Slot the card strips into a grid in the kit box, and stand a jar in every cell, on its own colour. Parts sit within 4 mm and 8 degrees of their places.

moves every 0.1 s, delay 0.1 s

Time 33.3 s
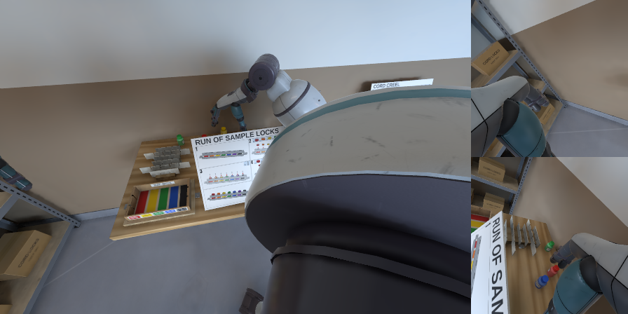C547 R493599387500600500410500543119t521486652i530630654m506630655e604608341 L354583311501600500590499457119t522514652i530370654m506370654e373567191 E435547

hold
R500496500 L500495500e503506504
R500488500500500501500e500490501 L500485500500500501500e510511510
R499478500e500483501 L500474500e516509514
R500471500501500501500e499477502 L501467500501500501500e519502516
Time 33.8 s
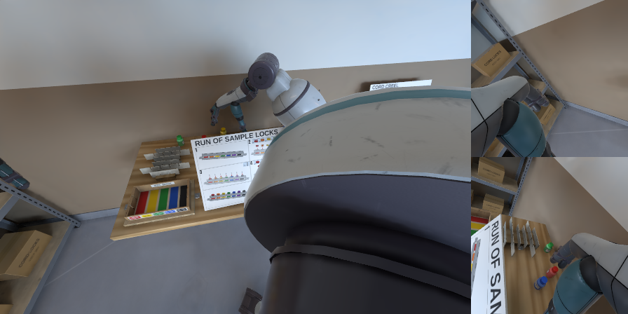C547 R492598387499600500410499543119t521486652i530630654m506630655e603610342 L353581312500600500590500457119t522514652i530370654m506370654e374572193 E435547

R500470500e499476503 L501468500500500501500e521499516
R500474500e500477502 L501475500e521497514
R500479500e501479501 L500481500e523496512
R501488500499500499500e502481497 L499493500e525500509
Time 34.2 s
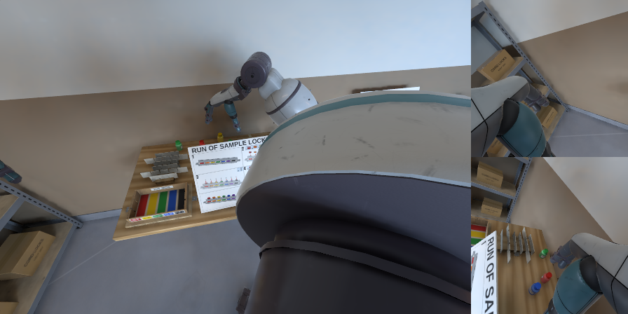C547 R486598390498600501410498543119t521486652i530630654m506630655e597610346 L347579314499600501590501457119t522514652i530370654m506370654e377582202 E435547

R501498500e503488496 L500504501499500499500e524509510
R500503500500500499500e502495497 L500509500e515512508
R500504500500500499500 L500509500
R499498500
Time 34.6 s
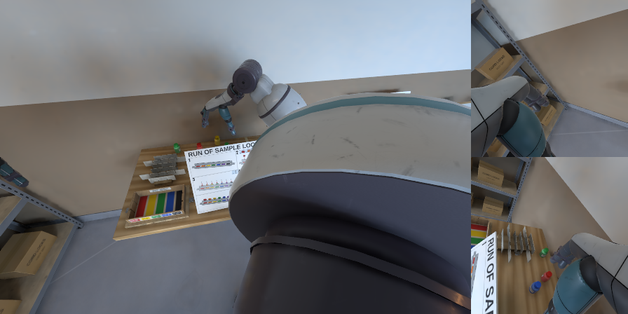C547 R481604392500600500410500543119t521486652i530630654m506630655e592613347 L342588317501600500590499457119t522514652i530370654m506370654e380592208 E435547

hold
hold
Li499500500m500505500
Li497500500m500529496
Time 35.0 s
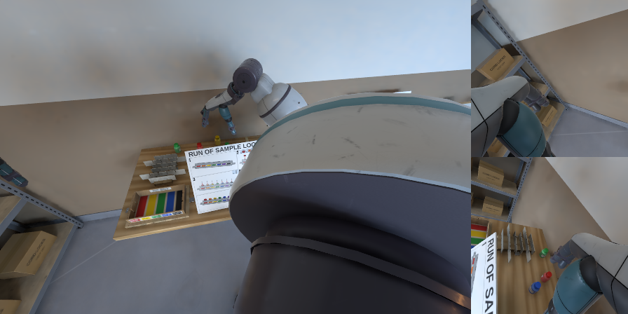C547 R482604392500600500410500543119t521486652i530630654m506630655e593613348 L342587317500600500590500457119t522514652i530370654m506370654e380592208 E435547

Li494500500m501561476
Li493500499m502564452
Lm502543448
Lm502517466
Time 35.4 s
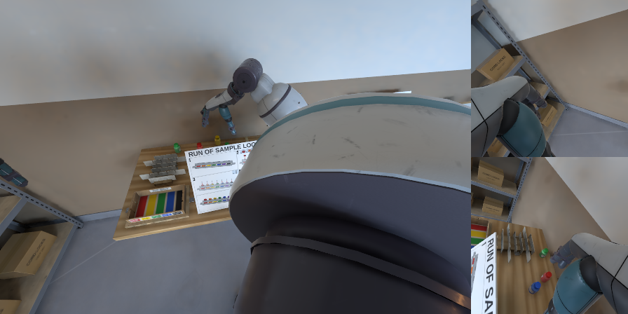C547 R482603392500600500410500543119t521486652i530630654m506630655e593613347 L342587317500600500590500457089t522514652i523372654m507436620e380592208 E435547

Lm501505488
Lm500502492
Lt500499500i499501500
R497496500 L501502492t500496501i499505500
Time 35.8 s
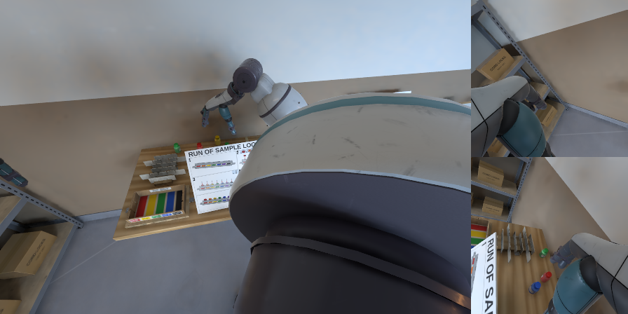C547 R482603392500600500410500543119t521486652i530630654m506630655e593613347 L342587317500600500590500457083t522514652i522375654m508445595e380592208 E435547

R493491501 L502505480500501500500t500493501i500507500
R489484500 L503509466t500491501i500507499
R486479499 L503511455500502499500t500489501i500506499
R483475499 L504511448500503499500t500489500i500507499
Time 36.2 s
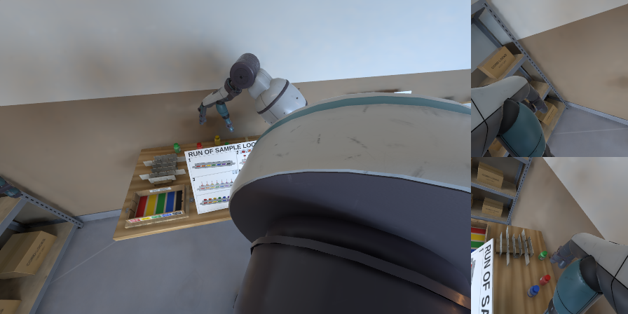C547 R478599392500600500410500543119t521486652i530630654m506630655e591610351 L343589307500600500590500456069t522505653i522385655m508445593e380596201 E435547

R482473500499500500500 L505512446500503500500t500489500i500509500
R483475500 L506512447500502500500t500489500i500510500e505514447
R485478500500499500500 L507513447499502499500t500489500i500511500
R489483500 L506512447499502499500t500489500i500511500
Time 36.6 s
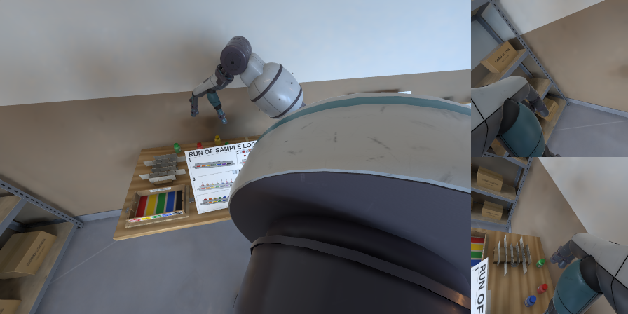C547 R471589392500600499410500543119t521486652i530630654m506630655e586601361 L345595286500600501588501453051t522492653i522396655m508445593e382603181 E435547

R492489500 L506513446499502499500t499490500i500511500
R496494500 L505512446500502499500t500490500i501511500
R499497500 L506512447500502499500t500491500i501511500
L506513447499502499500t500491500i501512500
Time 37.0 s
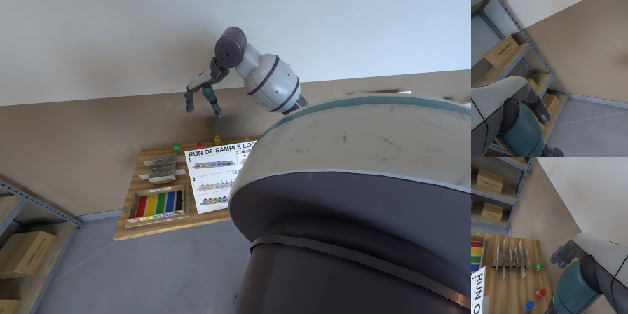C547 R468584392500600500410500543119t521486652i530630654m506630655e584596366 L347600263500600501587501450031t521479653i522409655m508446592e387608158 E435547

L506512447499502499500t500490500i501512500
L506512447499502499500t500490500i501507500
L506513447500502500500t500489500i500505500
L506512448500502500500t500499500
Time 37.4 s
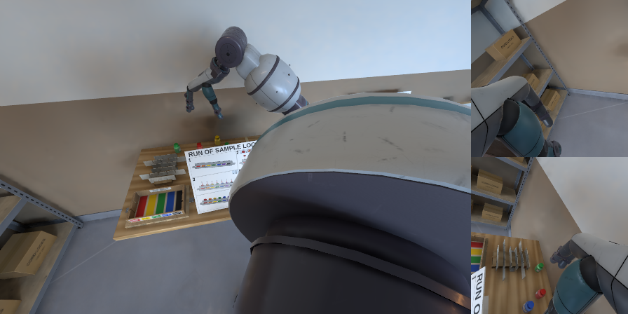C547 R468584392500600500409500543119t521486652i530630654m506630655e584596366 L350605242500600500585500448014t522468654i524421655m508446592e395610135 E435547

L505511451t501492497i502512497m500500498
L504509462499501499500t500498500i500502500m500500501
L503507473499501499500t500496500e516488468
L501504486
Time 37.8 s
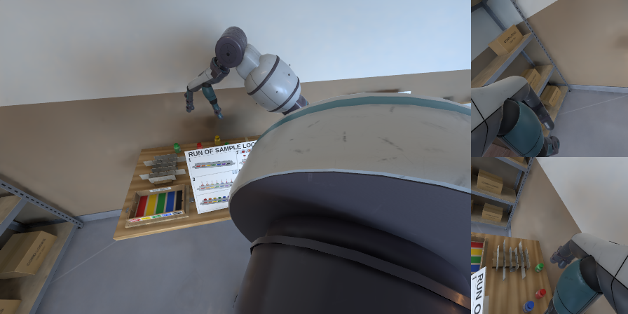C547 R468584392500600500409500543119t521486652i530630654m506630655e583596366 L352609224500600500584500446005t522462653i524427654m508446592e406606114 E435547

Lt500496499i501503499m501500500
L500500500t500499500i500499500
Lt500499500
hold
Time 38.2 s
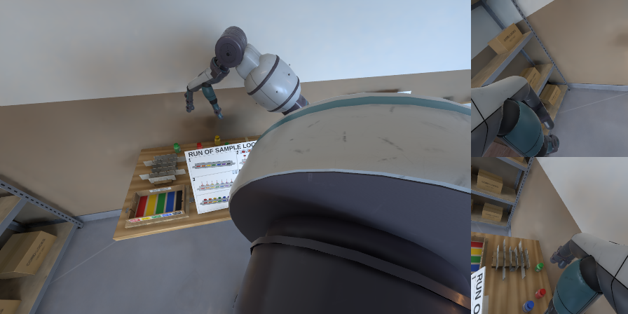C547 R468584392500600500409500543119t521486652i530630654m506630655e584596366 L352610221500600500584500446004t522460653i524425655m509446593e409604108 E435547

Lm499500500 B501501496
B502502488
B504504477
B507506467
B509508457
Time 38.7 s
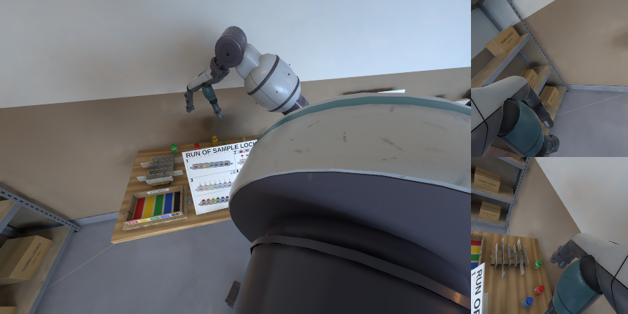C547 R468584392500600500410500543119t521486652i530630654m506630655e583596366 L352610221500600500584500446004t522460653i524424655m508446593e408604109 E435547

B511509448
B512510440
B514511433
B515512426
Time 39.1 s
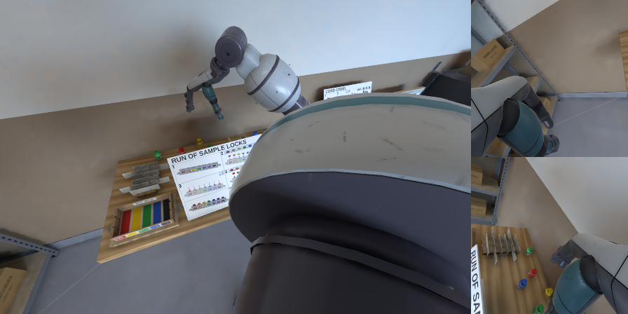C547 R468584392500600500410500543119t521486652i530630654m506630655e584596366 L352610221500600500584500446004t522460653i524424655m508446593e409604109 E435547

B516513421
B517514418
B517514417
B517514416
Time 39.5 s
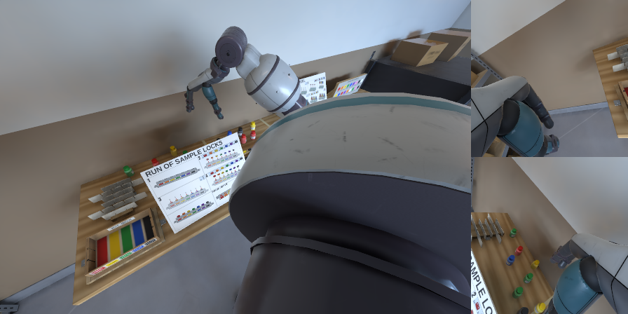C547 R468584392500600500409500543119t521486652i530630654m506630655e583596366 L352610221500600500584499446004t522460653i524424655m508446593e408604109 E435547

B517514416
B517513418
B516513422
B515512427
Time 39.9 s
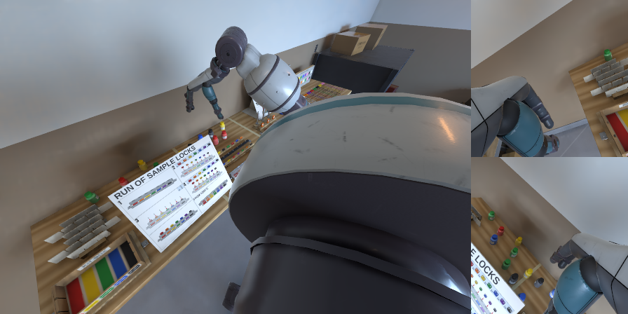C547 R468584392500600500409500543119t521486652i530630654m506630655e584596366 L352610221501600500584499446004t522460653i524424655m508446593e408604109 E435547

B514512433
B513510440
B511509448
B508507456
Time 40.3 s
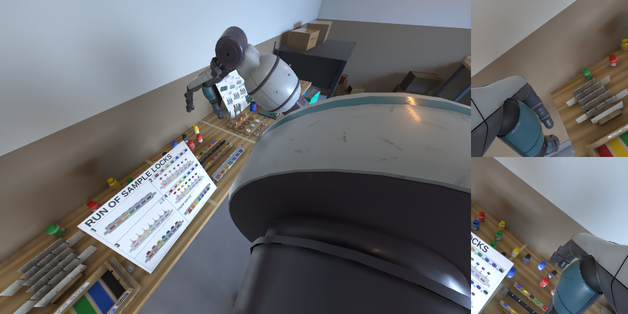C547 R468584392499600500409500543119t521486652i530630654m506630655e584596366 L352610221501600499584499446004t522460653i524424655m508446593e408604109 E435547

B506506466
B504504477
B503502488
hold
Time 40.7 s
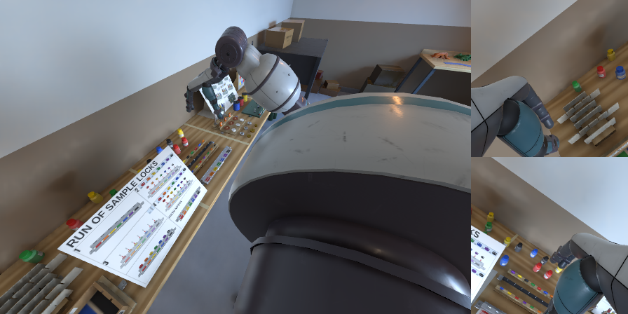C547 R468584392500600500409500543119t521486652i530630654m506630655e584596365 L352610221501600499584499446004t522460653i524424655m508446593e408604109 E435547

hold
hold
hold
hold
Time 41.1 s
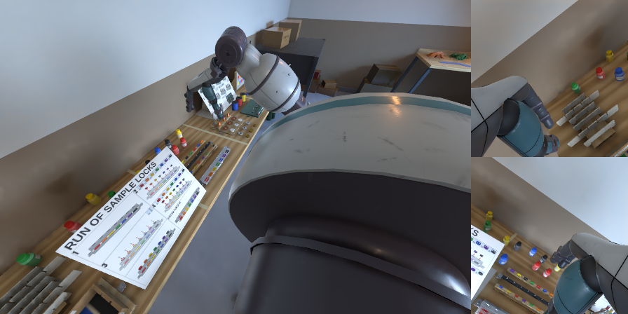C547 R468584392500600500409500543119t521486652i530630654m506630655e584596366 L352610221500600500584499446004t522460653i524424655m508446593e409604109 E435547

hold
hold
E508500
E530500
E562499
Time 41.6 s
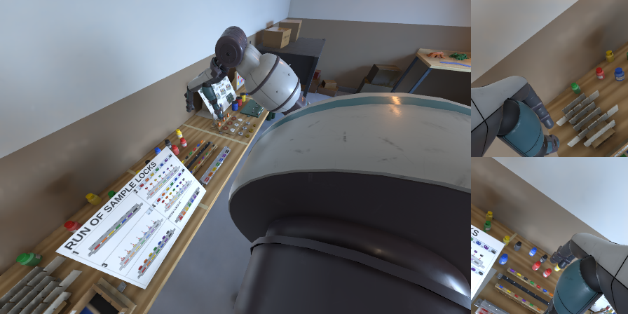C547 R469584392500600500410500543119t521486652i530630654m506630655e584596366 L352610222500600500584500445004t522460653i524424655m508446593e408604109 E435547

E597498
E623498
E637498
E635498
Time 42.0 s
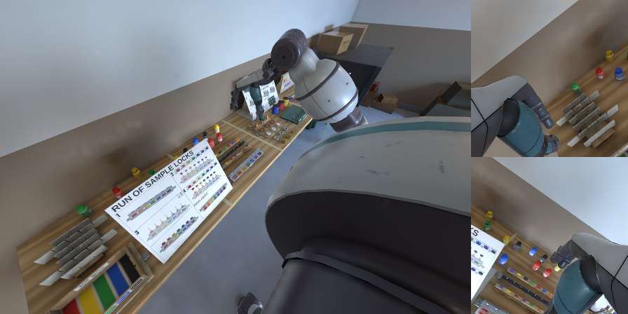C547 R523584393500600500428500570119t521486652i530630654m506630655e623596331 L357610269500600500562500421004t522460653i524424655m508446593e374604144 E454546

E617498
E586499
hold
hold
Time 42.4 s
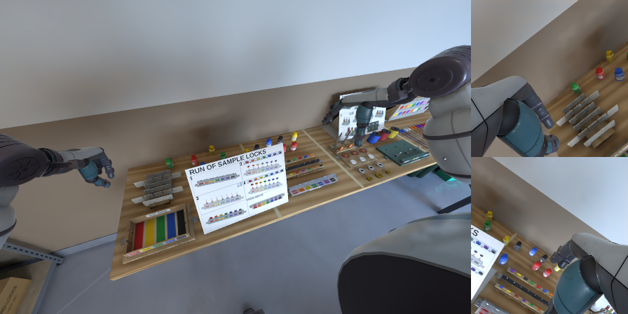C546 R601585360500600500472500596119t521486652i530630654m506630655e657596256 L395610334500600500515500401004t522460653i524424655m508446593e348604217 E483546

hold
hold
hold
hold
hold
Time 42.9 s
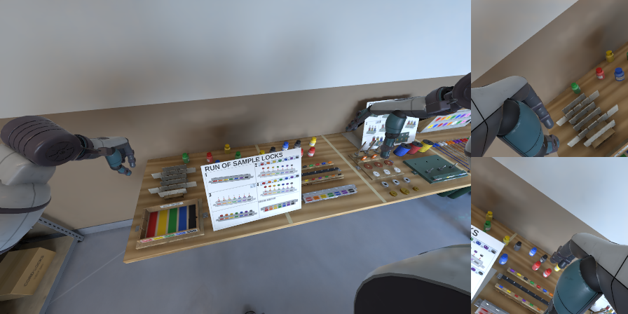C546 R611585351500600500480500598119t521486652i530630654m506630655e659596244 L404610341500600500507500400004t522460653i524424655m508446593e348604229 E488546

L502509507500499500500
L504518516501497500500
L507529526502495500500
L510534533503494500500
L511539537504493501500
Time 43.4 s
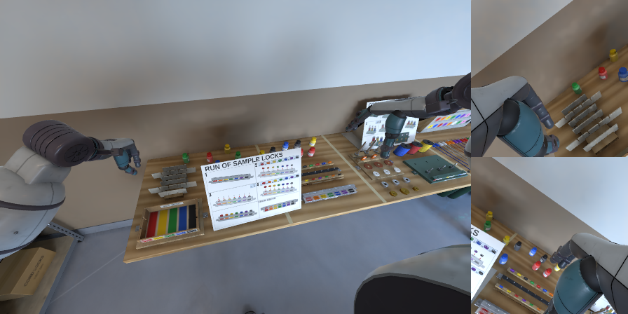C546 R611585352500600500480500598119t521486652i530630654m506630655e659596244 L405616347500600501511501401004t522460653i524424655m508446593e352609232 E488546

L510540538504492501500
L510540538504492501500
L510539538504492501500
L511540539504493502500
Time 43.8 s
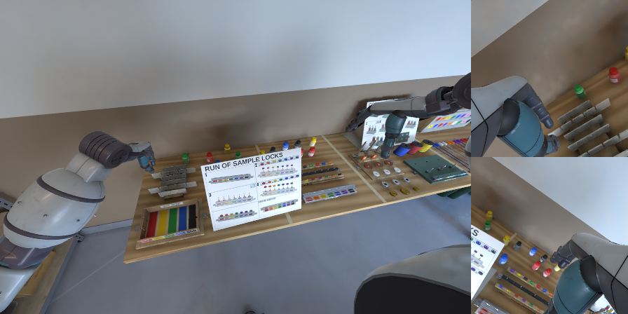C546 R611585351500600500480500598119t521486652i530630654m506630655e659596244 L409633363500600504521504402004t522460653i524424655m508446593e362620240 E488546

L511540538504493502500
L511540535504493502500
L510539530504494501500e525516513
L507533520503495501500e518512507
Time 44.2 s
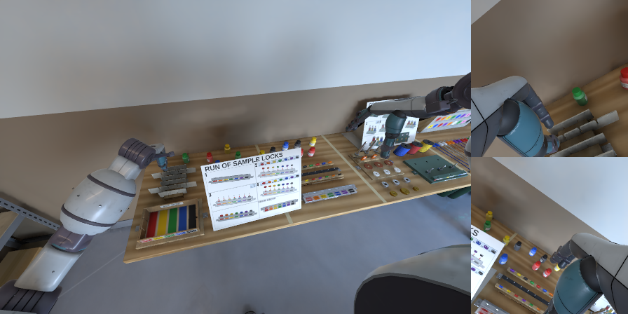C546 R611585351500600500480500598119t521486652i530630654m506630655e659596244 L414649378497600508531508405004t522460653i524424655m508446593e375628248 E488546

L503524511503496501500
L501513504
hold
hold
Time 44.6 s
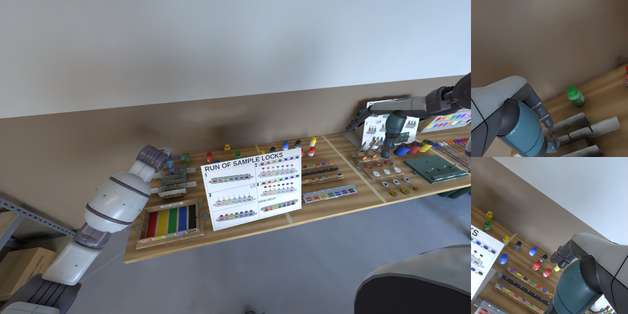C546 R611585351500600500480500598119t521486652i530630654m506630655e659596244 L416660384496599510536511407004t522460653i524424655m508446593e381632250 E488546

hold
Lt500499500i500501500
L500502500t500498500i500502500
L501505500t501489497i502511497m500500497
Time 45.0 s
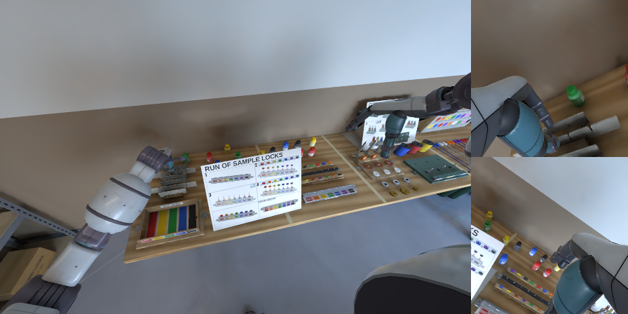C546 R611585351500600500480500598119t521486652i530630654m506630655e659596244 L416660384496599511536512407004t522459653i524424655m508446593e381632250 E488546

L501506500t499498500i500502500m501500500
L501506500499500500500t500494498i501507498m500500499
L501505499t499505502i499495502m500500502
L501506499t500499500i500501500m500500501
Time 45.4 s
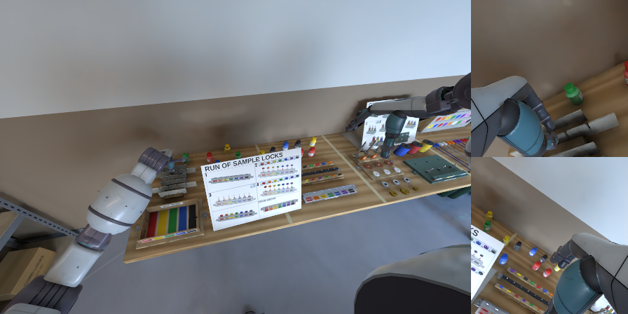C546 R611585351500600500480500598119t521486652i530630654m506630655e659596244 L416662384496599510536511407000t522453652i525431654m508446592e381633250 E488546

L500506499t500493498i501507498m500500497
L500506500t500502501i500498501m500500501
L500506500i499495501m500500501
L500506500
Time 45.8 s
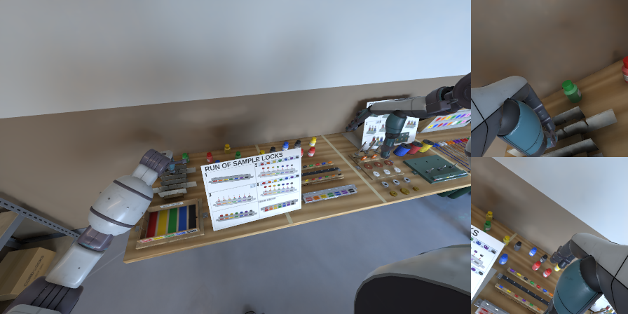C546 R611585351500600500480500598119t521486652i530630654m506630655e659596244 L416665384496599510536511407000t522453652i525431654m508446592e382633249 E488546

L500506500
L500504500
hold
hold
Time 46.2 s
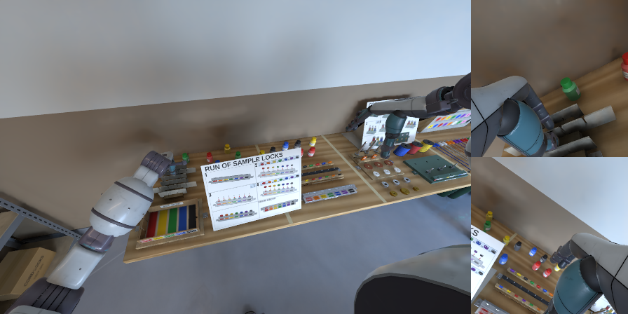C546 R611585351500600500480500598119t521486652i530630654m506630655e659596244 L416667384496599510536511407001t521457653i524426655m508446593e382634249 E488546

Lt500498500i500501500
Lt500494500i501504500
Li501505500
Lt500494500i501505500
Lt500495500i500505500
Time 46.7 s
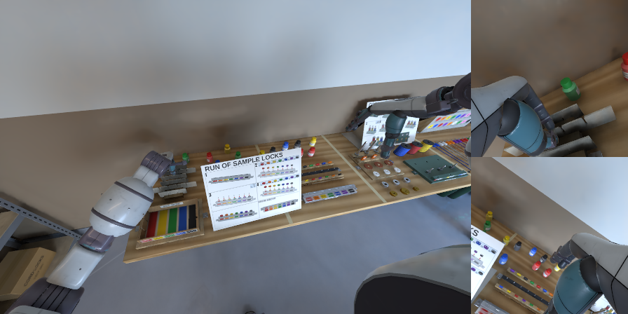C546 R611585351500600500480500598119t521486652i530630654m506630655e659596244 L416667384496599510536511407000t521453654i525429655m508446593e382634249 E488546

L500495500t500499499i500503500
L500488500t500496498i500504498m500500499
L500479500t501493497i501507497m500501496
L500473500
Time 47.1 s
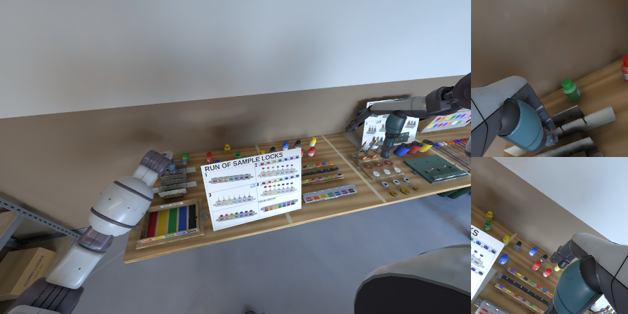C546 R611585351500600500480500598119t521486652i530630654m506630655e659596244 L416665384496599510536511407000t521452654i524432656m508446593e382634249 E488546

L501473498t501493498m500500496e493492506
L502476494m500500496
L504482481m500500496
L507486467m500500496
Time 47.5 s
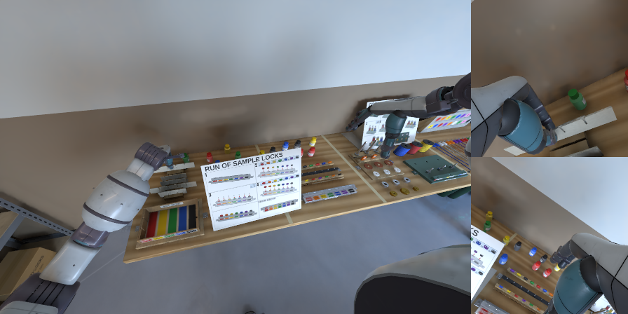C546 R611585351500600500480500598119t521486652i530630654m506630655e659596244 L416654383496599510536511407000t521450653i525432655m509446588e379631251 E488546

L509491456
L509494452m500500496e488502468
L509497455e489501470
L509500461499499500500m500500496e491500474
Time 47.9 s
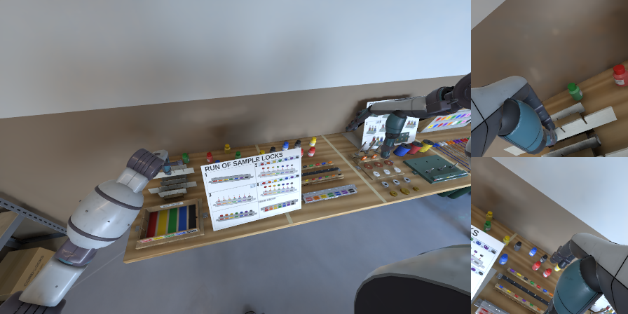C546 R611585351499600500480500598119t521486652i530630654m506630655e659596244 L420649367496599511536512407000t521450653i525432655m509446584e375632240 E488546

L510501460
L510501455499500500500m500499498
L511502449
L511503447
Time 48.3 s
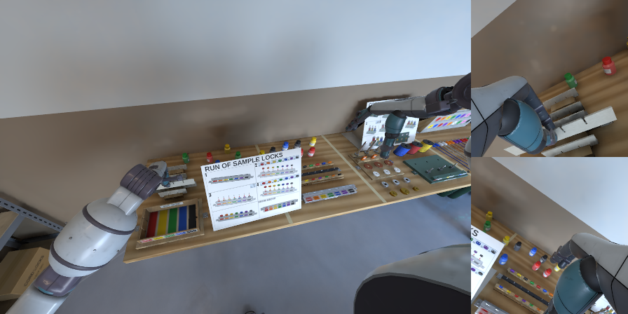C546 R611585352499600500480500598119t521486652i530630654m506630655e659596244 L423649352496599511537512408000t521450653i525432655m509446580e372632228 E488546

L511505451e492497464
L510509457e492496467
L507512471
L504514484
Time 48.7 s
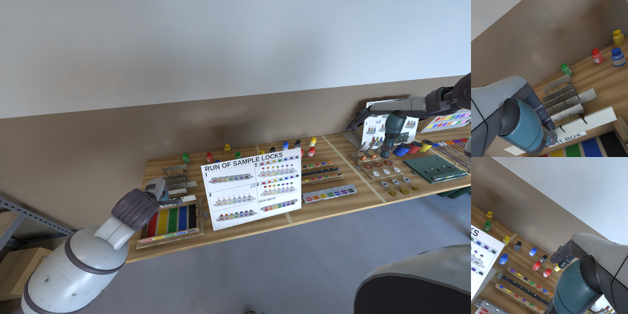C546 R611585352499600500480500598119t521486652i530630654m506630655e659596244 L427651329496599511537512408000t521450653i525432655m509445579e368631213 E488546

L501510494
hold
L500501500
hold
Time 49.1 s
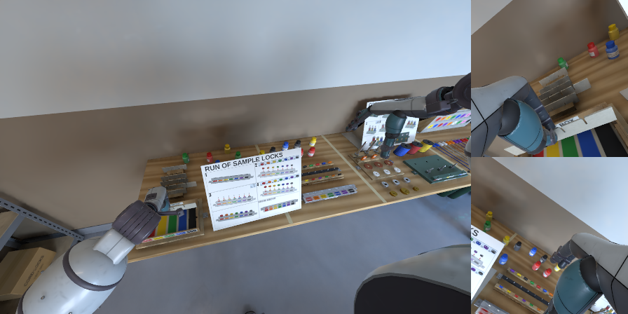C546 R611585351500600500480500598119t521486652i530630654m506630655e659596244 L428655325496599510537511408000t521450653i525432655m509445579e368631208 E488546

hold
L499501500499500501500
L498503500499499502500
L498504501
L499504501500500501500
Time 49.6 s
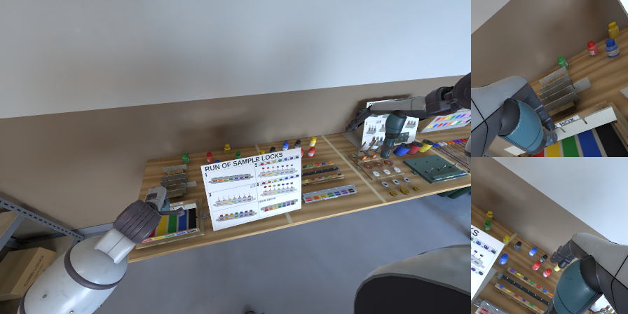C546 R611585351500600500480500598119t521486652i530630654m506630655e659596244 L428655325494599509537511408000t521450653i525432655m509445579e368632208 E488546

L500504500
L500504499
L501503500
hold
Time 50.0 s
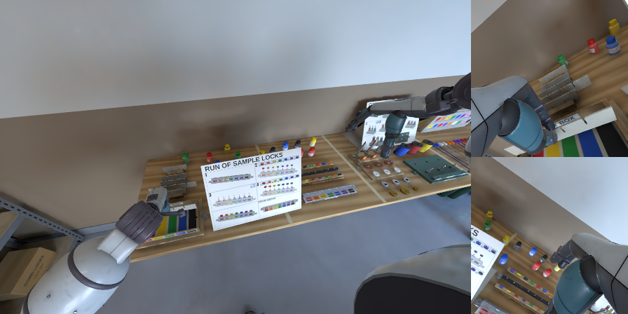C546 R611585351500600500480500598119t521486652i530630654m506630655e659596244 L428657325494599509537511408000t521450653i525432655m509445579e369632208 E488546

L501501501
L501501500500500499500
L500502500
L499502499501500498500
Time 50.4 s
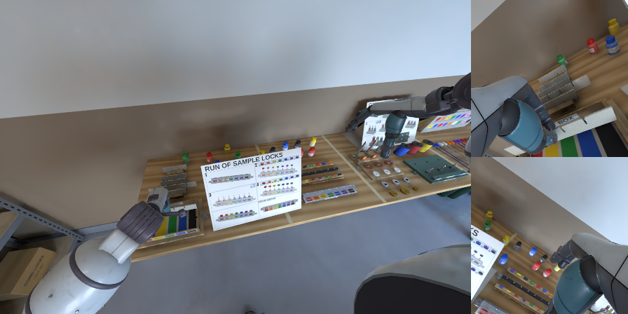C546 R611585351500600500480500598119t521486652i530630654m506630655e659596244 L428658325494599509537511408000t521450653i525432655m509445579e369632208 E488546

L499502500
L499503500
hold
hold
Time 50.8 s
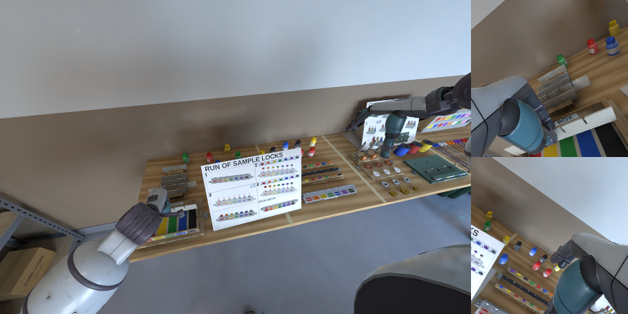C546 R611585352500600500480500598119t521486652i530630654m506630655e659596244 L428659325496599510537511408000t521450653i525432655m509445579e369632206 E488546

hold
L500504499
L500509499
L500511499
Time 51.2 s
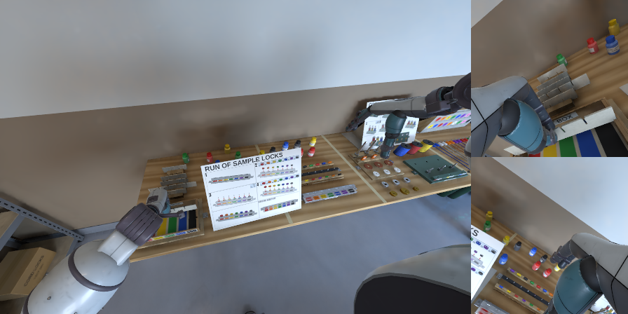C546 R611585351500600500480500598119t521486652i530630654m506630655e659596244 L428660325496599510537511408000t521450653i525432655m509445579e369632206 E488546

L500510500
L500510500
L500510500
L500510499e500499499
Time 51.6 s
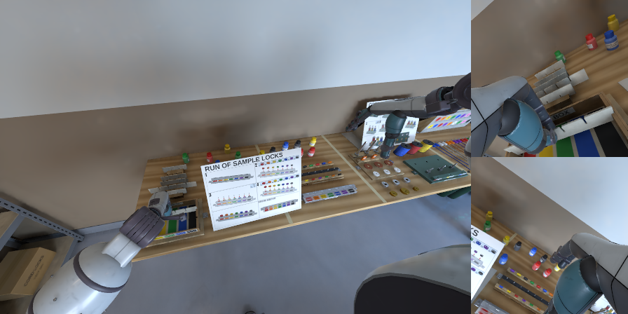C546 R611585351500600500480500598119t521486652i530630654m506630655e659596244 L428664325496599510537511408000t521450653i525432655m509445579e370633204 E488546

L500509499
L500506500
hold
hold
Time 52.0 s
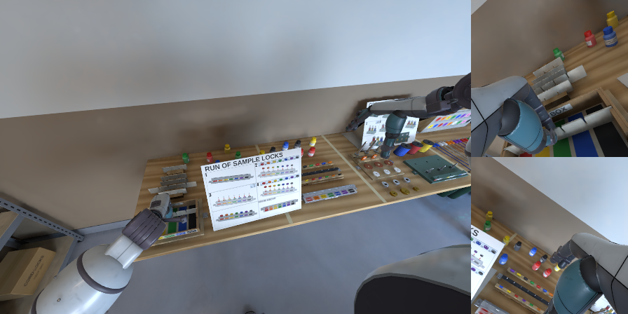C546 R611584351500600500480500598119t521486652i530630654m506630655e659596244 L428667324496599510537511408000t521450653i525432655m509445579e370632203 E488546

hold
L500501500t500497499i500503499
Lt500499500i500501500
Lt500501500i500499500
L500499500t500501500
L500499500t500501500i500499500
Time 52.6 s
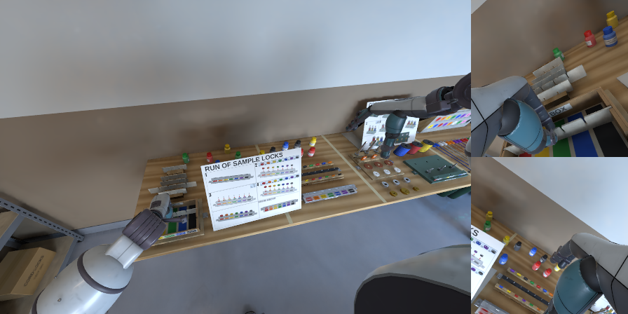C546 R611585351500600500480500598119t521486652i530630654m506630655e659596244 L428668324496599510537511408000t521451653i524431655m509445579e370632203 E488546

L500497500t500501500i500499500
L500492500t500506500i499495500m500500501
L500485501t500507500i499493500m500501506
L499479504i499495500m500501505
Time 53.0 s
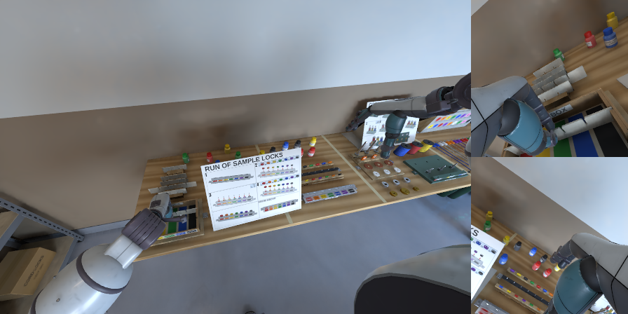C546 R611585351500600500480500598119t521486652i530630654m506630655e659596244 L428666324496599510537511408000t521453653i524430655m509445579e369632203 E488546

L498477510499500500500m500500509
L495480524m500500507
L493487537499499500500m500500506e504502536
L491493546
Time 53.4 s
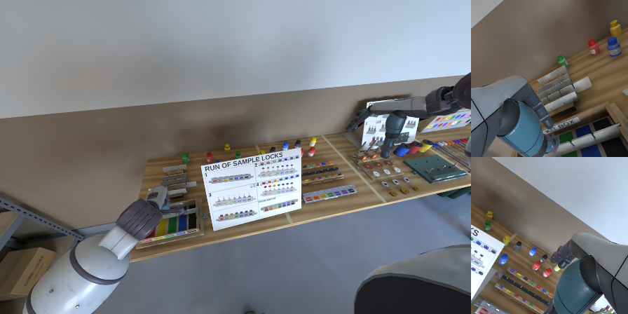C546 R611584351500600500480500598119t521486652i530630654m506630655e659596244 L427657329496599510537511408003t521459653i524425655m509446589e369632210 E488546

L489497551500500500500m500500502
L489502552501501500500
L489504549
L492509536e505500522
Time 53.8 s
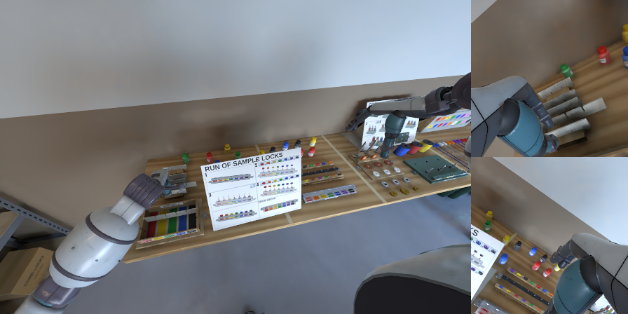C546 R611585352500600500480500598119t521486652i530630654m506630655e659596244 L423656349496600509537510408003t521459653i524425655m509446592e373634226 E488546

L495512522
L497510509
hold
L500500499
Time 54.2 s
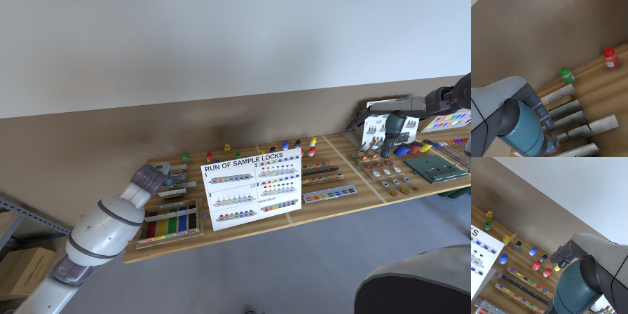C546 R611585351500600500480500598119t521486652i530630654m506630655e659596244 L421660360496600509537510408003t521459653i524425655m509446592e375634233 E488546

hold
Lt500498500i500502500
L500503500500501500500t500497499i500503499
L500505500t501493498i501506498m500500497
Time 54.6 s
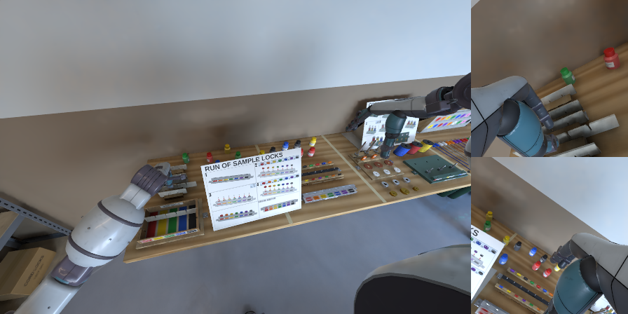C546 R611585351500600500480500598119t521486652i530630654m506630655e659596244 L421660360496599510537511408003t521459653i524425655m509446592e375634233 E488546

L500506500t500499500i500501500m500500501
L501506500501500500500t500497500i500503500m500500499
L501506500t500497499i500504499m500500496
L500507500t500502501i500498501m500499501
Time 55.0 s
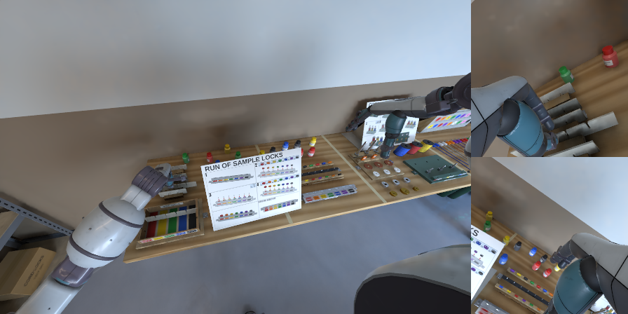C546 R611585351500600500480500598119t521486652i530630654m506630655e659596244 L421662360496599510536511407000t521455653i524428654m509446592e375634232 E488546

L500506501
L500506500m500500504
L500505500
L500506500
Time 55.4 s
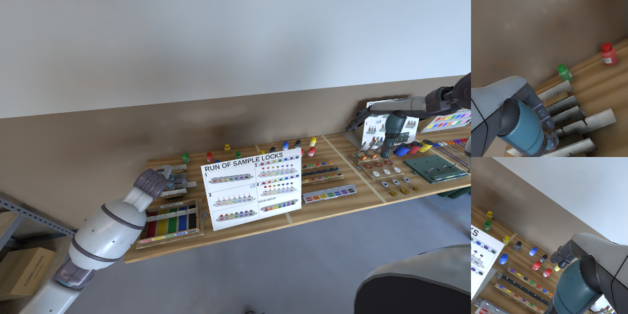C546 R611585351500600500480500598119t521486652i530630654m506630655e659596244 L421665360496599511536511407000t521457653i524427655m509445593e376635231 E488546

L500505500
hold
hold
hold
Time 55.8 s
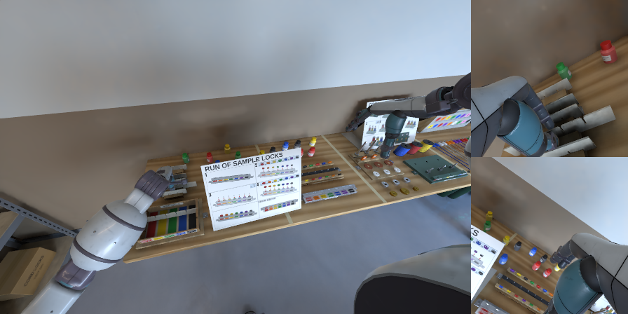C546 R611585351500600500480500598119t521486652i530630654m506630655e659596244 L421667360496599511536511407001t521457654i524426655m509446593e376636230 E488546

Lt500495500i500505500
Lt500493500i500506500
Li501507500
Lt500498499
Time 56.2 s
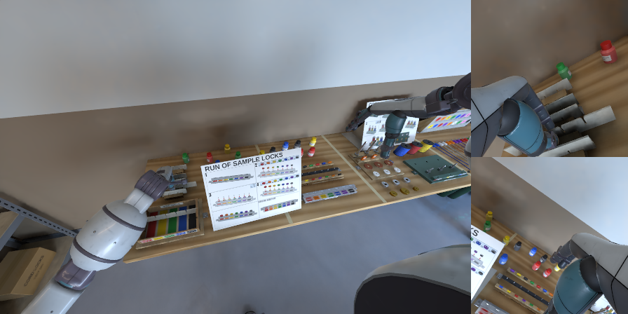C546 R611585351500600500480500598119t521486652i530630654m506630655e659596244 L421667360496599511536511407000t521454654i524430656m509446593e376636230 E488546

L500496500t500496498i501506498m500500499
L500489500t501492497i501509496m500501496
L500480500i501507497
L500473500m500500496
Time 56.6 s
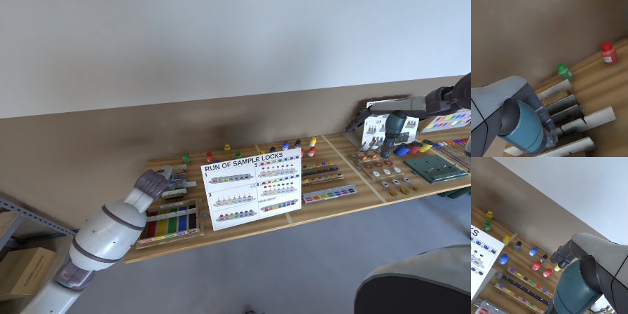C546 R611585351500600500480500598119t521486652i530630654m506630655e659596244 L421665360496599511536512407000t521452653i525433655m509446592e376635231 E488546

L501470497m500500496
L502471492m500500496e492493505
L503479482500499500500m500500496e492495496
L505489470500497500500e494499484
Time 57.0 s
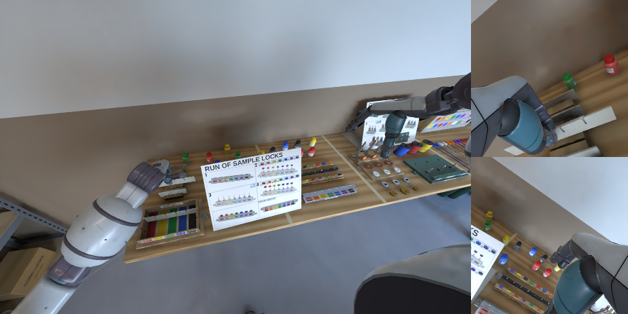C546 R611585351500600500480500598119t521486652i530630654m506630655e659596244 L421653359496599511536512408000t521451653i525433655m509446586e374633233 E488546

L509497459m500500496e495501473
L511501451e492499465
L511503446499501500500m500500496
L512504444499502500500
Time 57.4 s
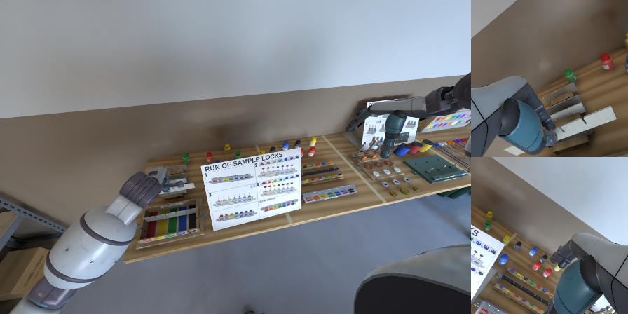C546 R611585352500600500480500598119t521486652i530630654m506630655e659596244 L424650343495599512539512409000t521451653i525433655m509446582e371633223 E488546

L511505446m500499498
L510506450499501500500e490491461
L509508460499501500500m500498499e491491469
L506510474e495494478
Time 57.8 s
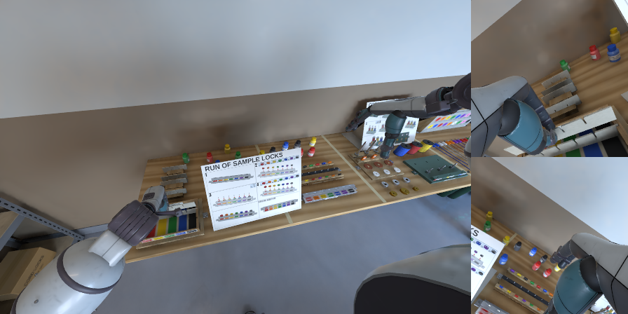C546 R611585352499600500479500598119t521486652i530630654m506630655e659596244 L429652321496599512537512408000t521451653i525433655m509445579e367630206 E488546

L503510487
hold
hold
hold
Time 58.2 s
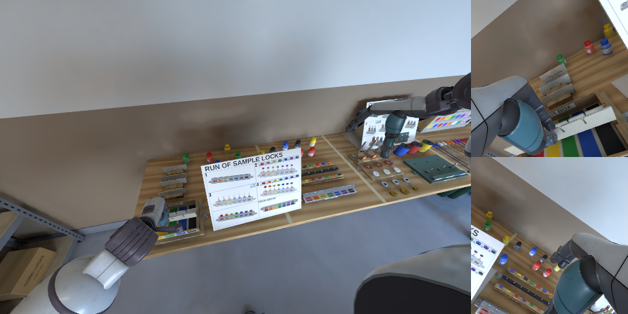C546 R611585352500600500480500598119t521486652i530630654m506630655e659596244 L430655314496599511536512408000t521451653i525433655m509444579e366628199 E488546

hold
L500501500499500501500
L500502500497499502500
L500504500497499503500
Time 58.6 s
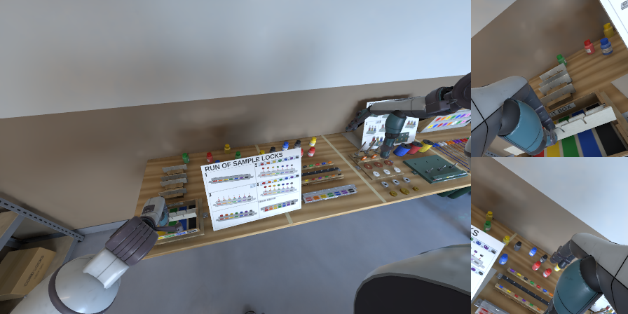C546 R611585352500600500480500598119t521486652i530630654m506630655e659596244 L430655314496599511536512408000t521451653i525433655m509444579e366629200 E488546

L500504500498499502500
L500504500
L500503500
L501503500
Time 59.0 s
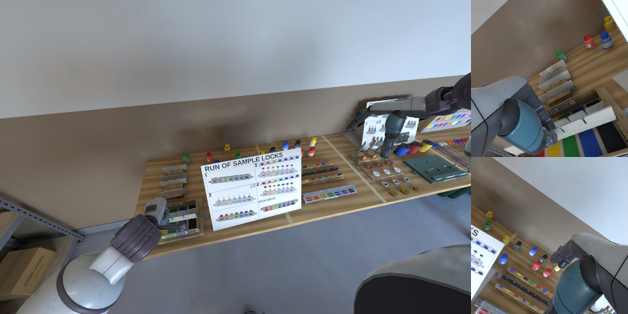C546 R611585352500600500480500598119t521486652i530630654m506630655e659596244 L430657314492599507537510408000t521451653i525433655m509444579e367630201 E488546

L502502500
L502502500
L500502500500500499500
L499502500501500498500
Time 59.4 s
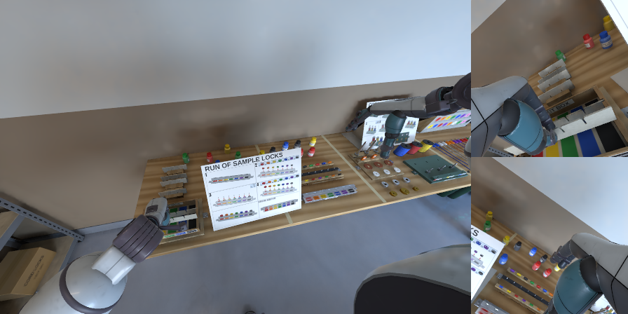C546 R611585352500600500480500598119t521486652i530630654m506630655e659596244 L431658314492599507537510408000t521451653i525433655m509444579e368631201 E488546

L499502500
L499502499500500499500
L499503500500500499500
L500503500
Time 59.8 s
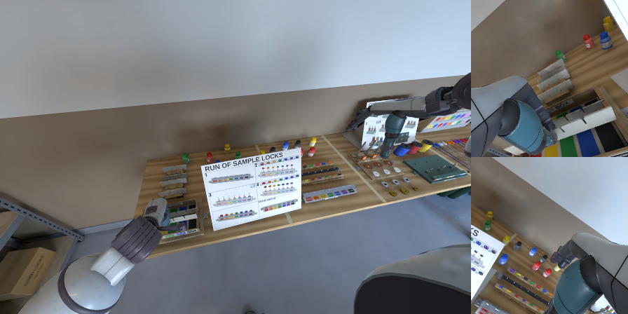C546 R611585352500600500480500598119t521486652i530630654m506630655e659596244 L430659314494600508537509408000t521451653i525433655m509444579e367630200 E488546

hold
L500500500
hold
hold
L500504500
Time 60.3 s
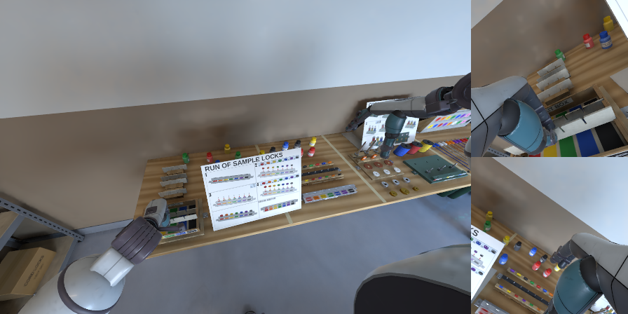C546 R611585352500600500480500598119t521486652i530630654m506630655e659596244 L430659314495600508537509408000t521451653i525433655m509444579e367630199 E488546

L500508500
L500510500
L500510500
L500510499
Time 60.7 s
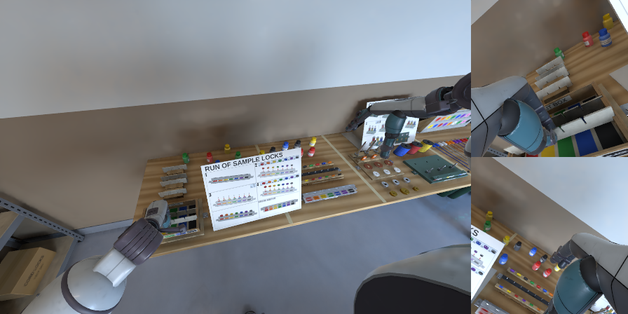C546 R611585352500600500480500598119t521486652i530630654m506630655e659596244 L430662314495600508537509408000t521451653i525433655m509444579e368630198 E488546

L500510499t502494498
L500510500
L500509500
L500506500
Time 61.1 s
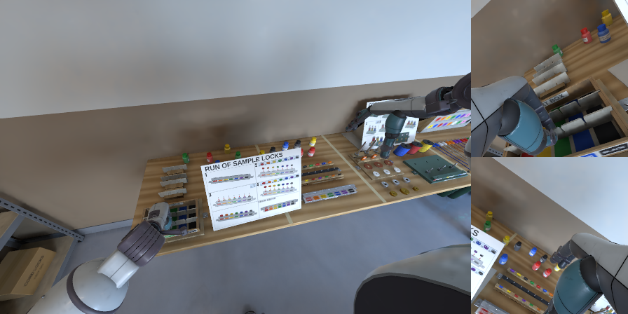C546 R611585352500600500480500598119t521486652i530630654m506630655e659596244 L430666314495600508537509408000t522451653i525433655m509444579e368631197 E488546

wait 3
Lt501497499i501504499
L500501500t500499500i500501500
Lt500501500i500499500
L500500500
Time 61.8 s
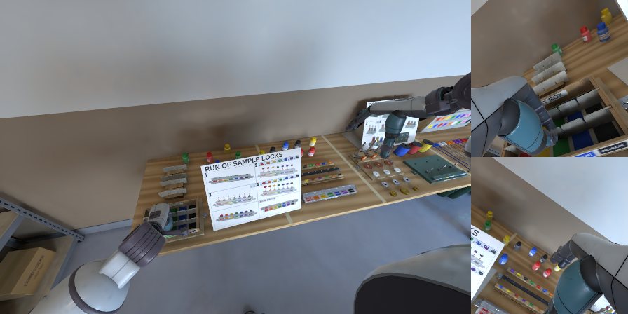C546 R611585352500600500480500598119t521486652i530630654m506630655e659596244 L430668314495600508537509408000t522451653i525432655m509444579e369631196 E488546

L500499500t500501500i500499500
L500497500t501502500i500499500
L500492500t500506500i499495500m500500501e497498504
L500486501t500507500i499493499m500501506e496498507
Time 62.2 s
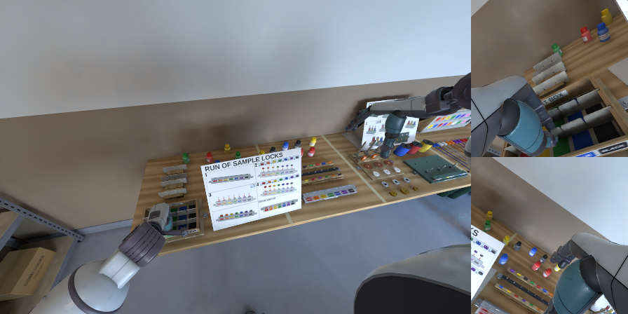C546 R611585352500600500480500598119t521486652i530630654m506630655e659596244 L430667314495600508537509408000t521453653i525430655m509444579e369631196 E488546

L499483504m500502508e497499510
L498483510m500501505e499500513
L495486523m500502505e501503523
L492489536m500502505e503505532
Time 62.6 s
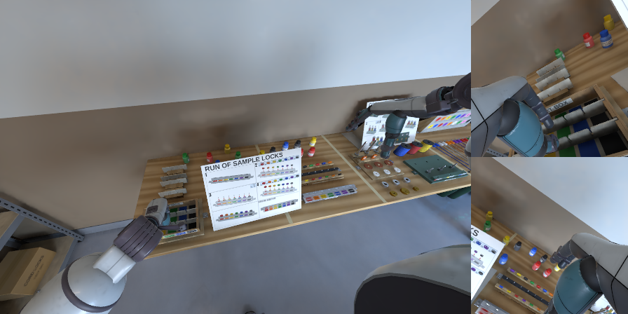C546 R611584352500600500480500598119t521486652i530630654m506630655e659596244 L430660317495600508537510408004t521459653i524424654m509446586e368631200 E488546

L489494547e506506538
L487494553m500500503e507505540
L487496554m500499502e508504541
L488498553e508503540
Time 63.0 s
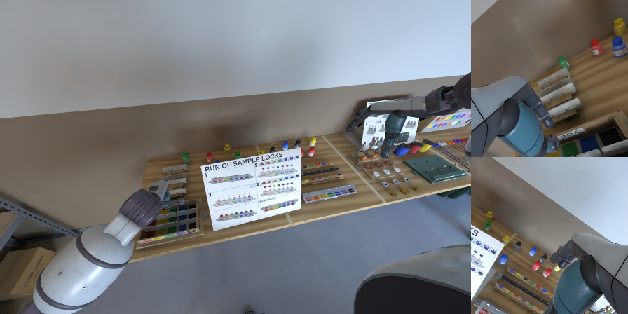C546 R611585351500600500480500598119t521486652i530630654m506630655e659596244 L425658336495600508537509408003t521459653i524423654m509448591e370633215 E488546

L488499554m500499502e509501539
L488500553m500499501
L489500549501501499500
L490500546
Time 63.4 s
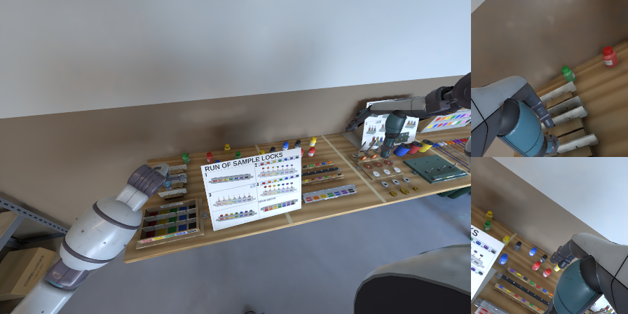C546 R611585352500600500480500598119t521486652i530630654m506630655e659596244 L421657358495600507537508408004t521459653i524423654m509446593e374633232 E488546

L490498547502500500500
L490498550e510495535
L490500551502500500500
L491503547502500500500
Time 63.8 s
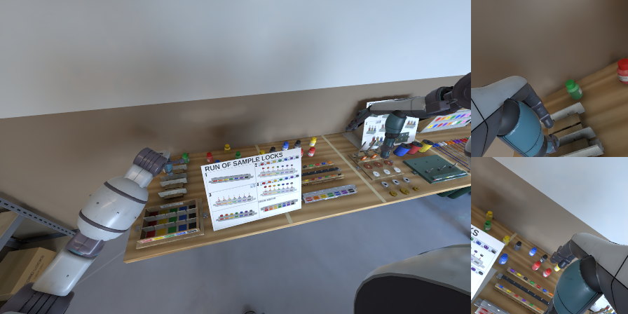C546 R611585352500600500480500598119t521486652i530630654m506630655e659596244 L417657378496600508537509407004t521459653i524423654m509446593e378632246 E488546

L494509535
L495511521502500501500
L498508508
L499503502
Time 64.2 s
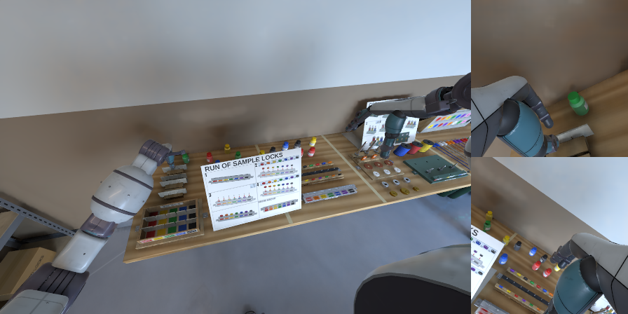C546 R611585351500600500480500598119t521486652i530630654m506630655e659596244 L414660391496600509537510407004t521459653i524423654m509446593e383631256 E488546

hold
hold
hold
hold
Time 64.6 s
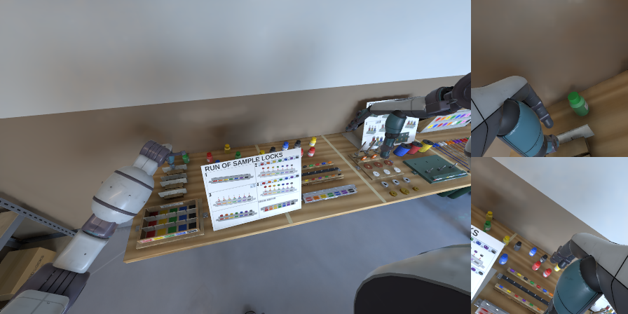C546 R611585352500600500480500598119t521486652i530630654m506630655e659596244 L414660392496599510537511408004t521459653i524423654m509446593e383631256 E488546

L500501500t500498500i500502500
L500504500t500499500i499500500
L500506500t500496499i500503499m500500498
L500506500t500499500i500501500m500500501
L501506500m500500501
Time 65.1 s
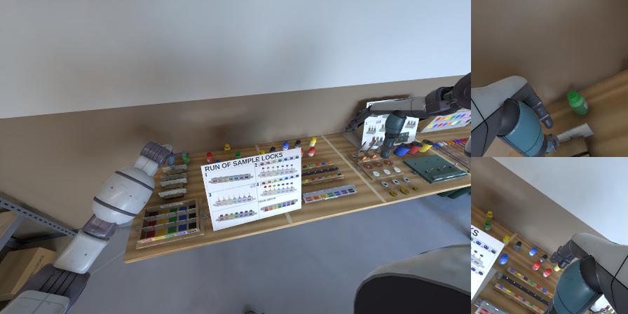C546 R611585352500600500480500598119t521486652i530630654m506630655e659596244 L414662392496599510537511408002t521458653i524425654m509446592e383631256 E488546

L501506500t500497500i500503500m500500499
L500506500501500499500t500500501i500500501m500499500
L500506500t500501500i500499500
L500507500500500500500i500499500
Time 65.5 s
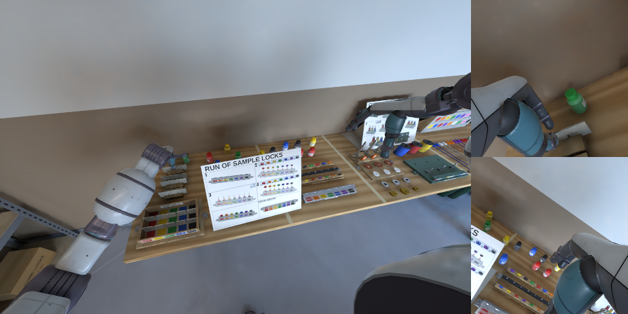C546 R611585352500600500480500598119t521486652i530630654m506630655e659596244 L414664392496599510537511408000t522456653i524427654m509446592e384632255 E488546

L500506500t500501500i500501500m500500501
L500506500
hold
hold
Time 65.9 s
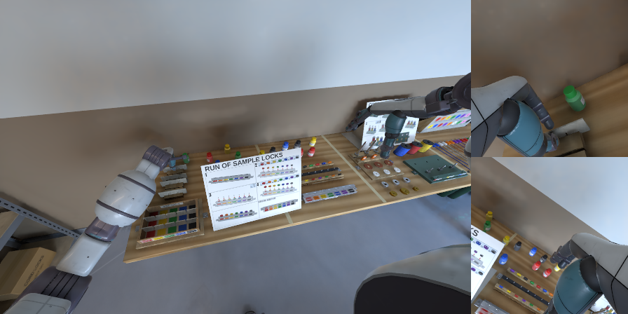C546 R611585352500600500480500598119t521486652i530630654m506630655e659596244 L414667392496599510537511408001t521458653i524426655m509445593e384633254 E488546

hold
L500500500
hold
Lt500496500i501504500
Lt500495500i501505500
Li501505500
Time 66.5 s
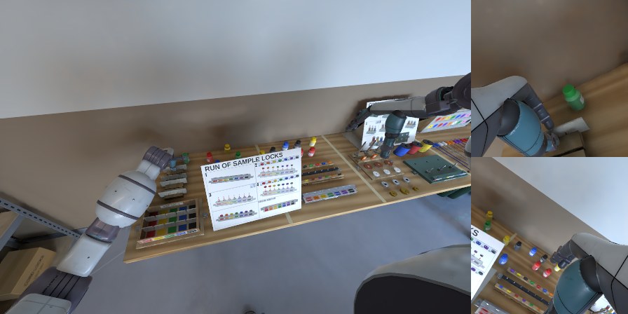C546 R611585352500600500480500598119t521486652i530630654m506630655e659596244 L414667392496599511537511408000t521457653i524427655m509445593e385633254 E488546

Lt500496500i500505500
Lt500496500i500504500
Lt500499500i500502500
Lt500497498i501504498m500500499
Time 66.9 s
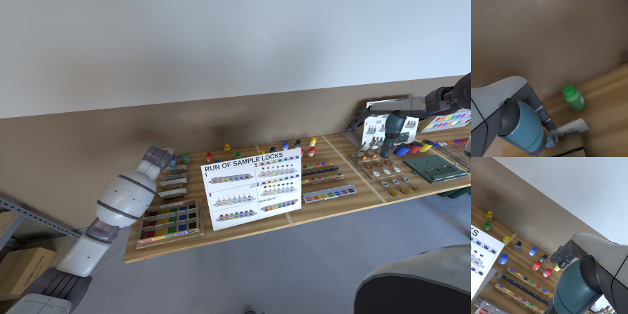C546 R611585352500600500480500598119t521486652i530630654m506630655e659596244 L414667392496599511537511408000t521452654i525432656m509445593e385633254 E488546

Lt500494497i501507497m500501496
L500495500
L500487500t501493498m500500496e495495503
L500477501m500500496e493492506
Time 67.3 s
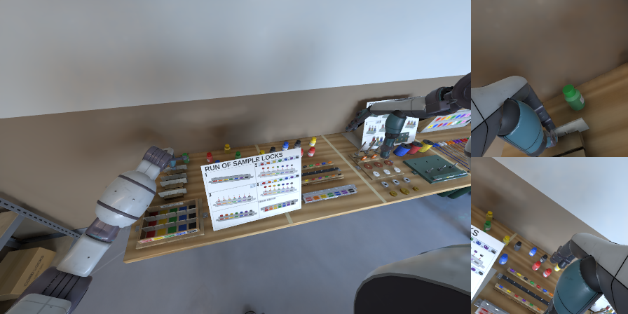C546 R611585352500600500480500598119t521486652i530630654m506630655e659596244 L415666391496599510537511408000t521452653i525434655m509446590e385633254 E488546

L500471500m500500496
L501472498500505500500m500500496
L502478495500511500500
L506484485499518500500m500500496
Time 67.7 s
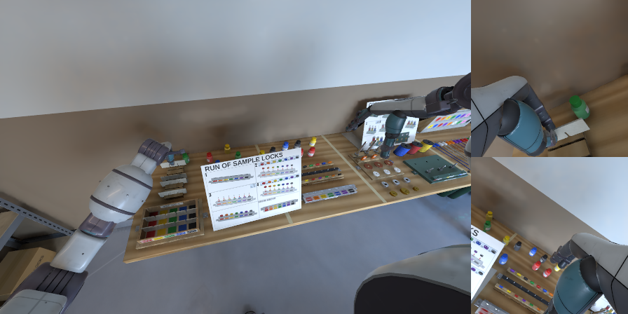C546 R611585351500600500480500598119t521486652i530630654m506630655e659596244 L415656391496599511534512407000t521452653i525433655m509446585e381630256 E488546

L511488474499524500500
L516492463500528499500m500500496
L519495455500529499500
L521498451499528499500
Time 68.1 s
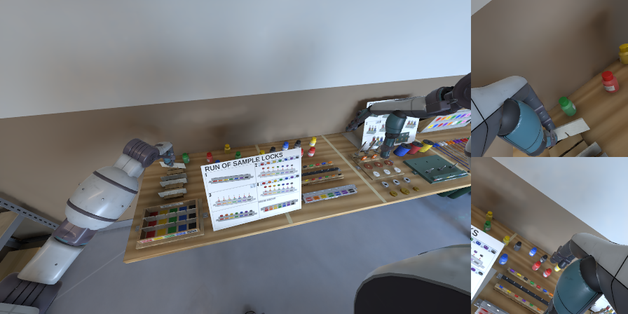C546 R611585351500600500480500598119t521486652i530630654m506630655e659596244 L419650382499599512504512401000t521451653i525433655m509446581e371625248 E488546

L521500452499528499500m500498498e468477468
L521502453499529498500
L520501453499529498500
L520501452499529498500
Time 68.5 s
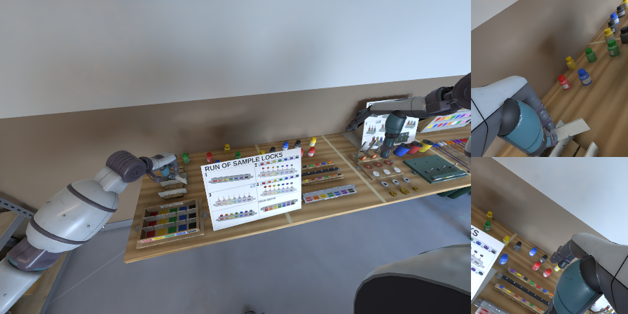C546 R611585352499600500480500598119t521486652i530630654m506630655e659596244 L427650365502599512470512405000t521451653i525433655m509445579e358616236 E488546

L521501450499529499500
L523501448498528499500
L524501447498528499500
L523504452498528499500
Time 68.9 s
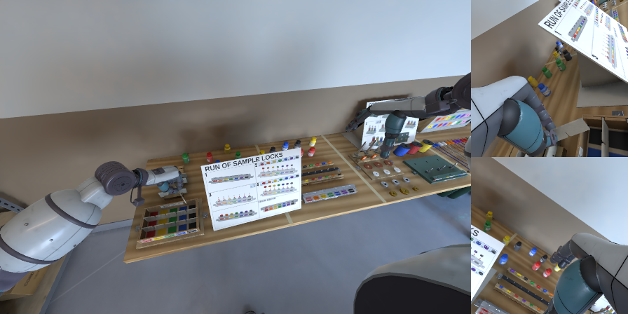C546 R611585352500600500480500598119t521486652i530630654m506630655e659596244 L436650342507599509431511428000t521451653i525433655m509444578e349607227 E488546

L520508459499527499500
L514512472498521499500
L507514485498515499500
L502511495499508499500
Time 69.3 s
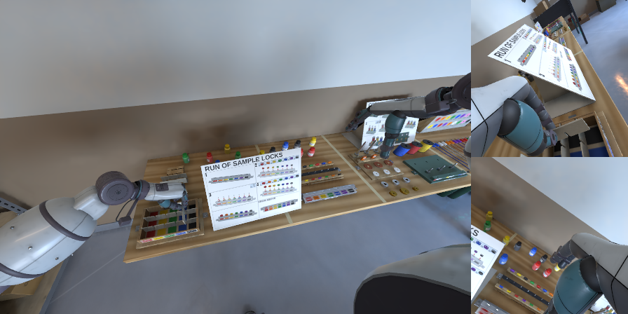C546 R611585352500600500480500598119t521486652i530630654m506630655e659596244 L444652325510599506411511457000t521451653i525433655m509444578e347603224 E488546

L501505499499503499500
L500501500
hold
hold
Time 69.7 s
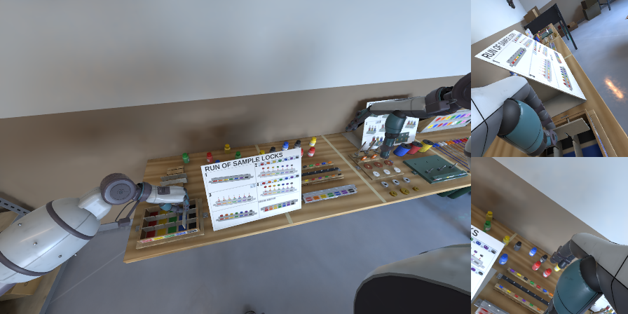C546 R611585352500600500480500598119t521486652i530630654m506630655e659596244 L445655324511599504408512463000t521451653i525433655m509444578e347604224 E488546

L500502499502500501500
L500504497505499502500
L500504496506499502500
L500504498503499501500
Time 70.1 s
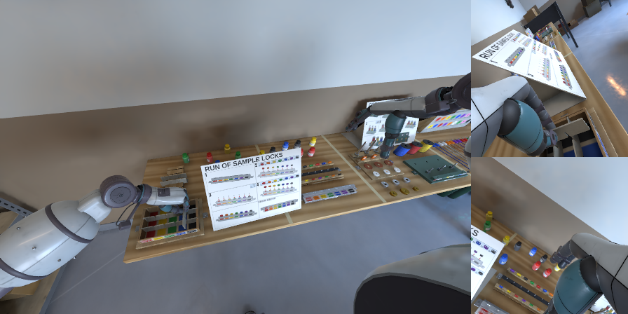C546 R611585352500600500480500598119t521486652i530630654m506630655e659596244 L445656323509599508408512463000t521451653i525433655m509444578e347604223 E488546

L500504499
L500504500
L500503500
L501501499
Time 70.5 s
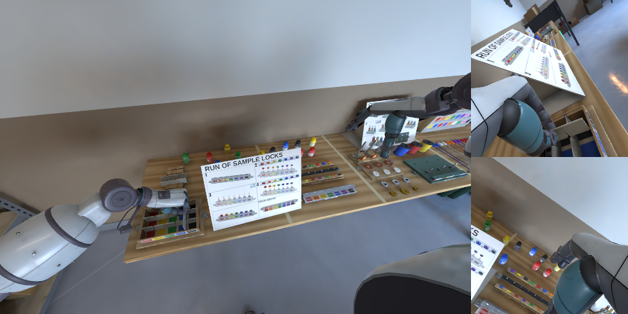C546 R611585352500600500480500598119t521486652i530630654m506630655e659596244 L445658323509599510408512463000t521451653i525433655m509444578e347604221 E488546

L500501499499500500500
L500501500498500500500
L500502501498500499500
L500502502498500499500
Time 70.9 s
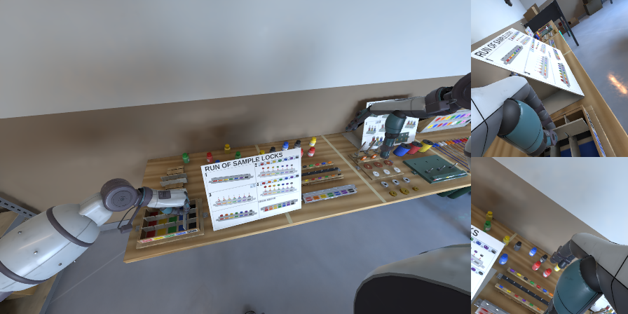C546 R611585352500600500480500598119t521486652i530630654m506630655e659596244 L445658323509599508408511463000t521451653i525433655m509444578e347605222 E488546

L499503501498500500500
L499503501
hold
L500501500
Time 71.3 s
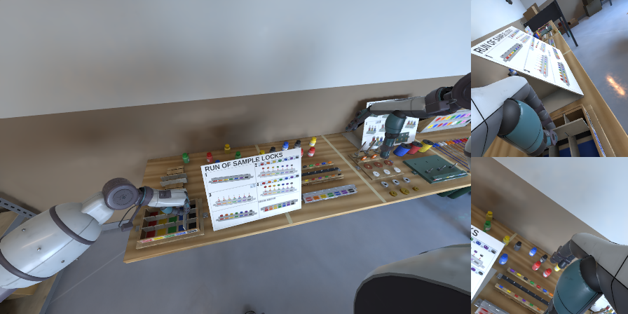C546 R611585352500600500480500598119t521486652i530630654m506630655e659596244 L445659323509599506408511462000t521451653i525433655m509444578e348605223 E488546

hold
hold
L500504501
L500508501
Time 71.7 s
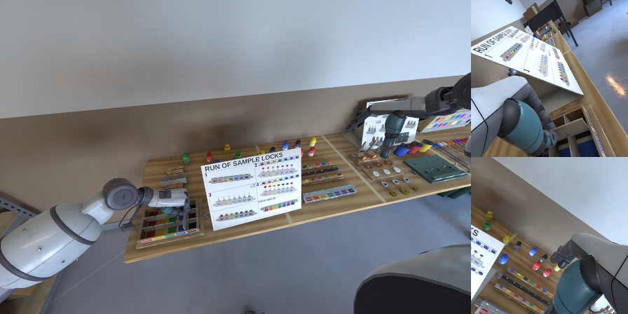C546 R611585352500600500480500598119t521486652i530630654m506630655e659596244 L445660323509599506408511462000t521451653i525433655m509444578e348605223 E488546

L500510500
L500509500500500499500
L500510500
L500510500
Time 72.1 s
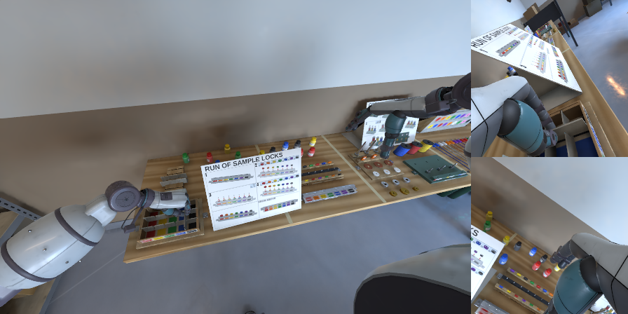C546 R611585352500600500480500598119t521486652i530630654m506630655e659596244 L445663323510599506408512462000t521451653i525433655m509444578e348607222 E488546

L501510500
L501509500499500500500
L500506500
hold
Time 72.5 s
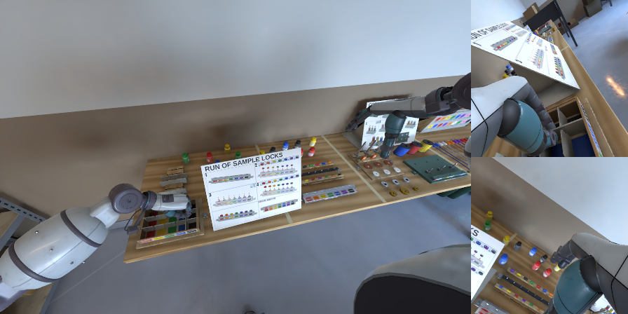C546 R611585352500600500480500598119t521486652i530630654m506630655e659596244 L445667323510599505408511462000t521451653i525433655m509444578e349608222 E488546

hold
hold
Lt501497499i501503499
L500501500t500501500i500501500
Li500499500
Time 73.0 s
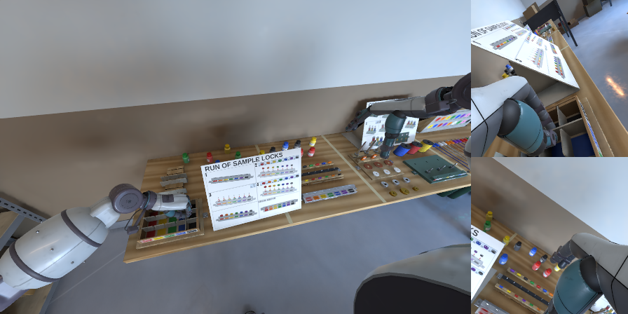C546 R611585352500600500480500598119t521486652i530630654m506630655e659596244 L445668323510599505408511462000t521452653i525433655m509444578e349608222 E488546

L500500500t500501500
L500498500i500499500
L500497500t500501500i500498500
L500492500t500505500i499494500m500500501
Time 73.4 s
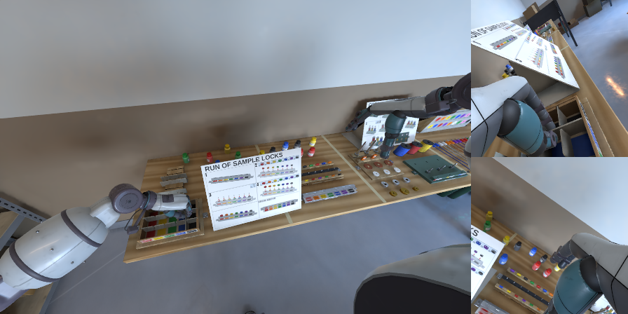C546 R611585352500600500480500598119t521486652i530630654m506630655e659596244 L445667323510599505408511462000t521453653i525432655m509444578e349608222 E488546

L500486500500499500500t500507500i499493500m500501506
L499482502500495500500t500505500m500502509
L498482505500489500500m500504507
L494484513500481500500m500501506
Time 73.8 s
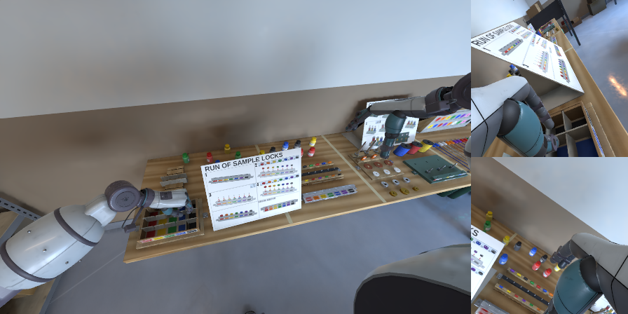C546 R611585352500600500480500598119t521486652i530630654m506630655e659596244 L445662324510599505410511458003t521459653i524425655m509446585e348607222 E488546

L489488522501476500500m500499506
L484493532501473500500
L481496539501472500500m500500503
L480498541501472500500m500500502
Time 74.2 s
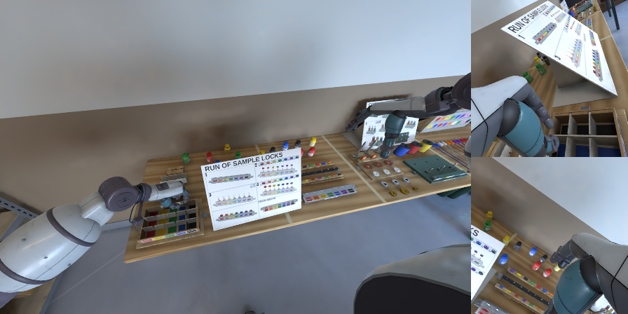C546 R611585352500600500480500598119t521486652i530630654m506630655e659596244 L440658332508599508426511434004t521459653i524424655m509446591e349608221 E488546

L479500540501472500500
L480500538501472500500
L480499538501472501500
L481498539501472501500
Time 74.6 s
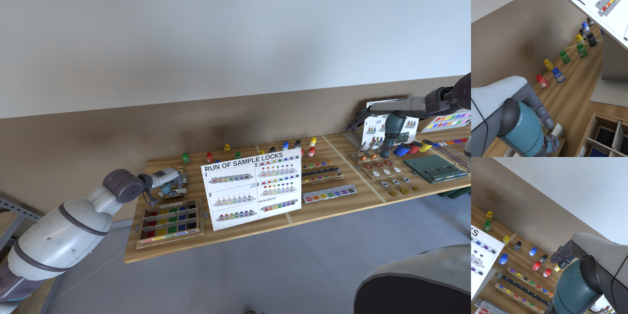C546 R611585352500600500480500598119t521486652i530630654m506630655e659596244 L431657350505599510462511408004t521459653i524424655m509446593e356616224 E488546

L480498540501472501500
L479499541501472501500
L480501539500472501500
L483504534500472501500
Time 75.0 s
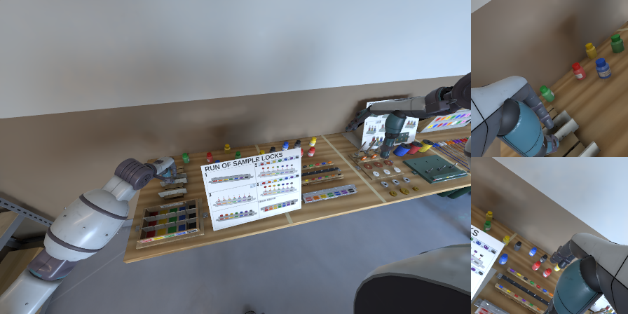C546 R611585352500600500480500598119t521486652i530630654m506630655e659596244 L423657367501599511501511401004t521459653i524424655m509446593e367627233 E488546

L487507526500474502500
L493510515500480502500
L497509507501486502500
L499506502501493501500
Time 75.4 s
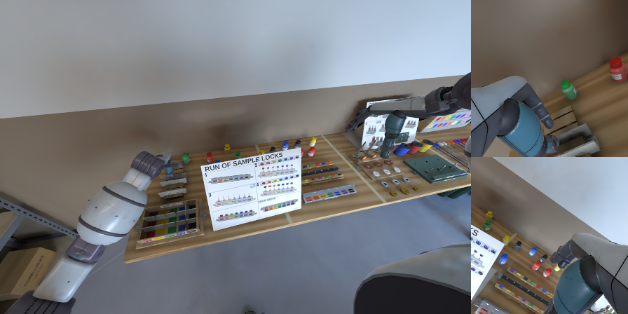C546 R611585352500600500480500598119t521486652i530630654m506630655e659596244 L418659376498599510532510406004t521459653i524424655m509446593e380635243 E488546

hold
L500500500500499501500
hold
hold
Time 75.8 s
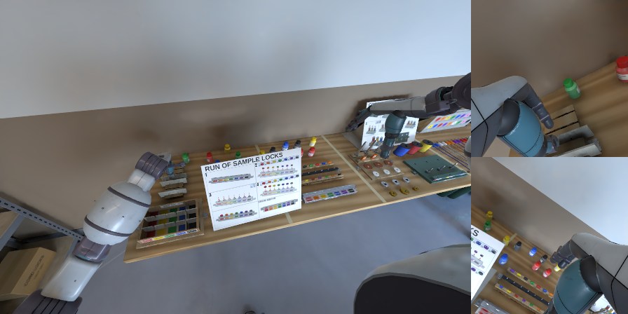C546 R611585352500600500480500598119t521486652i530630654m506630655e659596244 L418660376496599510536511408004t521459653i524424655m509446593e383637243 E488546

Li500502500
L500503500
L500505500t501496499i501505498m500500498
L500507500500501500500t500498501i500501500m499500500
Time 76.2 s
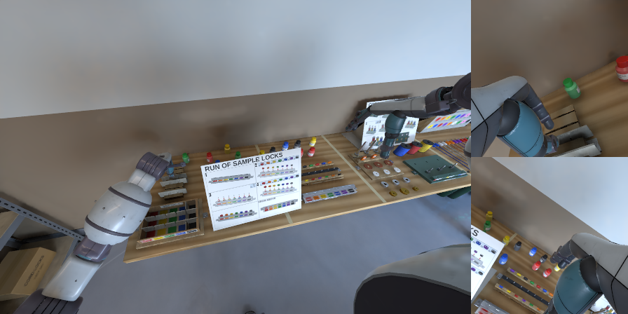C546 R611585352500600500480500598119t521486652i530630654m506630655e659596244 L418661376496599510537511408003t521459653i524426655m509446593e383637243 E488546

L500506500t500499500i500502500m500500499
L500506500t500497499i500504499m500500497
L500506500t500499500i500499500m500500501
L501506500t500500501m500500501e498500500
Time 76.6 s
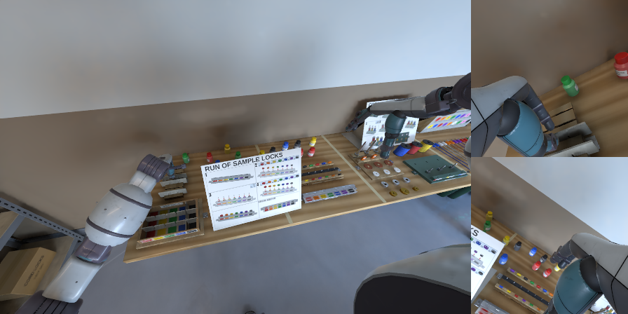C546 R611585352500600500480500598119t521486652i530630654m506630655e659596244 L418664376496599510536511407000t522456652i524430654m509446591e383637243 E488546

L501506500
L500506500
L500506500
L500505500
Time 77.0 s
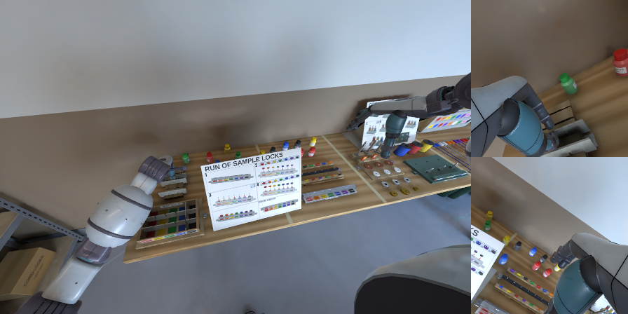C546 R611584351500600500480500598119t521486652i530630654m506630655e659596244 L418666376496599510536511407001t521457654i524427655m509446593e383637242 E488546

hold
hold
hold
Lt500495499i500502500
Lt500494499i500504500
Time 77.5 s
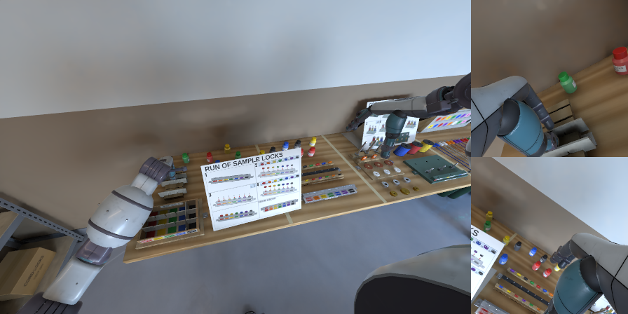C546 R611584351500600500480500598119t521486652i530630654m506630655e659596244 L418667376496599510536511407001t521457654i524427655m509446593e383637242 E488546

Lt500494500
Lt500496500i501504500
Lt500497500i501504500
Lt500500499i500501500
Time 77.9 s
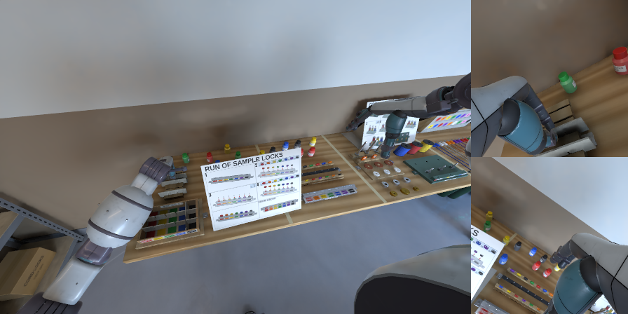C546 R611584351500600500480500598119t521486652i530630654m506630655e659596244 L418667376496599510536511407000t521451653i524430655m509446593e383637242 E488546

Lt500496498i500504498m500500499
Lt501493498i501506498m500501496
L500496500
L500488500i501505498m500500496
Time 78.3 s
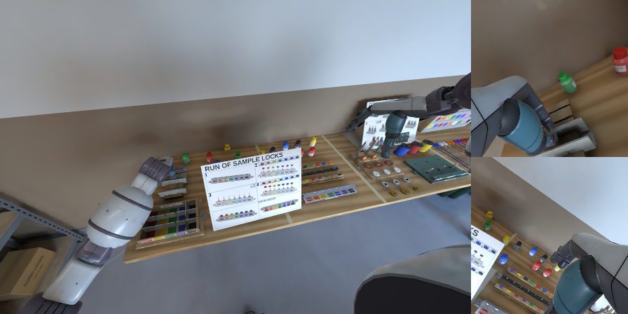C546 R611584351500600500480500598119t521486652i530630654m506630655e659596244 L418667376496599510536511407000t521451653i525432655m509446591e383637242 E488546

L500479500i501506498m500500496
L500472500m500500496
L500472498499504500500m500500496
L501476497500511500500
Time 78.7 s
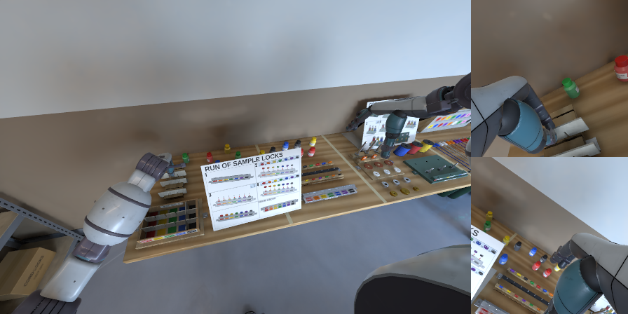C546 R611584351500600500480500598119t521486652i530630654m506630655e659596244 L418661376496599511536511407000t522450653i525431655m509446587e382636243 E488546

L502483491500518500500i501507498m500500496
L505488482500523500500
L507492473499527500500m500500496e464476475
L510496466499528499500e463473471
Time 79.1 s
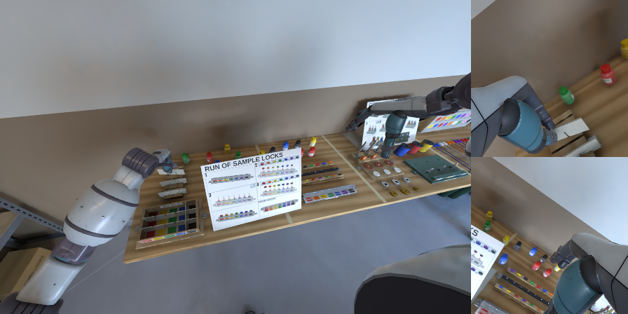C546 R611585351500600500480500598119t521486652i530630654m506630655e659596243 L419651372497599511514512402000t522450653i525432655m509446582e374630241 E488546

L510498463500528499500m500499498
L511501461499528498500
L511501460499528498500
L511500460499528498500
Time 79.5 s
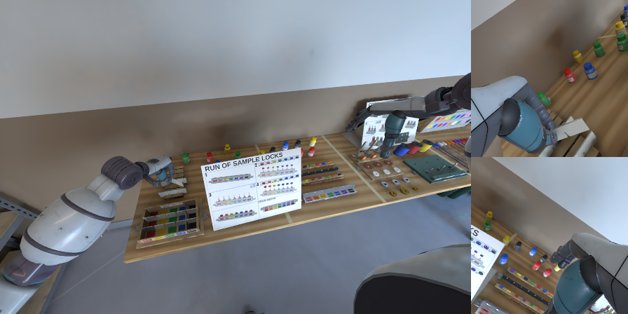C546 R611585352500600500480500598119t521486652i530630654m506630655e659596244 L423650358501599511475511404000t522450653i525432655m509445579e359620229 E488546

L511500459499528499500
L512499457499529499500
L513500455499529498500
L514501454498528498500
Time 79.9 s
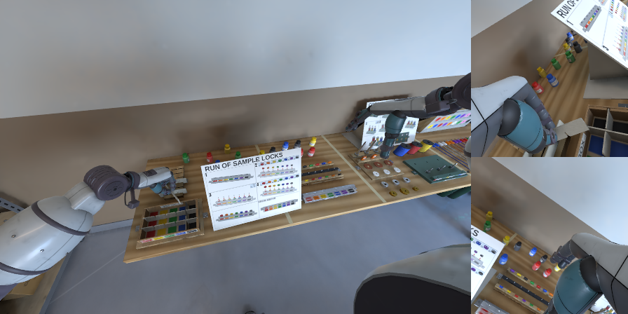C546 R611585352500600500480500598119t521486652i530630654m506630655e659596244 L428650341505599510440511421000t522450653i525432655m509445579e348607220 E488546

L513505458498527499500
L511508466499527499500
L508511478499523499500
L504513489498516499500
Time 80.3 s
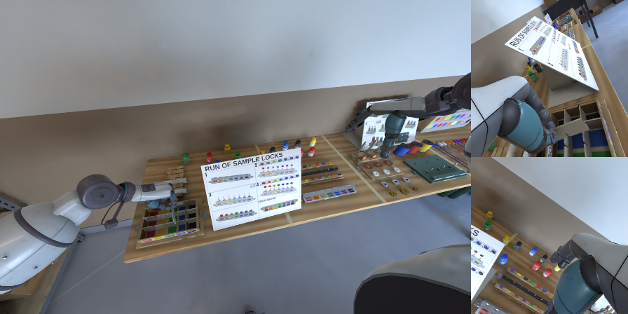C546 R611585352500600500480500598119t521486652i530630654m506630655e659596244 L433651324509599507414511450000t522450653i525432655m509445579e343599216 E488546

L502511496498509499500
hold
hold
L500500500
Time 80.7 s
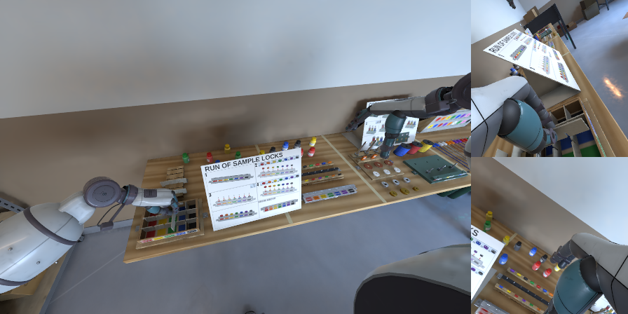C546 R611585352500600500480500598119t521486652i530630654m506630655e659596244 L435655321511599504408511464000t522450653i525432655m509445579e344601217 E488546

hold
L499501500502500500500
L497503499505498500500
L497504497505498500500
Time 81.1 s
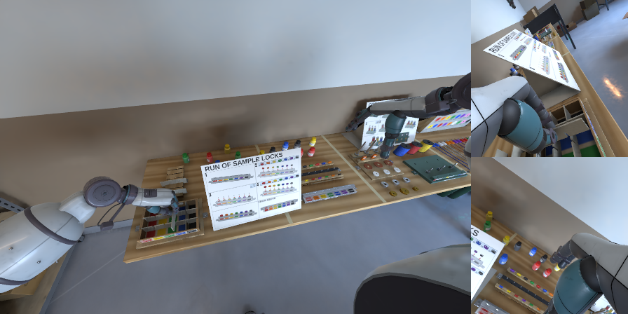C546 R611585352500600500480500598119t521486652i530630654m506630655e659596244 L435655321511599505408512464000t522450653i525432655m509445579e344601217 E488546

L498504498503499500500
L500504499
L500504501
L500503500
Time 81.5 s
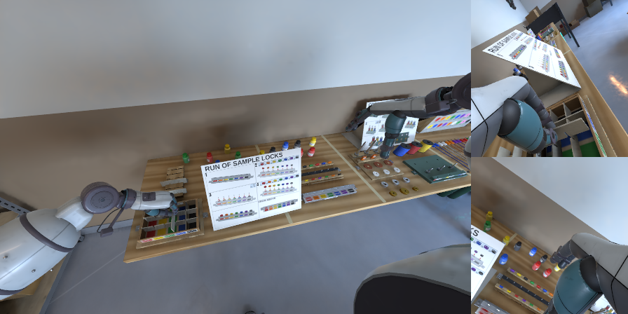C546 R611585352500600500480500598119t521486652i530630654m506630655e659596244 L434657320511599509408513463000t522450653i525432655m509445579e344600214 E488546

L500501499
L500501498
L500501500498500499500
L500502501497500499500
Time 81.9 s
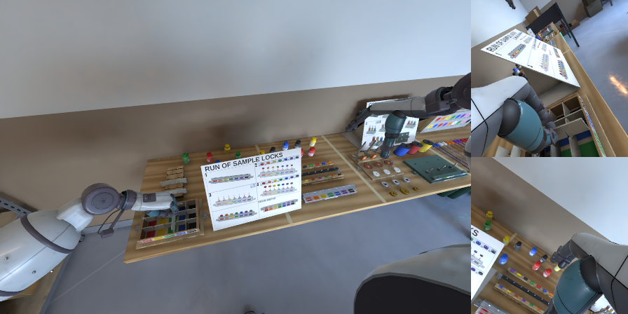C546 R611585352500600500480500598119t521486652i530630654m506630655e659596244 L434658320511599509408513463000t522450653i525432655m509445579e344600213 E488546

L500502502497500499500
L500503502498500500500
L500503501
L500503500
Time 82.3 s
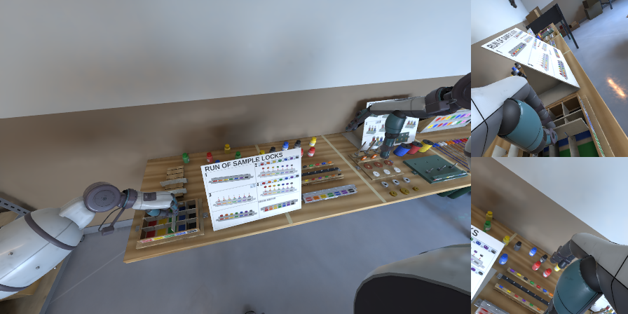C546 R611585352500600500480500598119t521486652i530630654m506630655e659596244 L434659320512599506408513462000t522450653i525432655m509445579e344601215 E488546

hold
hold
Lt502494498m500499500
hold
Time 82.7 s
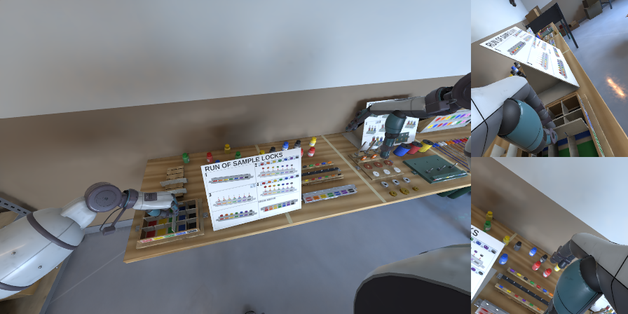C546 R611585352500600500480500598119t521486652i530630654m506630655e659596244 L434659321512599506408513462000t522450653i525432655m509445579e345602215 E488546

L500502500
L500506500
L500509500
L500510500
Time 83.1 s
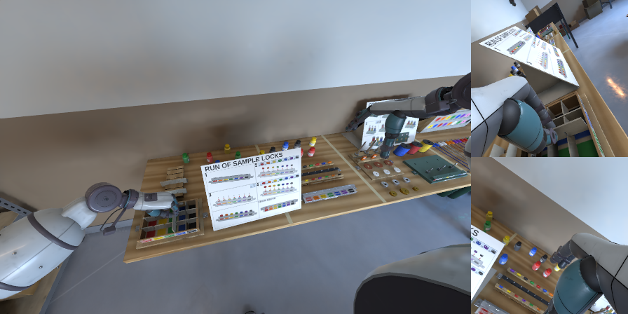C546 R611585352500600500480500598119t521486652i530630654m506630655e659596244 L434660321511599506408513462000t522450653i525432655m509444579e345602215 E488546

L500509500500499500500
L500509500
L500509501
L500510501
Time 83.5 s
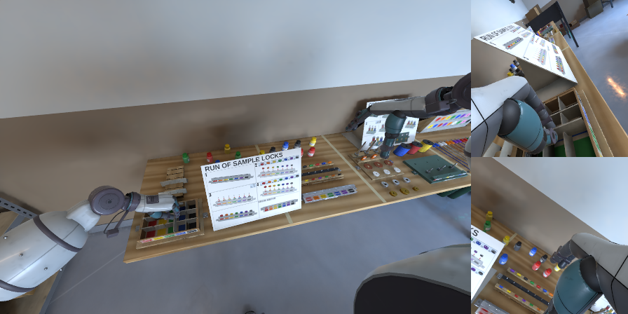C546 R611585352500600500480500598119t521486652i530630654m506630655e659596244 L434664320512599506409513461000t522450653i525432655m509444579e346603214 E488546

L500508500
hold
hold
hold
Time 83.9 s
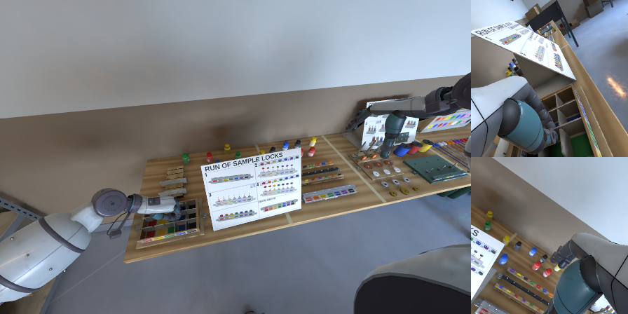C546 R611585352500600500480500598119t521486652i530630654m506630655e659596244 L434667321512599506409513461000t522450653i525432655m509444579e346605214 E488546

Lt501497499i500503499
L500501500t499500500i500501500
Lt500501500i500499500
L500500500
L500498500t501501500i500499500
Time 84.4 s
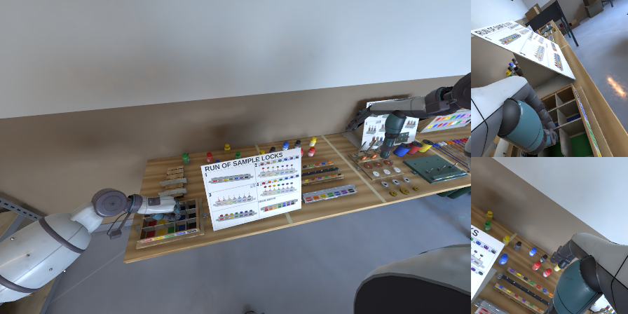C546 R611585352500600500480500598119t521486652i530630654m506630655e659596244 L434668321511599506409513461000t521451653i525431655m509444579e346605214 E488546

L500497500t501501500i500498500
L500492500t500506500i499495500m500500501
L500486500500499500500t500507500i499494500m500499504
L499482502500494500500m500501508
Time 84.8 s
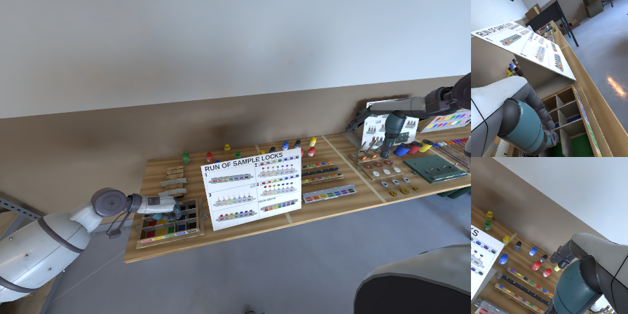C546 R611585352500600500480500598119t521486652i530630654m506630655e659596244 L434666320511599506409513461000t522453653i525429655m509444579e346604214 E488546

L499482504500488500500m500504507
L497485511500481500500m500501508
L494489520500476500500t500501500m500500506
L491494529501474500500
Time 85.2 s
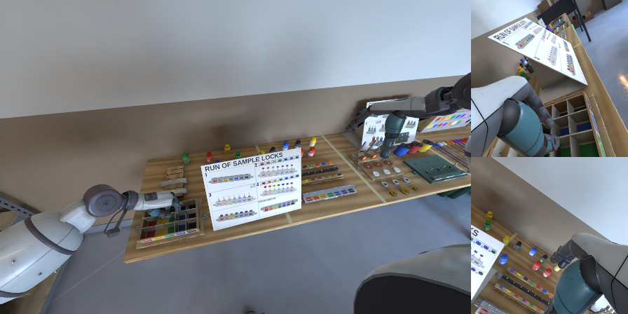C546 R611585352500600500480500598119t521486652i530630654m506630655e659596244 L433659323510599507416512447003t522459653i524424655m509447588e344601213 E488546

L489498535501473500500m500500503
L488500538501472500500
L488500538501472500500
L488499536501472501500
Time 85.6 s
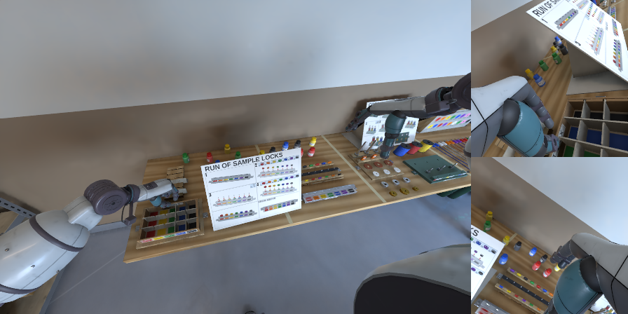C546 R611585352500600500480500598119t521486652i530630654m506630655e659596244 L429658336507599510442512420004t522459653i524424655m509446592e349608214 E488546

L489499535501472501500
L489498536501472501500
L489498537500472501500
L490498537500472501500
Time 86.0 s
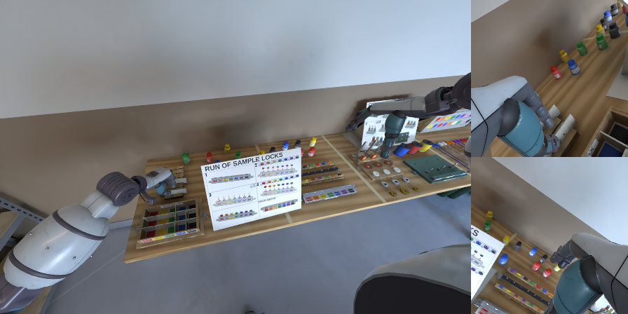C546 R611585352500600500480500598119t521486652i530630654m506630655e659596244 L424657351503599512477512403004t522460653i524424655m509446593e360622221 E488546

L491500535500472501500
L493504529500473501500
L495507521500475501500
L498509512500480502500
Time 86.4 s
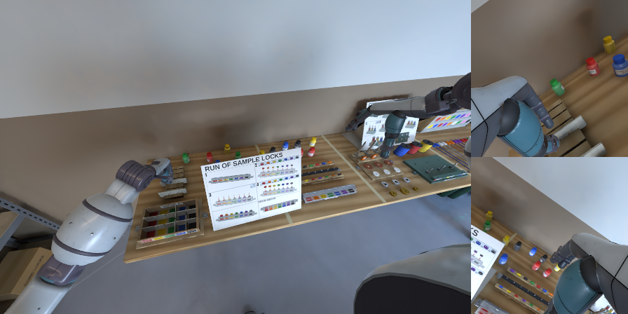C546 R611585352500600500480500598119t521486652i530630654m506630655e659596244 L420657365500599511516511402004t522460653i524424655m509446593e375634232 E488546

L499508505500486502500
L500506501500492502500
L500503500500497501500
hold
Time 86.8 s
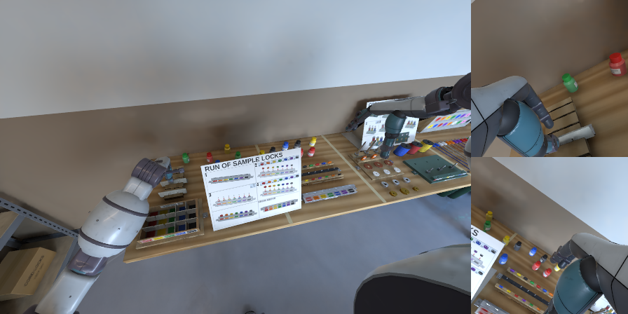C546 R611585352500600500480500598119t521486652i530630654m506630655e659596244 L419660368496599511536511408004t522460653i524424655m509446593e384640236 E488546

hold
L501502500i500501500
L501504500t500496499i501505499m500500499
L501506500t500499500i500502500m499500500
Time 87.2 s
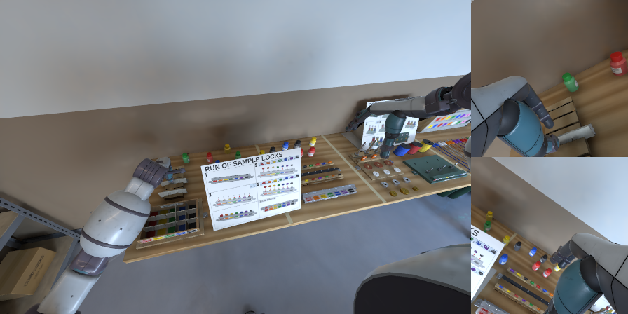C546 R611585352500600500480500598119t521486652i530630654m506630655e659596244 L419661368496599511537511408004t522460653i524424655m509446593e384640236 E488546

L500506500t500498500i500502500
L501506500499501500500t500496499i500504499m500500498
L501506500t500501500i500501500m500500501
L500506500t499500500i500499500
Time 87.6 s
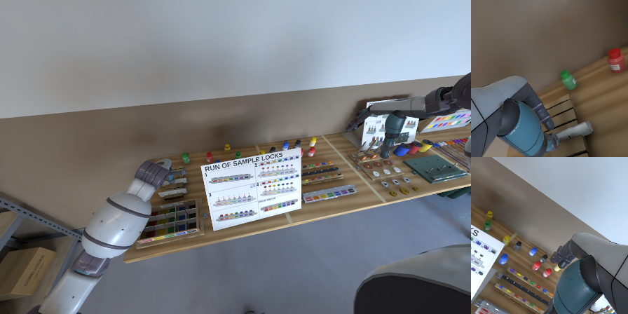C546 R611585352500600500480500598119t521486652i530630654m506630655e659596244 L419663368496599510536511407000t522456653i524429654m508446592e385640236 E488546

L500506500
L500506500
L500506500
L500506500
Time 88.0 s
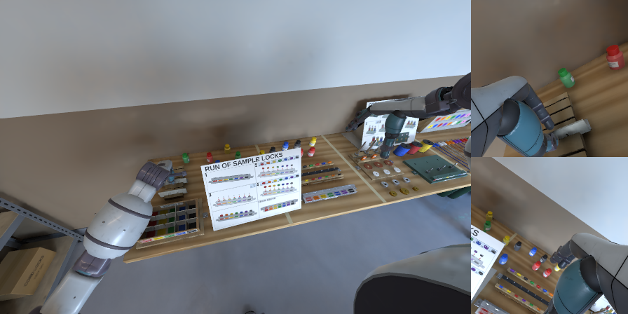C546 R611585352500600500480500598119t521486652i530630654m506630655e659596244 L419666368496599510536511407000t521457653i524427655m508446593e385641235 E488546

L500504500
hold
L500501499
hold
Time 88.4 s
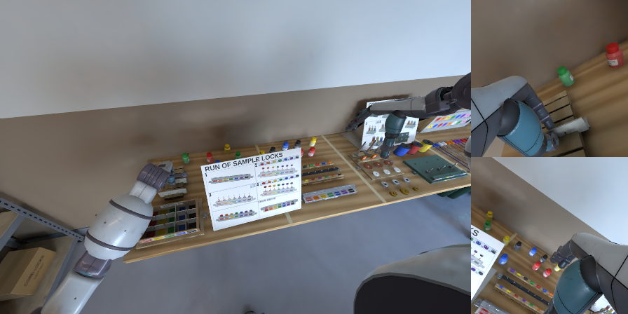C546 R611585352500600500480500598119t521486652i530630654m506630655e659596244 L419667368496599510536511407000t521457653i524427655m508446593e385641235 E488546

hold
Lt500498500i500503500
Lt500496500i500504500
Li500504500
Lt500496500i500505500
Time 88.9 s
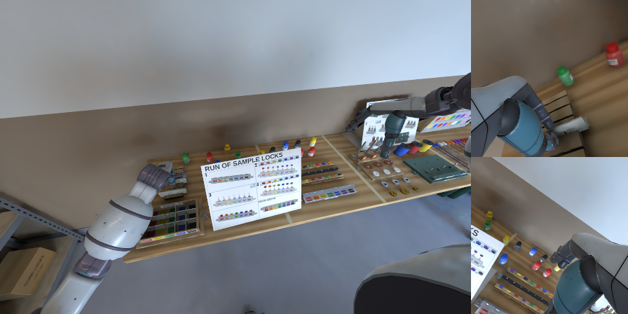C546 R611585352500600500480500598119t521486652i530630654m506630655e659596244 L419667368496599510536511407000t521456653i524429655m508446593e385641235 E488546

Lt500497500i500505500
Lt500497500
L500496500t500499500i500502499m500500499
L500489500t501496499i501505498m500500497
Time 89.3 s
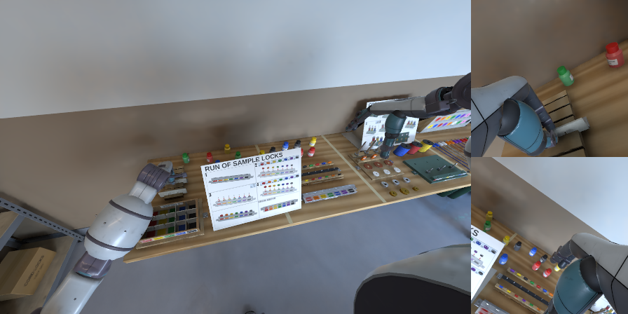C546 R611585352500600500480500598119t521486652i530630654m506630655e659596244 L419667368496599510536511407000t521453653i525433656m508446593e385641235 E488546

L500479501t501494497i501507497m501501496
L500472501t501494498m501500496e493493510
L500471499500504500500t501493498i501507498m500500496
L500476497500512500500m500500496
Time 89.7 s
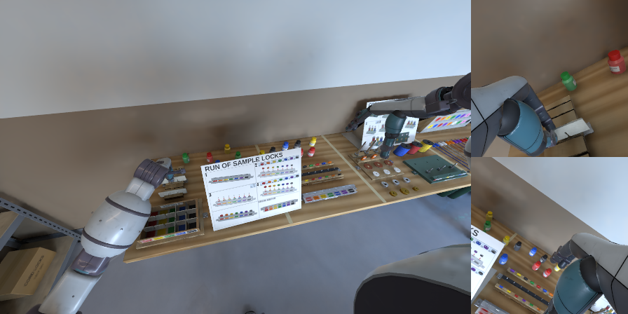C546 R611585352500600500480500598119t521486652i530630654m506630655e659596244 L419660368496599510536511407000t521452653i525434655m509446590e384640237 E488546

L500483491500519500500m500500496
L500487485500524500500m500500496
L500492478500527500500
L500496472500528499500m500500496
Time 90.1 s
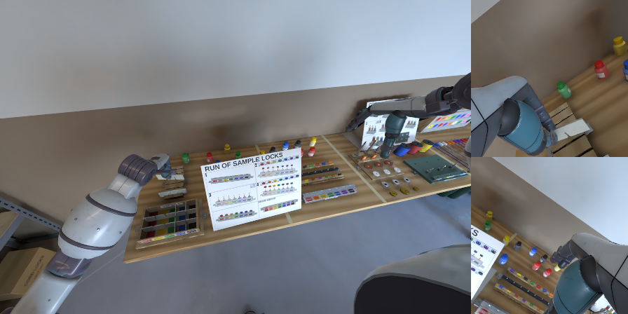C546 R611585352500600500480500598119t521486652i530630654m506630655e659596244 L420652365497599511513511401000t521452653i525434655m509446585e374633234 E488546

L501499467499528499500
L501500465499528499500
L501499465499528499500m500499498
L501500463499528498500
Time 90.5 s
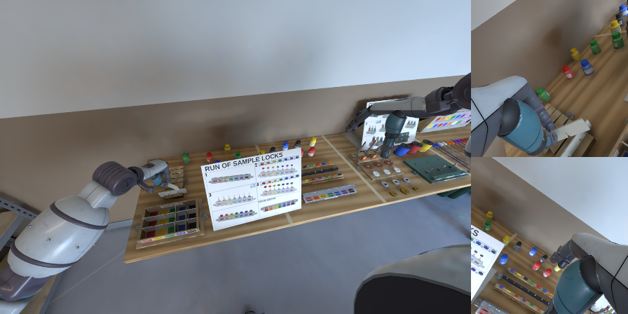C546 R611585352499600500480500598119t521486652i530630654m506630655e659596244 L420650352501599511474511404000t521452653i525434655m509446581e359621223 E488546

L502500461499528498500
L503499459499528498500
L504499458499528499500
L505501458499528499500
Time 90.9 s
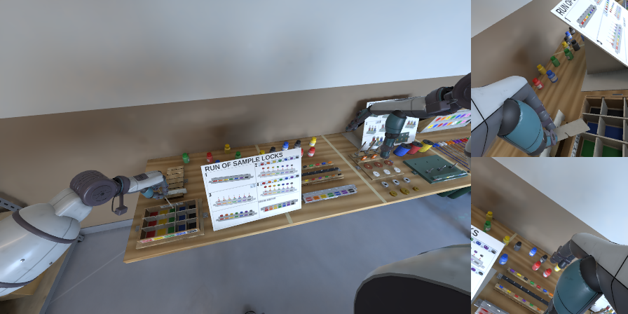C546 R611585352500600500480500598119t521486652i530630654m506630655e659596244 L421650336505599509439511422000t521452653i525434655m509445579e347605213 E488546

L505505463499527499500
L504509471498526499500
L502511481498522499500
L501512491499516499500
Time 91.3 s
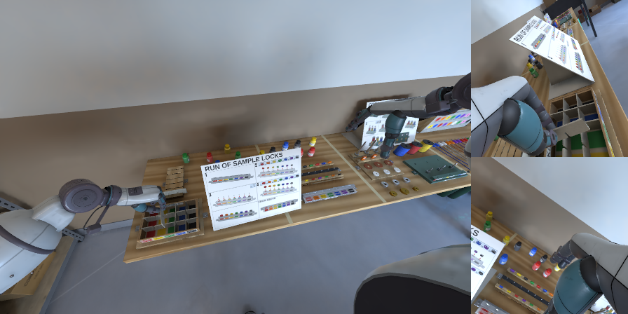C546 R611585352500600500480500598119t521486652i530630654m506630655e659596244 L423651321508599507414511450000t521452653i525434655m509445579e341596209 E488546

L501510497499509499500
L500506500499504500500
hold
L500500500
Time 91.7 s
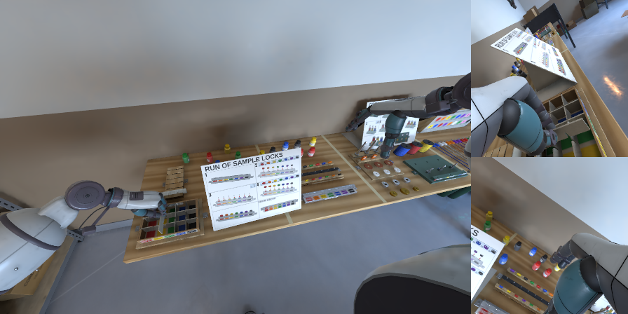C546 R611585351500600500480500598119t521486652i530630654m506630655e659596244 L424655318510599505407511464000t521452653i525434655m509445579e343598210 E488546

hold
L500501500501499500500
L499502499504498500500
L499503499504498501500
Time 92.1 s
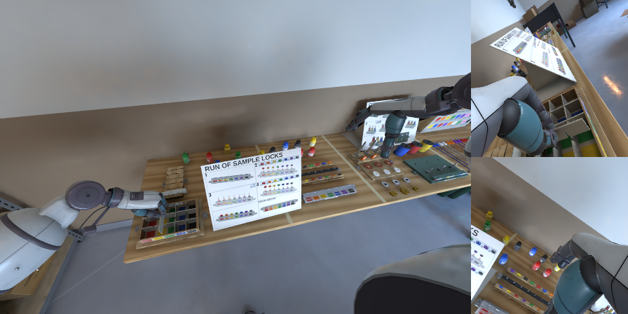C546 R611585352500600500480500598119t521486652i530630654m506630655e659596244 L424655319510599506408511463000t521452653i525434655m509445579e342598210 E488546

L500504499
L501504500501500500500
L500504500
L500503499
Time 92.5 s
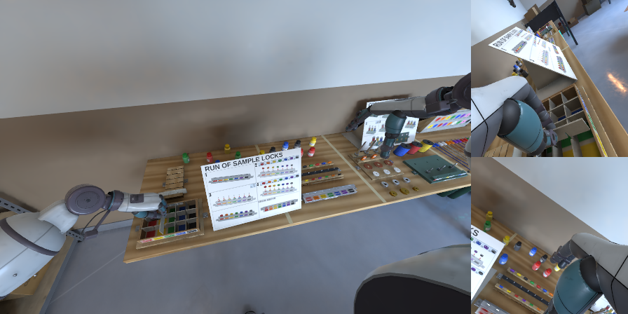C546 R611585352500600500480500598119t521486652i530630654m506630655e659596244 L424657319509599509408512463000t521452653i525434655m509445579e342597208 E488546

L500502498
L500502499499500500500
L500501500498500500500
L500502501497500499500
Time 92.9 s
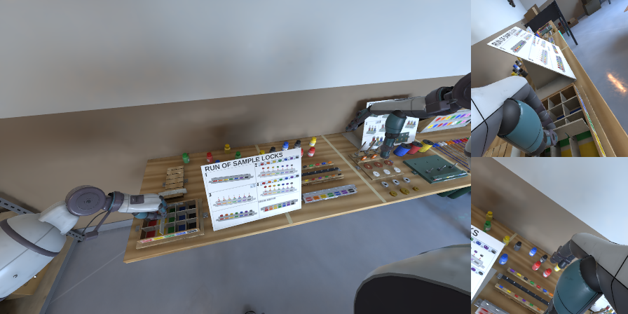C546 R611585352500600500480500598119t521486652i530630654m506630655e659596244 L423658318509599508408512463000t521452653i525434655m509445579e342598208 E488546

L500502501
L500503501498500500500
L500503501
hold
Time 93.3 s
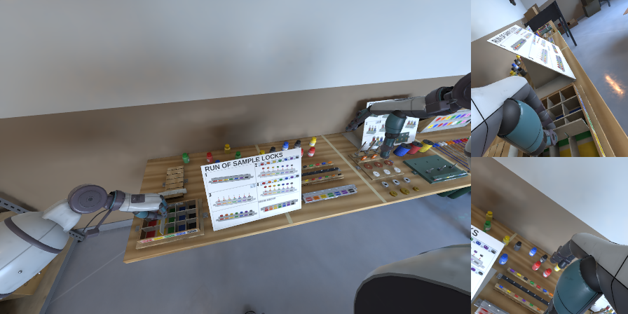C546 R611585352500600500480500598119t521486652i530630654m506630655e659596244 L424659318510599505408511462000t521452653i525434655m509445579e343599209 E488546

hold
hold
L499505501
L499509501500500499500
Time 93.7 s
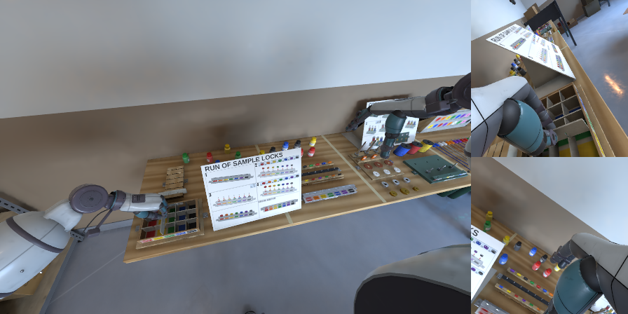C546 R611585352500600500480500598119t521486652i530630654m506630655e659596244 L424659319509599505408511462000t521452653i525434655m509445579e343599209 E488546

L500511500
L500510500
L500510500500499500500
L500510500
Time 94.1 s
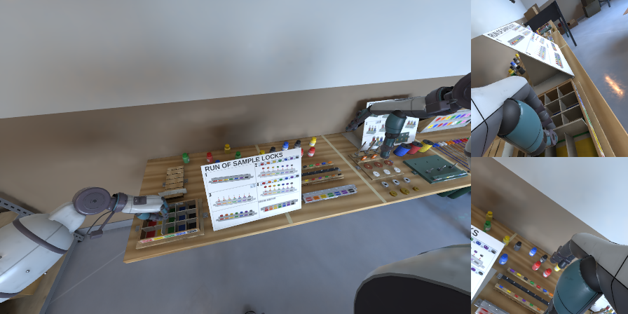C546 R611585352500600500480500598119t521486652i530630654m506630655e659596244 L423663319510599505408512462000t521452653i525434655m509445579e344601209 E488546

L500510500499500500500
L500510500
hold
L500502500
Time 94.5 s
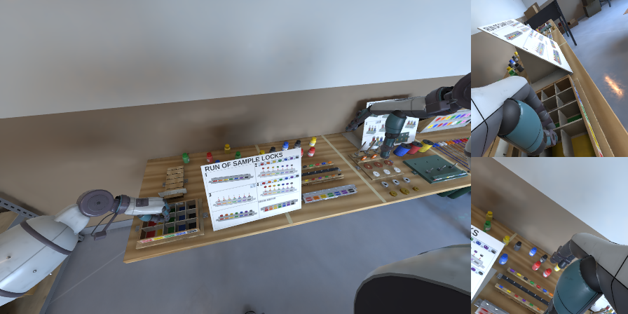C546 R611585352500600500480500598119t521486652i530630654m506630655e659596244 L423667319511599504408511462000t521452653i525434655m509445579e345603209 E488546

hold
hold
L500501500t501495499i501505499m500499499
Lt500498500i500502500m500500499
Lt500501500i500499500m500501500
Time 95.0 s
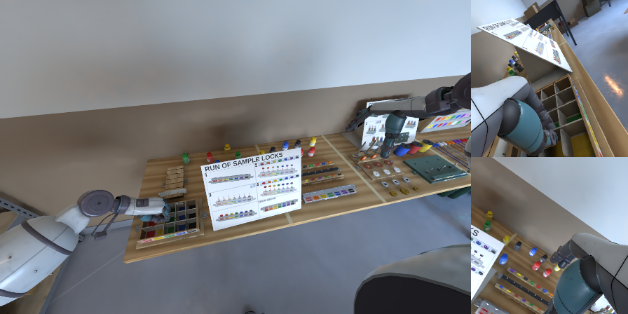C546 R611585352500600500480500598119t521486652i530630654m506630655e659596244 L423668319510599504408511462000t521452653i525434655m509445579e345603209 E488546

L500499500m500501501
Lt500501499i500499499
L500497500t500501500i500499500
L500492500t500503500i499497500
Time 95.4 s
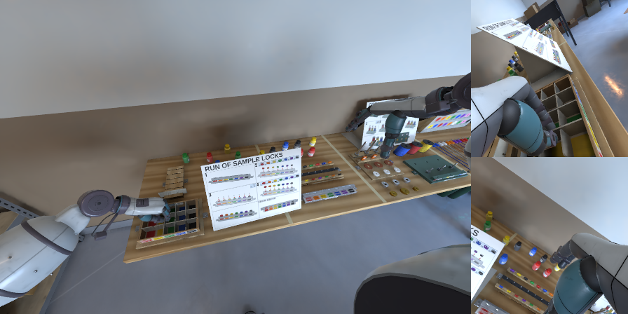C546 R611585352500600500480500598119t521486652i530630654m506630655e659596244 L423668319510599504408511462000t521453653i525432655m509445579e345603209 E488546

L500486500500499500500t500507500i499492500m500500502
L500483501500494499500m500503505
L500483502500488499500t500504500m500501508
L500486507500481500500m500500506
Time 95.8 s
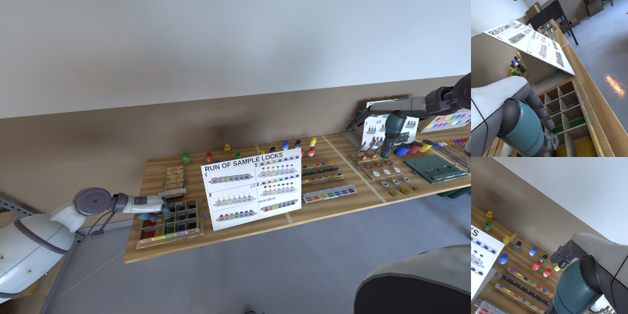C546 R611585352500600500480500598119t521486652i530630654m506630655e659596244 L423663319510599505409511461000t521457653i524428655m509445581e344601209 E488546

L499490513501475500500m500500504
L500496520501473500500m500500503
L499500526501473500500m500500503
L499501530501472500500m500500503
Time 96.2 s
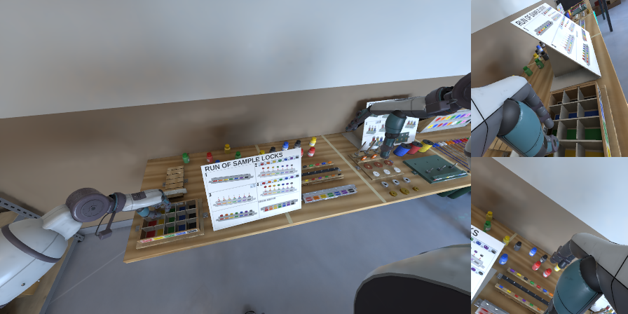C546 R611585352500600500480500598119t521486652i530630654m506630655e659596244 L423659324509599507427511432004t521460653i524424655m509447588e343600206 E488546

L498501531502472500500m500499503
L499500530502472501500
L499498529501472501500
L499496528500472501500m500499501
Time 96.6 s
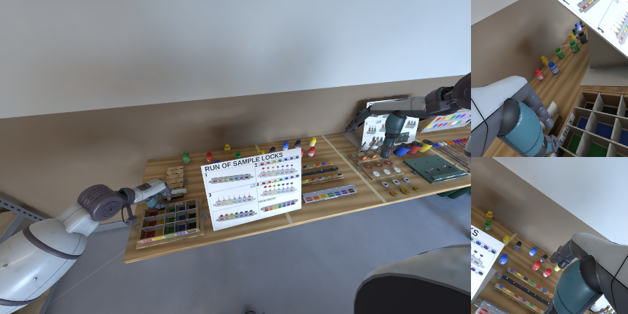C546 R611585352500600500480500598119t521486652i530630654m506630655e659596244 L422659336505599511459512410004t521460653i524424655m509446592e352613208 E488546

L499495527500472501500
L500495525500472501500
L501498521500472501500
L502502516500473502500
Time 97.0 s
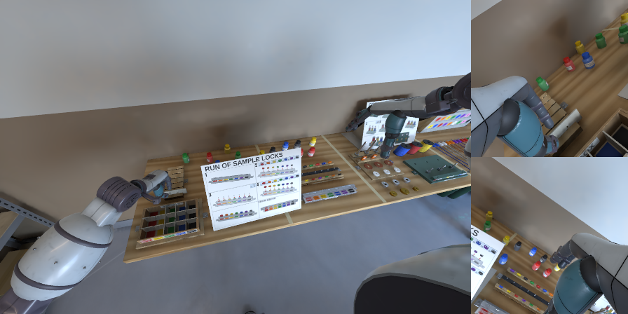C546 R611585352500600500480500598119t521486652i530630654m506630655e659596244 L422657347502599511497511401005t521460653i524424655m509445593e367630216 E488546

L502506511500475502500
L502508506500480501500
L501508503500486501500
L501506501500493502500
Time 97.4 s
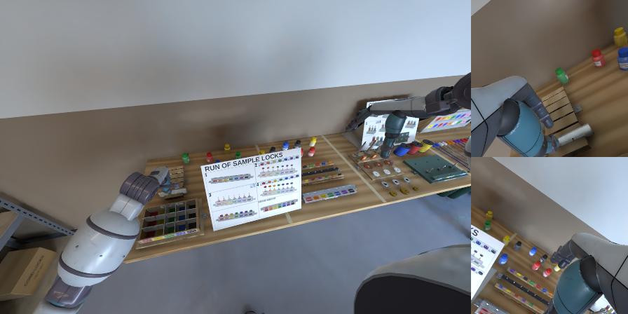C546 R611585352500600500480500598119t521486652i530630654m506630655e659596244 L422659352498599511531511405005t521460653i524424655m509445593e382641222 E488546

hold
hold
L500500500500500500500
Lt500499500i500502500
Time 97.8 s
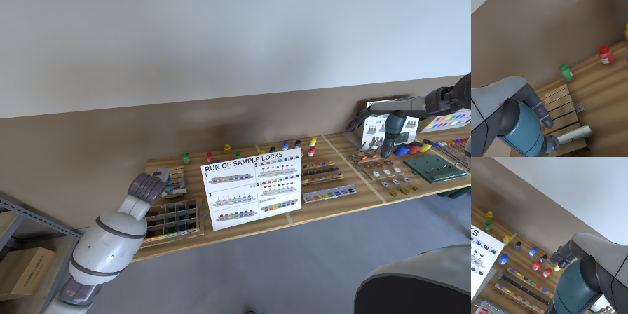C546 R611585352500600500480500598119t521486652i530630654m506630655e659596244 L422660353496599510536511408005t521460653i524424655m509445593e385643223 E488546

L500502500
L500505500t501496499i501505499m500500498
L500506500t500498500i500501500m499500500
L501506500i500503499
L501506500t500501501i500499501m500500501
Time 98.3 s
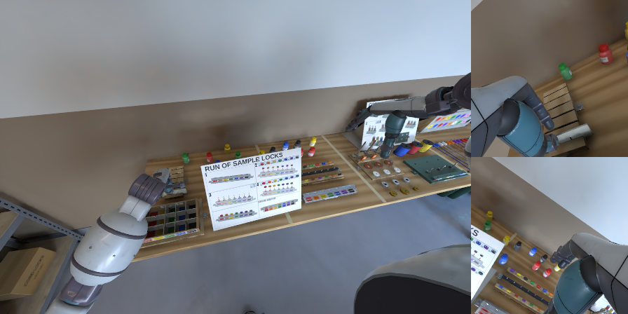C546 R611585352500600500480500598119t521486652i530630654m506630655e659596244 L422662353496599510536511408001t521457652i524428655m509445592e385643222 E488546

L501507499i500501500
L500506499t500499500i500499500
L500506500t500499500
L500506500i500499500
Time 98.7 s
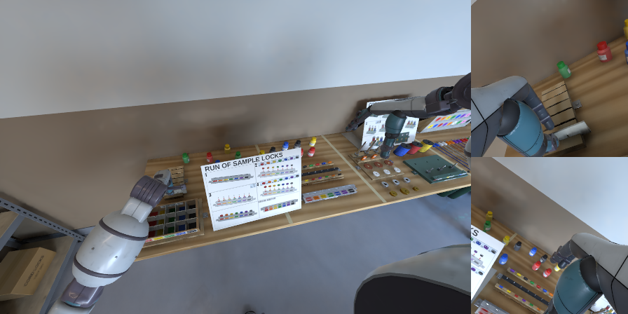C546 R611585352500600500480500598119t521486652i530630654m506630655e659596244 L422664352496599510536511408001t521458653i524428655m509445593e386644221 E488546

L500506500
L500505500
hold
hold
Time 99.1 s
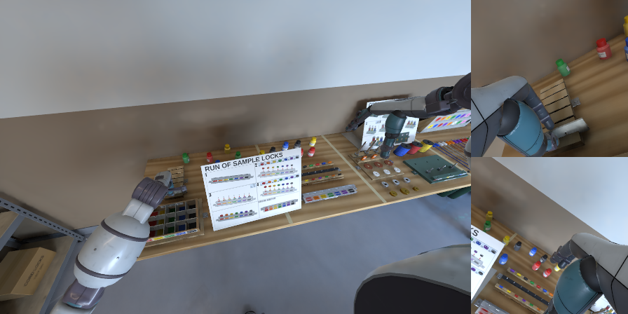C546 R611585352500600500480500598119t521486652i530630654m506630655e659596244 L422667352496599510536511408001t521457653i524427655m509445593e386644221 E488546

hold
L500500500t500497500i500503500
Lt500495500i500504500
Lt500495500i500505500
Lt500495500i501505500
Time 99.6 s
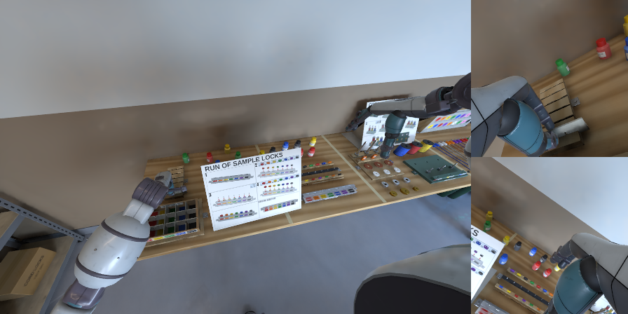C546 R611585352500600500480500598119t521486652i530630654m506630655e659596244 L422667352496599510536511408000t521454653i524429655m509445593e386644221 E488546

Lt500495500i501505500
Lt500498499i500502499
Lt501495498i501505498m500500497
Lt501494497i501506497m500501496
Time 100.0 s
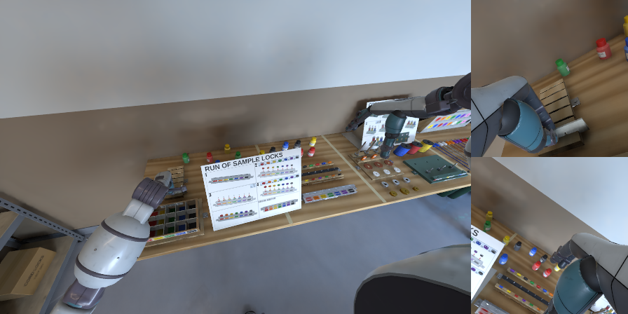C546 R611585352500600500480500598119t521486652i530630654m506630655e659596244 L422667352496599510536511408000t521452654i525432655m509445593e386644221 E488546

L500497500t501493498i501507498
L500489500m500500496
L500480500m500500496
L500473500m500500496
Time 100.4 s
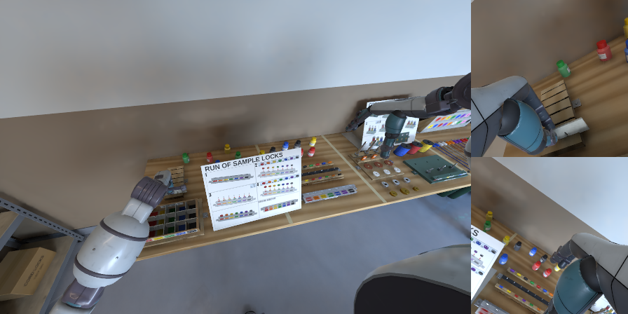C546 R611585352500600500480500598119t521486652i530630654m506630655e659596244 L422664352496599511536511408000t522451653i525433655m509446588e386644221 E488546

L499472499500503500500m500500496
L499475499499511500500
L498482496499519500500m500500496
L496488493500525500500e460472488
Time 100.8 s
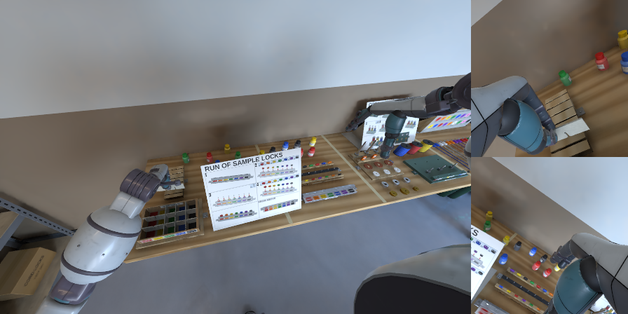C546 R611585352500600500480500598119t521486652i530630654m506630655e659596244 L422654352496599511530511405000t522451653i525433655m509446583e382641224 E488546

L493494488500527499500m500500497
L492497484500528499500
L492500479500528499500m500499498
L491502476499528499500
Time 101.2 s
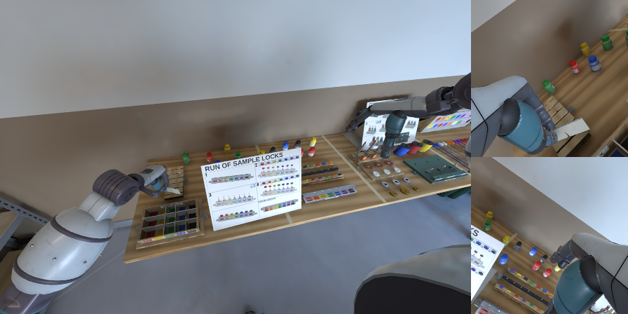C546 R611585351500600500480500598119t521486652i530630654m506630655e659596244 L420651347500599511489511401000t522451653i525433655m509446580e366629218 E488546

L491502473499528498500
L491500470499528498500
L491500467499527498500
L491499466499527499500
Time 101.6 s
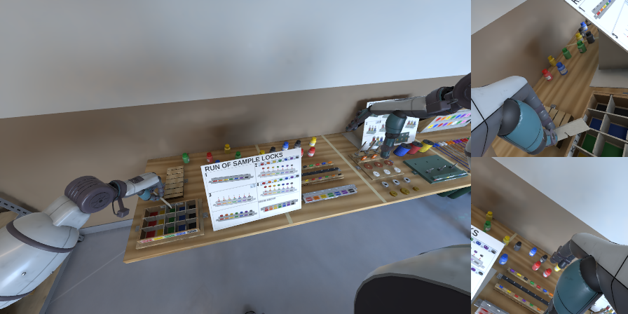C546 R611585351500600500480500598119t521486652i530630654m506630655e659596244 L417651335504599510452511413000t522451653i525433655m509445579e350611208 E488546

L491499466499527499500
L492499467499528499500
L494502471499527498500
L496507479499526498500
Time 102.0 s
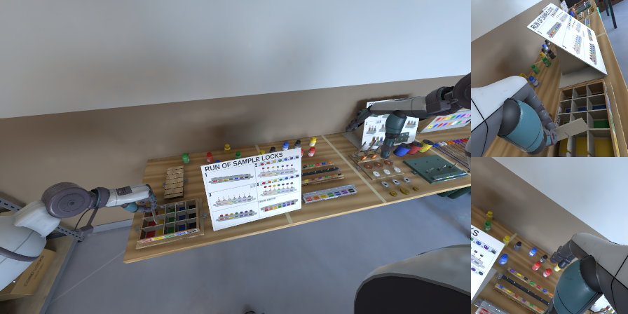C546 R611585351500600500480500598119t521486652i530630654m506630655e659596244 L414650321507599508422511438000t522451653i525433655m509445579e340593202 E488546

L498511487499523499500
L499512494498517499500
L500510498498510500500
hold
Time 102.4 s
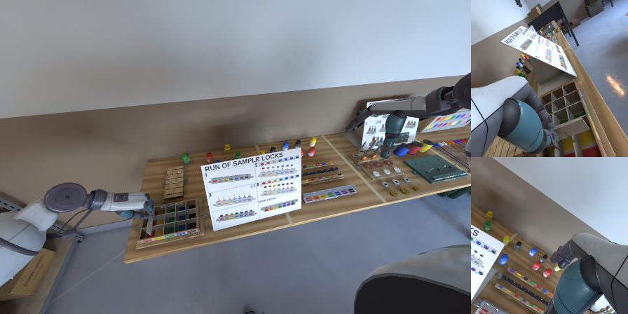C546 R611585351500600500480500598119t521486652i530630654m506630655e659596244 L413654316511599504408512462000t522451653i525433655m509445579e340593203 E488546

hold
L500500500
hold
L499501500501500500500
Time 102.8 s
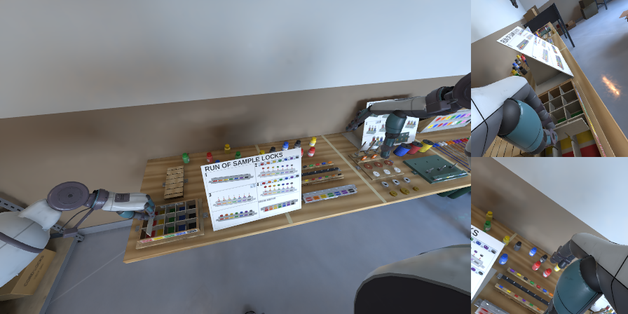C546 R611585351500600500480500598119t521486652i530630654m506630655e659596244 L413655316510599504408511463000t522451653i525433655m509445579e341595205 E488546

L499503500504500501500
L499504499505499501500
L500505498
L500504499501500500500
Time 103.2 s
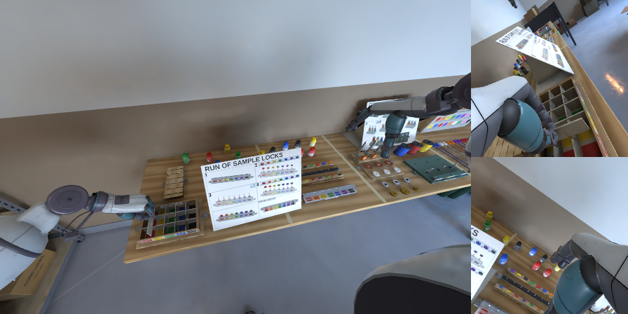C546 R611585351500600500480500598119t521486652i530630654m506630655e659596244 L412656316509599508408512463000t522451653i525433655m509445579e341594203 E488546

L500504500
L500503500
L501502499
hold
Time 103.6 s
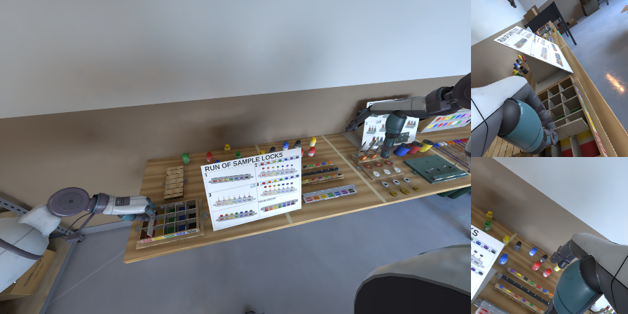C546 R611585351500600500480500598119t521486652i530630654m506630655e659596244 L412657316509599509408512463000t522451653i525433655m509445579e341594202 E488546

L500501499498500500500
L499502501497500499500
L500502502497500499500
L500503502
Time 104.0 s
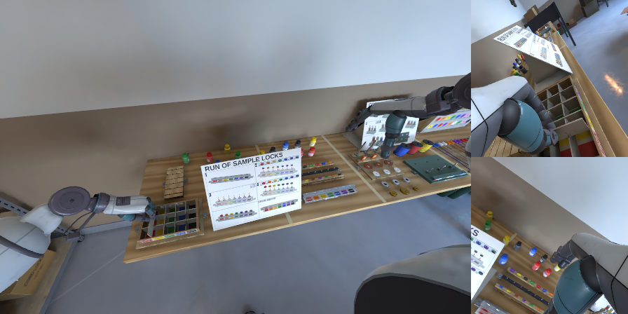C546 R611585351500600500480500598119t521486652i530630654m506630655e659596244 L412658316510599506408512463000t522451653i525433655m509445579e341595203 E488546

L500503501499500500500
L500503500
hold
hold
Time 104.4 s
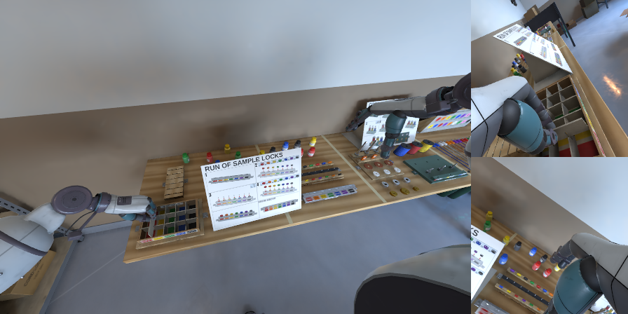C546 R611585351500600500480500598119t521486652i530630654m506630655e659596244 L413659316510599505408511463000t522451653i525433655m509445579e342596204 E488546

hold
L500504500
L500508500
L500510500
L499510501
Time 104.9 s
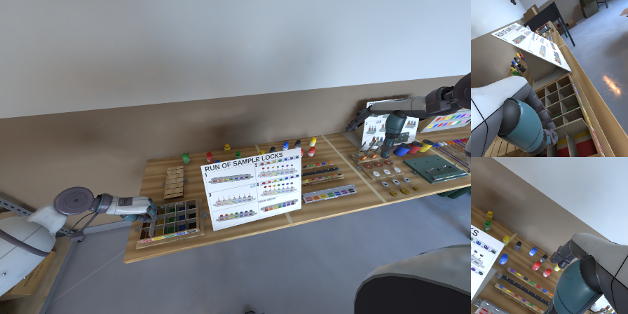C546 R611585351500600500480500598119t521486652i530630654m506630655e659596244 L413661316510599505408511463000t522451653i525433655m509445579e342597204 E488546

L499510500
L500510500
L500509500
L500508500
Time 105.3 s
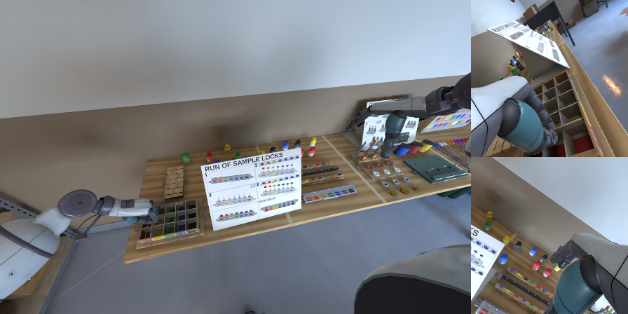C546 R611585351500600500480500598119t521486652i530630654m506630655e659596244 L412665316510599505408511463000t522451653i525433655m509445579e343599204 E488546

L500505500
hold
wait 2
L500501500t501497499i501503499
Lt501500500i500501500
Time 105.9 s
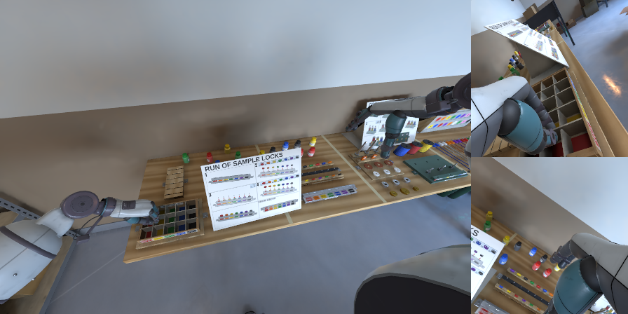C546 R611585351500600500480500598119t521486652i530630654m506630655e659596244 L412667316510599505408511463000t522451653i525433655m509445579e344600204 E488546

Lt500501500i500499500
hold
L500499500t500501500i500499500
L500497500t500501500i500498500
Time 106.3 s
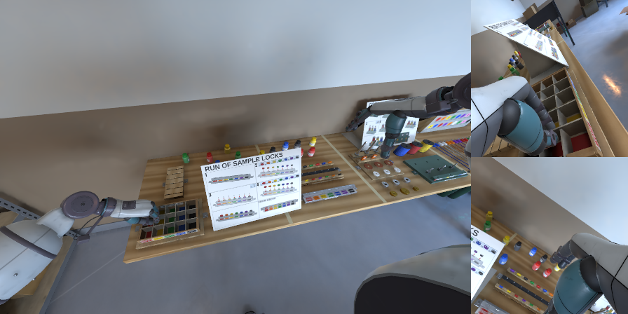C546 R611585351500600500480500598119t521486652i530630654m506630655e659596244 L412667316510599505408511463000t522453653i525431655m509445579e344600204 E488546

L500491500t500505500i499494500m500500501
L500485500t500508500i499491500m500503504
L502480503500499501500t500511500i498489500m500501509
L506479509500498501500t500512500i499489500m500500506
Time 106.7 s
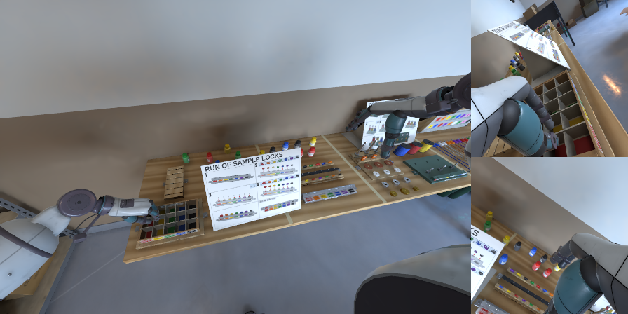C546 R611585351500600500480500598119t521486652i530630654m506630655e659596244 L412663316510599505408511463002t521458653i524425655m509447581e343599204 E488546

L515482522500498501500t500510500i499491500m500500504
L524486535499497501500m500500503
L531490544499497501500m500500503
L533492548499497501500m500500503
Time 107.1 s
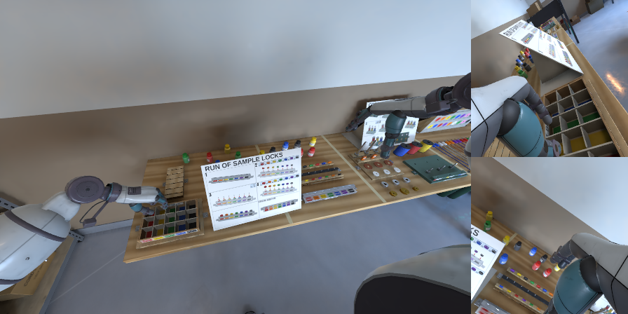C546 R611584352500600500480500598119t521486652i530630654m506630655e659596244 L420656327508600504409509459018t521469653i523414655m509447588e345603212 E488546

L534495548500497501500m500500503
L535496547500496502500m500500503
L536497546500495502500
L537498546500494502500m500499502
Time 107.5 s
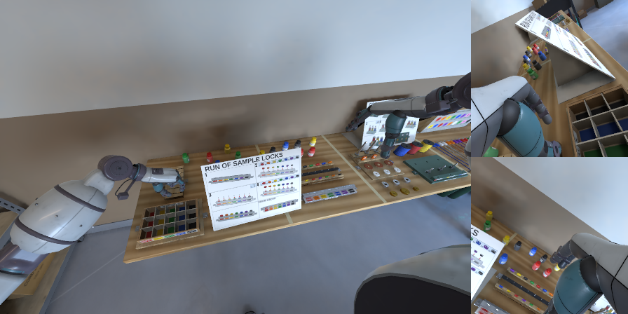C546 R611585351500600500480500598119t521486652i530630654m506630655e659596244 L434654346506600503411507455019t521470653i523414655m509447591e356614234 E488546

L537499546500494502500
L536498546500495502500
L536497547500496502500
L535497547500496502500
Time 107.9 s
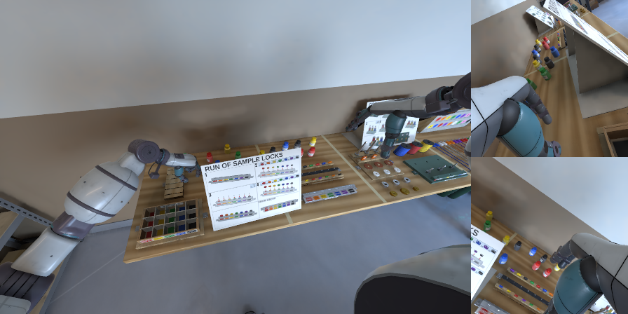C546 R611585351500600500480500598119t521486652i530630654m506630655e659596244 L449653365503600502414504449019t521470653i523414655m509446593e369620254 E488546

L535498547500496501500
L534499548500496501500
L532501547500496501500
L530503543500496502500
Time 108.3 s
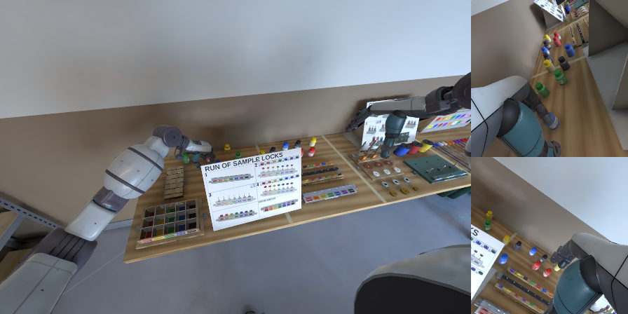C546 R611585351500600500480500598119t521486652i530630654m506630655e659596244 L464652385502600500417501444019t521470653i523414655m509446593e385620274 E488546

L522508532
L514511520501497501500
L505509509
hold
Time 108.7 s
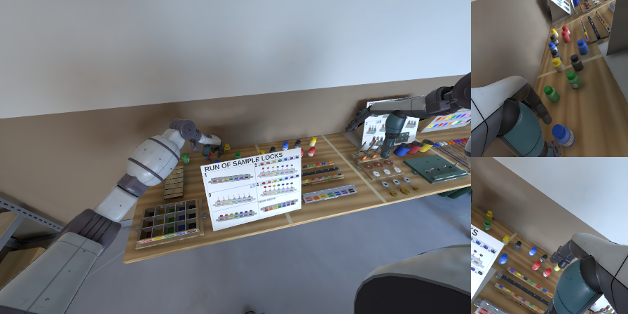C546 R611585351500600500480500598119t521486652i530630654m506630655e659596244 L472655397500600499420499441019t521470653i523414655m509446593e397618286 E488546

hold
hold
hold
hold
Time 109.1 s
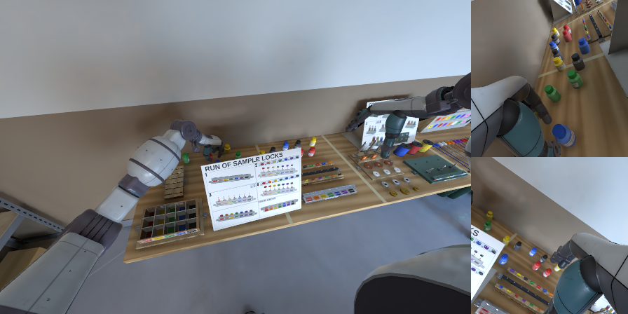C546 R611584351500600500480500598119t521486652i530630654m506630655e659596244 L472656397500600500420500440019t521470653i523414655m509446593e398618286 E488546

L506509500
L511516501
L510521501
L504517501
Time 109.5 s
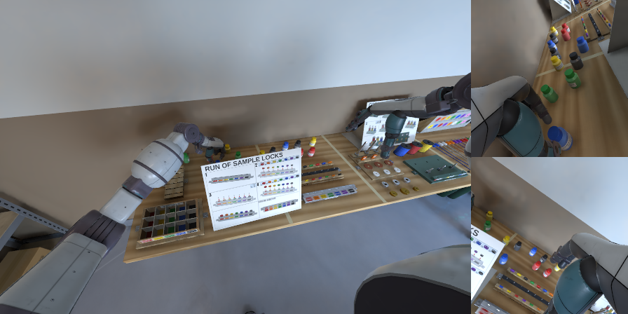C546 R611585351500600500480500598119t521486652i530630654m506630655e659596244 L475660397500600500420500440019t521470653i523414655m509446593e399620286 E488546

L500511500
hold
hold
hold
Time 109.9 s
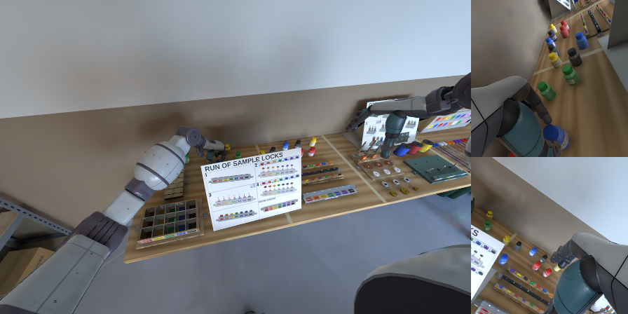C546 R611585351500600500480500598119t521486652i530630654m506630655e659596244 L475664397500600500420500440019t521470653i523414655m509446593e401621286 E488546

Lt500498500i500503500
Lt500494500i500507500
Lt500491500
L500500500t500495500i501507500
Lt500496500i501506500
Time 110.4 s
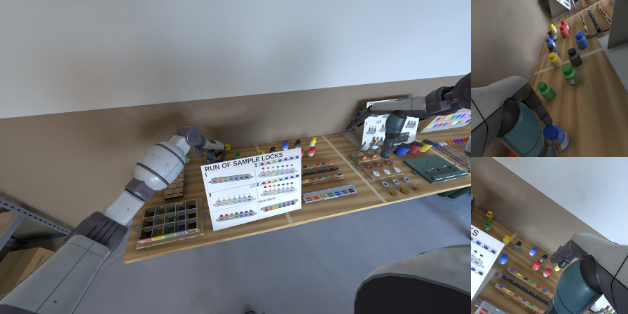C546 R611585351500600500480500598119t521486652i530630654m506630655e659596244 L475664398500600500420500440012t521465653i523419655m509446593e401621285 E488546

Lt500498499i501505499m500500499
Lt501494498i501507497m500500496
Lt501493498
L500499500t501491498i501508498m500500496
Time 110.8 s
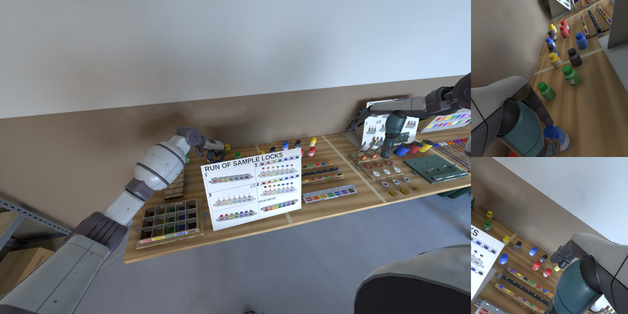C546 R611585351500600500480500598119t521486652i530630654m506630655e659596244 L475664398500600500420500440010t521465653i524422655m509446592e401621286 E488546

L500492500m500500496
L500483499m500500496
L497471496500499500500m500500496
L493463491500497500500
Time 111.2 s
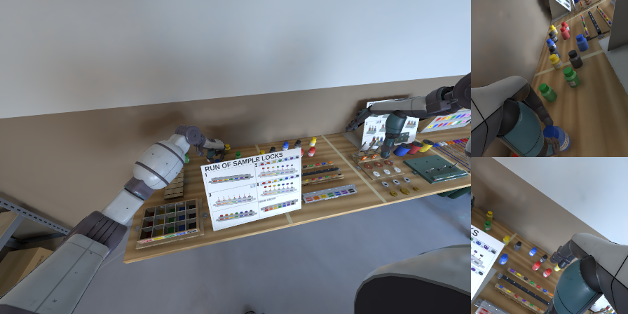C546 R611585351500600500480500598119t521486652i530630654m506630655e659596244 L475661397500600500420500440009t521464653i523422655m509445586e400620286 E488546

L484462481500495500500m500500496
L477468469499495500500
L471479460499494500500m500500496
L469486456499493499500
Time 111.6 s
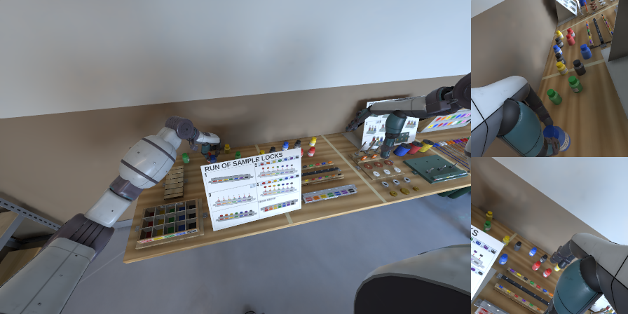C546 R611585351499600500480500598119t521486652i530630654m506630655e659596244 L469646390500600500423500436010t521464653i523422655m509445582e391618282 E488546

L469495452499492500500m500499498
L471497451499492500500
L473500449499493500500
L474501449499494500500
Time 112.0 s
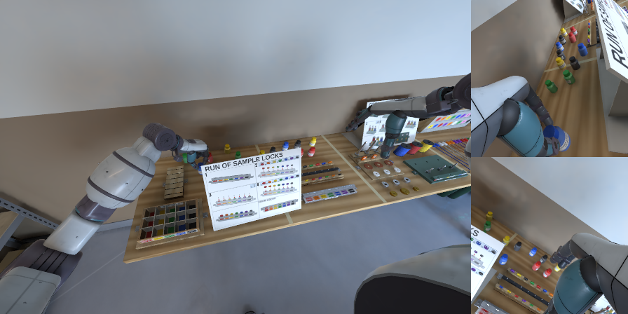C546 R611585351499600500479500598119t521486652i530630654m506630655e659596244 L457642371500600501431500428010t521464653i523422655m509445579e377620264 E488546

L474501449499495500500
L475501449499495500500
L475503449499494500500
L477506451499494500500
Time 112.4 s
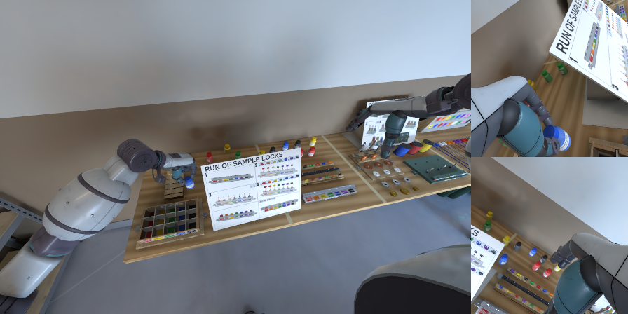C546 R611585351499600500479500598119t521486652i530630654m506630655e659596244 L447642353500600501436501423010t521464653i523422655m509444579e364619244 E488546

L482510460499495500500
L487513471499496500500
L493517485499497500500
L497517496
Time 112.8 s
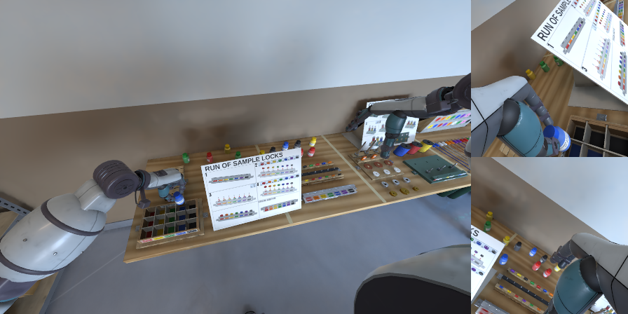C546 R611584352499600500479500598119t521486652i530630654m506630655e659596244 L438645334500600501443501418010t521464653i523422655m509444579e355615225 E488546

L500512500
L500505500499500500500
hold
hold
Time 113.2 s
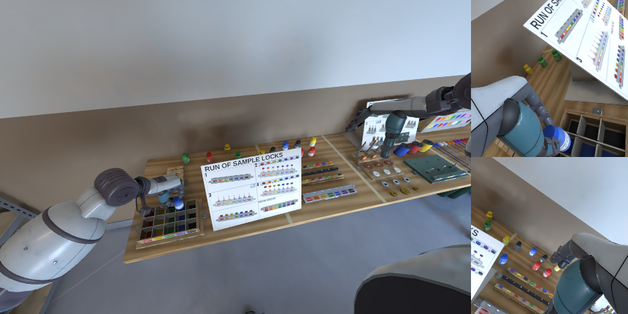C546 R611585351500600500480500598119t521486652i530630654m506630655e659596244 L437650332500600500444500417010t521464653i523422655m509444579e355616222 E488546

L501502501
L502506501
L502510501
L501514500
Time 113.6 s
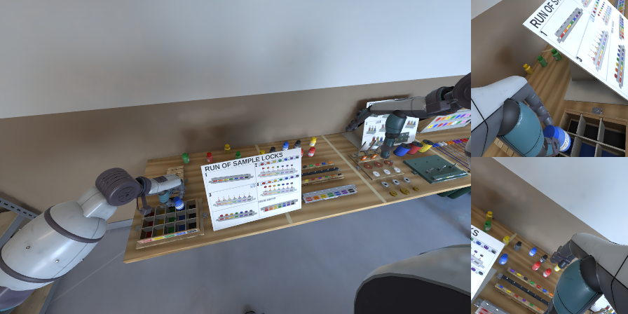C546 R611585351500600500480500598119t521486652i530630654m506630655e659596244 L438651333500600500444500417010t521464653i523422655m509444579e355617222 E488546

L500519500
L500523500
L500522500
L500516500
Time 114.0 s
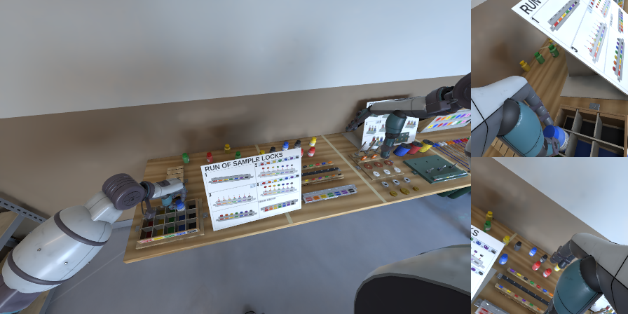C546 R611585351500600500480500598119t521486652i530630654m506630655e659596244 L438659333500600499444499417010t521464653i523422655m509444579e357619221 E488546

L500508500
hold
hold
L500500500t502494499i501506499
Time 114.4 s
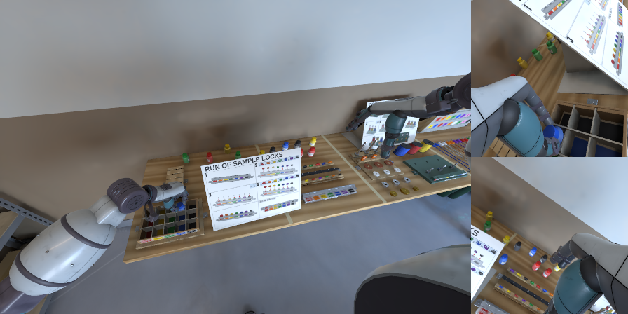C546 R611585351500600500480500598119t521486652i530630654m506630655e659596244 L438663333500600500444500417010t521464653i523422655m509444579e358620219 E488546

Lt500498500i500502500
L500499500t500501500i500499500
L500499500
L500499500t500501500
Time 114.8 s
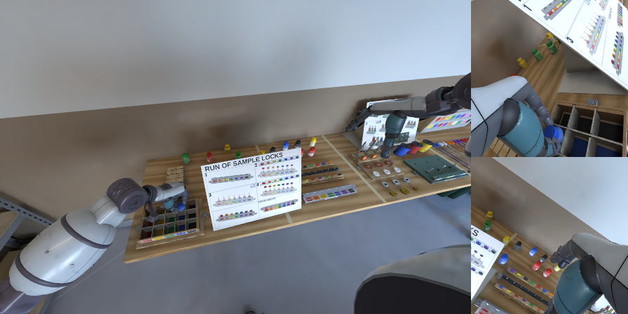C546 R611585351500600500480500598119t521486652i530630654m506630655e659596244 L438663333500600500444500417011t522465654i523421656m509444579e358620219 E488546

L500498500t500501500i500499500
L500493500t500503500i500497500
L500489501t500506500i499493500m500501504
L498485506t500505500i499494500m500501508
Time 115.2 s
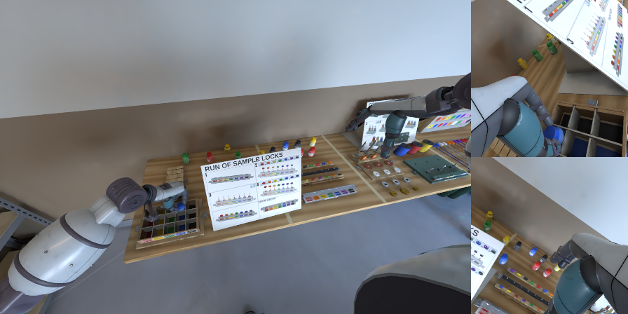C546 R611585351500600500480500598119t521486652i530630654m506630655e659596244 L438661333500600500444500417014t521466653i523419655m509444579e357620220 E488546

L497485513t500502500i499497500m500502509
L494486526m500500508
L492489538t500499500m500500506
L490492548m500500503
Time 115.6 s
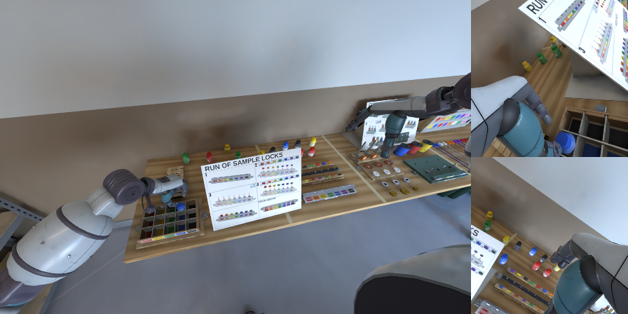C546 R611585352500600500480500598119t521486652i530630654m506630655e659596244 L437656338500600500444500417020t521471653i522414655m509446588e358619225 E488546

L489494551m499500503
L489496552
L489496552500500501500
L489497552
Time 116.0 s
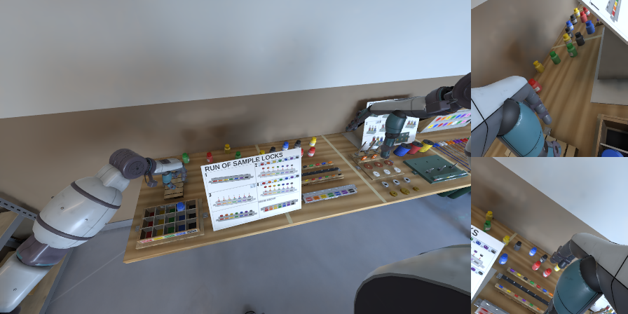C546 R611585351500600500480500598119t521486652i530630654m506630655e659596244 L433653358500600499444499417019t521470653i522414655m508446593e363619241 E488546

L488497552
L489498552
L489498552
L489499552502499500500
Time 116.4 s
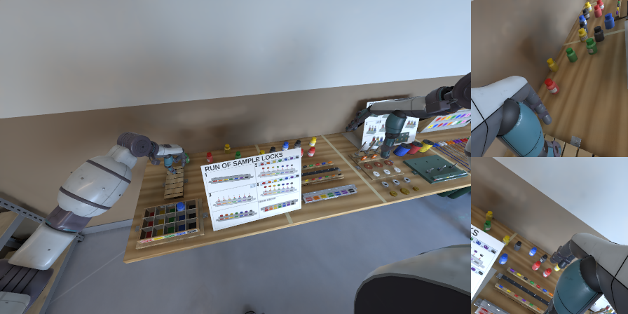C546 R611585351500600500480500598119t521486652i530630654m506630655e659596244 L428652380500600498444498417019t521470653i522414655m508446593e370618258 E488546

L489500551
L490503549
L491505545
L493509533
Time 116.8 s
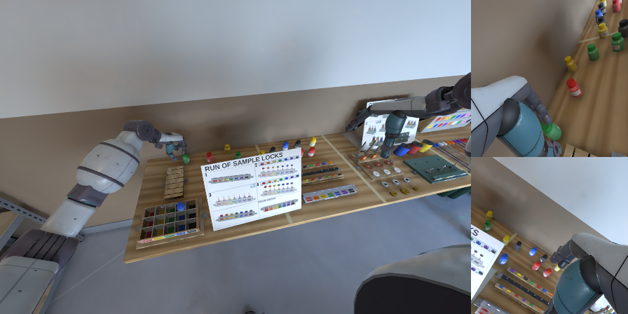C546 R611585351500600500480500598119t521486652i530630654m506630655e659596244 L424652401500600499445499417019t521470653i522414655m508446593e378614274 E488546

L496511520
L498508508
L499503501501500500500
hold
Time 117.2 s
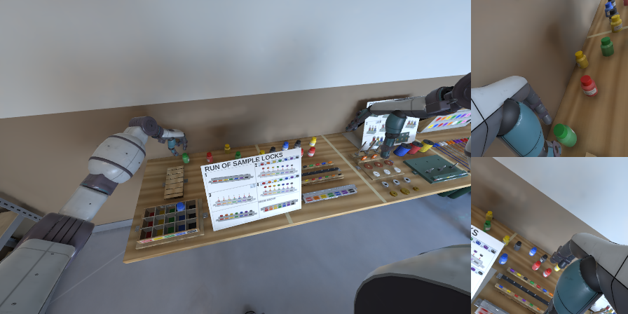C546 R611585351500600500480500598119t521486652i530630654m506630655e659596243 L422655411500600499445499417019t521470653i522414655m508446593e384612281 E488546

hold
hold
hold
L506508503
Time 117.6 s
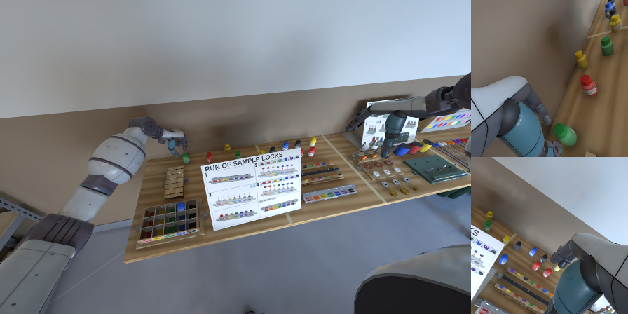C546 R611585351500600500480500598119t521486652i530630654m506630655e659596244 L422656411500600500445500417019t521470653i522414655m508446593e383612281 E488546

L512516504
L511521504
L505518502
L501511501501499500500
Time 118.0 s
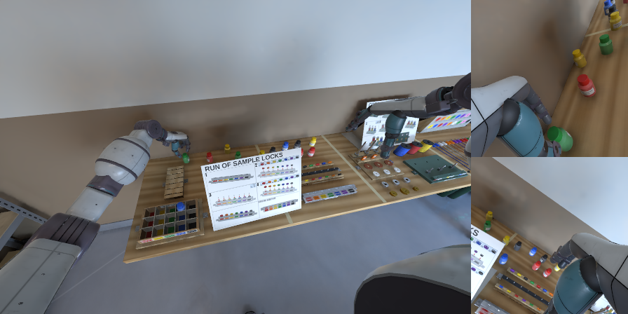C546 R611585351500600500480500598119t521486652i530630654m506630655e659596244 L425661412500600500445500417019t521470653i522414655m508446593e386614282 E488546

hold
hold
hold
L501501499
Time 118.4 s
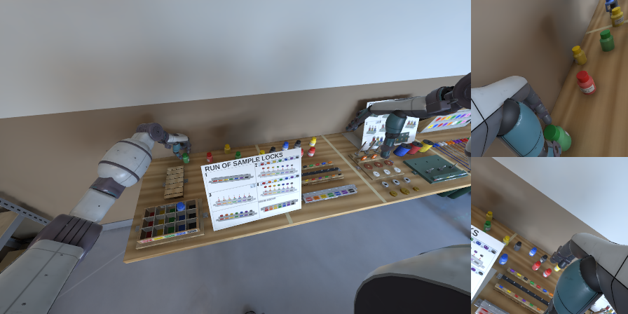C546 R611584351500600500480500598119t521486652i530630654m506630655e659596244 L426664413500600500445500416019t521470653i522414655m508446593e387615282 E488546

hold
Lt500496500i501506500
Lt500492500i501507500
Lt500489500i501508500
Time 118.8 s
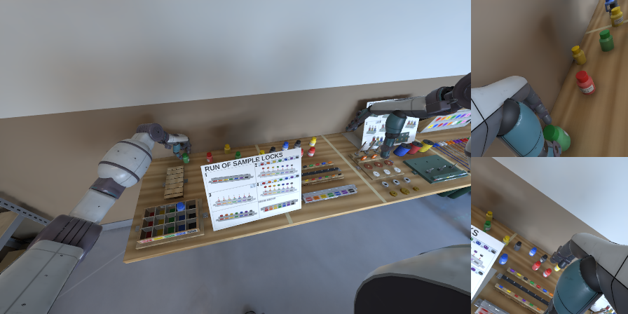C546 R611585351500600500480500598119t521486652i530630654m506630655e659596244 L426664412500600500445500416018t521469653i523415655m508446593e387615282 E488546

Lt500495500i501507500
Lt500499499i500504499
Lt501497498i501508497m500500498
Lt501493498i501509497m501501496
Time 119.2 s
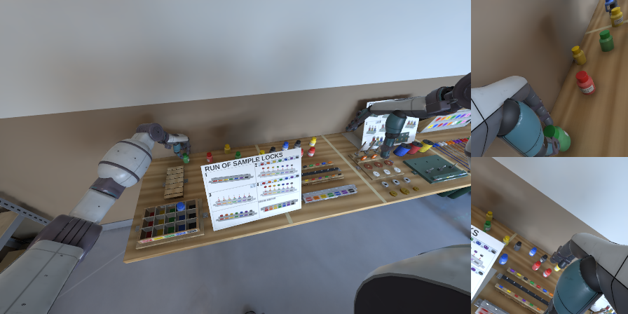C546 R611585351500600500480500598119t521486652i530630654m506630655e659596244 L426664412500600500445500416010t521464654i523421656m508446593e387615282 E488546

Lt501491498i501507498
L500496500m500500496
L500489500t501492498m500500496
L500478499m500500496
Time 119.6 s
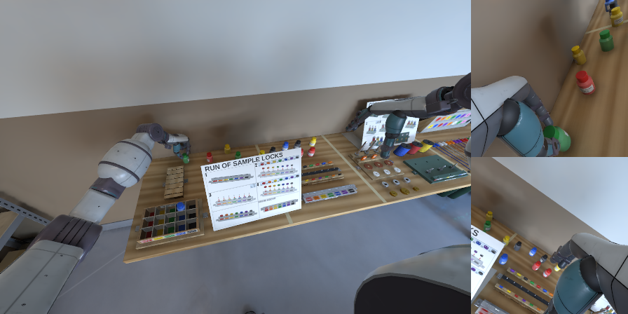C546 R611585351500600500480500598119t521486652i530630654m506630655e659596244 L426663412500600500445500416009t521464653i523422655m509447589e387615282 E488546

L500468495
L500464485m500500496
L499466473499501500500
L499474460499501500500m500500496e473498474
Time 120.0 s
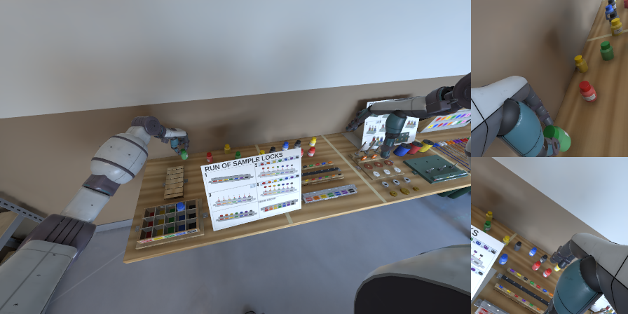C546 R611585351500600500480500598119t521486652i530630654m506630655e659596244 L426652410500600501445501416009t521464653i523422655m509447585e383613280 E488546

L499483452
L500491447m500499497
L501496445
L501498445
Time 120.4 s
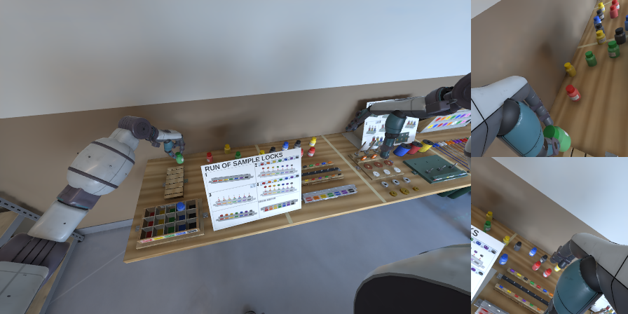C546 R611585352499600500479500598119t521486652i530630654m506630655e659596244 L426644392499600501445500417009t521464653i523422655m509446581e372614267 E488546

L501499445m500498499
L501499445
L502499444
L502500444
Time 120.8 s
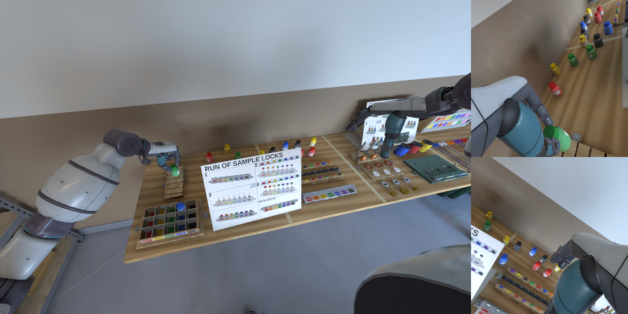C546 R611585352499600500480500598119t521486652i530630654m506630655e659596244 L426643369499600501445501417010t521464653i523422655m509444579e362615249 E488546

L502501445
L502503446
L501504447
L501506454
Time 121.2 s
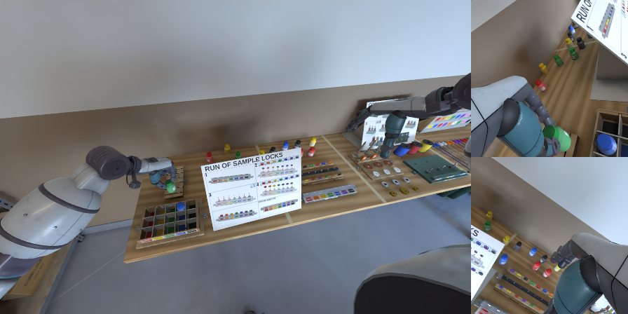C546 R611585352499600500480500598119t521486652i530630654m506630655e659596244 L427643346499600501445501417010t521464653i523422655m509444579e354612230 E488546

L501509465
L501514478
L500517490
L500514498
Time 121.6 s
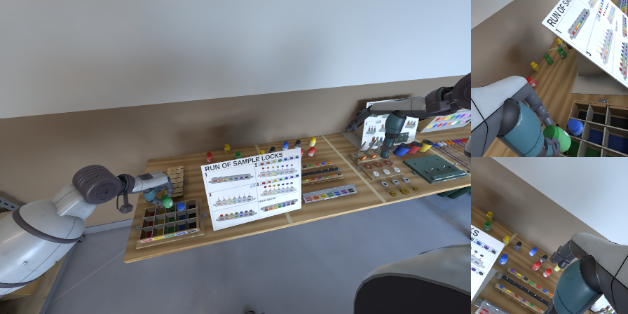C546 R611585352499600500480500598119t521486652i530630654m506630655e659596244 L427646331500600501445500417010t521464653i523422655m509444579e349608217 E488546

hold
hold
L500500500
hold
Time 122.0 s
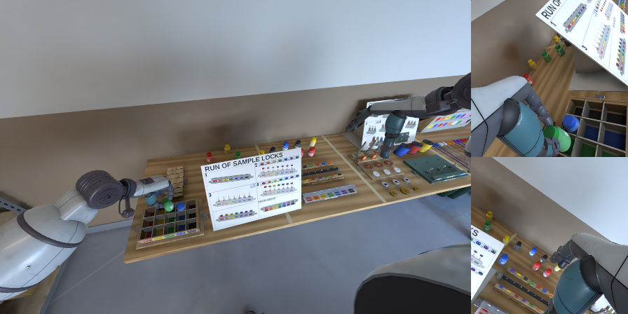C546 R611585352500600500480500598119t521486652i530630654m506630655e659596244 L427650330500600500445500417010t521464653i523422655m509444579e349609215 E488546

L500502500
L500504501
L500506501
L501507501
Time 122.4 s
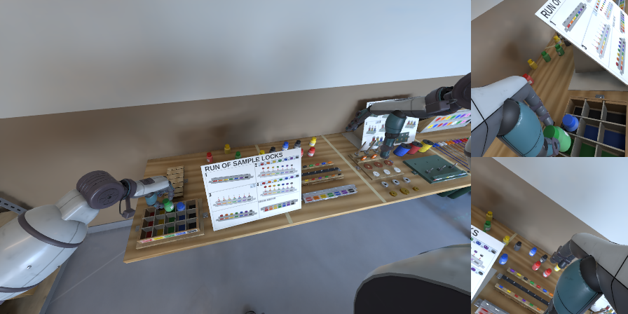C546 R611585352500600500480500598119t521486652i530630654m506630655e659596244 L427651331500600500445500417010t521464653i523422655m509444579e349609215 E488546

L501509500
L500513500
L499517500
L500520500
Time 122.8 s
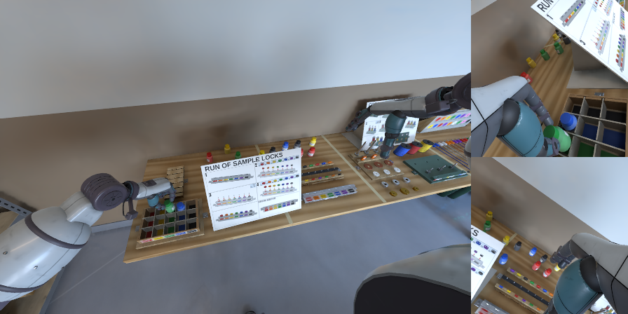C546 R611585352500600500480500598119t521486652i530630654m506630655e659596244 L427655331500600500445500417010t521464653i523422655m509444579e350611215 E488546

L500519500
L500516500
L500510500
hold
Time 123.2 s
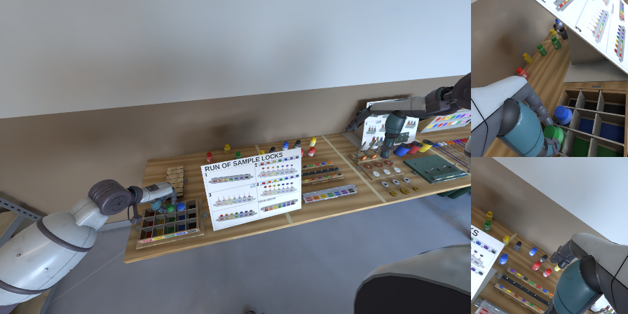C546 R611585352500600500480500598119t521486652i530630654m506630655e659596244 L427662331500600500445500417010t521464653i523422655m509444579e352613213 E488546

L500501500
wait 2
L500500500t500496499i500504499
Lt500499500i500501500
L500499500t500501500i500499500
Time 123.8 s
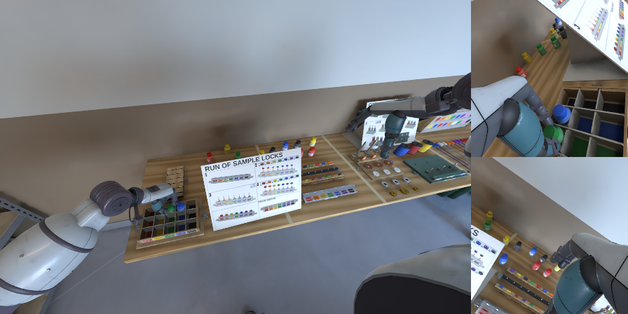C546 R611585352500600500480500598119t521486652i530630654m506630655e659596244 L427663331500600500445500417011t521464653i523422655m509444579e352613213 E488546

hold
L500499500t500501500i500499500
L500498500t500501500i500499500
L500493500t500505500i499495500m500500501
L500487501i499494500m500499504
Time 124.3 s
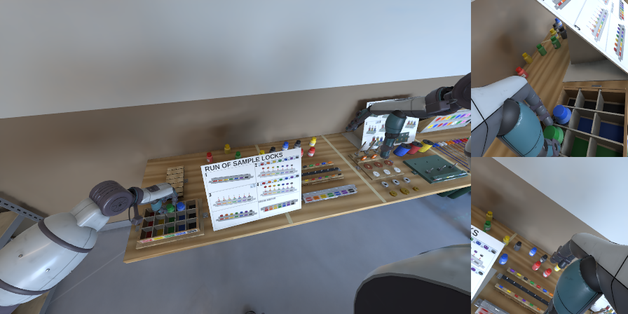C546 R611585352500600500480500598119t521486652i530630654m506630655e659596244 L427662331500600500445500417014t521466653i523420655m509444579e352613213 E488546

L502483507m500502509
L505483515t500501500m500502509
L509486531500501500500t500499500m500501505
L512490544m500500503
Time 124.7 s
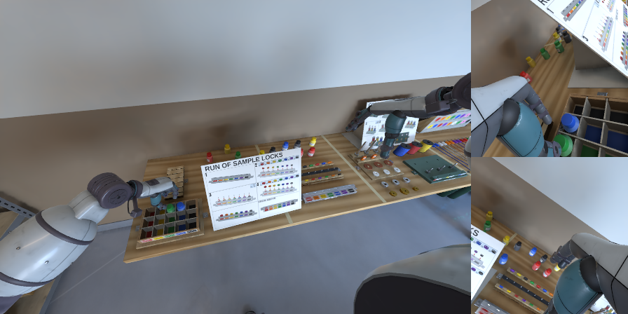C546 R611585352500600500480500598119t521486652i530630654m506630655e659596244 L428656335500600500445500417020t521471653i522414655m509446588e352613217 E488546

L515493552m500500503
L517495554
L519497554m499500503
L520498553m499500503
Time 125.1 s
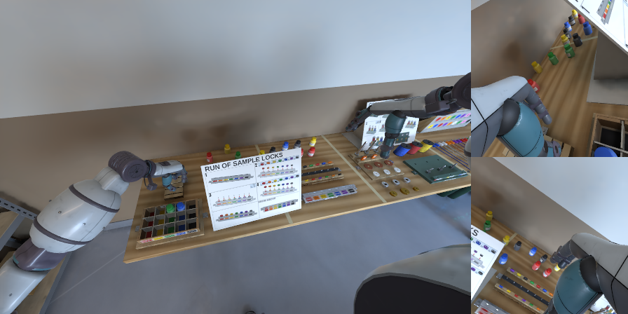C546 R611585352500600500480500598119t521486652i530630654m506630655e659596244 L435653356500600499444500417019t521470653i522414655m509446591e361619237 E488546

L521499552
L522499552m500500501
L522498552
L522498552
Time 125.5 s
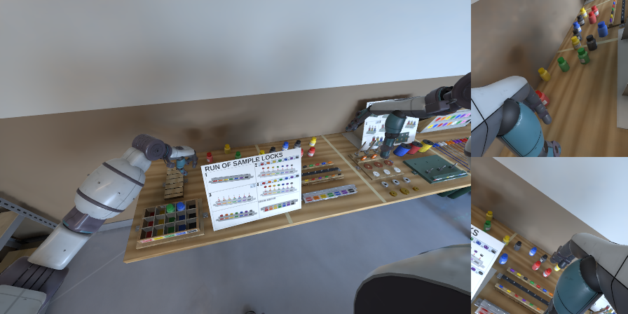C546 R611585352500600500480500598119t521486652i530630654m506630655e659596244 L444653378500600499444499417019t521470653i522414655m508446593e374622258 E488546

L521498553
L520499553
L519502551501499500500
L517505546
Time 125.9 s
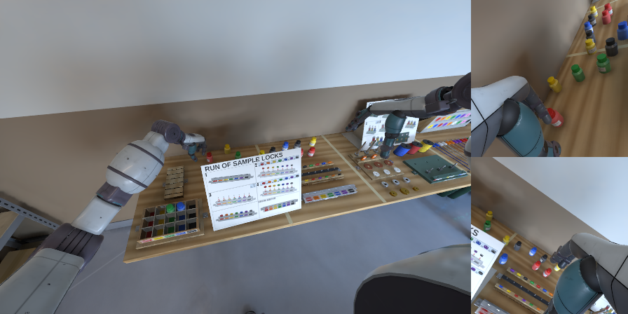C546 R611585352500600500480500598119t521486652i530630654m506630655e659596244 L452652397500600499444499417019t521470653i522414655m508446593e388620277 E488546

L513509534
L508511521
L503509509
hold
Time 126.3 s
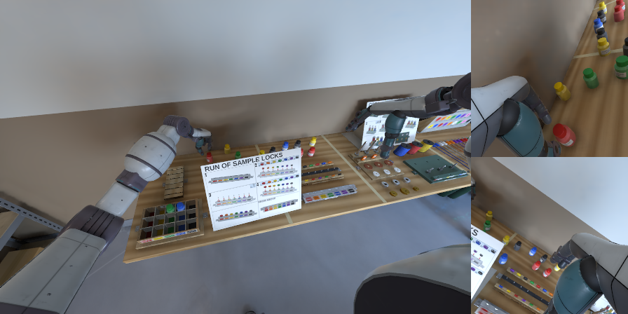C546 R611585351500600500480500598119t521486652i530630654m506630655e659596244 L458656412500600499444499417019t521470653i522414655m508446593e398617288 E488546

hold
hold
hold
hold
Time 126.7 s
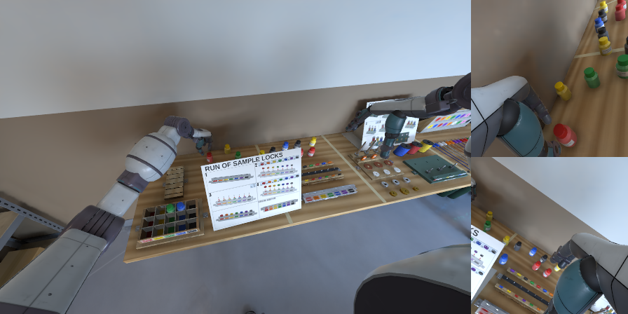C546 R611585352500600500480500598119t521486652i530630654m506630655e659596244 L458656412500600500444500417019t521470653i522414655m508446593e399617289 E488546

L505508502
L510516503500499500500
L510521502
L505518502
L501511501
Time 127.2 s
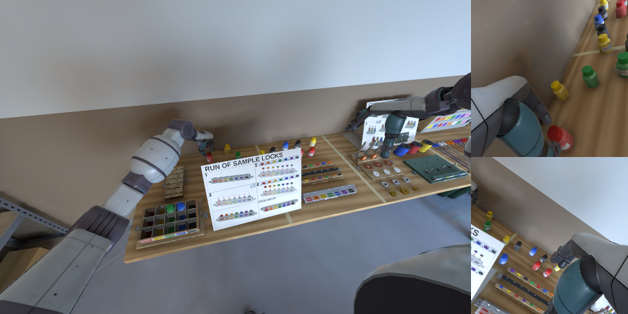C546 R611585352500600500480500598119t521486652i530630654m506630655e659596244 L461661413500600499445500416019t521470653i522414655m508446593e402619289 E488546

hold
hold
hold
Lt500498500i500504500
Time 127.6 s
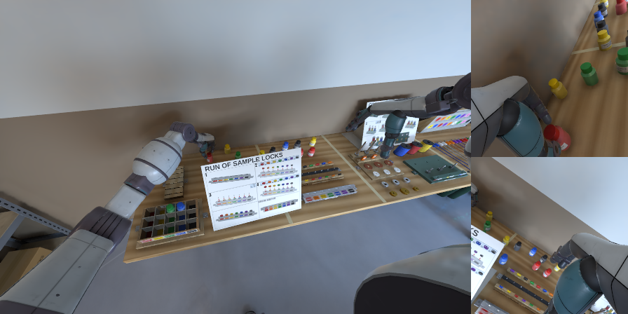C546 R611585352500600500480500598119t521486652i530630654m506630655e659596244 L461664413500600500445500416019t521470653i522414655m508446593e403619289 E488546

Lt500495500i501507500
Lt500492500
Lt500496500i501507500
Lt500496500i501506500
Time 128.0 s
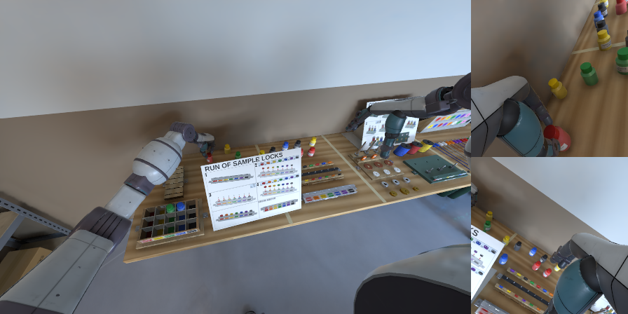C546 R611585352500600500480500598119t521486652i530630654m506630655e659596244 L461664413500600500445500416012t521465653i523419655m508446593e403619289 E488546

Lt500499499i500505498
Lt501494498i501507497m500500497
Lt501493498m500501496
L500499500t501492498i501506499
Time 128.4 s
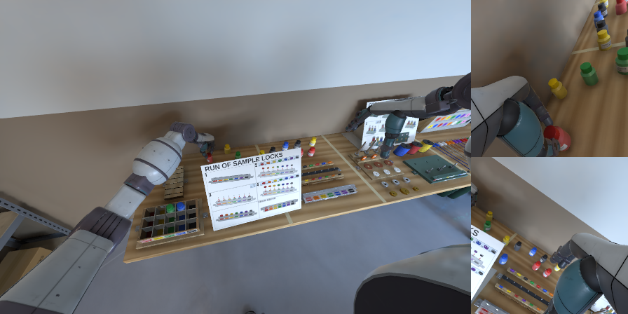C546 R611585352500600500480500598119t521486652i530630654m506630655e659596244 L461664413500600500445500416011t521465653i523422655m508446592e403619289 E488546

L500492500m500500496
L499482499m500500496
L497470495i501507498m500500496
L492462488m500500496
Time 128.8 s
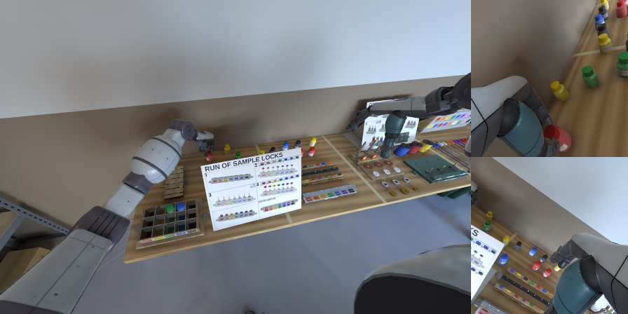C546 R611585352500600500480500598119t521486652i530630654m506630655e659596244 L461659413500600500445500416009t521464653i524422655m508446586e402619289 E488546

L484462477
L477468466500501500500m500500496
L471480457
L468489453499501500500m500499497
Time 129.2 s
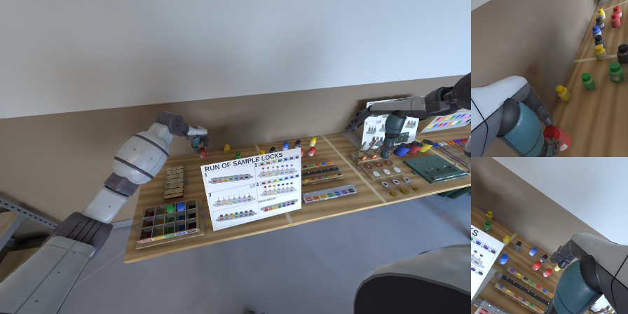C546 R611585352499600500479500598119t521486652i530630654m506630655e659596244 L454645402500600501445501417009t521464653i524422655m509446582e392617284 E488546

L466497452
L466500452e461500456
L467502451m500499498
L468503450
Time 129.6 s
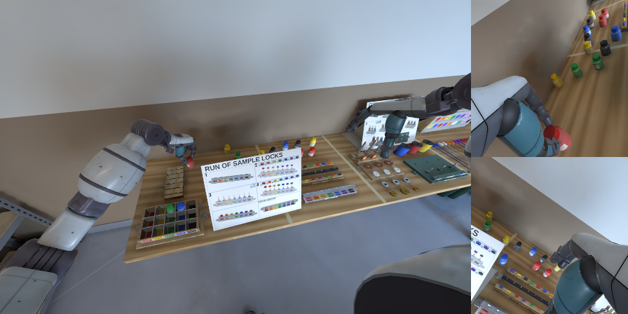C546 R611585352499600500480500598119t521486652i530630654m506630655e659596244 L440643383499600501444501417010t521464653i524422655m509445580e377619267 E488546

L468503450
L469502449
L469500449
L470500449
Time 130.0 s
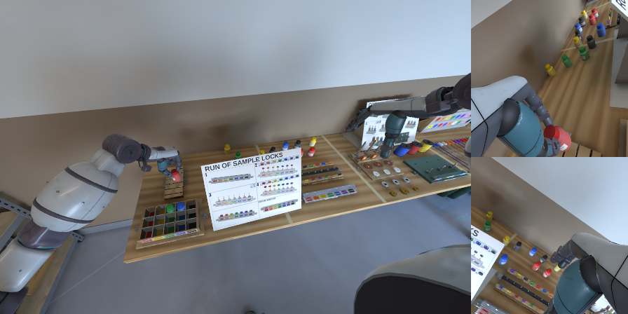C546 R611585352499600500479500598119t521486652i530630654m506630655e659596244 L427643362499600501444501417010t521464653i524422655m509444578e362617247 E488546

L470500449
L470500449
L471501449
L472503451
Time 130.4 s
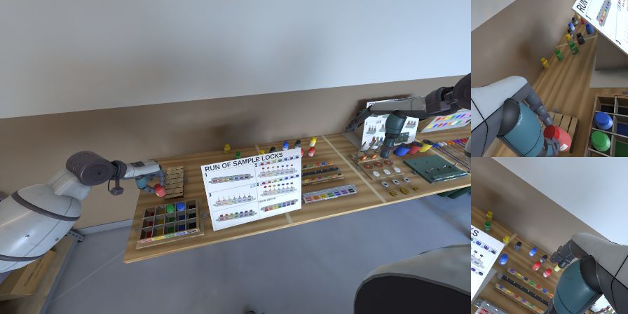C546 R611585352499600500479500598119t521486652i530630654m506630655e659597244 L414643342499600501444500417010t521464653i524422655m509444578e350608224 E488546

L477507459
L483510471
L491515484
L496517495499499500500
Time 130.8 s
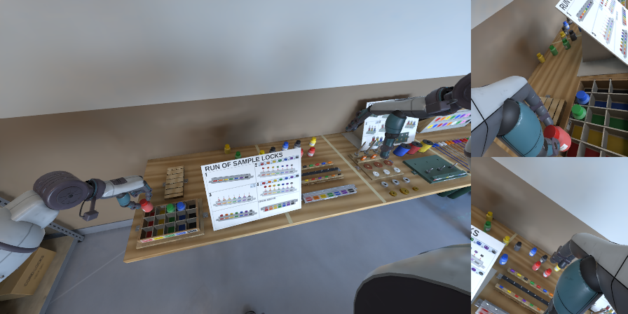C546 R611585352499600500480500598119t521486652i530630654m506630655e659597244 L406646327499600501444500417010t521464653i524422655m509444578e341595205 E488546

L499513500
hold
hold
hold
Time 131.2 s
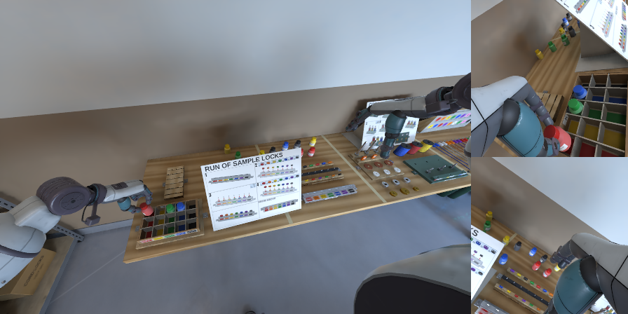C546 R611585352500600500480500598119t521486652i530630654m506630655e659596244 L405650326500600500445500416010t521464653i524422655m509444578e341595203 E488546

L501502501
L501506502
L501510502
L500514501
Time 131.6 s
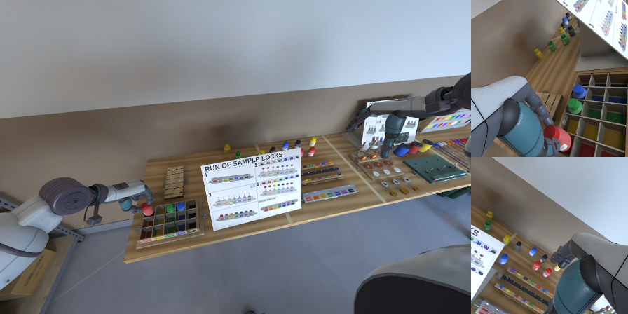C546 R611585352500600500480500598119t521486652i530630654m506630655e659596244 L405652326500600500445500416010t521464653i524422655m509444578e342596203 E488546

L500519500
L500523499
L500521499
L500516500
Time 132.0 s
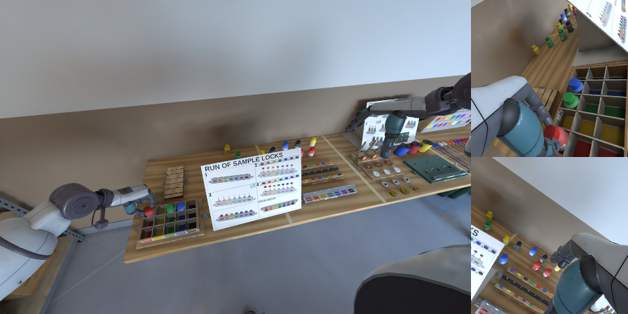C546 R611585352500600500480500598119t521486652i530630654m506630655e659596244 L406659326500600500445500416010t521464653i524422655m509444578e343599203 E488546

L500508500
L500503500
hold
hold
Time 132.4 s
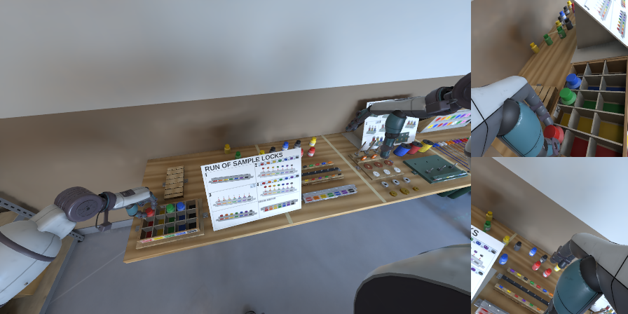C546 R611585352500600500480500598119t521486652i530630654m506630655e659596244 L405663326500600500445500416010t521464653i524422655m509444578e344601202 E488546

Lt501495499i500505499
L500499500t500498500i500502500
Lt500501500i500499500
L500498500
Lt500501500i500499500
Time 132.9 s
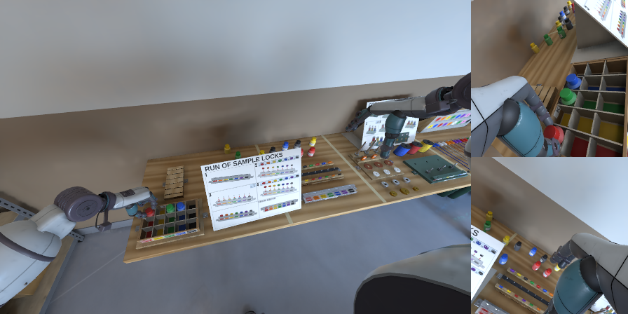C546 R611585352500600500480500598119t521486652i530630654m506630655e659596244 L405663326500600500445500416012t521465653i523421655m509444578e344601202 E488546

L500497500t500501500i500499500
L500494500t500503500i499497500
L501488501t500504500i499496500
L504485505501502501500i500497500
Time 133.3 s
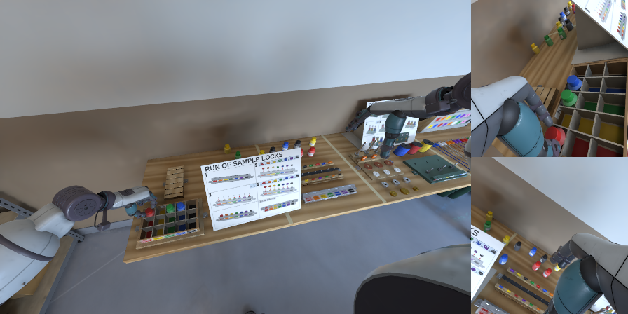C546 R611585352500600500480500598119t521486652i530630654m506630655e659596244 L406661326499600500445500416015t521467653i523419655m509444578e344600203 E488546

L508484512501504501500i500497500m500501506
L517486524501505502500m500501507
L524489536501505502500m500499509
L530494543502505502500m500500504
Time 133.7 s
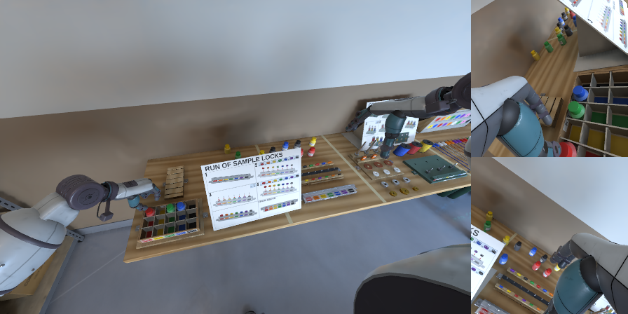C546 R611585352500600500480500598119t521486652i530630654m506630655e659596244 L410655333497600502441500420019t521470653i523415655m509446584e345602209 E488546

L532496546502504502500m500500503
L532498545502504501500m500500503
L532499545502504501500
L532501545502504502500m500500503
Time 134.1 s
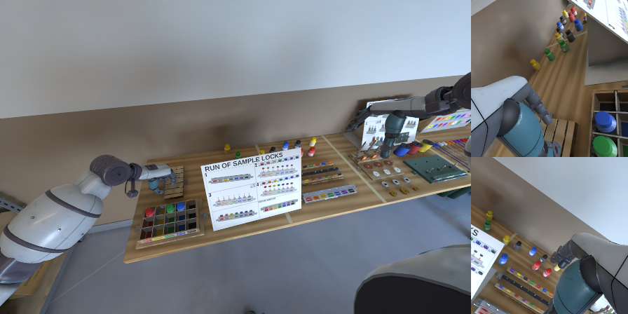C546 R611585352500600500480500598119t521486652i530630654m506630655e659596244 L423653352496600504435500424019t521470653i523415655m509445589e355614229 E488546

L532502546502504502500m500500503
L532502546503504502500
L532502545503504502500m500500502
L533502544503504502500
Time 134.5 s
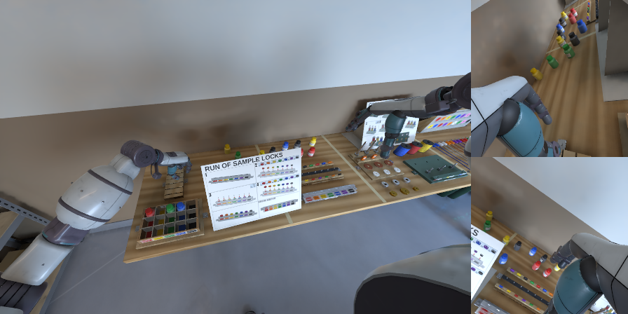C546 R611585352500600500480500598119t521486652i530630654m506630655e659596244 L437654371494600506431500428019t521470653i523415655m509445592e367620250 E488546

L533501544502504502500
L533501544502504502500
L534500544503504502500
L534499543503503501500
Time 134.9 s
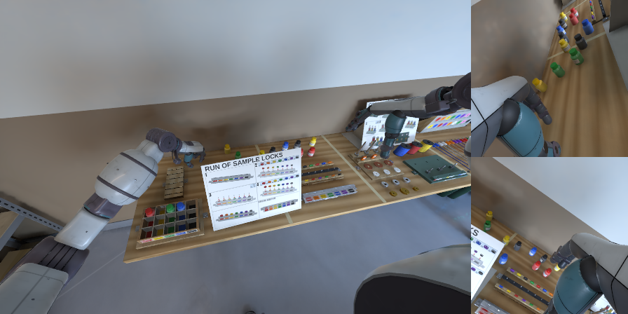C546 R611585352500600500480500598119t521486652i530630654m506630655e659596244 L450655389491599509427500432019t521470653i523415655m509445593e381621269 E488546

L534498543503503501500
L534497543502503501500
L535497543502503502500
L535497543503502502500
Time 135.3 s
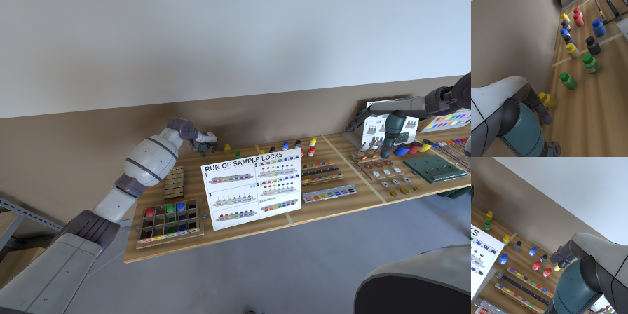C546 R611585352500600500480500598119t521486652i530630654m506630655e659596244 L465654407490599511424500436019t521470653i523415655m509445593e396618286 E488546

L535498542503502501500
L534500540503503501500
L531501538503503501500
L523506528502502501500
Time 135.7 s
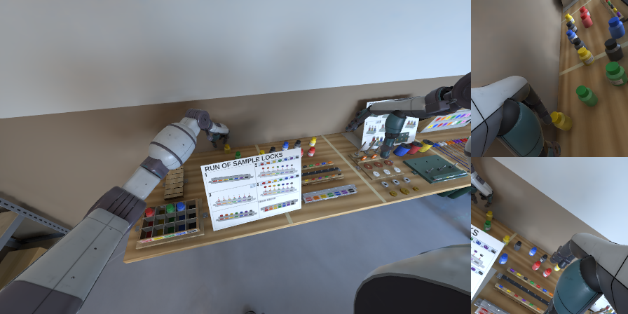C546 R611585352500600500480500598119t521486652i530630654m506630655e659596244 L479653424488598514421500439019t521470653i523415655m509445593e413611301 E488546

L514509517502502501500
L505508508
hold
hold
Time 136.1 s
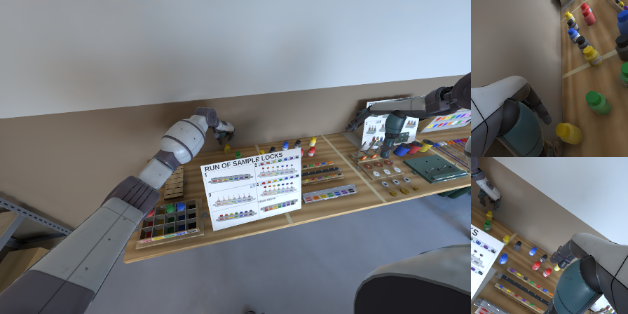C546 R611585352500600500480500598119t521486652i530630654m506630655e659596244 L485655431488598516419499441019t521470653i523415655m509445593e423607307 E488546

hold
hold
hold
L506509500
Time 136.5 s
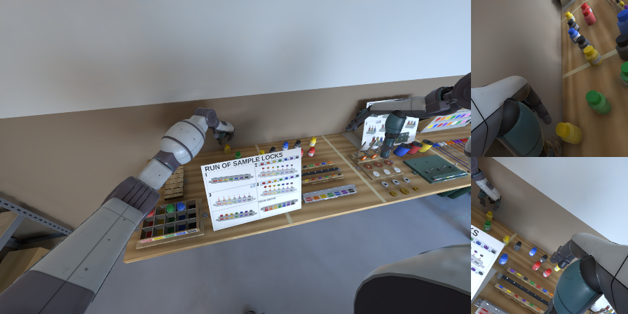C546 R611585352500600500480500598119t521486652i530630654m506630655e659596244 L485656431488598516419500441019t521470653i523415655m509445593e423607307 E488546

L510517499
L510521499
L504517500
L501510500
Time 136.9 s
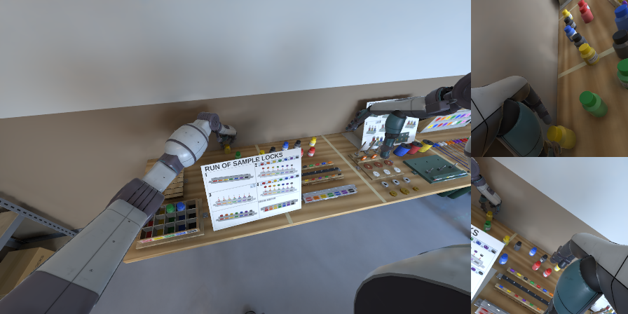C546 R611585352500600500480500598119t521486652i530630654m506630655e659596244 L488662431488598516420500441019t521470653i523415655m509445593e426609306 E488546

hold
L500500500
hold
Lt500499500i500503500
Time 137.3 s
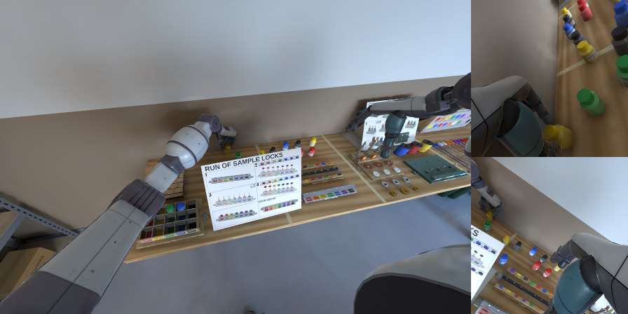C546 R611585352500600500480500598119t521486652i530630654m506630655e659596244 L488664431488598517420500441019t521470653i523415655m509445593e427610306 E488546

Lt500495500i500506500
Lt500492500i500506500
Lt501490500i501506500
Lt501496500i501506500
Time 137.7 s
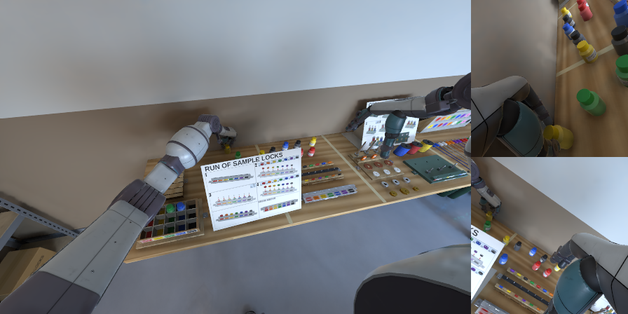C546 R611585352500600500480500598119t521486652i530630654m506630655e659596244 L488664431488598517420500441012t521465653i523420655m509445593e427610306 E488546

Lt501500500i501504499
Lt500498499i501508498m500500497
Lt500494498m500501496
L500499500t501491498i501508498
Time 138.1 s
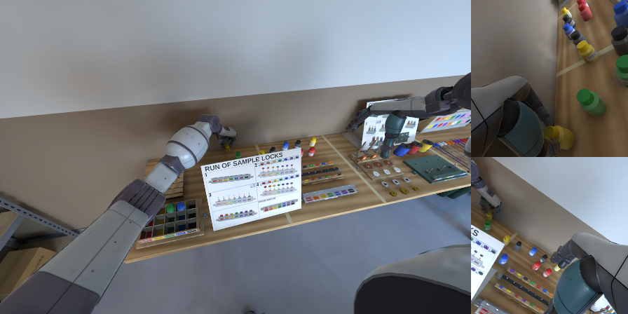C546 R611585352500600500480500598119t521486652i530630654m506630655e659596244 L488664431488598517420500441011t521465653i524422655m509445591e427610306 E488546

L500492500m500500496
L499482499m500500496
L496470496500498500500m500500496
L491463490500497500500t501493498m500500496
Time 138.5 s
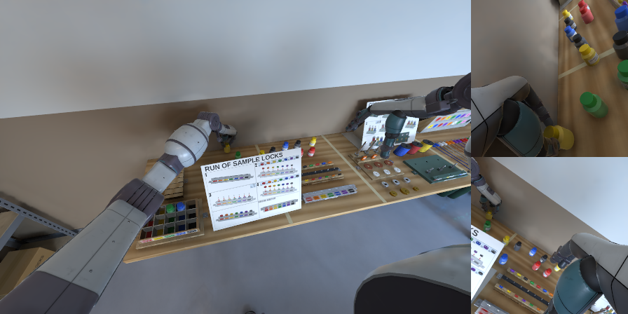C546 R611585352500600500480500598119t521486652i530630654m506630655e659596244 L488659430488598517420500441010t521464653i524422655m509446586e426609306 E488546

L482462480500497500500
L473466469500497500500m500500496
L466476462499496500500
L464484458499496500500t501492499m500500497e454511471
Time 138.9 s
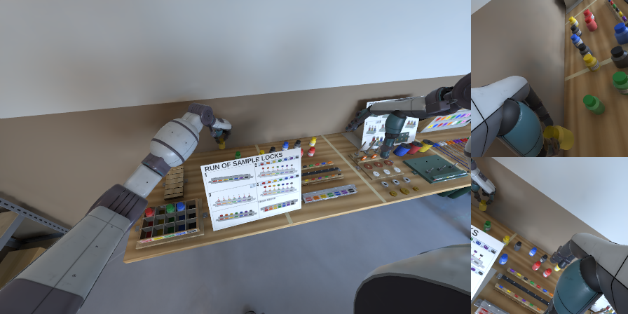C546 R611585352499600500480500598119t521486652i530630654m506630655e659596244 L479644421487598517423501437010t521464653i524423655m509446582e414610302 E488546

L464491456499497500500e455511468
L465495454499497500500m500499498e457511465
L465497454499496500500
L465499453499496500500
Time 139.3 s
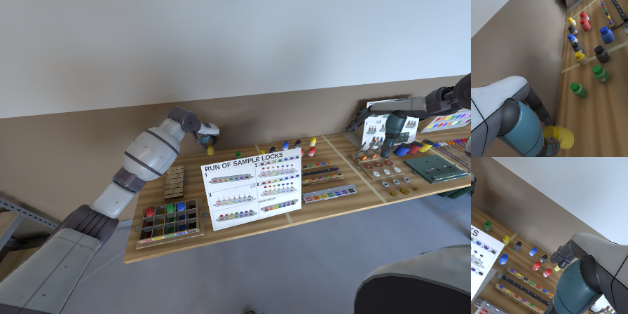C546 R611585351499600500479500598119t521486652i530630654m506630655e659596244 L465640403486598517426501433010t521464653i524422655m509445579e396615288 E488546

L466500453498496500500
L467502452498496500500
L468502452499496500500
L468503451499496500500
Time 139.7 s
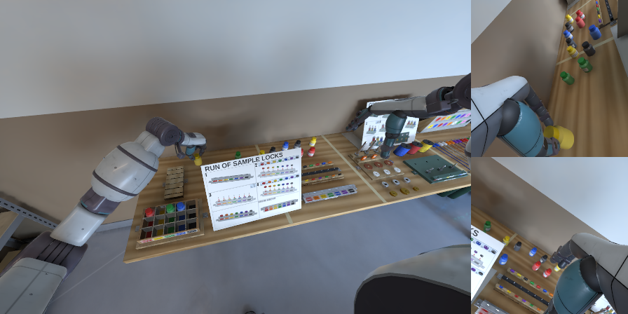C546 R611585351499600500479500598119t521486652i530630654m506630655e659596244 L451640384485598516430501428010t521464653i524422655m509445579e380618271 E488546

L469503450499496500500
L469503450499496500500
L470503450499496500500
L470503450498496500500
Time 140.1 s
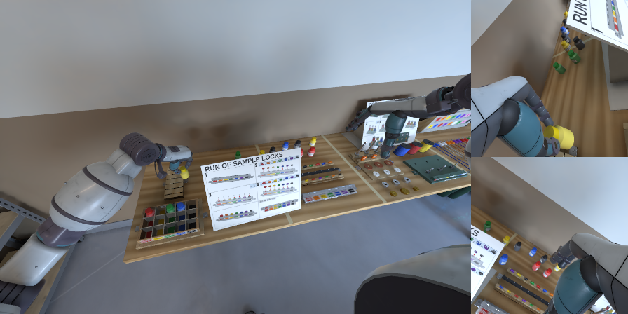C546 R611585351499600500479500598119t521486652i530630654m506630655e659596244 L438640363484598515434501425010t521464653i524422655m509445579e366619251 E488546

L471504450498495500500
L471504450499495500500
L472506450499496500500
L473507452499496500500
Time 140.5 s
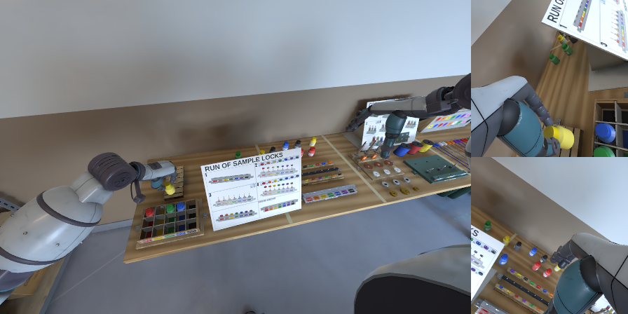C546 R611585351499600500480500598119t521486652i530630654m506630655e659596243 L426641343483598513440500420010t521464653i524422655m509445579e354613229 E488546

L478510461499495500500
L484513472499496500500
L492517486
L497517496500499500500
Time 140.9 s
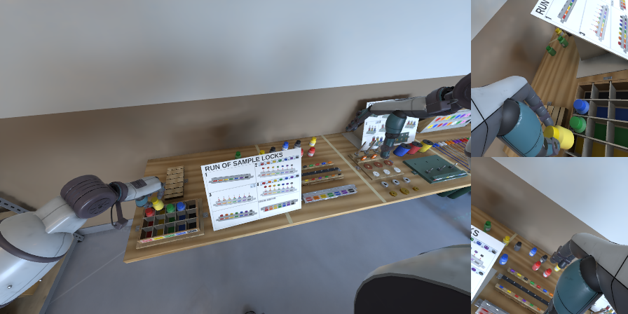C546 R611584352499600500480500598119t521486652i530630654m506630655e659596244 L417646328482598512444500417010t521464653i524422655m509445579e345603210 E488546

L499512500500499500500
hold
hold
hold
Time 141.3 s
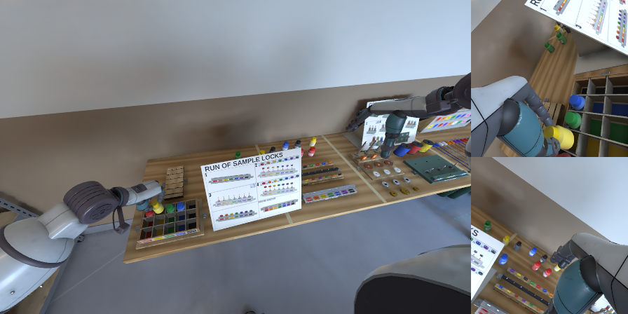C546 R611585351500600500480500598119t521486652i530630654m506630655e659596244 L417650328483598512445500417010t521464653i524422655m509445579e346604207 E488546

L500502500
L500505501
L500507501
L500509501
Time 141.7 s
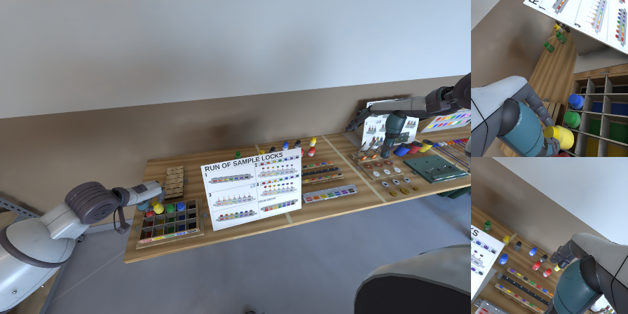C546 R611585351500600500480500598119t521486652i530630654m506630655e659596244 L417651328483598512445500417010t521464653i524422655m509445579e346604207 E488546

L500512501
L500515500
L500518500
L500519499
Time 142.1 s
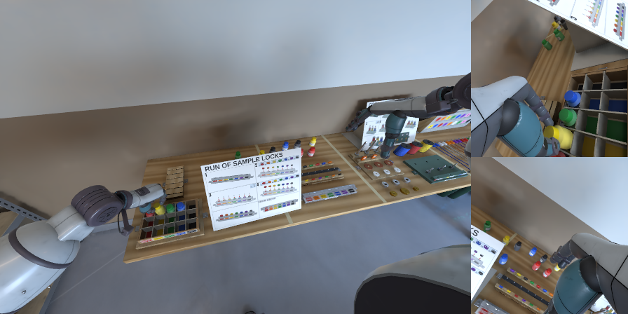C546 R611585351500600500480500598119t521486652i530630654m506630655e659596244 L417656328483598512445500417010t521464653i524422655m509445579e347606207 E488546

L500517499
L500512500
L500507500
hold
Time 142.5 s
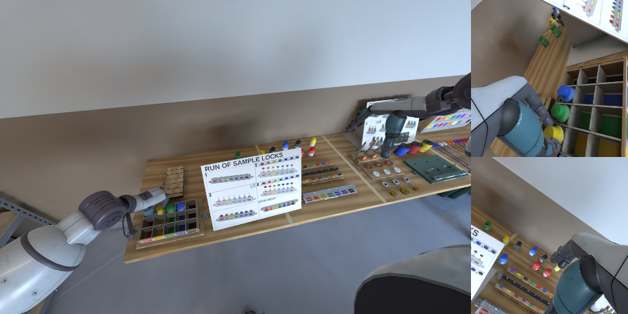C546 R611585351500600500480500598119t521486652i530630654m506630655e659596244 L417663328483598512445500417010t521464653i524422655m509445579e349608205 E488546

hold
L500500500t501496499i500504499
Lt501500500i500501500
L500499500t500501500i500499500
Lt500501500
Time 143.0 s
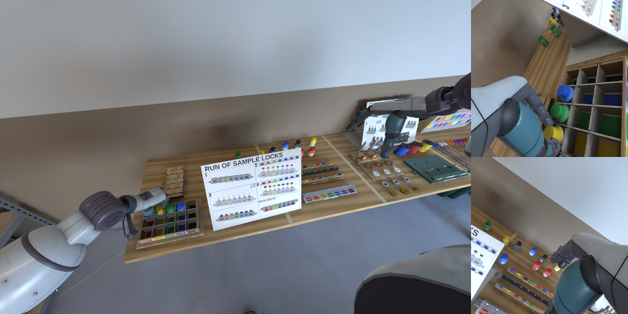C546 R611585351500600500480500598119t521486652i530630654m506630655e659596244 L417663328482598512445500417011t521465653i523422655m509445579e349608205 E488546

L500498500t500501500i500499500
L500497500t500501500i500499500
L500493500t500505500i499495500m500500501
L501489501t500505500i499493500m500500502
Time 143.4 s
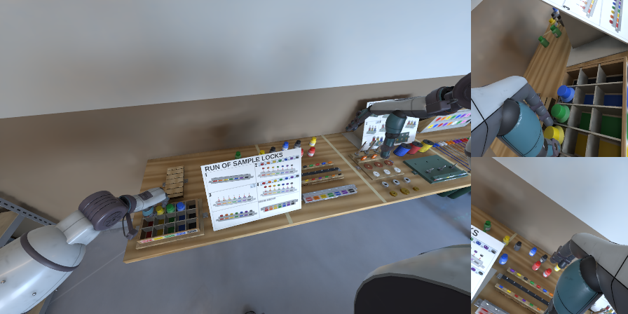C546 R611585351500600500480500598119t521486652i530630654m506630655e659596244 L417662328482598512445500417013t521466654i523420655m509445579e348608205 E488546

L504484506499503498500m500500507
L510483513497505497500t501500500i500497500m500499509
L519485525496507496500m500500507
L528490535496508495500t500499500m500499504
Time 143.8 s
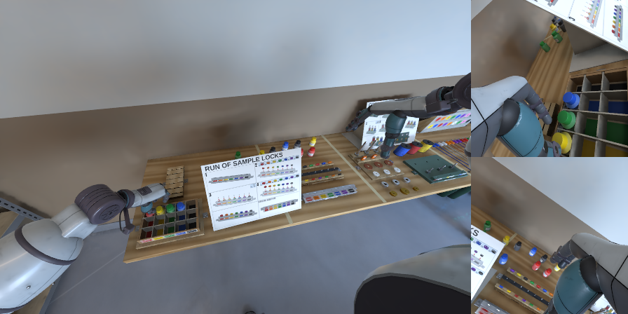C546 R611584352500600500480500598119t521486652i530630654m506630655e659596244 L419656330485598511442500419021t521471654i523414655m509445585e348607210 E488546

L533493541496508495500m500500503
L535496543496508495500
L536498544497508495500m500500502
L535499544497508495500m500500502
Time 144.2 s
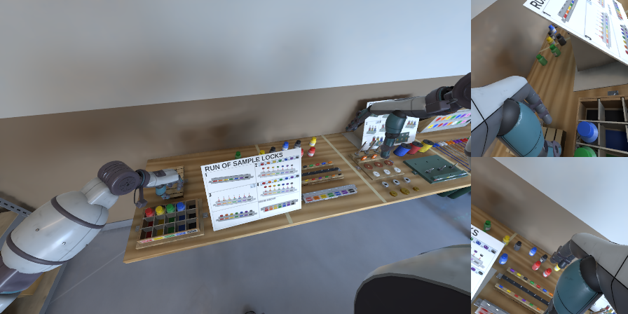C546 R611585351500600500480500598119t521486652i530630654m506630655e659596244 L430653343492599507434500425020t521470654i523414655m509444589e356616230 E488546

L535501544496507496500
L535502544496507496500m500501502
L535503544496508496500
L535502544496508496500
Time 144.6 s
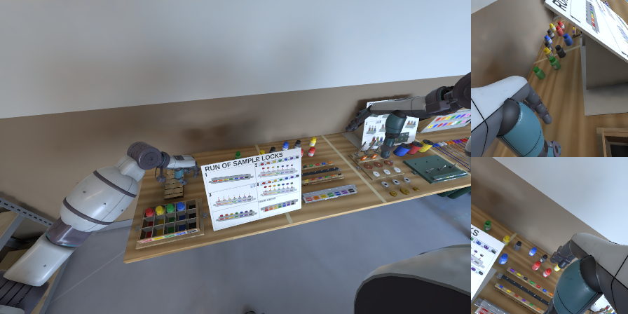C546 R611584351500600500480500598119t521486652i530630654m506630655e659596244 L445653361498600501426500433020t521470654i523414655m509445592e370621253 E488546

L536501543496507496500
L538501542496506497500
L539499541497505497500
L539498541497504498500
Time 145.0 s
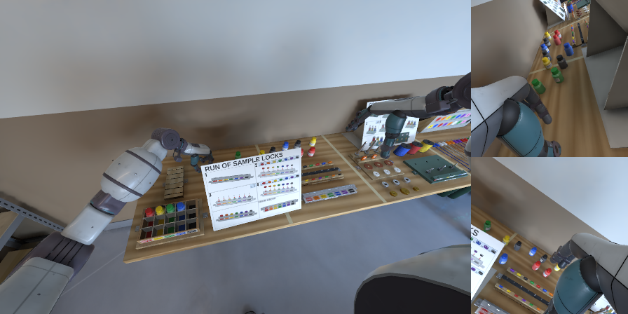C546 R611585351500600500480500598119t521486652i530630654m506630655e659596244 L463654381504600493418500442020t521470654i523414655m509445593e385620274 E488546

L540498539497504498500
L540497539498504498500
L541498539498504498500
L541498538498504499500
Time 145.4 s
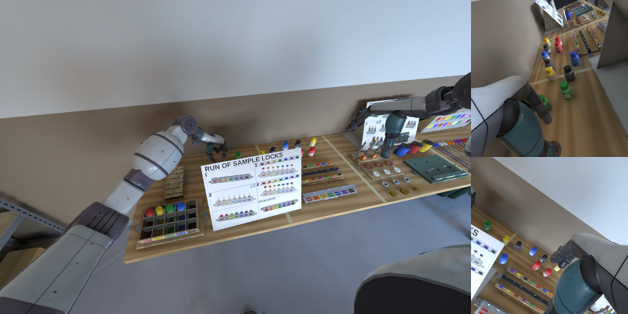C546 R611585351500600500480500598119t521486652i530630654m506630655e659596244 L479654397507599488415500448020t521470654i523414655m509445593e404615293 E488546

L540500537498504499500
L536503534498503499500
L527507525498503499500
L517509516499502499500
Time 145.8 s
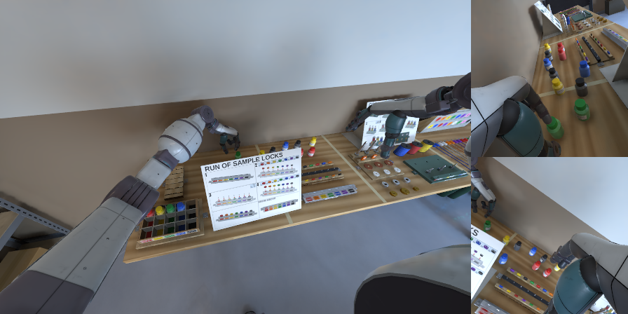C546 R611585351500600500480500598119t521486652i530630654m506630655e659596244 L496654412509598482412499453020t521470654i523414655m509445593e426605309 E488546

L507507508
L501503503501500500500
L499500500
hold
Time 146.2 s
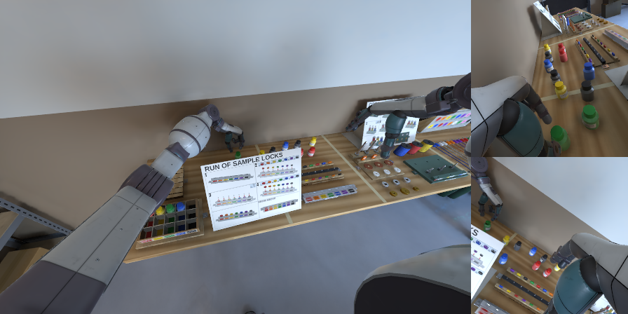C546 R611585351500600500480500598119t521486652i530630654m506630655e659596244 L501656416509598480411499455020t521470654i523414655m509445593e434601313 E488546

L501502500
L506508498
L511514497501500500500
L509518497
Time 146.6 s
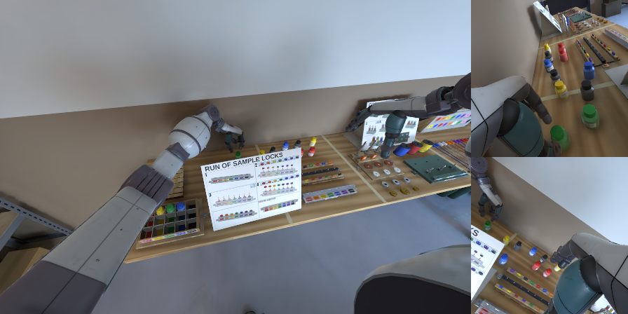C546 R611585351500600500480500598119t521486652i530630654m506630655e659596244 L502657416509598481411500455020t521470654i523414655m509445593e435601313 E488546

L504517499
L500511500
hold
hold
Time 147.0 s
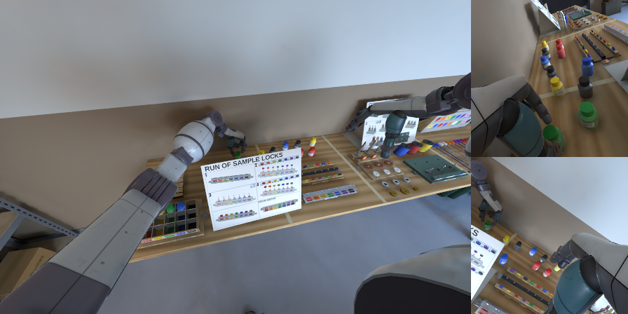C546 R611585351500600500480500598119t521486652i530630654m506630655e659596244 L504664415509598482411500455020t521470654i523414655m509445593e437603312 E488546

hold
Lt500497500i500504500
Lt500494500i500507500
Li500507500
Lt500495500i501507500
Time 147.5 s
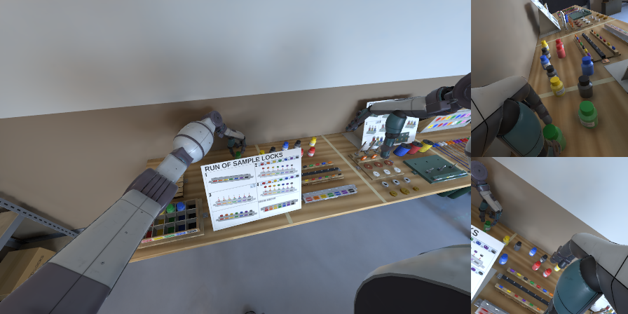C546 R611585351500600500480500598119t521486652i530630654m506630655e659596244 L504664415509598482411500455016t521467654i523417655m509445593e437604311 E488546

Lt500495500i501506500
Lt500497499i501505499
Lt501494498i501508497m500500497
Lt501493497i501508497m500501496
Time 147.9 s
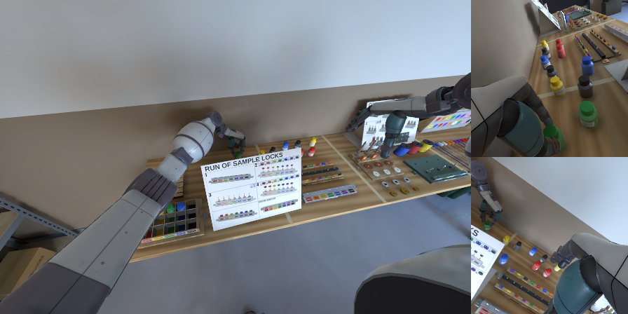C546 R611585351500600500480500598119t521486652i530630654m506630655e659596244 L504664415509598482411500455010t521464654i523421656m509445593e437603312 E488546

L500499500t501490498i501509498
L500492500m500500496
L500483500m500500496
L496471497500498500500
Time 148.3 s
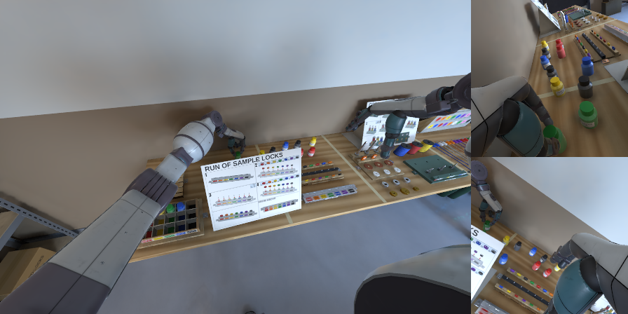C546 R611585351500600500480500598119t521486652i530630654m506630655e659596244 L504663415509598482411500455009t521464653i523422655m509446588e437603311 E488546

L491463492500496500500t501492498m500500496
L480463482500495499500e459509486
L471468473499494499500m500500496
L462479466499493500500
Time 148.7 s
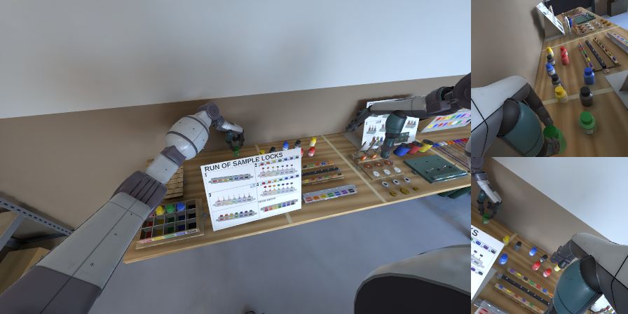C546 R611585351499600500480500598119t521486652i530630654m506630655e659596244 L501651413509598483412500452009t521464653i523422656m509446584e426605309 E488546

L460485463499493499500m500500497
L459493461499494499500
L459495461499494499500m500499498
L459498460499494500500
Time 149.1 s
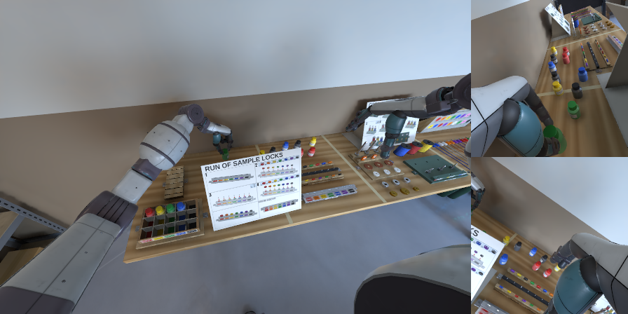C546 R611585351499600500479500598119t521486652i530630654m506630655e659596244 L484642397512598484418501443010t521464653i523422656m509446580e405613296 E488546

L459499459499495500500
L459500459498495500500
L460501458498495499500
L462502457499495499500e460504454
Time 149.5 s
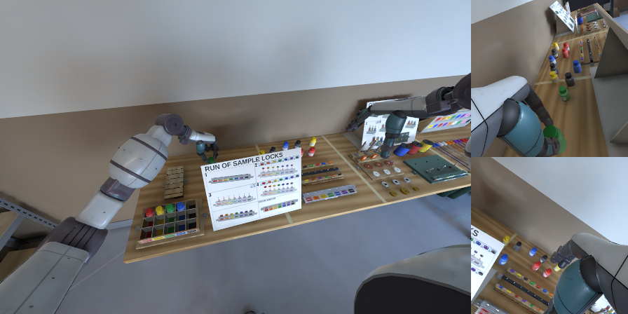C546 R611585351499600500479500598119t521486652i530630654m506630655e659596244 L468641381513598486423500436010t521464653i523422656m509445579e388619279 E488546

L464502455499495500500
L465501454499495500500
L467501454499495500500
L468502453499494500500
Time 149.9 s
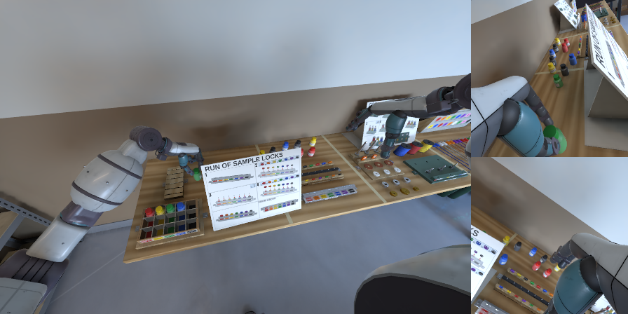C546 R611584351499600500479500598119t521486652i530630654m506630655e659596244 L453641362514598487428501430010t521464653i523422656m509445579e372620259 E488546

L470501451499494500500
L472501450499495499500
L473502450499495499500
L475504450499494500500
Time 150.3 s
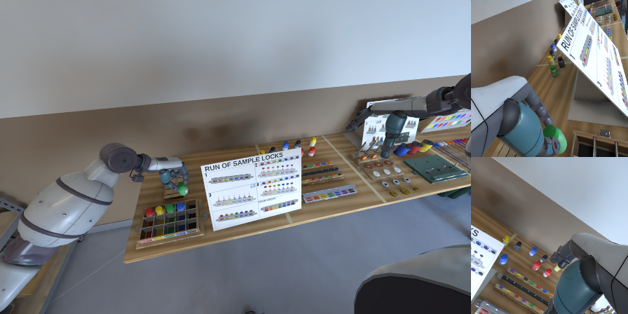C546 R611585351499600500480500598119t521486652i530630654m506630655e659596244 L440642343515598488435501424010t521464653i523422656m509445579e358616236 E488546

L477506452499493500500
L482509461499494500500
L487512472499495500500
L493516485499497500500
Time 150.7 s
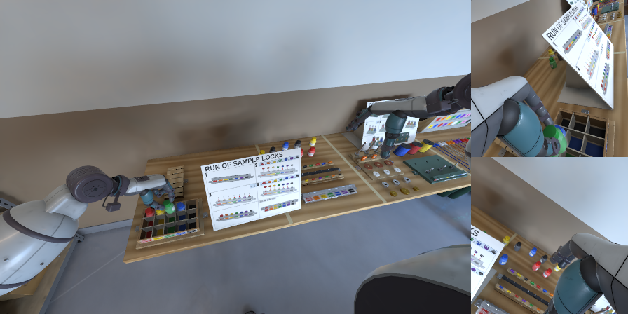C546 R611584351499600500479500598119t521486652i530630654m506630655e659596244 L430644324517598489442501419010t521464653i523422656m509445579e348607213 E488546

L498517495499498500500
L500512500
hold
hold
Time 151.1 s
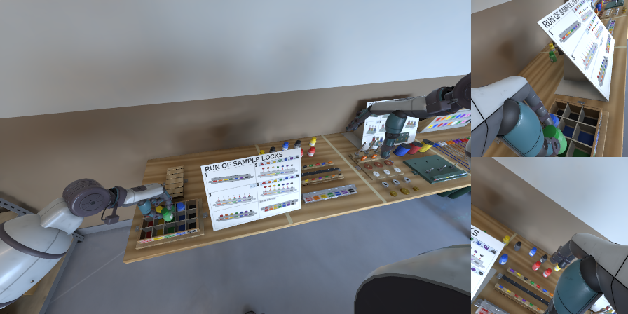C546 R611585351500600500480500598119t521486652i530630654m506630655e659596244 L429650320517598489445500417010t521464653i523422656m509445579e347606207 E488546

L500500500
hold
L500502501
L500505502
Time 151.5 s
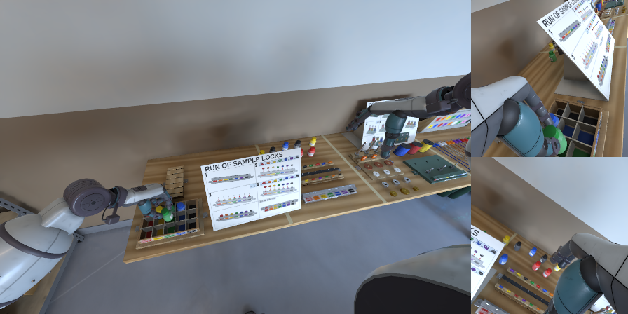C546 R611584351500600500480500598119t521486652i530630654m506630655e659596244 L429650320517598489445500417010t521464653i523422656m509445579e347606207 E488546

L500507502
L500508501
L500511500
L501515500
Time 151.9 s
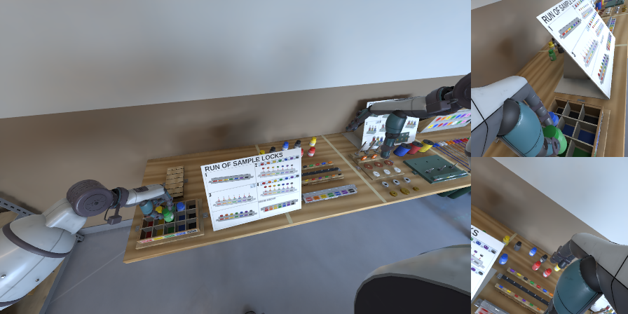C546 R611585351500600500480500598119t521486652i530630654m506630655e659596244 L429653320517598489445500417010t521464653i523422656m509445579e348607207 E488546

L501519500
L500520500
L499517500
L500512500
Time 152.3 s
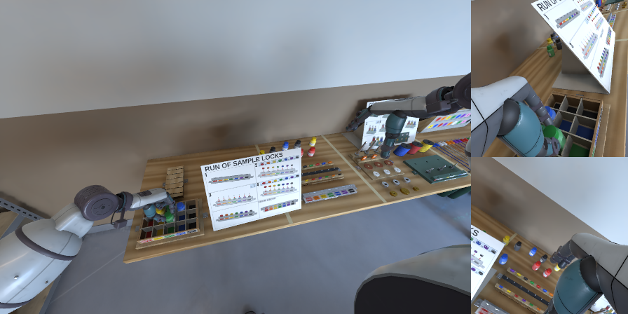C546 R611585351500600500480500598119t521486652i530630654m506630655e659596244 L429660320517598489445500417010t521464653i523422656m509445579e350610206 E488546

L500506500
hold
L500501500
hold
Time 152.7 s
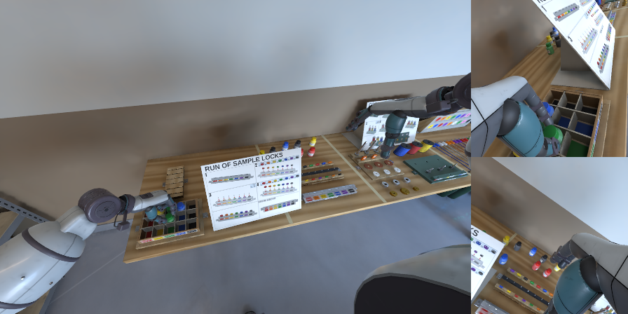C546 R611585351500600500480500598119t521486652i530630654m506630655e659596244 L429663320517598489445500417010t521464653i523422656m509445579e350611206 E488546

Lt501494499i501507498
Lt500498500i500502500
Lt500501500i500499500
hold
Lt500501500i500499500
Lt500501500i500499500
Lt500503500i499497500
Lt500507499i499492499m500500502
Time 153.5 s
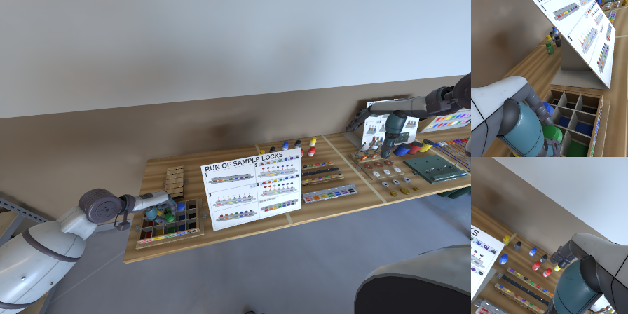C546 R611585351500600500480500598119t521486652i530630654m506630655e659596244 L429663320517598489445500417013t521466654i523420656m509445579e350611206 E488546

Lt500505499i499493499m500503505
Lt500502500i499496499m500502509
L500499500t500499500i500499500m500501509
L500495500i500501500m499499507
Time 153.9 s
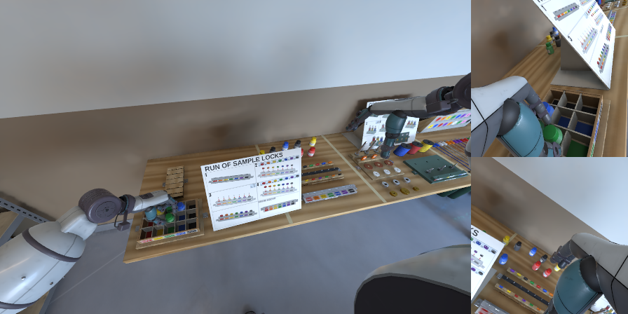C546 R611584351500600500480500598119t521486652i530630654m506630655e659596244 L429663320517598489445500417020t521471653i522413655m509447586e350611206 E488546

L500489500m500500503
L500484500t500499500m500499503
L500481500m500499502
L500482500
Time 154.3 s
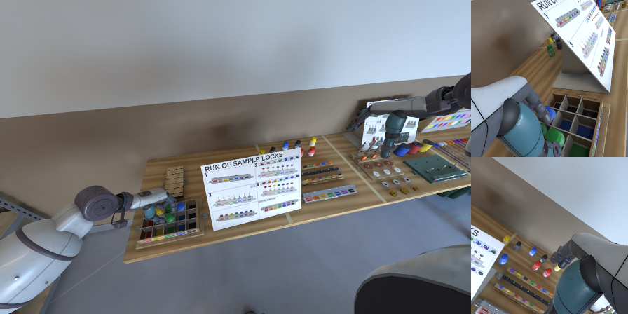C546 R611584351500600500480500598119t521486652i530630654m506630655e659596244 L429658320517598489445500417019t521470653i522414655m509446591e349610206 E488546

L500485500
L500492500m500500501
L500497500
hold
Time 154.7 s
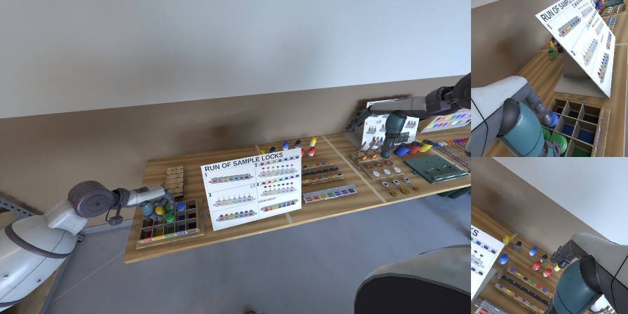C546 R611585351500600500480500598119t521486652i530630654m506630655e659596244 L429653320517598489445500417019t521470653i522414655m509446593e348607207 E488546

hold
Le498496501
Le491486504
Le486476506
Le485473507
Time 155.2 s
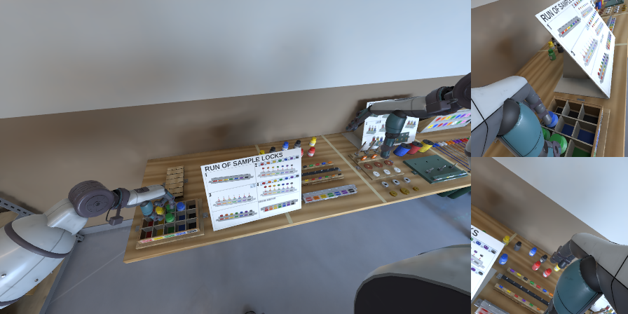C546 R611585351500600500480500598119t521486652i530630654m506630655e659596244 L429653320517598489445500417019t521470653i522414655m509446593e347605208 E488546

Le486474507
Le487476507
Le488476507
Le490477507
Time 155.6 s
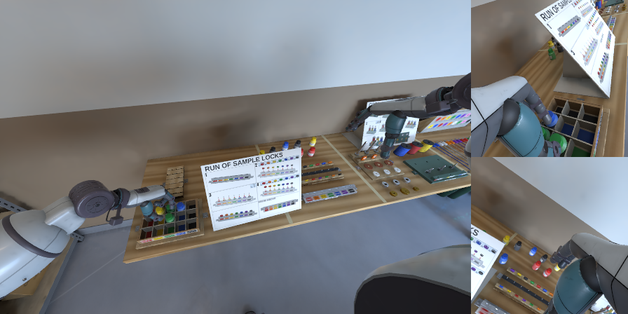C546 R611585351500600500480500598119t521486652i530630654m506630655e659596244 L429653320517598489445500417019t521470653i522414655m509446593e341595211 E488546

Le491479507
Le492480507
Le493481507
Le493481506
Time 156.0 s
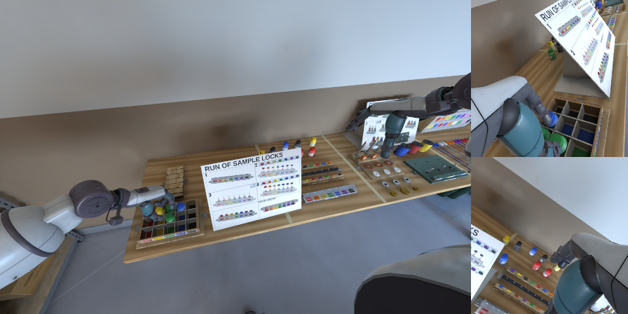C546 R611585351500600500480500598119t521486652i530630654m506630655e659596244 L429653320516598489445500417019t521470653i522414655m509446593e337586215 E488546

Le494483507
Le495484506
Le496484506
Le496484506
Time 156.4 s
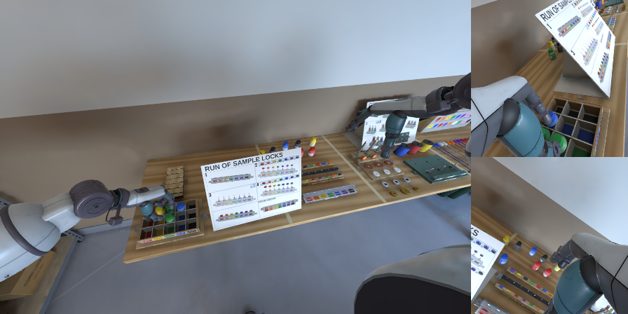C546 R611585351500600500480500598119t521486652i530630654m506630655e659596244 L429653320517598489445500417019t521470653i522414655m509446593e335579217 E488546

Le496485507
Le496486506
Le497486507
Le497486506
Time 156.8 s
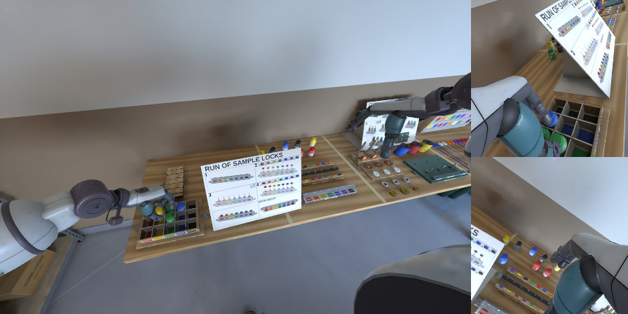C546 R611585352500600500480500598119t521486652i530630654m506630655e659596244 L429653320517598489445500417019t521470653i522414655m509446593e333573220 E488546

Le497487506
Le498487507
Le498487506
Le498487506
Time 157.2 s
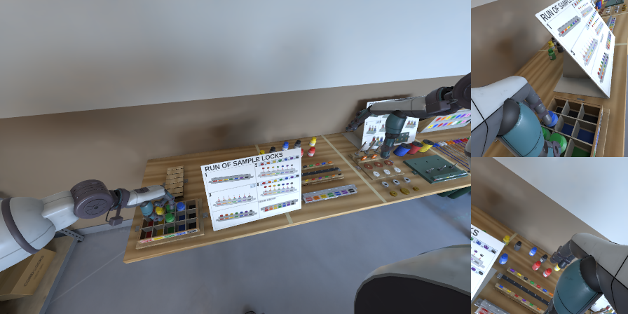C546 R611585351500600500480500598119t521486652i530630654m506630655e659596244 L429653320517598489445500417019t521470653i522414655m509446593e332567223 E488546

Le498487506
Le498487507
Le499486508
Le499488507
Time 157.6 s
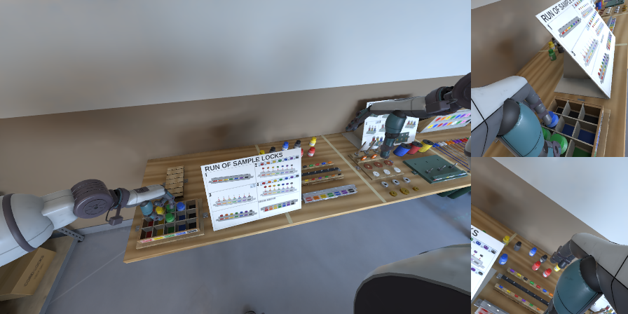C546 R611585352500600500480500598119t521486652i530630654m506630655e659596244 L429653321517598489445500417019t521470653i522414655m509446593e332562226 E488546

Le499487506
Le499487507
L500500500500500499500e499486507
Le500487508
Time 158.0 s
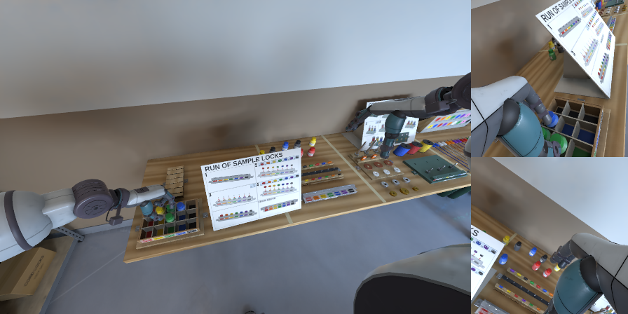C546 R611585352500600500480500598119t521486652i530630654m506630655e659596244 L429653321517598489445500417019t521470653i522414655m509446593e331557229 E488546

Le500486508
Le501488508
hold
hold
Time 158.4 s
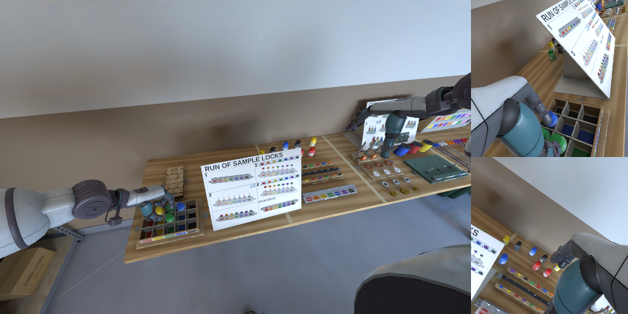C546 R611585352500600500480500598119t521486652i530630654m506630655e659596244 L429653321517598489445501417019t521470653i522414655m509446593e331551232 E488546

hold
hold
hold
L504493507500502501500
L510486516500504502500
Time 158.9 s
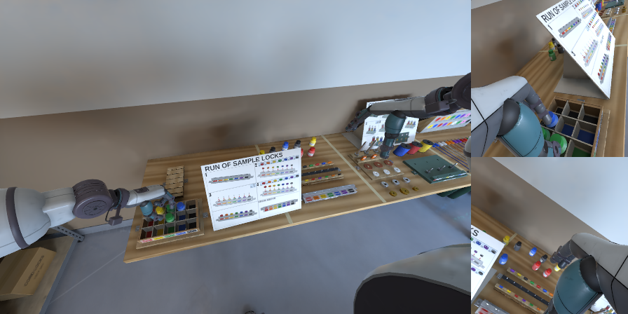C546 R611585352500600500480500598119t521486652i530630654m506630655e659596244 L429653321517598489444500417019t521470653i522414655m509446593e332551232 E488546

L517483530501505502500
L522485540501506502500e512492547
L527488547501506501500e517492555
L529490548501506502500e521494556
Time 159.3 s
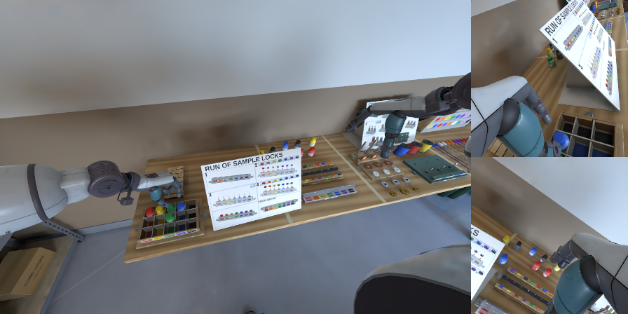C546 R611585351500600500480500598119t521486652i530630654m506630655e659596244 L436647333514598489438500421019t521470653i522414655m509446593e335548245 E488546

L530490547501506502500e523496553
L530492546502506502500e525497551
L532493545502506502500e527498549
L534492544502506502500e530498547
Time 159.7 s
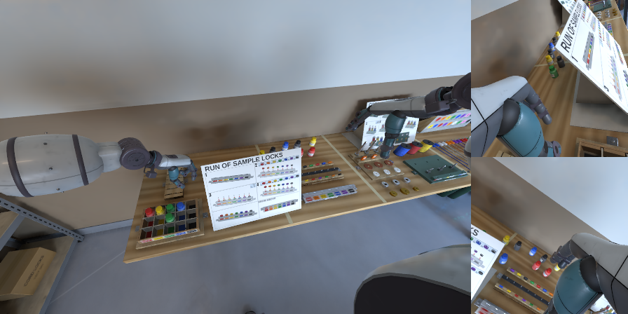C546 R611585351500600500480500598119t521486652i530630654m506630655e659596244 L449643353510599489431499427019t521470653i522414655m509446593e344547267 E488546

L536493542502507502500e532500545
L538495541503507502500e533501543
L541498538503508502500e535503542
L543498536503508502500e537504539
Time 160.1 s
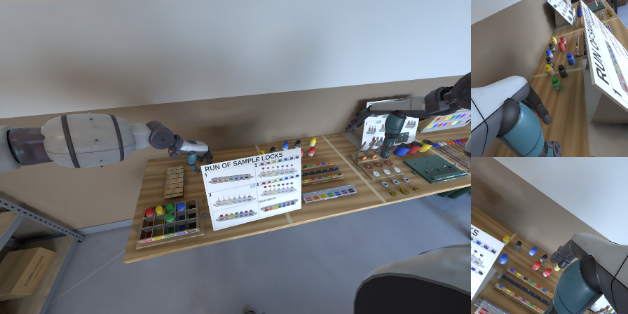C546 R611585351500600500480500598119t521486652i530630654m506630655e659596244 L464641370506599490424498435019t521470653i522414655m509446593e358546287 E488546

L545500533504507502500e539506537
L546504530504506501500e541508534
L547509527503506501500e542511533
L547510527503506501500e544511530
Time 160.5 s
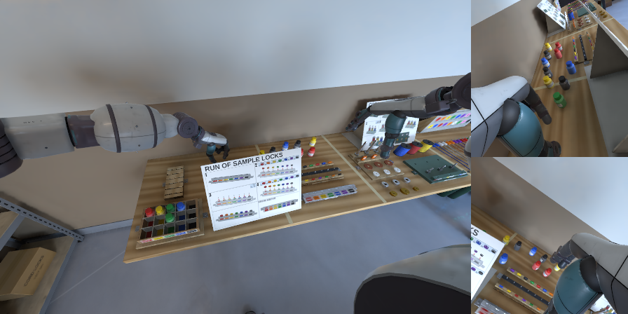C546 R611585352500600500480500598119t521486652i530630654m506630655e659596244 L483642383504600493418499443019t521470653i522414655m509446593e374549303 E488546

L548515524503506502500e545515528
L547516524504506501500e545516525
L545520521504506501500e544519521
L540522518504505501500e541519517
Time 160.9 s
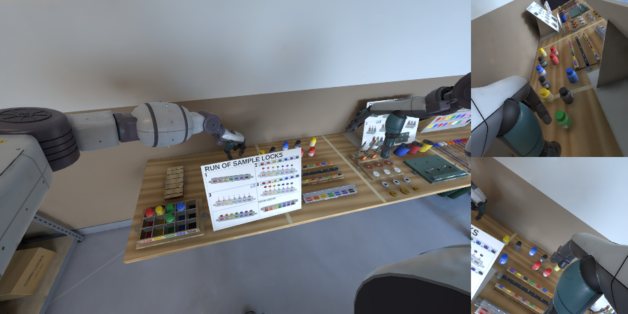C546 R611585351500600500480500598119t521486652i530630654m506630655e659596244 L502647394501600496413499450019t521470653i522414655m509446593e394555314 E488546

L529520512503504501500
L516518507502503500500
L505511503
hold
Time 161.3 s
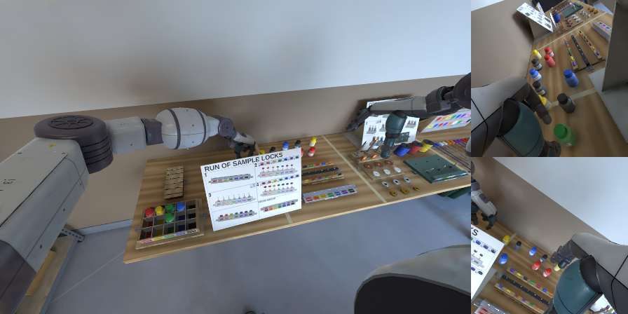C546 R611585351500600500480500598119t521486652i530630654m506630655e659596244 L513655398500600499410500455019t521470653i522414655m509446593e407563319 E488546

L500501500501500500500
hold
L501502499
L506508498501500501500
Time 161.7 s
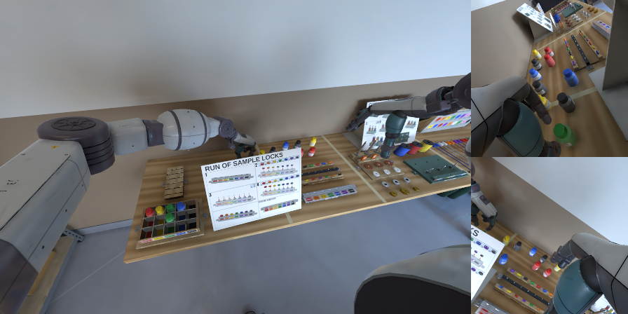C546 R611584351500600500480500598119t521486652i530630654m506630655e659596244 L513656398500600500410500455019t521470653i522414655m509446593e408564320 E488546

L511515497
L510520497
L504518500e507508501
L501512500
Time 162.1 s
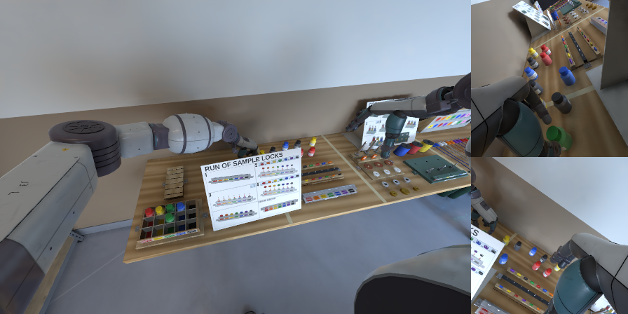C546 R611585351500600500480500598119t521486652i530630654m506630655e659596244 L517662397499600500410500455019t521470653i522414655m509446593e411566320 E488546

hold
hold
hold
Lt500499500i500502500
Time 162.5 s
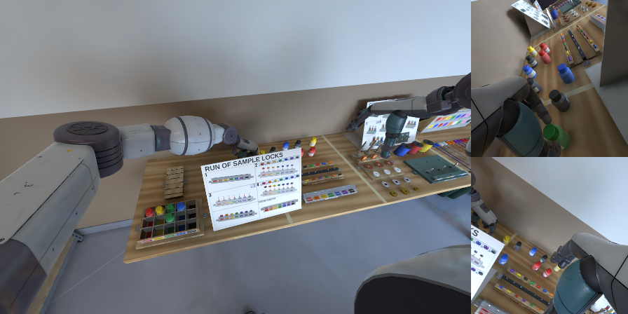C546 R611584351500600500480500598119t521486652i530630654m506630655e659596244 L517664397499600500410500455019t521470653i522414655m509446593e412567320 E488546

Lt500495500i501505500
Lt500492500i501509500
Lt500490500i501505500
Lt500497500i501505500
Lt500500499i500503499
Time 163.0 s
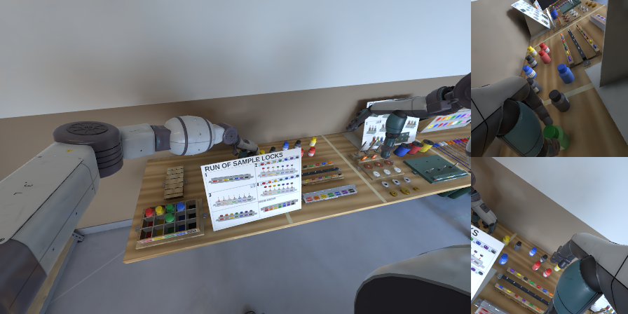C546 R611584351500600500480500598119t521486652i530630654m506630655e659596244 L517664397499600500410500455010t521464653i523420655m509446593e412567320 E488546

Lt501497498i501507498m500500497
Lt501494498i501507498m500501496
L500499500
L500492500m500500496
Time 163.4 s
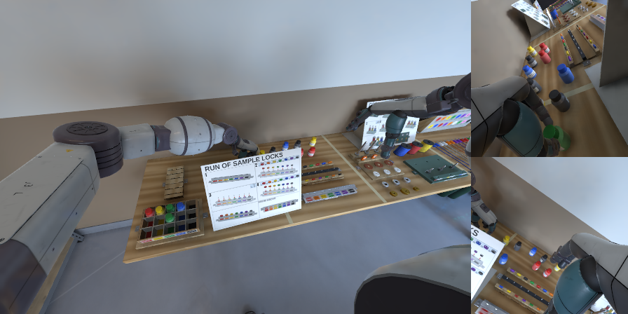C546 R611584351500600500480500598119t521486652i530630654m506630655e659596244 L517664397499600500410500455010t522465653i524422655m509446591e412567320 E488546

L499483500m500500496
L494471499500498500500m500500496
L487464497500497500500m500500496e482472497
L474462494500495500500e471467493
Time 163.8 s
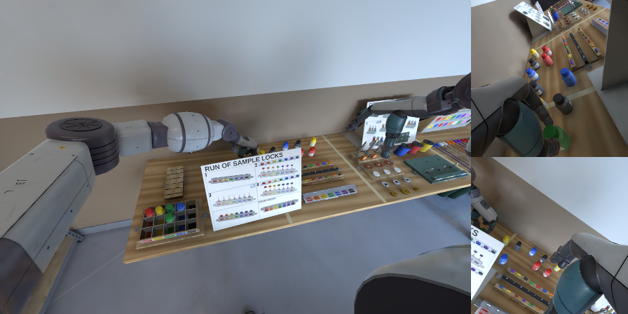C546 R611584351500600500480500598119t521486652i530630654m506630655e659596243 L516657397500600500411500455010t522464653i524422655m509446586e409563320 E488546

L463465490500494500500m500500496e462468487
L454474485499494500500e456474482
L450478484499494500500m500499497e455477478
L449485481499493500500e455482475
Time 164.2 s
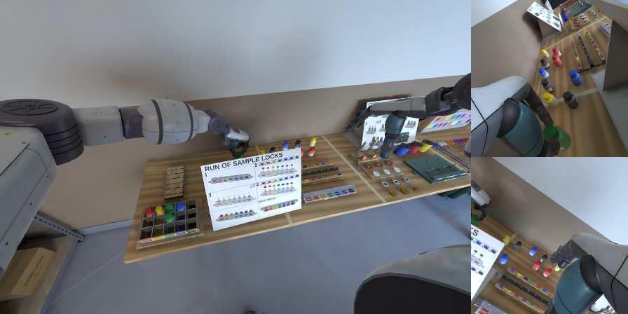C546 R611585352499600500480500598119t521486652i530630654m506630655e659596244 L502643394499600501415500448010t522464653i524422655m509446582e395550316 E488546

L449489479499493500500e456485472
L450492476499494500500m500499498e457487470
L451493473499494500500e458488467
L453497469499494500500e459491465
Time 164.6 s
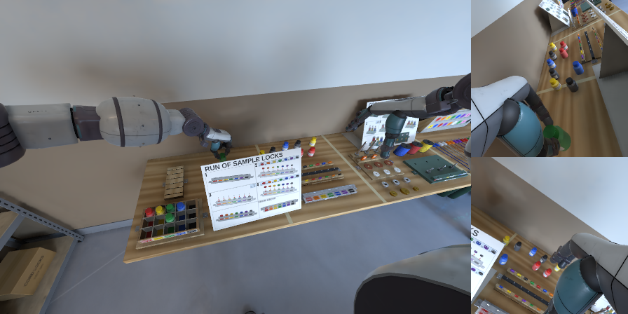C546 R611585351499600500480500598119t521486652i530630654m506630655e659596244 L481638385499600501420500440010t522464653i524422655m509445580e376543304 E488546

L455497467499494500500e461492462
L457499463499495500500e463495460
L460499461499495500500e464496458
L463502458499495500500e466500457
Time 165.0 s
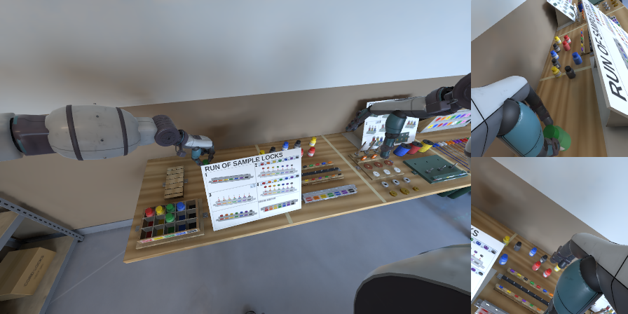C546 R611585352499600500480500598119t521486652i530630654m506630655e659596244 L462637372500600501425501433011t522464653i524422655m509444578e359540288 E488546

L466503456499494501500e468502455
L469503453499495501500e470503453
L472504451499495500500e472505451
L476505449499495500500e475507450
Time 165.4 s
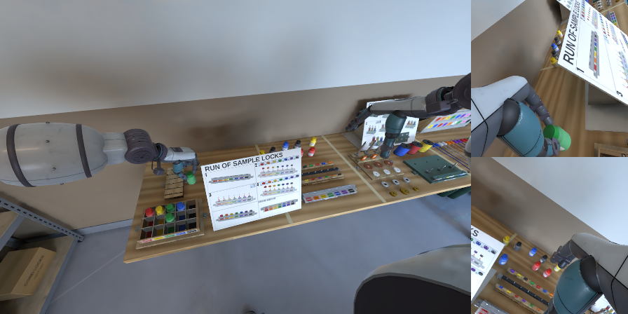C546 R611585352499600500479500598119t521486652i530630654m506630655e659596244 L448637354499600501431500428011t522464653i524422655m509444578e345541269 E488546

L478504449500495500500e478507449
L481505448500495500500
L483508447499495500500
L484508448499495500500
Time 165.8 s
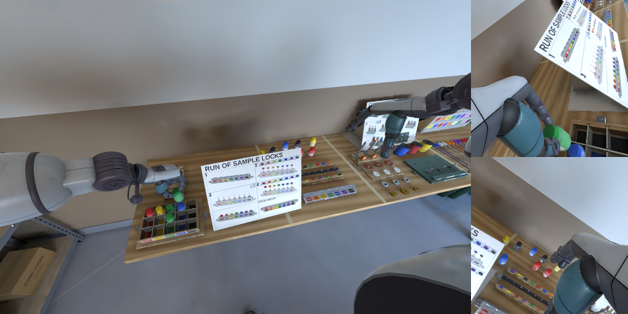C546 R611585351499600500479500598119t521486652i530630654m506630655e659596244 L438640333500600501436501423011t522464653i524422655m509444578e335544247 E488546

L486510450499495500500
L490514459499495500500
L494516471499495501500e496506476
L497518485e499505492
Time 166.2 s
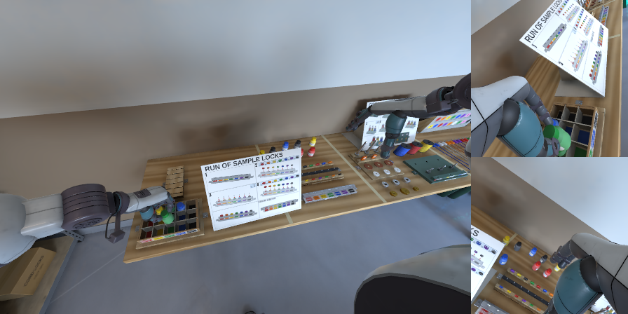C546 R611585351499600500479500598119t521486652i530630654m506630655e659596244 L433643314500600501442501419011t522464653i524422655m509444578e330549226 E488546

L499517496e501504503
L500512500
hold
L500500500
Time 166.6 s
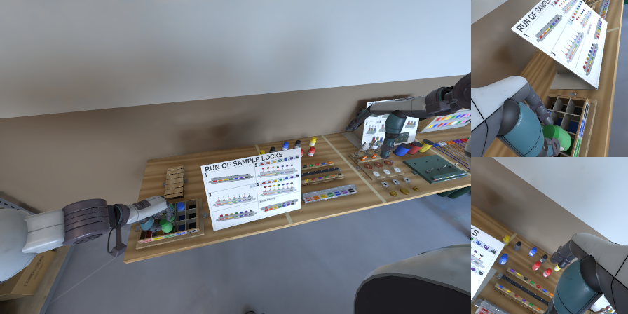C546 R611585351500600500480500598119t521486652i530630654m506630655e659596244 L431650308499600500445500417011t522464653i524422655m509444578e330551225 E488546

hold
hold
L500502501
L499505503
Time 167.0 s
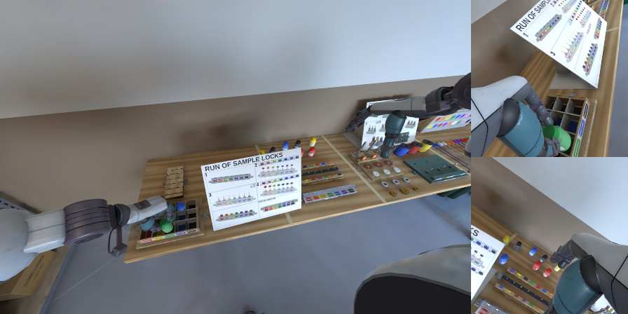C546 R611585352500600500480500598119t521486652i530630654m506630655e659596244 L431650309499600500445500417011t522464653i524422655m509444578e330551225 E488546

L499507503
L499508502
L500511500t502493499
L500515500
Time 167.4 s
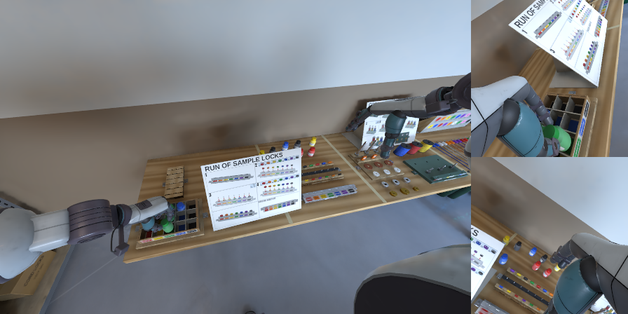C546 R611585352500600500480500598119t521486652i530630654m506630655e659596244 L431653310499600500444499417011t522464653i524422655m509444578e331552227 E488546

L500518500
L500520500
L500517500
L500513500
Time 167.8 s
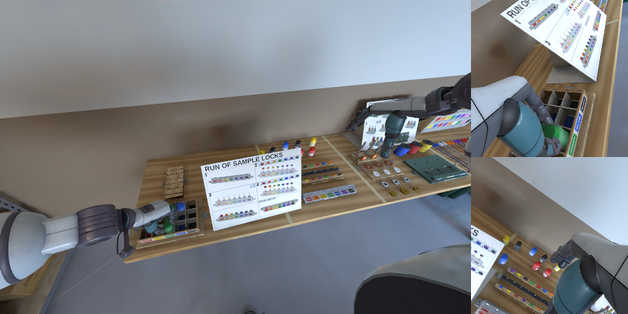C546 R611585352500600500480500598119t521486652i530630654m506630655e659596244 L431660310499600500444499417010t523464653i524421655m509444578e331555229 E488546

L500506500
hold
hold
hold
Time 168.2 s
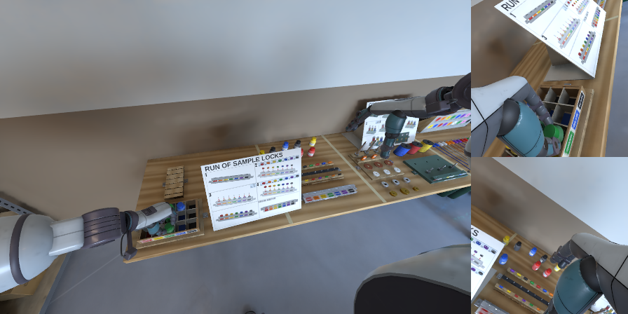C546 R611585352500600500480500598119t521486652i530630654m506630655e659596244 L431663310499600500444499417010t523464653i524421655m509444578e332557230 E488546

Lt500497499i500503499
Lt500501500i500501500
L500499500i500499500
Lt500501500
L500499500t500501500i500499500
L500498500t500501500i500499500
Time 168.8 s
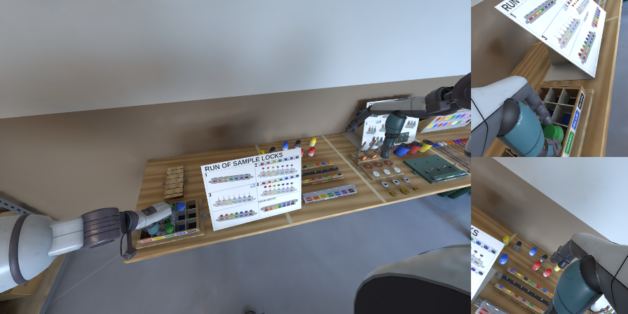C546 R611585352500600500480500598119t521486652i530630654m506630655e659596244 L431663310499600500445499417013t522465653i524420655m509444578e332557230 E488546

L500492500t500504500i499496500
L500487501
L501483507500501500500i500496500m500501506e499489504
L504481516500503500500i500498500m500502509
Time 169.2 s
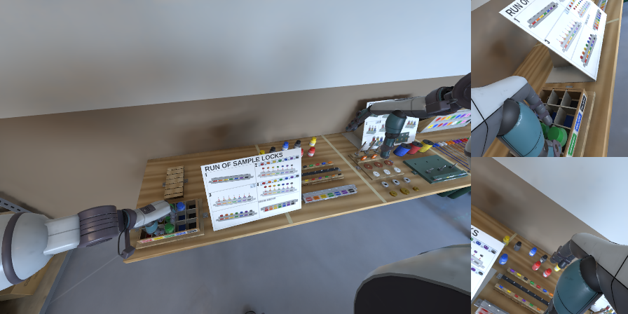C546 R611585352500600500480500598119t521486652i530630654m506630655e659596244 L431659310499600500444500417018t522469653i523416655m509444578e331556229 E488546

L508481532499505500500t499500500m500502509
L512482545499505500500m500500508
L515484553498505500500t499500500m500499506e514484554
L517486555498505500500m500500503e517482556
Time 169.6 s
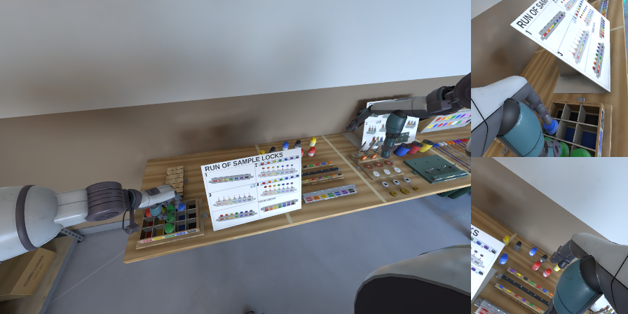C546 R611584351500600500480500598119t521486652i530630654m506630655e659596244 L435651324499600500439499421018t522469653i523415655m509446589e333550239 E488546

L519486555499505500500m500499502e521482556
L522488553499505500500e524484555
L525487552500506499500e526485552
L528487551500506499500
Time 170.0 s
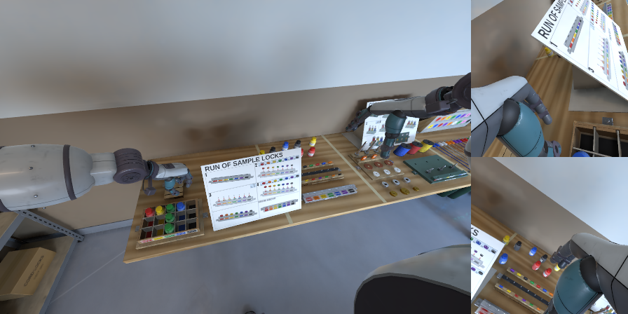C546 R611585351500600500480500598119t521486652i530630654m506630655e659596244 L443646346499600497433497426019t521469653i523415655m509445592e342543263 E488546

L532487548500506500500
L536488544500507500500
L541489539500508500500e536493544
L545490536500508500500e538496542
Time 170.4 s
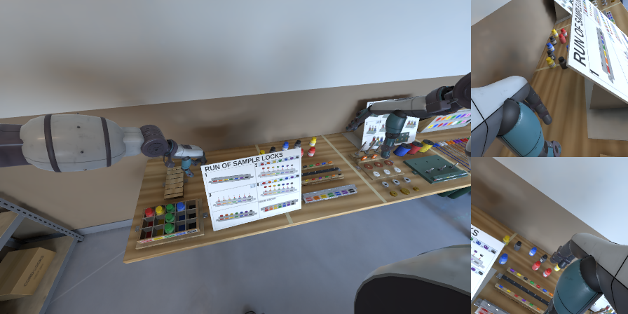C546 R611584351500600500480500598119t521486652i530630654m506630655e659596244 L457641365499600496426497433019t521469653i523415655m509445592e355539283 E488546

L549491532501508500500e539500540
L551496528501508500500e539506537
L552498525501509500500e540509535
L553499524501509500500e541511532
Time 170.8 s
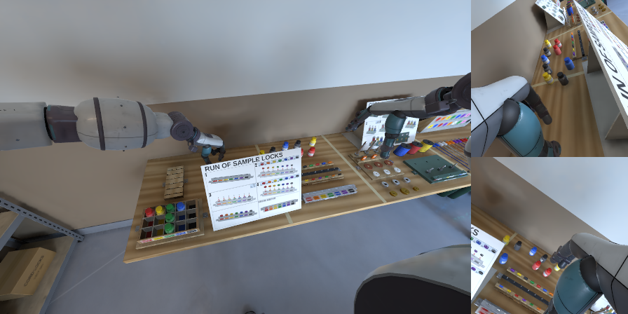C546 R611585351500600500480500598119t521486652i530630654m506630655e659596244 L478638378498600496419496442019t521469653i523415655m509445592e371539300 E488546

L554504521501509499500e543515530
L554507521501509499500e544518527
L553510521502509499500e546521525
L553513520502509499500e547524523
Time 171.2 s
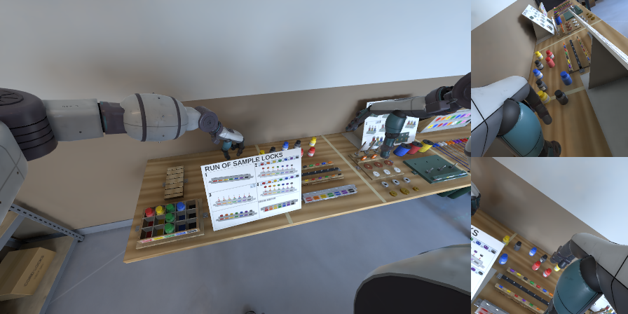C546 R611585352500600500480500598119t521486652i530630654m506630655e659596244 L500640387499600496412497453019t521469653i523415655m509445592e389545313 E488546

L552516520502509499500e549526520
L552518520502508499500e550528518
L549521519502508499500e550529514
L544524516502507500500
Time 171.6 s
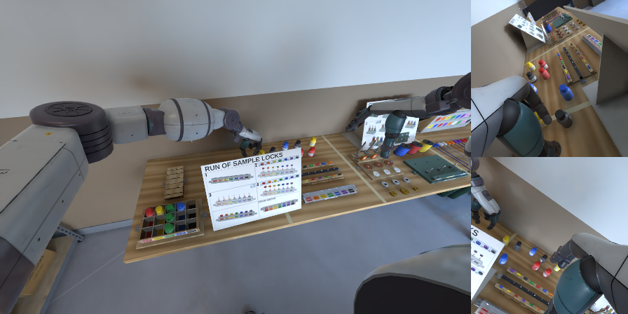C546 R611585352500600500480500598119t521486652i530630654m506630655e659596244 L520645394500600498407499464019t521469653i523415655m509445592e410556322 E488546

L532521512502505500500
L519518507502503500500
L506512503
L501504501
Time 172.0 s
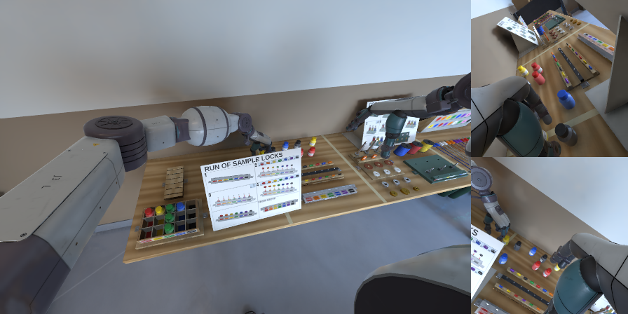C546 R611585351500600500480500598119t521486652i530630654m506630655e659596244 L534655399500600499404499472019t521469653i523415655m509445592e426566324 E488546

hold
hold
L506509497
L511517494
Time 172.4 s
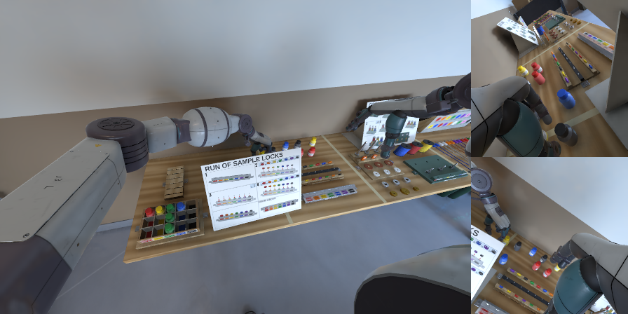C546 R611584351500600500480500598119t521486652i530630654m506630655e659596244 L534655399500600500404500471019t521469653i523415655m509445592e427567324 E488546

L510522494
L504518498e506509498
L501511499e504505499
L501504499e501502499
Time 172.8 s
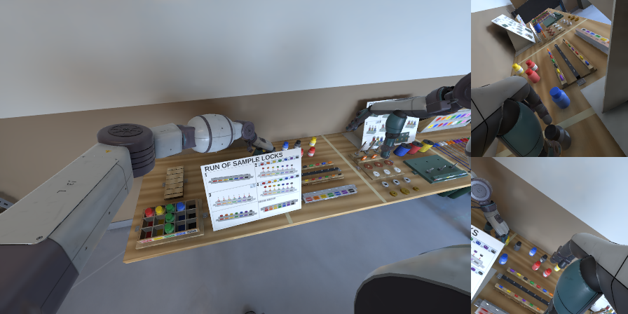C546 R611585351500600500480500598119t521486652i530630654m506630655e659596244 L537664397500600500404500471019t521469653i523415655m509445592e430571324 E488546

hold
L500500500
Lt500499500i500502500
Lt500495500i500505500
Lt500492500i501509500
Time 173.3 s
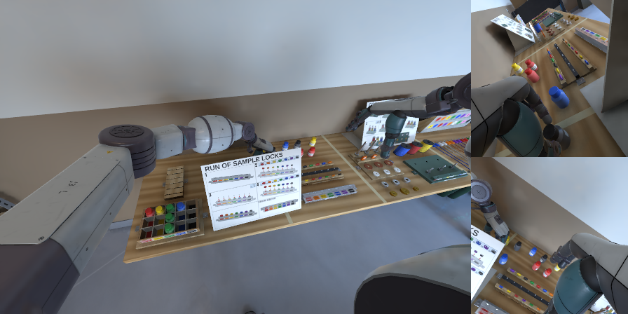C546 R611585351500600500480500598119t521486652i530630654m506630655e659596244 L538664398500600500404500471019t521469653i523415655m509445592e431572324 E488546

Lt500490500i500505500
Lt500496500i501506500
Lt500499499i500504499
Lt500497499i501508498m500500497
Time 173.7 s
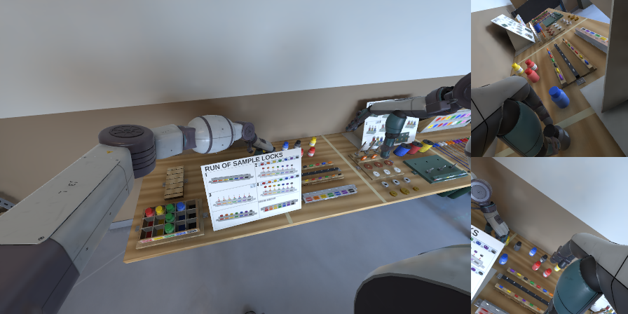C546 R611585351500600500480500598119t521486652i530630654m506630655e659596244 L538664398500600500404500471010t521463654i523420656m509445592e431572324 E488546

Lt501495498m500501496
L500499500t501491498i501508498
L500492500m500500496
L499483500m500500496
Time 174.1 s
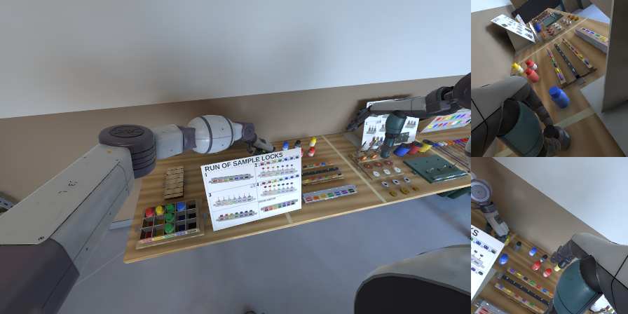C546 R611585351500600500480500598119t521486652i530630654m506630655e659596244 L538664397500600500404500471010t521464653i523422655m509446589e431572324 E488546

L495471500500497499500t501493498m500500496e487475503
L488463498500494499500m500500496
L474461497500492500500
L461466494499490500500m500500496
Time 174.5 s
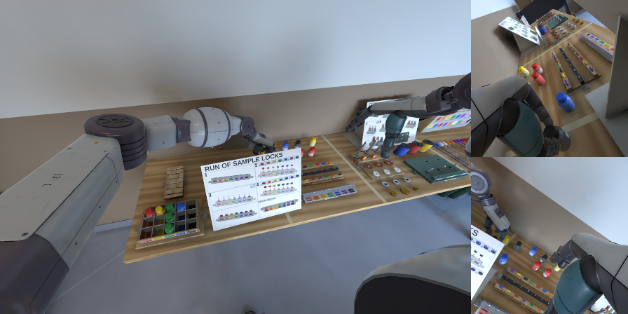C546 R611585351500600500480500598119t521486652i530630654m506630655e659596244 L536655397500600500405501469010t521464653i523422655m509446585e425563325 E488546

L451474492499490500500e453466490
L447481490499490500500t501492499m500500497e452469486
L446488489499491500500e452476483
L445492487499492500500m500499498e453482480
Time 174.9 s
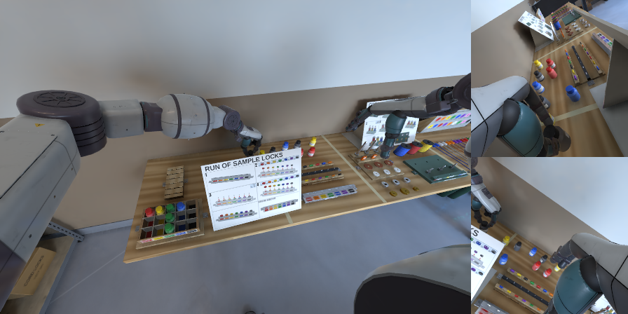C546 R611585352499600500479500598119t521486652i530630654m506630655e659596244 L517642395500600501411500454010t521464653i523422655m509446580e407549321 E488546

L445495486499493500500e455484478
L445494485500493500500e456484475
L446498482499493500500e458488474
L446499480499493500500e459489472
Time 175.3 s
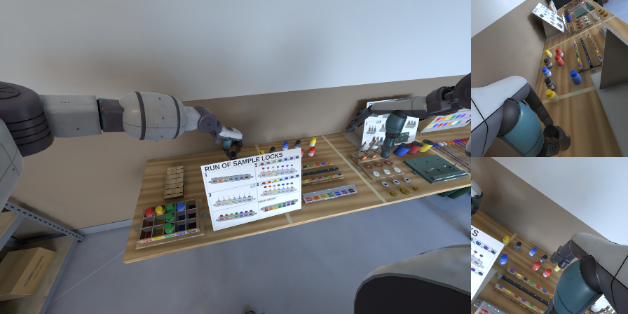C546 R611585351499600500479500598119t521486652i530630654m506630655e659596244 L494639389500600501417501445010t521464653i523422655m509445579e388541312 E488546

L448499479499493500500e460490470
L449500476499493500500e461491467
L451501472499493500500
L453501468500493501500
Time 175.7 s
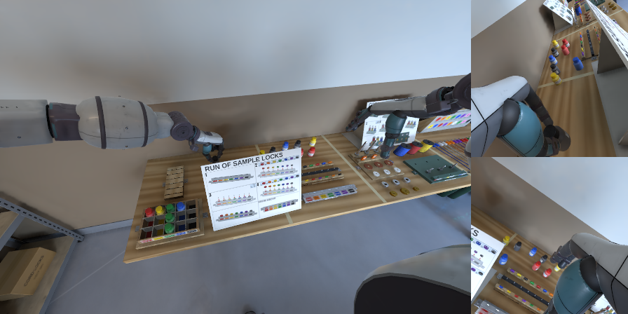C546 R611585351499600500479500598119t521486652i530630654m506630655e659596244 L472639380501600500423501436010t521464653i523422655m509445579e370537299 E488546

L458503462499493501500
L464503457499493500500e465500459
L472504452499492500500e467504457
L479506448499492500500e470510457
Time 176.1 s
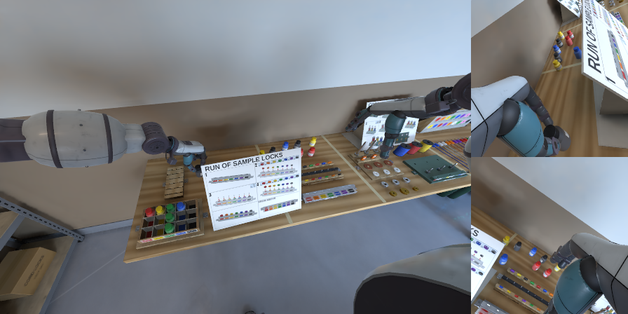C546 R611585352499600500479500598119t521486652i530630654m506630655e659596244 L455639366501600501430501429010t521464653i523422655m509445579e354537282 E488546

L487506447500493500500e474516458
L493511447499493500500e478520462
L498514456499492501500e485522471
L501517468499493501500e491521482
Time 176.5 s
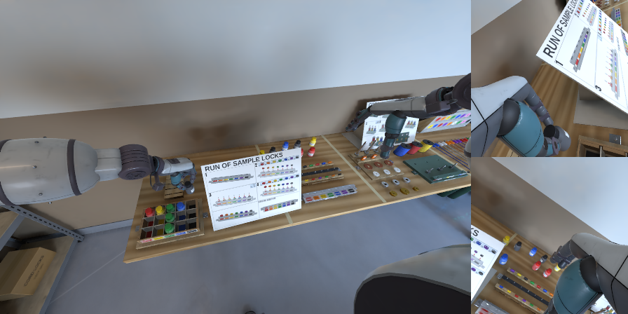C546 R611585352499600500480500598119t521486652i530630654m506630655e659596244 L448642344501600501438501421010t522464653i523422655m509445579e343543265 E488546

L502519484500495500500e497518492
L501519494
L500511500
L500505500
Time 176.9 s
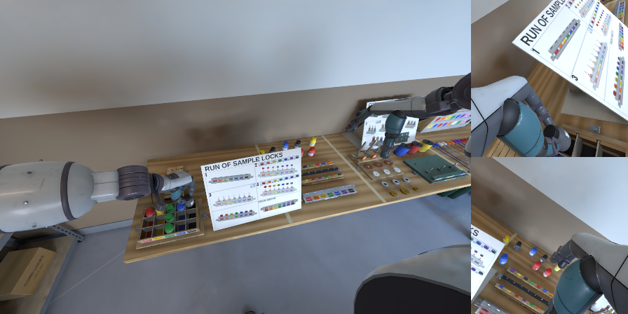C546 R611585352500600500480500598119t521486652i530630654m506630655e659596244 L448649335500600500444501417010t522464653i523422655m509445579e341551260 E488546

hold
hold
L500503501
L501506502
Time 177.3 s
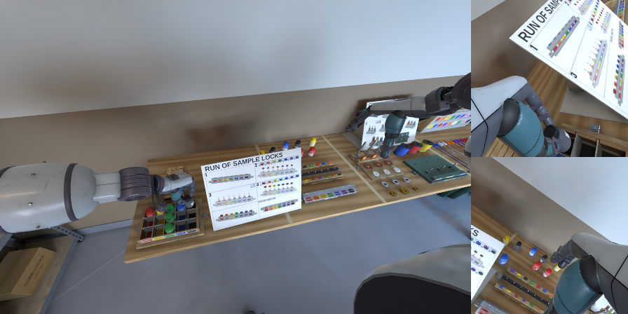C546 R611585352500600500480500598119t521486652i530630654m506630655e659596244 L448651335500600500444501417010t522464653i523422655m509445579e341551260 E488546

L501511501
L500514500
L500519500
L500521500
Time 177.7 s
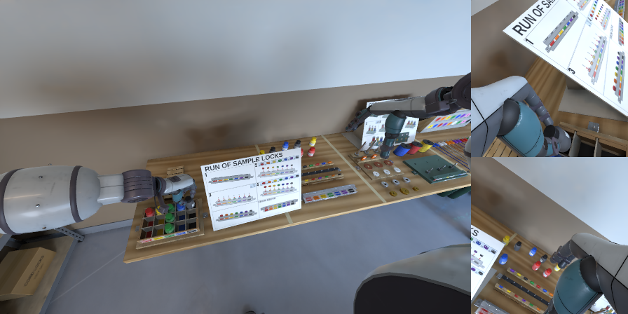C546 R611585352500600500480500598119t521486652i530630654m506630655e659596244 L448655335500600500444500417010t522464653i523422655m509445579e341554261 E488546

L500519500
L500514500
L500507500
hold
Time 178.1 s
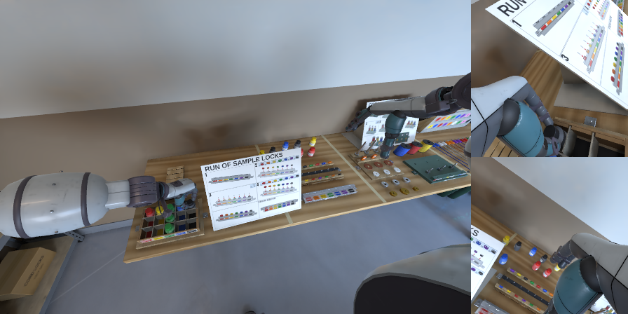C546 R611585352500600500480500598119t521486652i530630654m506630655e659596244 L448662336500600500444500417010t522464653i523422655m509445579e342559262 E488546

hold
Lt500496499i500504499
Lt501500500i500501500
L500499500t500501500i500499500e500496502
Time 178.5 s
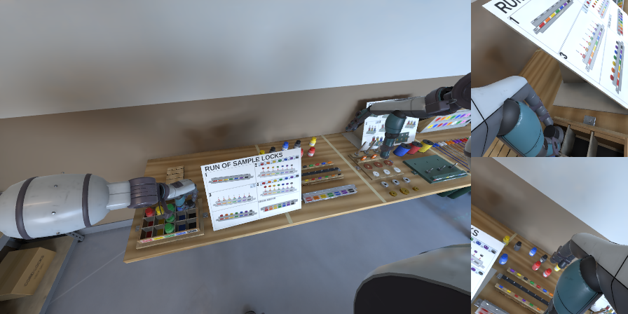C546 R611585352500600500480500598119t521486652i530630654m506630655e659596244 L448663336500600500444501417010t521464653i523422655m509445579e342559262 E488546

L500498500
Lt500501500i500499500
L500497500t500501500i500499500
L499493500t500505500i499495500m500500501
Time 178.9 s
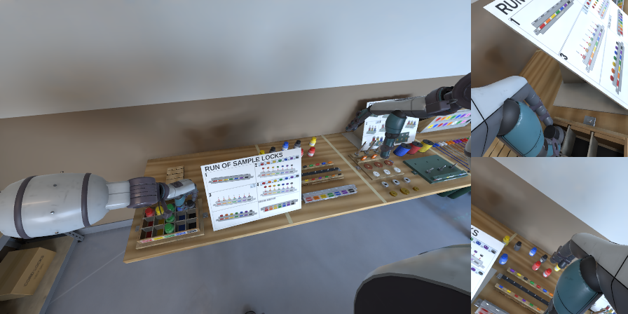C546 R611585351500600500480500598119t521486652i530630654m506630655e659596244 L448662335500600500444501417013t522466654i523420655m509445579e342558262 E488546

L499488501t500505500i499494500m500501507
L500482507t500504500
L501477515t500501500m500500507
L503474530499499500500t500499500m500500504
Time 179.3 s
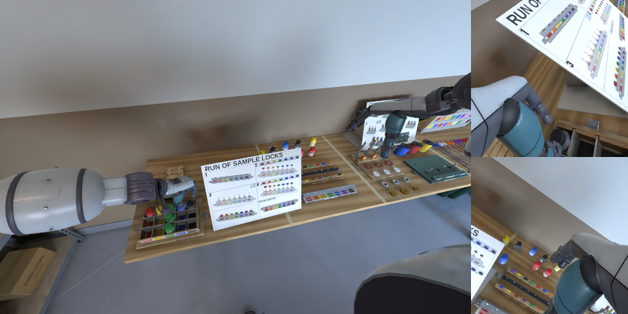C546 R611585352500600500480500598119t521486652i530630654m506630655e659596244 L448656337501600501444501417020t521471654i522414655m509446585e342556262 E488546

L505475542498499500500e514476530
L510477549498499500500m499500503e520476537
L515480550e523480538
L521483548499499500500m500500503e526486539
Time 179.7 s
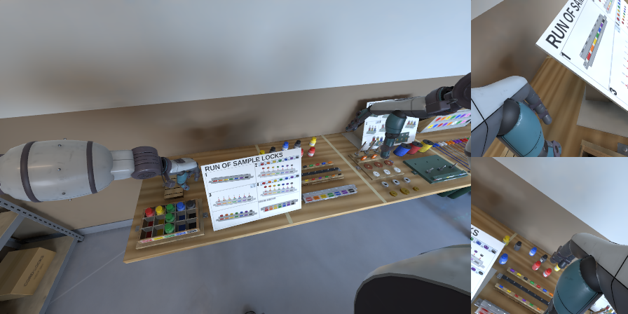C546 R611585351500600500480500598119t521486652i530630654m506630655e659596244 L450648351501600499445499416019t522470654i522414655m509446588e347547272 E488546

L526486545499499499500m500500503e529490540
L533488543e532494539
L538491540m500500502e535497539
L542495536500500500500e537501538
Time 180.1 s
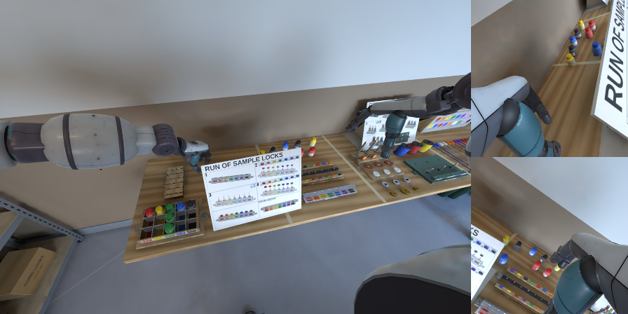C546 R611584351500600500480500598119t521486652i530630654m506630655e659596244 L463641373502600497446498416019t522470654i522414655m509446592e359542289 E488546

L544498532e538504536
L546498531e540505533
L547500529e542506532
L548504527e543508530
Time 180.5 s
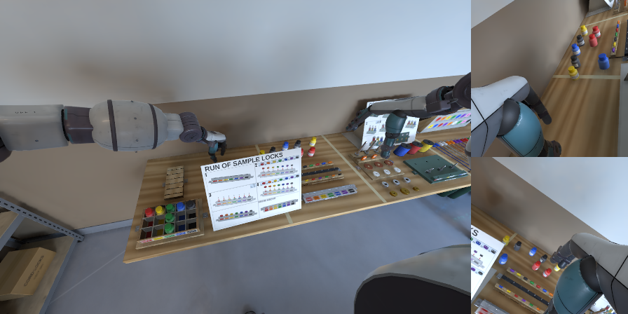C546 R611585352500600500480500598119t521486652i530630654m506630655e659596244 L482640386502600496446497416019t522470654i522414655m509446592e375542304 E488546

L548506526e544510528
L549505526502500501500e546510526
L548508526e548512524
L548511526e549514521
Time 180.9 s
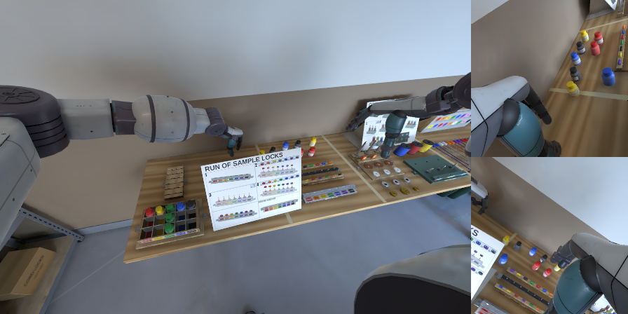C546 R611584351500600500480500598119t521486652i530630654m506630655e659596244 L499641396501600496446497416019t522470654i522414655m509446592e394545316 E488546

L547511527502500500500e550514519
L547513527502501500500e551516516
L546516526502501501500e552519514
L543517526503501501500e552520510
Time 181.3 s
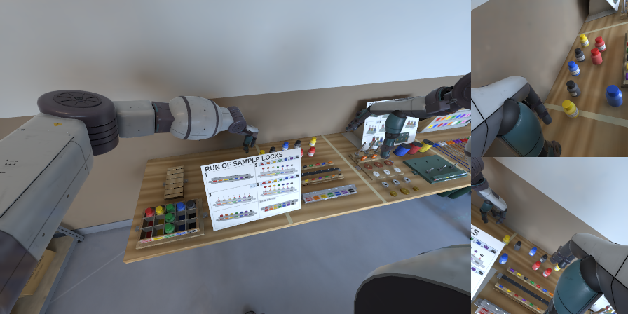C546 R611585351500600500480500598119t521486652i530630654m506630655e659596244 L522647408501600497445498416019t522470654i522414655m509446592e416551324 E488546

L538521523e549521507
L527520517e536520503
L515519510e521521499
L504511505e507515498
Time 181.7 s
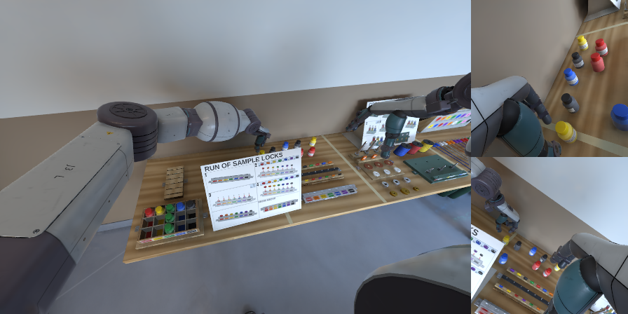C546 R611585351500600500480500598119t521486652i530630654m506630655e659596244 L536654416500600498445498417019t522470654i522414655m509446592e436559327 E488546

hold
hold
L500501499501500500500
hold
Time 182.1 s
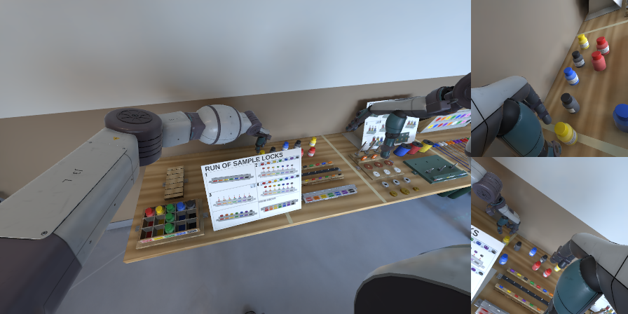C546 R611584351500600500480500598119t521486652i530630654m506630655e659596244 L537656417500600499445499417019t522470654i522414655m509446592e438563327 E488546

hold
L507508502e508513498
L513515503e515526496
L512521502e514532494
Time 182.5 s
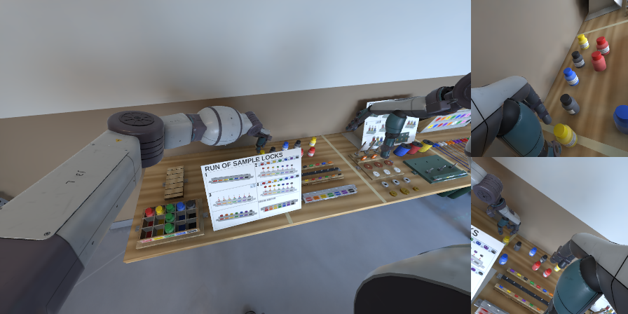C546 R611585352500600500480500598119t521486652i530630654m506630655e659596244 L538658417500600500445500417019t522470654i522414655m509446592e439564327 E488546

L506518502e508527494
L502512501e503517496
Le501507498
hold
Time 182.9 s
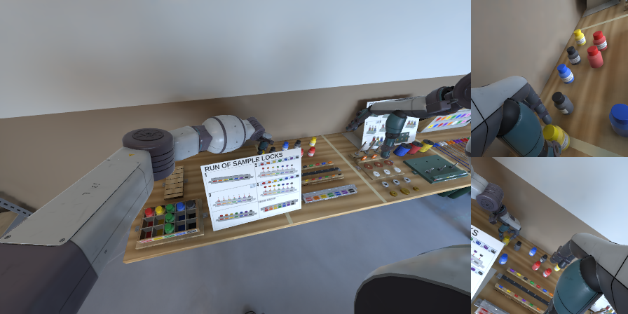C546 R611585351500600500480500598119t521486652i530630654m506630655e659596243 L541664417500600499445499417019t522470654i522414655m509446592e443575324 E488546

hold
Lt500497500i501504500
Lt500494500i501507500
L500500500i501507500
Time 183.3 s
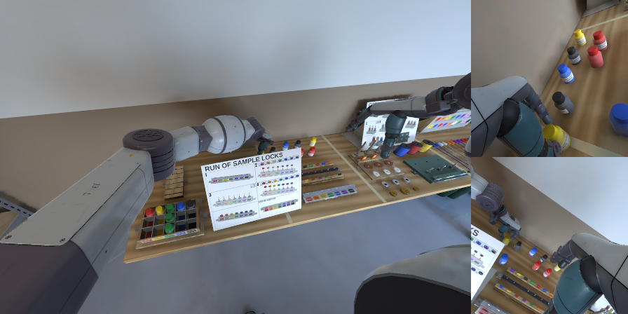C546 R611585351500600500480500598119t521486652i530630654m506630655e659596244 L541664418500600500445500417018t522469654i522414655m509446592e443576324 E488546

Lt500495500i501507500
Lt500495500i500503500
Lt500497499i500505499
Lt500494498i501508498m500500497
Lt500493497i501509497m500501496
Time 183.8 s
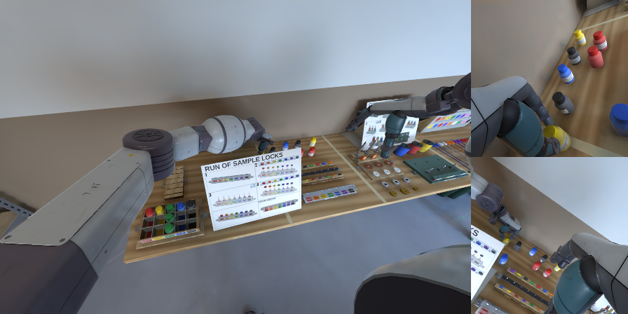C546 R611585351500600500480500598119t521486652i530630654m506630655e659596244 L541664418500600500445500417010t522464654i523421656m509446593e443575324 E488546

L500499500t501491498i502510498
L500492500m500500496e496502499
L499482499i501508498m500500496e492504498
L494471497m500500496e483505497
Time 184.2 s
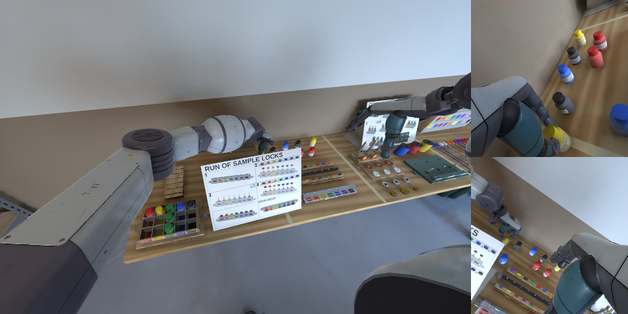C546 R611585351500600500480500598119t521486652i530630654m506630655e659596244 L541663417500600500445500417009t521464653i524422656m509447588e442576324 E488546

L488463494m500500496e474498498
L475463487e460490498
L464465481i501509498m500500496e449484495
L455474476e442486491
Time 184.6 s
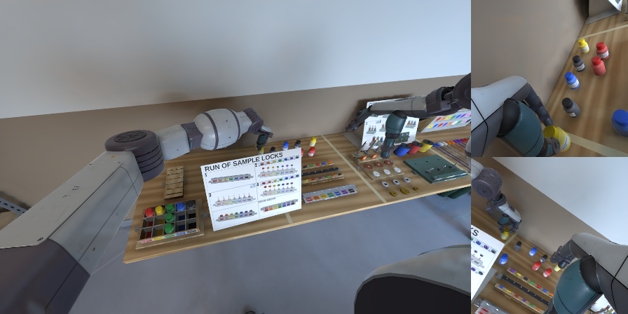C546 R611585351499600500479500598119t521486652i530630654m506630655e659596244 L536649415500600500445500417009t521464653i523422655m509446583e431575323 E488546

L452482474m500499497e442490487
L450490472e443493483
L450492472e445493479
L450495471m500499499e447494477
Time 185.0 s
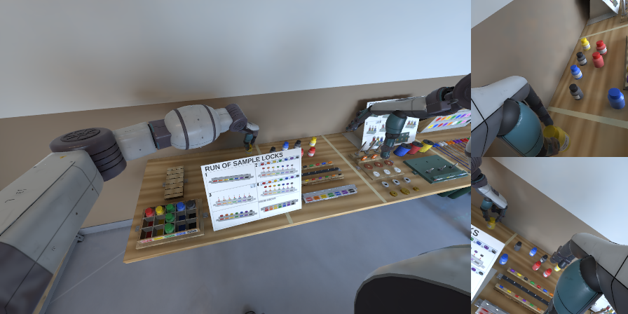C546 R611585351499600500479500598119t521486652i530630654m506630655e659596244 L519641406500600501445501417009t521464653i523422656m509446580e408570318 E488546

L450497470e449495475
L450498470e451495472
L450498470e452494469
L450499469e454495467
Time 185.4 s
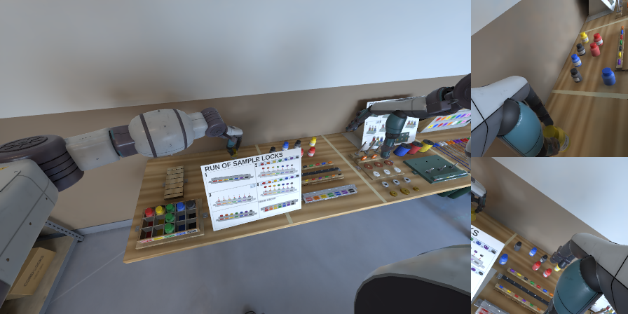C546 R611585351499600500480500598119t521486652i530630654m506630655e659596244 L496639393500600501445501417010t521464653i523422656m509444579e386569307 E488546

L451501468e455495465
L452500467e457494463
L453501466e459494461
L453502464e461494459
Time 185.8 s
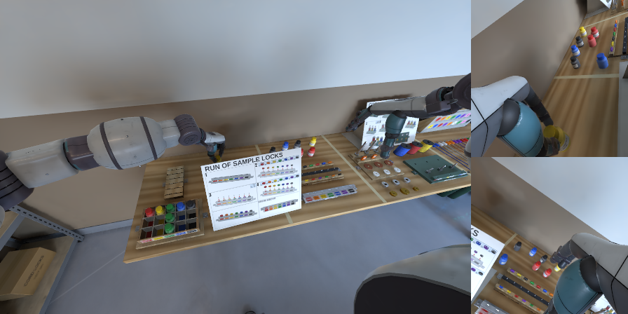C546 R611585351499600500479500598119t521486652i530630654m506630655e659596244 L476638380500600501445501417010t521464653i523422656m509444579e367567293 E488546

L455503463e463493457
L456502461e465493455
L458502460e467492452
L459504458e470492450
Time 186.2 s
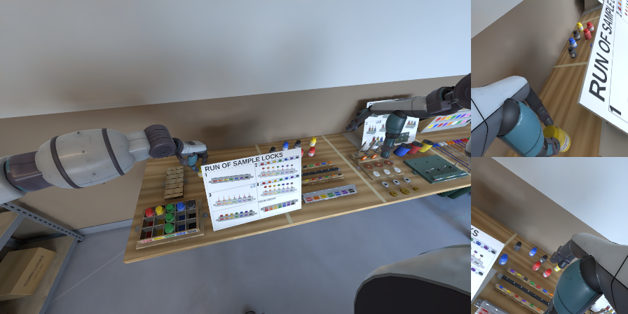C546 R611584351499600500479500598119t521486652i530630654m506630655e659596244 L457638365500600501445501417010t521464653i523422656m509444579e351564275 E488546

L461503458e472491449
L462504456e474492447
L463505455e477491446
L465504454
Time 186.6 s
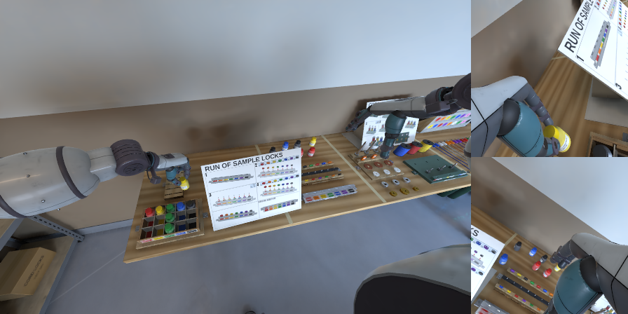C546 R611585351499600500479500598119t521486652i530630654m506630655e659596244 L440640348500600501445500417010t521464653i523422656m509444579e339561254 E488546

L466506453
L467508453
L469509456
L476512463
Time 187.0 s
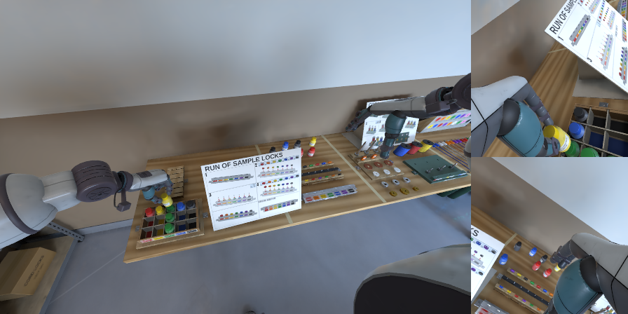C546 R611585352499600500479500598119t521486652i530630654m506630655e659596244 L426642329500600501445500417010t521464653i523422656m509444579e332558230 E488546

L483515473
L491517486
L496517496
L500512500
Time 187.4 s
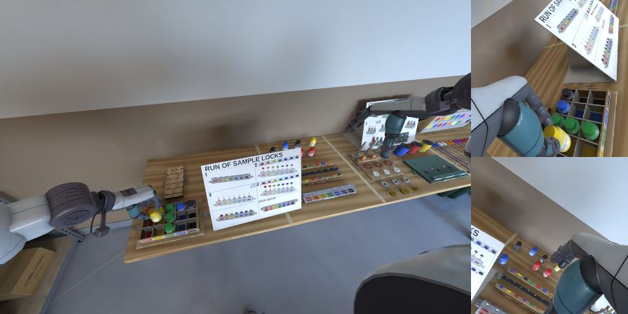C546 R611585352499600500480500598119t521486652i530630654m506630655e659596244 L418647318500600500445500417010t521464653i523422656m509444579e330556216 E488546

hold
hold
L500499500
hold
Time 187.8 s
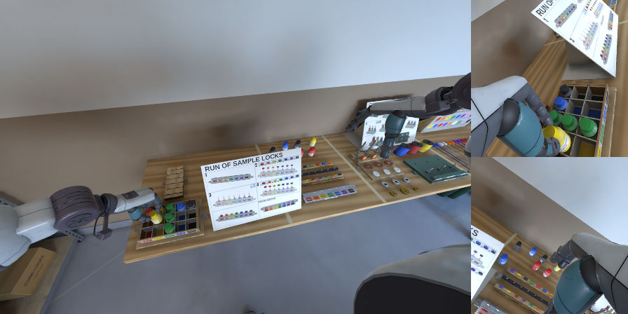C546 R611585352500600500480500598119t521486652i530630654m506630655e659596244 L418650317500600500445500417010t521464653i523422656m509444579e330557217 E488546

L501502502
L501504503
L501506502
L500508501
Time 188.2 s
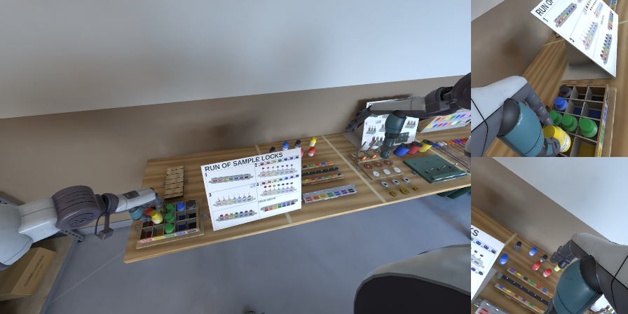C546 R611585352500600500480500598119t521486652i530630654m506630655e659596244 L418651318500600500445500417010t521464653i523422656m509444579e330557218 E488546

L500512500
L500516500
L500519500e501504507
L500519500
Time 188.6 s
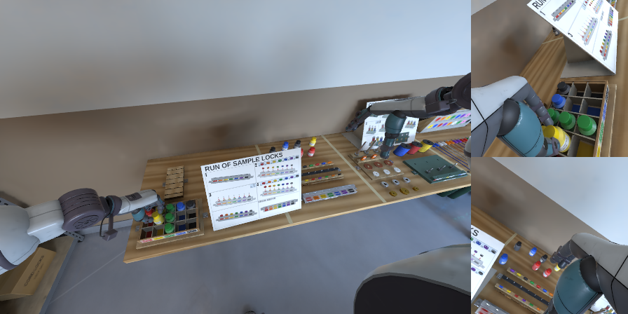C546 R611585352500600500480500598119t521486652i530630654m506630655e659596244 L418656318500600500445499417010t521464653i523422656m509444579e331559219 E488546

L500516501
L500512500
hold
hold
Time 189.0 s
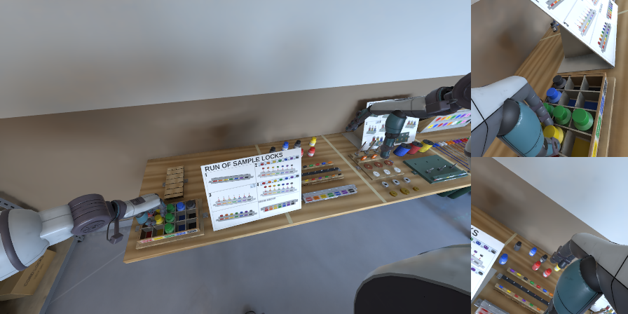C546 R611585351500600500480500598119t521486652i530630654m506630655e659596244 L418663318500600500445500417010t521464653i523422656m509444579e331561222 E488546

L500501500
L500501500
hold
Ri499500500m500492500
Ri496500500m500468494
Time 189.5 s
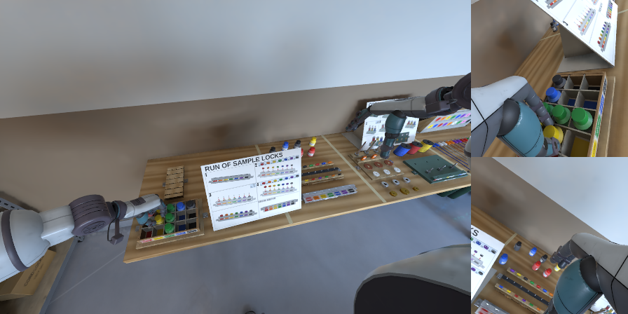C546 R611585352500600500480500598119t521486652i530630654m506630655e659596244 L418663318500600500445500417010t521464653i523422656m509444579e331561222 E488546

Ri493500499m501438471
Ri493500499m502435445
Rm502459451
hold
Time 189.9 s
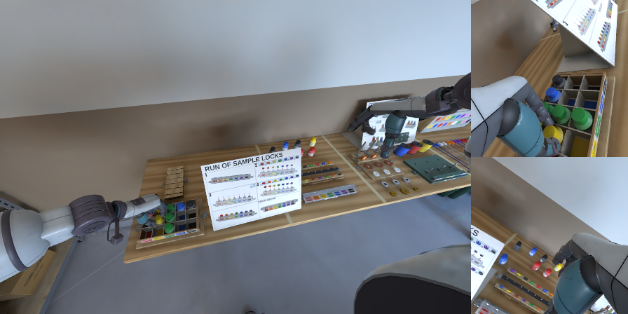C546 R611585352500600500480500598088t521486652i523629653m507561615e659596244 L418663318500600500445500417010t521464653i523422656m509444579e331561222 E488546

Rm501497491
Rm501499493
hold
hold
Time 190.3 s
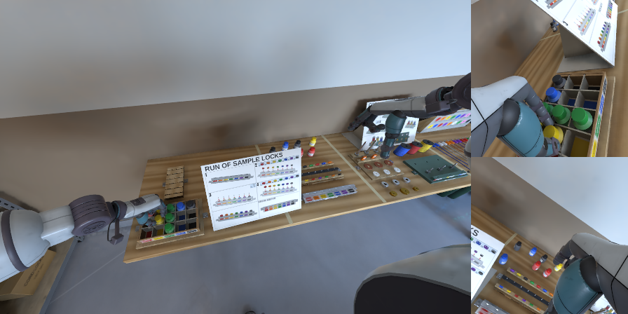C546 R611585352500600500480500598086t521486652i522629653m509554595e659596244 L418663318500600500445500417010t521464653i523422656m509444579e331561222 E488546

hold
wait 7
R496505504500497500500t500502501i500491502 L500500500t502494499i501506498
R492512508500494500500t500505501i500488502 Lt500498500i500502500
R488519513500491500500t500508501i500486501 L500499500t500501500i500499500
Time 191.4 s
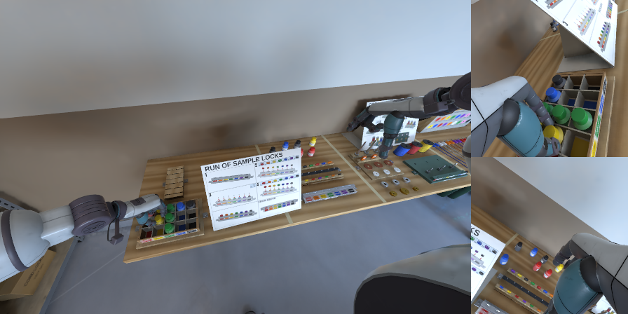C546 R610586353500600500477500597082t521487652i522625654m509554593e659596244 L418663318500600500445500417010t522464654i523422655m509444579e331561222 E488546

R485523517500489500500t500511501i500488500
R483526520500487501500t500512501i500489500 L500499501t500501500i500499500
R481528521500485501500i500489500 L500498501t500501500i500499500
R481529523500484501500t500505498i500489500 L500493500t500503500i500497500
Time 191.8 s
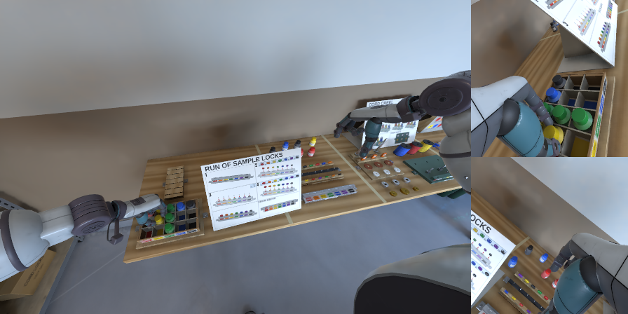C546 R603596360500600499461501592061t522500654i522609654m509554593e659595247 L418662318500600500445500417013t521466654i523420656m509444579e331561221 E488546

R481529523500484501500t500506499i500489500 L499487500t500506499i499492499m500500502
R482529523501485501500t500509499i500489500 L494480503500497500500i499494499m500500505
R482530523501485501500t500510500i500489500 L487476507500494500500t500502500m500500507
R481530523501484501500t500511500i501489500 L474475513500491500500t500499500m500500507
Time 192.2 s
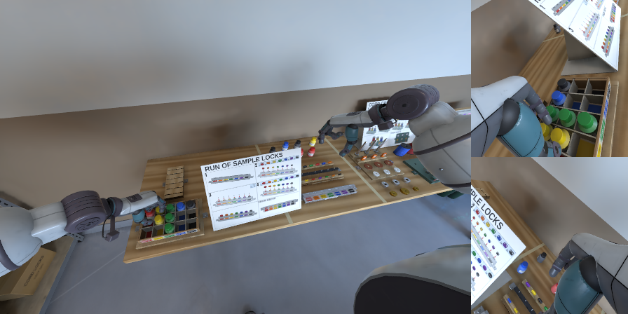C546 R596608369500600499441501581046t522508653i522595654m509554593e660590253 L417656319500600500447500415021t521471653i522414655m509445582e331559220 E488546

R481529524501484501500t500511500i500496500 L462476518500490500500m500500507
R480529524501485501500t500512500i501496500 L453478522500489500500i500501500m500500503
R479529523500485501500t500511500i500498500 L451480523500489500500m500500503
R479529522501485500500t500510500 L451481523500488500500m499500502
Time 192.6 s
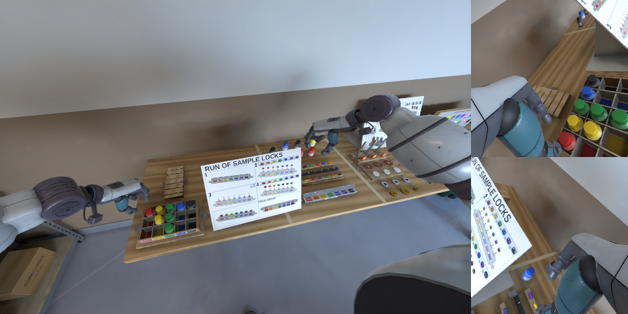C546 R588620379500600499425501566029t522522653i523587654m509554593e658590264 L401647327500600500460500408020t522470653i522414655m509445589e330554214 E488546

R478529521501485500500t500504500i500493499m500500499 L451481523500488501500
R477529520501486500500t500499500i499500500m499500500 L450482522500487501500m500500502
R476528519501487500500t500501500i500501500 L450482522500486500500e499492497
R476528519501487500500t500503500i500499500 L449482522500486500500m500501502e499491499
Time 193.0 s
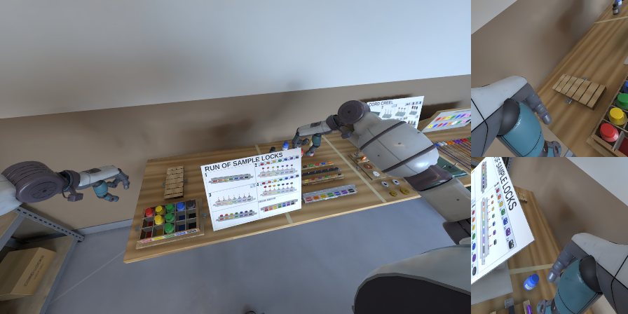C546 R579632387500600499413501549022t521527653i523584654m508554592e648599276 L381639336500600499477499403020t522470653i522414655m509445591e329552211 E488546

R476528518501487500500t501514497i502487497m500500497 L450483523501487501500
R476529517501487500500t500501500i500501500m501500500 L452484522501488501500
R477530515501487500500t499499501 L456484521500489500500
R480528513500488500500t499495502m500500502 L465487516500491500500
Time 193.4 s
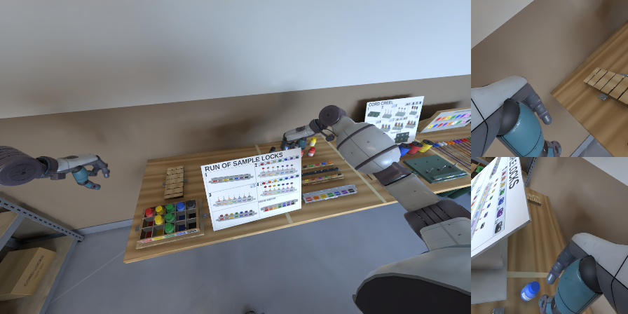C546 R569644395500600500405500531013t522534652i524580653m509554591e636607287 L360632345500600500495500400019t522470653i522414655m508446593e329549212 E488546

R484524511500489500500i499503501 L476490511501494501500
R490519506501491500500 L488496505
R495514503501493500500 L496498501500499501500
R499507501
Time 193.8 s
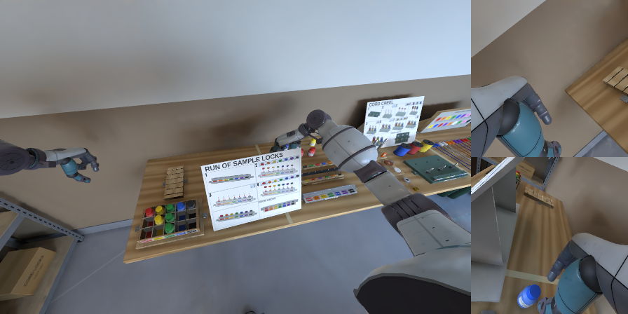C546 R563654398500600500401500516019t521530654i522586655m508554593e627611294 L352629349500600500502500400019t522470653i522414655m508446593e329549213 E488546

hold
L500500500
hold
R500502499
R499508493
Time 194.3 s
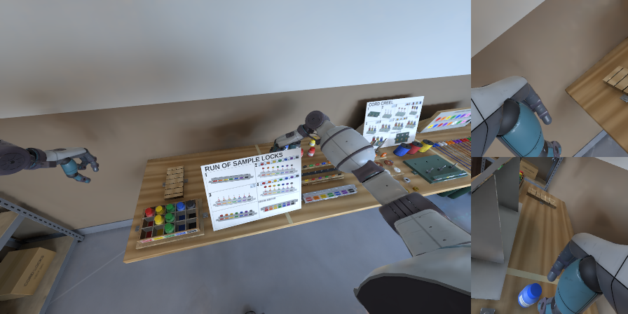C546 R563655399500600500401500515019t521530654i522586655m508554593e626612295 L352628349500600500502500400019t522470653i522414655m508446593e329549214 E488546

R497515488
R498519490500500499500
R499518495
R500511499
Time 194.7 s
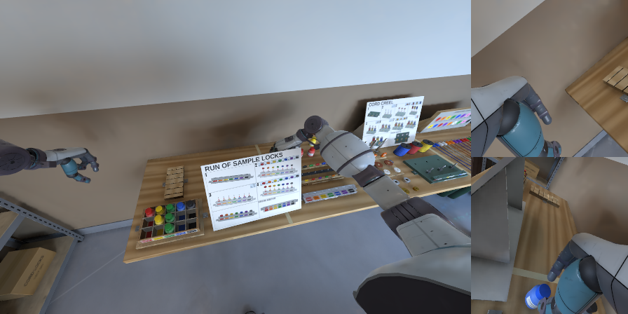C546 R562660395500600500401500515019t521530654i522586655m508554593e627614292 L352628349500600500502500400019t522470653i522414655m508446593e329549214 E488546

hold
R500500500
hold
hold
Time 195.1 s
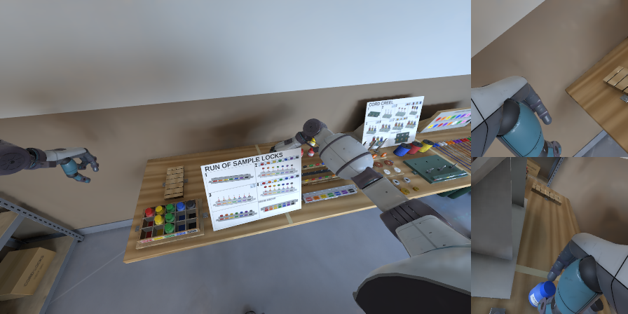C546 R562663395501600500401501515019t521530654i522586655m508554593e627615291 L352628349500600500502500400019t522470653i522414655m508446593e329549213 E488546

hold
Rt500506500i500496500
Rt500507500i501492500
Rt500507500
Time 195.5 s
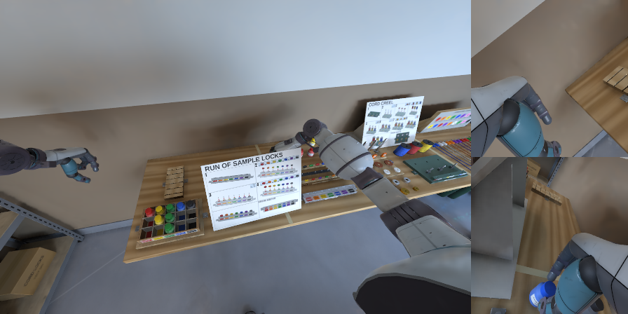C546 R562663395501600500401501515016t521533654i523584655m508554593e627615291 L352628349500600500502500400019t522470653i522414655m508446593e329549213 E488546

Rt500506500i501494500
Rt500502499i500498499
Rt501506498i501494498m500500498
Rt501507498i501492498m500499496
hold
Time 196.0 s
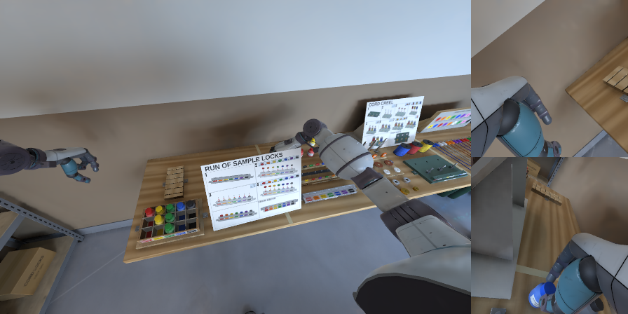C546 R562663395501600500401501515010t521536654i523580655m508554592e627615291 L352628349500600500502500400019t522470653i522414655m508446593e329549214 E488546

R499496500t501507498m500500496
R499488500m500500496
R497477500m500500496
R493467498m500500496
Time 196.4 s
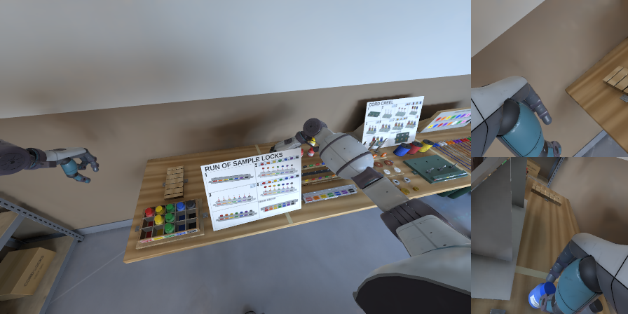C546 R562661395501600500401501515009t521537653i523579655m508554587e627614291 L352628349500600500502500400019t522470653i522414655m508446593e329549213 E488546

R484460495500501500500 L500500500
R474458492500502500500m500500496
R465460490499503500500
R459463490m500500497
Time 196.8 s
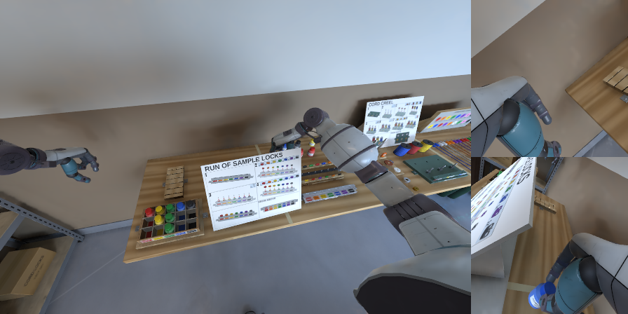C546 R556646393501600500401501516009t521537653i523579655m509554583e628611294 L352628349500600500502500400019t522470653i522414655m508446593e329549214 E488546

R456466490500502501500m500501498
R454469490500502501500
R454470489500503501500m500502498
R453470490500503500500
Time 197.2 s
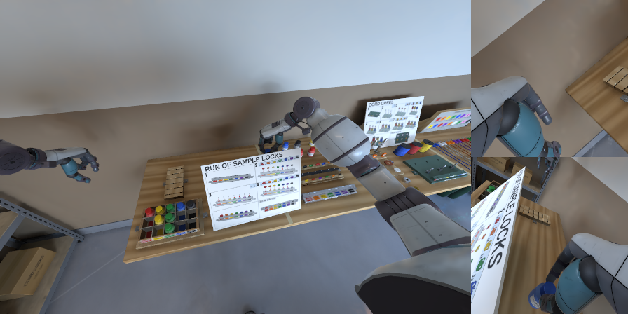C546 R538631389501600500402501520010t521537653i523579655m509555580e623611299 L352628349500600500502500400019t522470653i522414655m508446593e329549214 E488546

R452472490500502500500
R452473490500502501500
R451474490500502501500
R451474490500503501500
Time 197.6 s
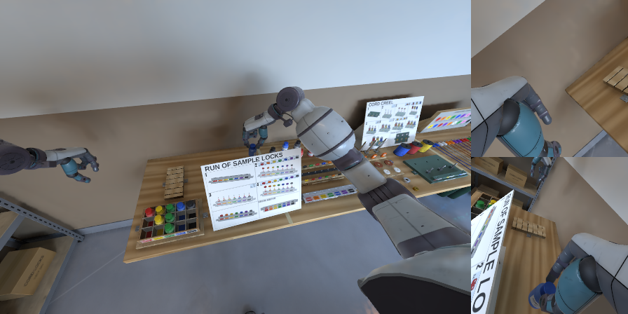C546 R518620385501600500403501523010t521537653i523579655m509556578e614611308 L352628349500600500502500400019t522470653i522414655m508446593e329549214 E488546

R451475488
R451477487500502500500
R450479486500503500500
R450480484500503501500
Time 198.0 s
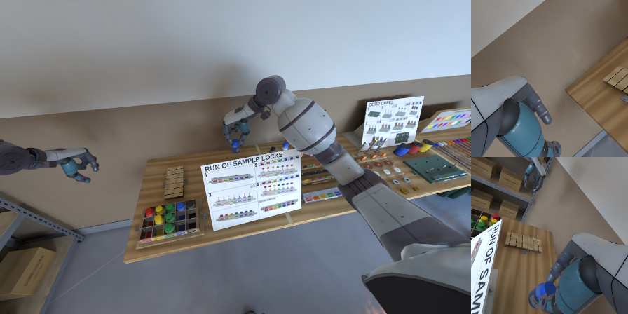C546 R498609381501600500404501527010t521537653i523579655m509556578e600610317 L352628349500600500502500400019t522470653i522414655m508446593e329549214 E488546

R450482482500503501500
R450486480500503501500e460502514
R450491477500504500500e460504511
R451495473500504500500e462505507
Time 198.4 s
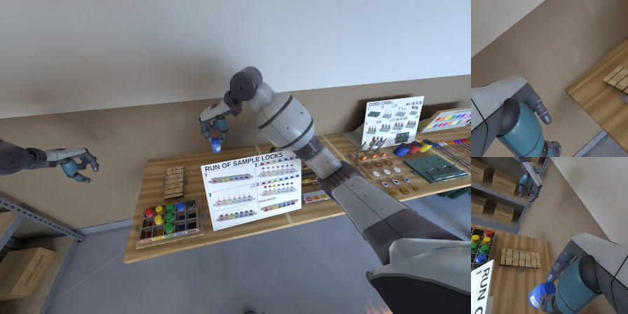C546 R477602374500600500405500531010t521537653i523579655m509556578e585610324 L352628349500600500502500400019t522470653i522414655m508446593e329549214 E488546

R455500469501504500500e466507503
R459509464501504501500
R465517461500504501500
R470522459500505501500
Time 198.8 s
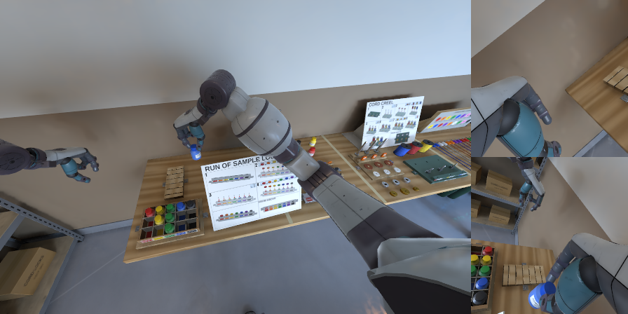C546 R460602363501600500407501536010t521537653i523579655m509556578e571613326 L352628349500600500502500400019t522470653i522414655m508446593e329549214 E488546

R476527459500505500500
R480533459500504500500
R484535460500504500500
R487538461500504501500
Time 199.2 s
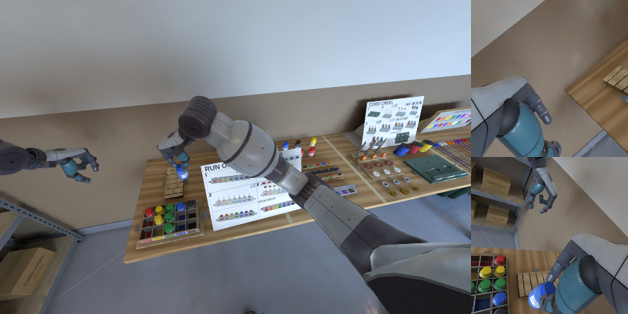C546 R447614345501600500410501543010t521537653i523579655m509556578e564622320 L352628349500600500502500400019t522470653i522414655m508446593e329549213 E488546

R490540463500505501500
R493543465500505500500
R495545470500505500500
R496546476500505500500
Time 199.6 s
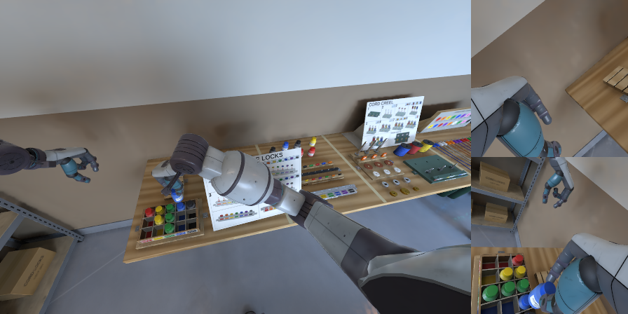C546 R442628331500600500413500549010t521537653i523579655m509556578e564633309 L352628349500600500502500400019t522470653i522414655m508446593e329549213 E488546

R498541484500504500500
R499532492500503500500
R500519498
R500509500
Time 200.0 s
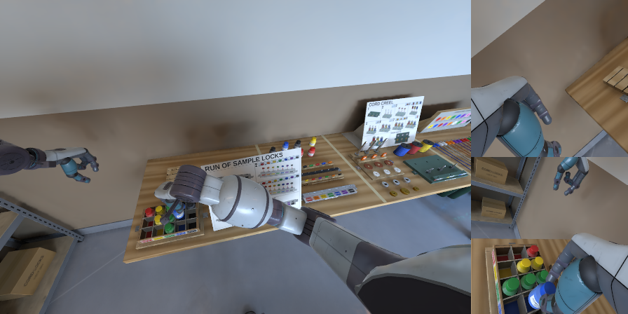C546 R441647322500600500416500554010t521537653i523579655m509556578e567640298 L352628349500600500502500400019t522470653i522414655m508446593e329549213 E488546

R501502500
hold
hold
R499502502
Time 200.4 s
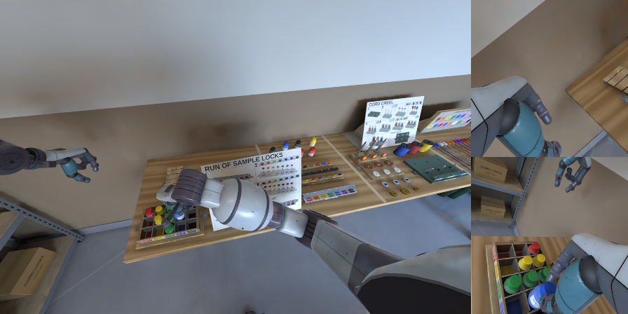C546 R441649322500600500416500555010t521537653i523579655m509556578e567641297 L352628349500600500502500400019t522470653i522414655m508446593e329549213 E488546

R498504503
R497506504
R498506503
R499509502
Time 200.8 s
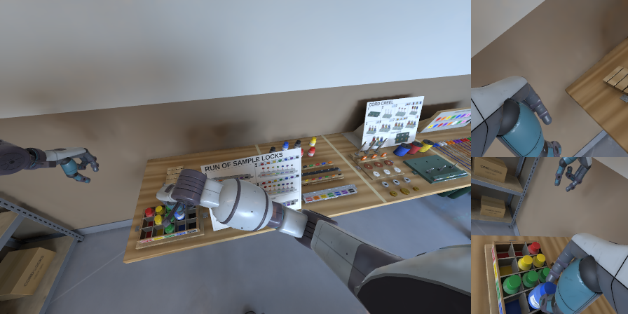C546 R440651323500600500416500555010t521537653i523579655m509556578e567641297 L352628349500600500502500400019t522470653i522414655m508446593e329549213 E488546

R500513500
R500520500
R500523500
R500521500
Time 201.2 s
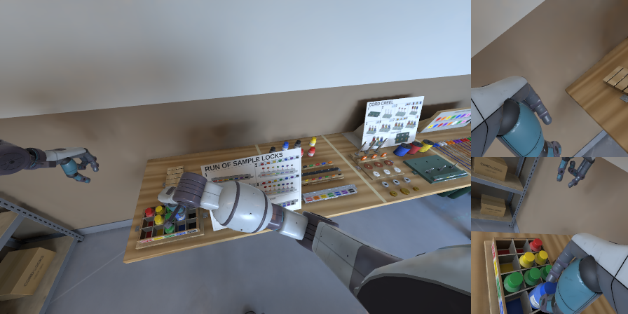C546 R440656323500600500416500555010t521537653i523579655m509556578e568642295 L352628349500600500502500400019t522470653i522414655m508446593e329549213 E488546

R500515500
R500508500
hold
hold
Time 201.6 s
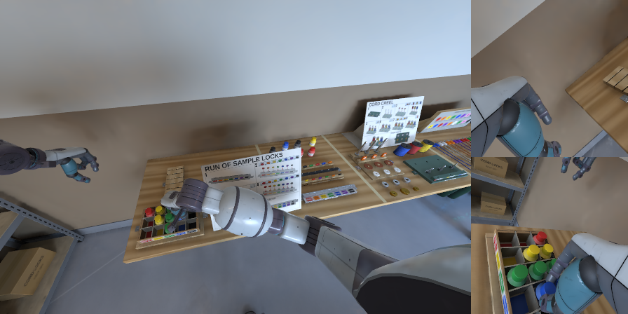C546 R440663323500600500416500555011t521537653i523579655m509556578e570644293 L352628349500600500502500400019t522470653i522414655m508446593e329549213 E488546

hold
Rt501505499i500495498
R500500500t500502500i500498500
R500499500t500499500i500501500
hold
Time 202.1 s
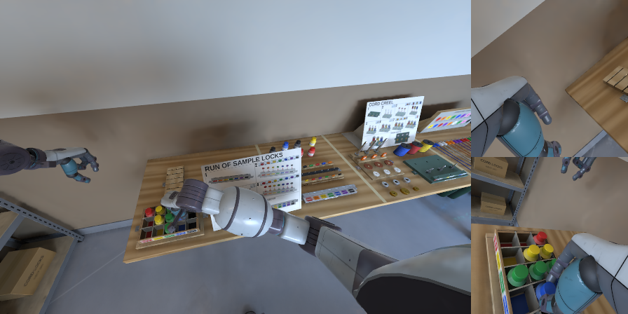C546 R440663323500600500416500555011t521536653i523579655m509556578e570644292 L352628349500600500502500400019t522470653i522414655m508446593e329549213 E488546

Rt500499500i500501500
R500498500t500499500i500501500
R500493500t500497500i499503500e499496505
R499486501t500495500i499506500m500498503
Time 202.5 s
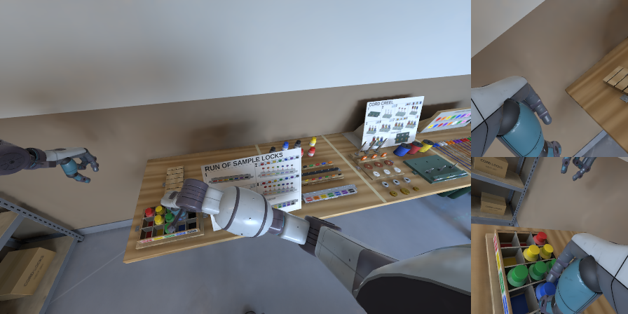C546 R440663323500600500416500555013t521535653i523581655m509556578e570644293 L352628349500600500502500400019t522470653i522414655m508446593e329549213 E488546

R499476505i499505500m500499505
R499468509500500500500t500498500m500500507
R498459518501500500500m500500507
R498456526i500499500m500501506
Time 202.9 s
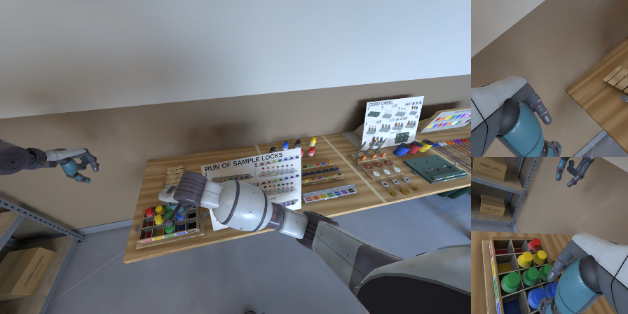C546 R440653325500600500416500555020t521530653i522586655m509555583e568641297 L352628349500600500502500400019t522470653i522414655m508446593e329549214 E488546

R499455533501500500500m500501504
R500457536501500500500m500500503
R503459538502500500500m500500503
R506460539
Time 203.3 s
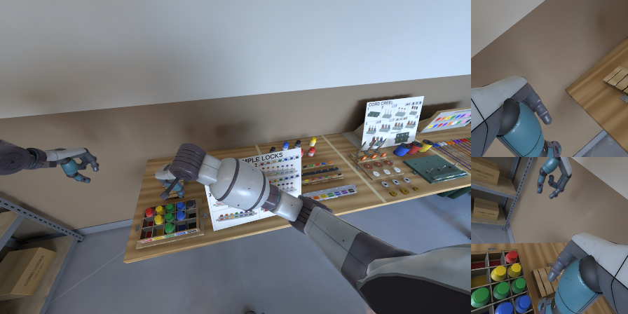C546 R439635338500600502416499555020t521530653i522586655m509556589e562633308 L352628349500600500502500400019t522470653i522414655m508446593e329549214 E488546

R511463540502501500500m500500502
R516465541502501500500
R522470541m500499502
R528474540501500500500
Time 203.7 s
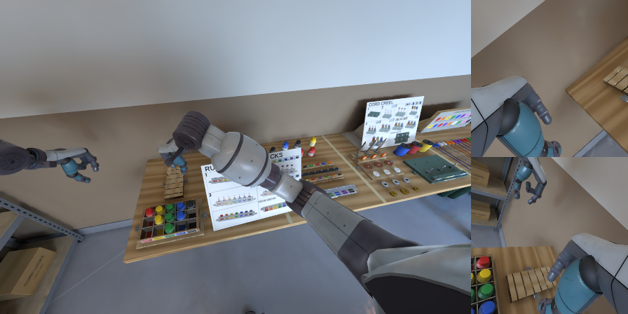C546 R444619354500600504417497555020t521530653i522586655m509555592e562624318 L352628349500600500502500400019t522470653i522414655m508446593e329549214 E488546

R535481537502500500500
R541486534
R546492531
R548496529
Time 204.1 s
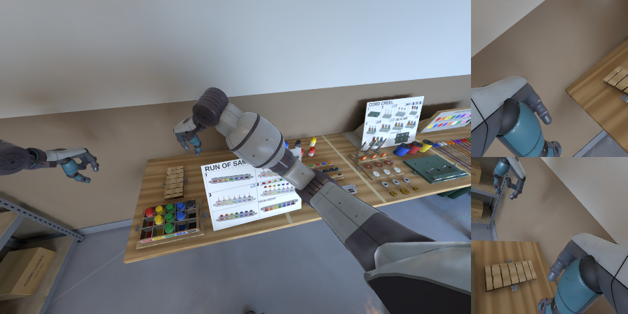C546 R458611370500600506417496555019t521530653i522586655m509554593e572617322 L352628349500600500502500400019t522470653i522414655m508446593e329549213 E488546

R550501526
R551505524
R551507522
R551509521
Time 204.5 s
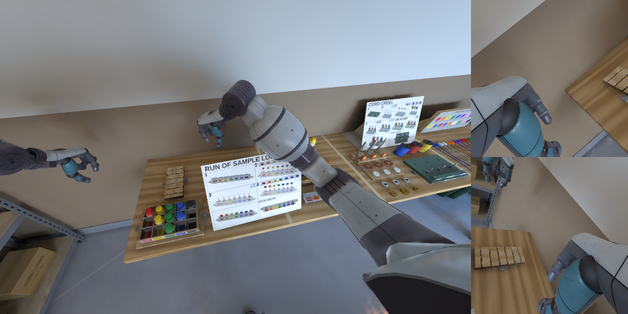C546 R478610380499600506417496555019t521530653i522586655m509554593e588615320 L352628349500600500502500400019t522470653i522414655m508446593e329549214 E488546

R551511521
R551513521
R550514521
R549516521
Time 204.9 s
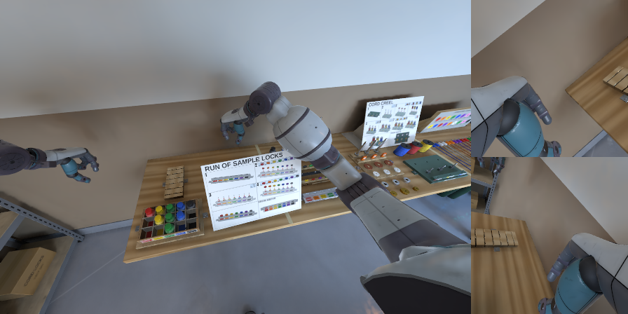C546 R499614389499600506417496555019t521530653i522586655m509554593e603613313 L352628349500600500502500400019t522470653i522414655m508446593e329549214 E488546

R549517521499501499500
R548518523
R547520524
R546521525499500500500
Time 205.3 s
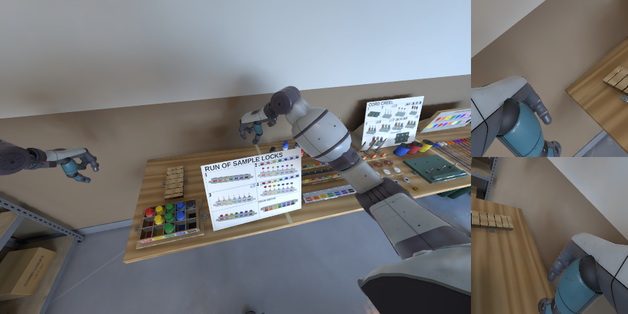C546 R520621398500600505417497556019t521530653i522586655m509554593e615611307 L352628349500600500502500400019t522470653i522414655m508446593e329549214 E488546

R545521526
R544522528498500500500
R542525529
R540526529499500499500
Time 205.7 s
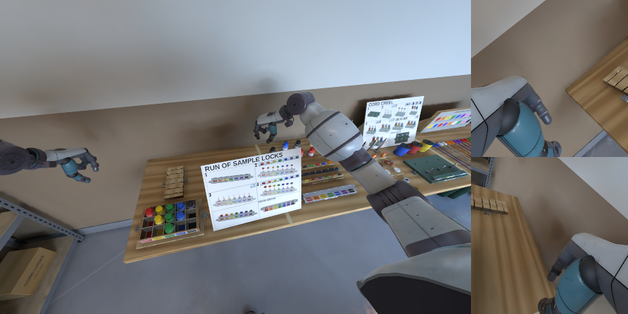C546 R539630408500600503417498555019t521530653i522586655m509554593e620609304 L352628349500600500502500400019t522470653i522414655m508446593e329549214 E488546

R538529529499500499500
R536531529499501499500
R531534527499501500500
R525535523499500499500
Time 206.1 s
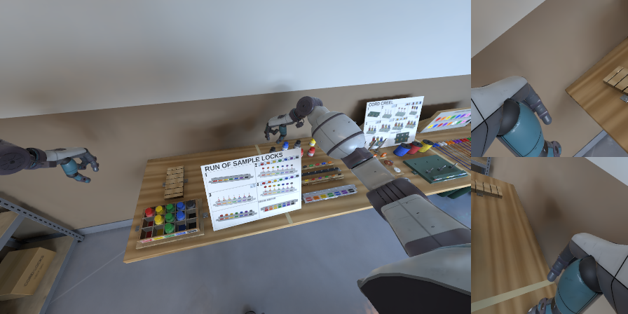C546 R553640419500600501417499555019t521530653i522586655m509554593e619608306 L352628349500600500502500400019t522470653i522414655m508446593e329549214 E488546

R516531515500500499500
R507524507
R502513502
hold
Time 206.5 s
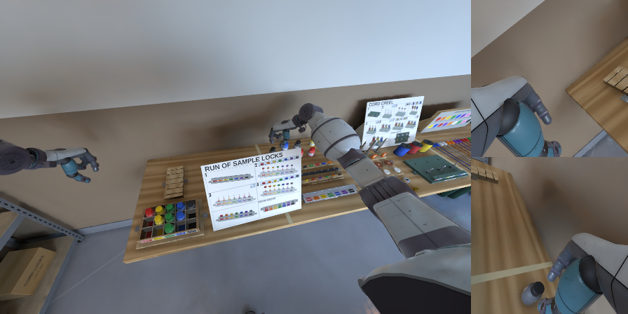C546 R563655426500600499417500555019t521530653i522586655m509554593e615610307 L352628349500600500502500400019t522470653i522414655m508446593e329549213 E488546

hold
hold
R493508499
R487515498
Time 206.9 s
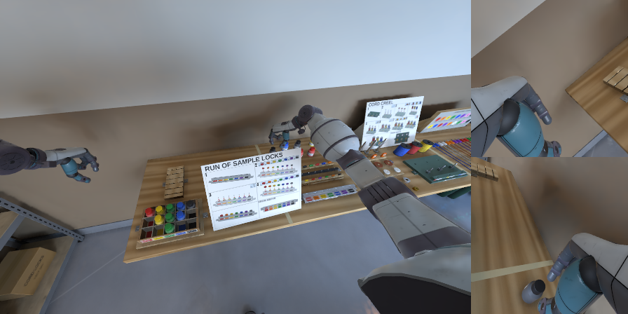C546 R563656427500600500417500556019t521530653i522586655m509554593e615610308 L352628350500600500502500400019t522470653i522414655m508446593e329549214 E488546

R488520497
R494517499500500500500
R499510500
R500504500
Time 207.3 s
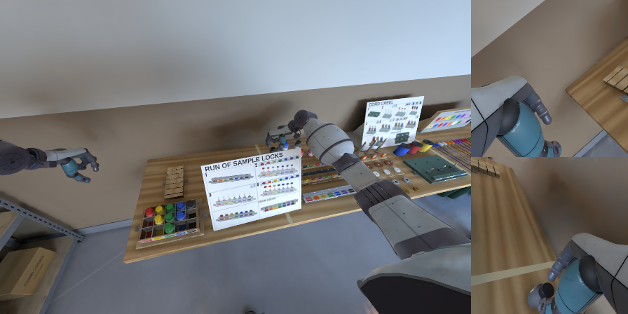C546 R559662426500600500417500556019t521530653i522586655m509554593e613613307 L352628349500600500502500400019t522470653i522414655m508446593e329549214 E488546

hold
hold
Rt500502500i500496500
Rt500505500i501493500
Rt500509500i501493500
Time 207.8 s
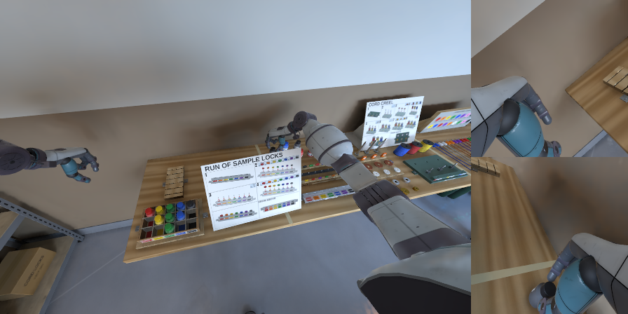C546 R559663426500600500417500556019t521531653i522585655m509554593e612613307 L352628349500600500502500400019t522470653i522414655m508446593e329549214 E488546

Rt500505500i501493500
Rt500499500i500497500
Rt501502499i501494498m500500499
Rt501507498i501492497m500499496
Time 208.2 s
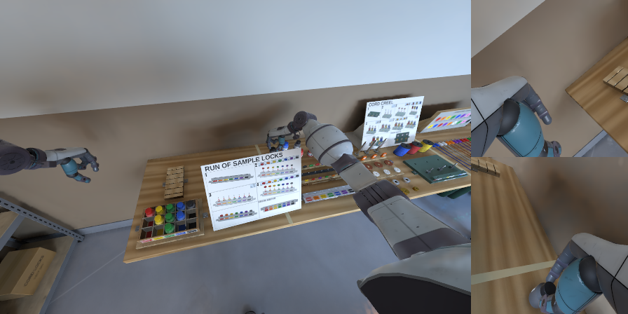C546 R559663426500600500417500556011t521535654i523579656m509554593e612613307 L352628349500600500502500400019t522470653i522414655m508446593e329549214 E488546

hold
R500499500t501509498m500500496
R500492500t501508498m500500496
R500482499i501493499m500500496
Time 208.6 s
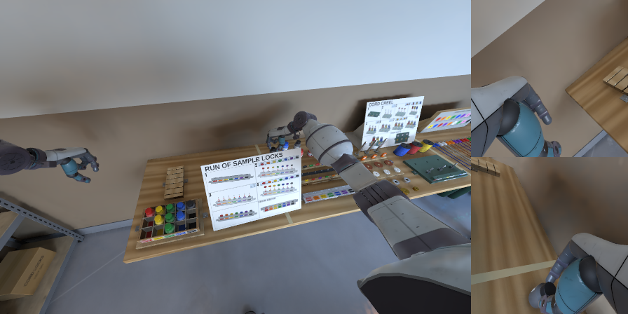C546 R559663426500600500417500556010t521535653i523577655m509554589e612613307 L352628349500600500502500400019t522470653i522414655m508446593e329549214 E488546

R496470495m500500496
R490461489
R483455482i501492498m500500496
R477454476499501500500
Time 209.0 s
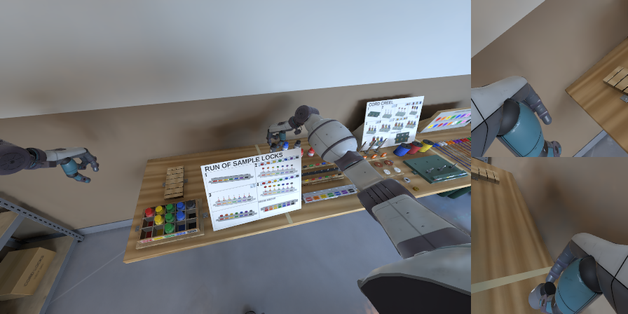C546 R558655425500600500417500556010t521536653i523578655m509554585e615611306 L352628349500600500502500400019t522470653i522414655m508446593e329549213 E488546

R471457473m500500496e511492498
R467460473
R464464473
R461466473t500507499m500502498
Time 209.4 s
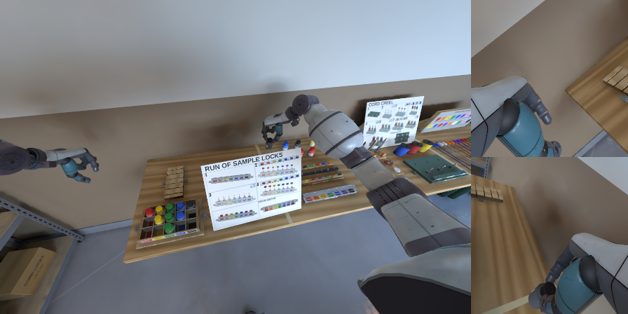C546 R546634414501600500418501557010t521536653i523578655m509554580e620607306 L352628349500600500502500400019t522470653i522414655m508446593e329549214 E488546

R458469473
R457470473
R455473474
R454475475
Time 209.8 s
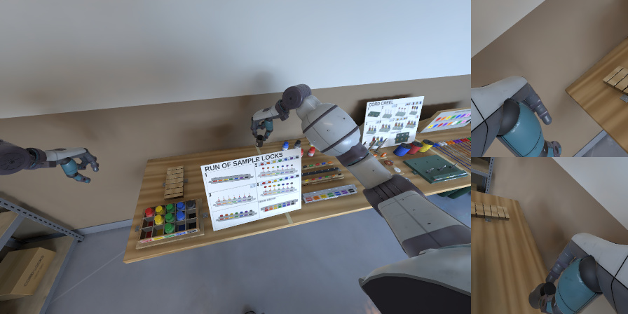C546 R529621403501600500418501557011t521535653i523578655m509556578e617607308 L352628349500600500502500400019t522470653i522414655m508446593e329549214 E488546

R452478475
R452479475500501501500
R451481474
R451482474
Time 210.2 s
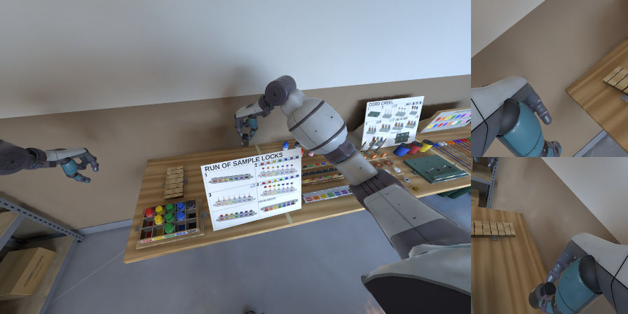C546 R512612394501600500418501557011t521535653i523578655m509556578e608608314 L352628349500600500502500400019t522470653i522414655m508446593e329549214 E488546

R450483474499499500500
R450485473
R450488472
R451490471
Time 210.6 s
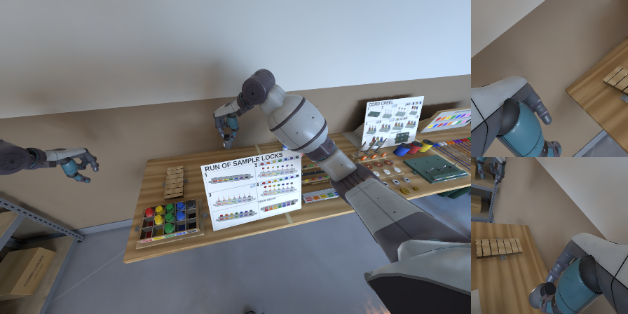C546 R488604382500600499418501557011t521535653i523578655m509556578e595609321 L352628349500600500502500400019t522470653i522414655m508446593e329549214 E488546

R451493470
R452495468
R454500465
R456505463
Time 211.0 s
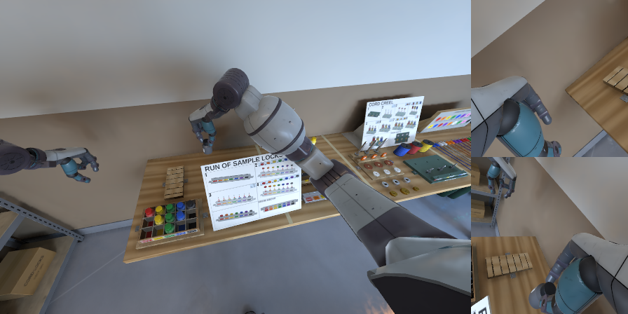C546 R468601369500600499418501557011t521535653i523578655m509556578e580610326 L352628349500600500502500400019t522470653i522414655m508446593e329549214 E488546

R462512459
R469519457
R478527456
R486534456500499501500
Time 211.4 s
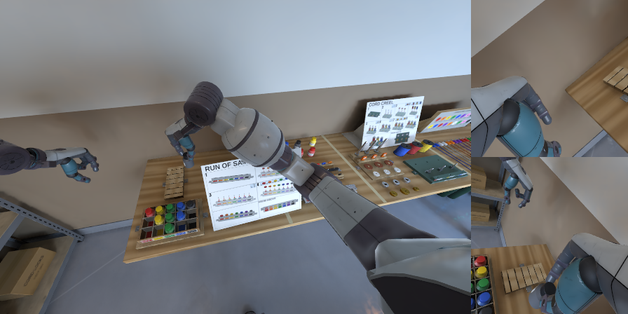C546 R452606353501600499418501557011t521535653i523578655m509556578e568615325 L352628349500600500502500400019t522470653i522414655m508446593e329549213 E488546

R495540459
R501543462
R505546467
R506550471500499500500t502507498
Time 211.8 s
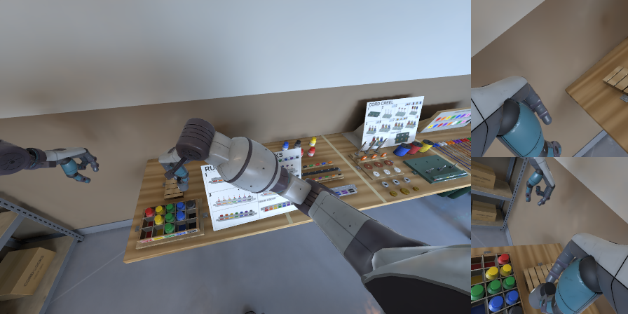C546 R448622336500600500417500556011t521535653i523578655m509556578e569626315 L352628349500600500502500400019t522470653i522414655m508446593e329549213 E488546

R506551478
R506549485
R504540492
R502529497
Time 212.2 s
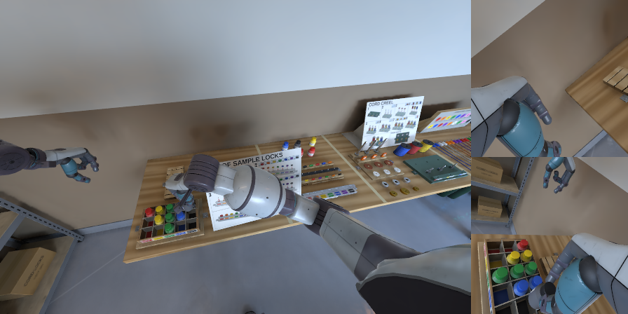C546 R450643327500600500417500556011t522535653i523578655m509556578e577635303 L352628349500600500502500400019t522470653i522414655m508446593e329549214 E488546

R500515500
hold
hold
hold
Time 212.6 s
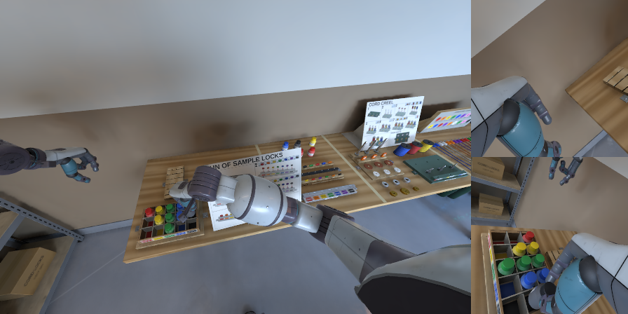C546 R451650326500600500417500556011t522535653i523578655m509556578e579637299 L352628349500600500502500400019t522470653i522414655m508446593e329549213 E488546

R499502500
R498506500
R498510500
R499514500
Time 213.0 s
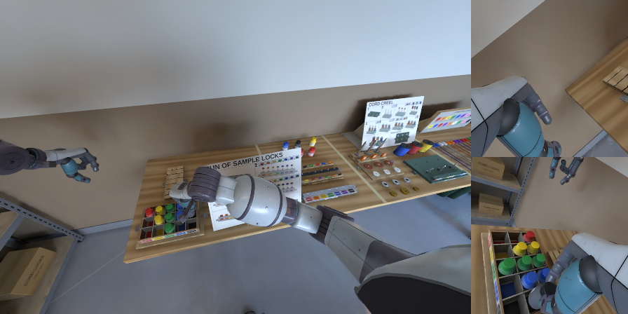C546 R450652326500600500417500556011t522535653i523578655m509556578e579637299 L352628349500600500502500400019t522470653i522414655m508446593e329549213 E488546

R500519500
R501523500
R501521500
R500516500
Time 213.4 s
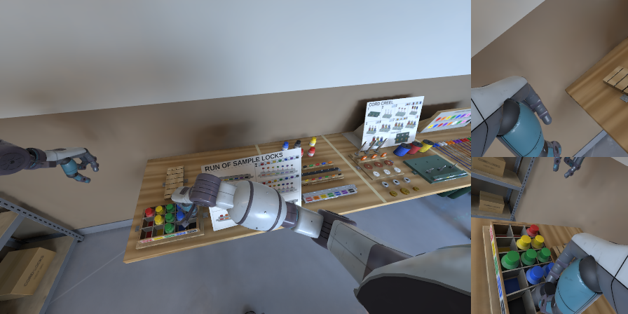C546 R450660326500600500417500556011t522535653i523578655m509556578e581639296 L352628349500600500502500400019t522470653i522414655m508446593e329549213 E488546

R500508500
Re502498501
hold
hold
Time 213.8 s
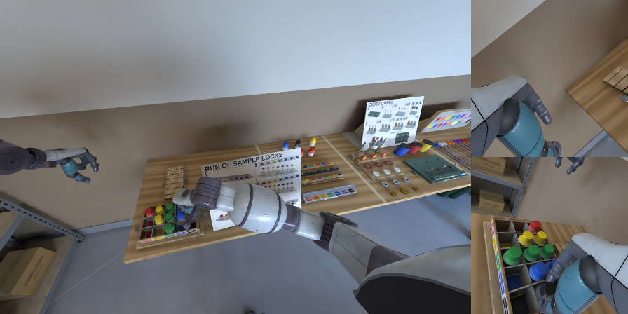C546 R451663326500600500417500556011t522535653i523578655m509556578e582640295 L352628349500600500502500400019t522470653i522414655m508446593e329549214 E488546

R500500500t500505499i501495499
Rt500502500i500498500
R500499500t500499500i500501500
R500498500
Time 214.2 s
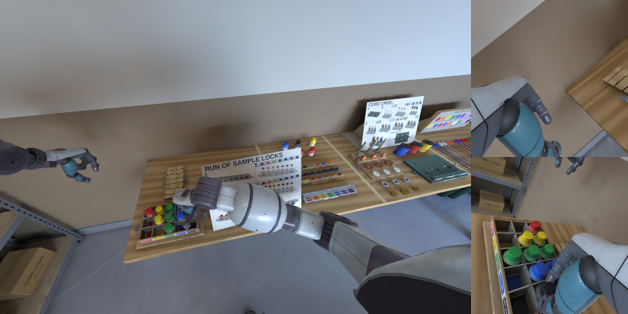C546 R450663326500600500417500556012t522535653i523578656m509556578e582639295 L352628349500600500502500400019t522470653i522414655m508446593e329549214 E488546

Rt500499500i500501500
R500498501t500499500i500501500
R500493500t500497500i499503500
R500486500t500495500i499507499m500498503
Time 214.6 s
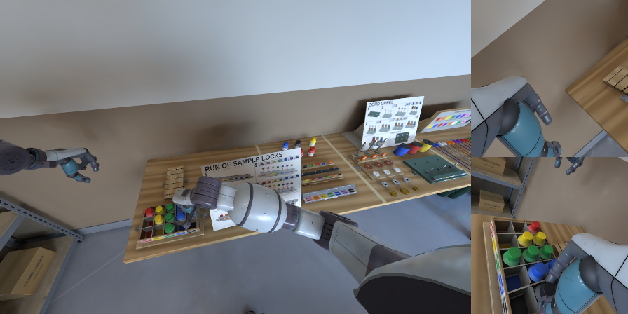C546 R451662326500600500417500556014t522533653i523580655m509556578e582639295 L352628349500600500502500400019t522470653i522414655m508446593e329549214 E488546

R500475500m500499505
R501466502t500498500m500498509
R502454503i500501500m500499509
R503447505t500501500m500500508
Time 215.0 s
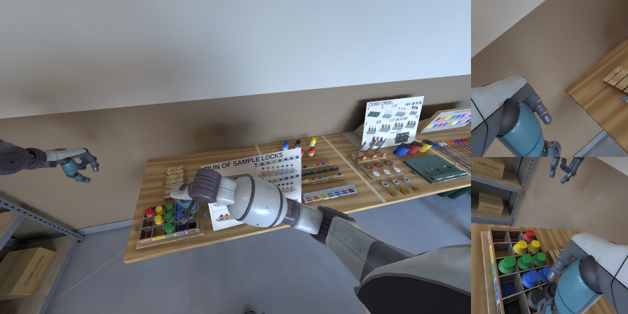C546 R451651326500600500417500556021t521529653i522586655m509554585e580637299 L352628349500600500502500400019t522470653i522414655m508446593e329549214 E488546

R505444507m500501506
R507444509t500501500m500500503e490478530
R510445512499499499500m499500502
R513446514
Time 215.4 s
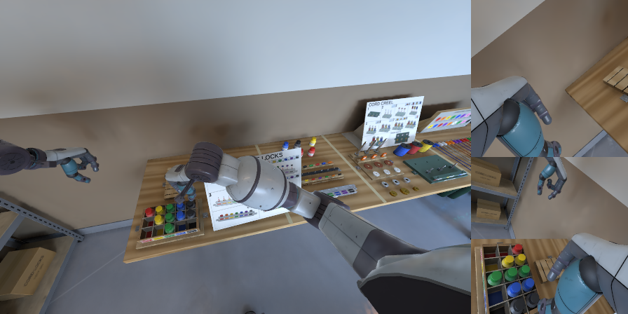C546 R453628329500600500417500556020t521530653i523586655m509554592e576631308 L352628349500600500502500400019t522470653i522414655m508446593e329549214 E488546

R517448517499499499500
R521451520
R526455524
R530461528499499499500
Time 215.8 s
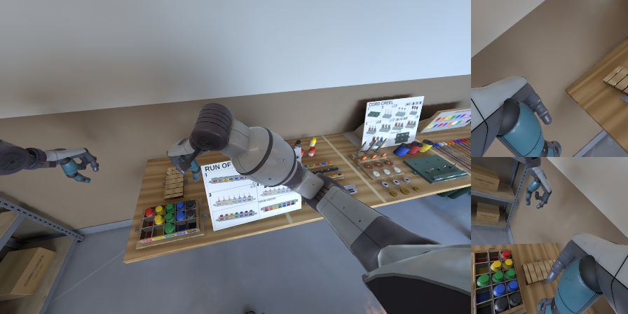C546 R459609335500600499416500554020t521530653i523586655m508554593e575620319 L352628349500600500502500400019t522470653i522414655m508446593e329549213 E488546

R535470532
R539479535
R542489536
R544497536
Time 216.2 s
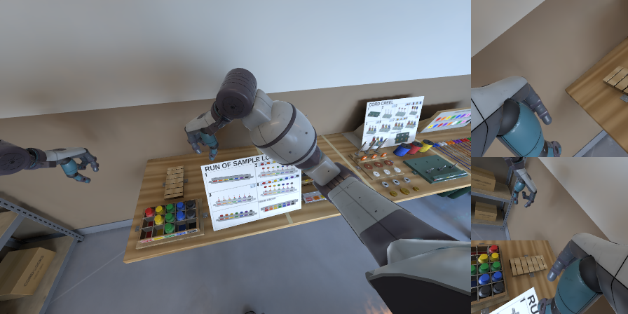C546 R476595349500600498416501554020t521530653i523586655m508554593e584611323 L352628349500600500502500400019t522470653i522414655m508446593e329549213 E488546

R544505535499499500500
R544510535
R543513535500500500500
R542516535
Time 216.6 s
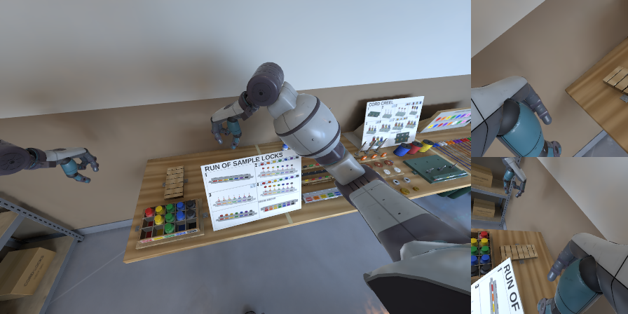C546 R494597364500600497415501553020t521530653i523586655m508554593e600608319 L352628349500600500502500400019t522470653i522414655m508446593e329549213 E488546

R542518534
R542520533
R542521533
R541522533
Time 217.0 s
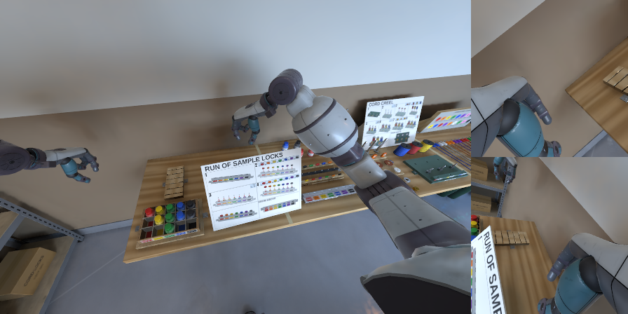C546 R512605378500600498415501553020t521530653i523586655m508554593e613607311 L352628349500600500502500400019t522470653i522414655m508446593e329549213 E488546

R541523533
R540524533
R541524533e511501490
R540524532
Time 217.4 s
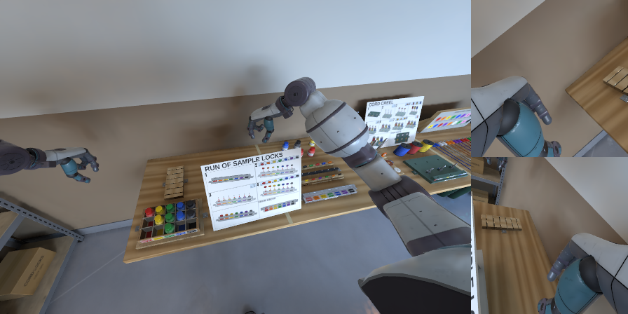C546 R529614391500600497415501553020t521530653i523586655m508554593e621606306 L352628349500600500502500400019t522470653i522414655m508446593e329549213 E488546

R540524533
R540523533501501499500
R540524533
R540524533501501500500
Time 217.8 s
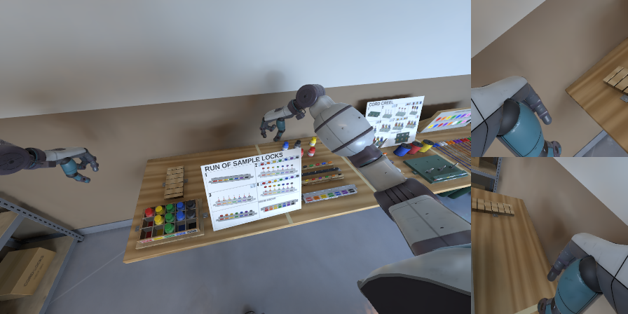C546 R544623403500600497415501553020t521530653i523586655m508554593e623606304 L352628349500600500502500400019t522470653i522414655m508446593e329549213 E488546

R540522534501501500500
R540522534
R540522535502501499500
R539524535
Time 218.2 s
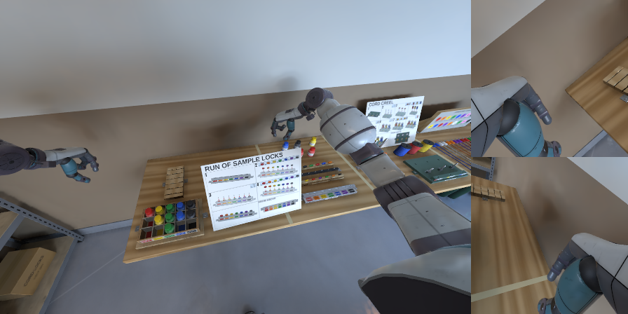C546 R563633418500600498416501554020t521530653i523586655m508554593e623605305 L352628349500600500502500400019t522470653i522414655m508446593e329549213 E488546

R539525534501501499500
R537526533501501499500
R533530530
R527533526502501499500
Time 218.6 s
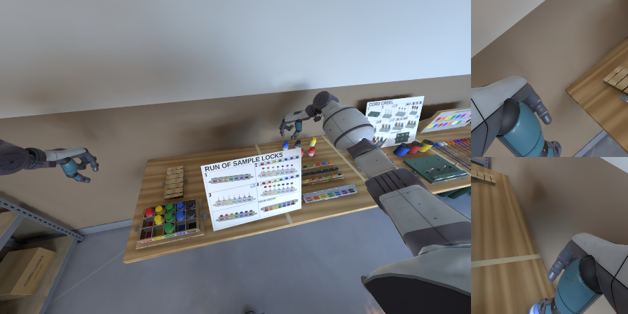C546 R579644432500600498416501555020t521530653i523586655m508554593e618603311 L352628349500600500502500400019t522470653i522414655m508446593e329549213 E488546

R517530517
R508523508501501499500
R502512503
hold
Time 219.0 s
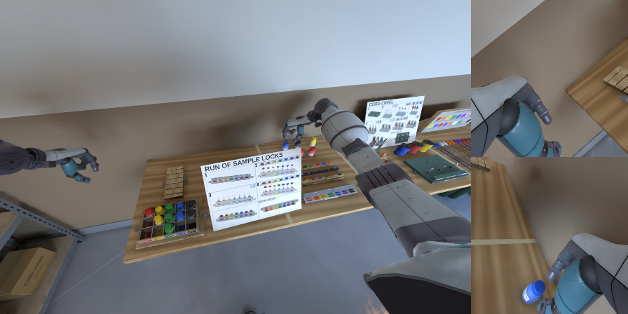C546 R585655438499600499417500556020t521530653i523586655m508554593e612602315 L352628349500600500502500400019t522470653i522414655m508446593e329549213 E488546

hold
hold
R493507499
R488514499
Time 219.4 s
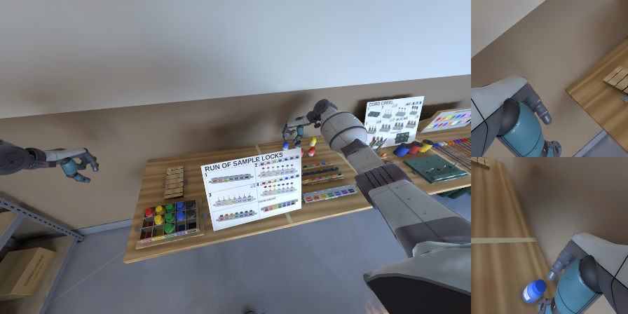C546 R585656438500600500417500556020t521530653i523586655m508554593e612603316 L352628349500600500502500400019t522470653i522414655m508446593e329549213 E488546

R489519499
R495516500501500500500
R498510500
hold
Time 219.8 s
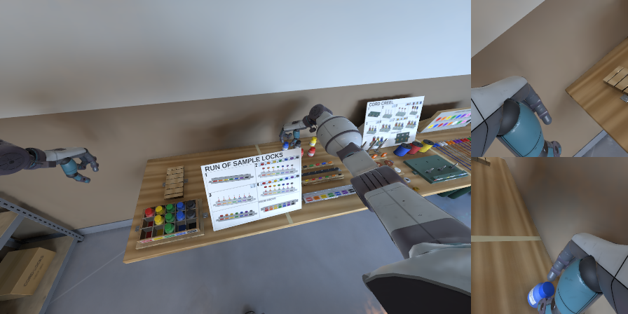C546 R582663437500600500417500556020t521530653i523586655m508554593e610605315 L352628349500600500502500400019t522470653i522414655m508446593e329549213 E488546

R500500500
hold
hold
hold
Rt500503500i500497500
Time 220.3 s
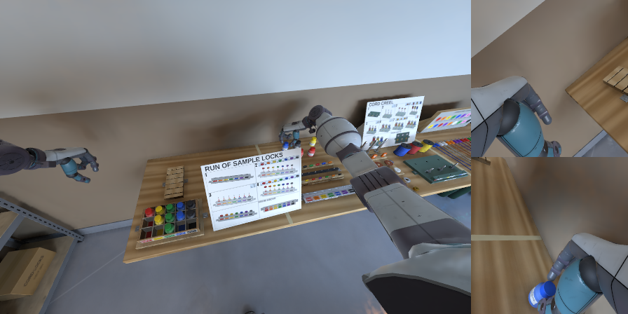C546 R582663438500600500417500556020t521530653i523586655m508554593e610606315 L352628349500600500502500400019t522470653i522414655m508446593e329549213 E488546

Rt500507500i501494500
Rt500510500i501490500
Rt500501500i500499500
Rt500503499i500496499m500500498
Rt500505498i500494498m501499496
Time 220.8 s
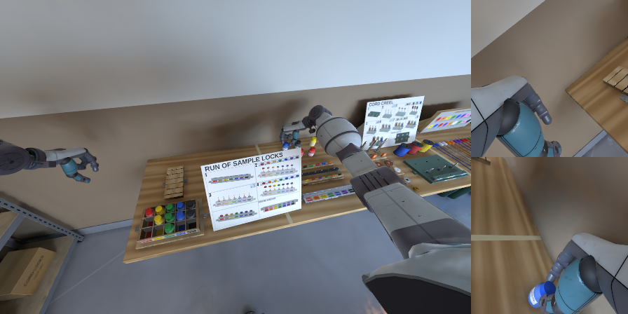C546 R582663438500600500417500556011t522536654i523580655m508554593e610606315 L352628349500600500502500400019t522470653i522414655m508446593e329549213 E488546

R500496500
R500488500t501506499i501494499m500500496
R496476498m500500496
R490466494m500500496
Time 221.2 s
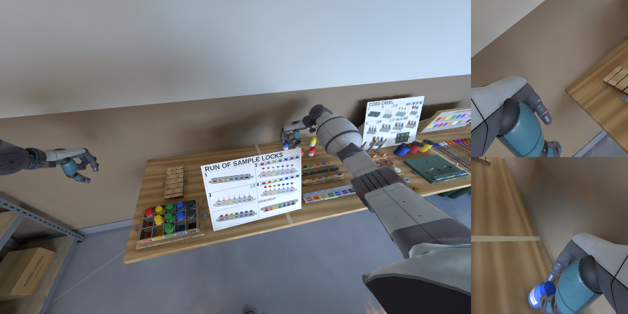C546 R582661437500600500417500556010t521536653i523579654m509553589e610605315 L352628349500600500502500400019t522470653i522414655m508446593e329549213 E488546

R481461488t501507499m500500496
R472460483m500500496
R463462480e510498493
R459465479m500500496
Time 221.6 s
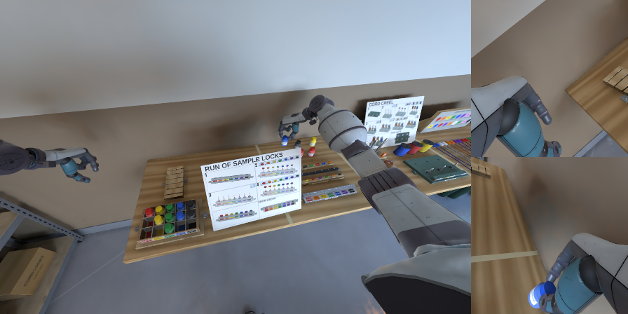C546 R574646433501600501417500556009t522537653i523579655m509554584e615605312 L352628349500600500502500400019t522470653i522414655m508446593e329549213 E488546

R457468478
R455472476499499501500
R455472477m500502499
R454472478
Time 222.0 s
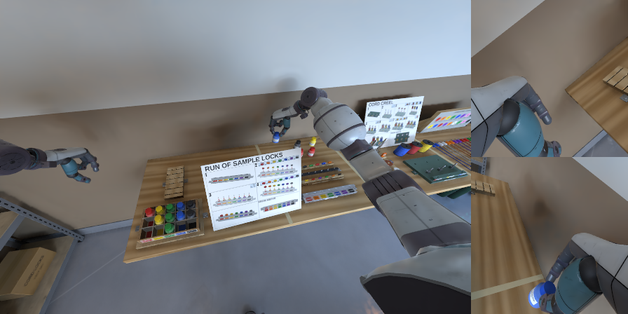C546 R557633425501600501417500556009t522537653i523580655m509554580e617605310 L352629349500600500502500400019t522470653i522414655m508446593e329549214 E488546

R453474478
R452475478
R452476479
R452477479
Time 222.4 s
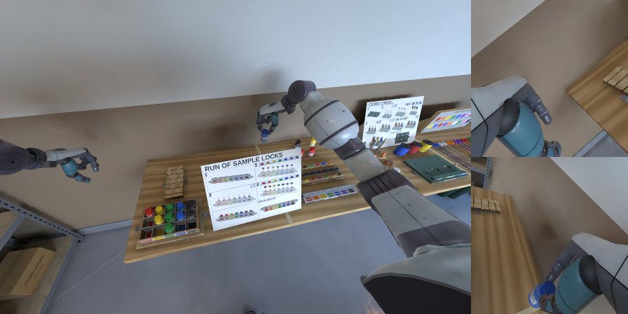C546 R537622416501600501417500555010t522537653i523580655m509555579e613606312 L352628349500600500502500400019t522470653i522414655m508446593e329549214 E488546

R452477479
R452477478
R451479477
R451480477
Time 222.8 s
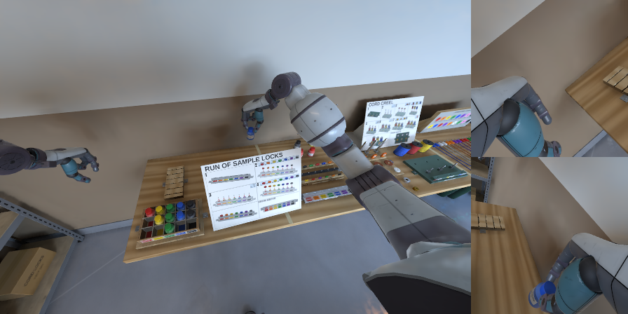C546 R517612407501600501417500555010t522537653i523580655m509555579e606606317 L352628349500600500502500400019t522470653i522414655m508446593e329549214 E488546

R451482476499499500500
R451483475
R451484474
R451486472
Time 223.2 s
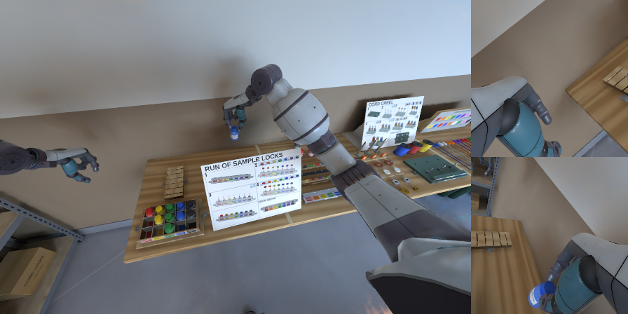C546 R497605397501600500416501555010t522537653i523580655m509555579e595606323 L352628349500600500502500400019t522470653i522414655m508446593e329549214 E488546

R452489470
R453492468
R454495465
R456499463
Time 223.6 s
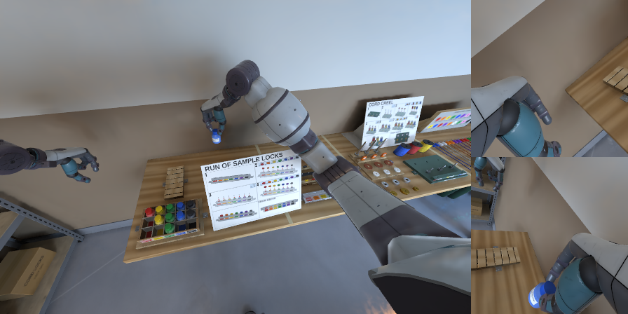C546 R477600385501600500416501555010t522537653i523580655m509555579e582607327 L352628349500600500502500400019t522470653i522414655m508446593e329549214 E488546

R459504460
R463509458
R467514455500500501500
R472519454
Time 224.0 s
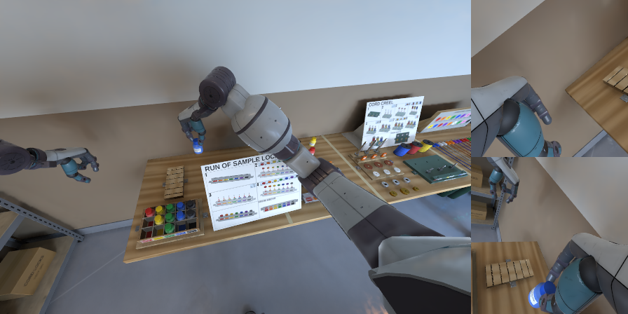C546 R459601369501600500416501555010t522537653i523580655m509555579e571611327 L352628349500600500502500400019t522470653i522414655m508446593e329549214 E488546

R477523453
R480526453
R483529454
R486532455
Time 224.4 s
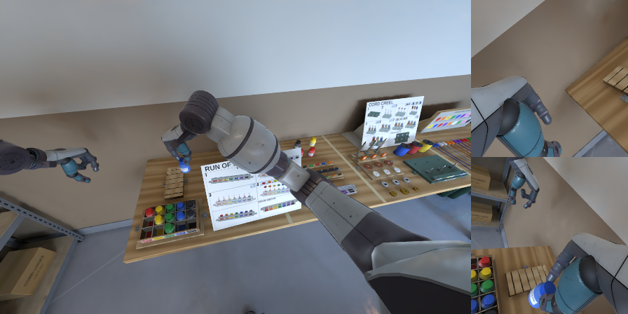C546 R450609352500600500417500555010t522537653i523580655m509555579e565619322 L352628349500600500502500400019t522470653i522414655m508446593e329549214 E488546

R489534455
R492536456
R494538457
R495540459499501500500
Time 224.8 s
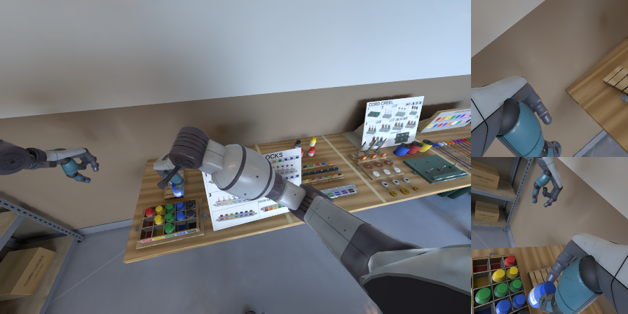C546 R444625331500600500416500555010t522537653i523580655m509555579e564629313 L352628349500600500502500400019t522470653i522414655m508446593e329549214 E488546

R497541463
R498541469
R500537478e512513480
R500530489
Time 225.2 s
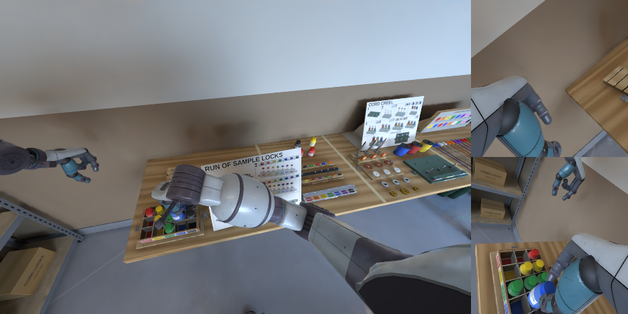C546 R442642316500600500417500556010t522537653i523580655m509555579e566639301 L352628349500600500502500400019t522470653i522414655m508446593e329549214 E488546

R500519498
R500509500
hold
hold
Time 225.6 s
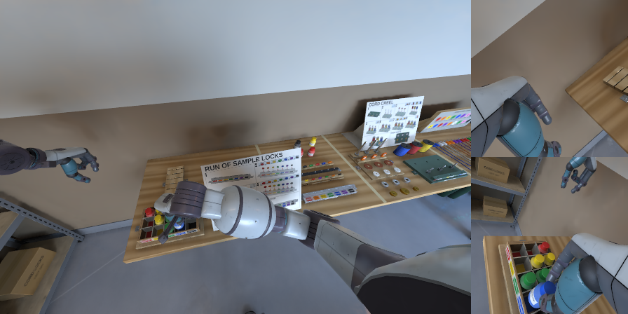C546 R442651313500600500417501556010t522537653i523580655m509555579e569641297 L352628349500600500502500400019t522470653i522414655m508446593e329549213 E488546

R500500500
R500502500
R501504500
R501508499
R501511499
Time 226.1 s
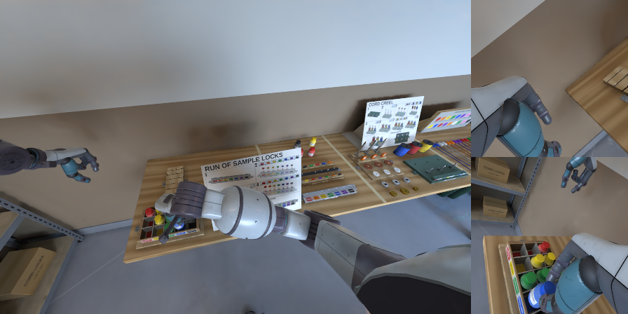C546 R442651313500600500417500556010t522537653i523580655m509555579e570641297 L352628349500600500502500400019t522470653i522414655m508446593e329549214 E488546

R500517500
R500522500
R500523499
R500519500
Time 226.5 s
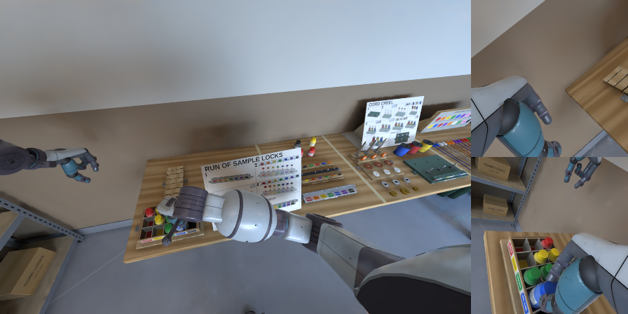C546 R442658313501600499417501556010t522537653i523580655m509555579e572642294 L352628349500600500502500400019t522470653i522414655m508446593e329549214 E488546

R500512500
hold
hold
R500501500
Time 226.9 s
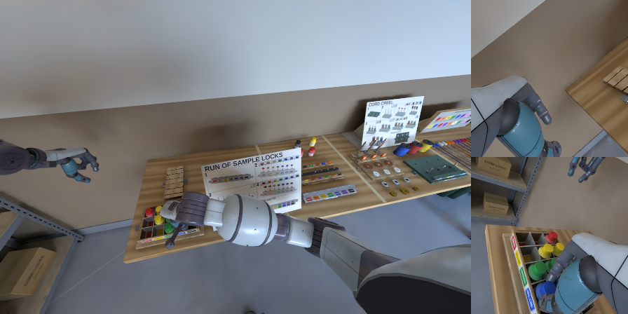C546 R442663313500600500417500556010t522537653i523580655m509555579e573644292 L352628349500600500502500400019t522470653i522414655m508446593e329549214 E488546

hold
Rt500503499i500497499
R500500500t500501500i500500501
Rt500499500i500501500
R500499500
Rt500499500i500501499
R500498500t500498500
R500495500t500494500i499505500m500500501
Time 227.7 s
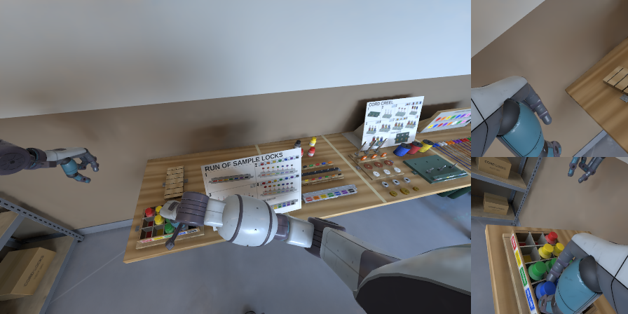C546 R442663313500600500417501556013t521535653i523581655m509556579e573644292 L352628349500600500502500400019t522470653i522414655m508446593e329549214 E488546

R500490500t500495500m500499506
R500481501m500498509
R501471502i500501500m500499509e493492514
R503460505m500500503e491488520
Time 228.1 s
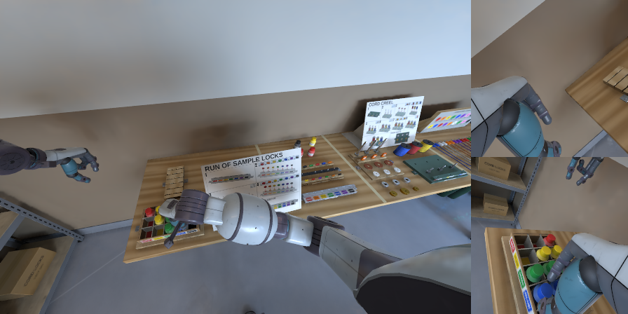C546 R442659313500600500417500556019t521530653i522586655m509554585e572643293 L352628349500600500502500400019t522470653i522414655m508446593e329549214 E488546

R505452509m500500503e490485524
R509448513m500500503
R512447517
R514448520m500501503
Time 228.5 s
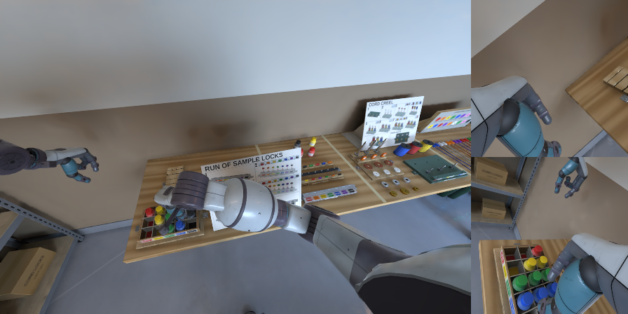C546 R444640316500600500417500556019t521530653i523586655m509554590e569637302 L352628349500600500502500400019t522470653i522414655m508446593e329549214 E488546

R516450522
R519453525499499500500
R522455527
R525458529
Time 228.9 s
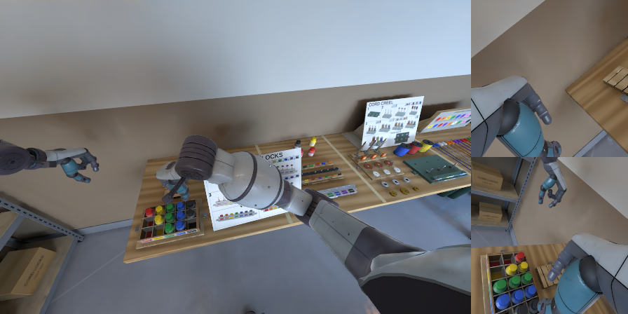C546 R451619325499600500417500555020t521530653i523586655m509554593e568629312 L352628350500600500502500400019t522470653i522414655m508446593e329549214 E488546

R527461531
R530466534499500499500
R533471536
R536477536499500500500
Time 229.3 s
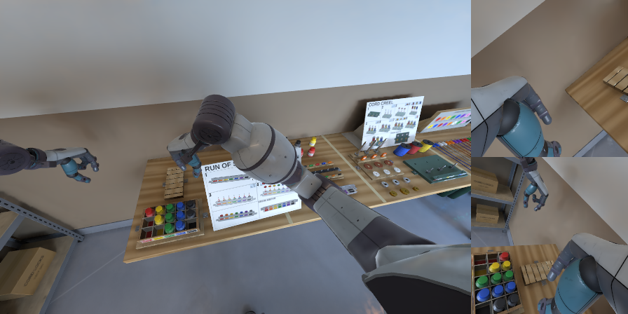C546 R462603338499600499416500555020t521530653i523586655m509555593e574620320 L352628349500600500502500400019t522470653i522414655m508446593e329549214 E488546

R540484537
R542492537
R543498538
R543504537
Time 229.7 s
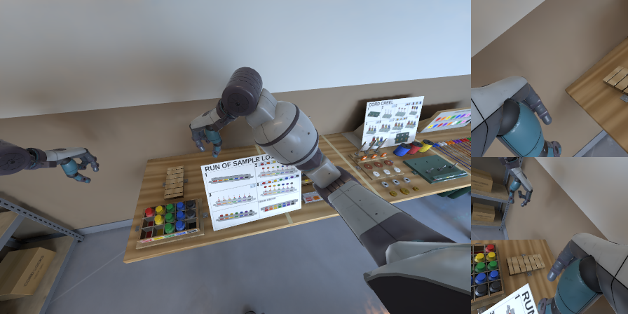C546 R478595353499600498416500555020t521530653i523586655m509555593e587613321 L352628349500600500502500400019t522470653i522414655m508446593e329549214 E488546

R543508536500500500500
R543512535
R543515534
R543518533
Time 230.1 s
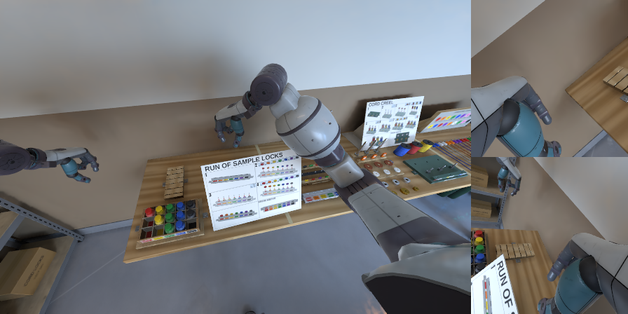C546 R496598367499600497416500555020t521530653i523586655m509555593e601611316 L352628349500600500502500400019t522470653i522414655m508446593e329549214 E488546

R543519532500500500500
R542521531
R542521531
R542523531
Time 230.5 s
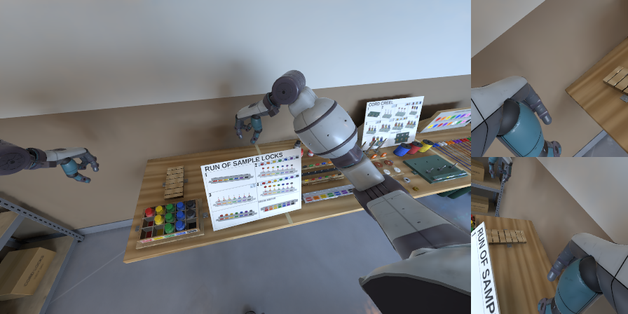C546 R514606381499600497416500554020t521530653i523586655m509555593e613610309 L352628349500600500502500400019t522470653i522414655m508446593e329549214 E488546

R542523531
R542524530e513500489
R542524530e510500490
R542525530e510499492
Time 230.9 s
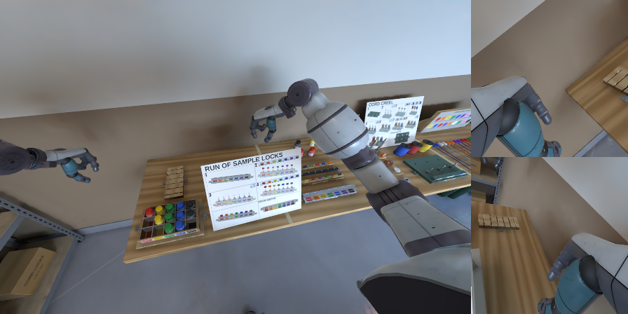C546 R532615393499600497416500554020t521530653i523586655m509555593e620609304 L352628349500600500502500400019t522470653i522414655m508446593e329549214 E488546

R543523530e509497494
R542525529501501499500
R542523529
R543523529
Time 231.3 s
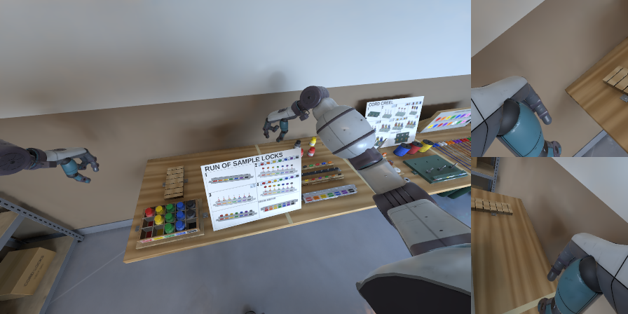C546 R550625405499600497416500554020t521530653i523586655m509555593e623608302 L352628349500600500502500400019t522470653i522414655m508446593e329549214 E488546

R544522530
R544521530501500499500
R544520530502500499500
R544520530
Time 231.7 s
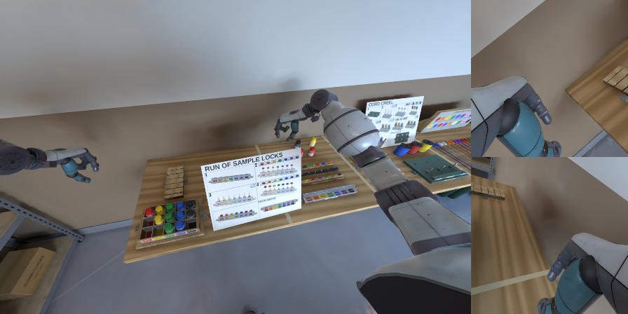C546 R568635417499600497416500555020t521530653i523586655m509555593e623606303 L352628350500600500502500400019t522470653i522414655m508446593e329549214 E488546

R544520529
R544519529501501499500
R544519530
R543520529502501498500
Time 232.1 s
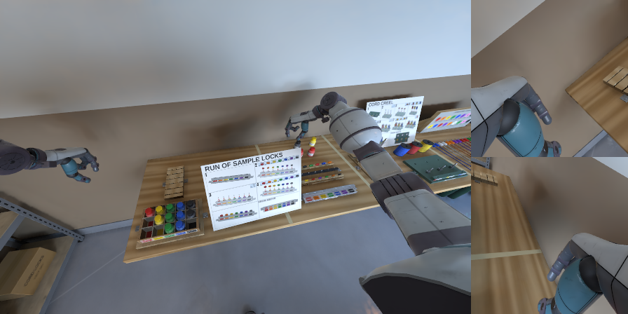C546 R587643429499600498416500555020t521530653i523586655m509555593e620603309 L352628350500600500502500400019t522470653i522414655m508446593e329549214 E488546

R540521528
R533521522
R521518515
R511513508
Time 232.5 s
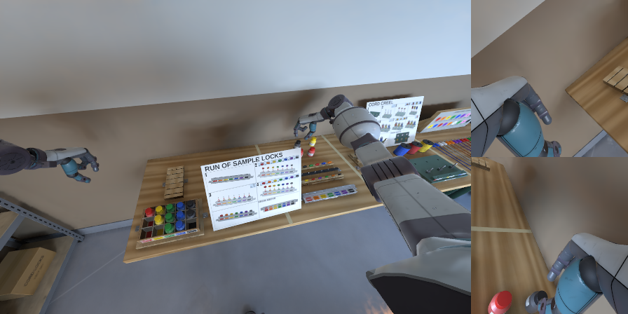C546 R603652440499600499417499555020t521530653i523586655m509555593e613596319 L352628349500600500502500400019t522470653i522414655m508446593e329549214 E488546

R503506503
hold
hold
hold
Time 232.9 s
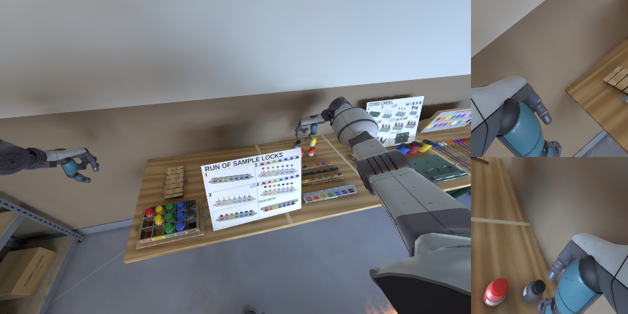C546 R606655442500600500417500555020t521530653i523586655m509555593e611594322 L352628350500600500502500400019t522470653i522414655m508446593e329549214 E488546

R493508500
R487516499
R488521499
R494518500
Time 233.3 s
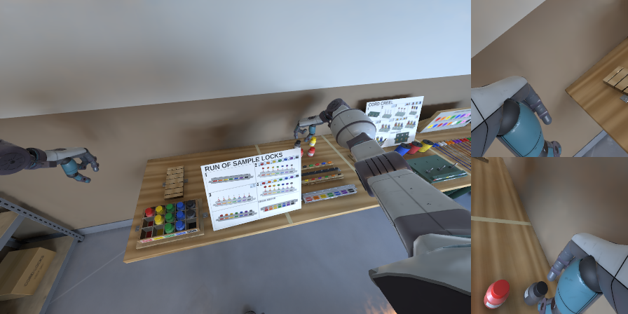C546 R604659441500600500417500555020t521530653i523586655m509555593e610596321 L352628350500600500502500400019t522470653i522414655m508446593e329549214 E488546

R498511501
hold
hold
hold
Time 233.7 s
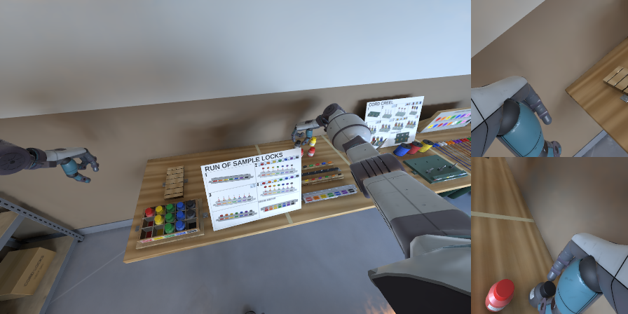C546 R602664441500600500417500555020t521530653i523586655m509555593e608598322 L352628349500600500502500400019t522470653i522414655m508446593e329549214 E488546

Rt500502500i500498500
Rt500505500i500494500
Rt500509500i501491500
Rt500505500i501494500
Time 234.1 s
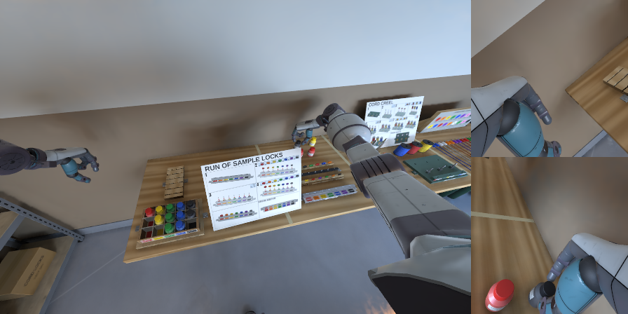C546 R602664441500600500417500556015t521533653i523583655m509555593e608598322 L352628350500600500502500400019t522470653i522414655m508446593e329549214 E488546

Rt500504500i501494500
Rt500502499i500497499
Rt501506498i501493498m500500497
Rt501507498i501493498m500499496
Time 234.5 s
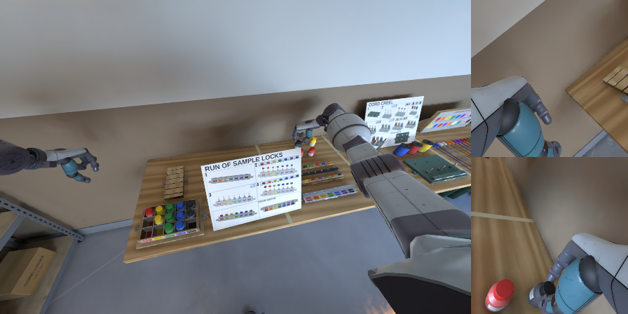C546 R602663442500600500417500556011t521535654i523579655m509555593e608598322 L352628350500600500502500400019t522470653i522414655m508446593e329549214 E488546

R499499500t501508498i501492498
R499491500m500500496
R498482499m500500496
R493470495m500500496
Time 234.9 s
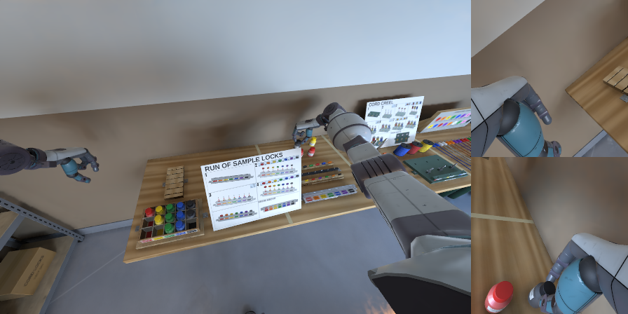C546 R602661441500600500417500555010t521536653i523578655m509554588e608598321 L352628349500600500502500400019t522470653i522414655m508446593e329549213 E488546

R485463490m500500496
R475459484
R468459480m500500496e521506481
R463462476500499500500
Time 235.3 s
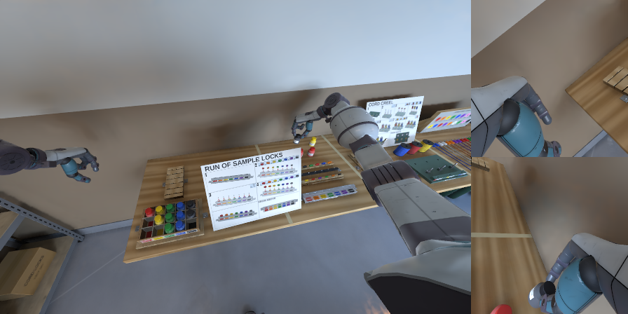C546 R594646437501600501417500556010t521536653i523578655m509554583e615599316 L352628350500600500502500400019t522470653i522414655m508446593e329549214 E488546

R461463474m500500496
R460465472499499501500
R460467471
R461469470m500502499
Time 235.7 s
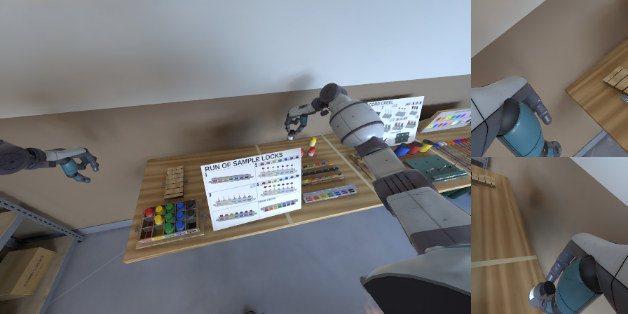C546 R579631426502600501416501555010t521536653i523578655m509554579e622601309 L352628349500600500502500400019t522470653i522414655m508446593e329549213 E488546

R461469469499499501500
R460470468
R460470467
R461470467
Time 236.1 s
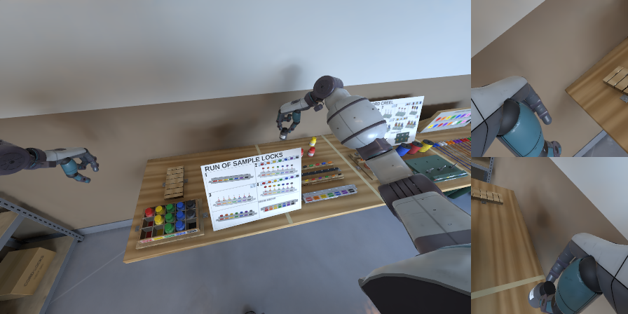C546 R562618414502600501416501554011t521536653i523579655m509556578e625602305 L352628349500600500502500400019t522470653i522414655m508446593e329549213 E488546

R462471466499499501500
R462472465
R462473464
R461474464
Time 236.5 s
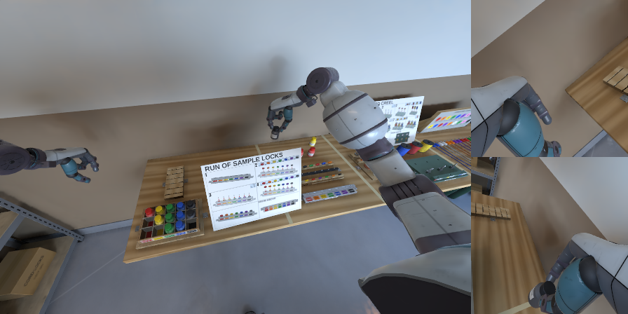C546 R546606399502600501416501554011t521536653i523579655m509556578e625602305 L352628349500600500502500400019t522470653i522414655m508446593e329549213 E488546

R461474463
R461475463
R461477462
R461480461
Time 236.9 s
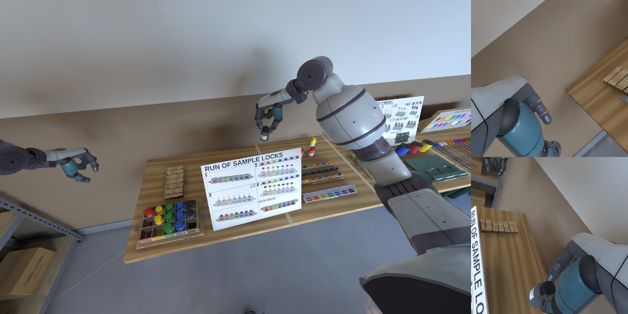C546 R532597386501600501416501554011t521536653i523579655m509556578e623602307 L352628349500600500502500400019t522470653i522414655m508446593e329549213 E488546

R461481461
R460483461
R459485460
R459489459
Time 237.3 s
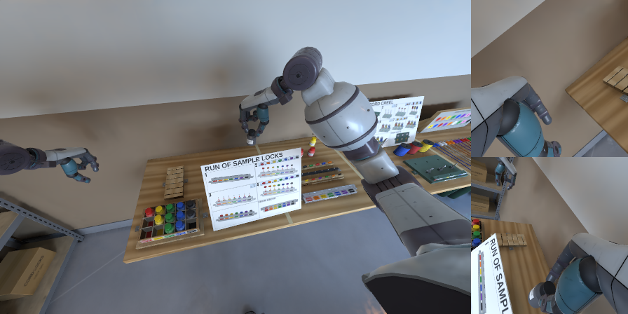C546 R514588368501600501416501554011t521536653i523579655m509556578e616603313 L352628349500600500502500400019t522470653i522414655m508446593e329549214 E488546

R459492460
R458497460
R458502460
R458509460499500501500
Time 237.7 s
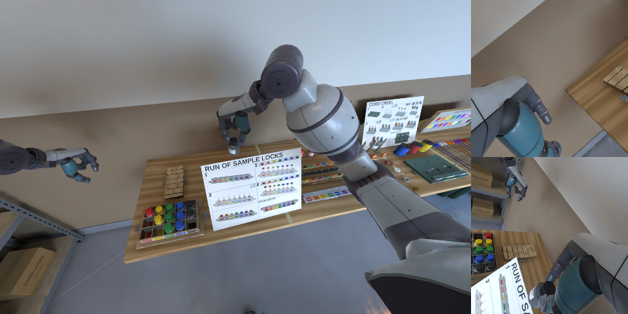C546 R496586351501600501416501554011t521536653i523579655m509556578e605604319 L352628349500600500502500400019t522470653i522414655m508446593e329549214 E488546

R458514461e476503510
R459521464e478503507
R462526467e475511502
R463533468500501501500e472522495
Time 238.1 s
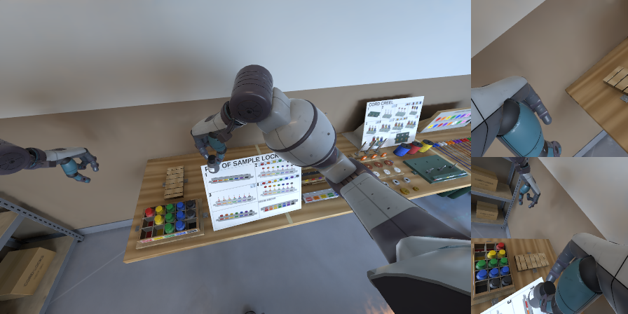C546 R481591338501600500416501554011t521536653i523579655m509556578e593606324 L352628349500600500502500400019t522470653i522414655m508446593e329549214 E488546

R465536471500501501500
R468540474
R471544477
R474548479
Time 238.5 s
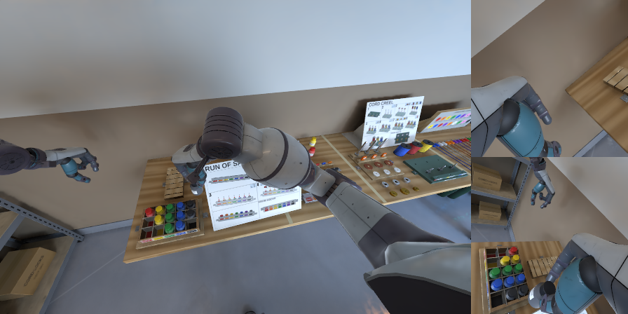C546 R465609325501600500417501555011t521536653i523579655m509556578e583616321 L352628349500600500502500400019t522470653i522414655m508446593e329549214 E488546

R477550482500501501500
R480553485
R484554488
R489555492e505526468
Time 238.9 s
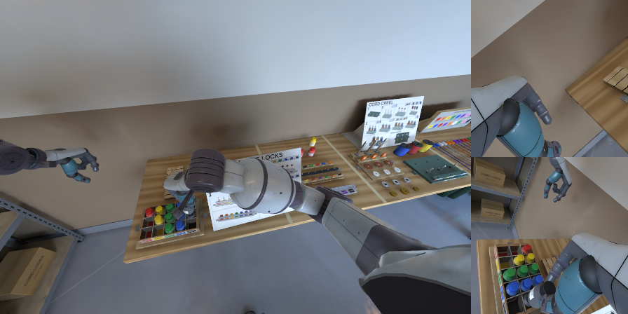C546 R455630318501600500417501556011t521536653i523579655m509556578e578627312 L352628349500600500502500400019t522470653i522414655m508446593e329549214 E488546

R494552495e509523469
R498542498
R500529501
R501516501
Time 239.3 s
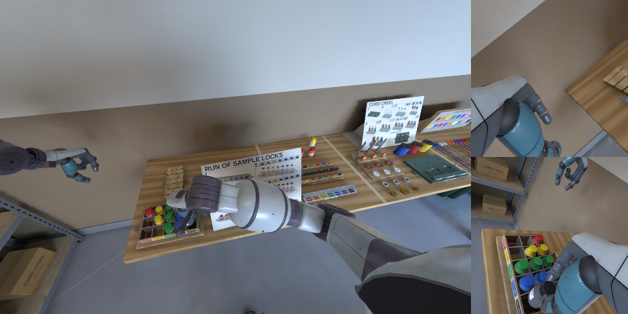C546 R452649315501600500417501556011t521536653i523579655m509556578e581636301 L352628349500600500502500400019t522470653i522414655m508446593e329549214 E488546

hold
hold
hold
R501503500
R501506499
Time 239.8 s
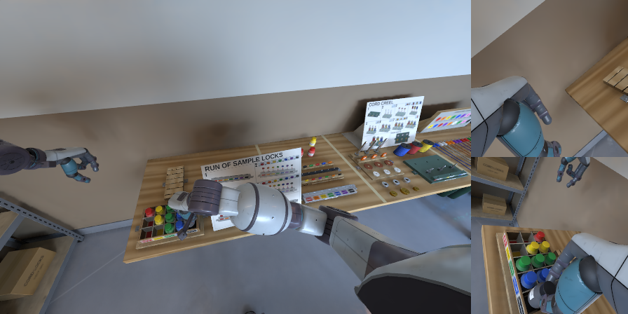C546 R453651316500600500417500556011t521536653i523579655m509556578e582637299 L352628349500600500502500400019t522470653i522414655m508446593e329549213 E488546

R501511499
R501514500
R501519500
R500521500
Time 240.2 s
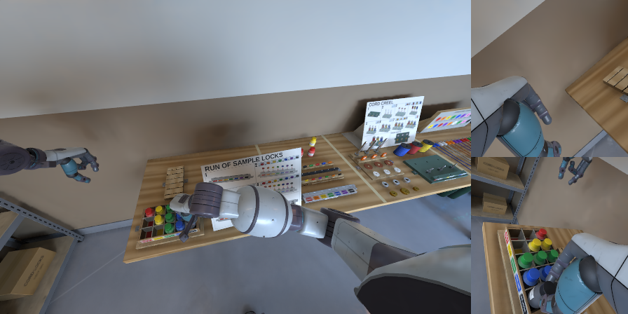C546 R453656316500600500417500556011t521536653i523579655m509556578e584638297 L352628349500600500502500400019t522470653i522414655m508446593e329549213 E488546

R500519500
R500513500
R500506500
hold
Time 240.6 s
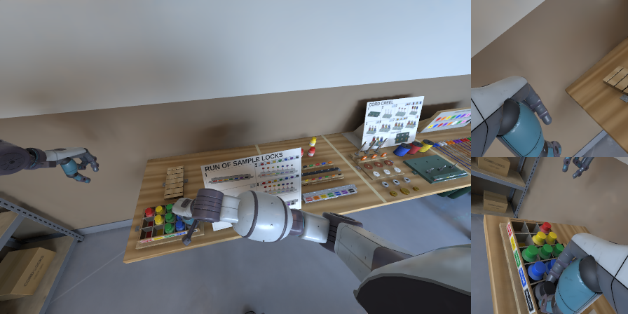C546 R453663316500600500417500556011t521536653i523579655m509556578e585639294 L352628349500600500502500400019t522470653i522414655m508446593e329549213 E488546

hold
Rt501504499i501496499
Rt501500500i500499500
R500499500t500499500i500501500
hold
R500499500t500499500i500501500
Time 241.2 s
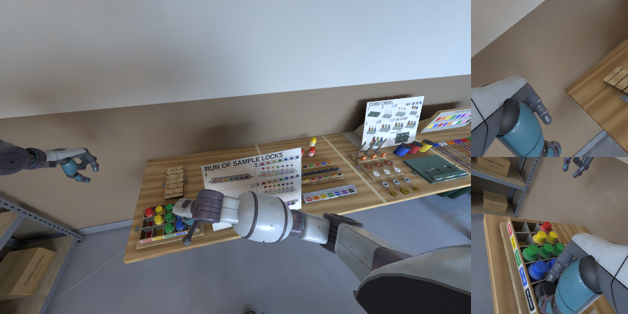C546 R453663315500600500417500556013t522535653i523579655m509556578e586639293 L352628349500600500502500400019t522470653i522414655m508446593e329549213 E488546

R500498500t500499500i500501500
R500492500t500495500i499505500m500500501
R500485501i499506500m500499506
R501474501m500500507
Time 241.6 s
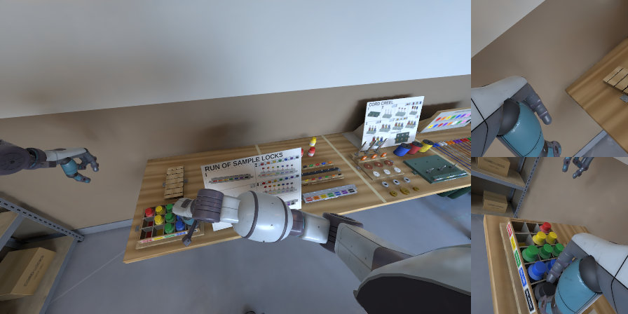C546 R453662315500600500417500556015t521533653i523581655m509556579e585639294 L352628349500600500502500400019t522470653i522414655m508446593e329549213 E488546

R503464502t500499500i500502500m500500507e494490517
R508454504m500499505e495485522
R512448507m499500503e497482525
R517446510m499500503
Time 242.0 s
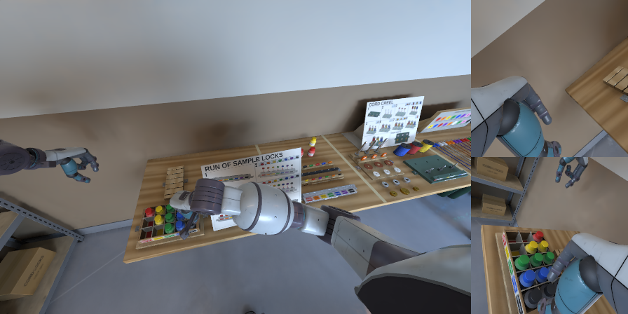C546 R455648316500600501417500556021t521530653i523586655m509555587e584635300 L352628349500600500502500400019t522470653i522414655m508446593e329549213 E488546

R521447512m500500503
R525449515499499499500m500500503
R527451517
R529453519499499500500m500500502
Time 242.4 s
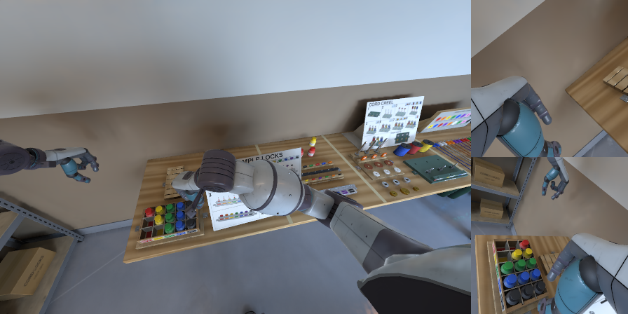C546 R463626321500600500417500555021t521530653i523586655m509555590e585627309 L352628349500600500502500400019t522470653i522414655m508446593e329549213 E488546

R532456521
R535458523
R537461525
R539466528499499500500
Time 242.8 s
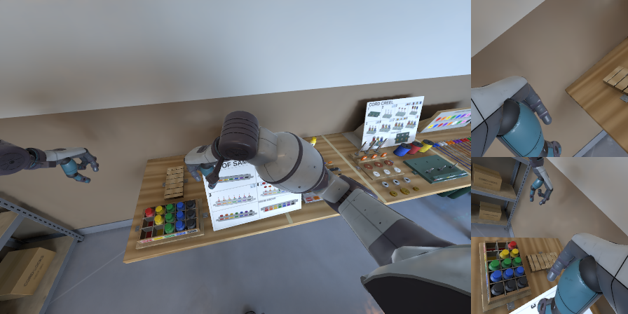C546 R476607329499600500416499555021t521530653i523586655m509555592e594616316 L352628349500600500502500400019t522470653i522414655m508446593e329549213 E488546

R540471531
R542477534
R543482535
R543489537499500500500
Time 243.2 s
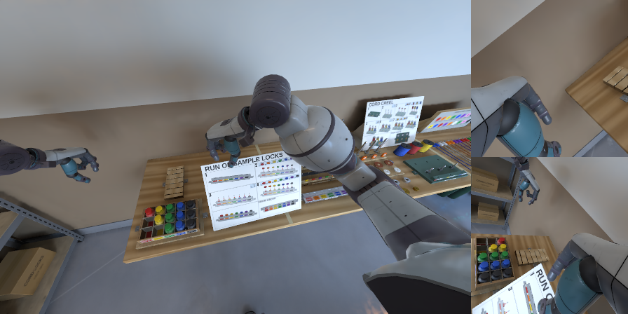C546 R492594341499600499416499554021t521530653i523586655m509555592e607606316 L352628349500600500502500400019t522470653i522414655m508446593e329549213 E488546

R543495538
R543501540
R543506540
R543512539
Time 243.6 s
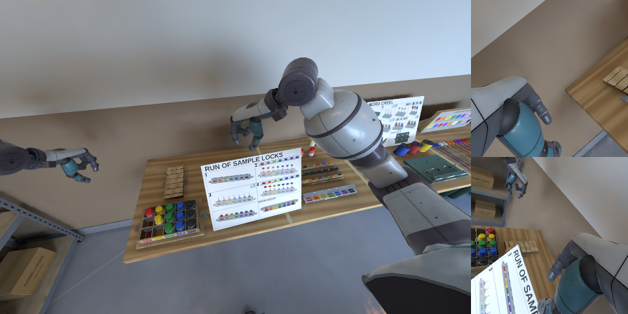C546 R510591356498600498416499553021t521530653i523586655m509555592e621600310 L352628349500600500502500400019t522470653i522414655m508446593e329549213 E488546

R542515538
R540518538
R540520537
R540523536
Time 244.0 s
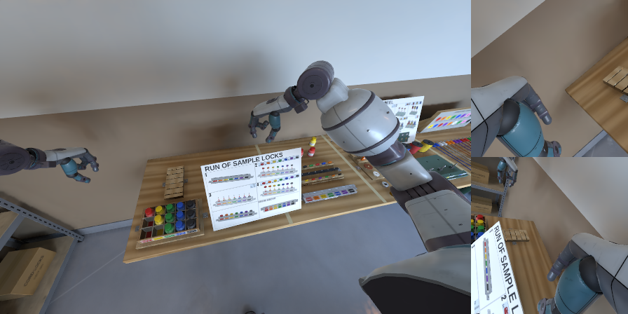C546 R528597372498600498416500553021t521530653i523586655m509555592e631598302 L352628349500600500502500400019t522470653i522414655m508446593e329549213 E488546

R540525535
R540526534
R539527533501500499500
R539528532
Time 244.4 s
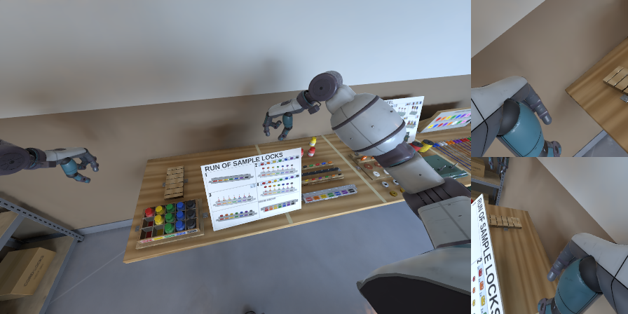C546 R545607387498600498416500554021t521530653i523586655m509555592e636597297 L352628349500600500502500400019t522470653i522414655m508446593e329549213 E488546

R540529531
R541530529501501499500
R542530528
R542530527501501499500
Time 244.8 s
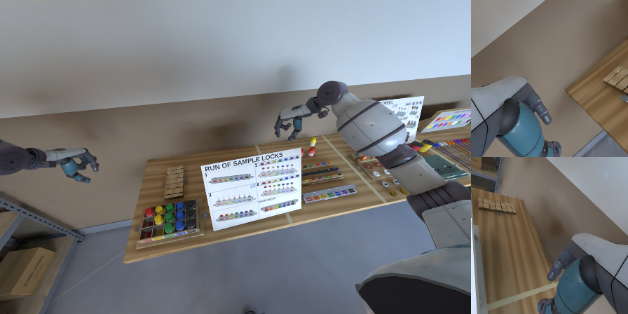C546 R561619399499600498415500553021t521530653i523586655m509555592e637598295 L352628349500600500502500400019t522470653i522414655m508446593e329549213 E488546

R542531526
R542531525501501499500
R542532523501501499500
R542533522
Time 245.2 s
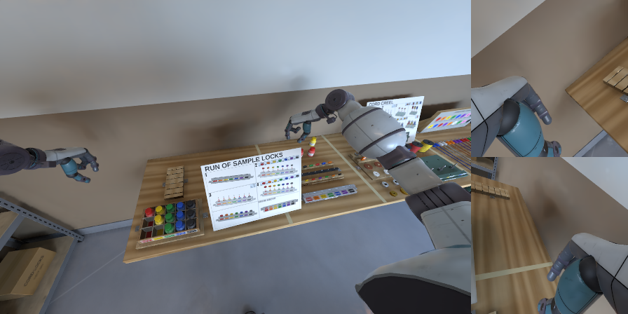C546 R577630409499600498416500554021t521530653i523586655m509555592e636599295 L352628349500600500502500400019t522470653i522414655m508446593e329549213 E488546

R541535521501501499500
R539535519
R535534517501501498500
R525529512
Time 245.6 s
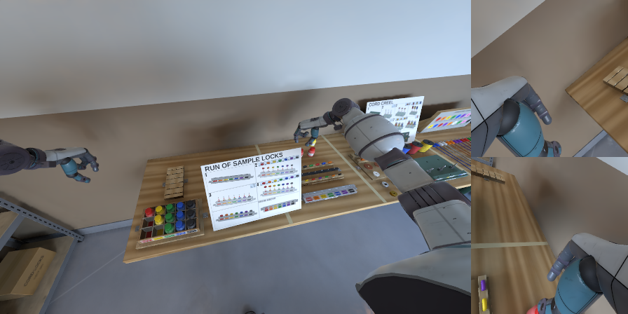C546 R597646418499600499417500555021t521530653i523586655m509555592e633601297 L352628349500600500502500400019t522470653i522414655m508446593e329549213 E488546

R514523507
R505512502
hold
hold
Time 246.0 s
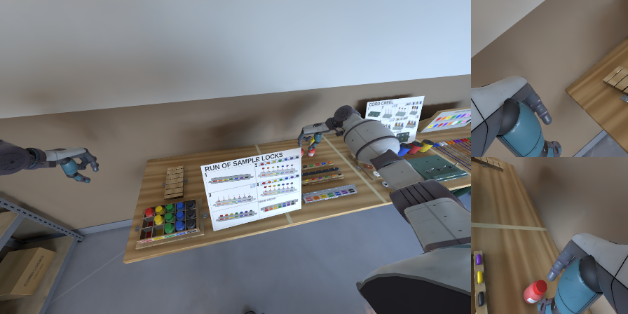C546 R604656422500600499417500555021t521530653i523586655m509555592e630602299 L352628349500600500502500400019t522470653i522414655m508446593e329549213 E488546

R500500500
R499502501
R494508501
R488515501501501500500
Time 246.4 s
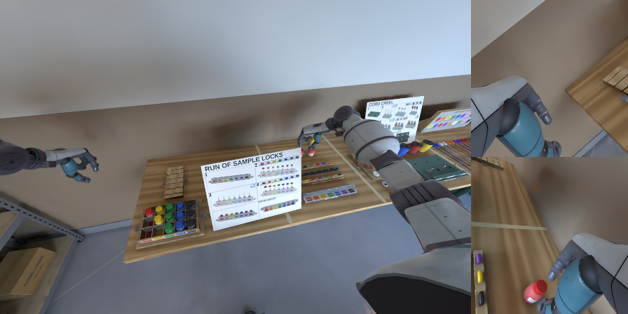C546 R604656422500600500417501556021t521530653i523586655m509555592e630602300 L352628349500600500502500400019t522470653i522414655m508446593e329549213 E488546

R490519501
R495517500
R499510500
hold
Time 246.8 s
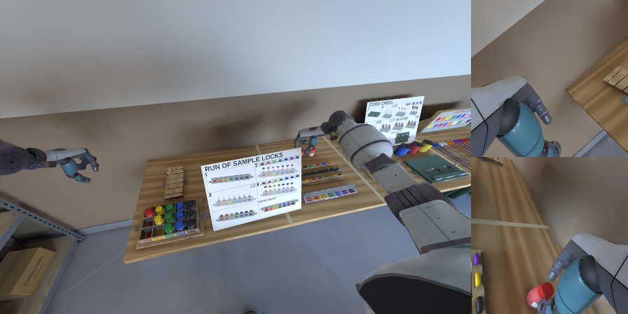C546 R601662422500600500417500556021t521530653i523586655m509555592e628605299 L352628349500600500502500400019t522470653i522414655m508446593e329549213 E488546

hold
hold
Rt500502500i500497500
Rt500505500i501493500
Rt500508500
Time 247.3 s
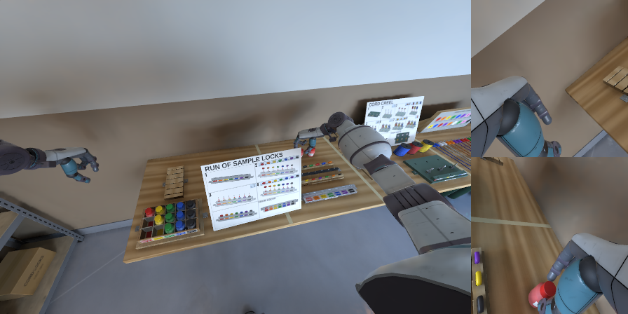C546 R601663422500600500417500556019t521531653i523585655m509555592e628606299 L352628349500600500502500400019t522470653i522414655m508446593e329549213 E488546

Rt500510500i501493500
Rt500504500i500494500
Rt500500499i500496499
Rt501503498i501492497m500499497
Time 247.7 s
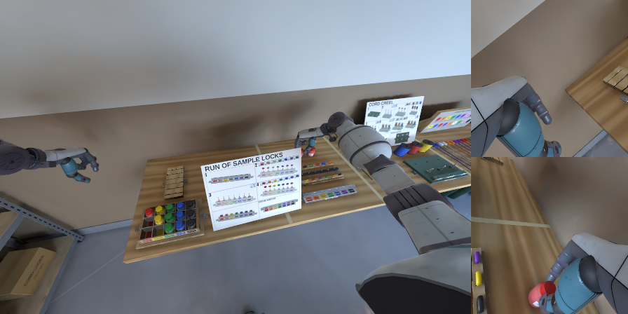C546 R601663422500600500417500556011t521536654i523580656m509555592e628606299 L352628349500600500502500400019t522470653i522414655m508446593e329549214 E488546

Rt501506498m500499496
R500498500t501509498i501493498
R500491500m500500496
R499482500m500500496
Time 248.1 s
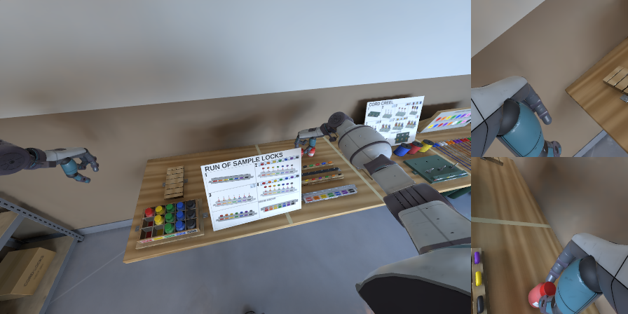C546 R601663422500600500417500556011t522535653i523578655m509554589e628606299 L352628349500600500502500400019t522470653i522414655m508446593e329549213 E488546

R493471498t500507499m500500496
R484462495m500500496
R472459492
R462462489m500500496
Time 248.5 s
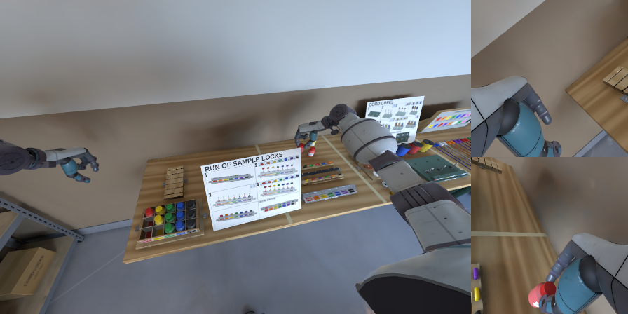C546 R596650421501600501417500556011t521535653i523578655m509554583e631603298 L352628349500600500502500400019t522470653i522414655m508446593e329549213 E488546

R455468487
R451471486
R449475485499499501500t501507498m500501498
R448478485
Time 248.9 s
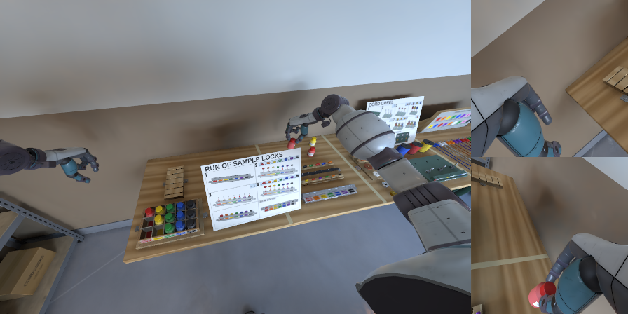C546 R577637416501600501417500556010t521536653i523578655m509554580e632602298 L352628349500600500502500400019t522470653i522414655m508446593e329549213 E488546

R447480486
R446481485e490502509
R446482485
R447481485
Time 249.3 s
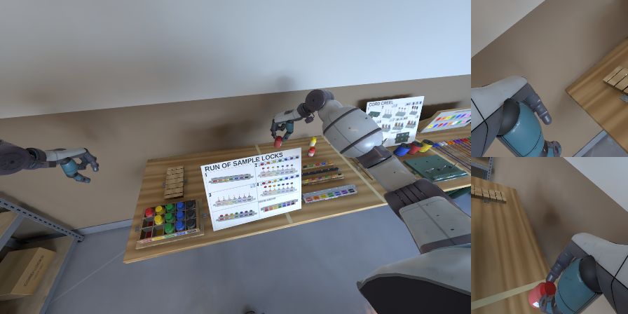C546 R555629410501600500417501556011t521536653i523578655m509555579e628603301 L352628349500600500502500400019t522470653i522414655m508446593e329549213 E488546

R446483485
R446482486
R446481487
R447480486
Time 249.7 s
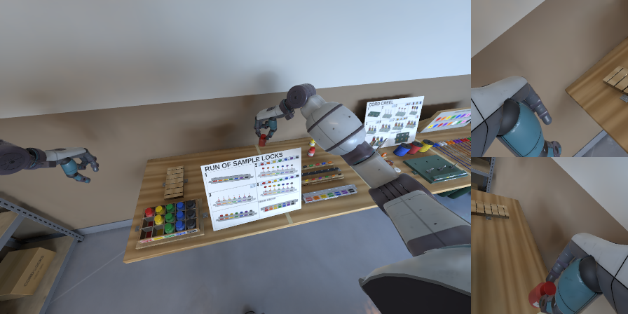C546 R533621404501600500417500556011t521536653i523578655m509555579e621605307 L352628349500600500502500400019t522470653i522414655m508446593e329549213 E488546

R447480486
R447480485
R447481484
R447483482
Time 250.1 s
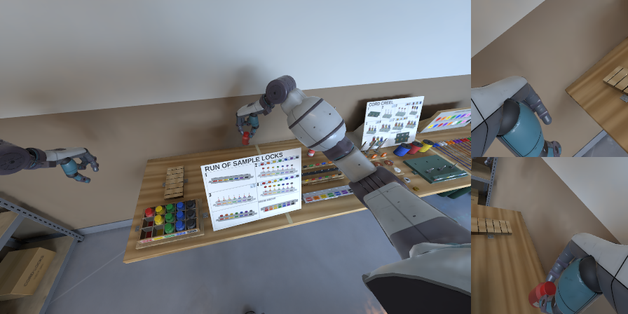C546 R511613398501600500417500556011t521536653i523578655m509555579e609606315 L352628349500600500502500400019t522470653i522414655m508446593e329549213 E488546

R447486479
R448490475
R449495472
R451500469
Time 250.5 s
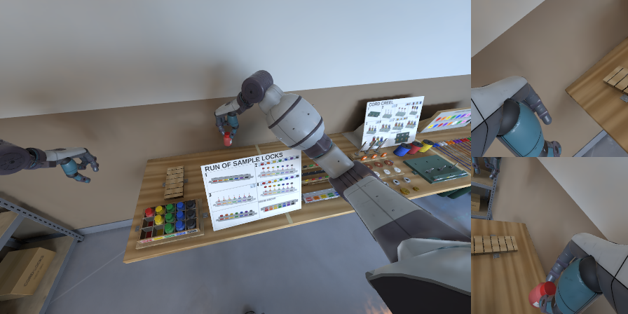C546 R489608389501600500417500556011t521536653i523578655m509555579e596607322 L352628349500600500502500400019t522470653i522414655m508446593e329549213 E488546

R452504467
R454507465
R456511464
R457514463
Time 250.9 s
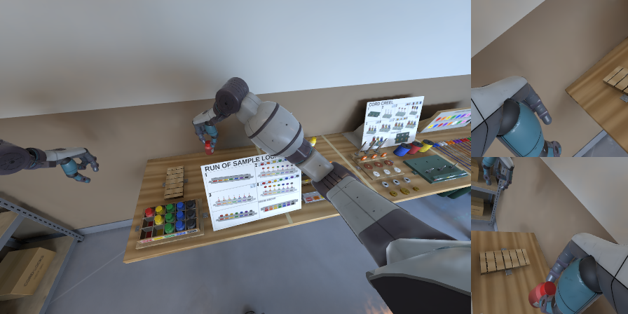C546 R471609378501600500417500556011t521536653i523578655m509555579e583611324 L352628349500600500502500400019t522470653i522414655m508446593e329549213 E488546

R458516463
R459517462500499501500
R460518462
R460519461
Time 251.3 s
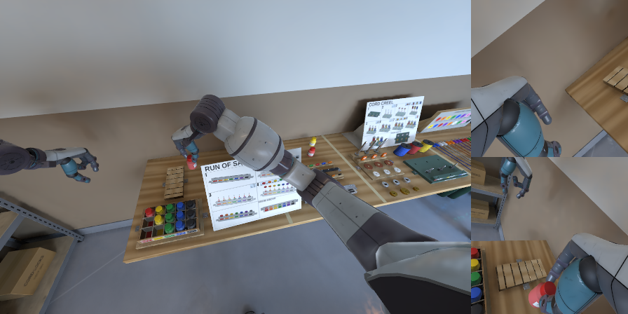C546 R451617360500600500417500555011t521536653i523578655m509555579e571617322 L352628349500600500502500400019t522470653i522414655m508446593e329549213 E488546

R461521461
R461522461
R462522462
R463522461
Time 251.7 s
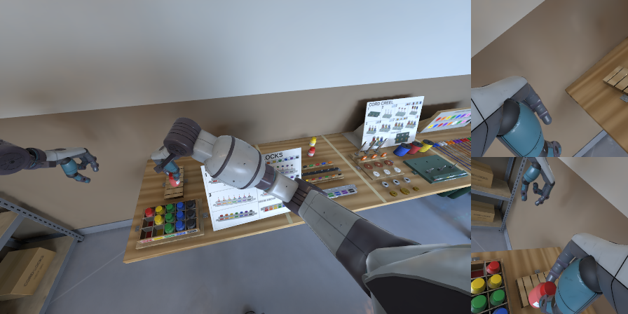C546 R435626345500600500417500555011t521536653i523578655m509555579e559624318 L352628349500600500502500400019t522470653i522414655m508446593e329549213 E488546

R463523462
R463524462
R464526462
R466526463
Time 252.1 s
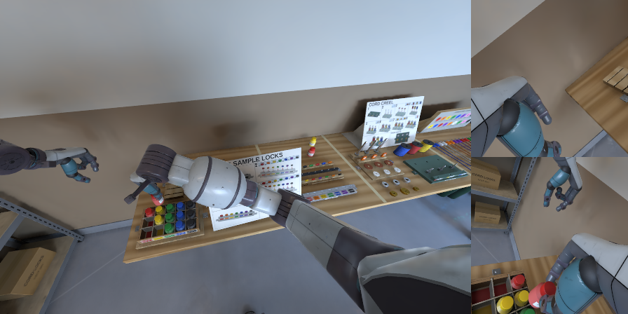C546 R419636329500600500417500555011t521536653i523578655m509555579e546631312 L352628349500600500502500400019t522470653i522414655m508446593e329549213 E488546

R472526469e480510484
R479524476
R489521487
R496519495
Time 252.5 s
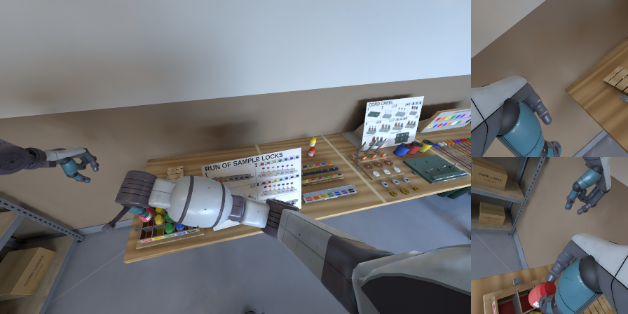C546 R409647317501600500417500555011t521536653i523578655m509555579e537635305 L352628350500600500502500400019t522470653i522414655m508446593e329549214 E488546

R500511500
hold
hold
hold
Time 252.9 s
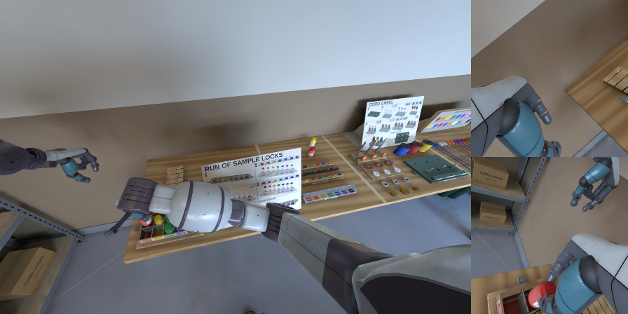C546 R408650317500600500417500555011t521536653i523578655m509555579e537637303 L352628349500600500502500400019t522470653i522414655m508446593e329549214 E488546

R499502501
R499505501
R500507501
R500508501
R500511501
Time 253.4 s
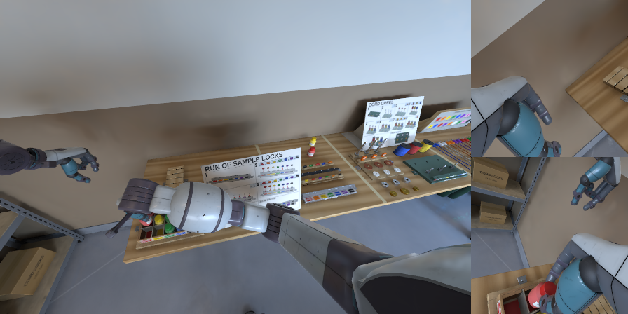C546 R408652317500600500417500555011t521536653i523578655m509555579e538638302 L352628349500600500502500400019t522470653i522414655m508446593e329549214 E488546

R500515500
R500519499
R500520500
R500517500
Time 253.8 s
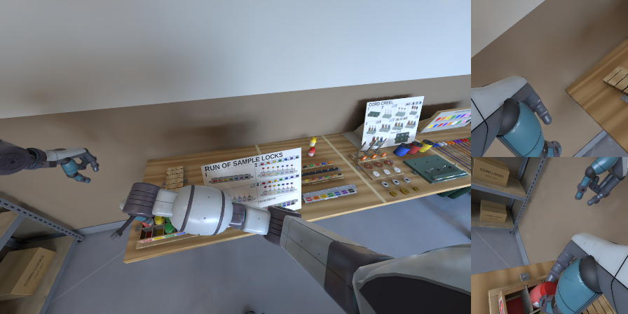C546 R408658317500600500417500555011t521536653i523578655m509555579e539639300 L352628349500600500502500400019t522470653i522414655m508446593e329549214 E488546

R500512500
R500506500
hold
hold
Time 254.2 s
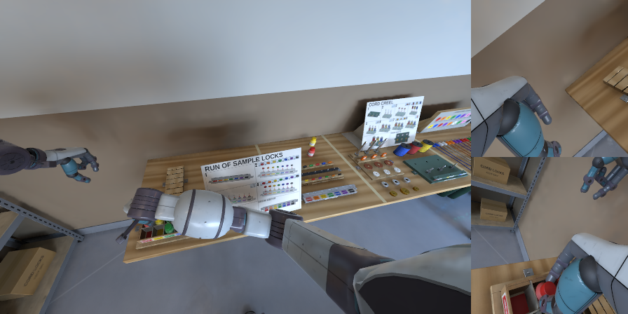C546 R408664317500600500417500555011t521536653i523578655m509555579e540641298 L352628349500600500502500400019t522470653i522414655m508446593e329549214 E488546

Rt501505499i501495499
R500499500t500502500i500498500
R500498500t500499500i500501500
hold
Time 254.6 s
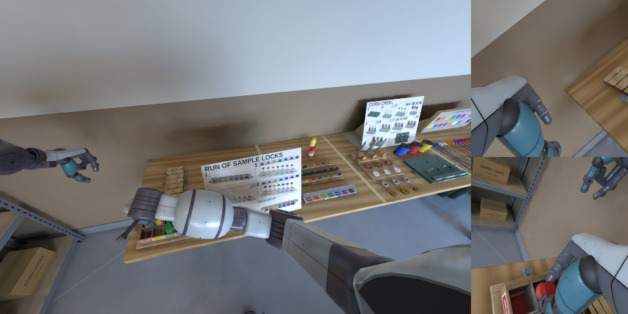C546 R408663317500600500417500555012t521535653i523579655m509555579e541641298 L352628349500600500502500400019t522470653i522414655m508446593e329549214 E488546

R500498500t500499500
R500498500t500499500i500501500
R500493500t500497500i499503500e498496505
R500487501t500495500i499505500
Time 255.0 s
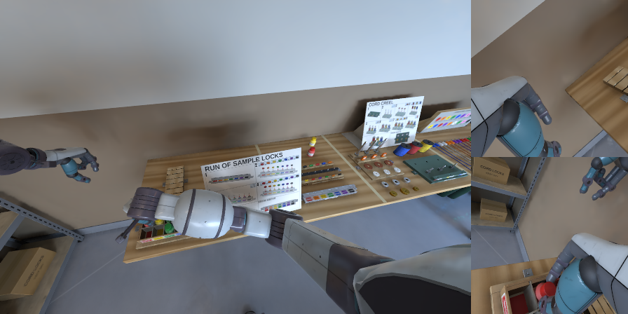C546 R408662317500600500417500555014t521534653i523580655m509555579e540640299 L352628349500600500502500400019t522470653i522414655m508446593e329549214 E488546

R504479505t500497500m500499503
R508473510i500503500m500500507
R515466519m500500507
R521462526500500501500m500500508
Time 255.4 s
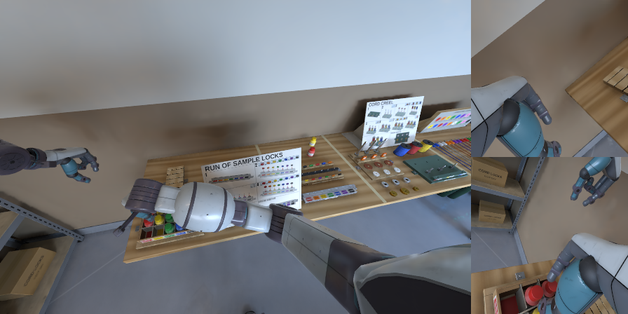C546 R410653320500600501417500555020t521530653i523585655m509555583e540638302 L352628349500600500502500400019t522470653i522414655m508446593e329549214 E488546

R526460531m500500503
R529461533500500501500m500500503e520481524
R530462534m500500503
R531464534500499501500
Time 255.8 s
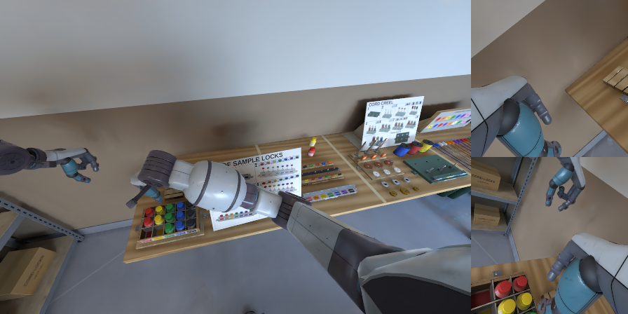C546 R421637333498600501417498555020t521530653i523586655m509555589e547632310 L352628349500600500502500400019t522470653i522414655m508446593e329549214 E488546

R532466533m500500503
R533467534
R535469534500500500500
R537471534500500501500
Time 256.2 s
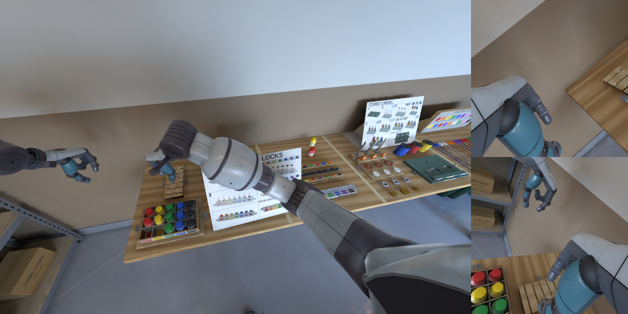C546 R433624345497600501416497554020t521530653i523586655m509554592e557624318 L352628349500600500502500400019t522470653i522414655m508446593e329549214 E488546

R538474534
R540475534501500501500
R542478533
R544482532
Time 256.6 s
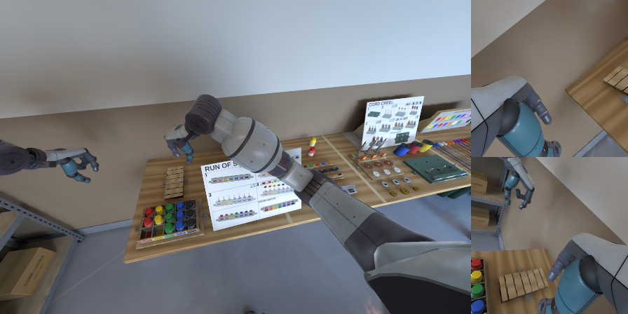C546 R448612359495600502416495554020t521530653i523586655m509554592e569618322 L352628349500600500502500400019t522470653i522414655m508446593e329549213 E488546

R546486531500500501500
R548490530
R551496528
R552499527
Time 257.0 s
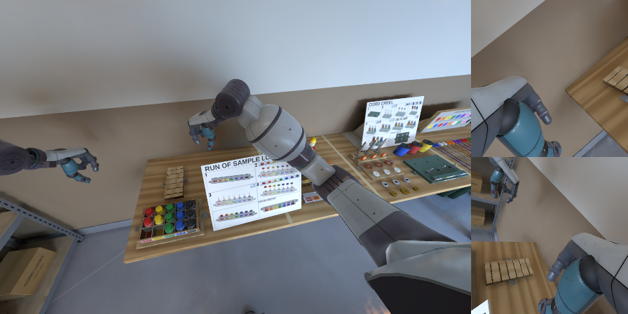C546 R470606373494600502416493554020t521530653i523586655m509554592e584613322 L352628349500600500502500400019t522470653i522414655m508446593e329549213 E488546

R552504525500500500500
R552507523
R552511521
R553513521
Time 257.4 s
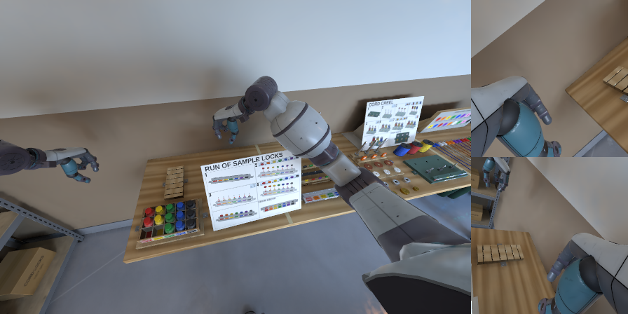C546 R492607382493600502416493554020t521530653i523586655m509554592e600610317 L352628349500600500502500400019t522470653i522414655m508446593e329549213 E488546

R553516519
R552517518
R552518517
R552519516
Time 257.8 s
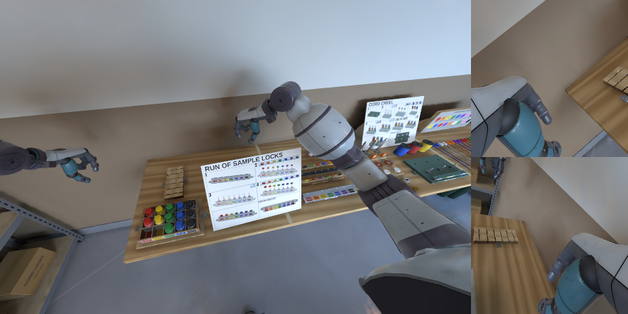C546 R514614390493600502416493554020t521530653i523586655m509554592e615609309 L352628349500600500502500400019t522470653i522414655m508446593e329549213 E488546

R552520516
R551521516
R552521516
R552521515
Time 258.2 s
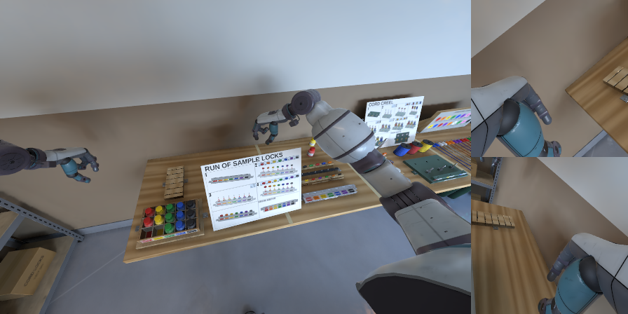C546 R536622397493600502416493554020t521530653i523586655m509554592e626606300 L352628349500600500502500400019t522470653i522414655m508446593e329549214 E488546

R552520516500500499500
R552520516
R552519516499501498500
R552518517
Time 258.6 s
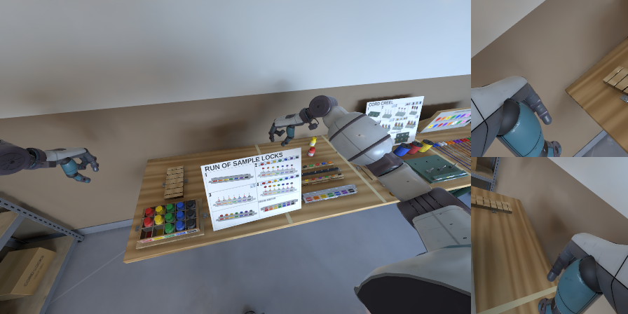C546 R557630403494600502416494554020t521530653i523586655m509554592e634604294 L352628349500600500502500400019t522470653i522414655m508446593e329549214 E488546

R552516518
R553516518500500498500
R552516518
R552515520500501498500
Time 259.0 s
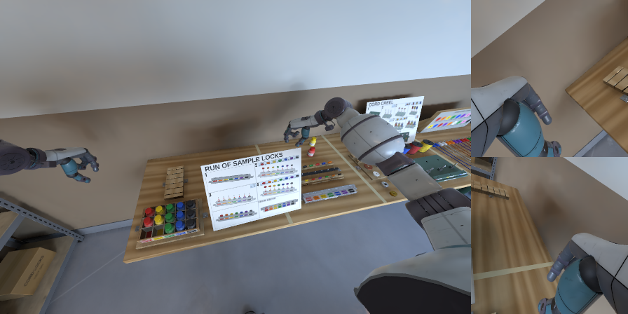C546 R579637410495600501416496554020t521530653i523586655m509554592e637601292 L352628349500600500502500400019t522470653i522414655m508446593e329549214 E488546

R552514520500501498500
R552514520500501497500
R552515520
R551517521500500497500
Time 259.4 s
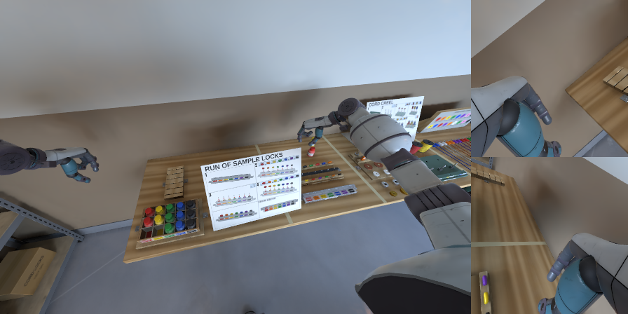C546 R601643418497600501417497555020t521530653i523586655m509554592e636599295 L352628349500600500502500400019t522470653i522414655m508446593e329549214 E488546

R548519520499500497500
R543521518
R530521513500501498500
R516519508
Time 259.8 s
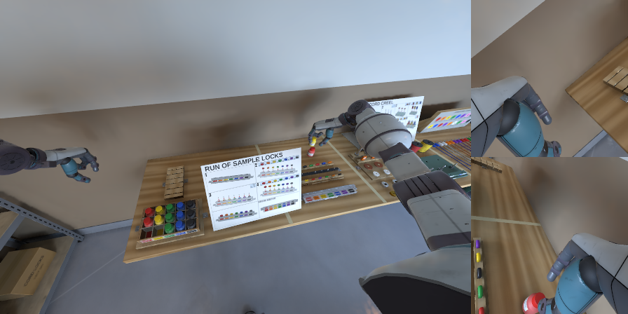C546 R620651425498600499416499555020t521530653i523586655m509554592e631597303 L352628349500600500502500400019t522470653i522414655m508446593e329549213 E488546

R506511503
R501504501500500498500
hold
hold
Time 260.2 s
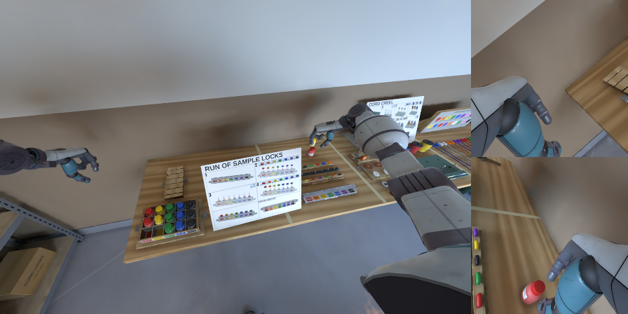C546 R623655426500600499417500555020t521530653i523586655m509554592e628596306 L352628349500600500502500400019t522470653i522414655m508446593e329549214 E488546

R494508498
R489515497
R490520497501500500500
R495517499
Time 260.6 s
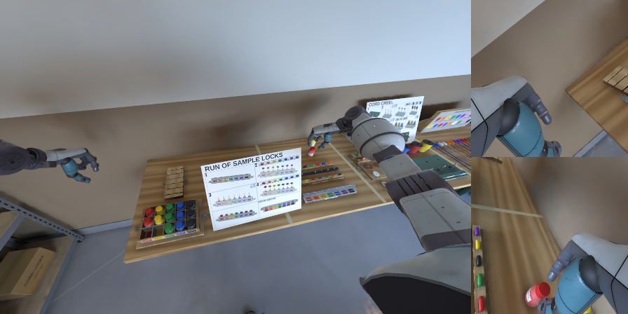C546 R620660425500600499417501555020t521530653i523586655m509554592e628598305 L352628349500600500502500400019t522470653i522414655m508446593e329549214 E488546

R499511499
hold
hold
R499500500
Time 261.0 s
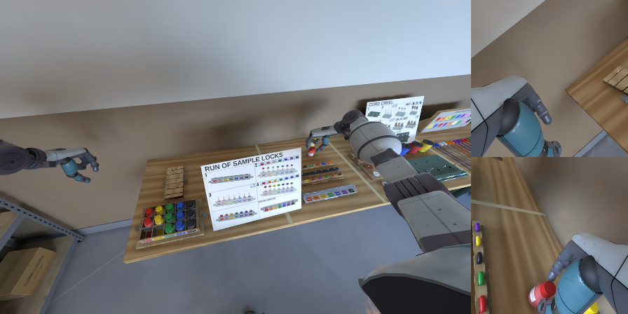C546 R620663425500600500417500555020t521530653i523586655m509554592e627600304 L352628349500600500502500400019t522470653i522414655m508446593e329549214 E488546

hold
hold
Rt500503500i500496500
Rt501507500i501492500
Rt500510500i500494500
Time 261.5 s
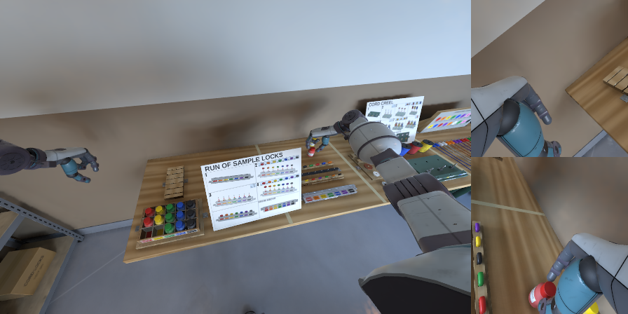C546 R620663425500600500417500555019t521531653i523585655m509554592e627601304 L352628349500600500502500400019t522470653i522414655m508446593e329549214 E488546

Rt500504500i500494500
Rt500499500i500497500
Rt501502499i501493498m500500499
Rt501506498i501492497m500499496
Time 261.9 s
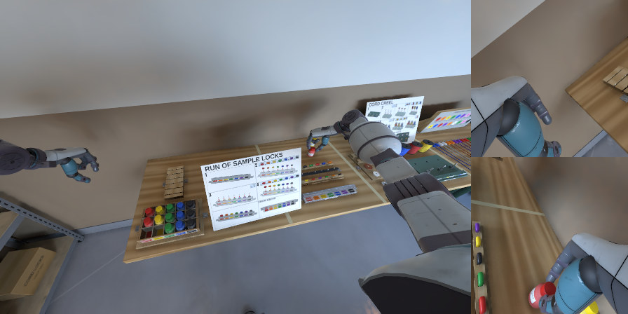C546 R620663425500600500417500555012t521535653i523579656m509554592e627601304 L352628349500600500502500400019t522470653i522414655m508446593e329549214 E488546

Ri501494498
R500496500t501509498i501493498m500500496
R500488500i501493499m500500496
R496477499m500500496
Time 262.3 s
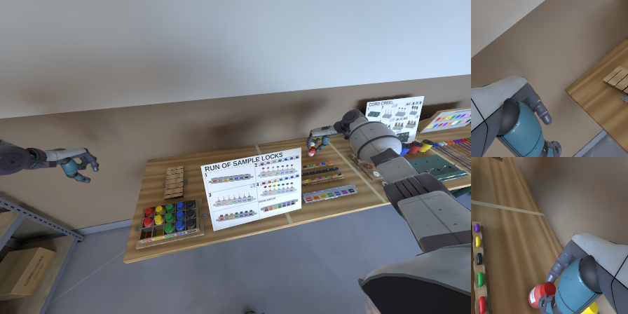C546 R619662425500600500417500555010t522535653i523578655m509554588e627600304 L352628349500600500502500400019t522470653i522414655m508446593e329549213 E488546

R488467498m500500496e512491494
R475463495500501500500e514492492
R462464492t500507499m500500496
R453470490499501500500
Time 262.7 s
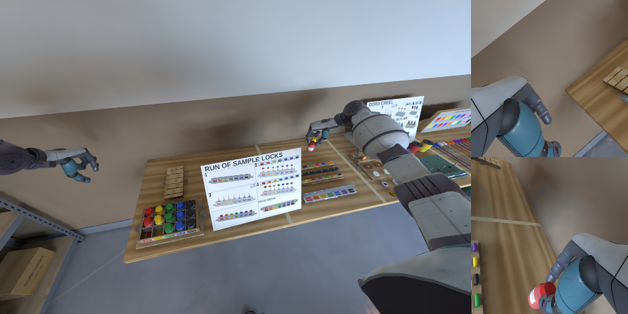C546 R612649424501600501417500556010t522536653i523578655m509554583e631598302 L352628350500600500502500400019t522470653i522414655m508446593e329549214 E488546

R449475489499501501500
R447478489m500501498
R447481488500501501500
R446482488
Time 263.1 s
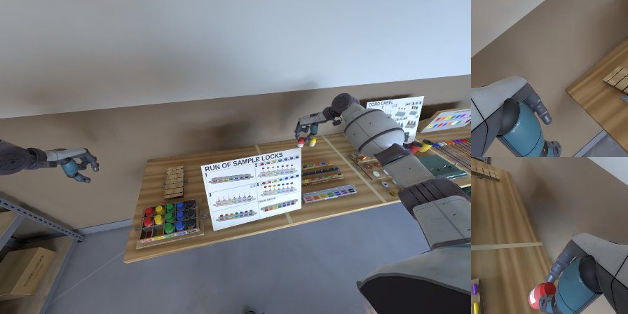C546 R591639420501600500418501557011t521536653i523578655m509555580e634598299 L352629349500600500502500400019t522470653i522414655m508446593e329549214 E488546

R446484488
R445484488500501501500
R445485487
R446485487
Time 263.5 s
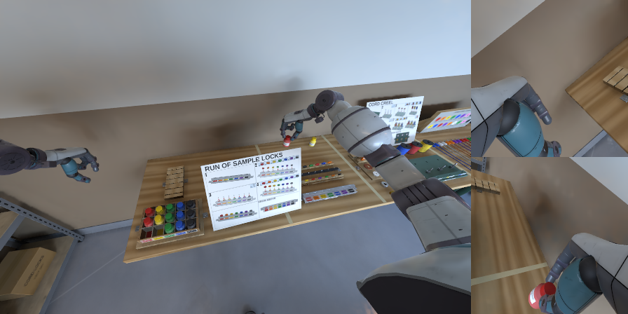C546 R569632415501600501419501559011t521536653i523578655m509555579e631601300 L352628350500600500502500400019t522470653i522414655m508446593e329549214 E488546

R446486487
R445486486
R446485486e484504513
R446486485499500501500
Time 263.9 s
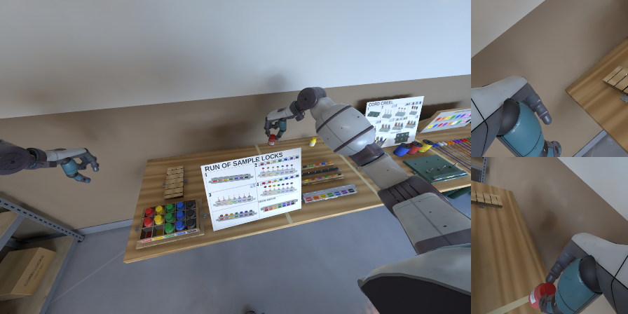C546 R546626410501600501419500559011t521536653i523578655m509555579e625604304 L352628349500600500502500400019t522470653i522414655m508446593e329549214 E488546

R446487484
R445488483
R446488482t502508498m500501499
R447489481
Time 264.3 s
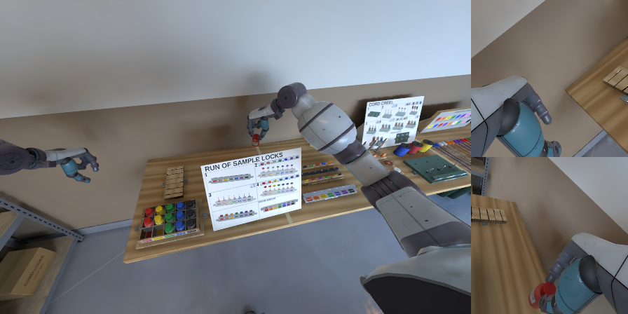C546 R524621403501600500419501559011t521536653i523578655m509555579e617605310 L352628349500600500502500400019t522470653i522414655m508446593e329549213 E488546

R447490480
R447491479
R447492478
R448494476
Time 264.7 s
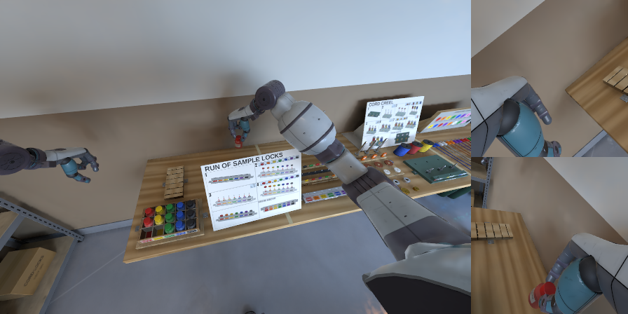C546 R501616395500600500419500559011t522536653i523578655m509556579e605608316 L352628349500600500502500400019t522470653i522414655m508446593e329549213 E488546

R448495474
R449496473
R450498471
R451501469
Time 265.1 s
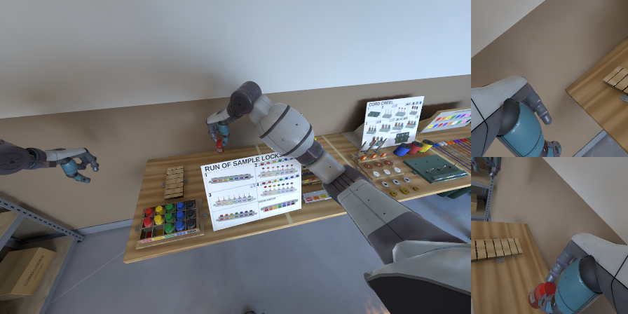C546 R482615386500600500419500559011t522536653i523578655m509556579e592611321 L352628349500600500502500400019t522470653i522414655m508446593e329549213 E488546

R452502467
R454504466
R456506464501499500500
R458508462
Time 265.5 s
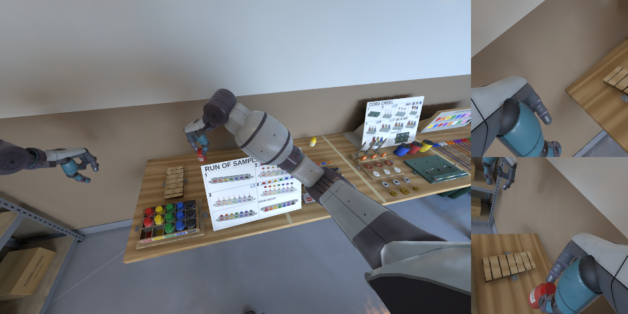C546 R460616371501600500419501559011t522536653i523578655m509556579e578615323 L352628349500600500502500400019t522470653i522414655m508446593e329549213 E488546

R459510460500499500500
R461512459
R462514458500499501500
R464515457
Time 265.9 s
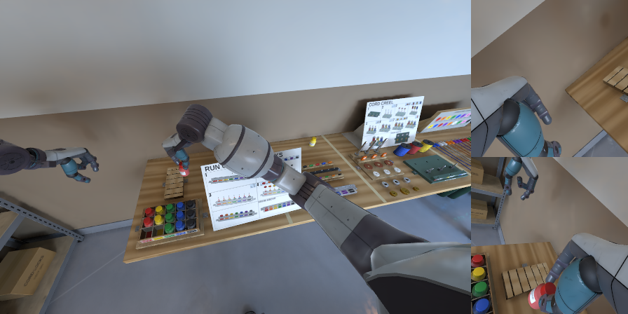C546 R445620357501600500419501558011t522536653i523578655m509556579e564620321 L352628349500600500502500400019t522470653i522414655m508446593e329549214 E488546

R466517457500499500500
R467518457
R468519456500499500500
R469520455
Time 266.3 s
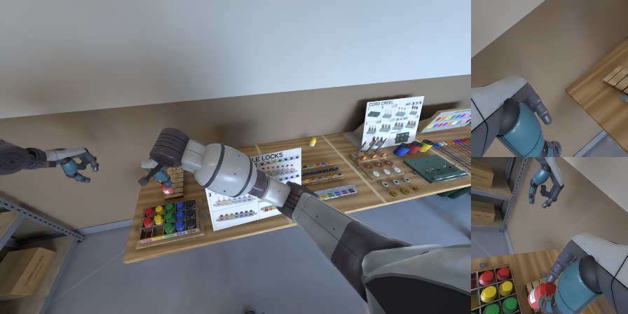C546 R429628337501600500418500557011t522536653i523578655m509556579e553626316 L352628349500600500502500400019t522470653i522414655m508446593e329549213 E488546

R470522455500499501500e477513484
R472524455
R474525457500499500500t500506499i501492498
R477525460
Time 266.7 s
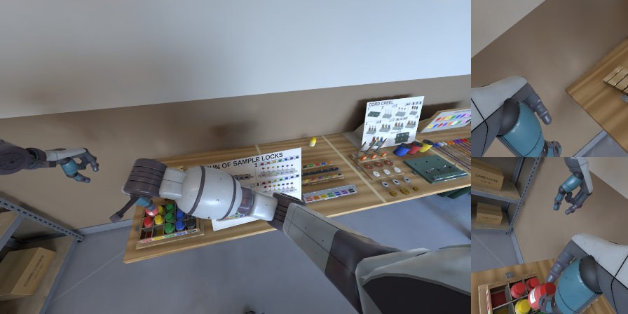C546 R416638318500600500417500556011t522536653i523578655m509556579e543632309 L352628349500600500502500400019t522470653i522414655m508446593e329549213 E488546

R482524468500499500500
R489523479
R495521491
R499515498
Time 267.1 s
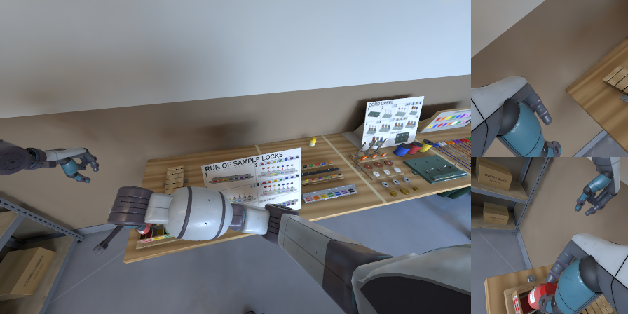C546 R410648307501600501417501556011t522536653i523577655m509556578e537638302 L352628349500600500502500400019t522470653i522414655m508446593e329549214 E488546

hold
hold
R500500500
hold
R500501499
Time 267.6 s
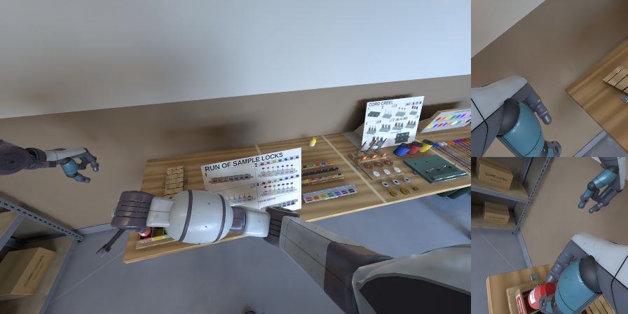C546 R410651307501600500417500555011t522536653i523577655m509556578e538639300 L352628349500600500502500400019t522470653i522414655m508446593e329549214 E488546

R500503499501500500500
R500505498
R499506498502500499500
R499508499
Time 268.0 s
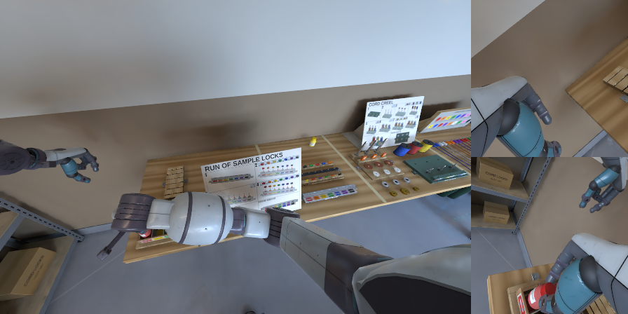C546 R410652306501600501417500555011t522536653i523577655m509556578e538639300 L352628349500600500502500400019t522470653i522414655m508446593e329549213 E488546

R499512499
R500518500
R501521500e508504496
R501519500e508503497
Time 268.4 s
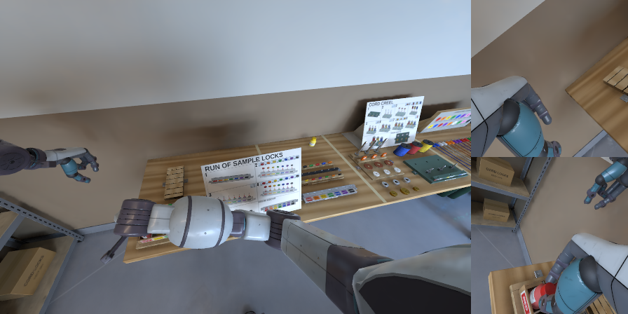C546 R409658306502600503417500555011t522536653i523577655m509556578e539640298 L352628349500600500502500400019t522470653i522414655m508446593e329549213 E488546

R500515500e506502497
R500509500
R500504500
hold
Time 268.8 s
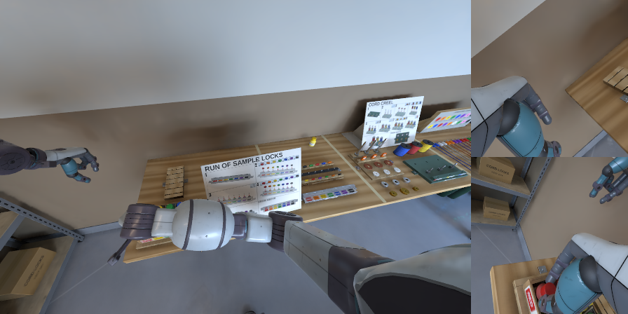C546 R409663306502600503417500555011t522536653i523577655m509556578e541641297 L352628350500600500502500400019t522470653i522414655m508446593e329549214 E488546

hold
Rt500505499i501495499
R500500500t500502500i500498500
Rt500499500i500501500
R500499500
Rt500499500i500501500
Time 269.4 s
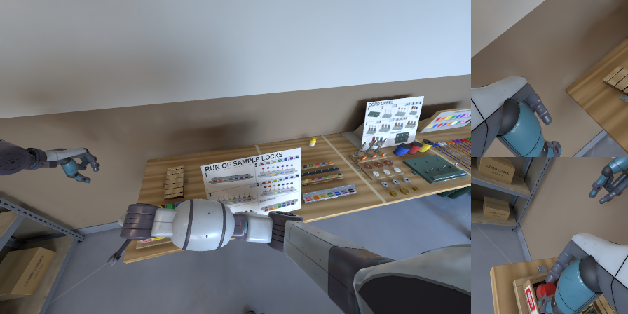C546 R409663306502600503417500555013t522534654i523578655m509556578e541642297 L352628350500600500502500400019t522470653i522414655m508446593e329549214 E488546

R500498500t500499500i500501500
R500493500t500497500i499503500
R500487501t500494499i499507499m500498503
R502479506500502501500t500495500m500500505
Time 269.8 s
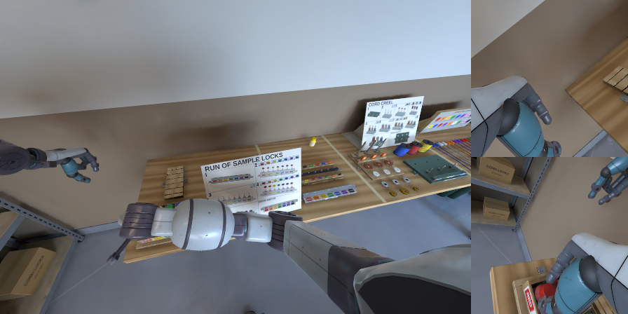C546 R410661306502600503417500555016t521532654i523581655m509556579e541641298 L352628350500600500502500400019t522470653i522414655m508446593e329549214 E488546

R507474513500503501500t500498500m500500507
R513469524500504500500t500501500m499500507
R519467533500504500500m499500507
R523467539500503501500e515485522
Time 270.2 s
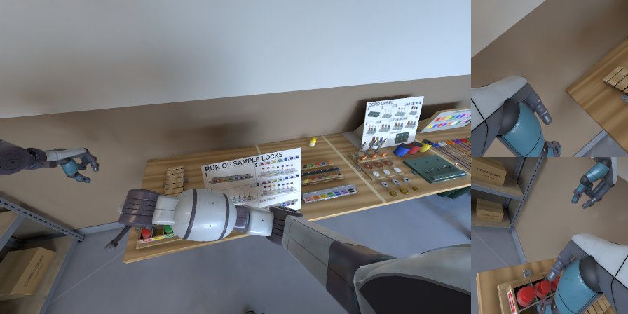C546 R413650313501600503419499559021t521529653i522586655m509555587e541639301 L352628350500600500502500400019t522470653i522414655m508446593e329549214 E488546

R525469541500503501500i500499500e519484523
R526471542500503501500m500500502
R527471542m500500502
R528473541501502501500
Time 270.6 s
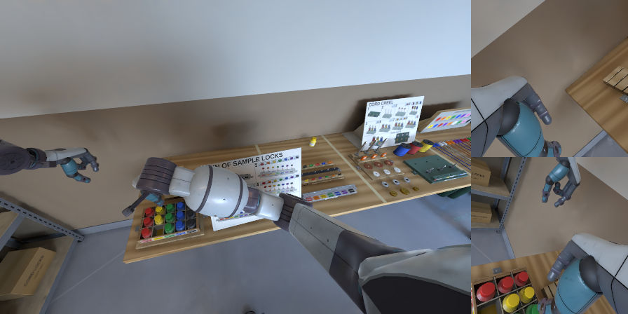C546 R424637330499600503422497562020t522530653i522586655m508555590e548633309 L352628349500600500502500400019t522470653i522414655m508446593e329549213 E488546

R529474542501502501500m500500502
R530477541500502501500m500499502
R532476542500502500500
R533479541500503500500
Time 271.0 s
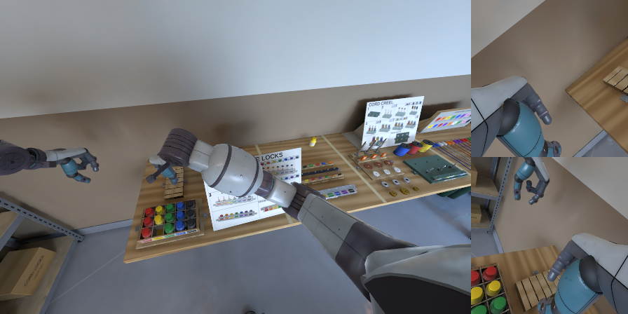C546 R436626347497600503423496564020t521530653i522586655m508554593e558627316 L352628349500600500502500400019t522470653i522414655m508446593e329549214 E488546

R534480541501503501500
R536482539
R538483539500502501500e531484508
R540486538500503501500
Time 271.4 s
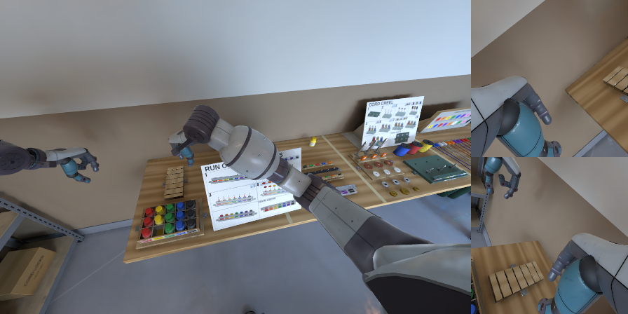C546 R451618363496600504425495566020t521530653i523586655m508554593e569621320 L352628349500600500502500400019t522470653i522414655m508446593e329549214 E488546

R542488538501503501500
R544492536500503500500
R545494534500503500500
R546497531500503501500
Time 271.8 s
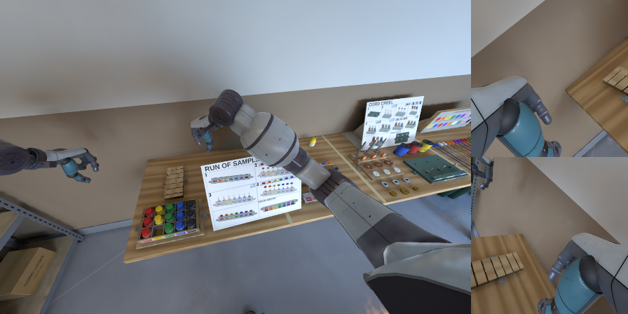C546 R468613379495600504428494570020t521530653i523586655m508554593e582616321 L352628349500600500502500400019t522470653i522414655m508446593e329549214 E488546

R548500530501504501500
R550502529501504500500
R550504527500504500500
R550507525500504500500
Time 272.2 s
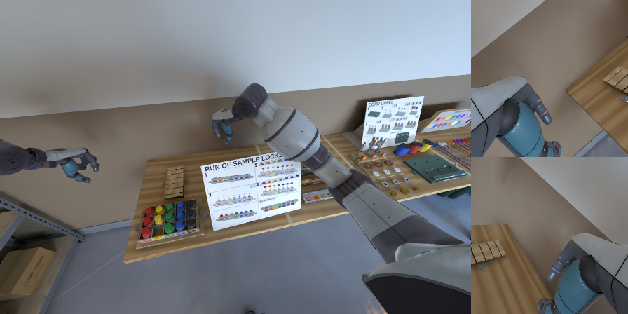C546 R489613391495600505432493573020t521530653i523586655m508554593e596613318 L352628349500600500502500400019t522470653i522414655m508446593e329549214 E488546

R551509524500504500500
R552510522500504500500
R552512521500505500500
R552513520500505500500
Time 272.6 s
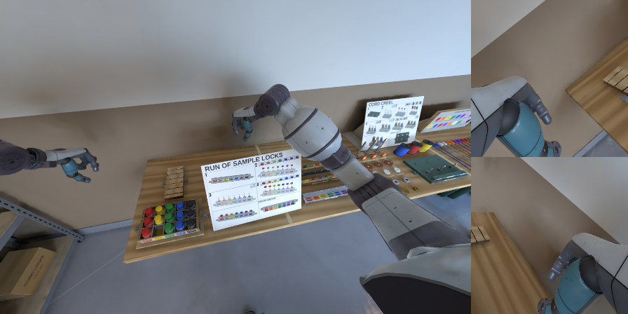C546 R510617400494600505436493577020t521530653i523586655m508554593e609611312 L352628349500600500502500400019t522470653i522414655m508446593e329549214 E488546

R551514519500504500500
R551514519500504500500
R552515518500504499500
R552515518500505499500
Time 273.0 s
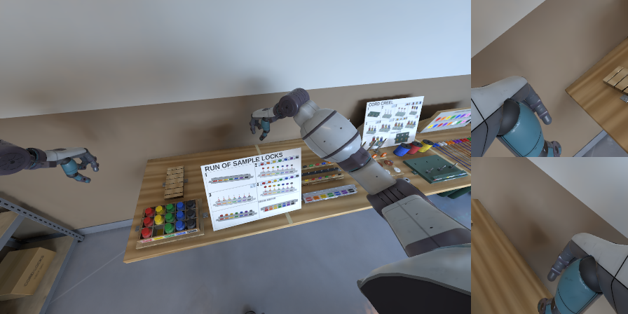C546 R532622408494600505441492581020t521530653i523586655m508554593e620608305 L352628349500600500502500400019t522470653i522414655m508446593e329549214 E488546

R552516517499505499500
R552516518499505500500
R552516518500504500500
R551516518500504499500
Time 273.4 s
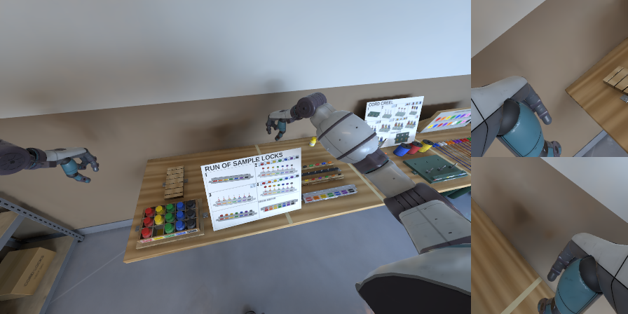C546 R551628414495600504446494584020t521530653i523586655m508554593e628606299 L352628350500600500502500400019t522470653i522414655m508446593e329549214 E488546

R551514519500505499500
R551515519499505499500
R552514520499505499500
R552513521500505499500
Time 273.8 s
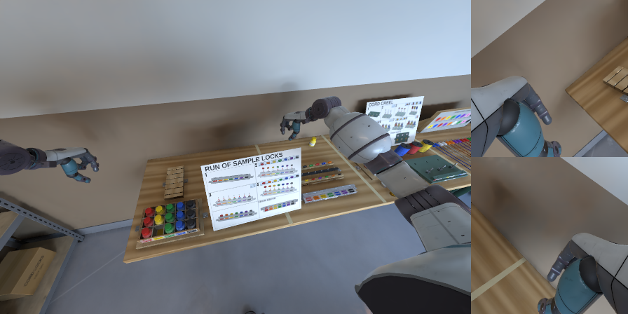C546 R575635423496600503452495588020t521530653i523586655m508554593e633603296 L352628349500600500502500400019t522470653i522414655m508446593e329549214 E488546

R551513521500505499500
R551514521499505498500
R551513521499505498500e499492508
R550514522500505498500e497492510
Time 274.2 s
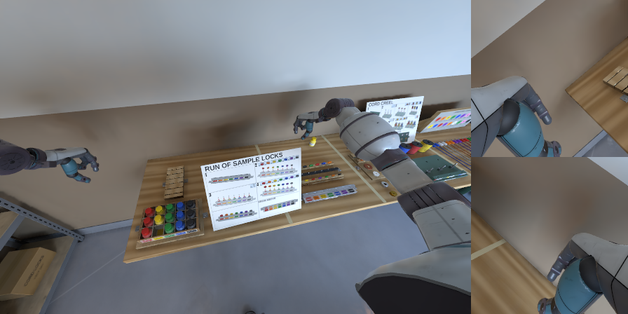C546 R596641431497600502458497591020t521530653i523586655m508554593e634601297 L352628350500600500502500400019t522470653i522414655m508446593e329549214 E488546

R550514523500505499500e494493513
R550515523499505499500
R549516523499505498500
R546518522499506498500
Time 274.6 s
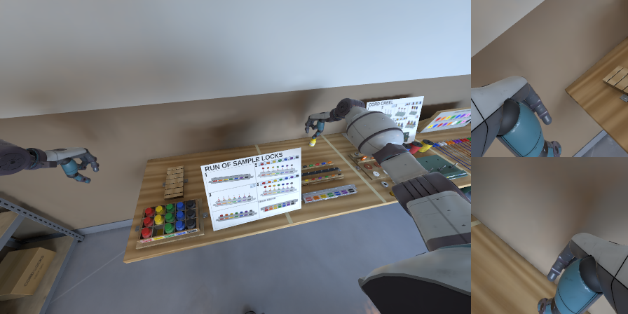C546 R617647440498600500464499593020t521530653i523586655m508554593e631598303 L352628349500600500502500400019t522470653i522414655m508446593e329549214 E488546

R542520520500506498500
R529521515500505498500
R517518509500503498500
R506511504
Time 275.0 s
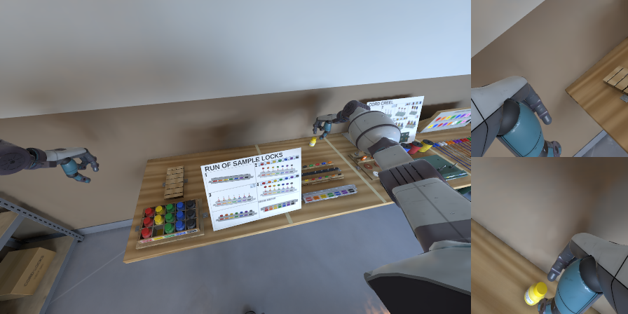C546 R632655446499600499471501596020t521530653i523586655m508554593e624594312 L352628349500600500502500400019t522470653i522414655m508446593e329549214 E488546

R502503501
hold
hold
R493507504
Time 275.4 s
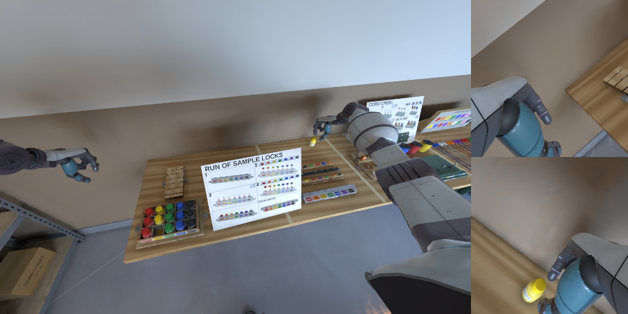C546 R634657447500600499472501596020t521530653i523586655m508554593e622594313 L352628350500600500502500400019t522470653i522414655m508446593e329549214 E488546

R488513507501501500500
R488517506
R496516503
R499510501
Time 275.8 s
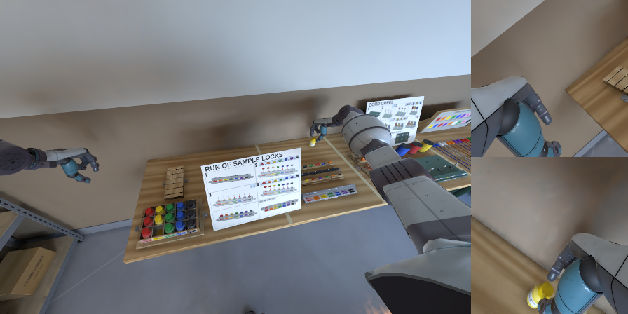C546 R630662449500600500472500596020t521530653i523586655m508554593e619596315 L352629349500600500502500400019t522470653i522414655m508446593e329549213 E488546

hold
R500499499500500499500
hold
R500500500
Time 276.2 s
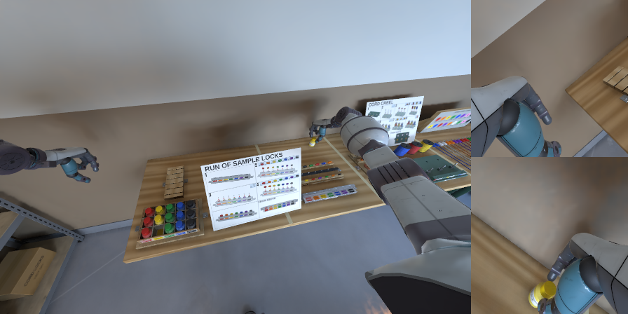C546 R630663449501600500472500596020t521530653i523586655m508554593e618597315 L352628350500600500502500400019t522470653i522414655m508446593e329549214 E488546

Rt500501500i500499500
Rt500505500i501496500
Rt500508500i501492500
Rt500510500i501490500
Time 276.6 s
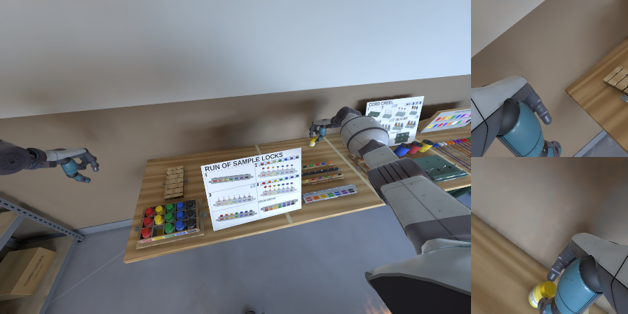C546 R630664449501600500472500596016t522533653i523584655m508554593e618596315 L352628349500600500502500400019t522470653i522414655m508446593e329549214 E488546

Rt500502500i500498500m500500499
Rt500504498i500496498m500500496
R500499500t501505498i501495498
R500492500t501508498i501493498m500500496
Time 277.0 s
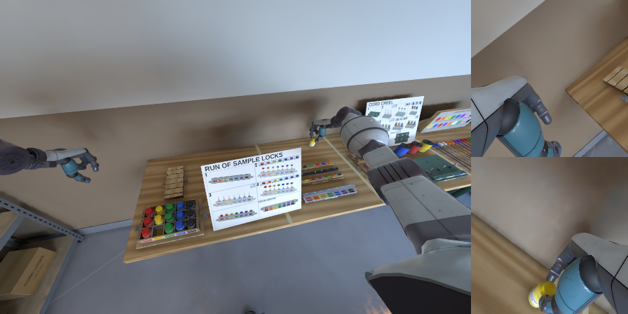C546 R630663449501600500472500596011t521536653i523580654m508554591e618596315 L352628349500600500502500400019t522470653i522414655m508446593e329549214 E488546

R498483500m500500496
R491471498500499500500m500500496
R481464494500497500500m500500496
R470461491500497500500m500500496
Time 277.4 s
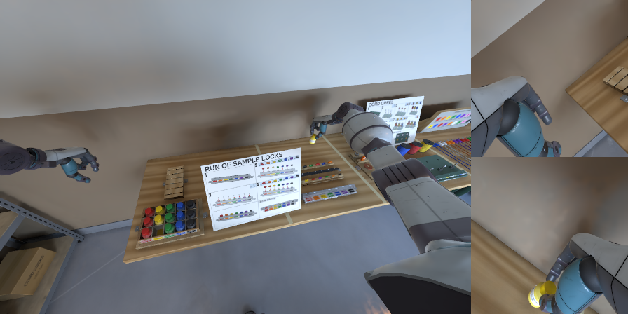C546 R628655448501600500471500596010t522537653i524580654m508554586e620596314 L352628349500600500502500400019t522470653i522414655m508446593e329549213 E488546

R460463489500496501500e515498488
R453468487499496501500m500500496
R450471486499496501500
R448476485499496501500
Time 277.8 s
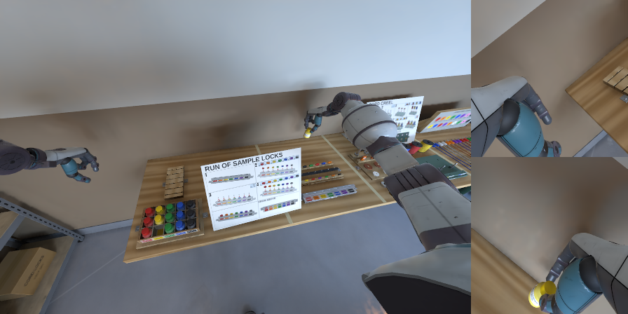C546 R614642445501600501467500594010t522537653i523580654m509554582e627595309 L352628350500600500502500400019t522470653i522414655m508446593e329549214 E488546

R447477486499496501500m500501498
R446478485499496501500
R446480485500495501500
R446481484500495501500
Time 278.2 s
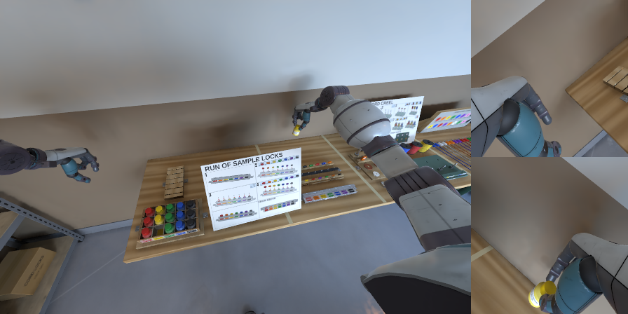C546 R589631438501600500461500592010t522537653i523580654m509555579e627597307 L352628350500600500502500400019t522470653i522414655m508446593e329549214 E488546

R446482484499496501500
R446483484499496500500
R446484484499495500500
R446485484500495501500e488502510
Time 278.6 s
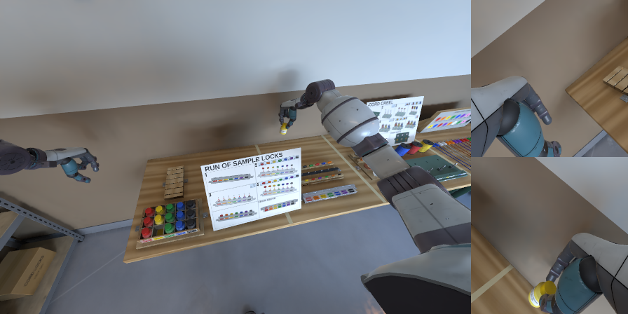C546 R567624432501600501456500590010t522537653i523580654m509555579e624599309 L352628350500600500502500400019t522470653i522414655m508446593e329549214 E488546

R446485483500496501500
R445487482499496501500
R446487481499496500500
R446488481500495500500
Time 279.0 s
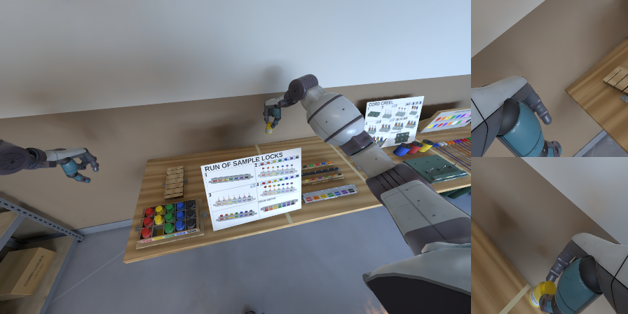C546 R544618425500600500451500587010t522537653i523580654m509555579e618600312 L352628349500600500502500400019t522470653i522414655m508446593e329549214 E488546

R446489480500495500500
R446491478499495501500
R447491478499496501500
R447493477500496500500
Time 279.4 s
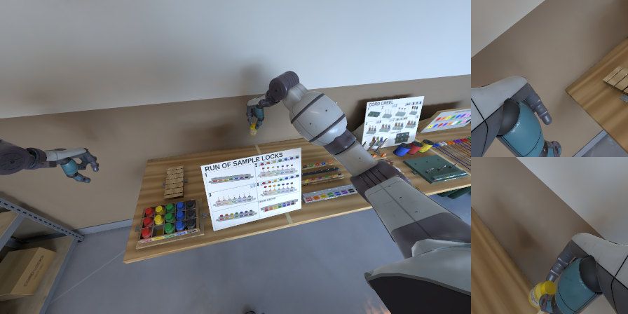C546 R522614416500600500445500583010t522537653i523580654m509555579e610602317 L352628349500600500502500400019t522470653i522414655m508446593e329549214 E488546

R447494475500495500500
R448496473500495500500
R449496472499495501500
R450498470499496501500
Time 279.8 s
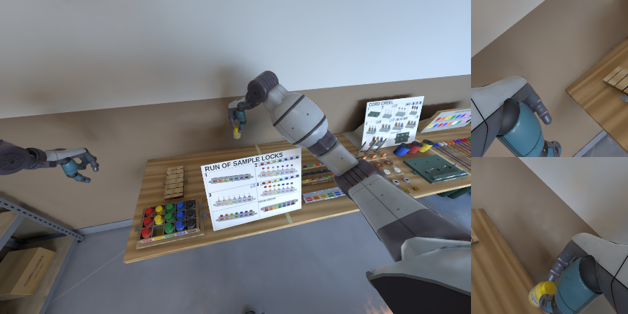C546 R500611406501600500440500580010t522537653i523580654m509555579e599605322 L352628349500600500502500400019t522470653i522414655m508446593e329549214 E488546

R451499468500496500500e475505507
R452502466500495500500
R454503465500495500500
R455506462499496501500
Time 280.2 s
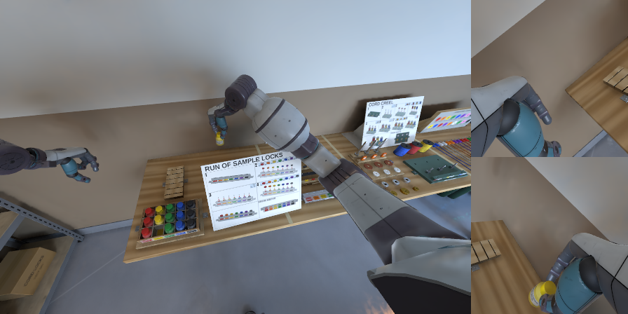C546 R480612393500600500435500576010t522537653i523580654m509555579e588608325 L352628350500600500502500400019t522470653i522414655m508446593e329549214 E488546

R457507461500496500500
R459509459500496500500
R461510458500496500500
R463511456500495501500
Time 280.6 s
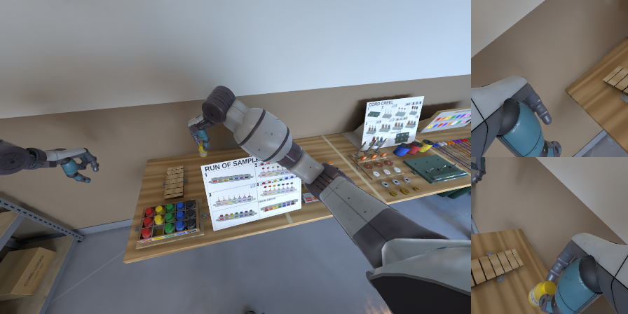C546 R464614379500600500431500572010t522537653i523580654m509555579e577613325 L352628349500600500502500400019t522470653i522414655m508446593e329549214 E488546

R465512456499495501500
R467515455499496500500
R468515454500497500500
R469517452500496500500
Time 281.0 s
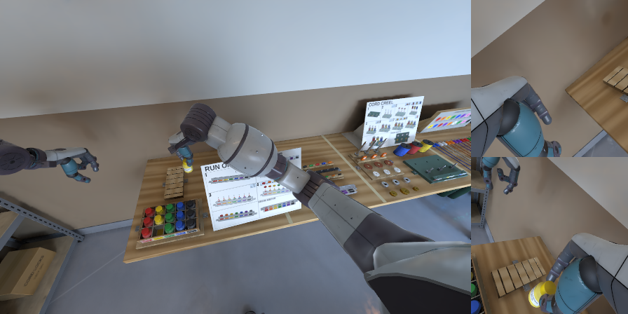C546 R447621359500600500426500568010t522537653i523580654m509555579e568619322 L352628349500600500502500400019t522470653i522414655m508446593e329549214 E488546

R470518452500496500500e480514490
R472519453500496500500
R473519453500496500500
R475521452499496500500
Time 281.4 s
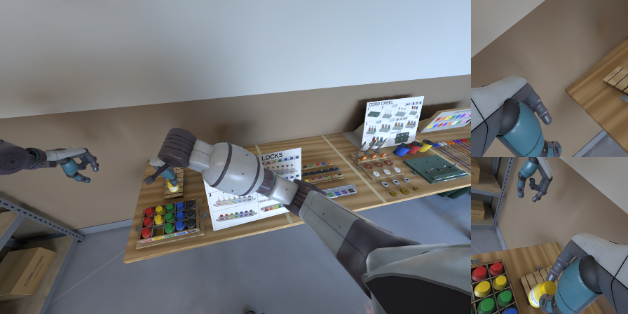C546 R435628339500600501423500564010t522537653i523580654m509555579e559625318 L352628349500600500502500400019t522470653i522414655m508446593e329549214 E488546

R475522452499496500500
R477525452500496500500
R479526454500496501500
R483526462500496501500e491513484
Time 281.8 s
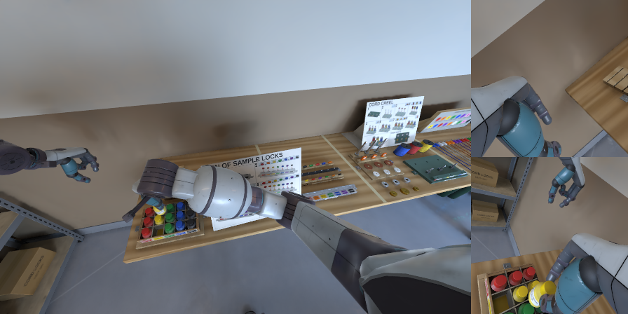C546 R425638319501600501419500559010t522537653i523580654m509555579e550632310 L352628349500600500502500400019t522470653i522414655m508446593e329549214 E488546

R488524472500497500500
R494522485500498500500
R498520494
R500512500
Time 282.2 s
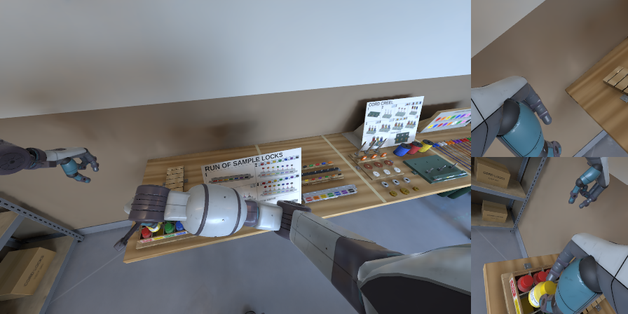C546 R420647309501600501417500556010t522537653i523580654m509555579e548637305 L352628349500600500502500400019t522470653i522414655m508446593e329549214 E488546

R500504500
hold
hold
R501502499
R502505498
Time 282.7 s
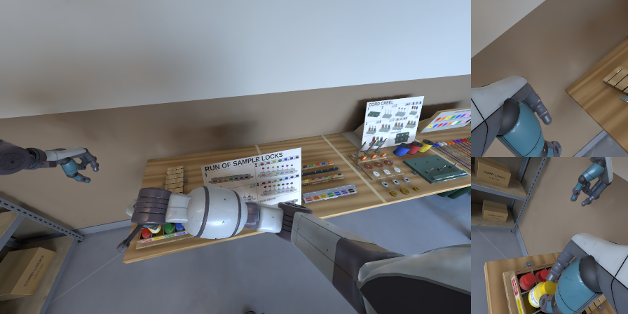C546 R420650309500600500417500556010t522537653i523580654m509555579e549638303 L352628349500600500502500400019t522470653i522414655m508446593e329549214 E488546

R502506498
R502507499
R501510499
R501515499
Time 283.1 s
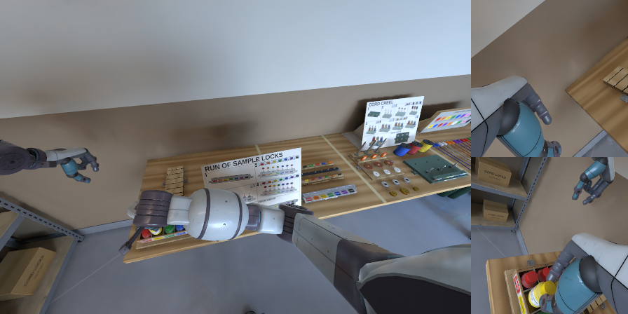C546 R421652309500600500417500556010t522537653i523580654m509555579e550639302 L352628349500600500502500400019t522470653i522414655m508446593e329549214 E488546

R500519500
R500522500
R500519500
R500514500e505501499
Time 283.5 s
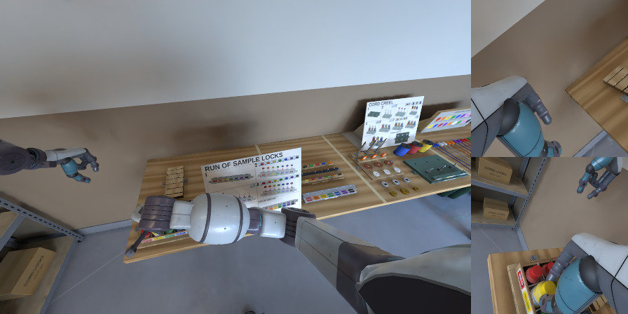C546 R421660308500600500417500556010t522537653i523580654m509555579e552641300 L352628349500600500502500400019t522470653i522414655m508446593e329549214 E488546

Re503499501
R500502500
hold
hold
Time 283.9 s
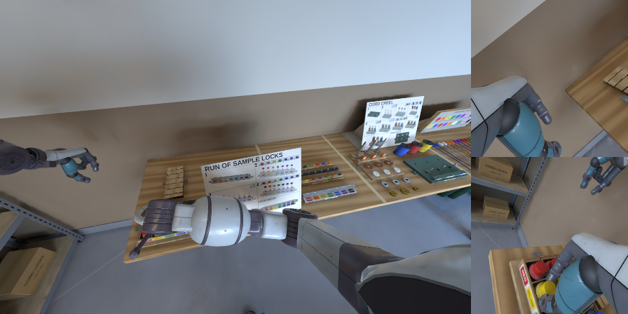C546 R421663308500600500417500556010t522537653i523580654m509555579e553641299 L352628349500600500502500400019t522470653i522414655m508446593e329549214 E488546

Rt500503500i500497500
R500499500t500499500i500499500
Ri500501500
R500499500
R500498500t500499500i500501500
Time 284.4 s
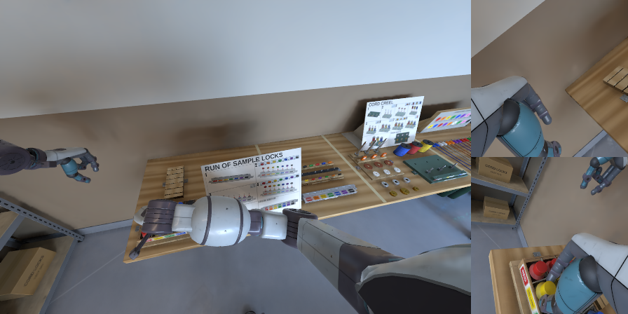C546 R421663308500600500417500556012t521536653i523580655m509555579e553641299 L352628349500600500502500400019t522470653i522414655m508446593e329549214 E488546

R500497500i500501500
R500494500t500497500i499503500
R500489500i500503500
R503480501t501497500i500502500m500499503
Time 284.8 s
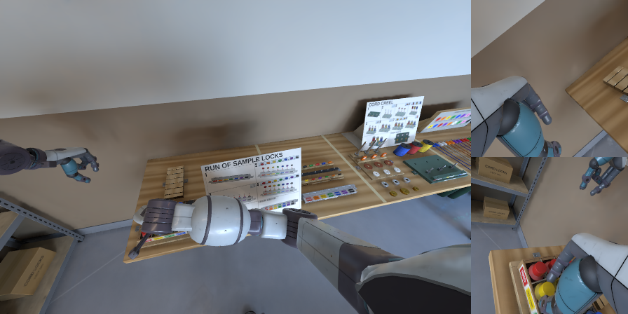C546 R421662308500600500417500556014t521535653i523582655m509555579e553641300 L352628349500600500502500400019t522470653i522414655m508446593e329549214 E488546

R509472501t500497500i500501500m500500507
R522468503500499500500m500500507
R534467504500499501500i500501500m500500508
R542469505m500500506e533490511
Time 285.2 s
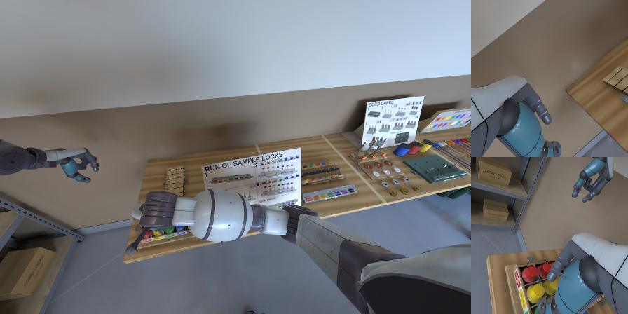C546 R425651309500600501417499556018t521531653i523585655m509555585e555639302 L352628350500600500502500400019t522470653i522414655m508446593e329549214 E488546

R545471505m500499505e535488511
R545472505m500500503
R544471506499500498500i499500500m500500502
R543470506
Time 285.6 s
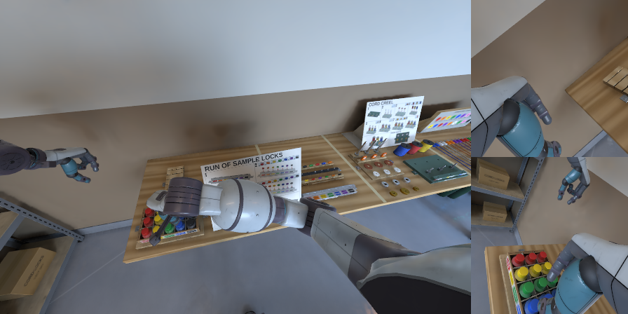C546 R443639311498600501417498555019t521531653i523585655m509554591e569634306 L352628349500600500502500400019t522470653i522414655m508446593e329549213 E488546

R542469506m500500501
R540470505
R537471505
R529477504
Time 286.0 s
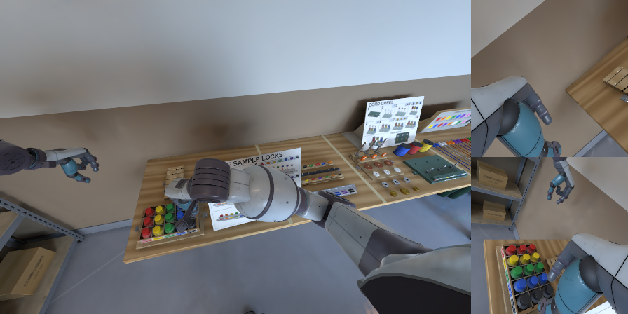C546 R460626313499600501417499555019t521530653i522586655m509554592e582628309 L352628349500600500502500400019t522470653i522414655m508446593e329549213 E488546

R520485503
R510493501
hold
hold
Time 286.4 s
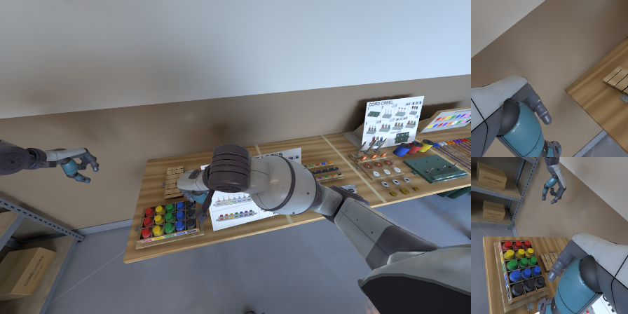C546 R469619314499600500417499555019t521530653i522586655m509554592e589625310 L352628349500600500502500400019t522470653i522414655m508446593e329549214 E488546

hold
hold
hold
hold
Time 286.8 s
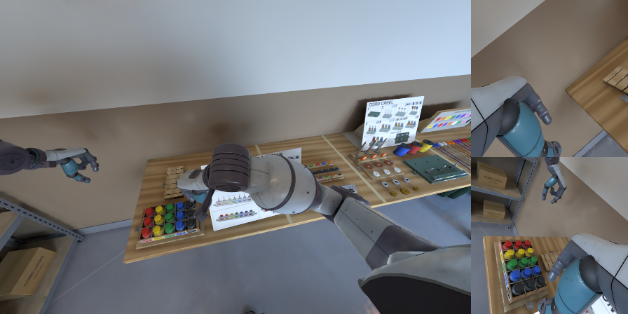C546 R469619314500600500417500555019t521530653i522586655m509554592e588624310 L352628349500600500502500400019t522470653i522414655m508446593e329549213 E488546

hold
hold
hold
hold
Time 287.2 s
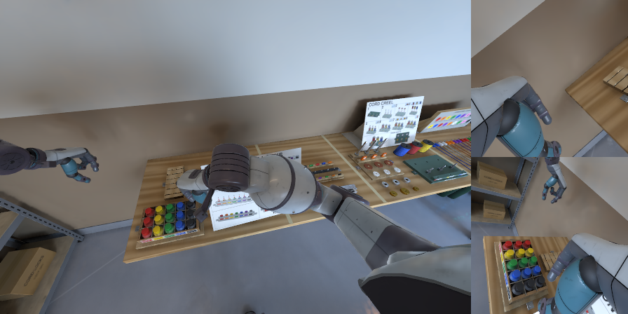C546 R469619314500600500417500555019t521530653i522586655m509554592e588624310 L352628349500600500502500400019t522470653i522414655m508446593e329549214 E488546

hold
hold
hold
hold
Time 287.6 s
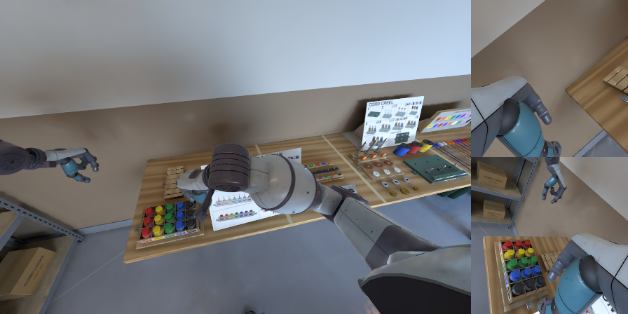C546 R469619314500600500417500555019t521530653i522586655m509554592e588624310 L352628349500600500502500400019t522470653i522414655m508446593e329549214 E488546

done
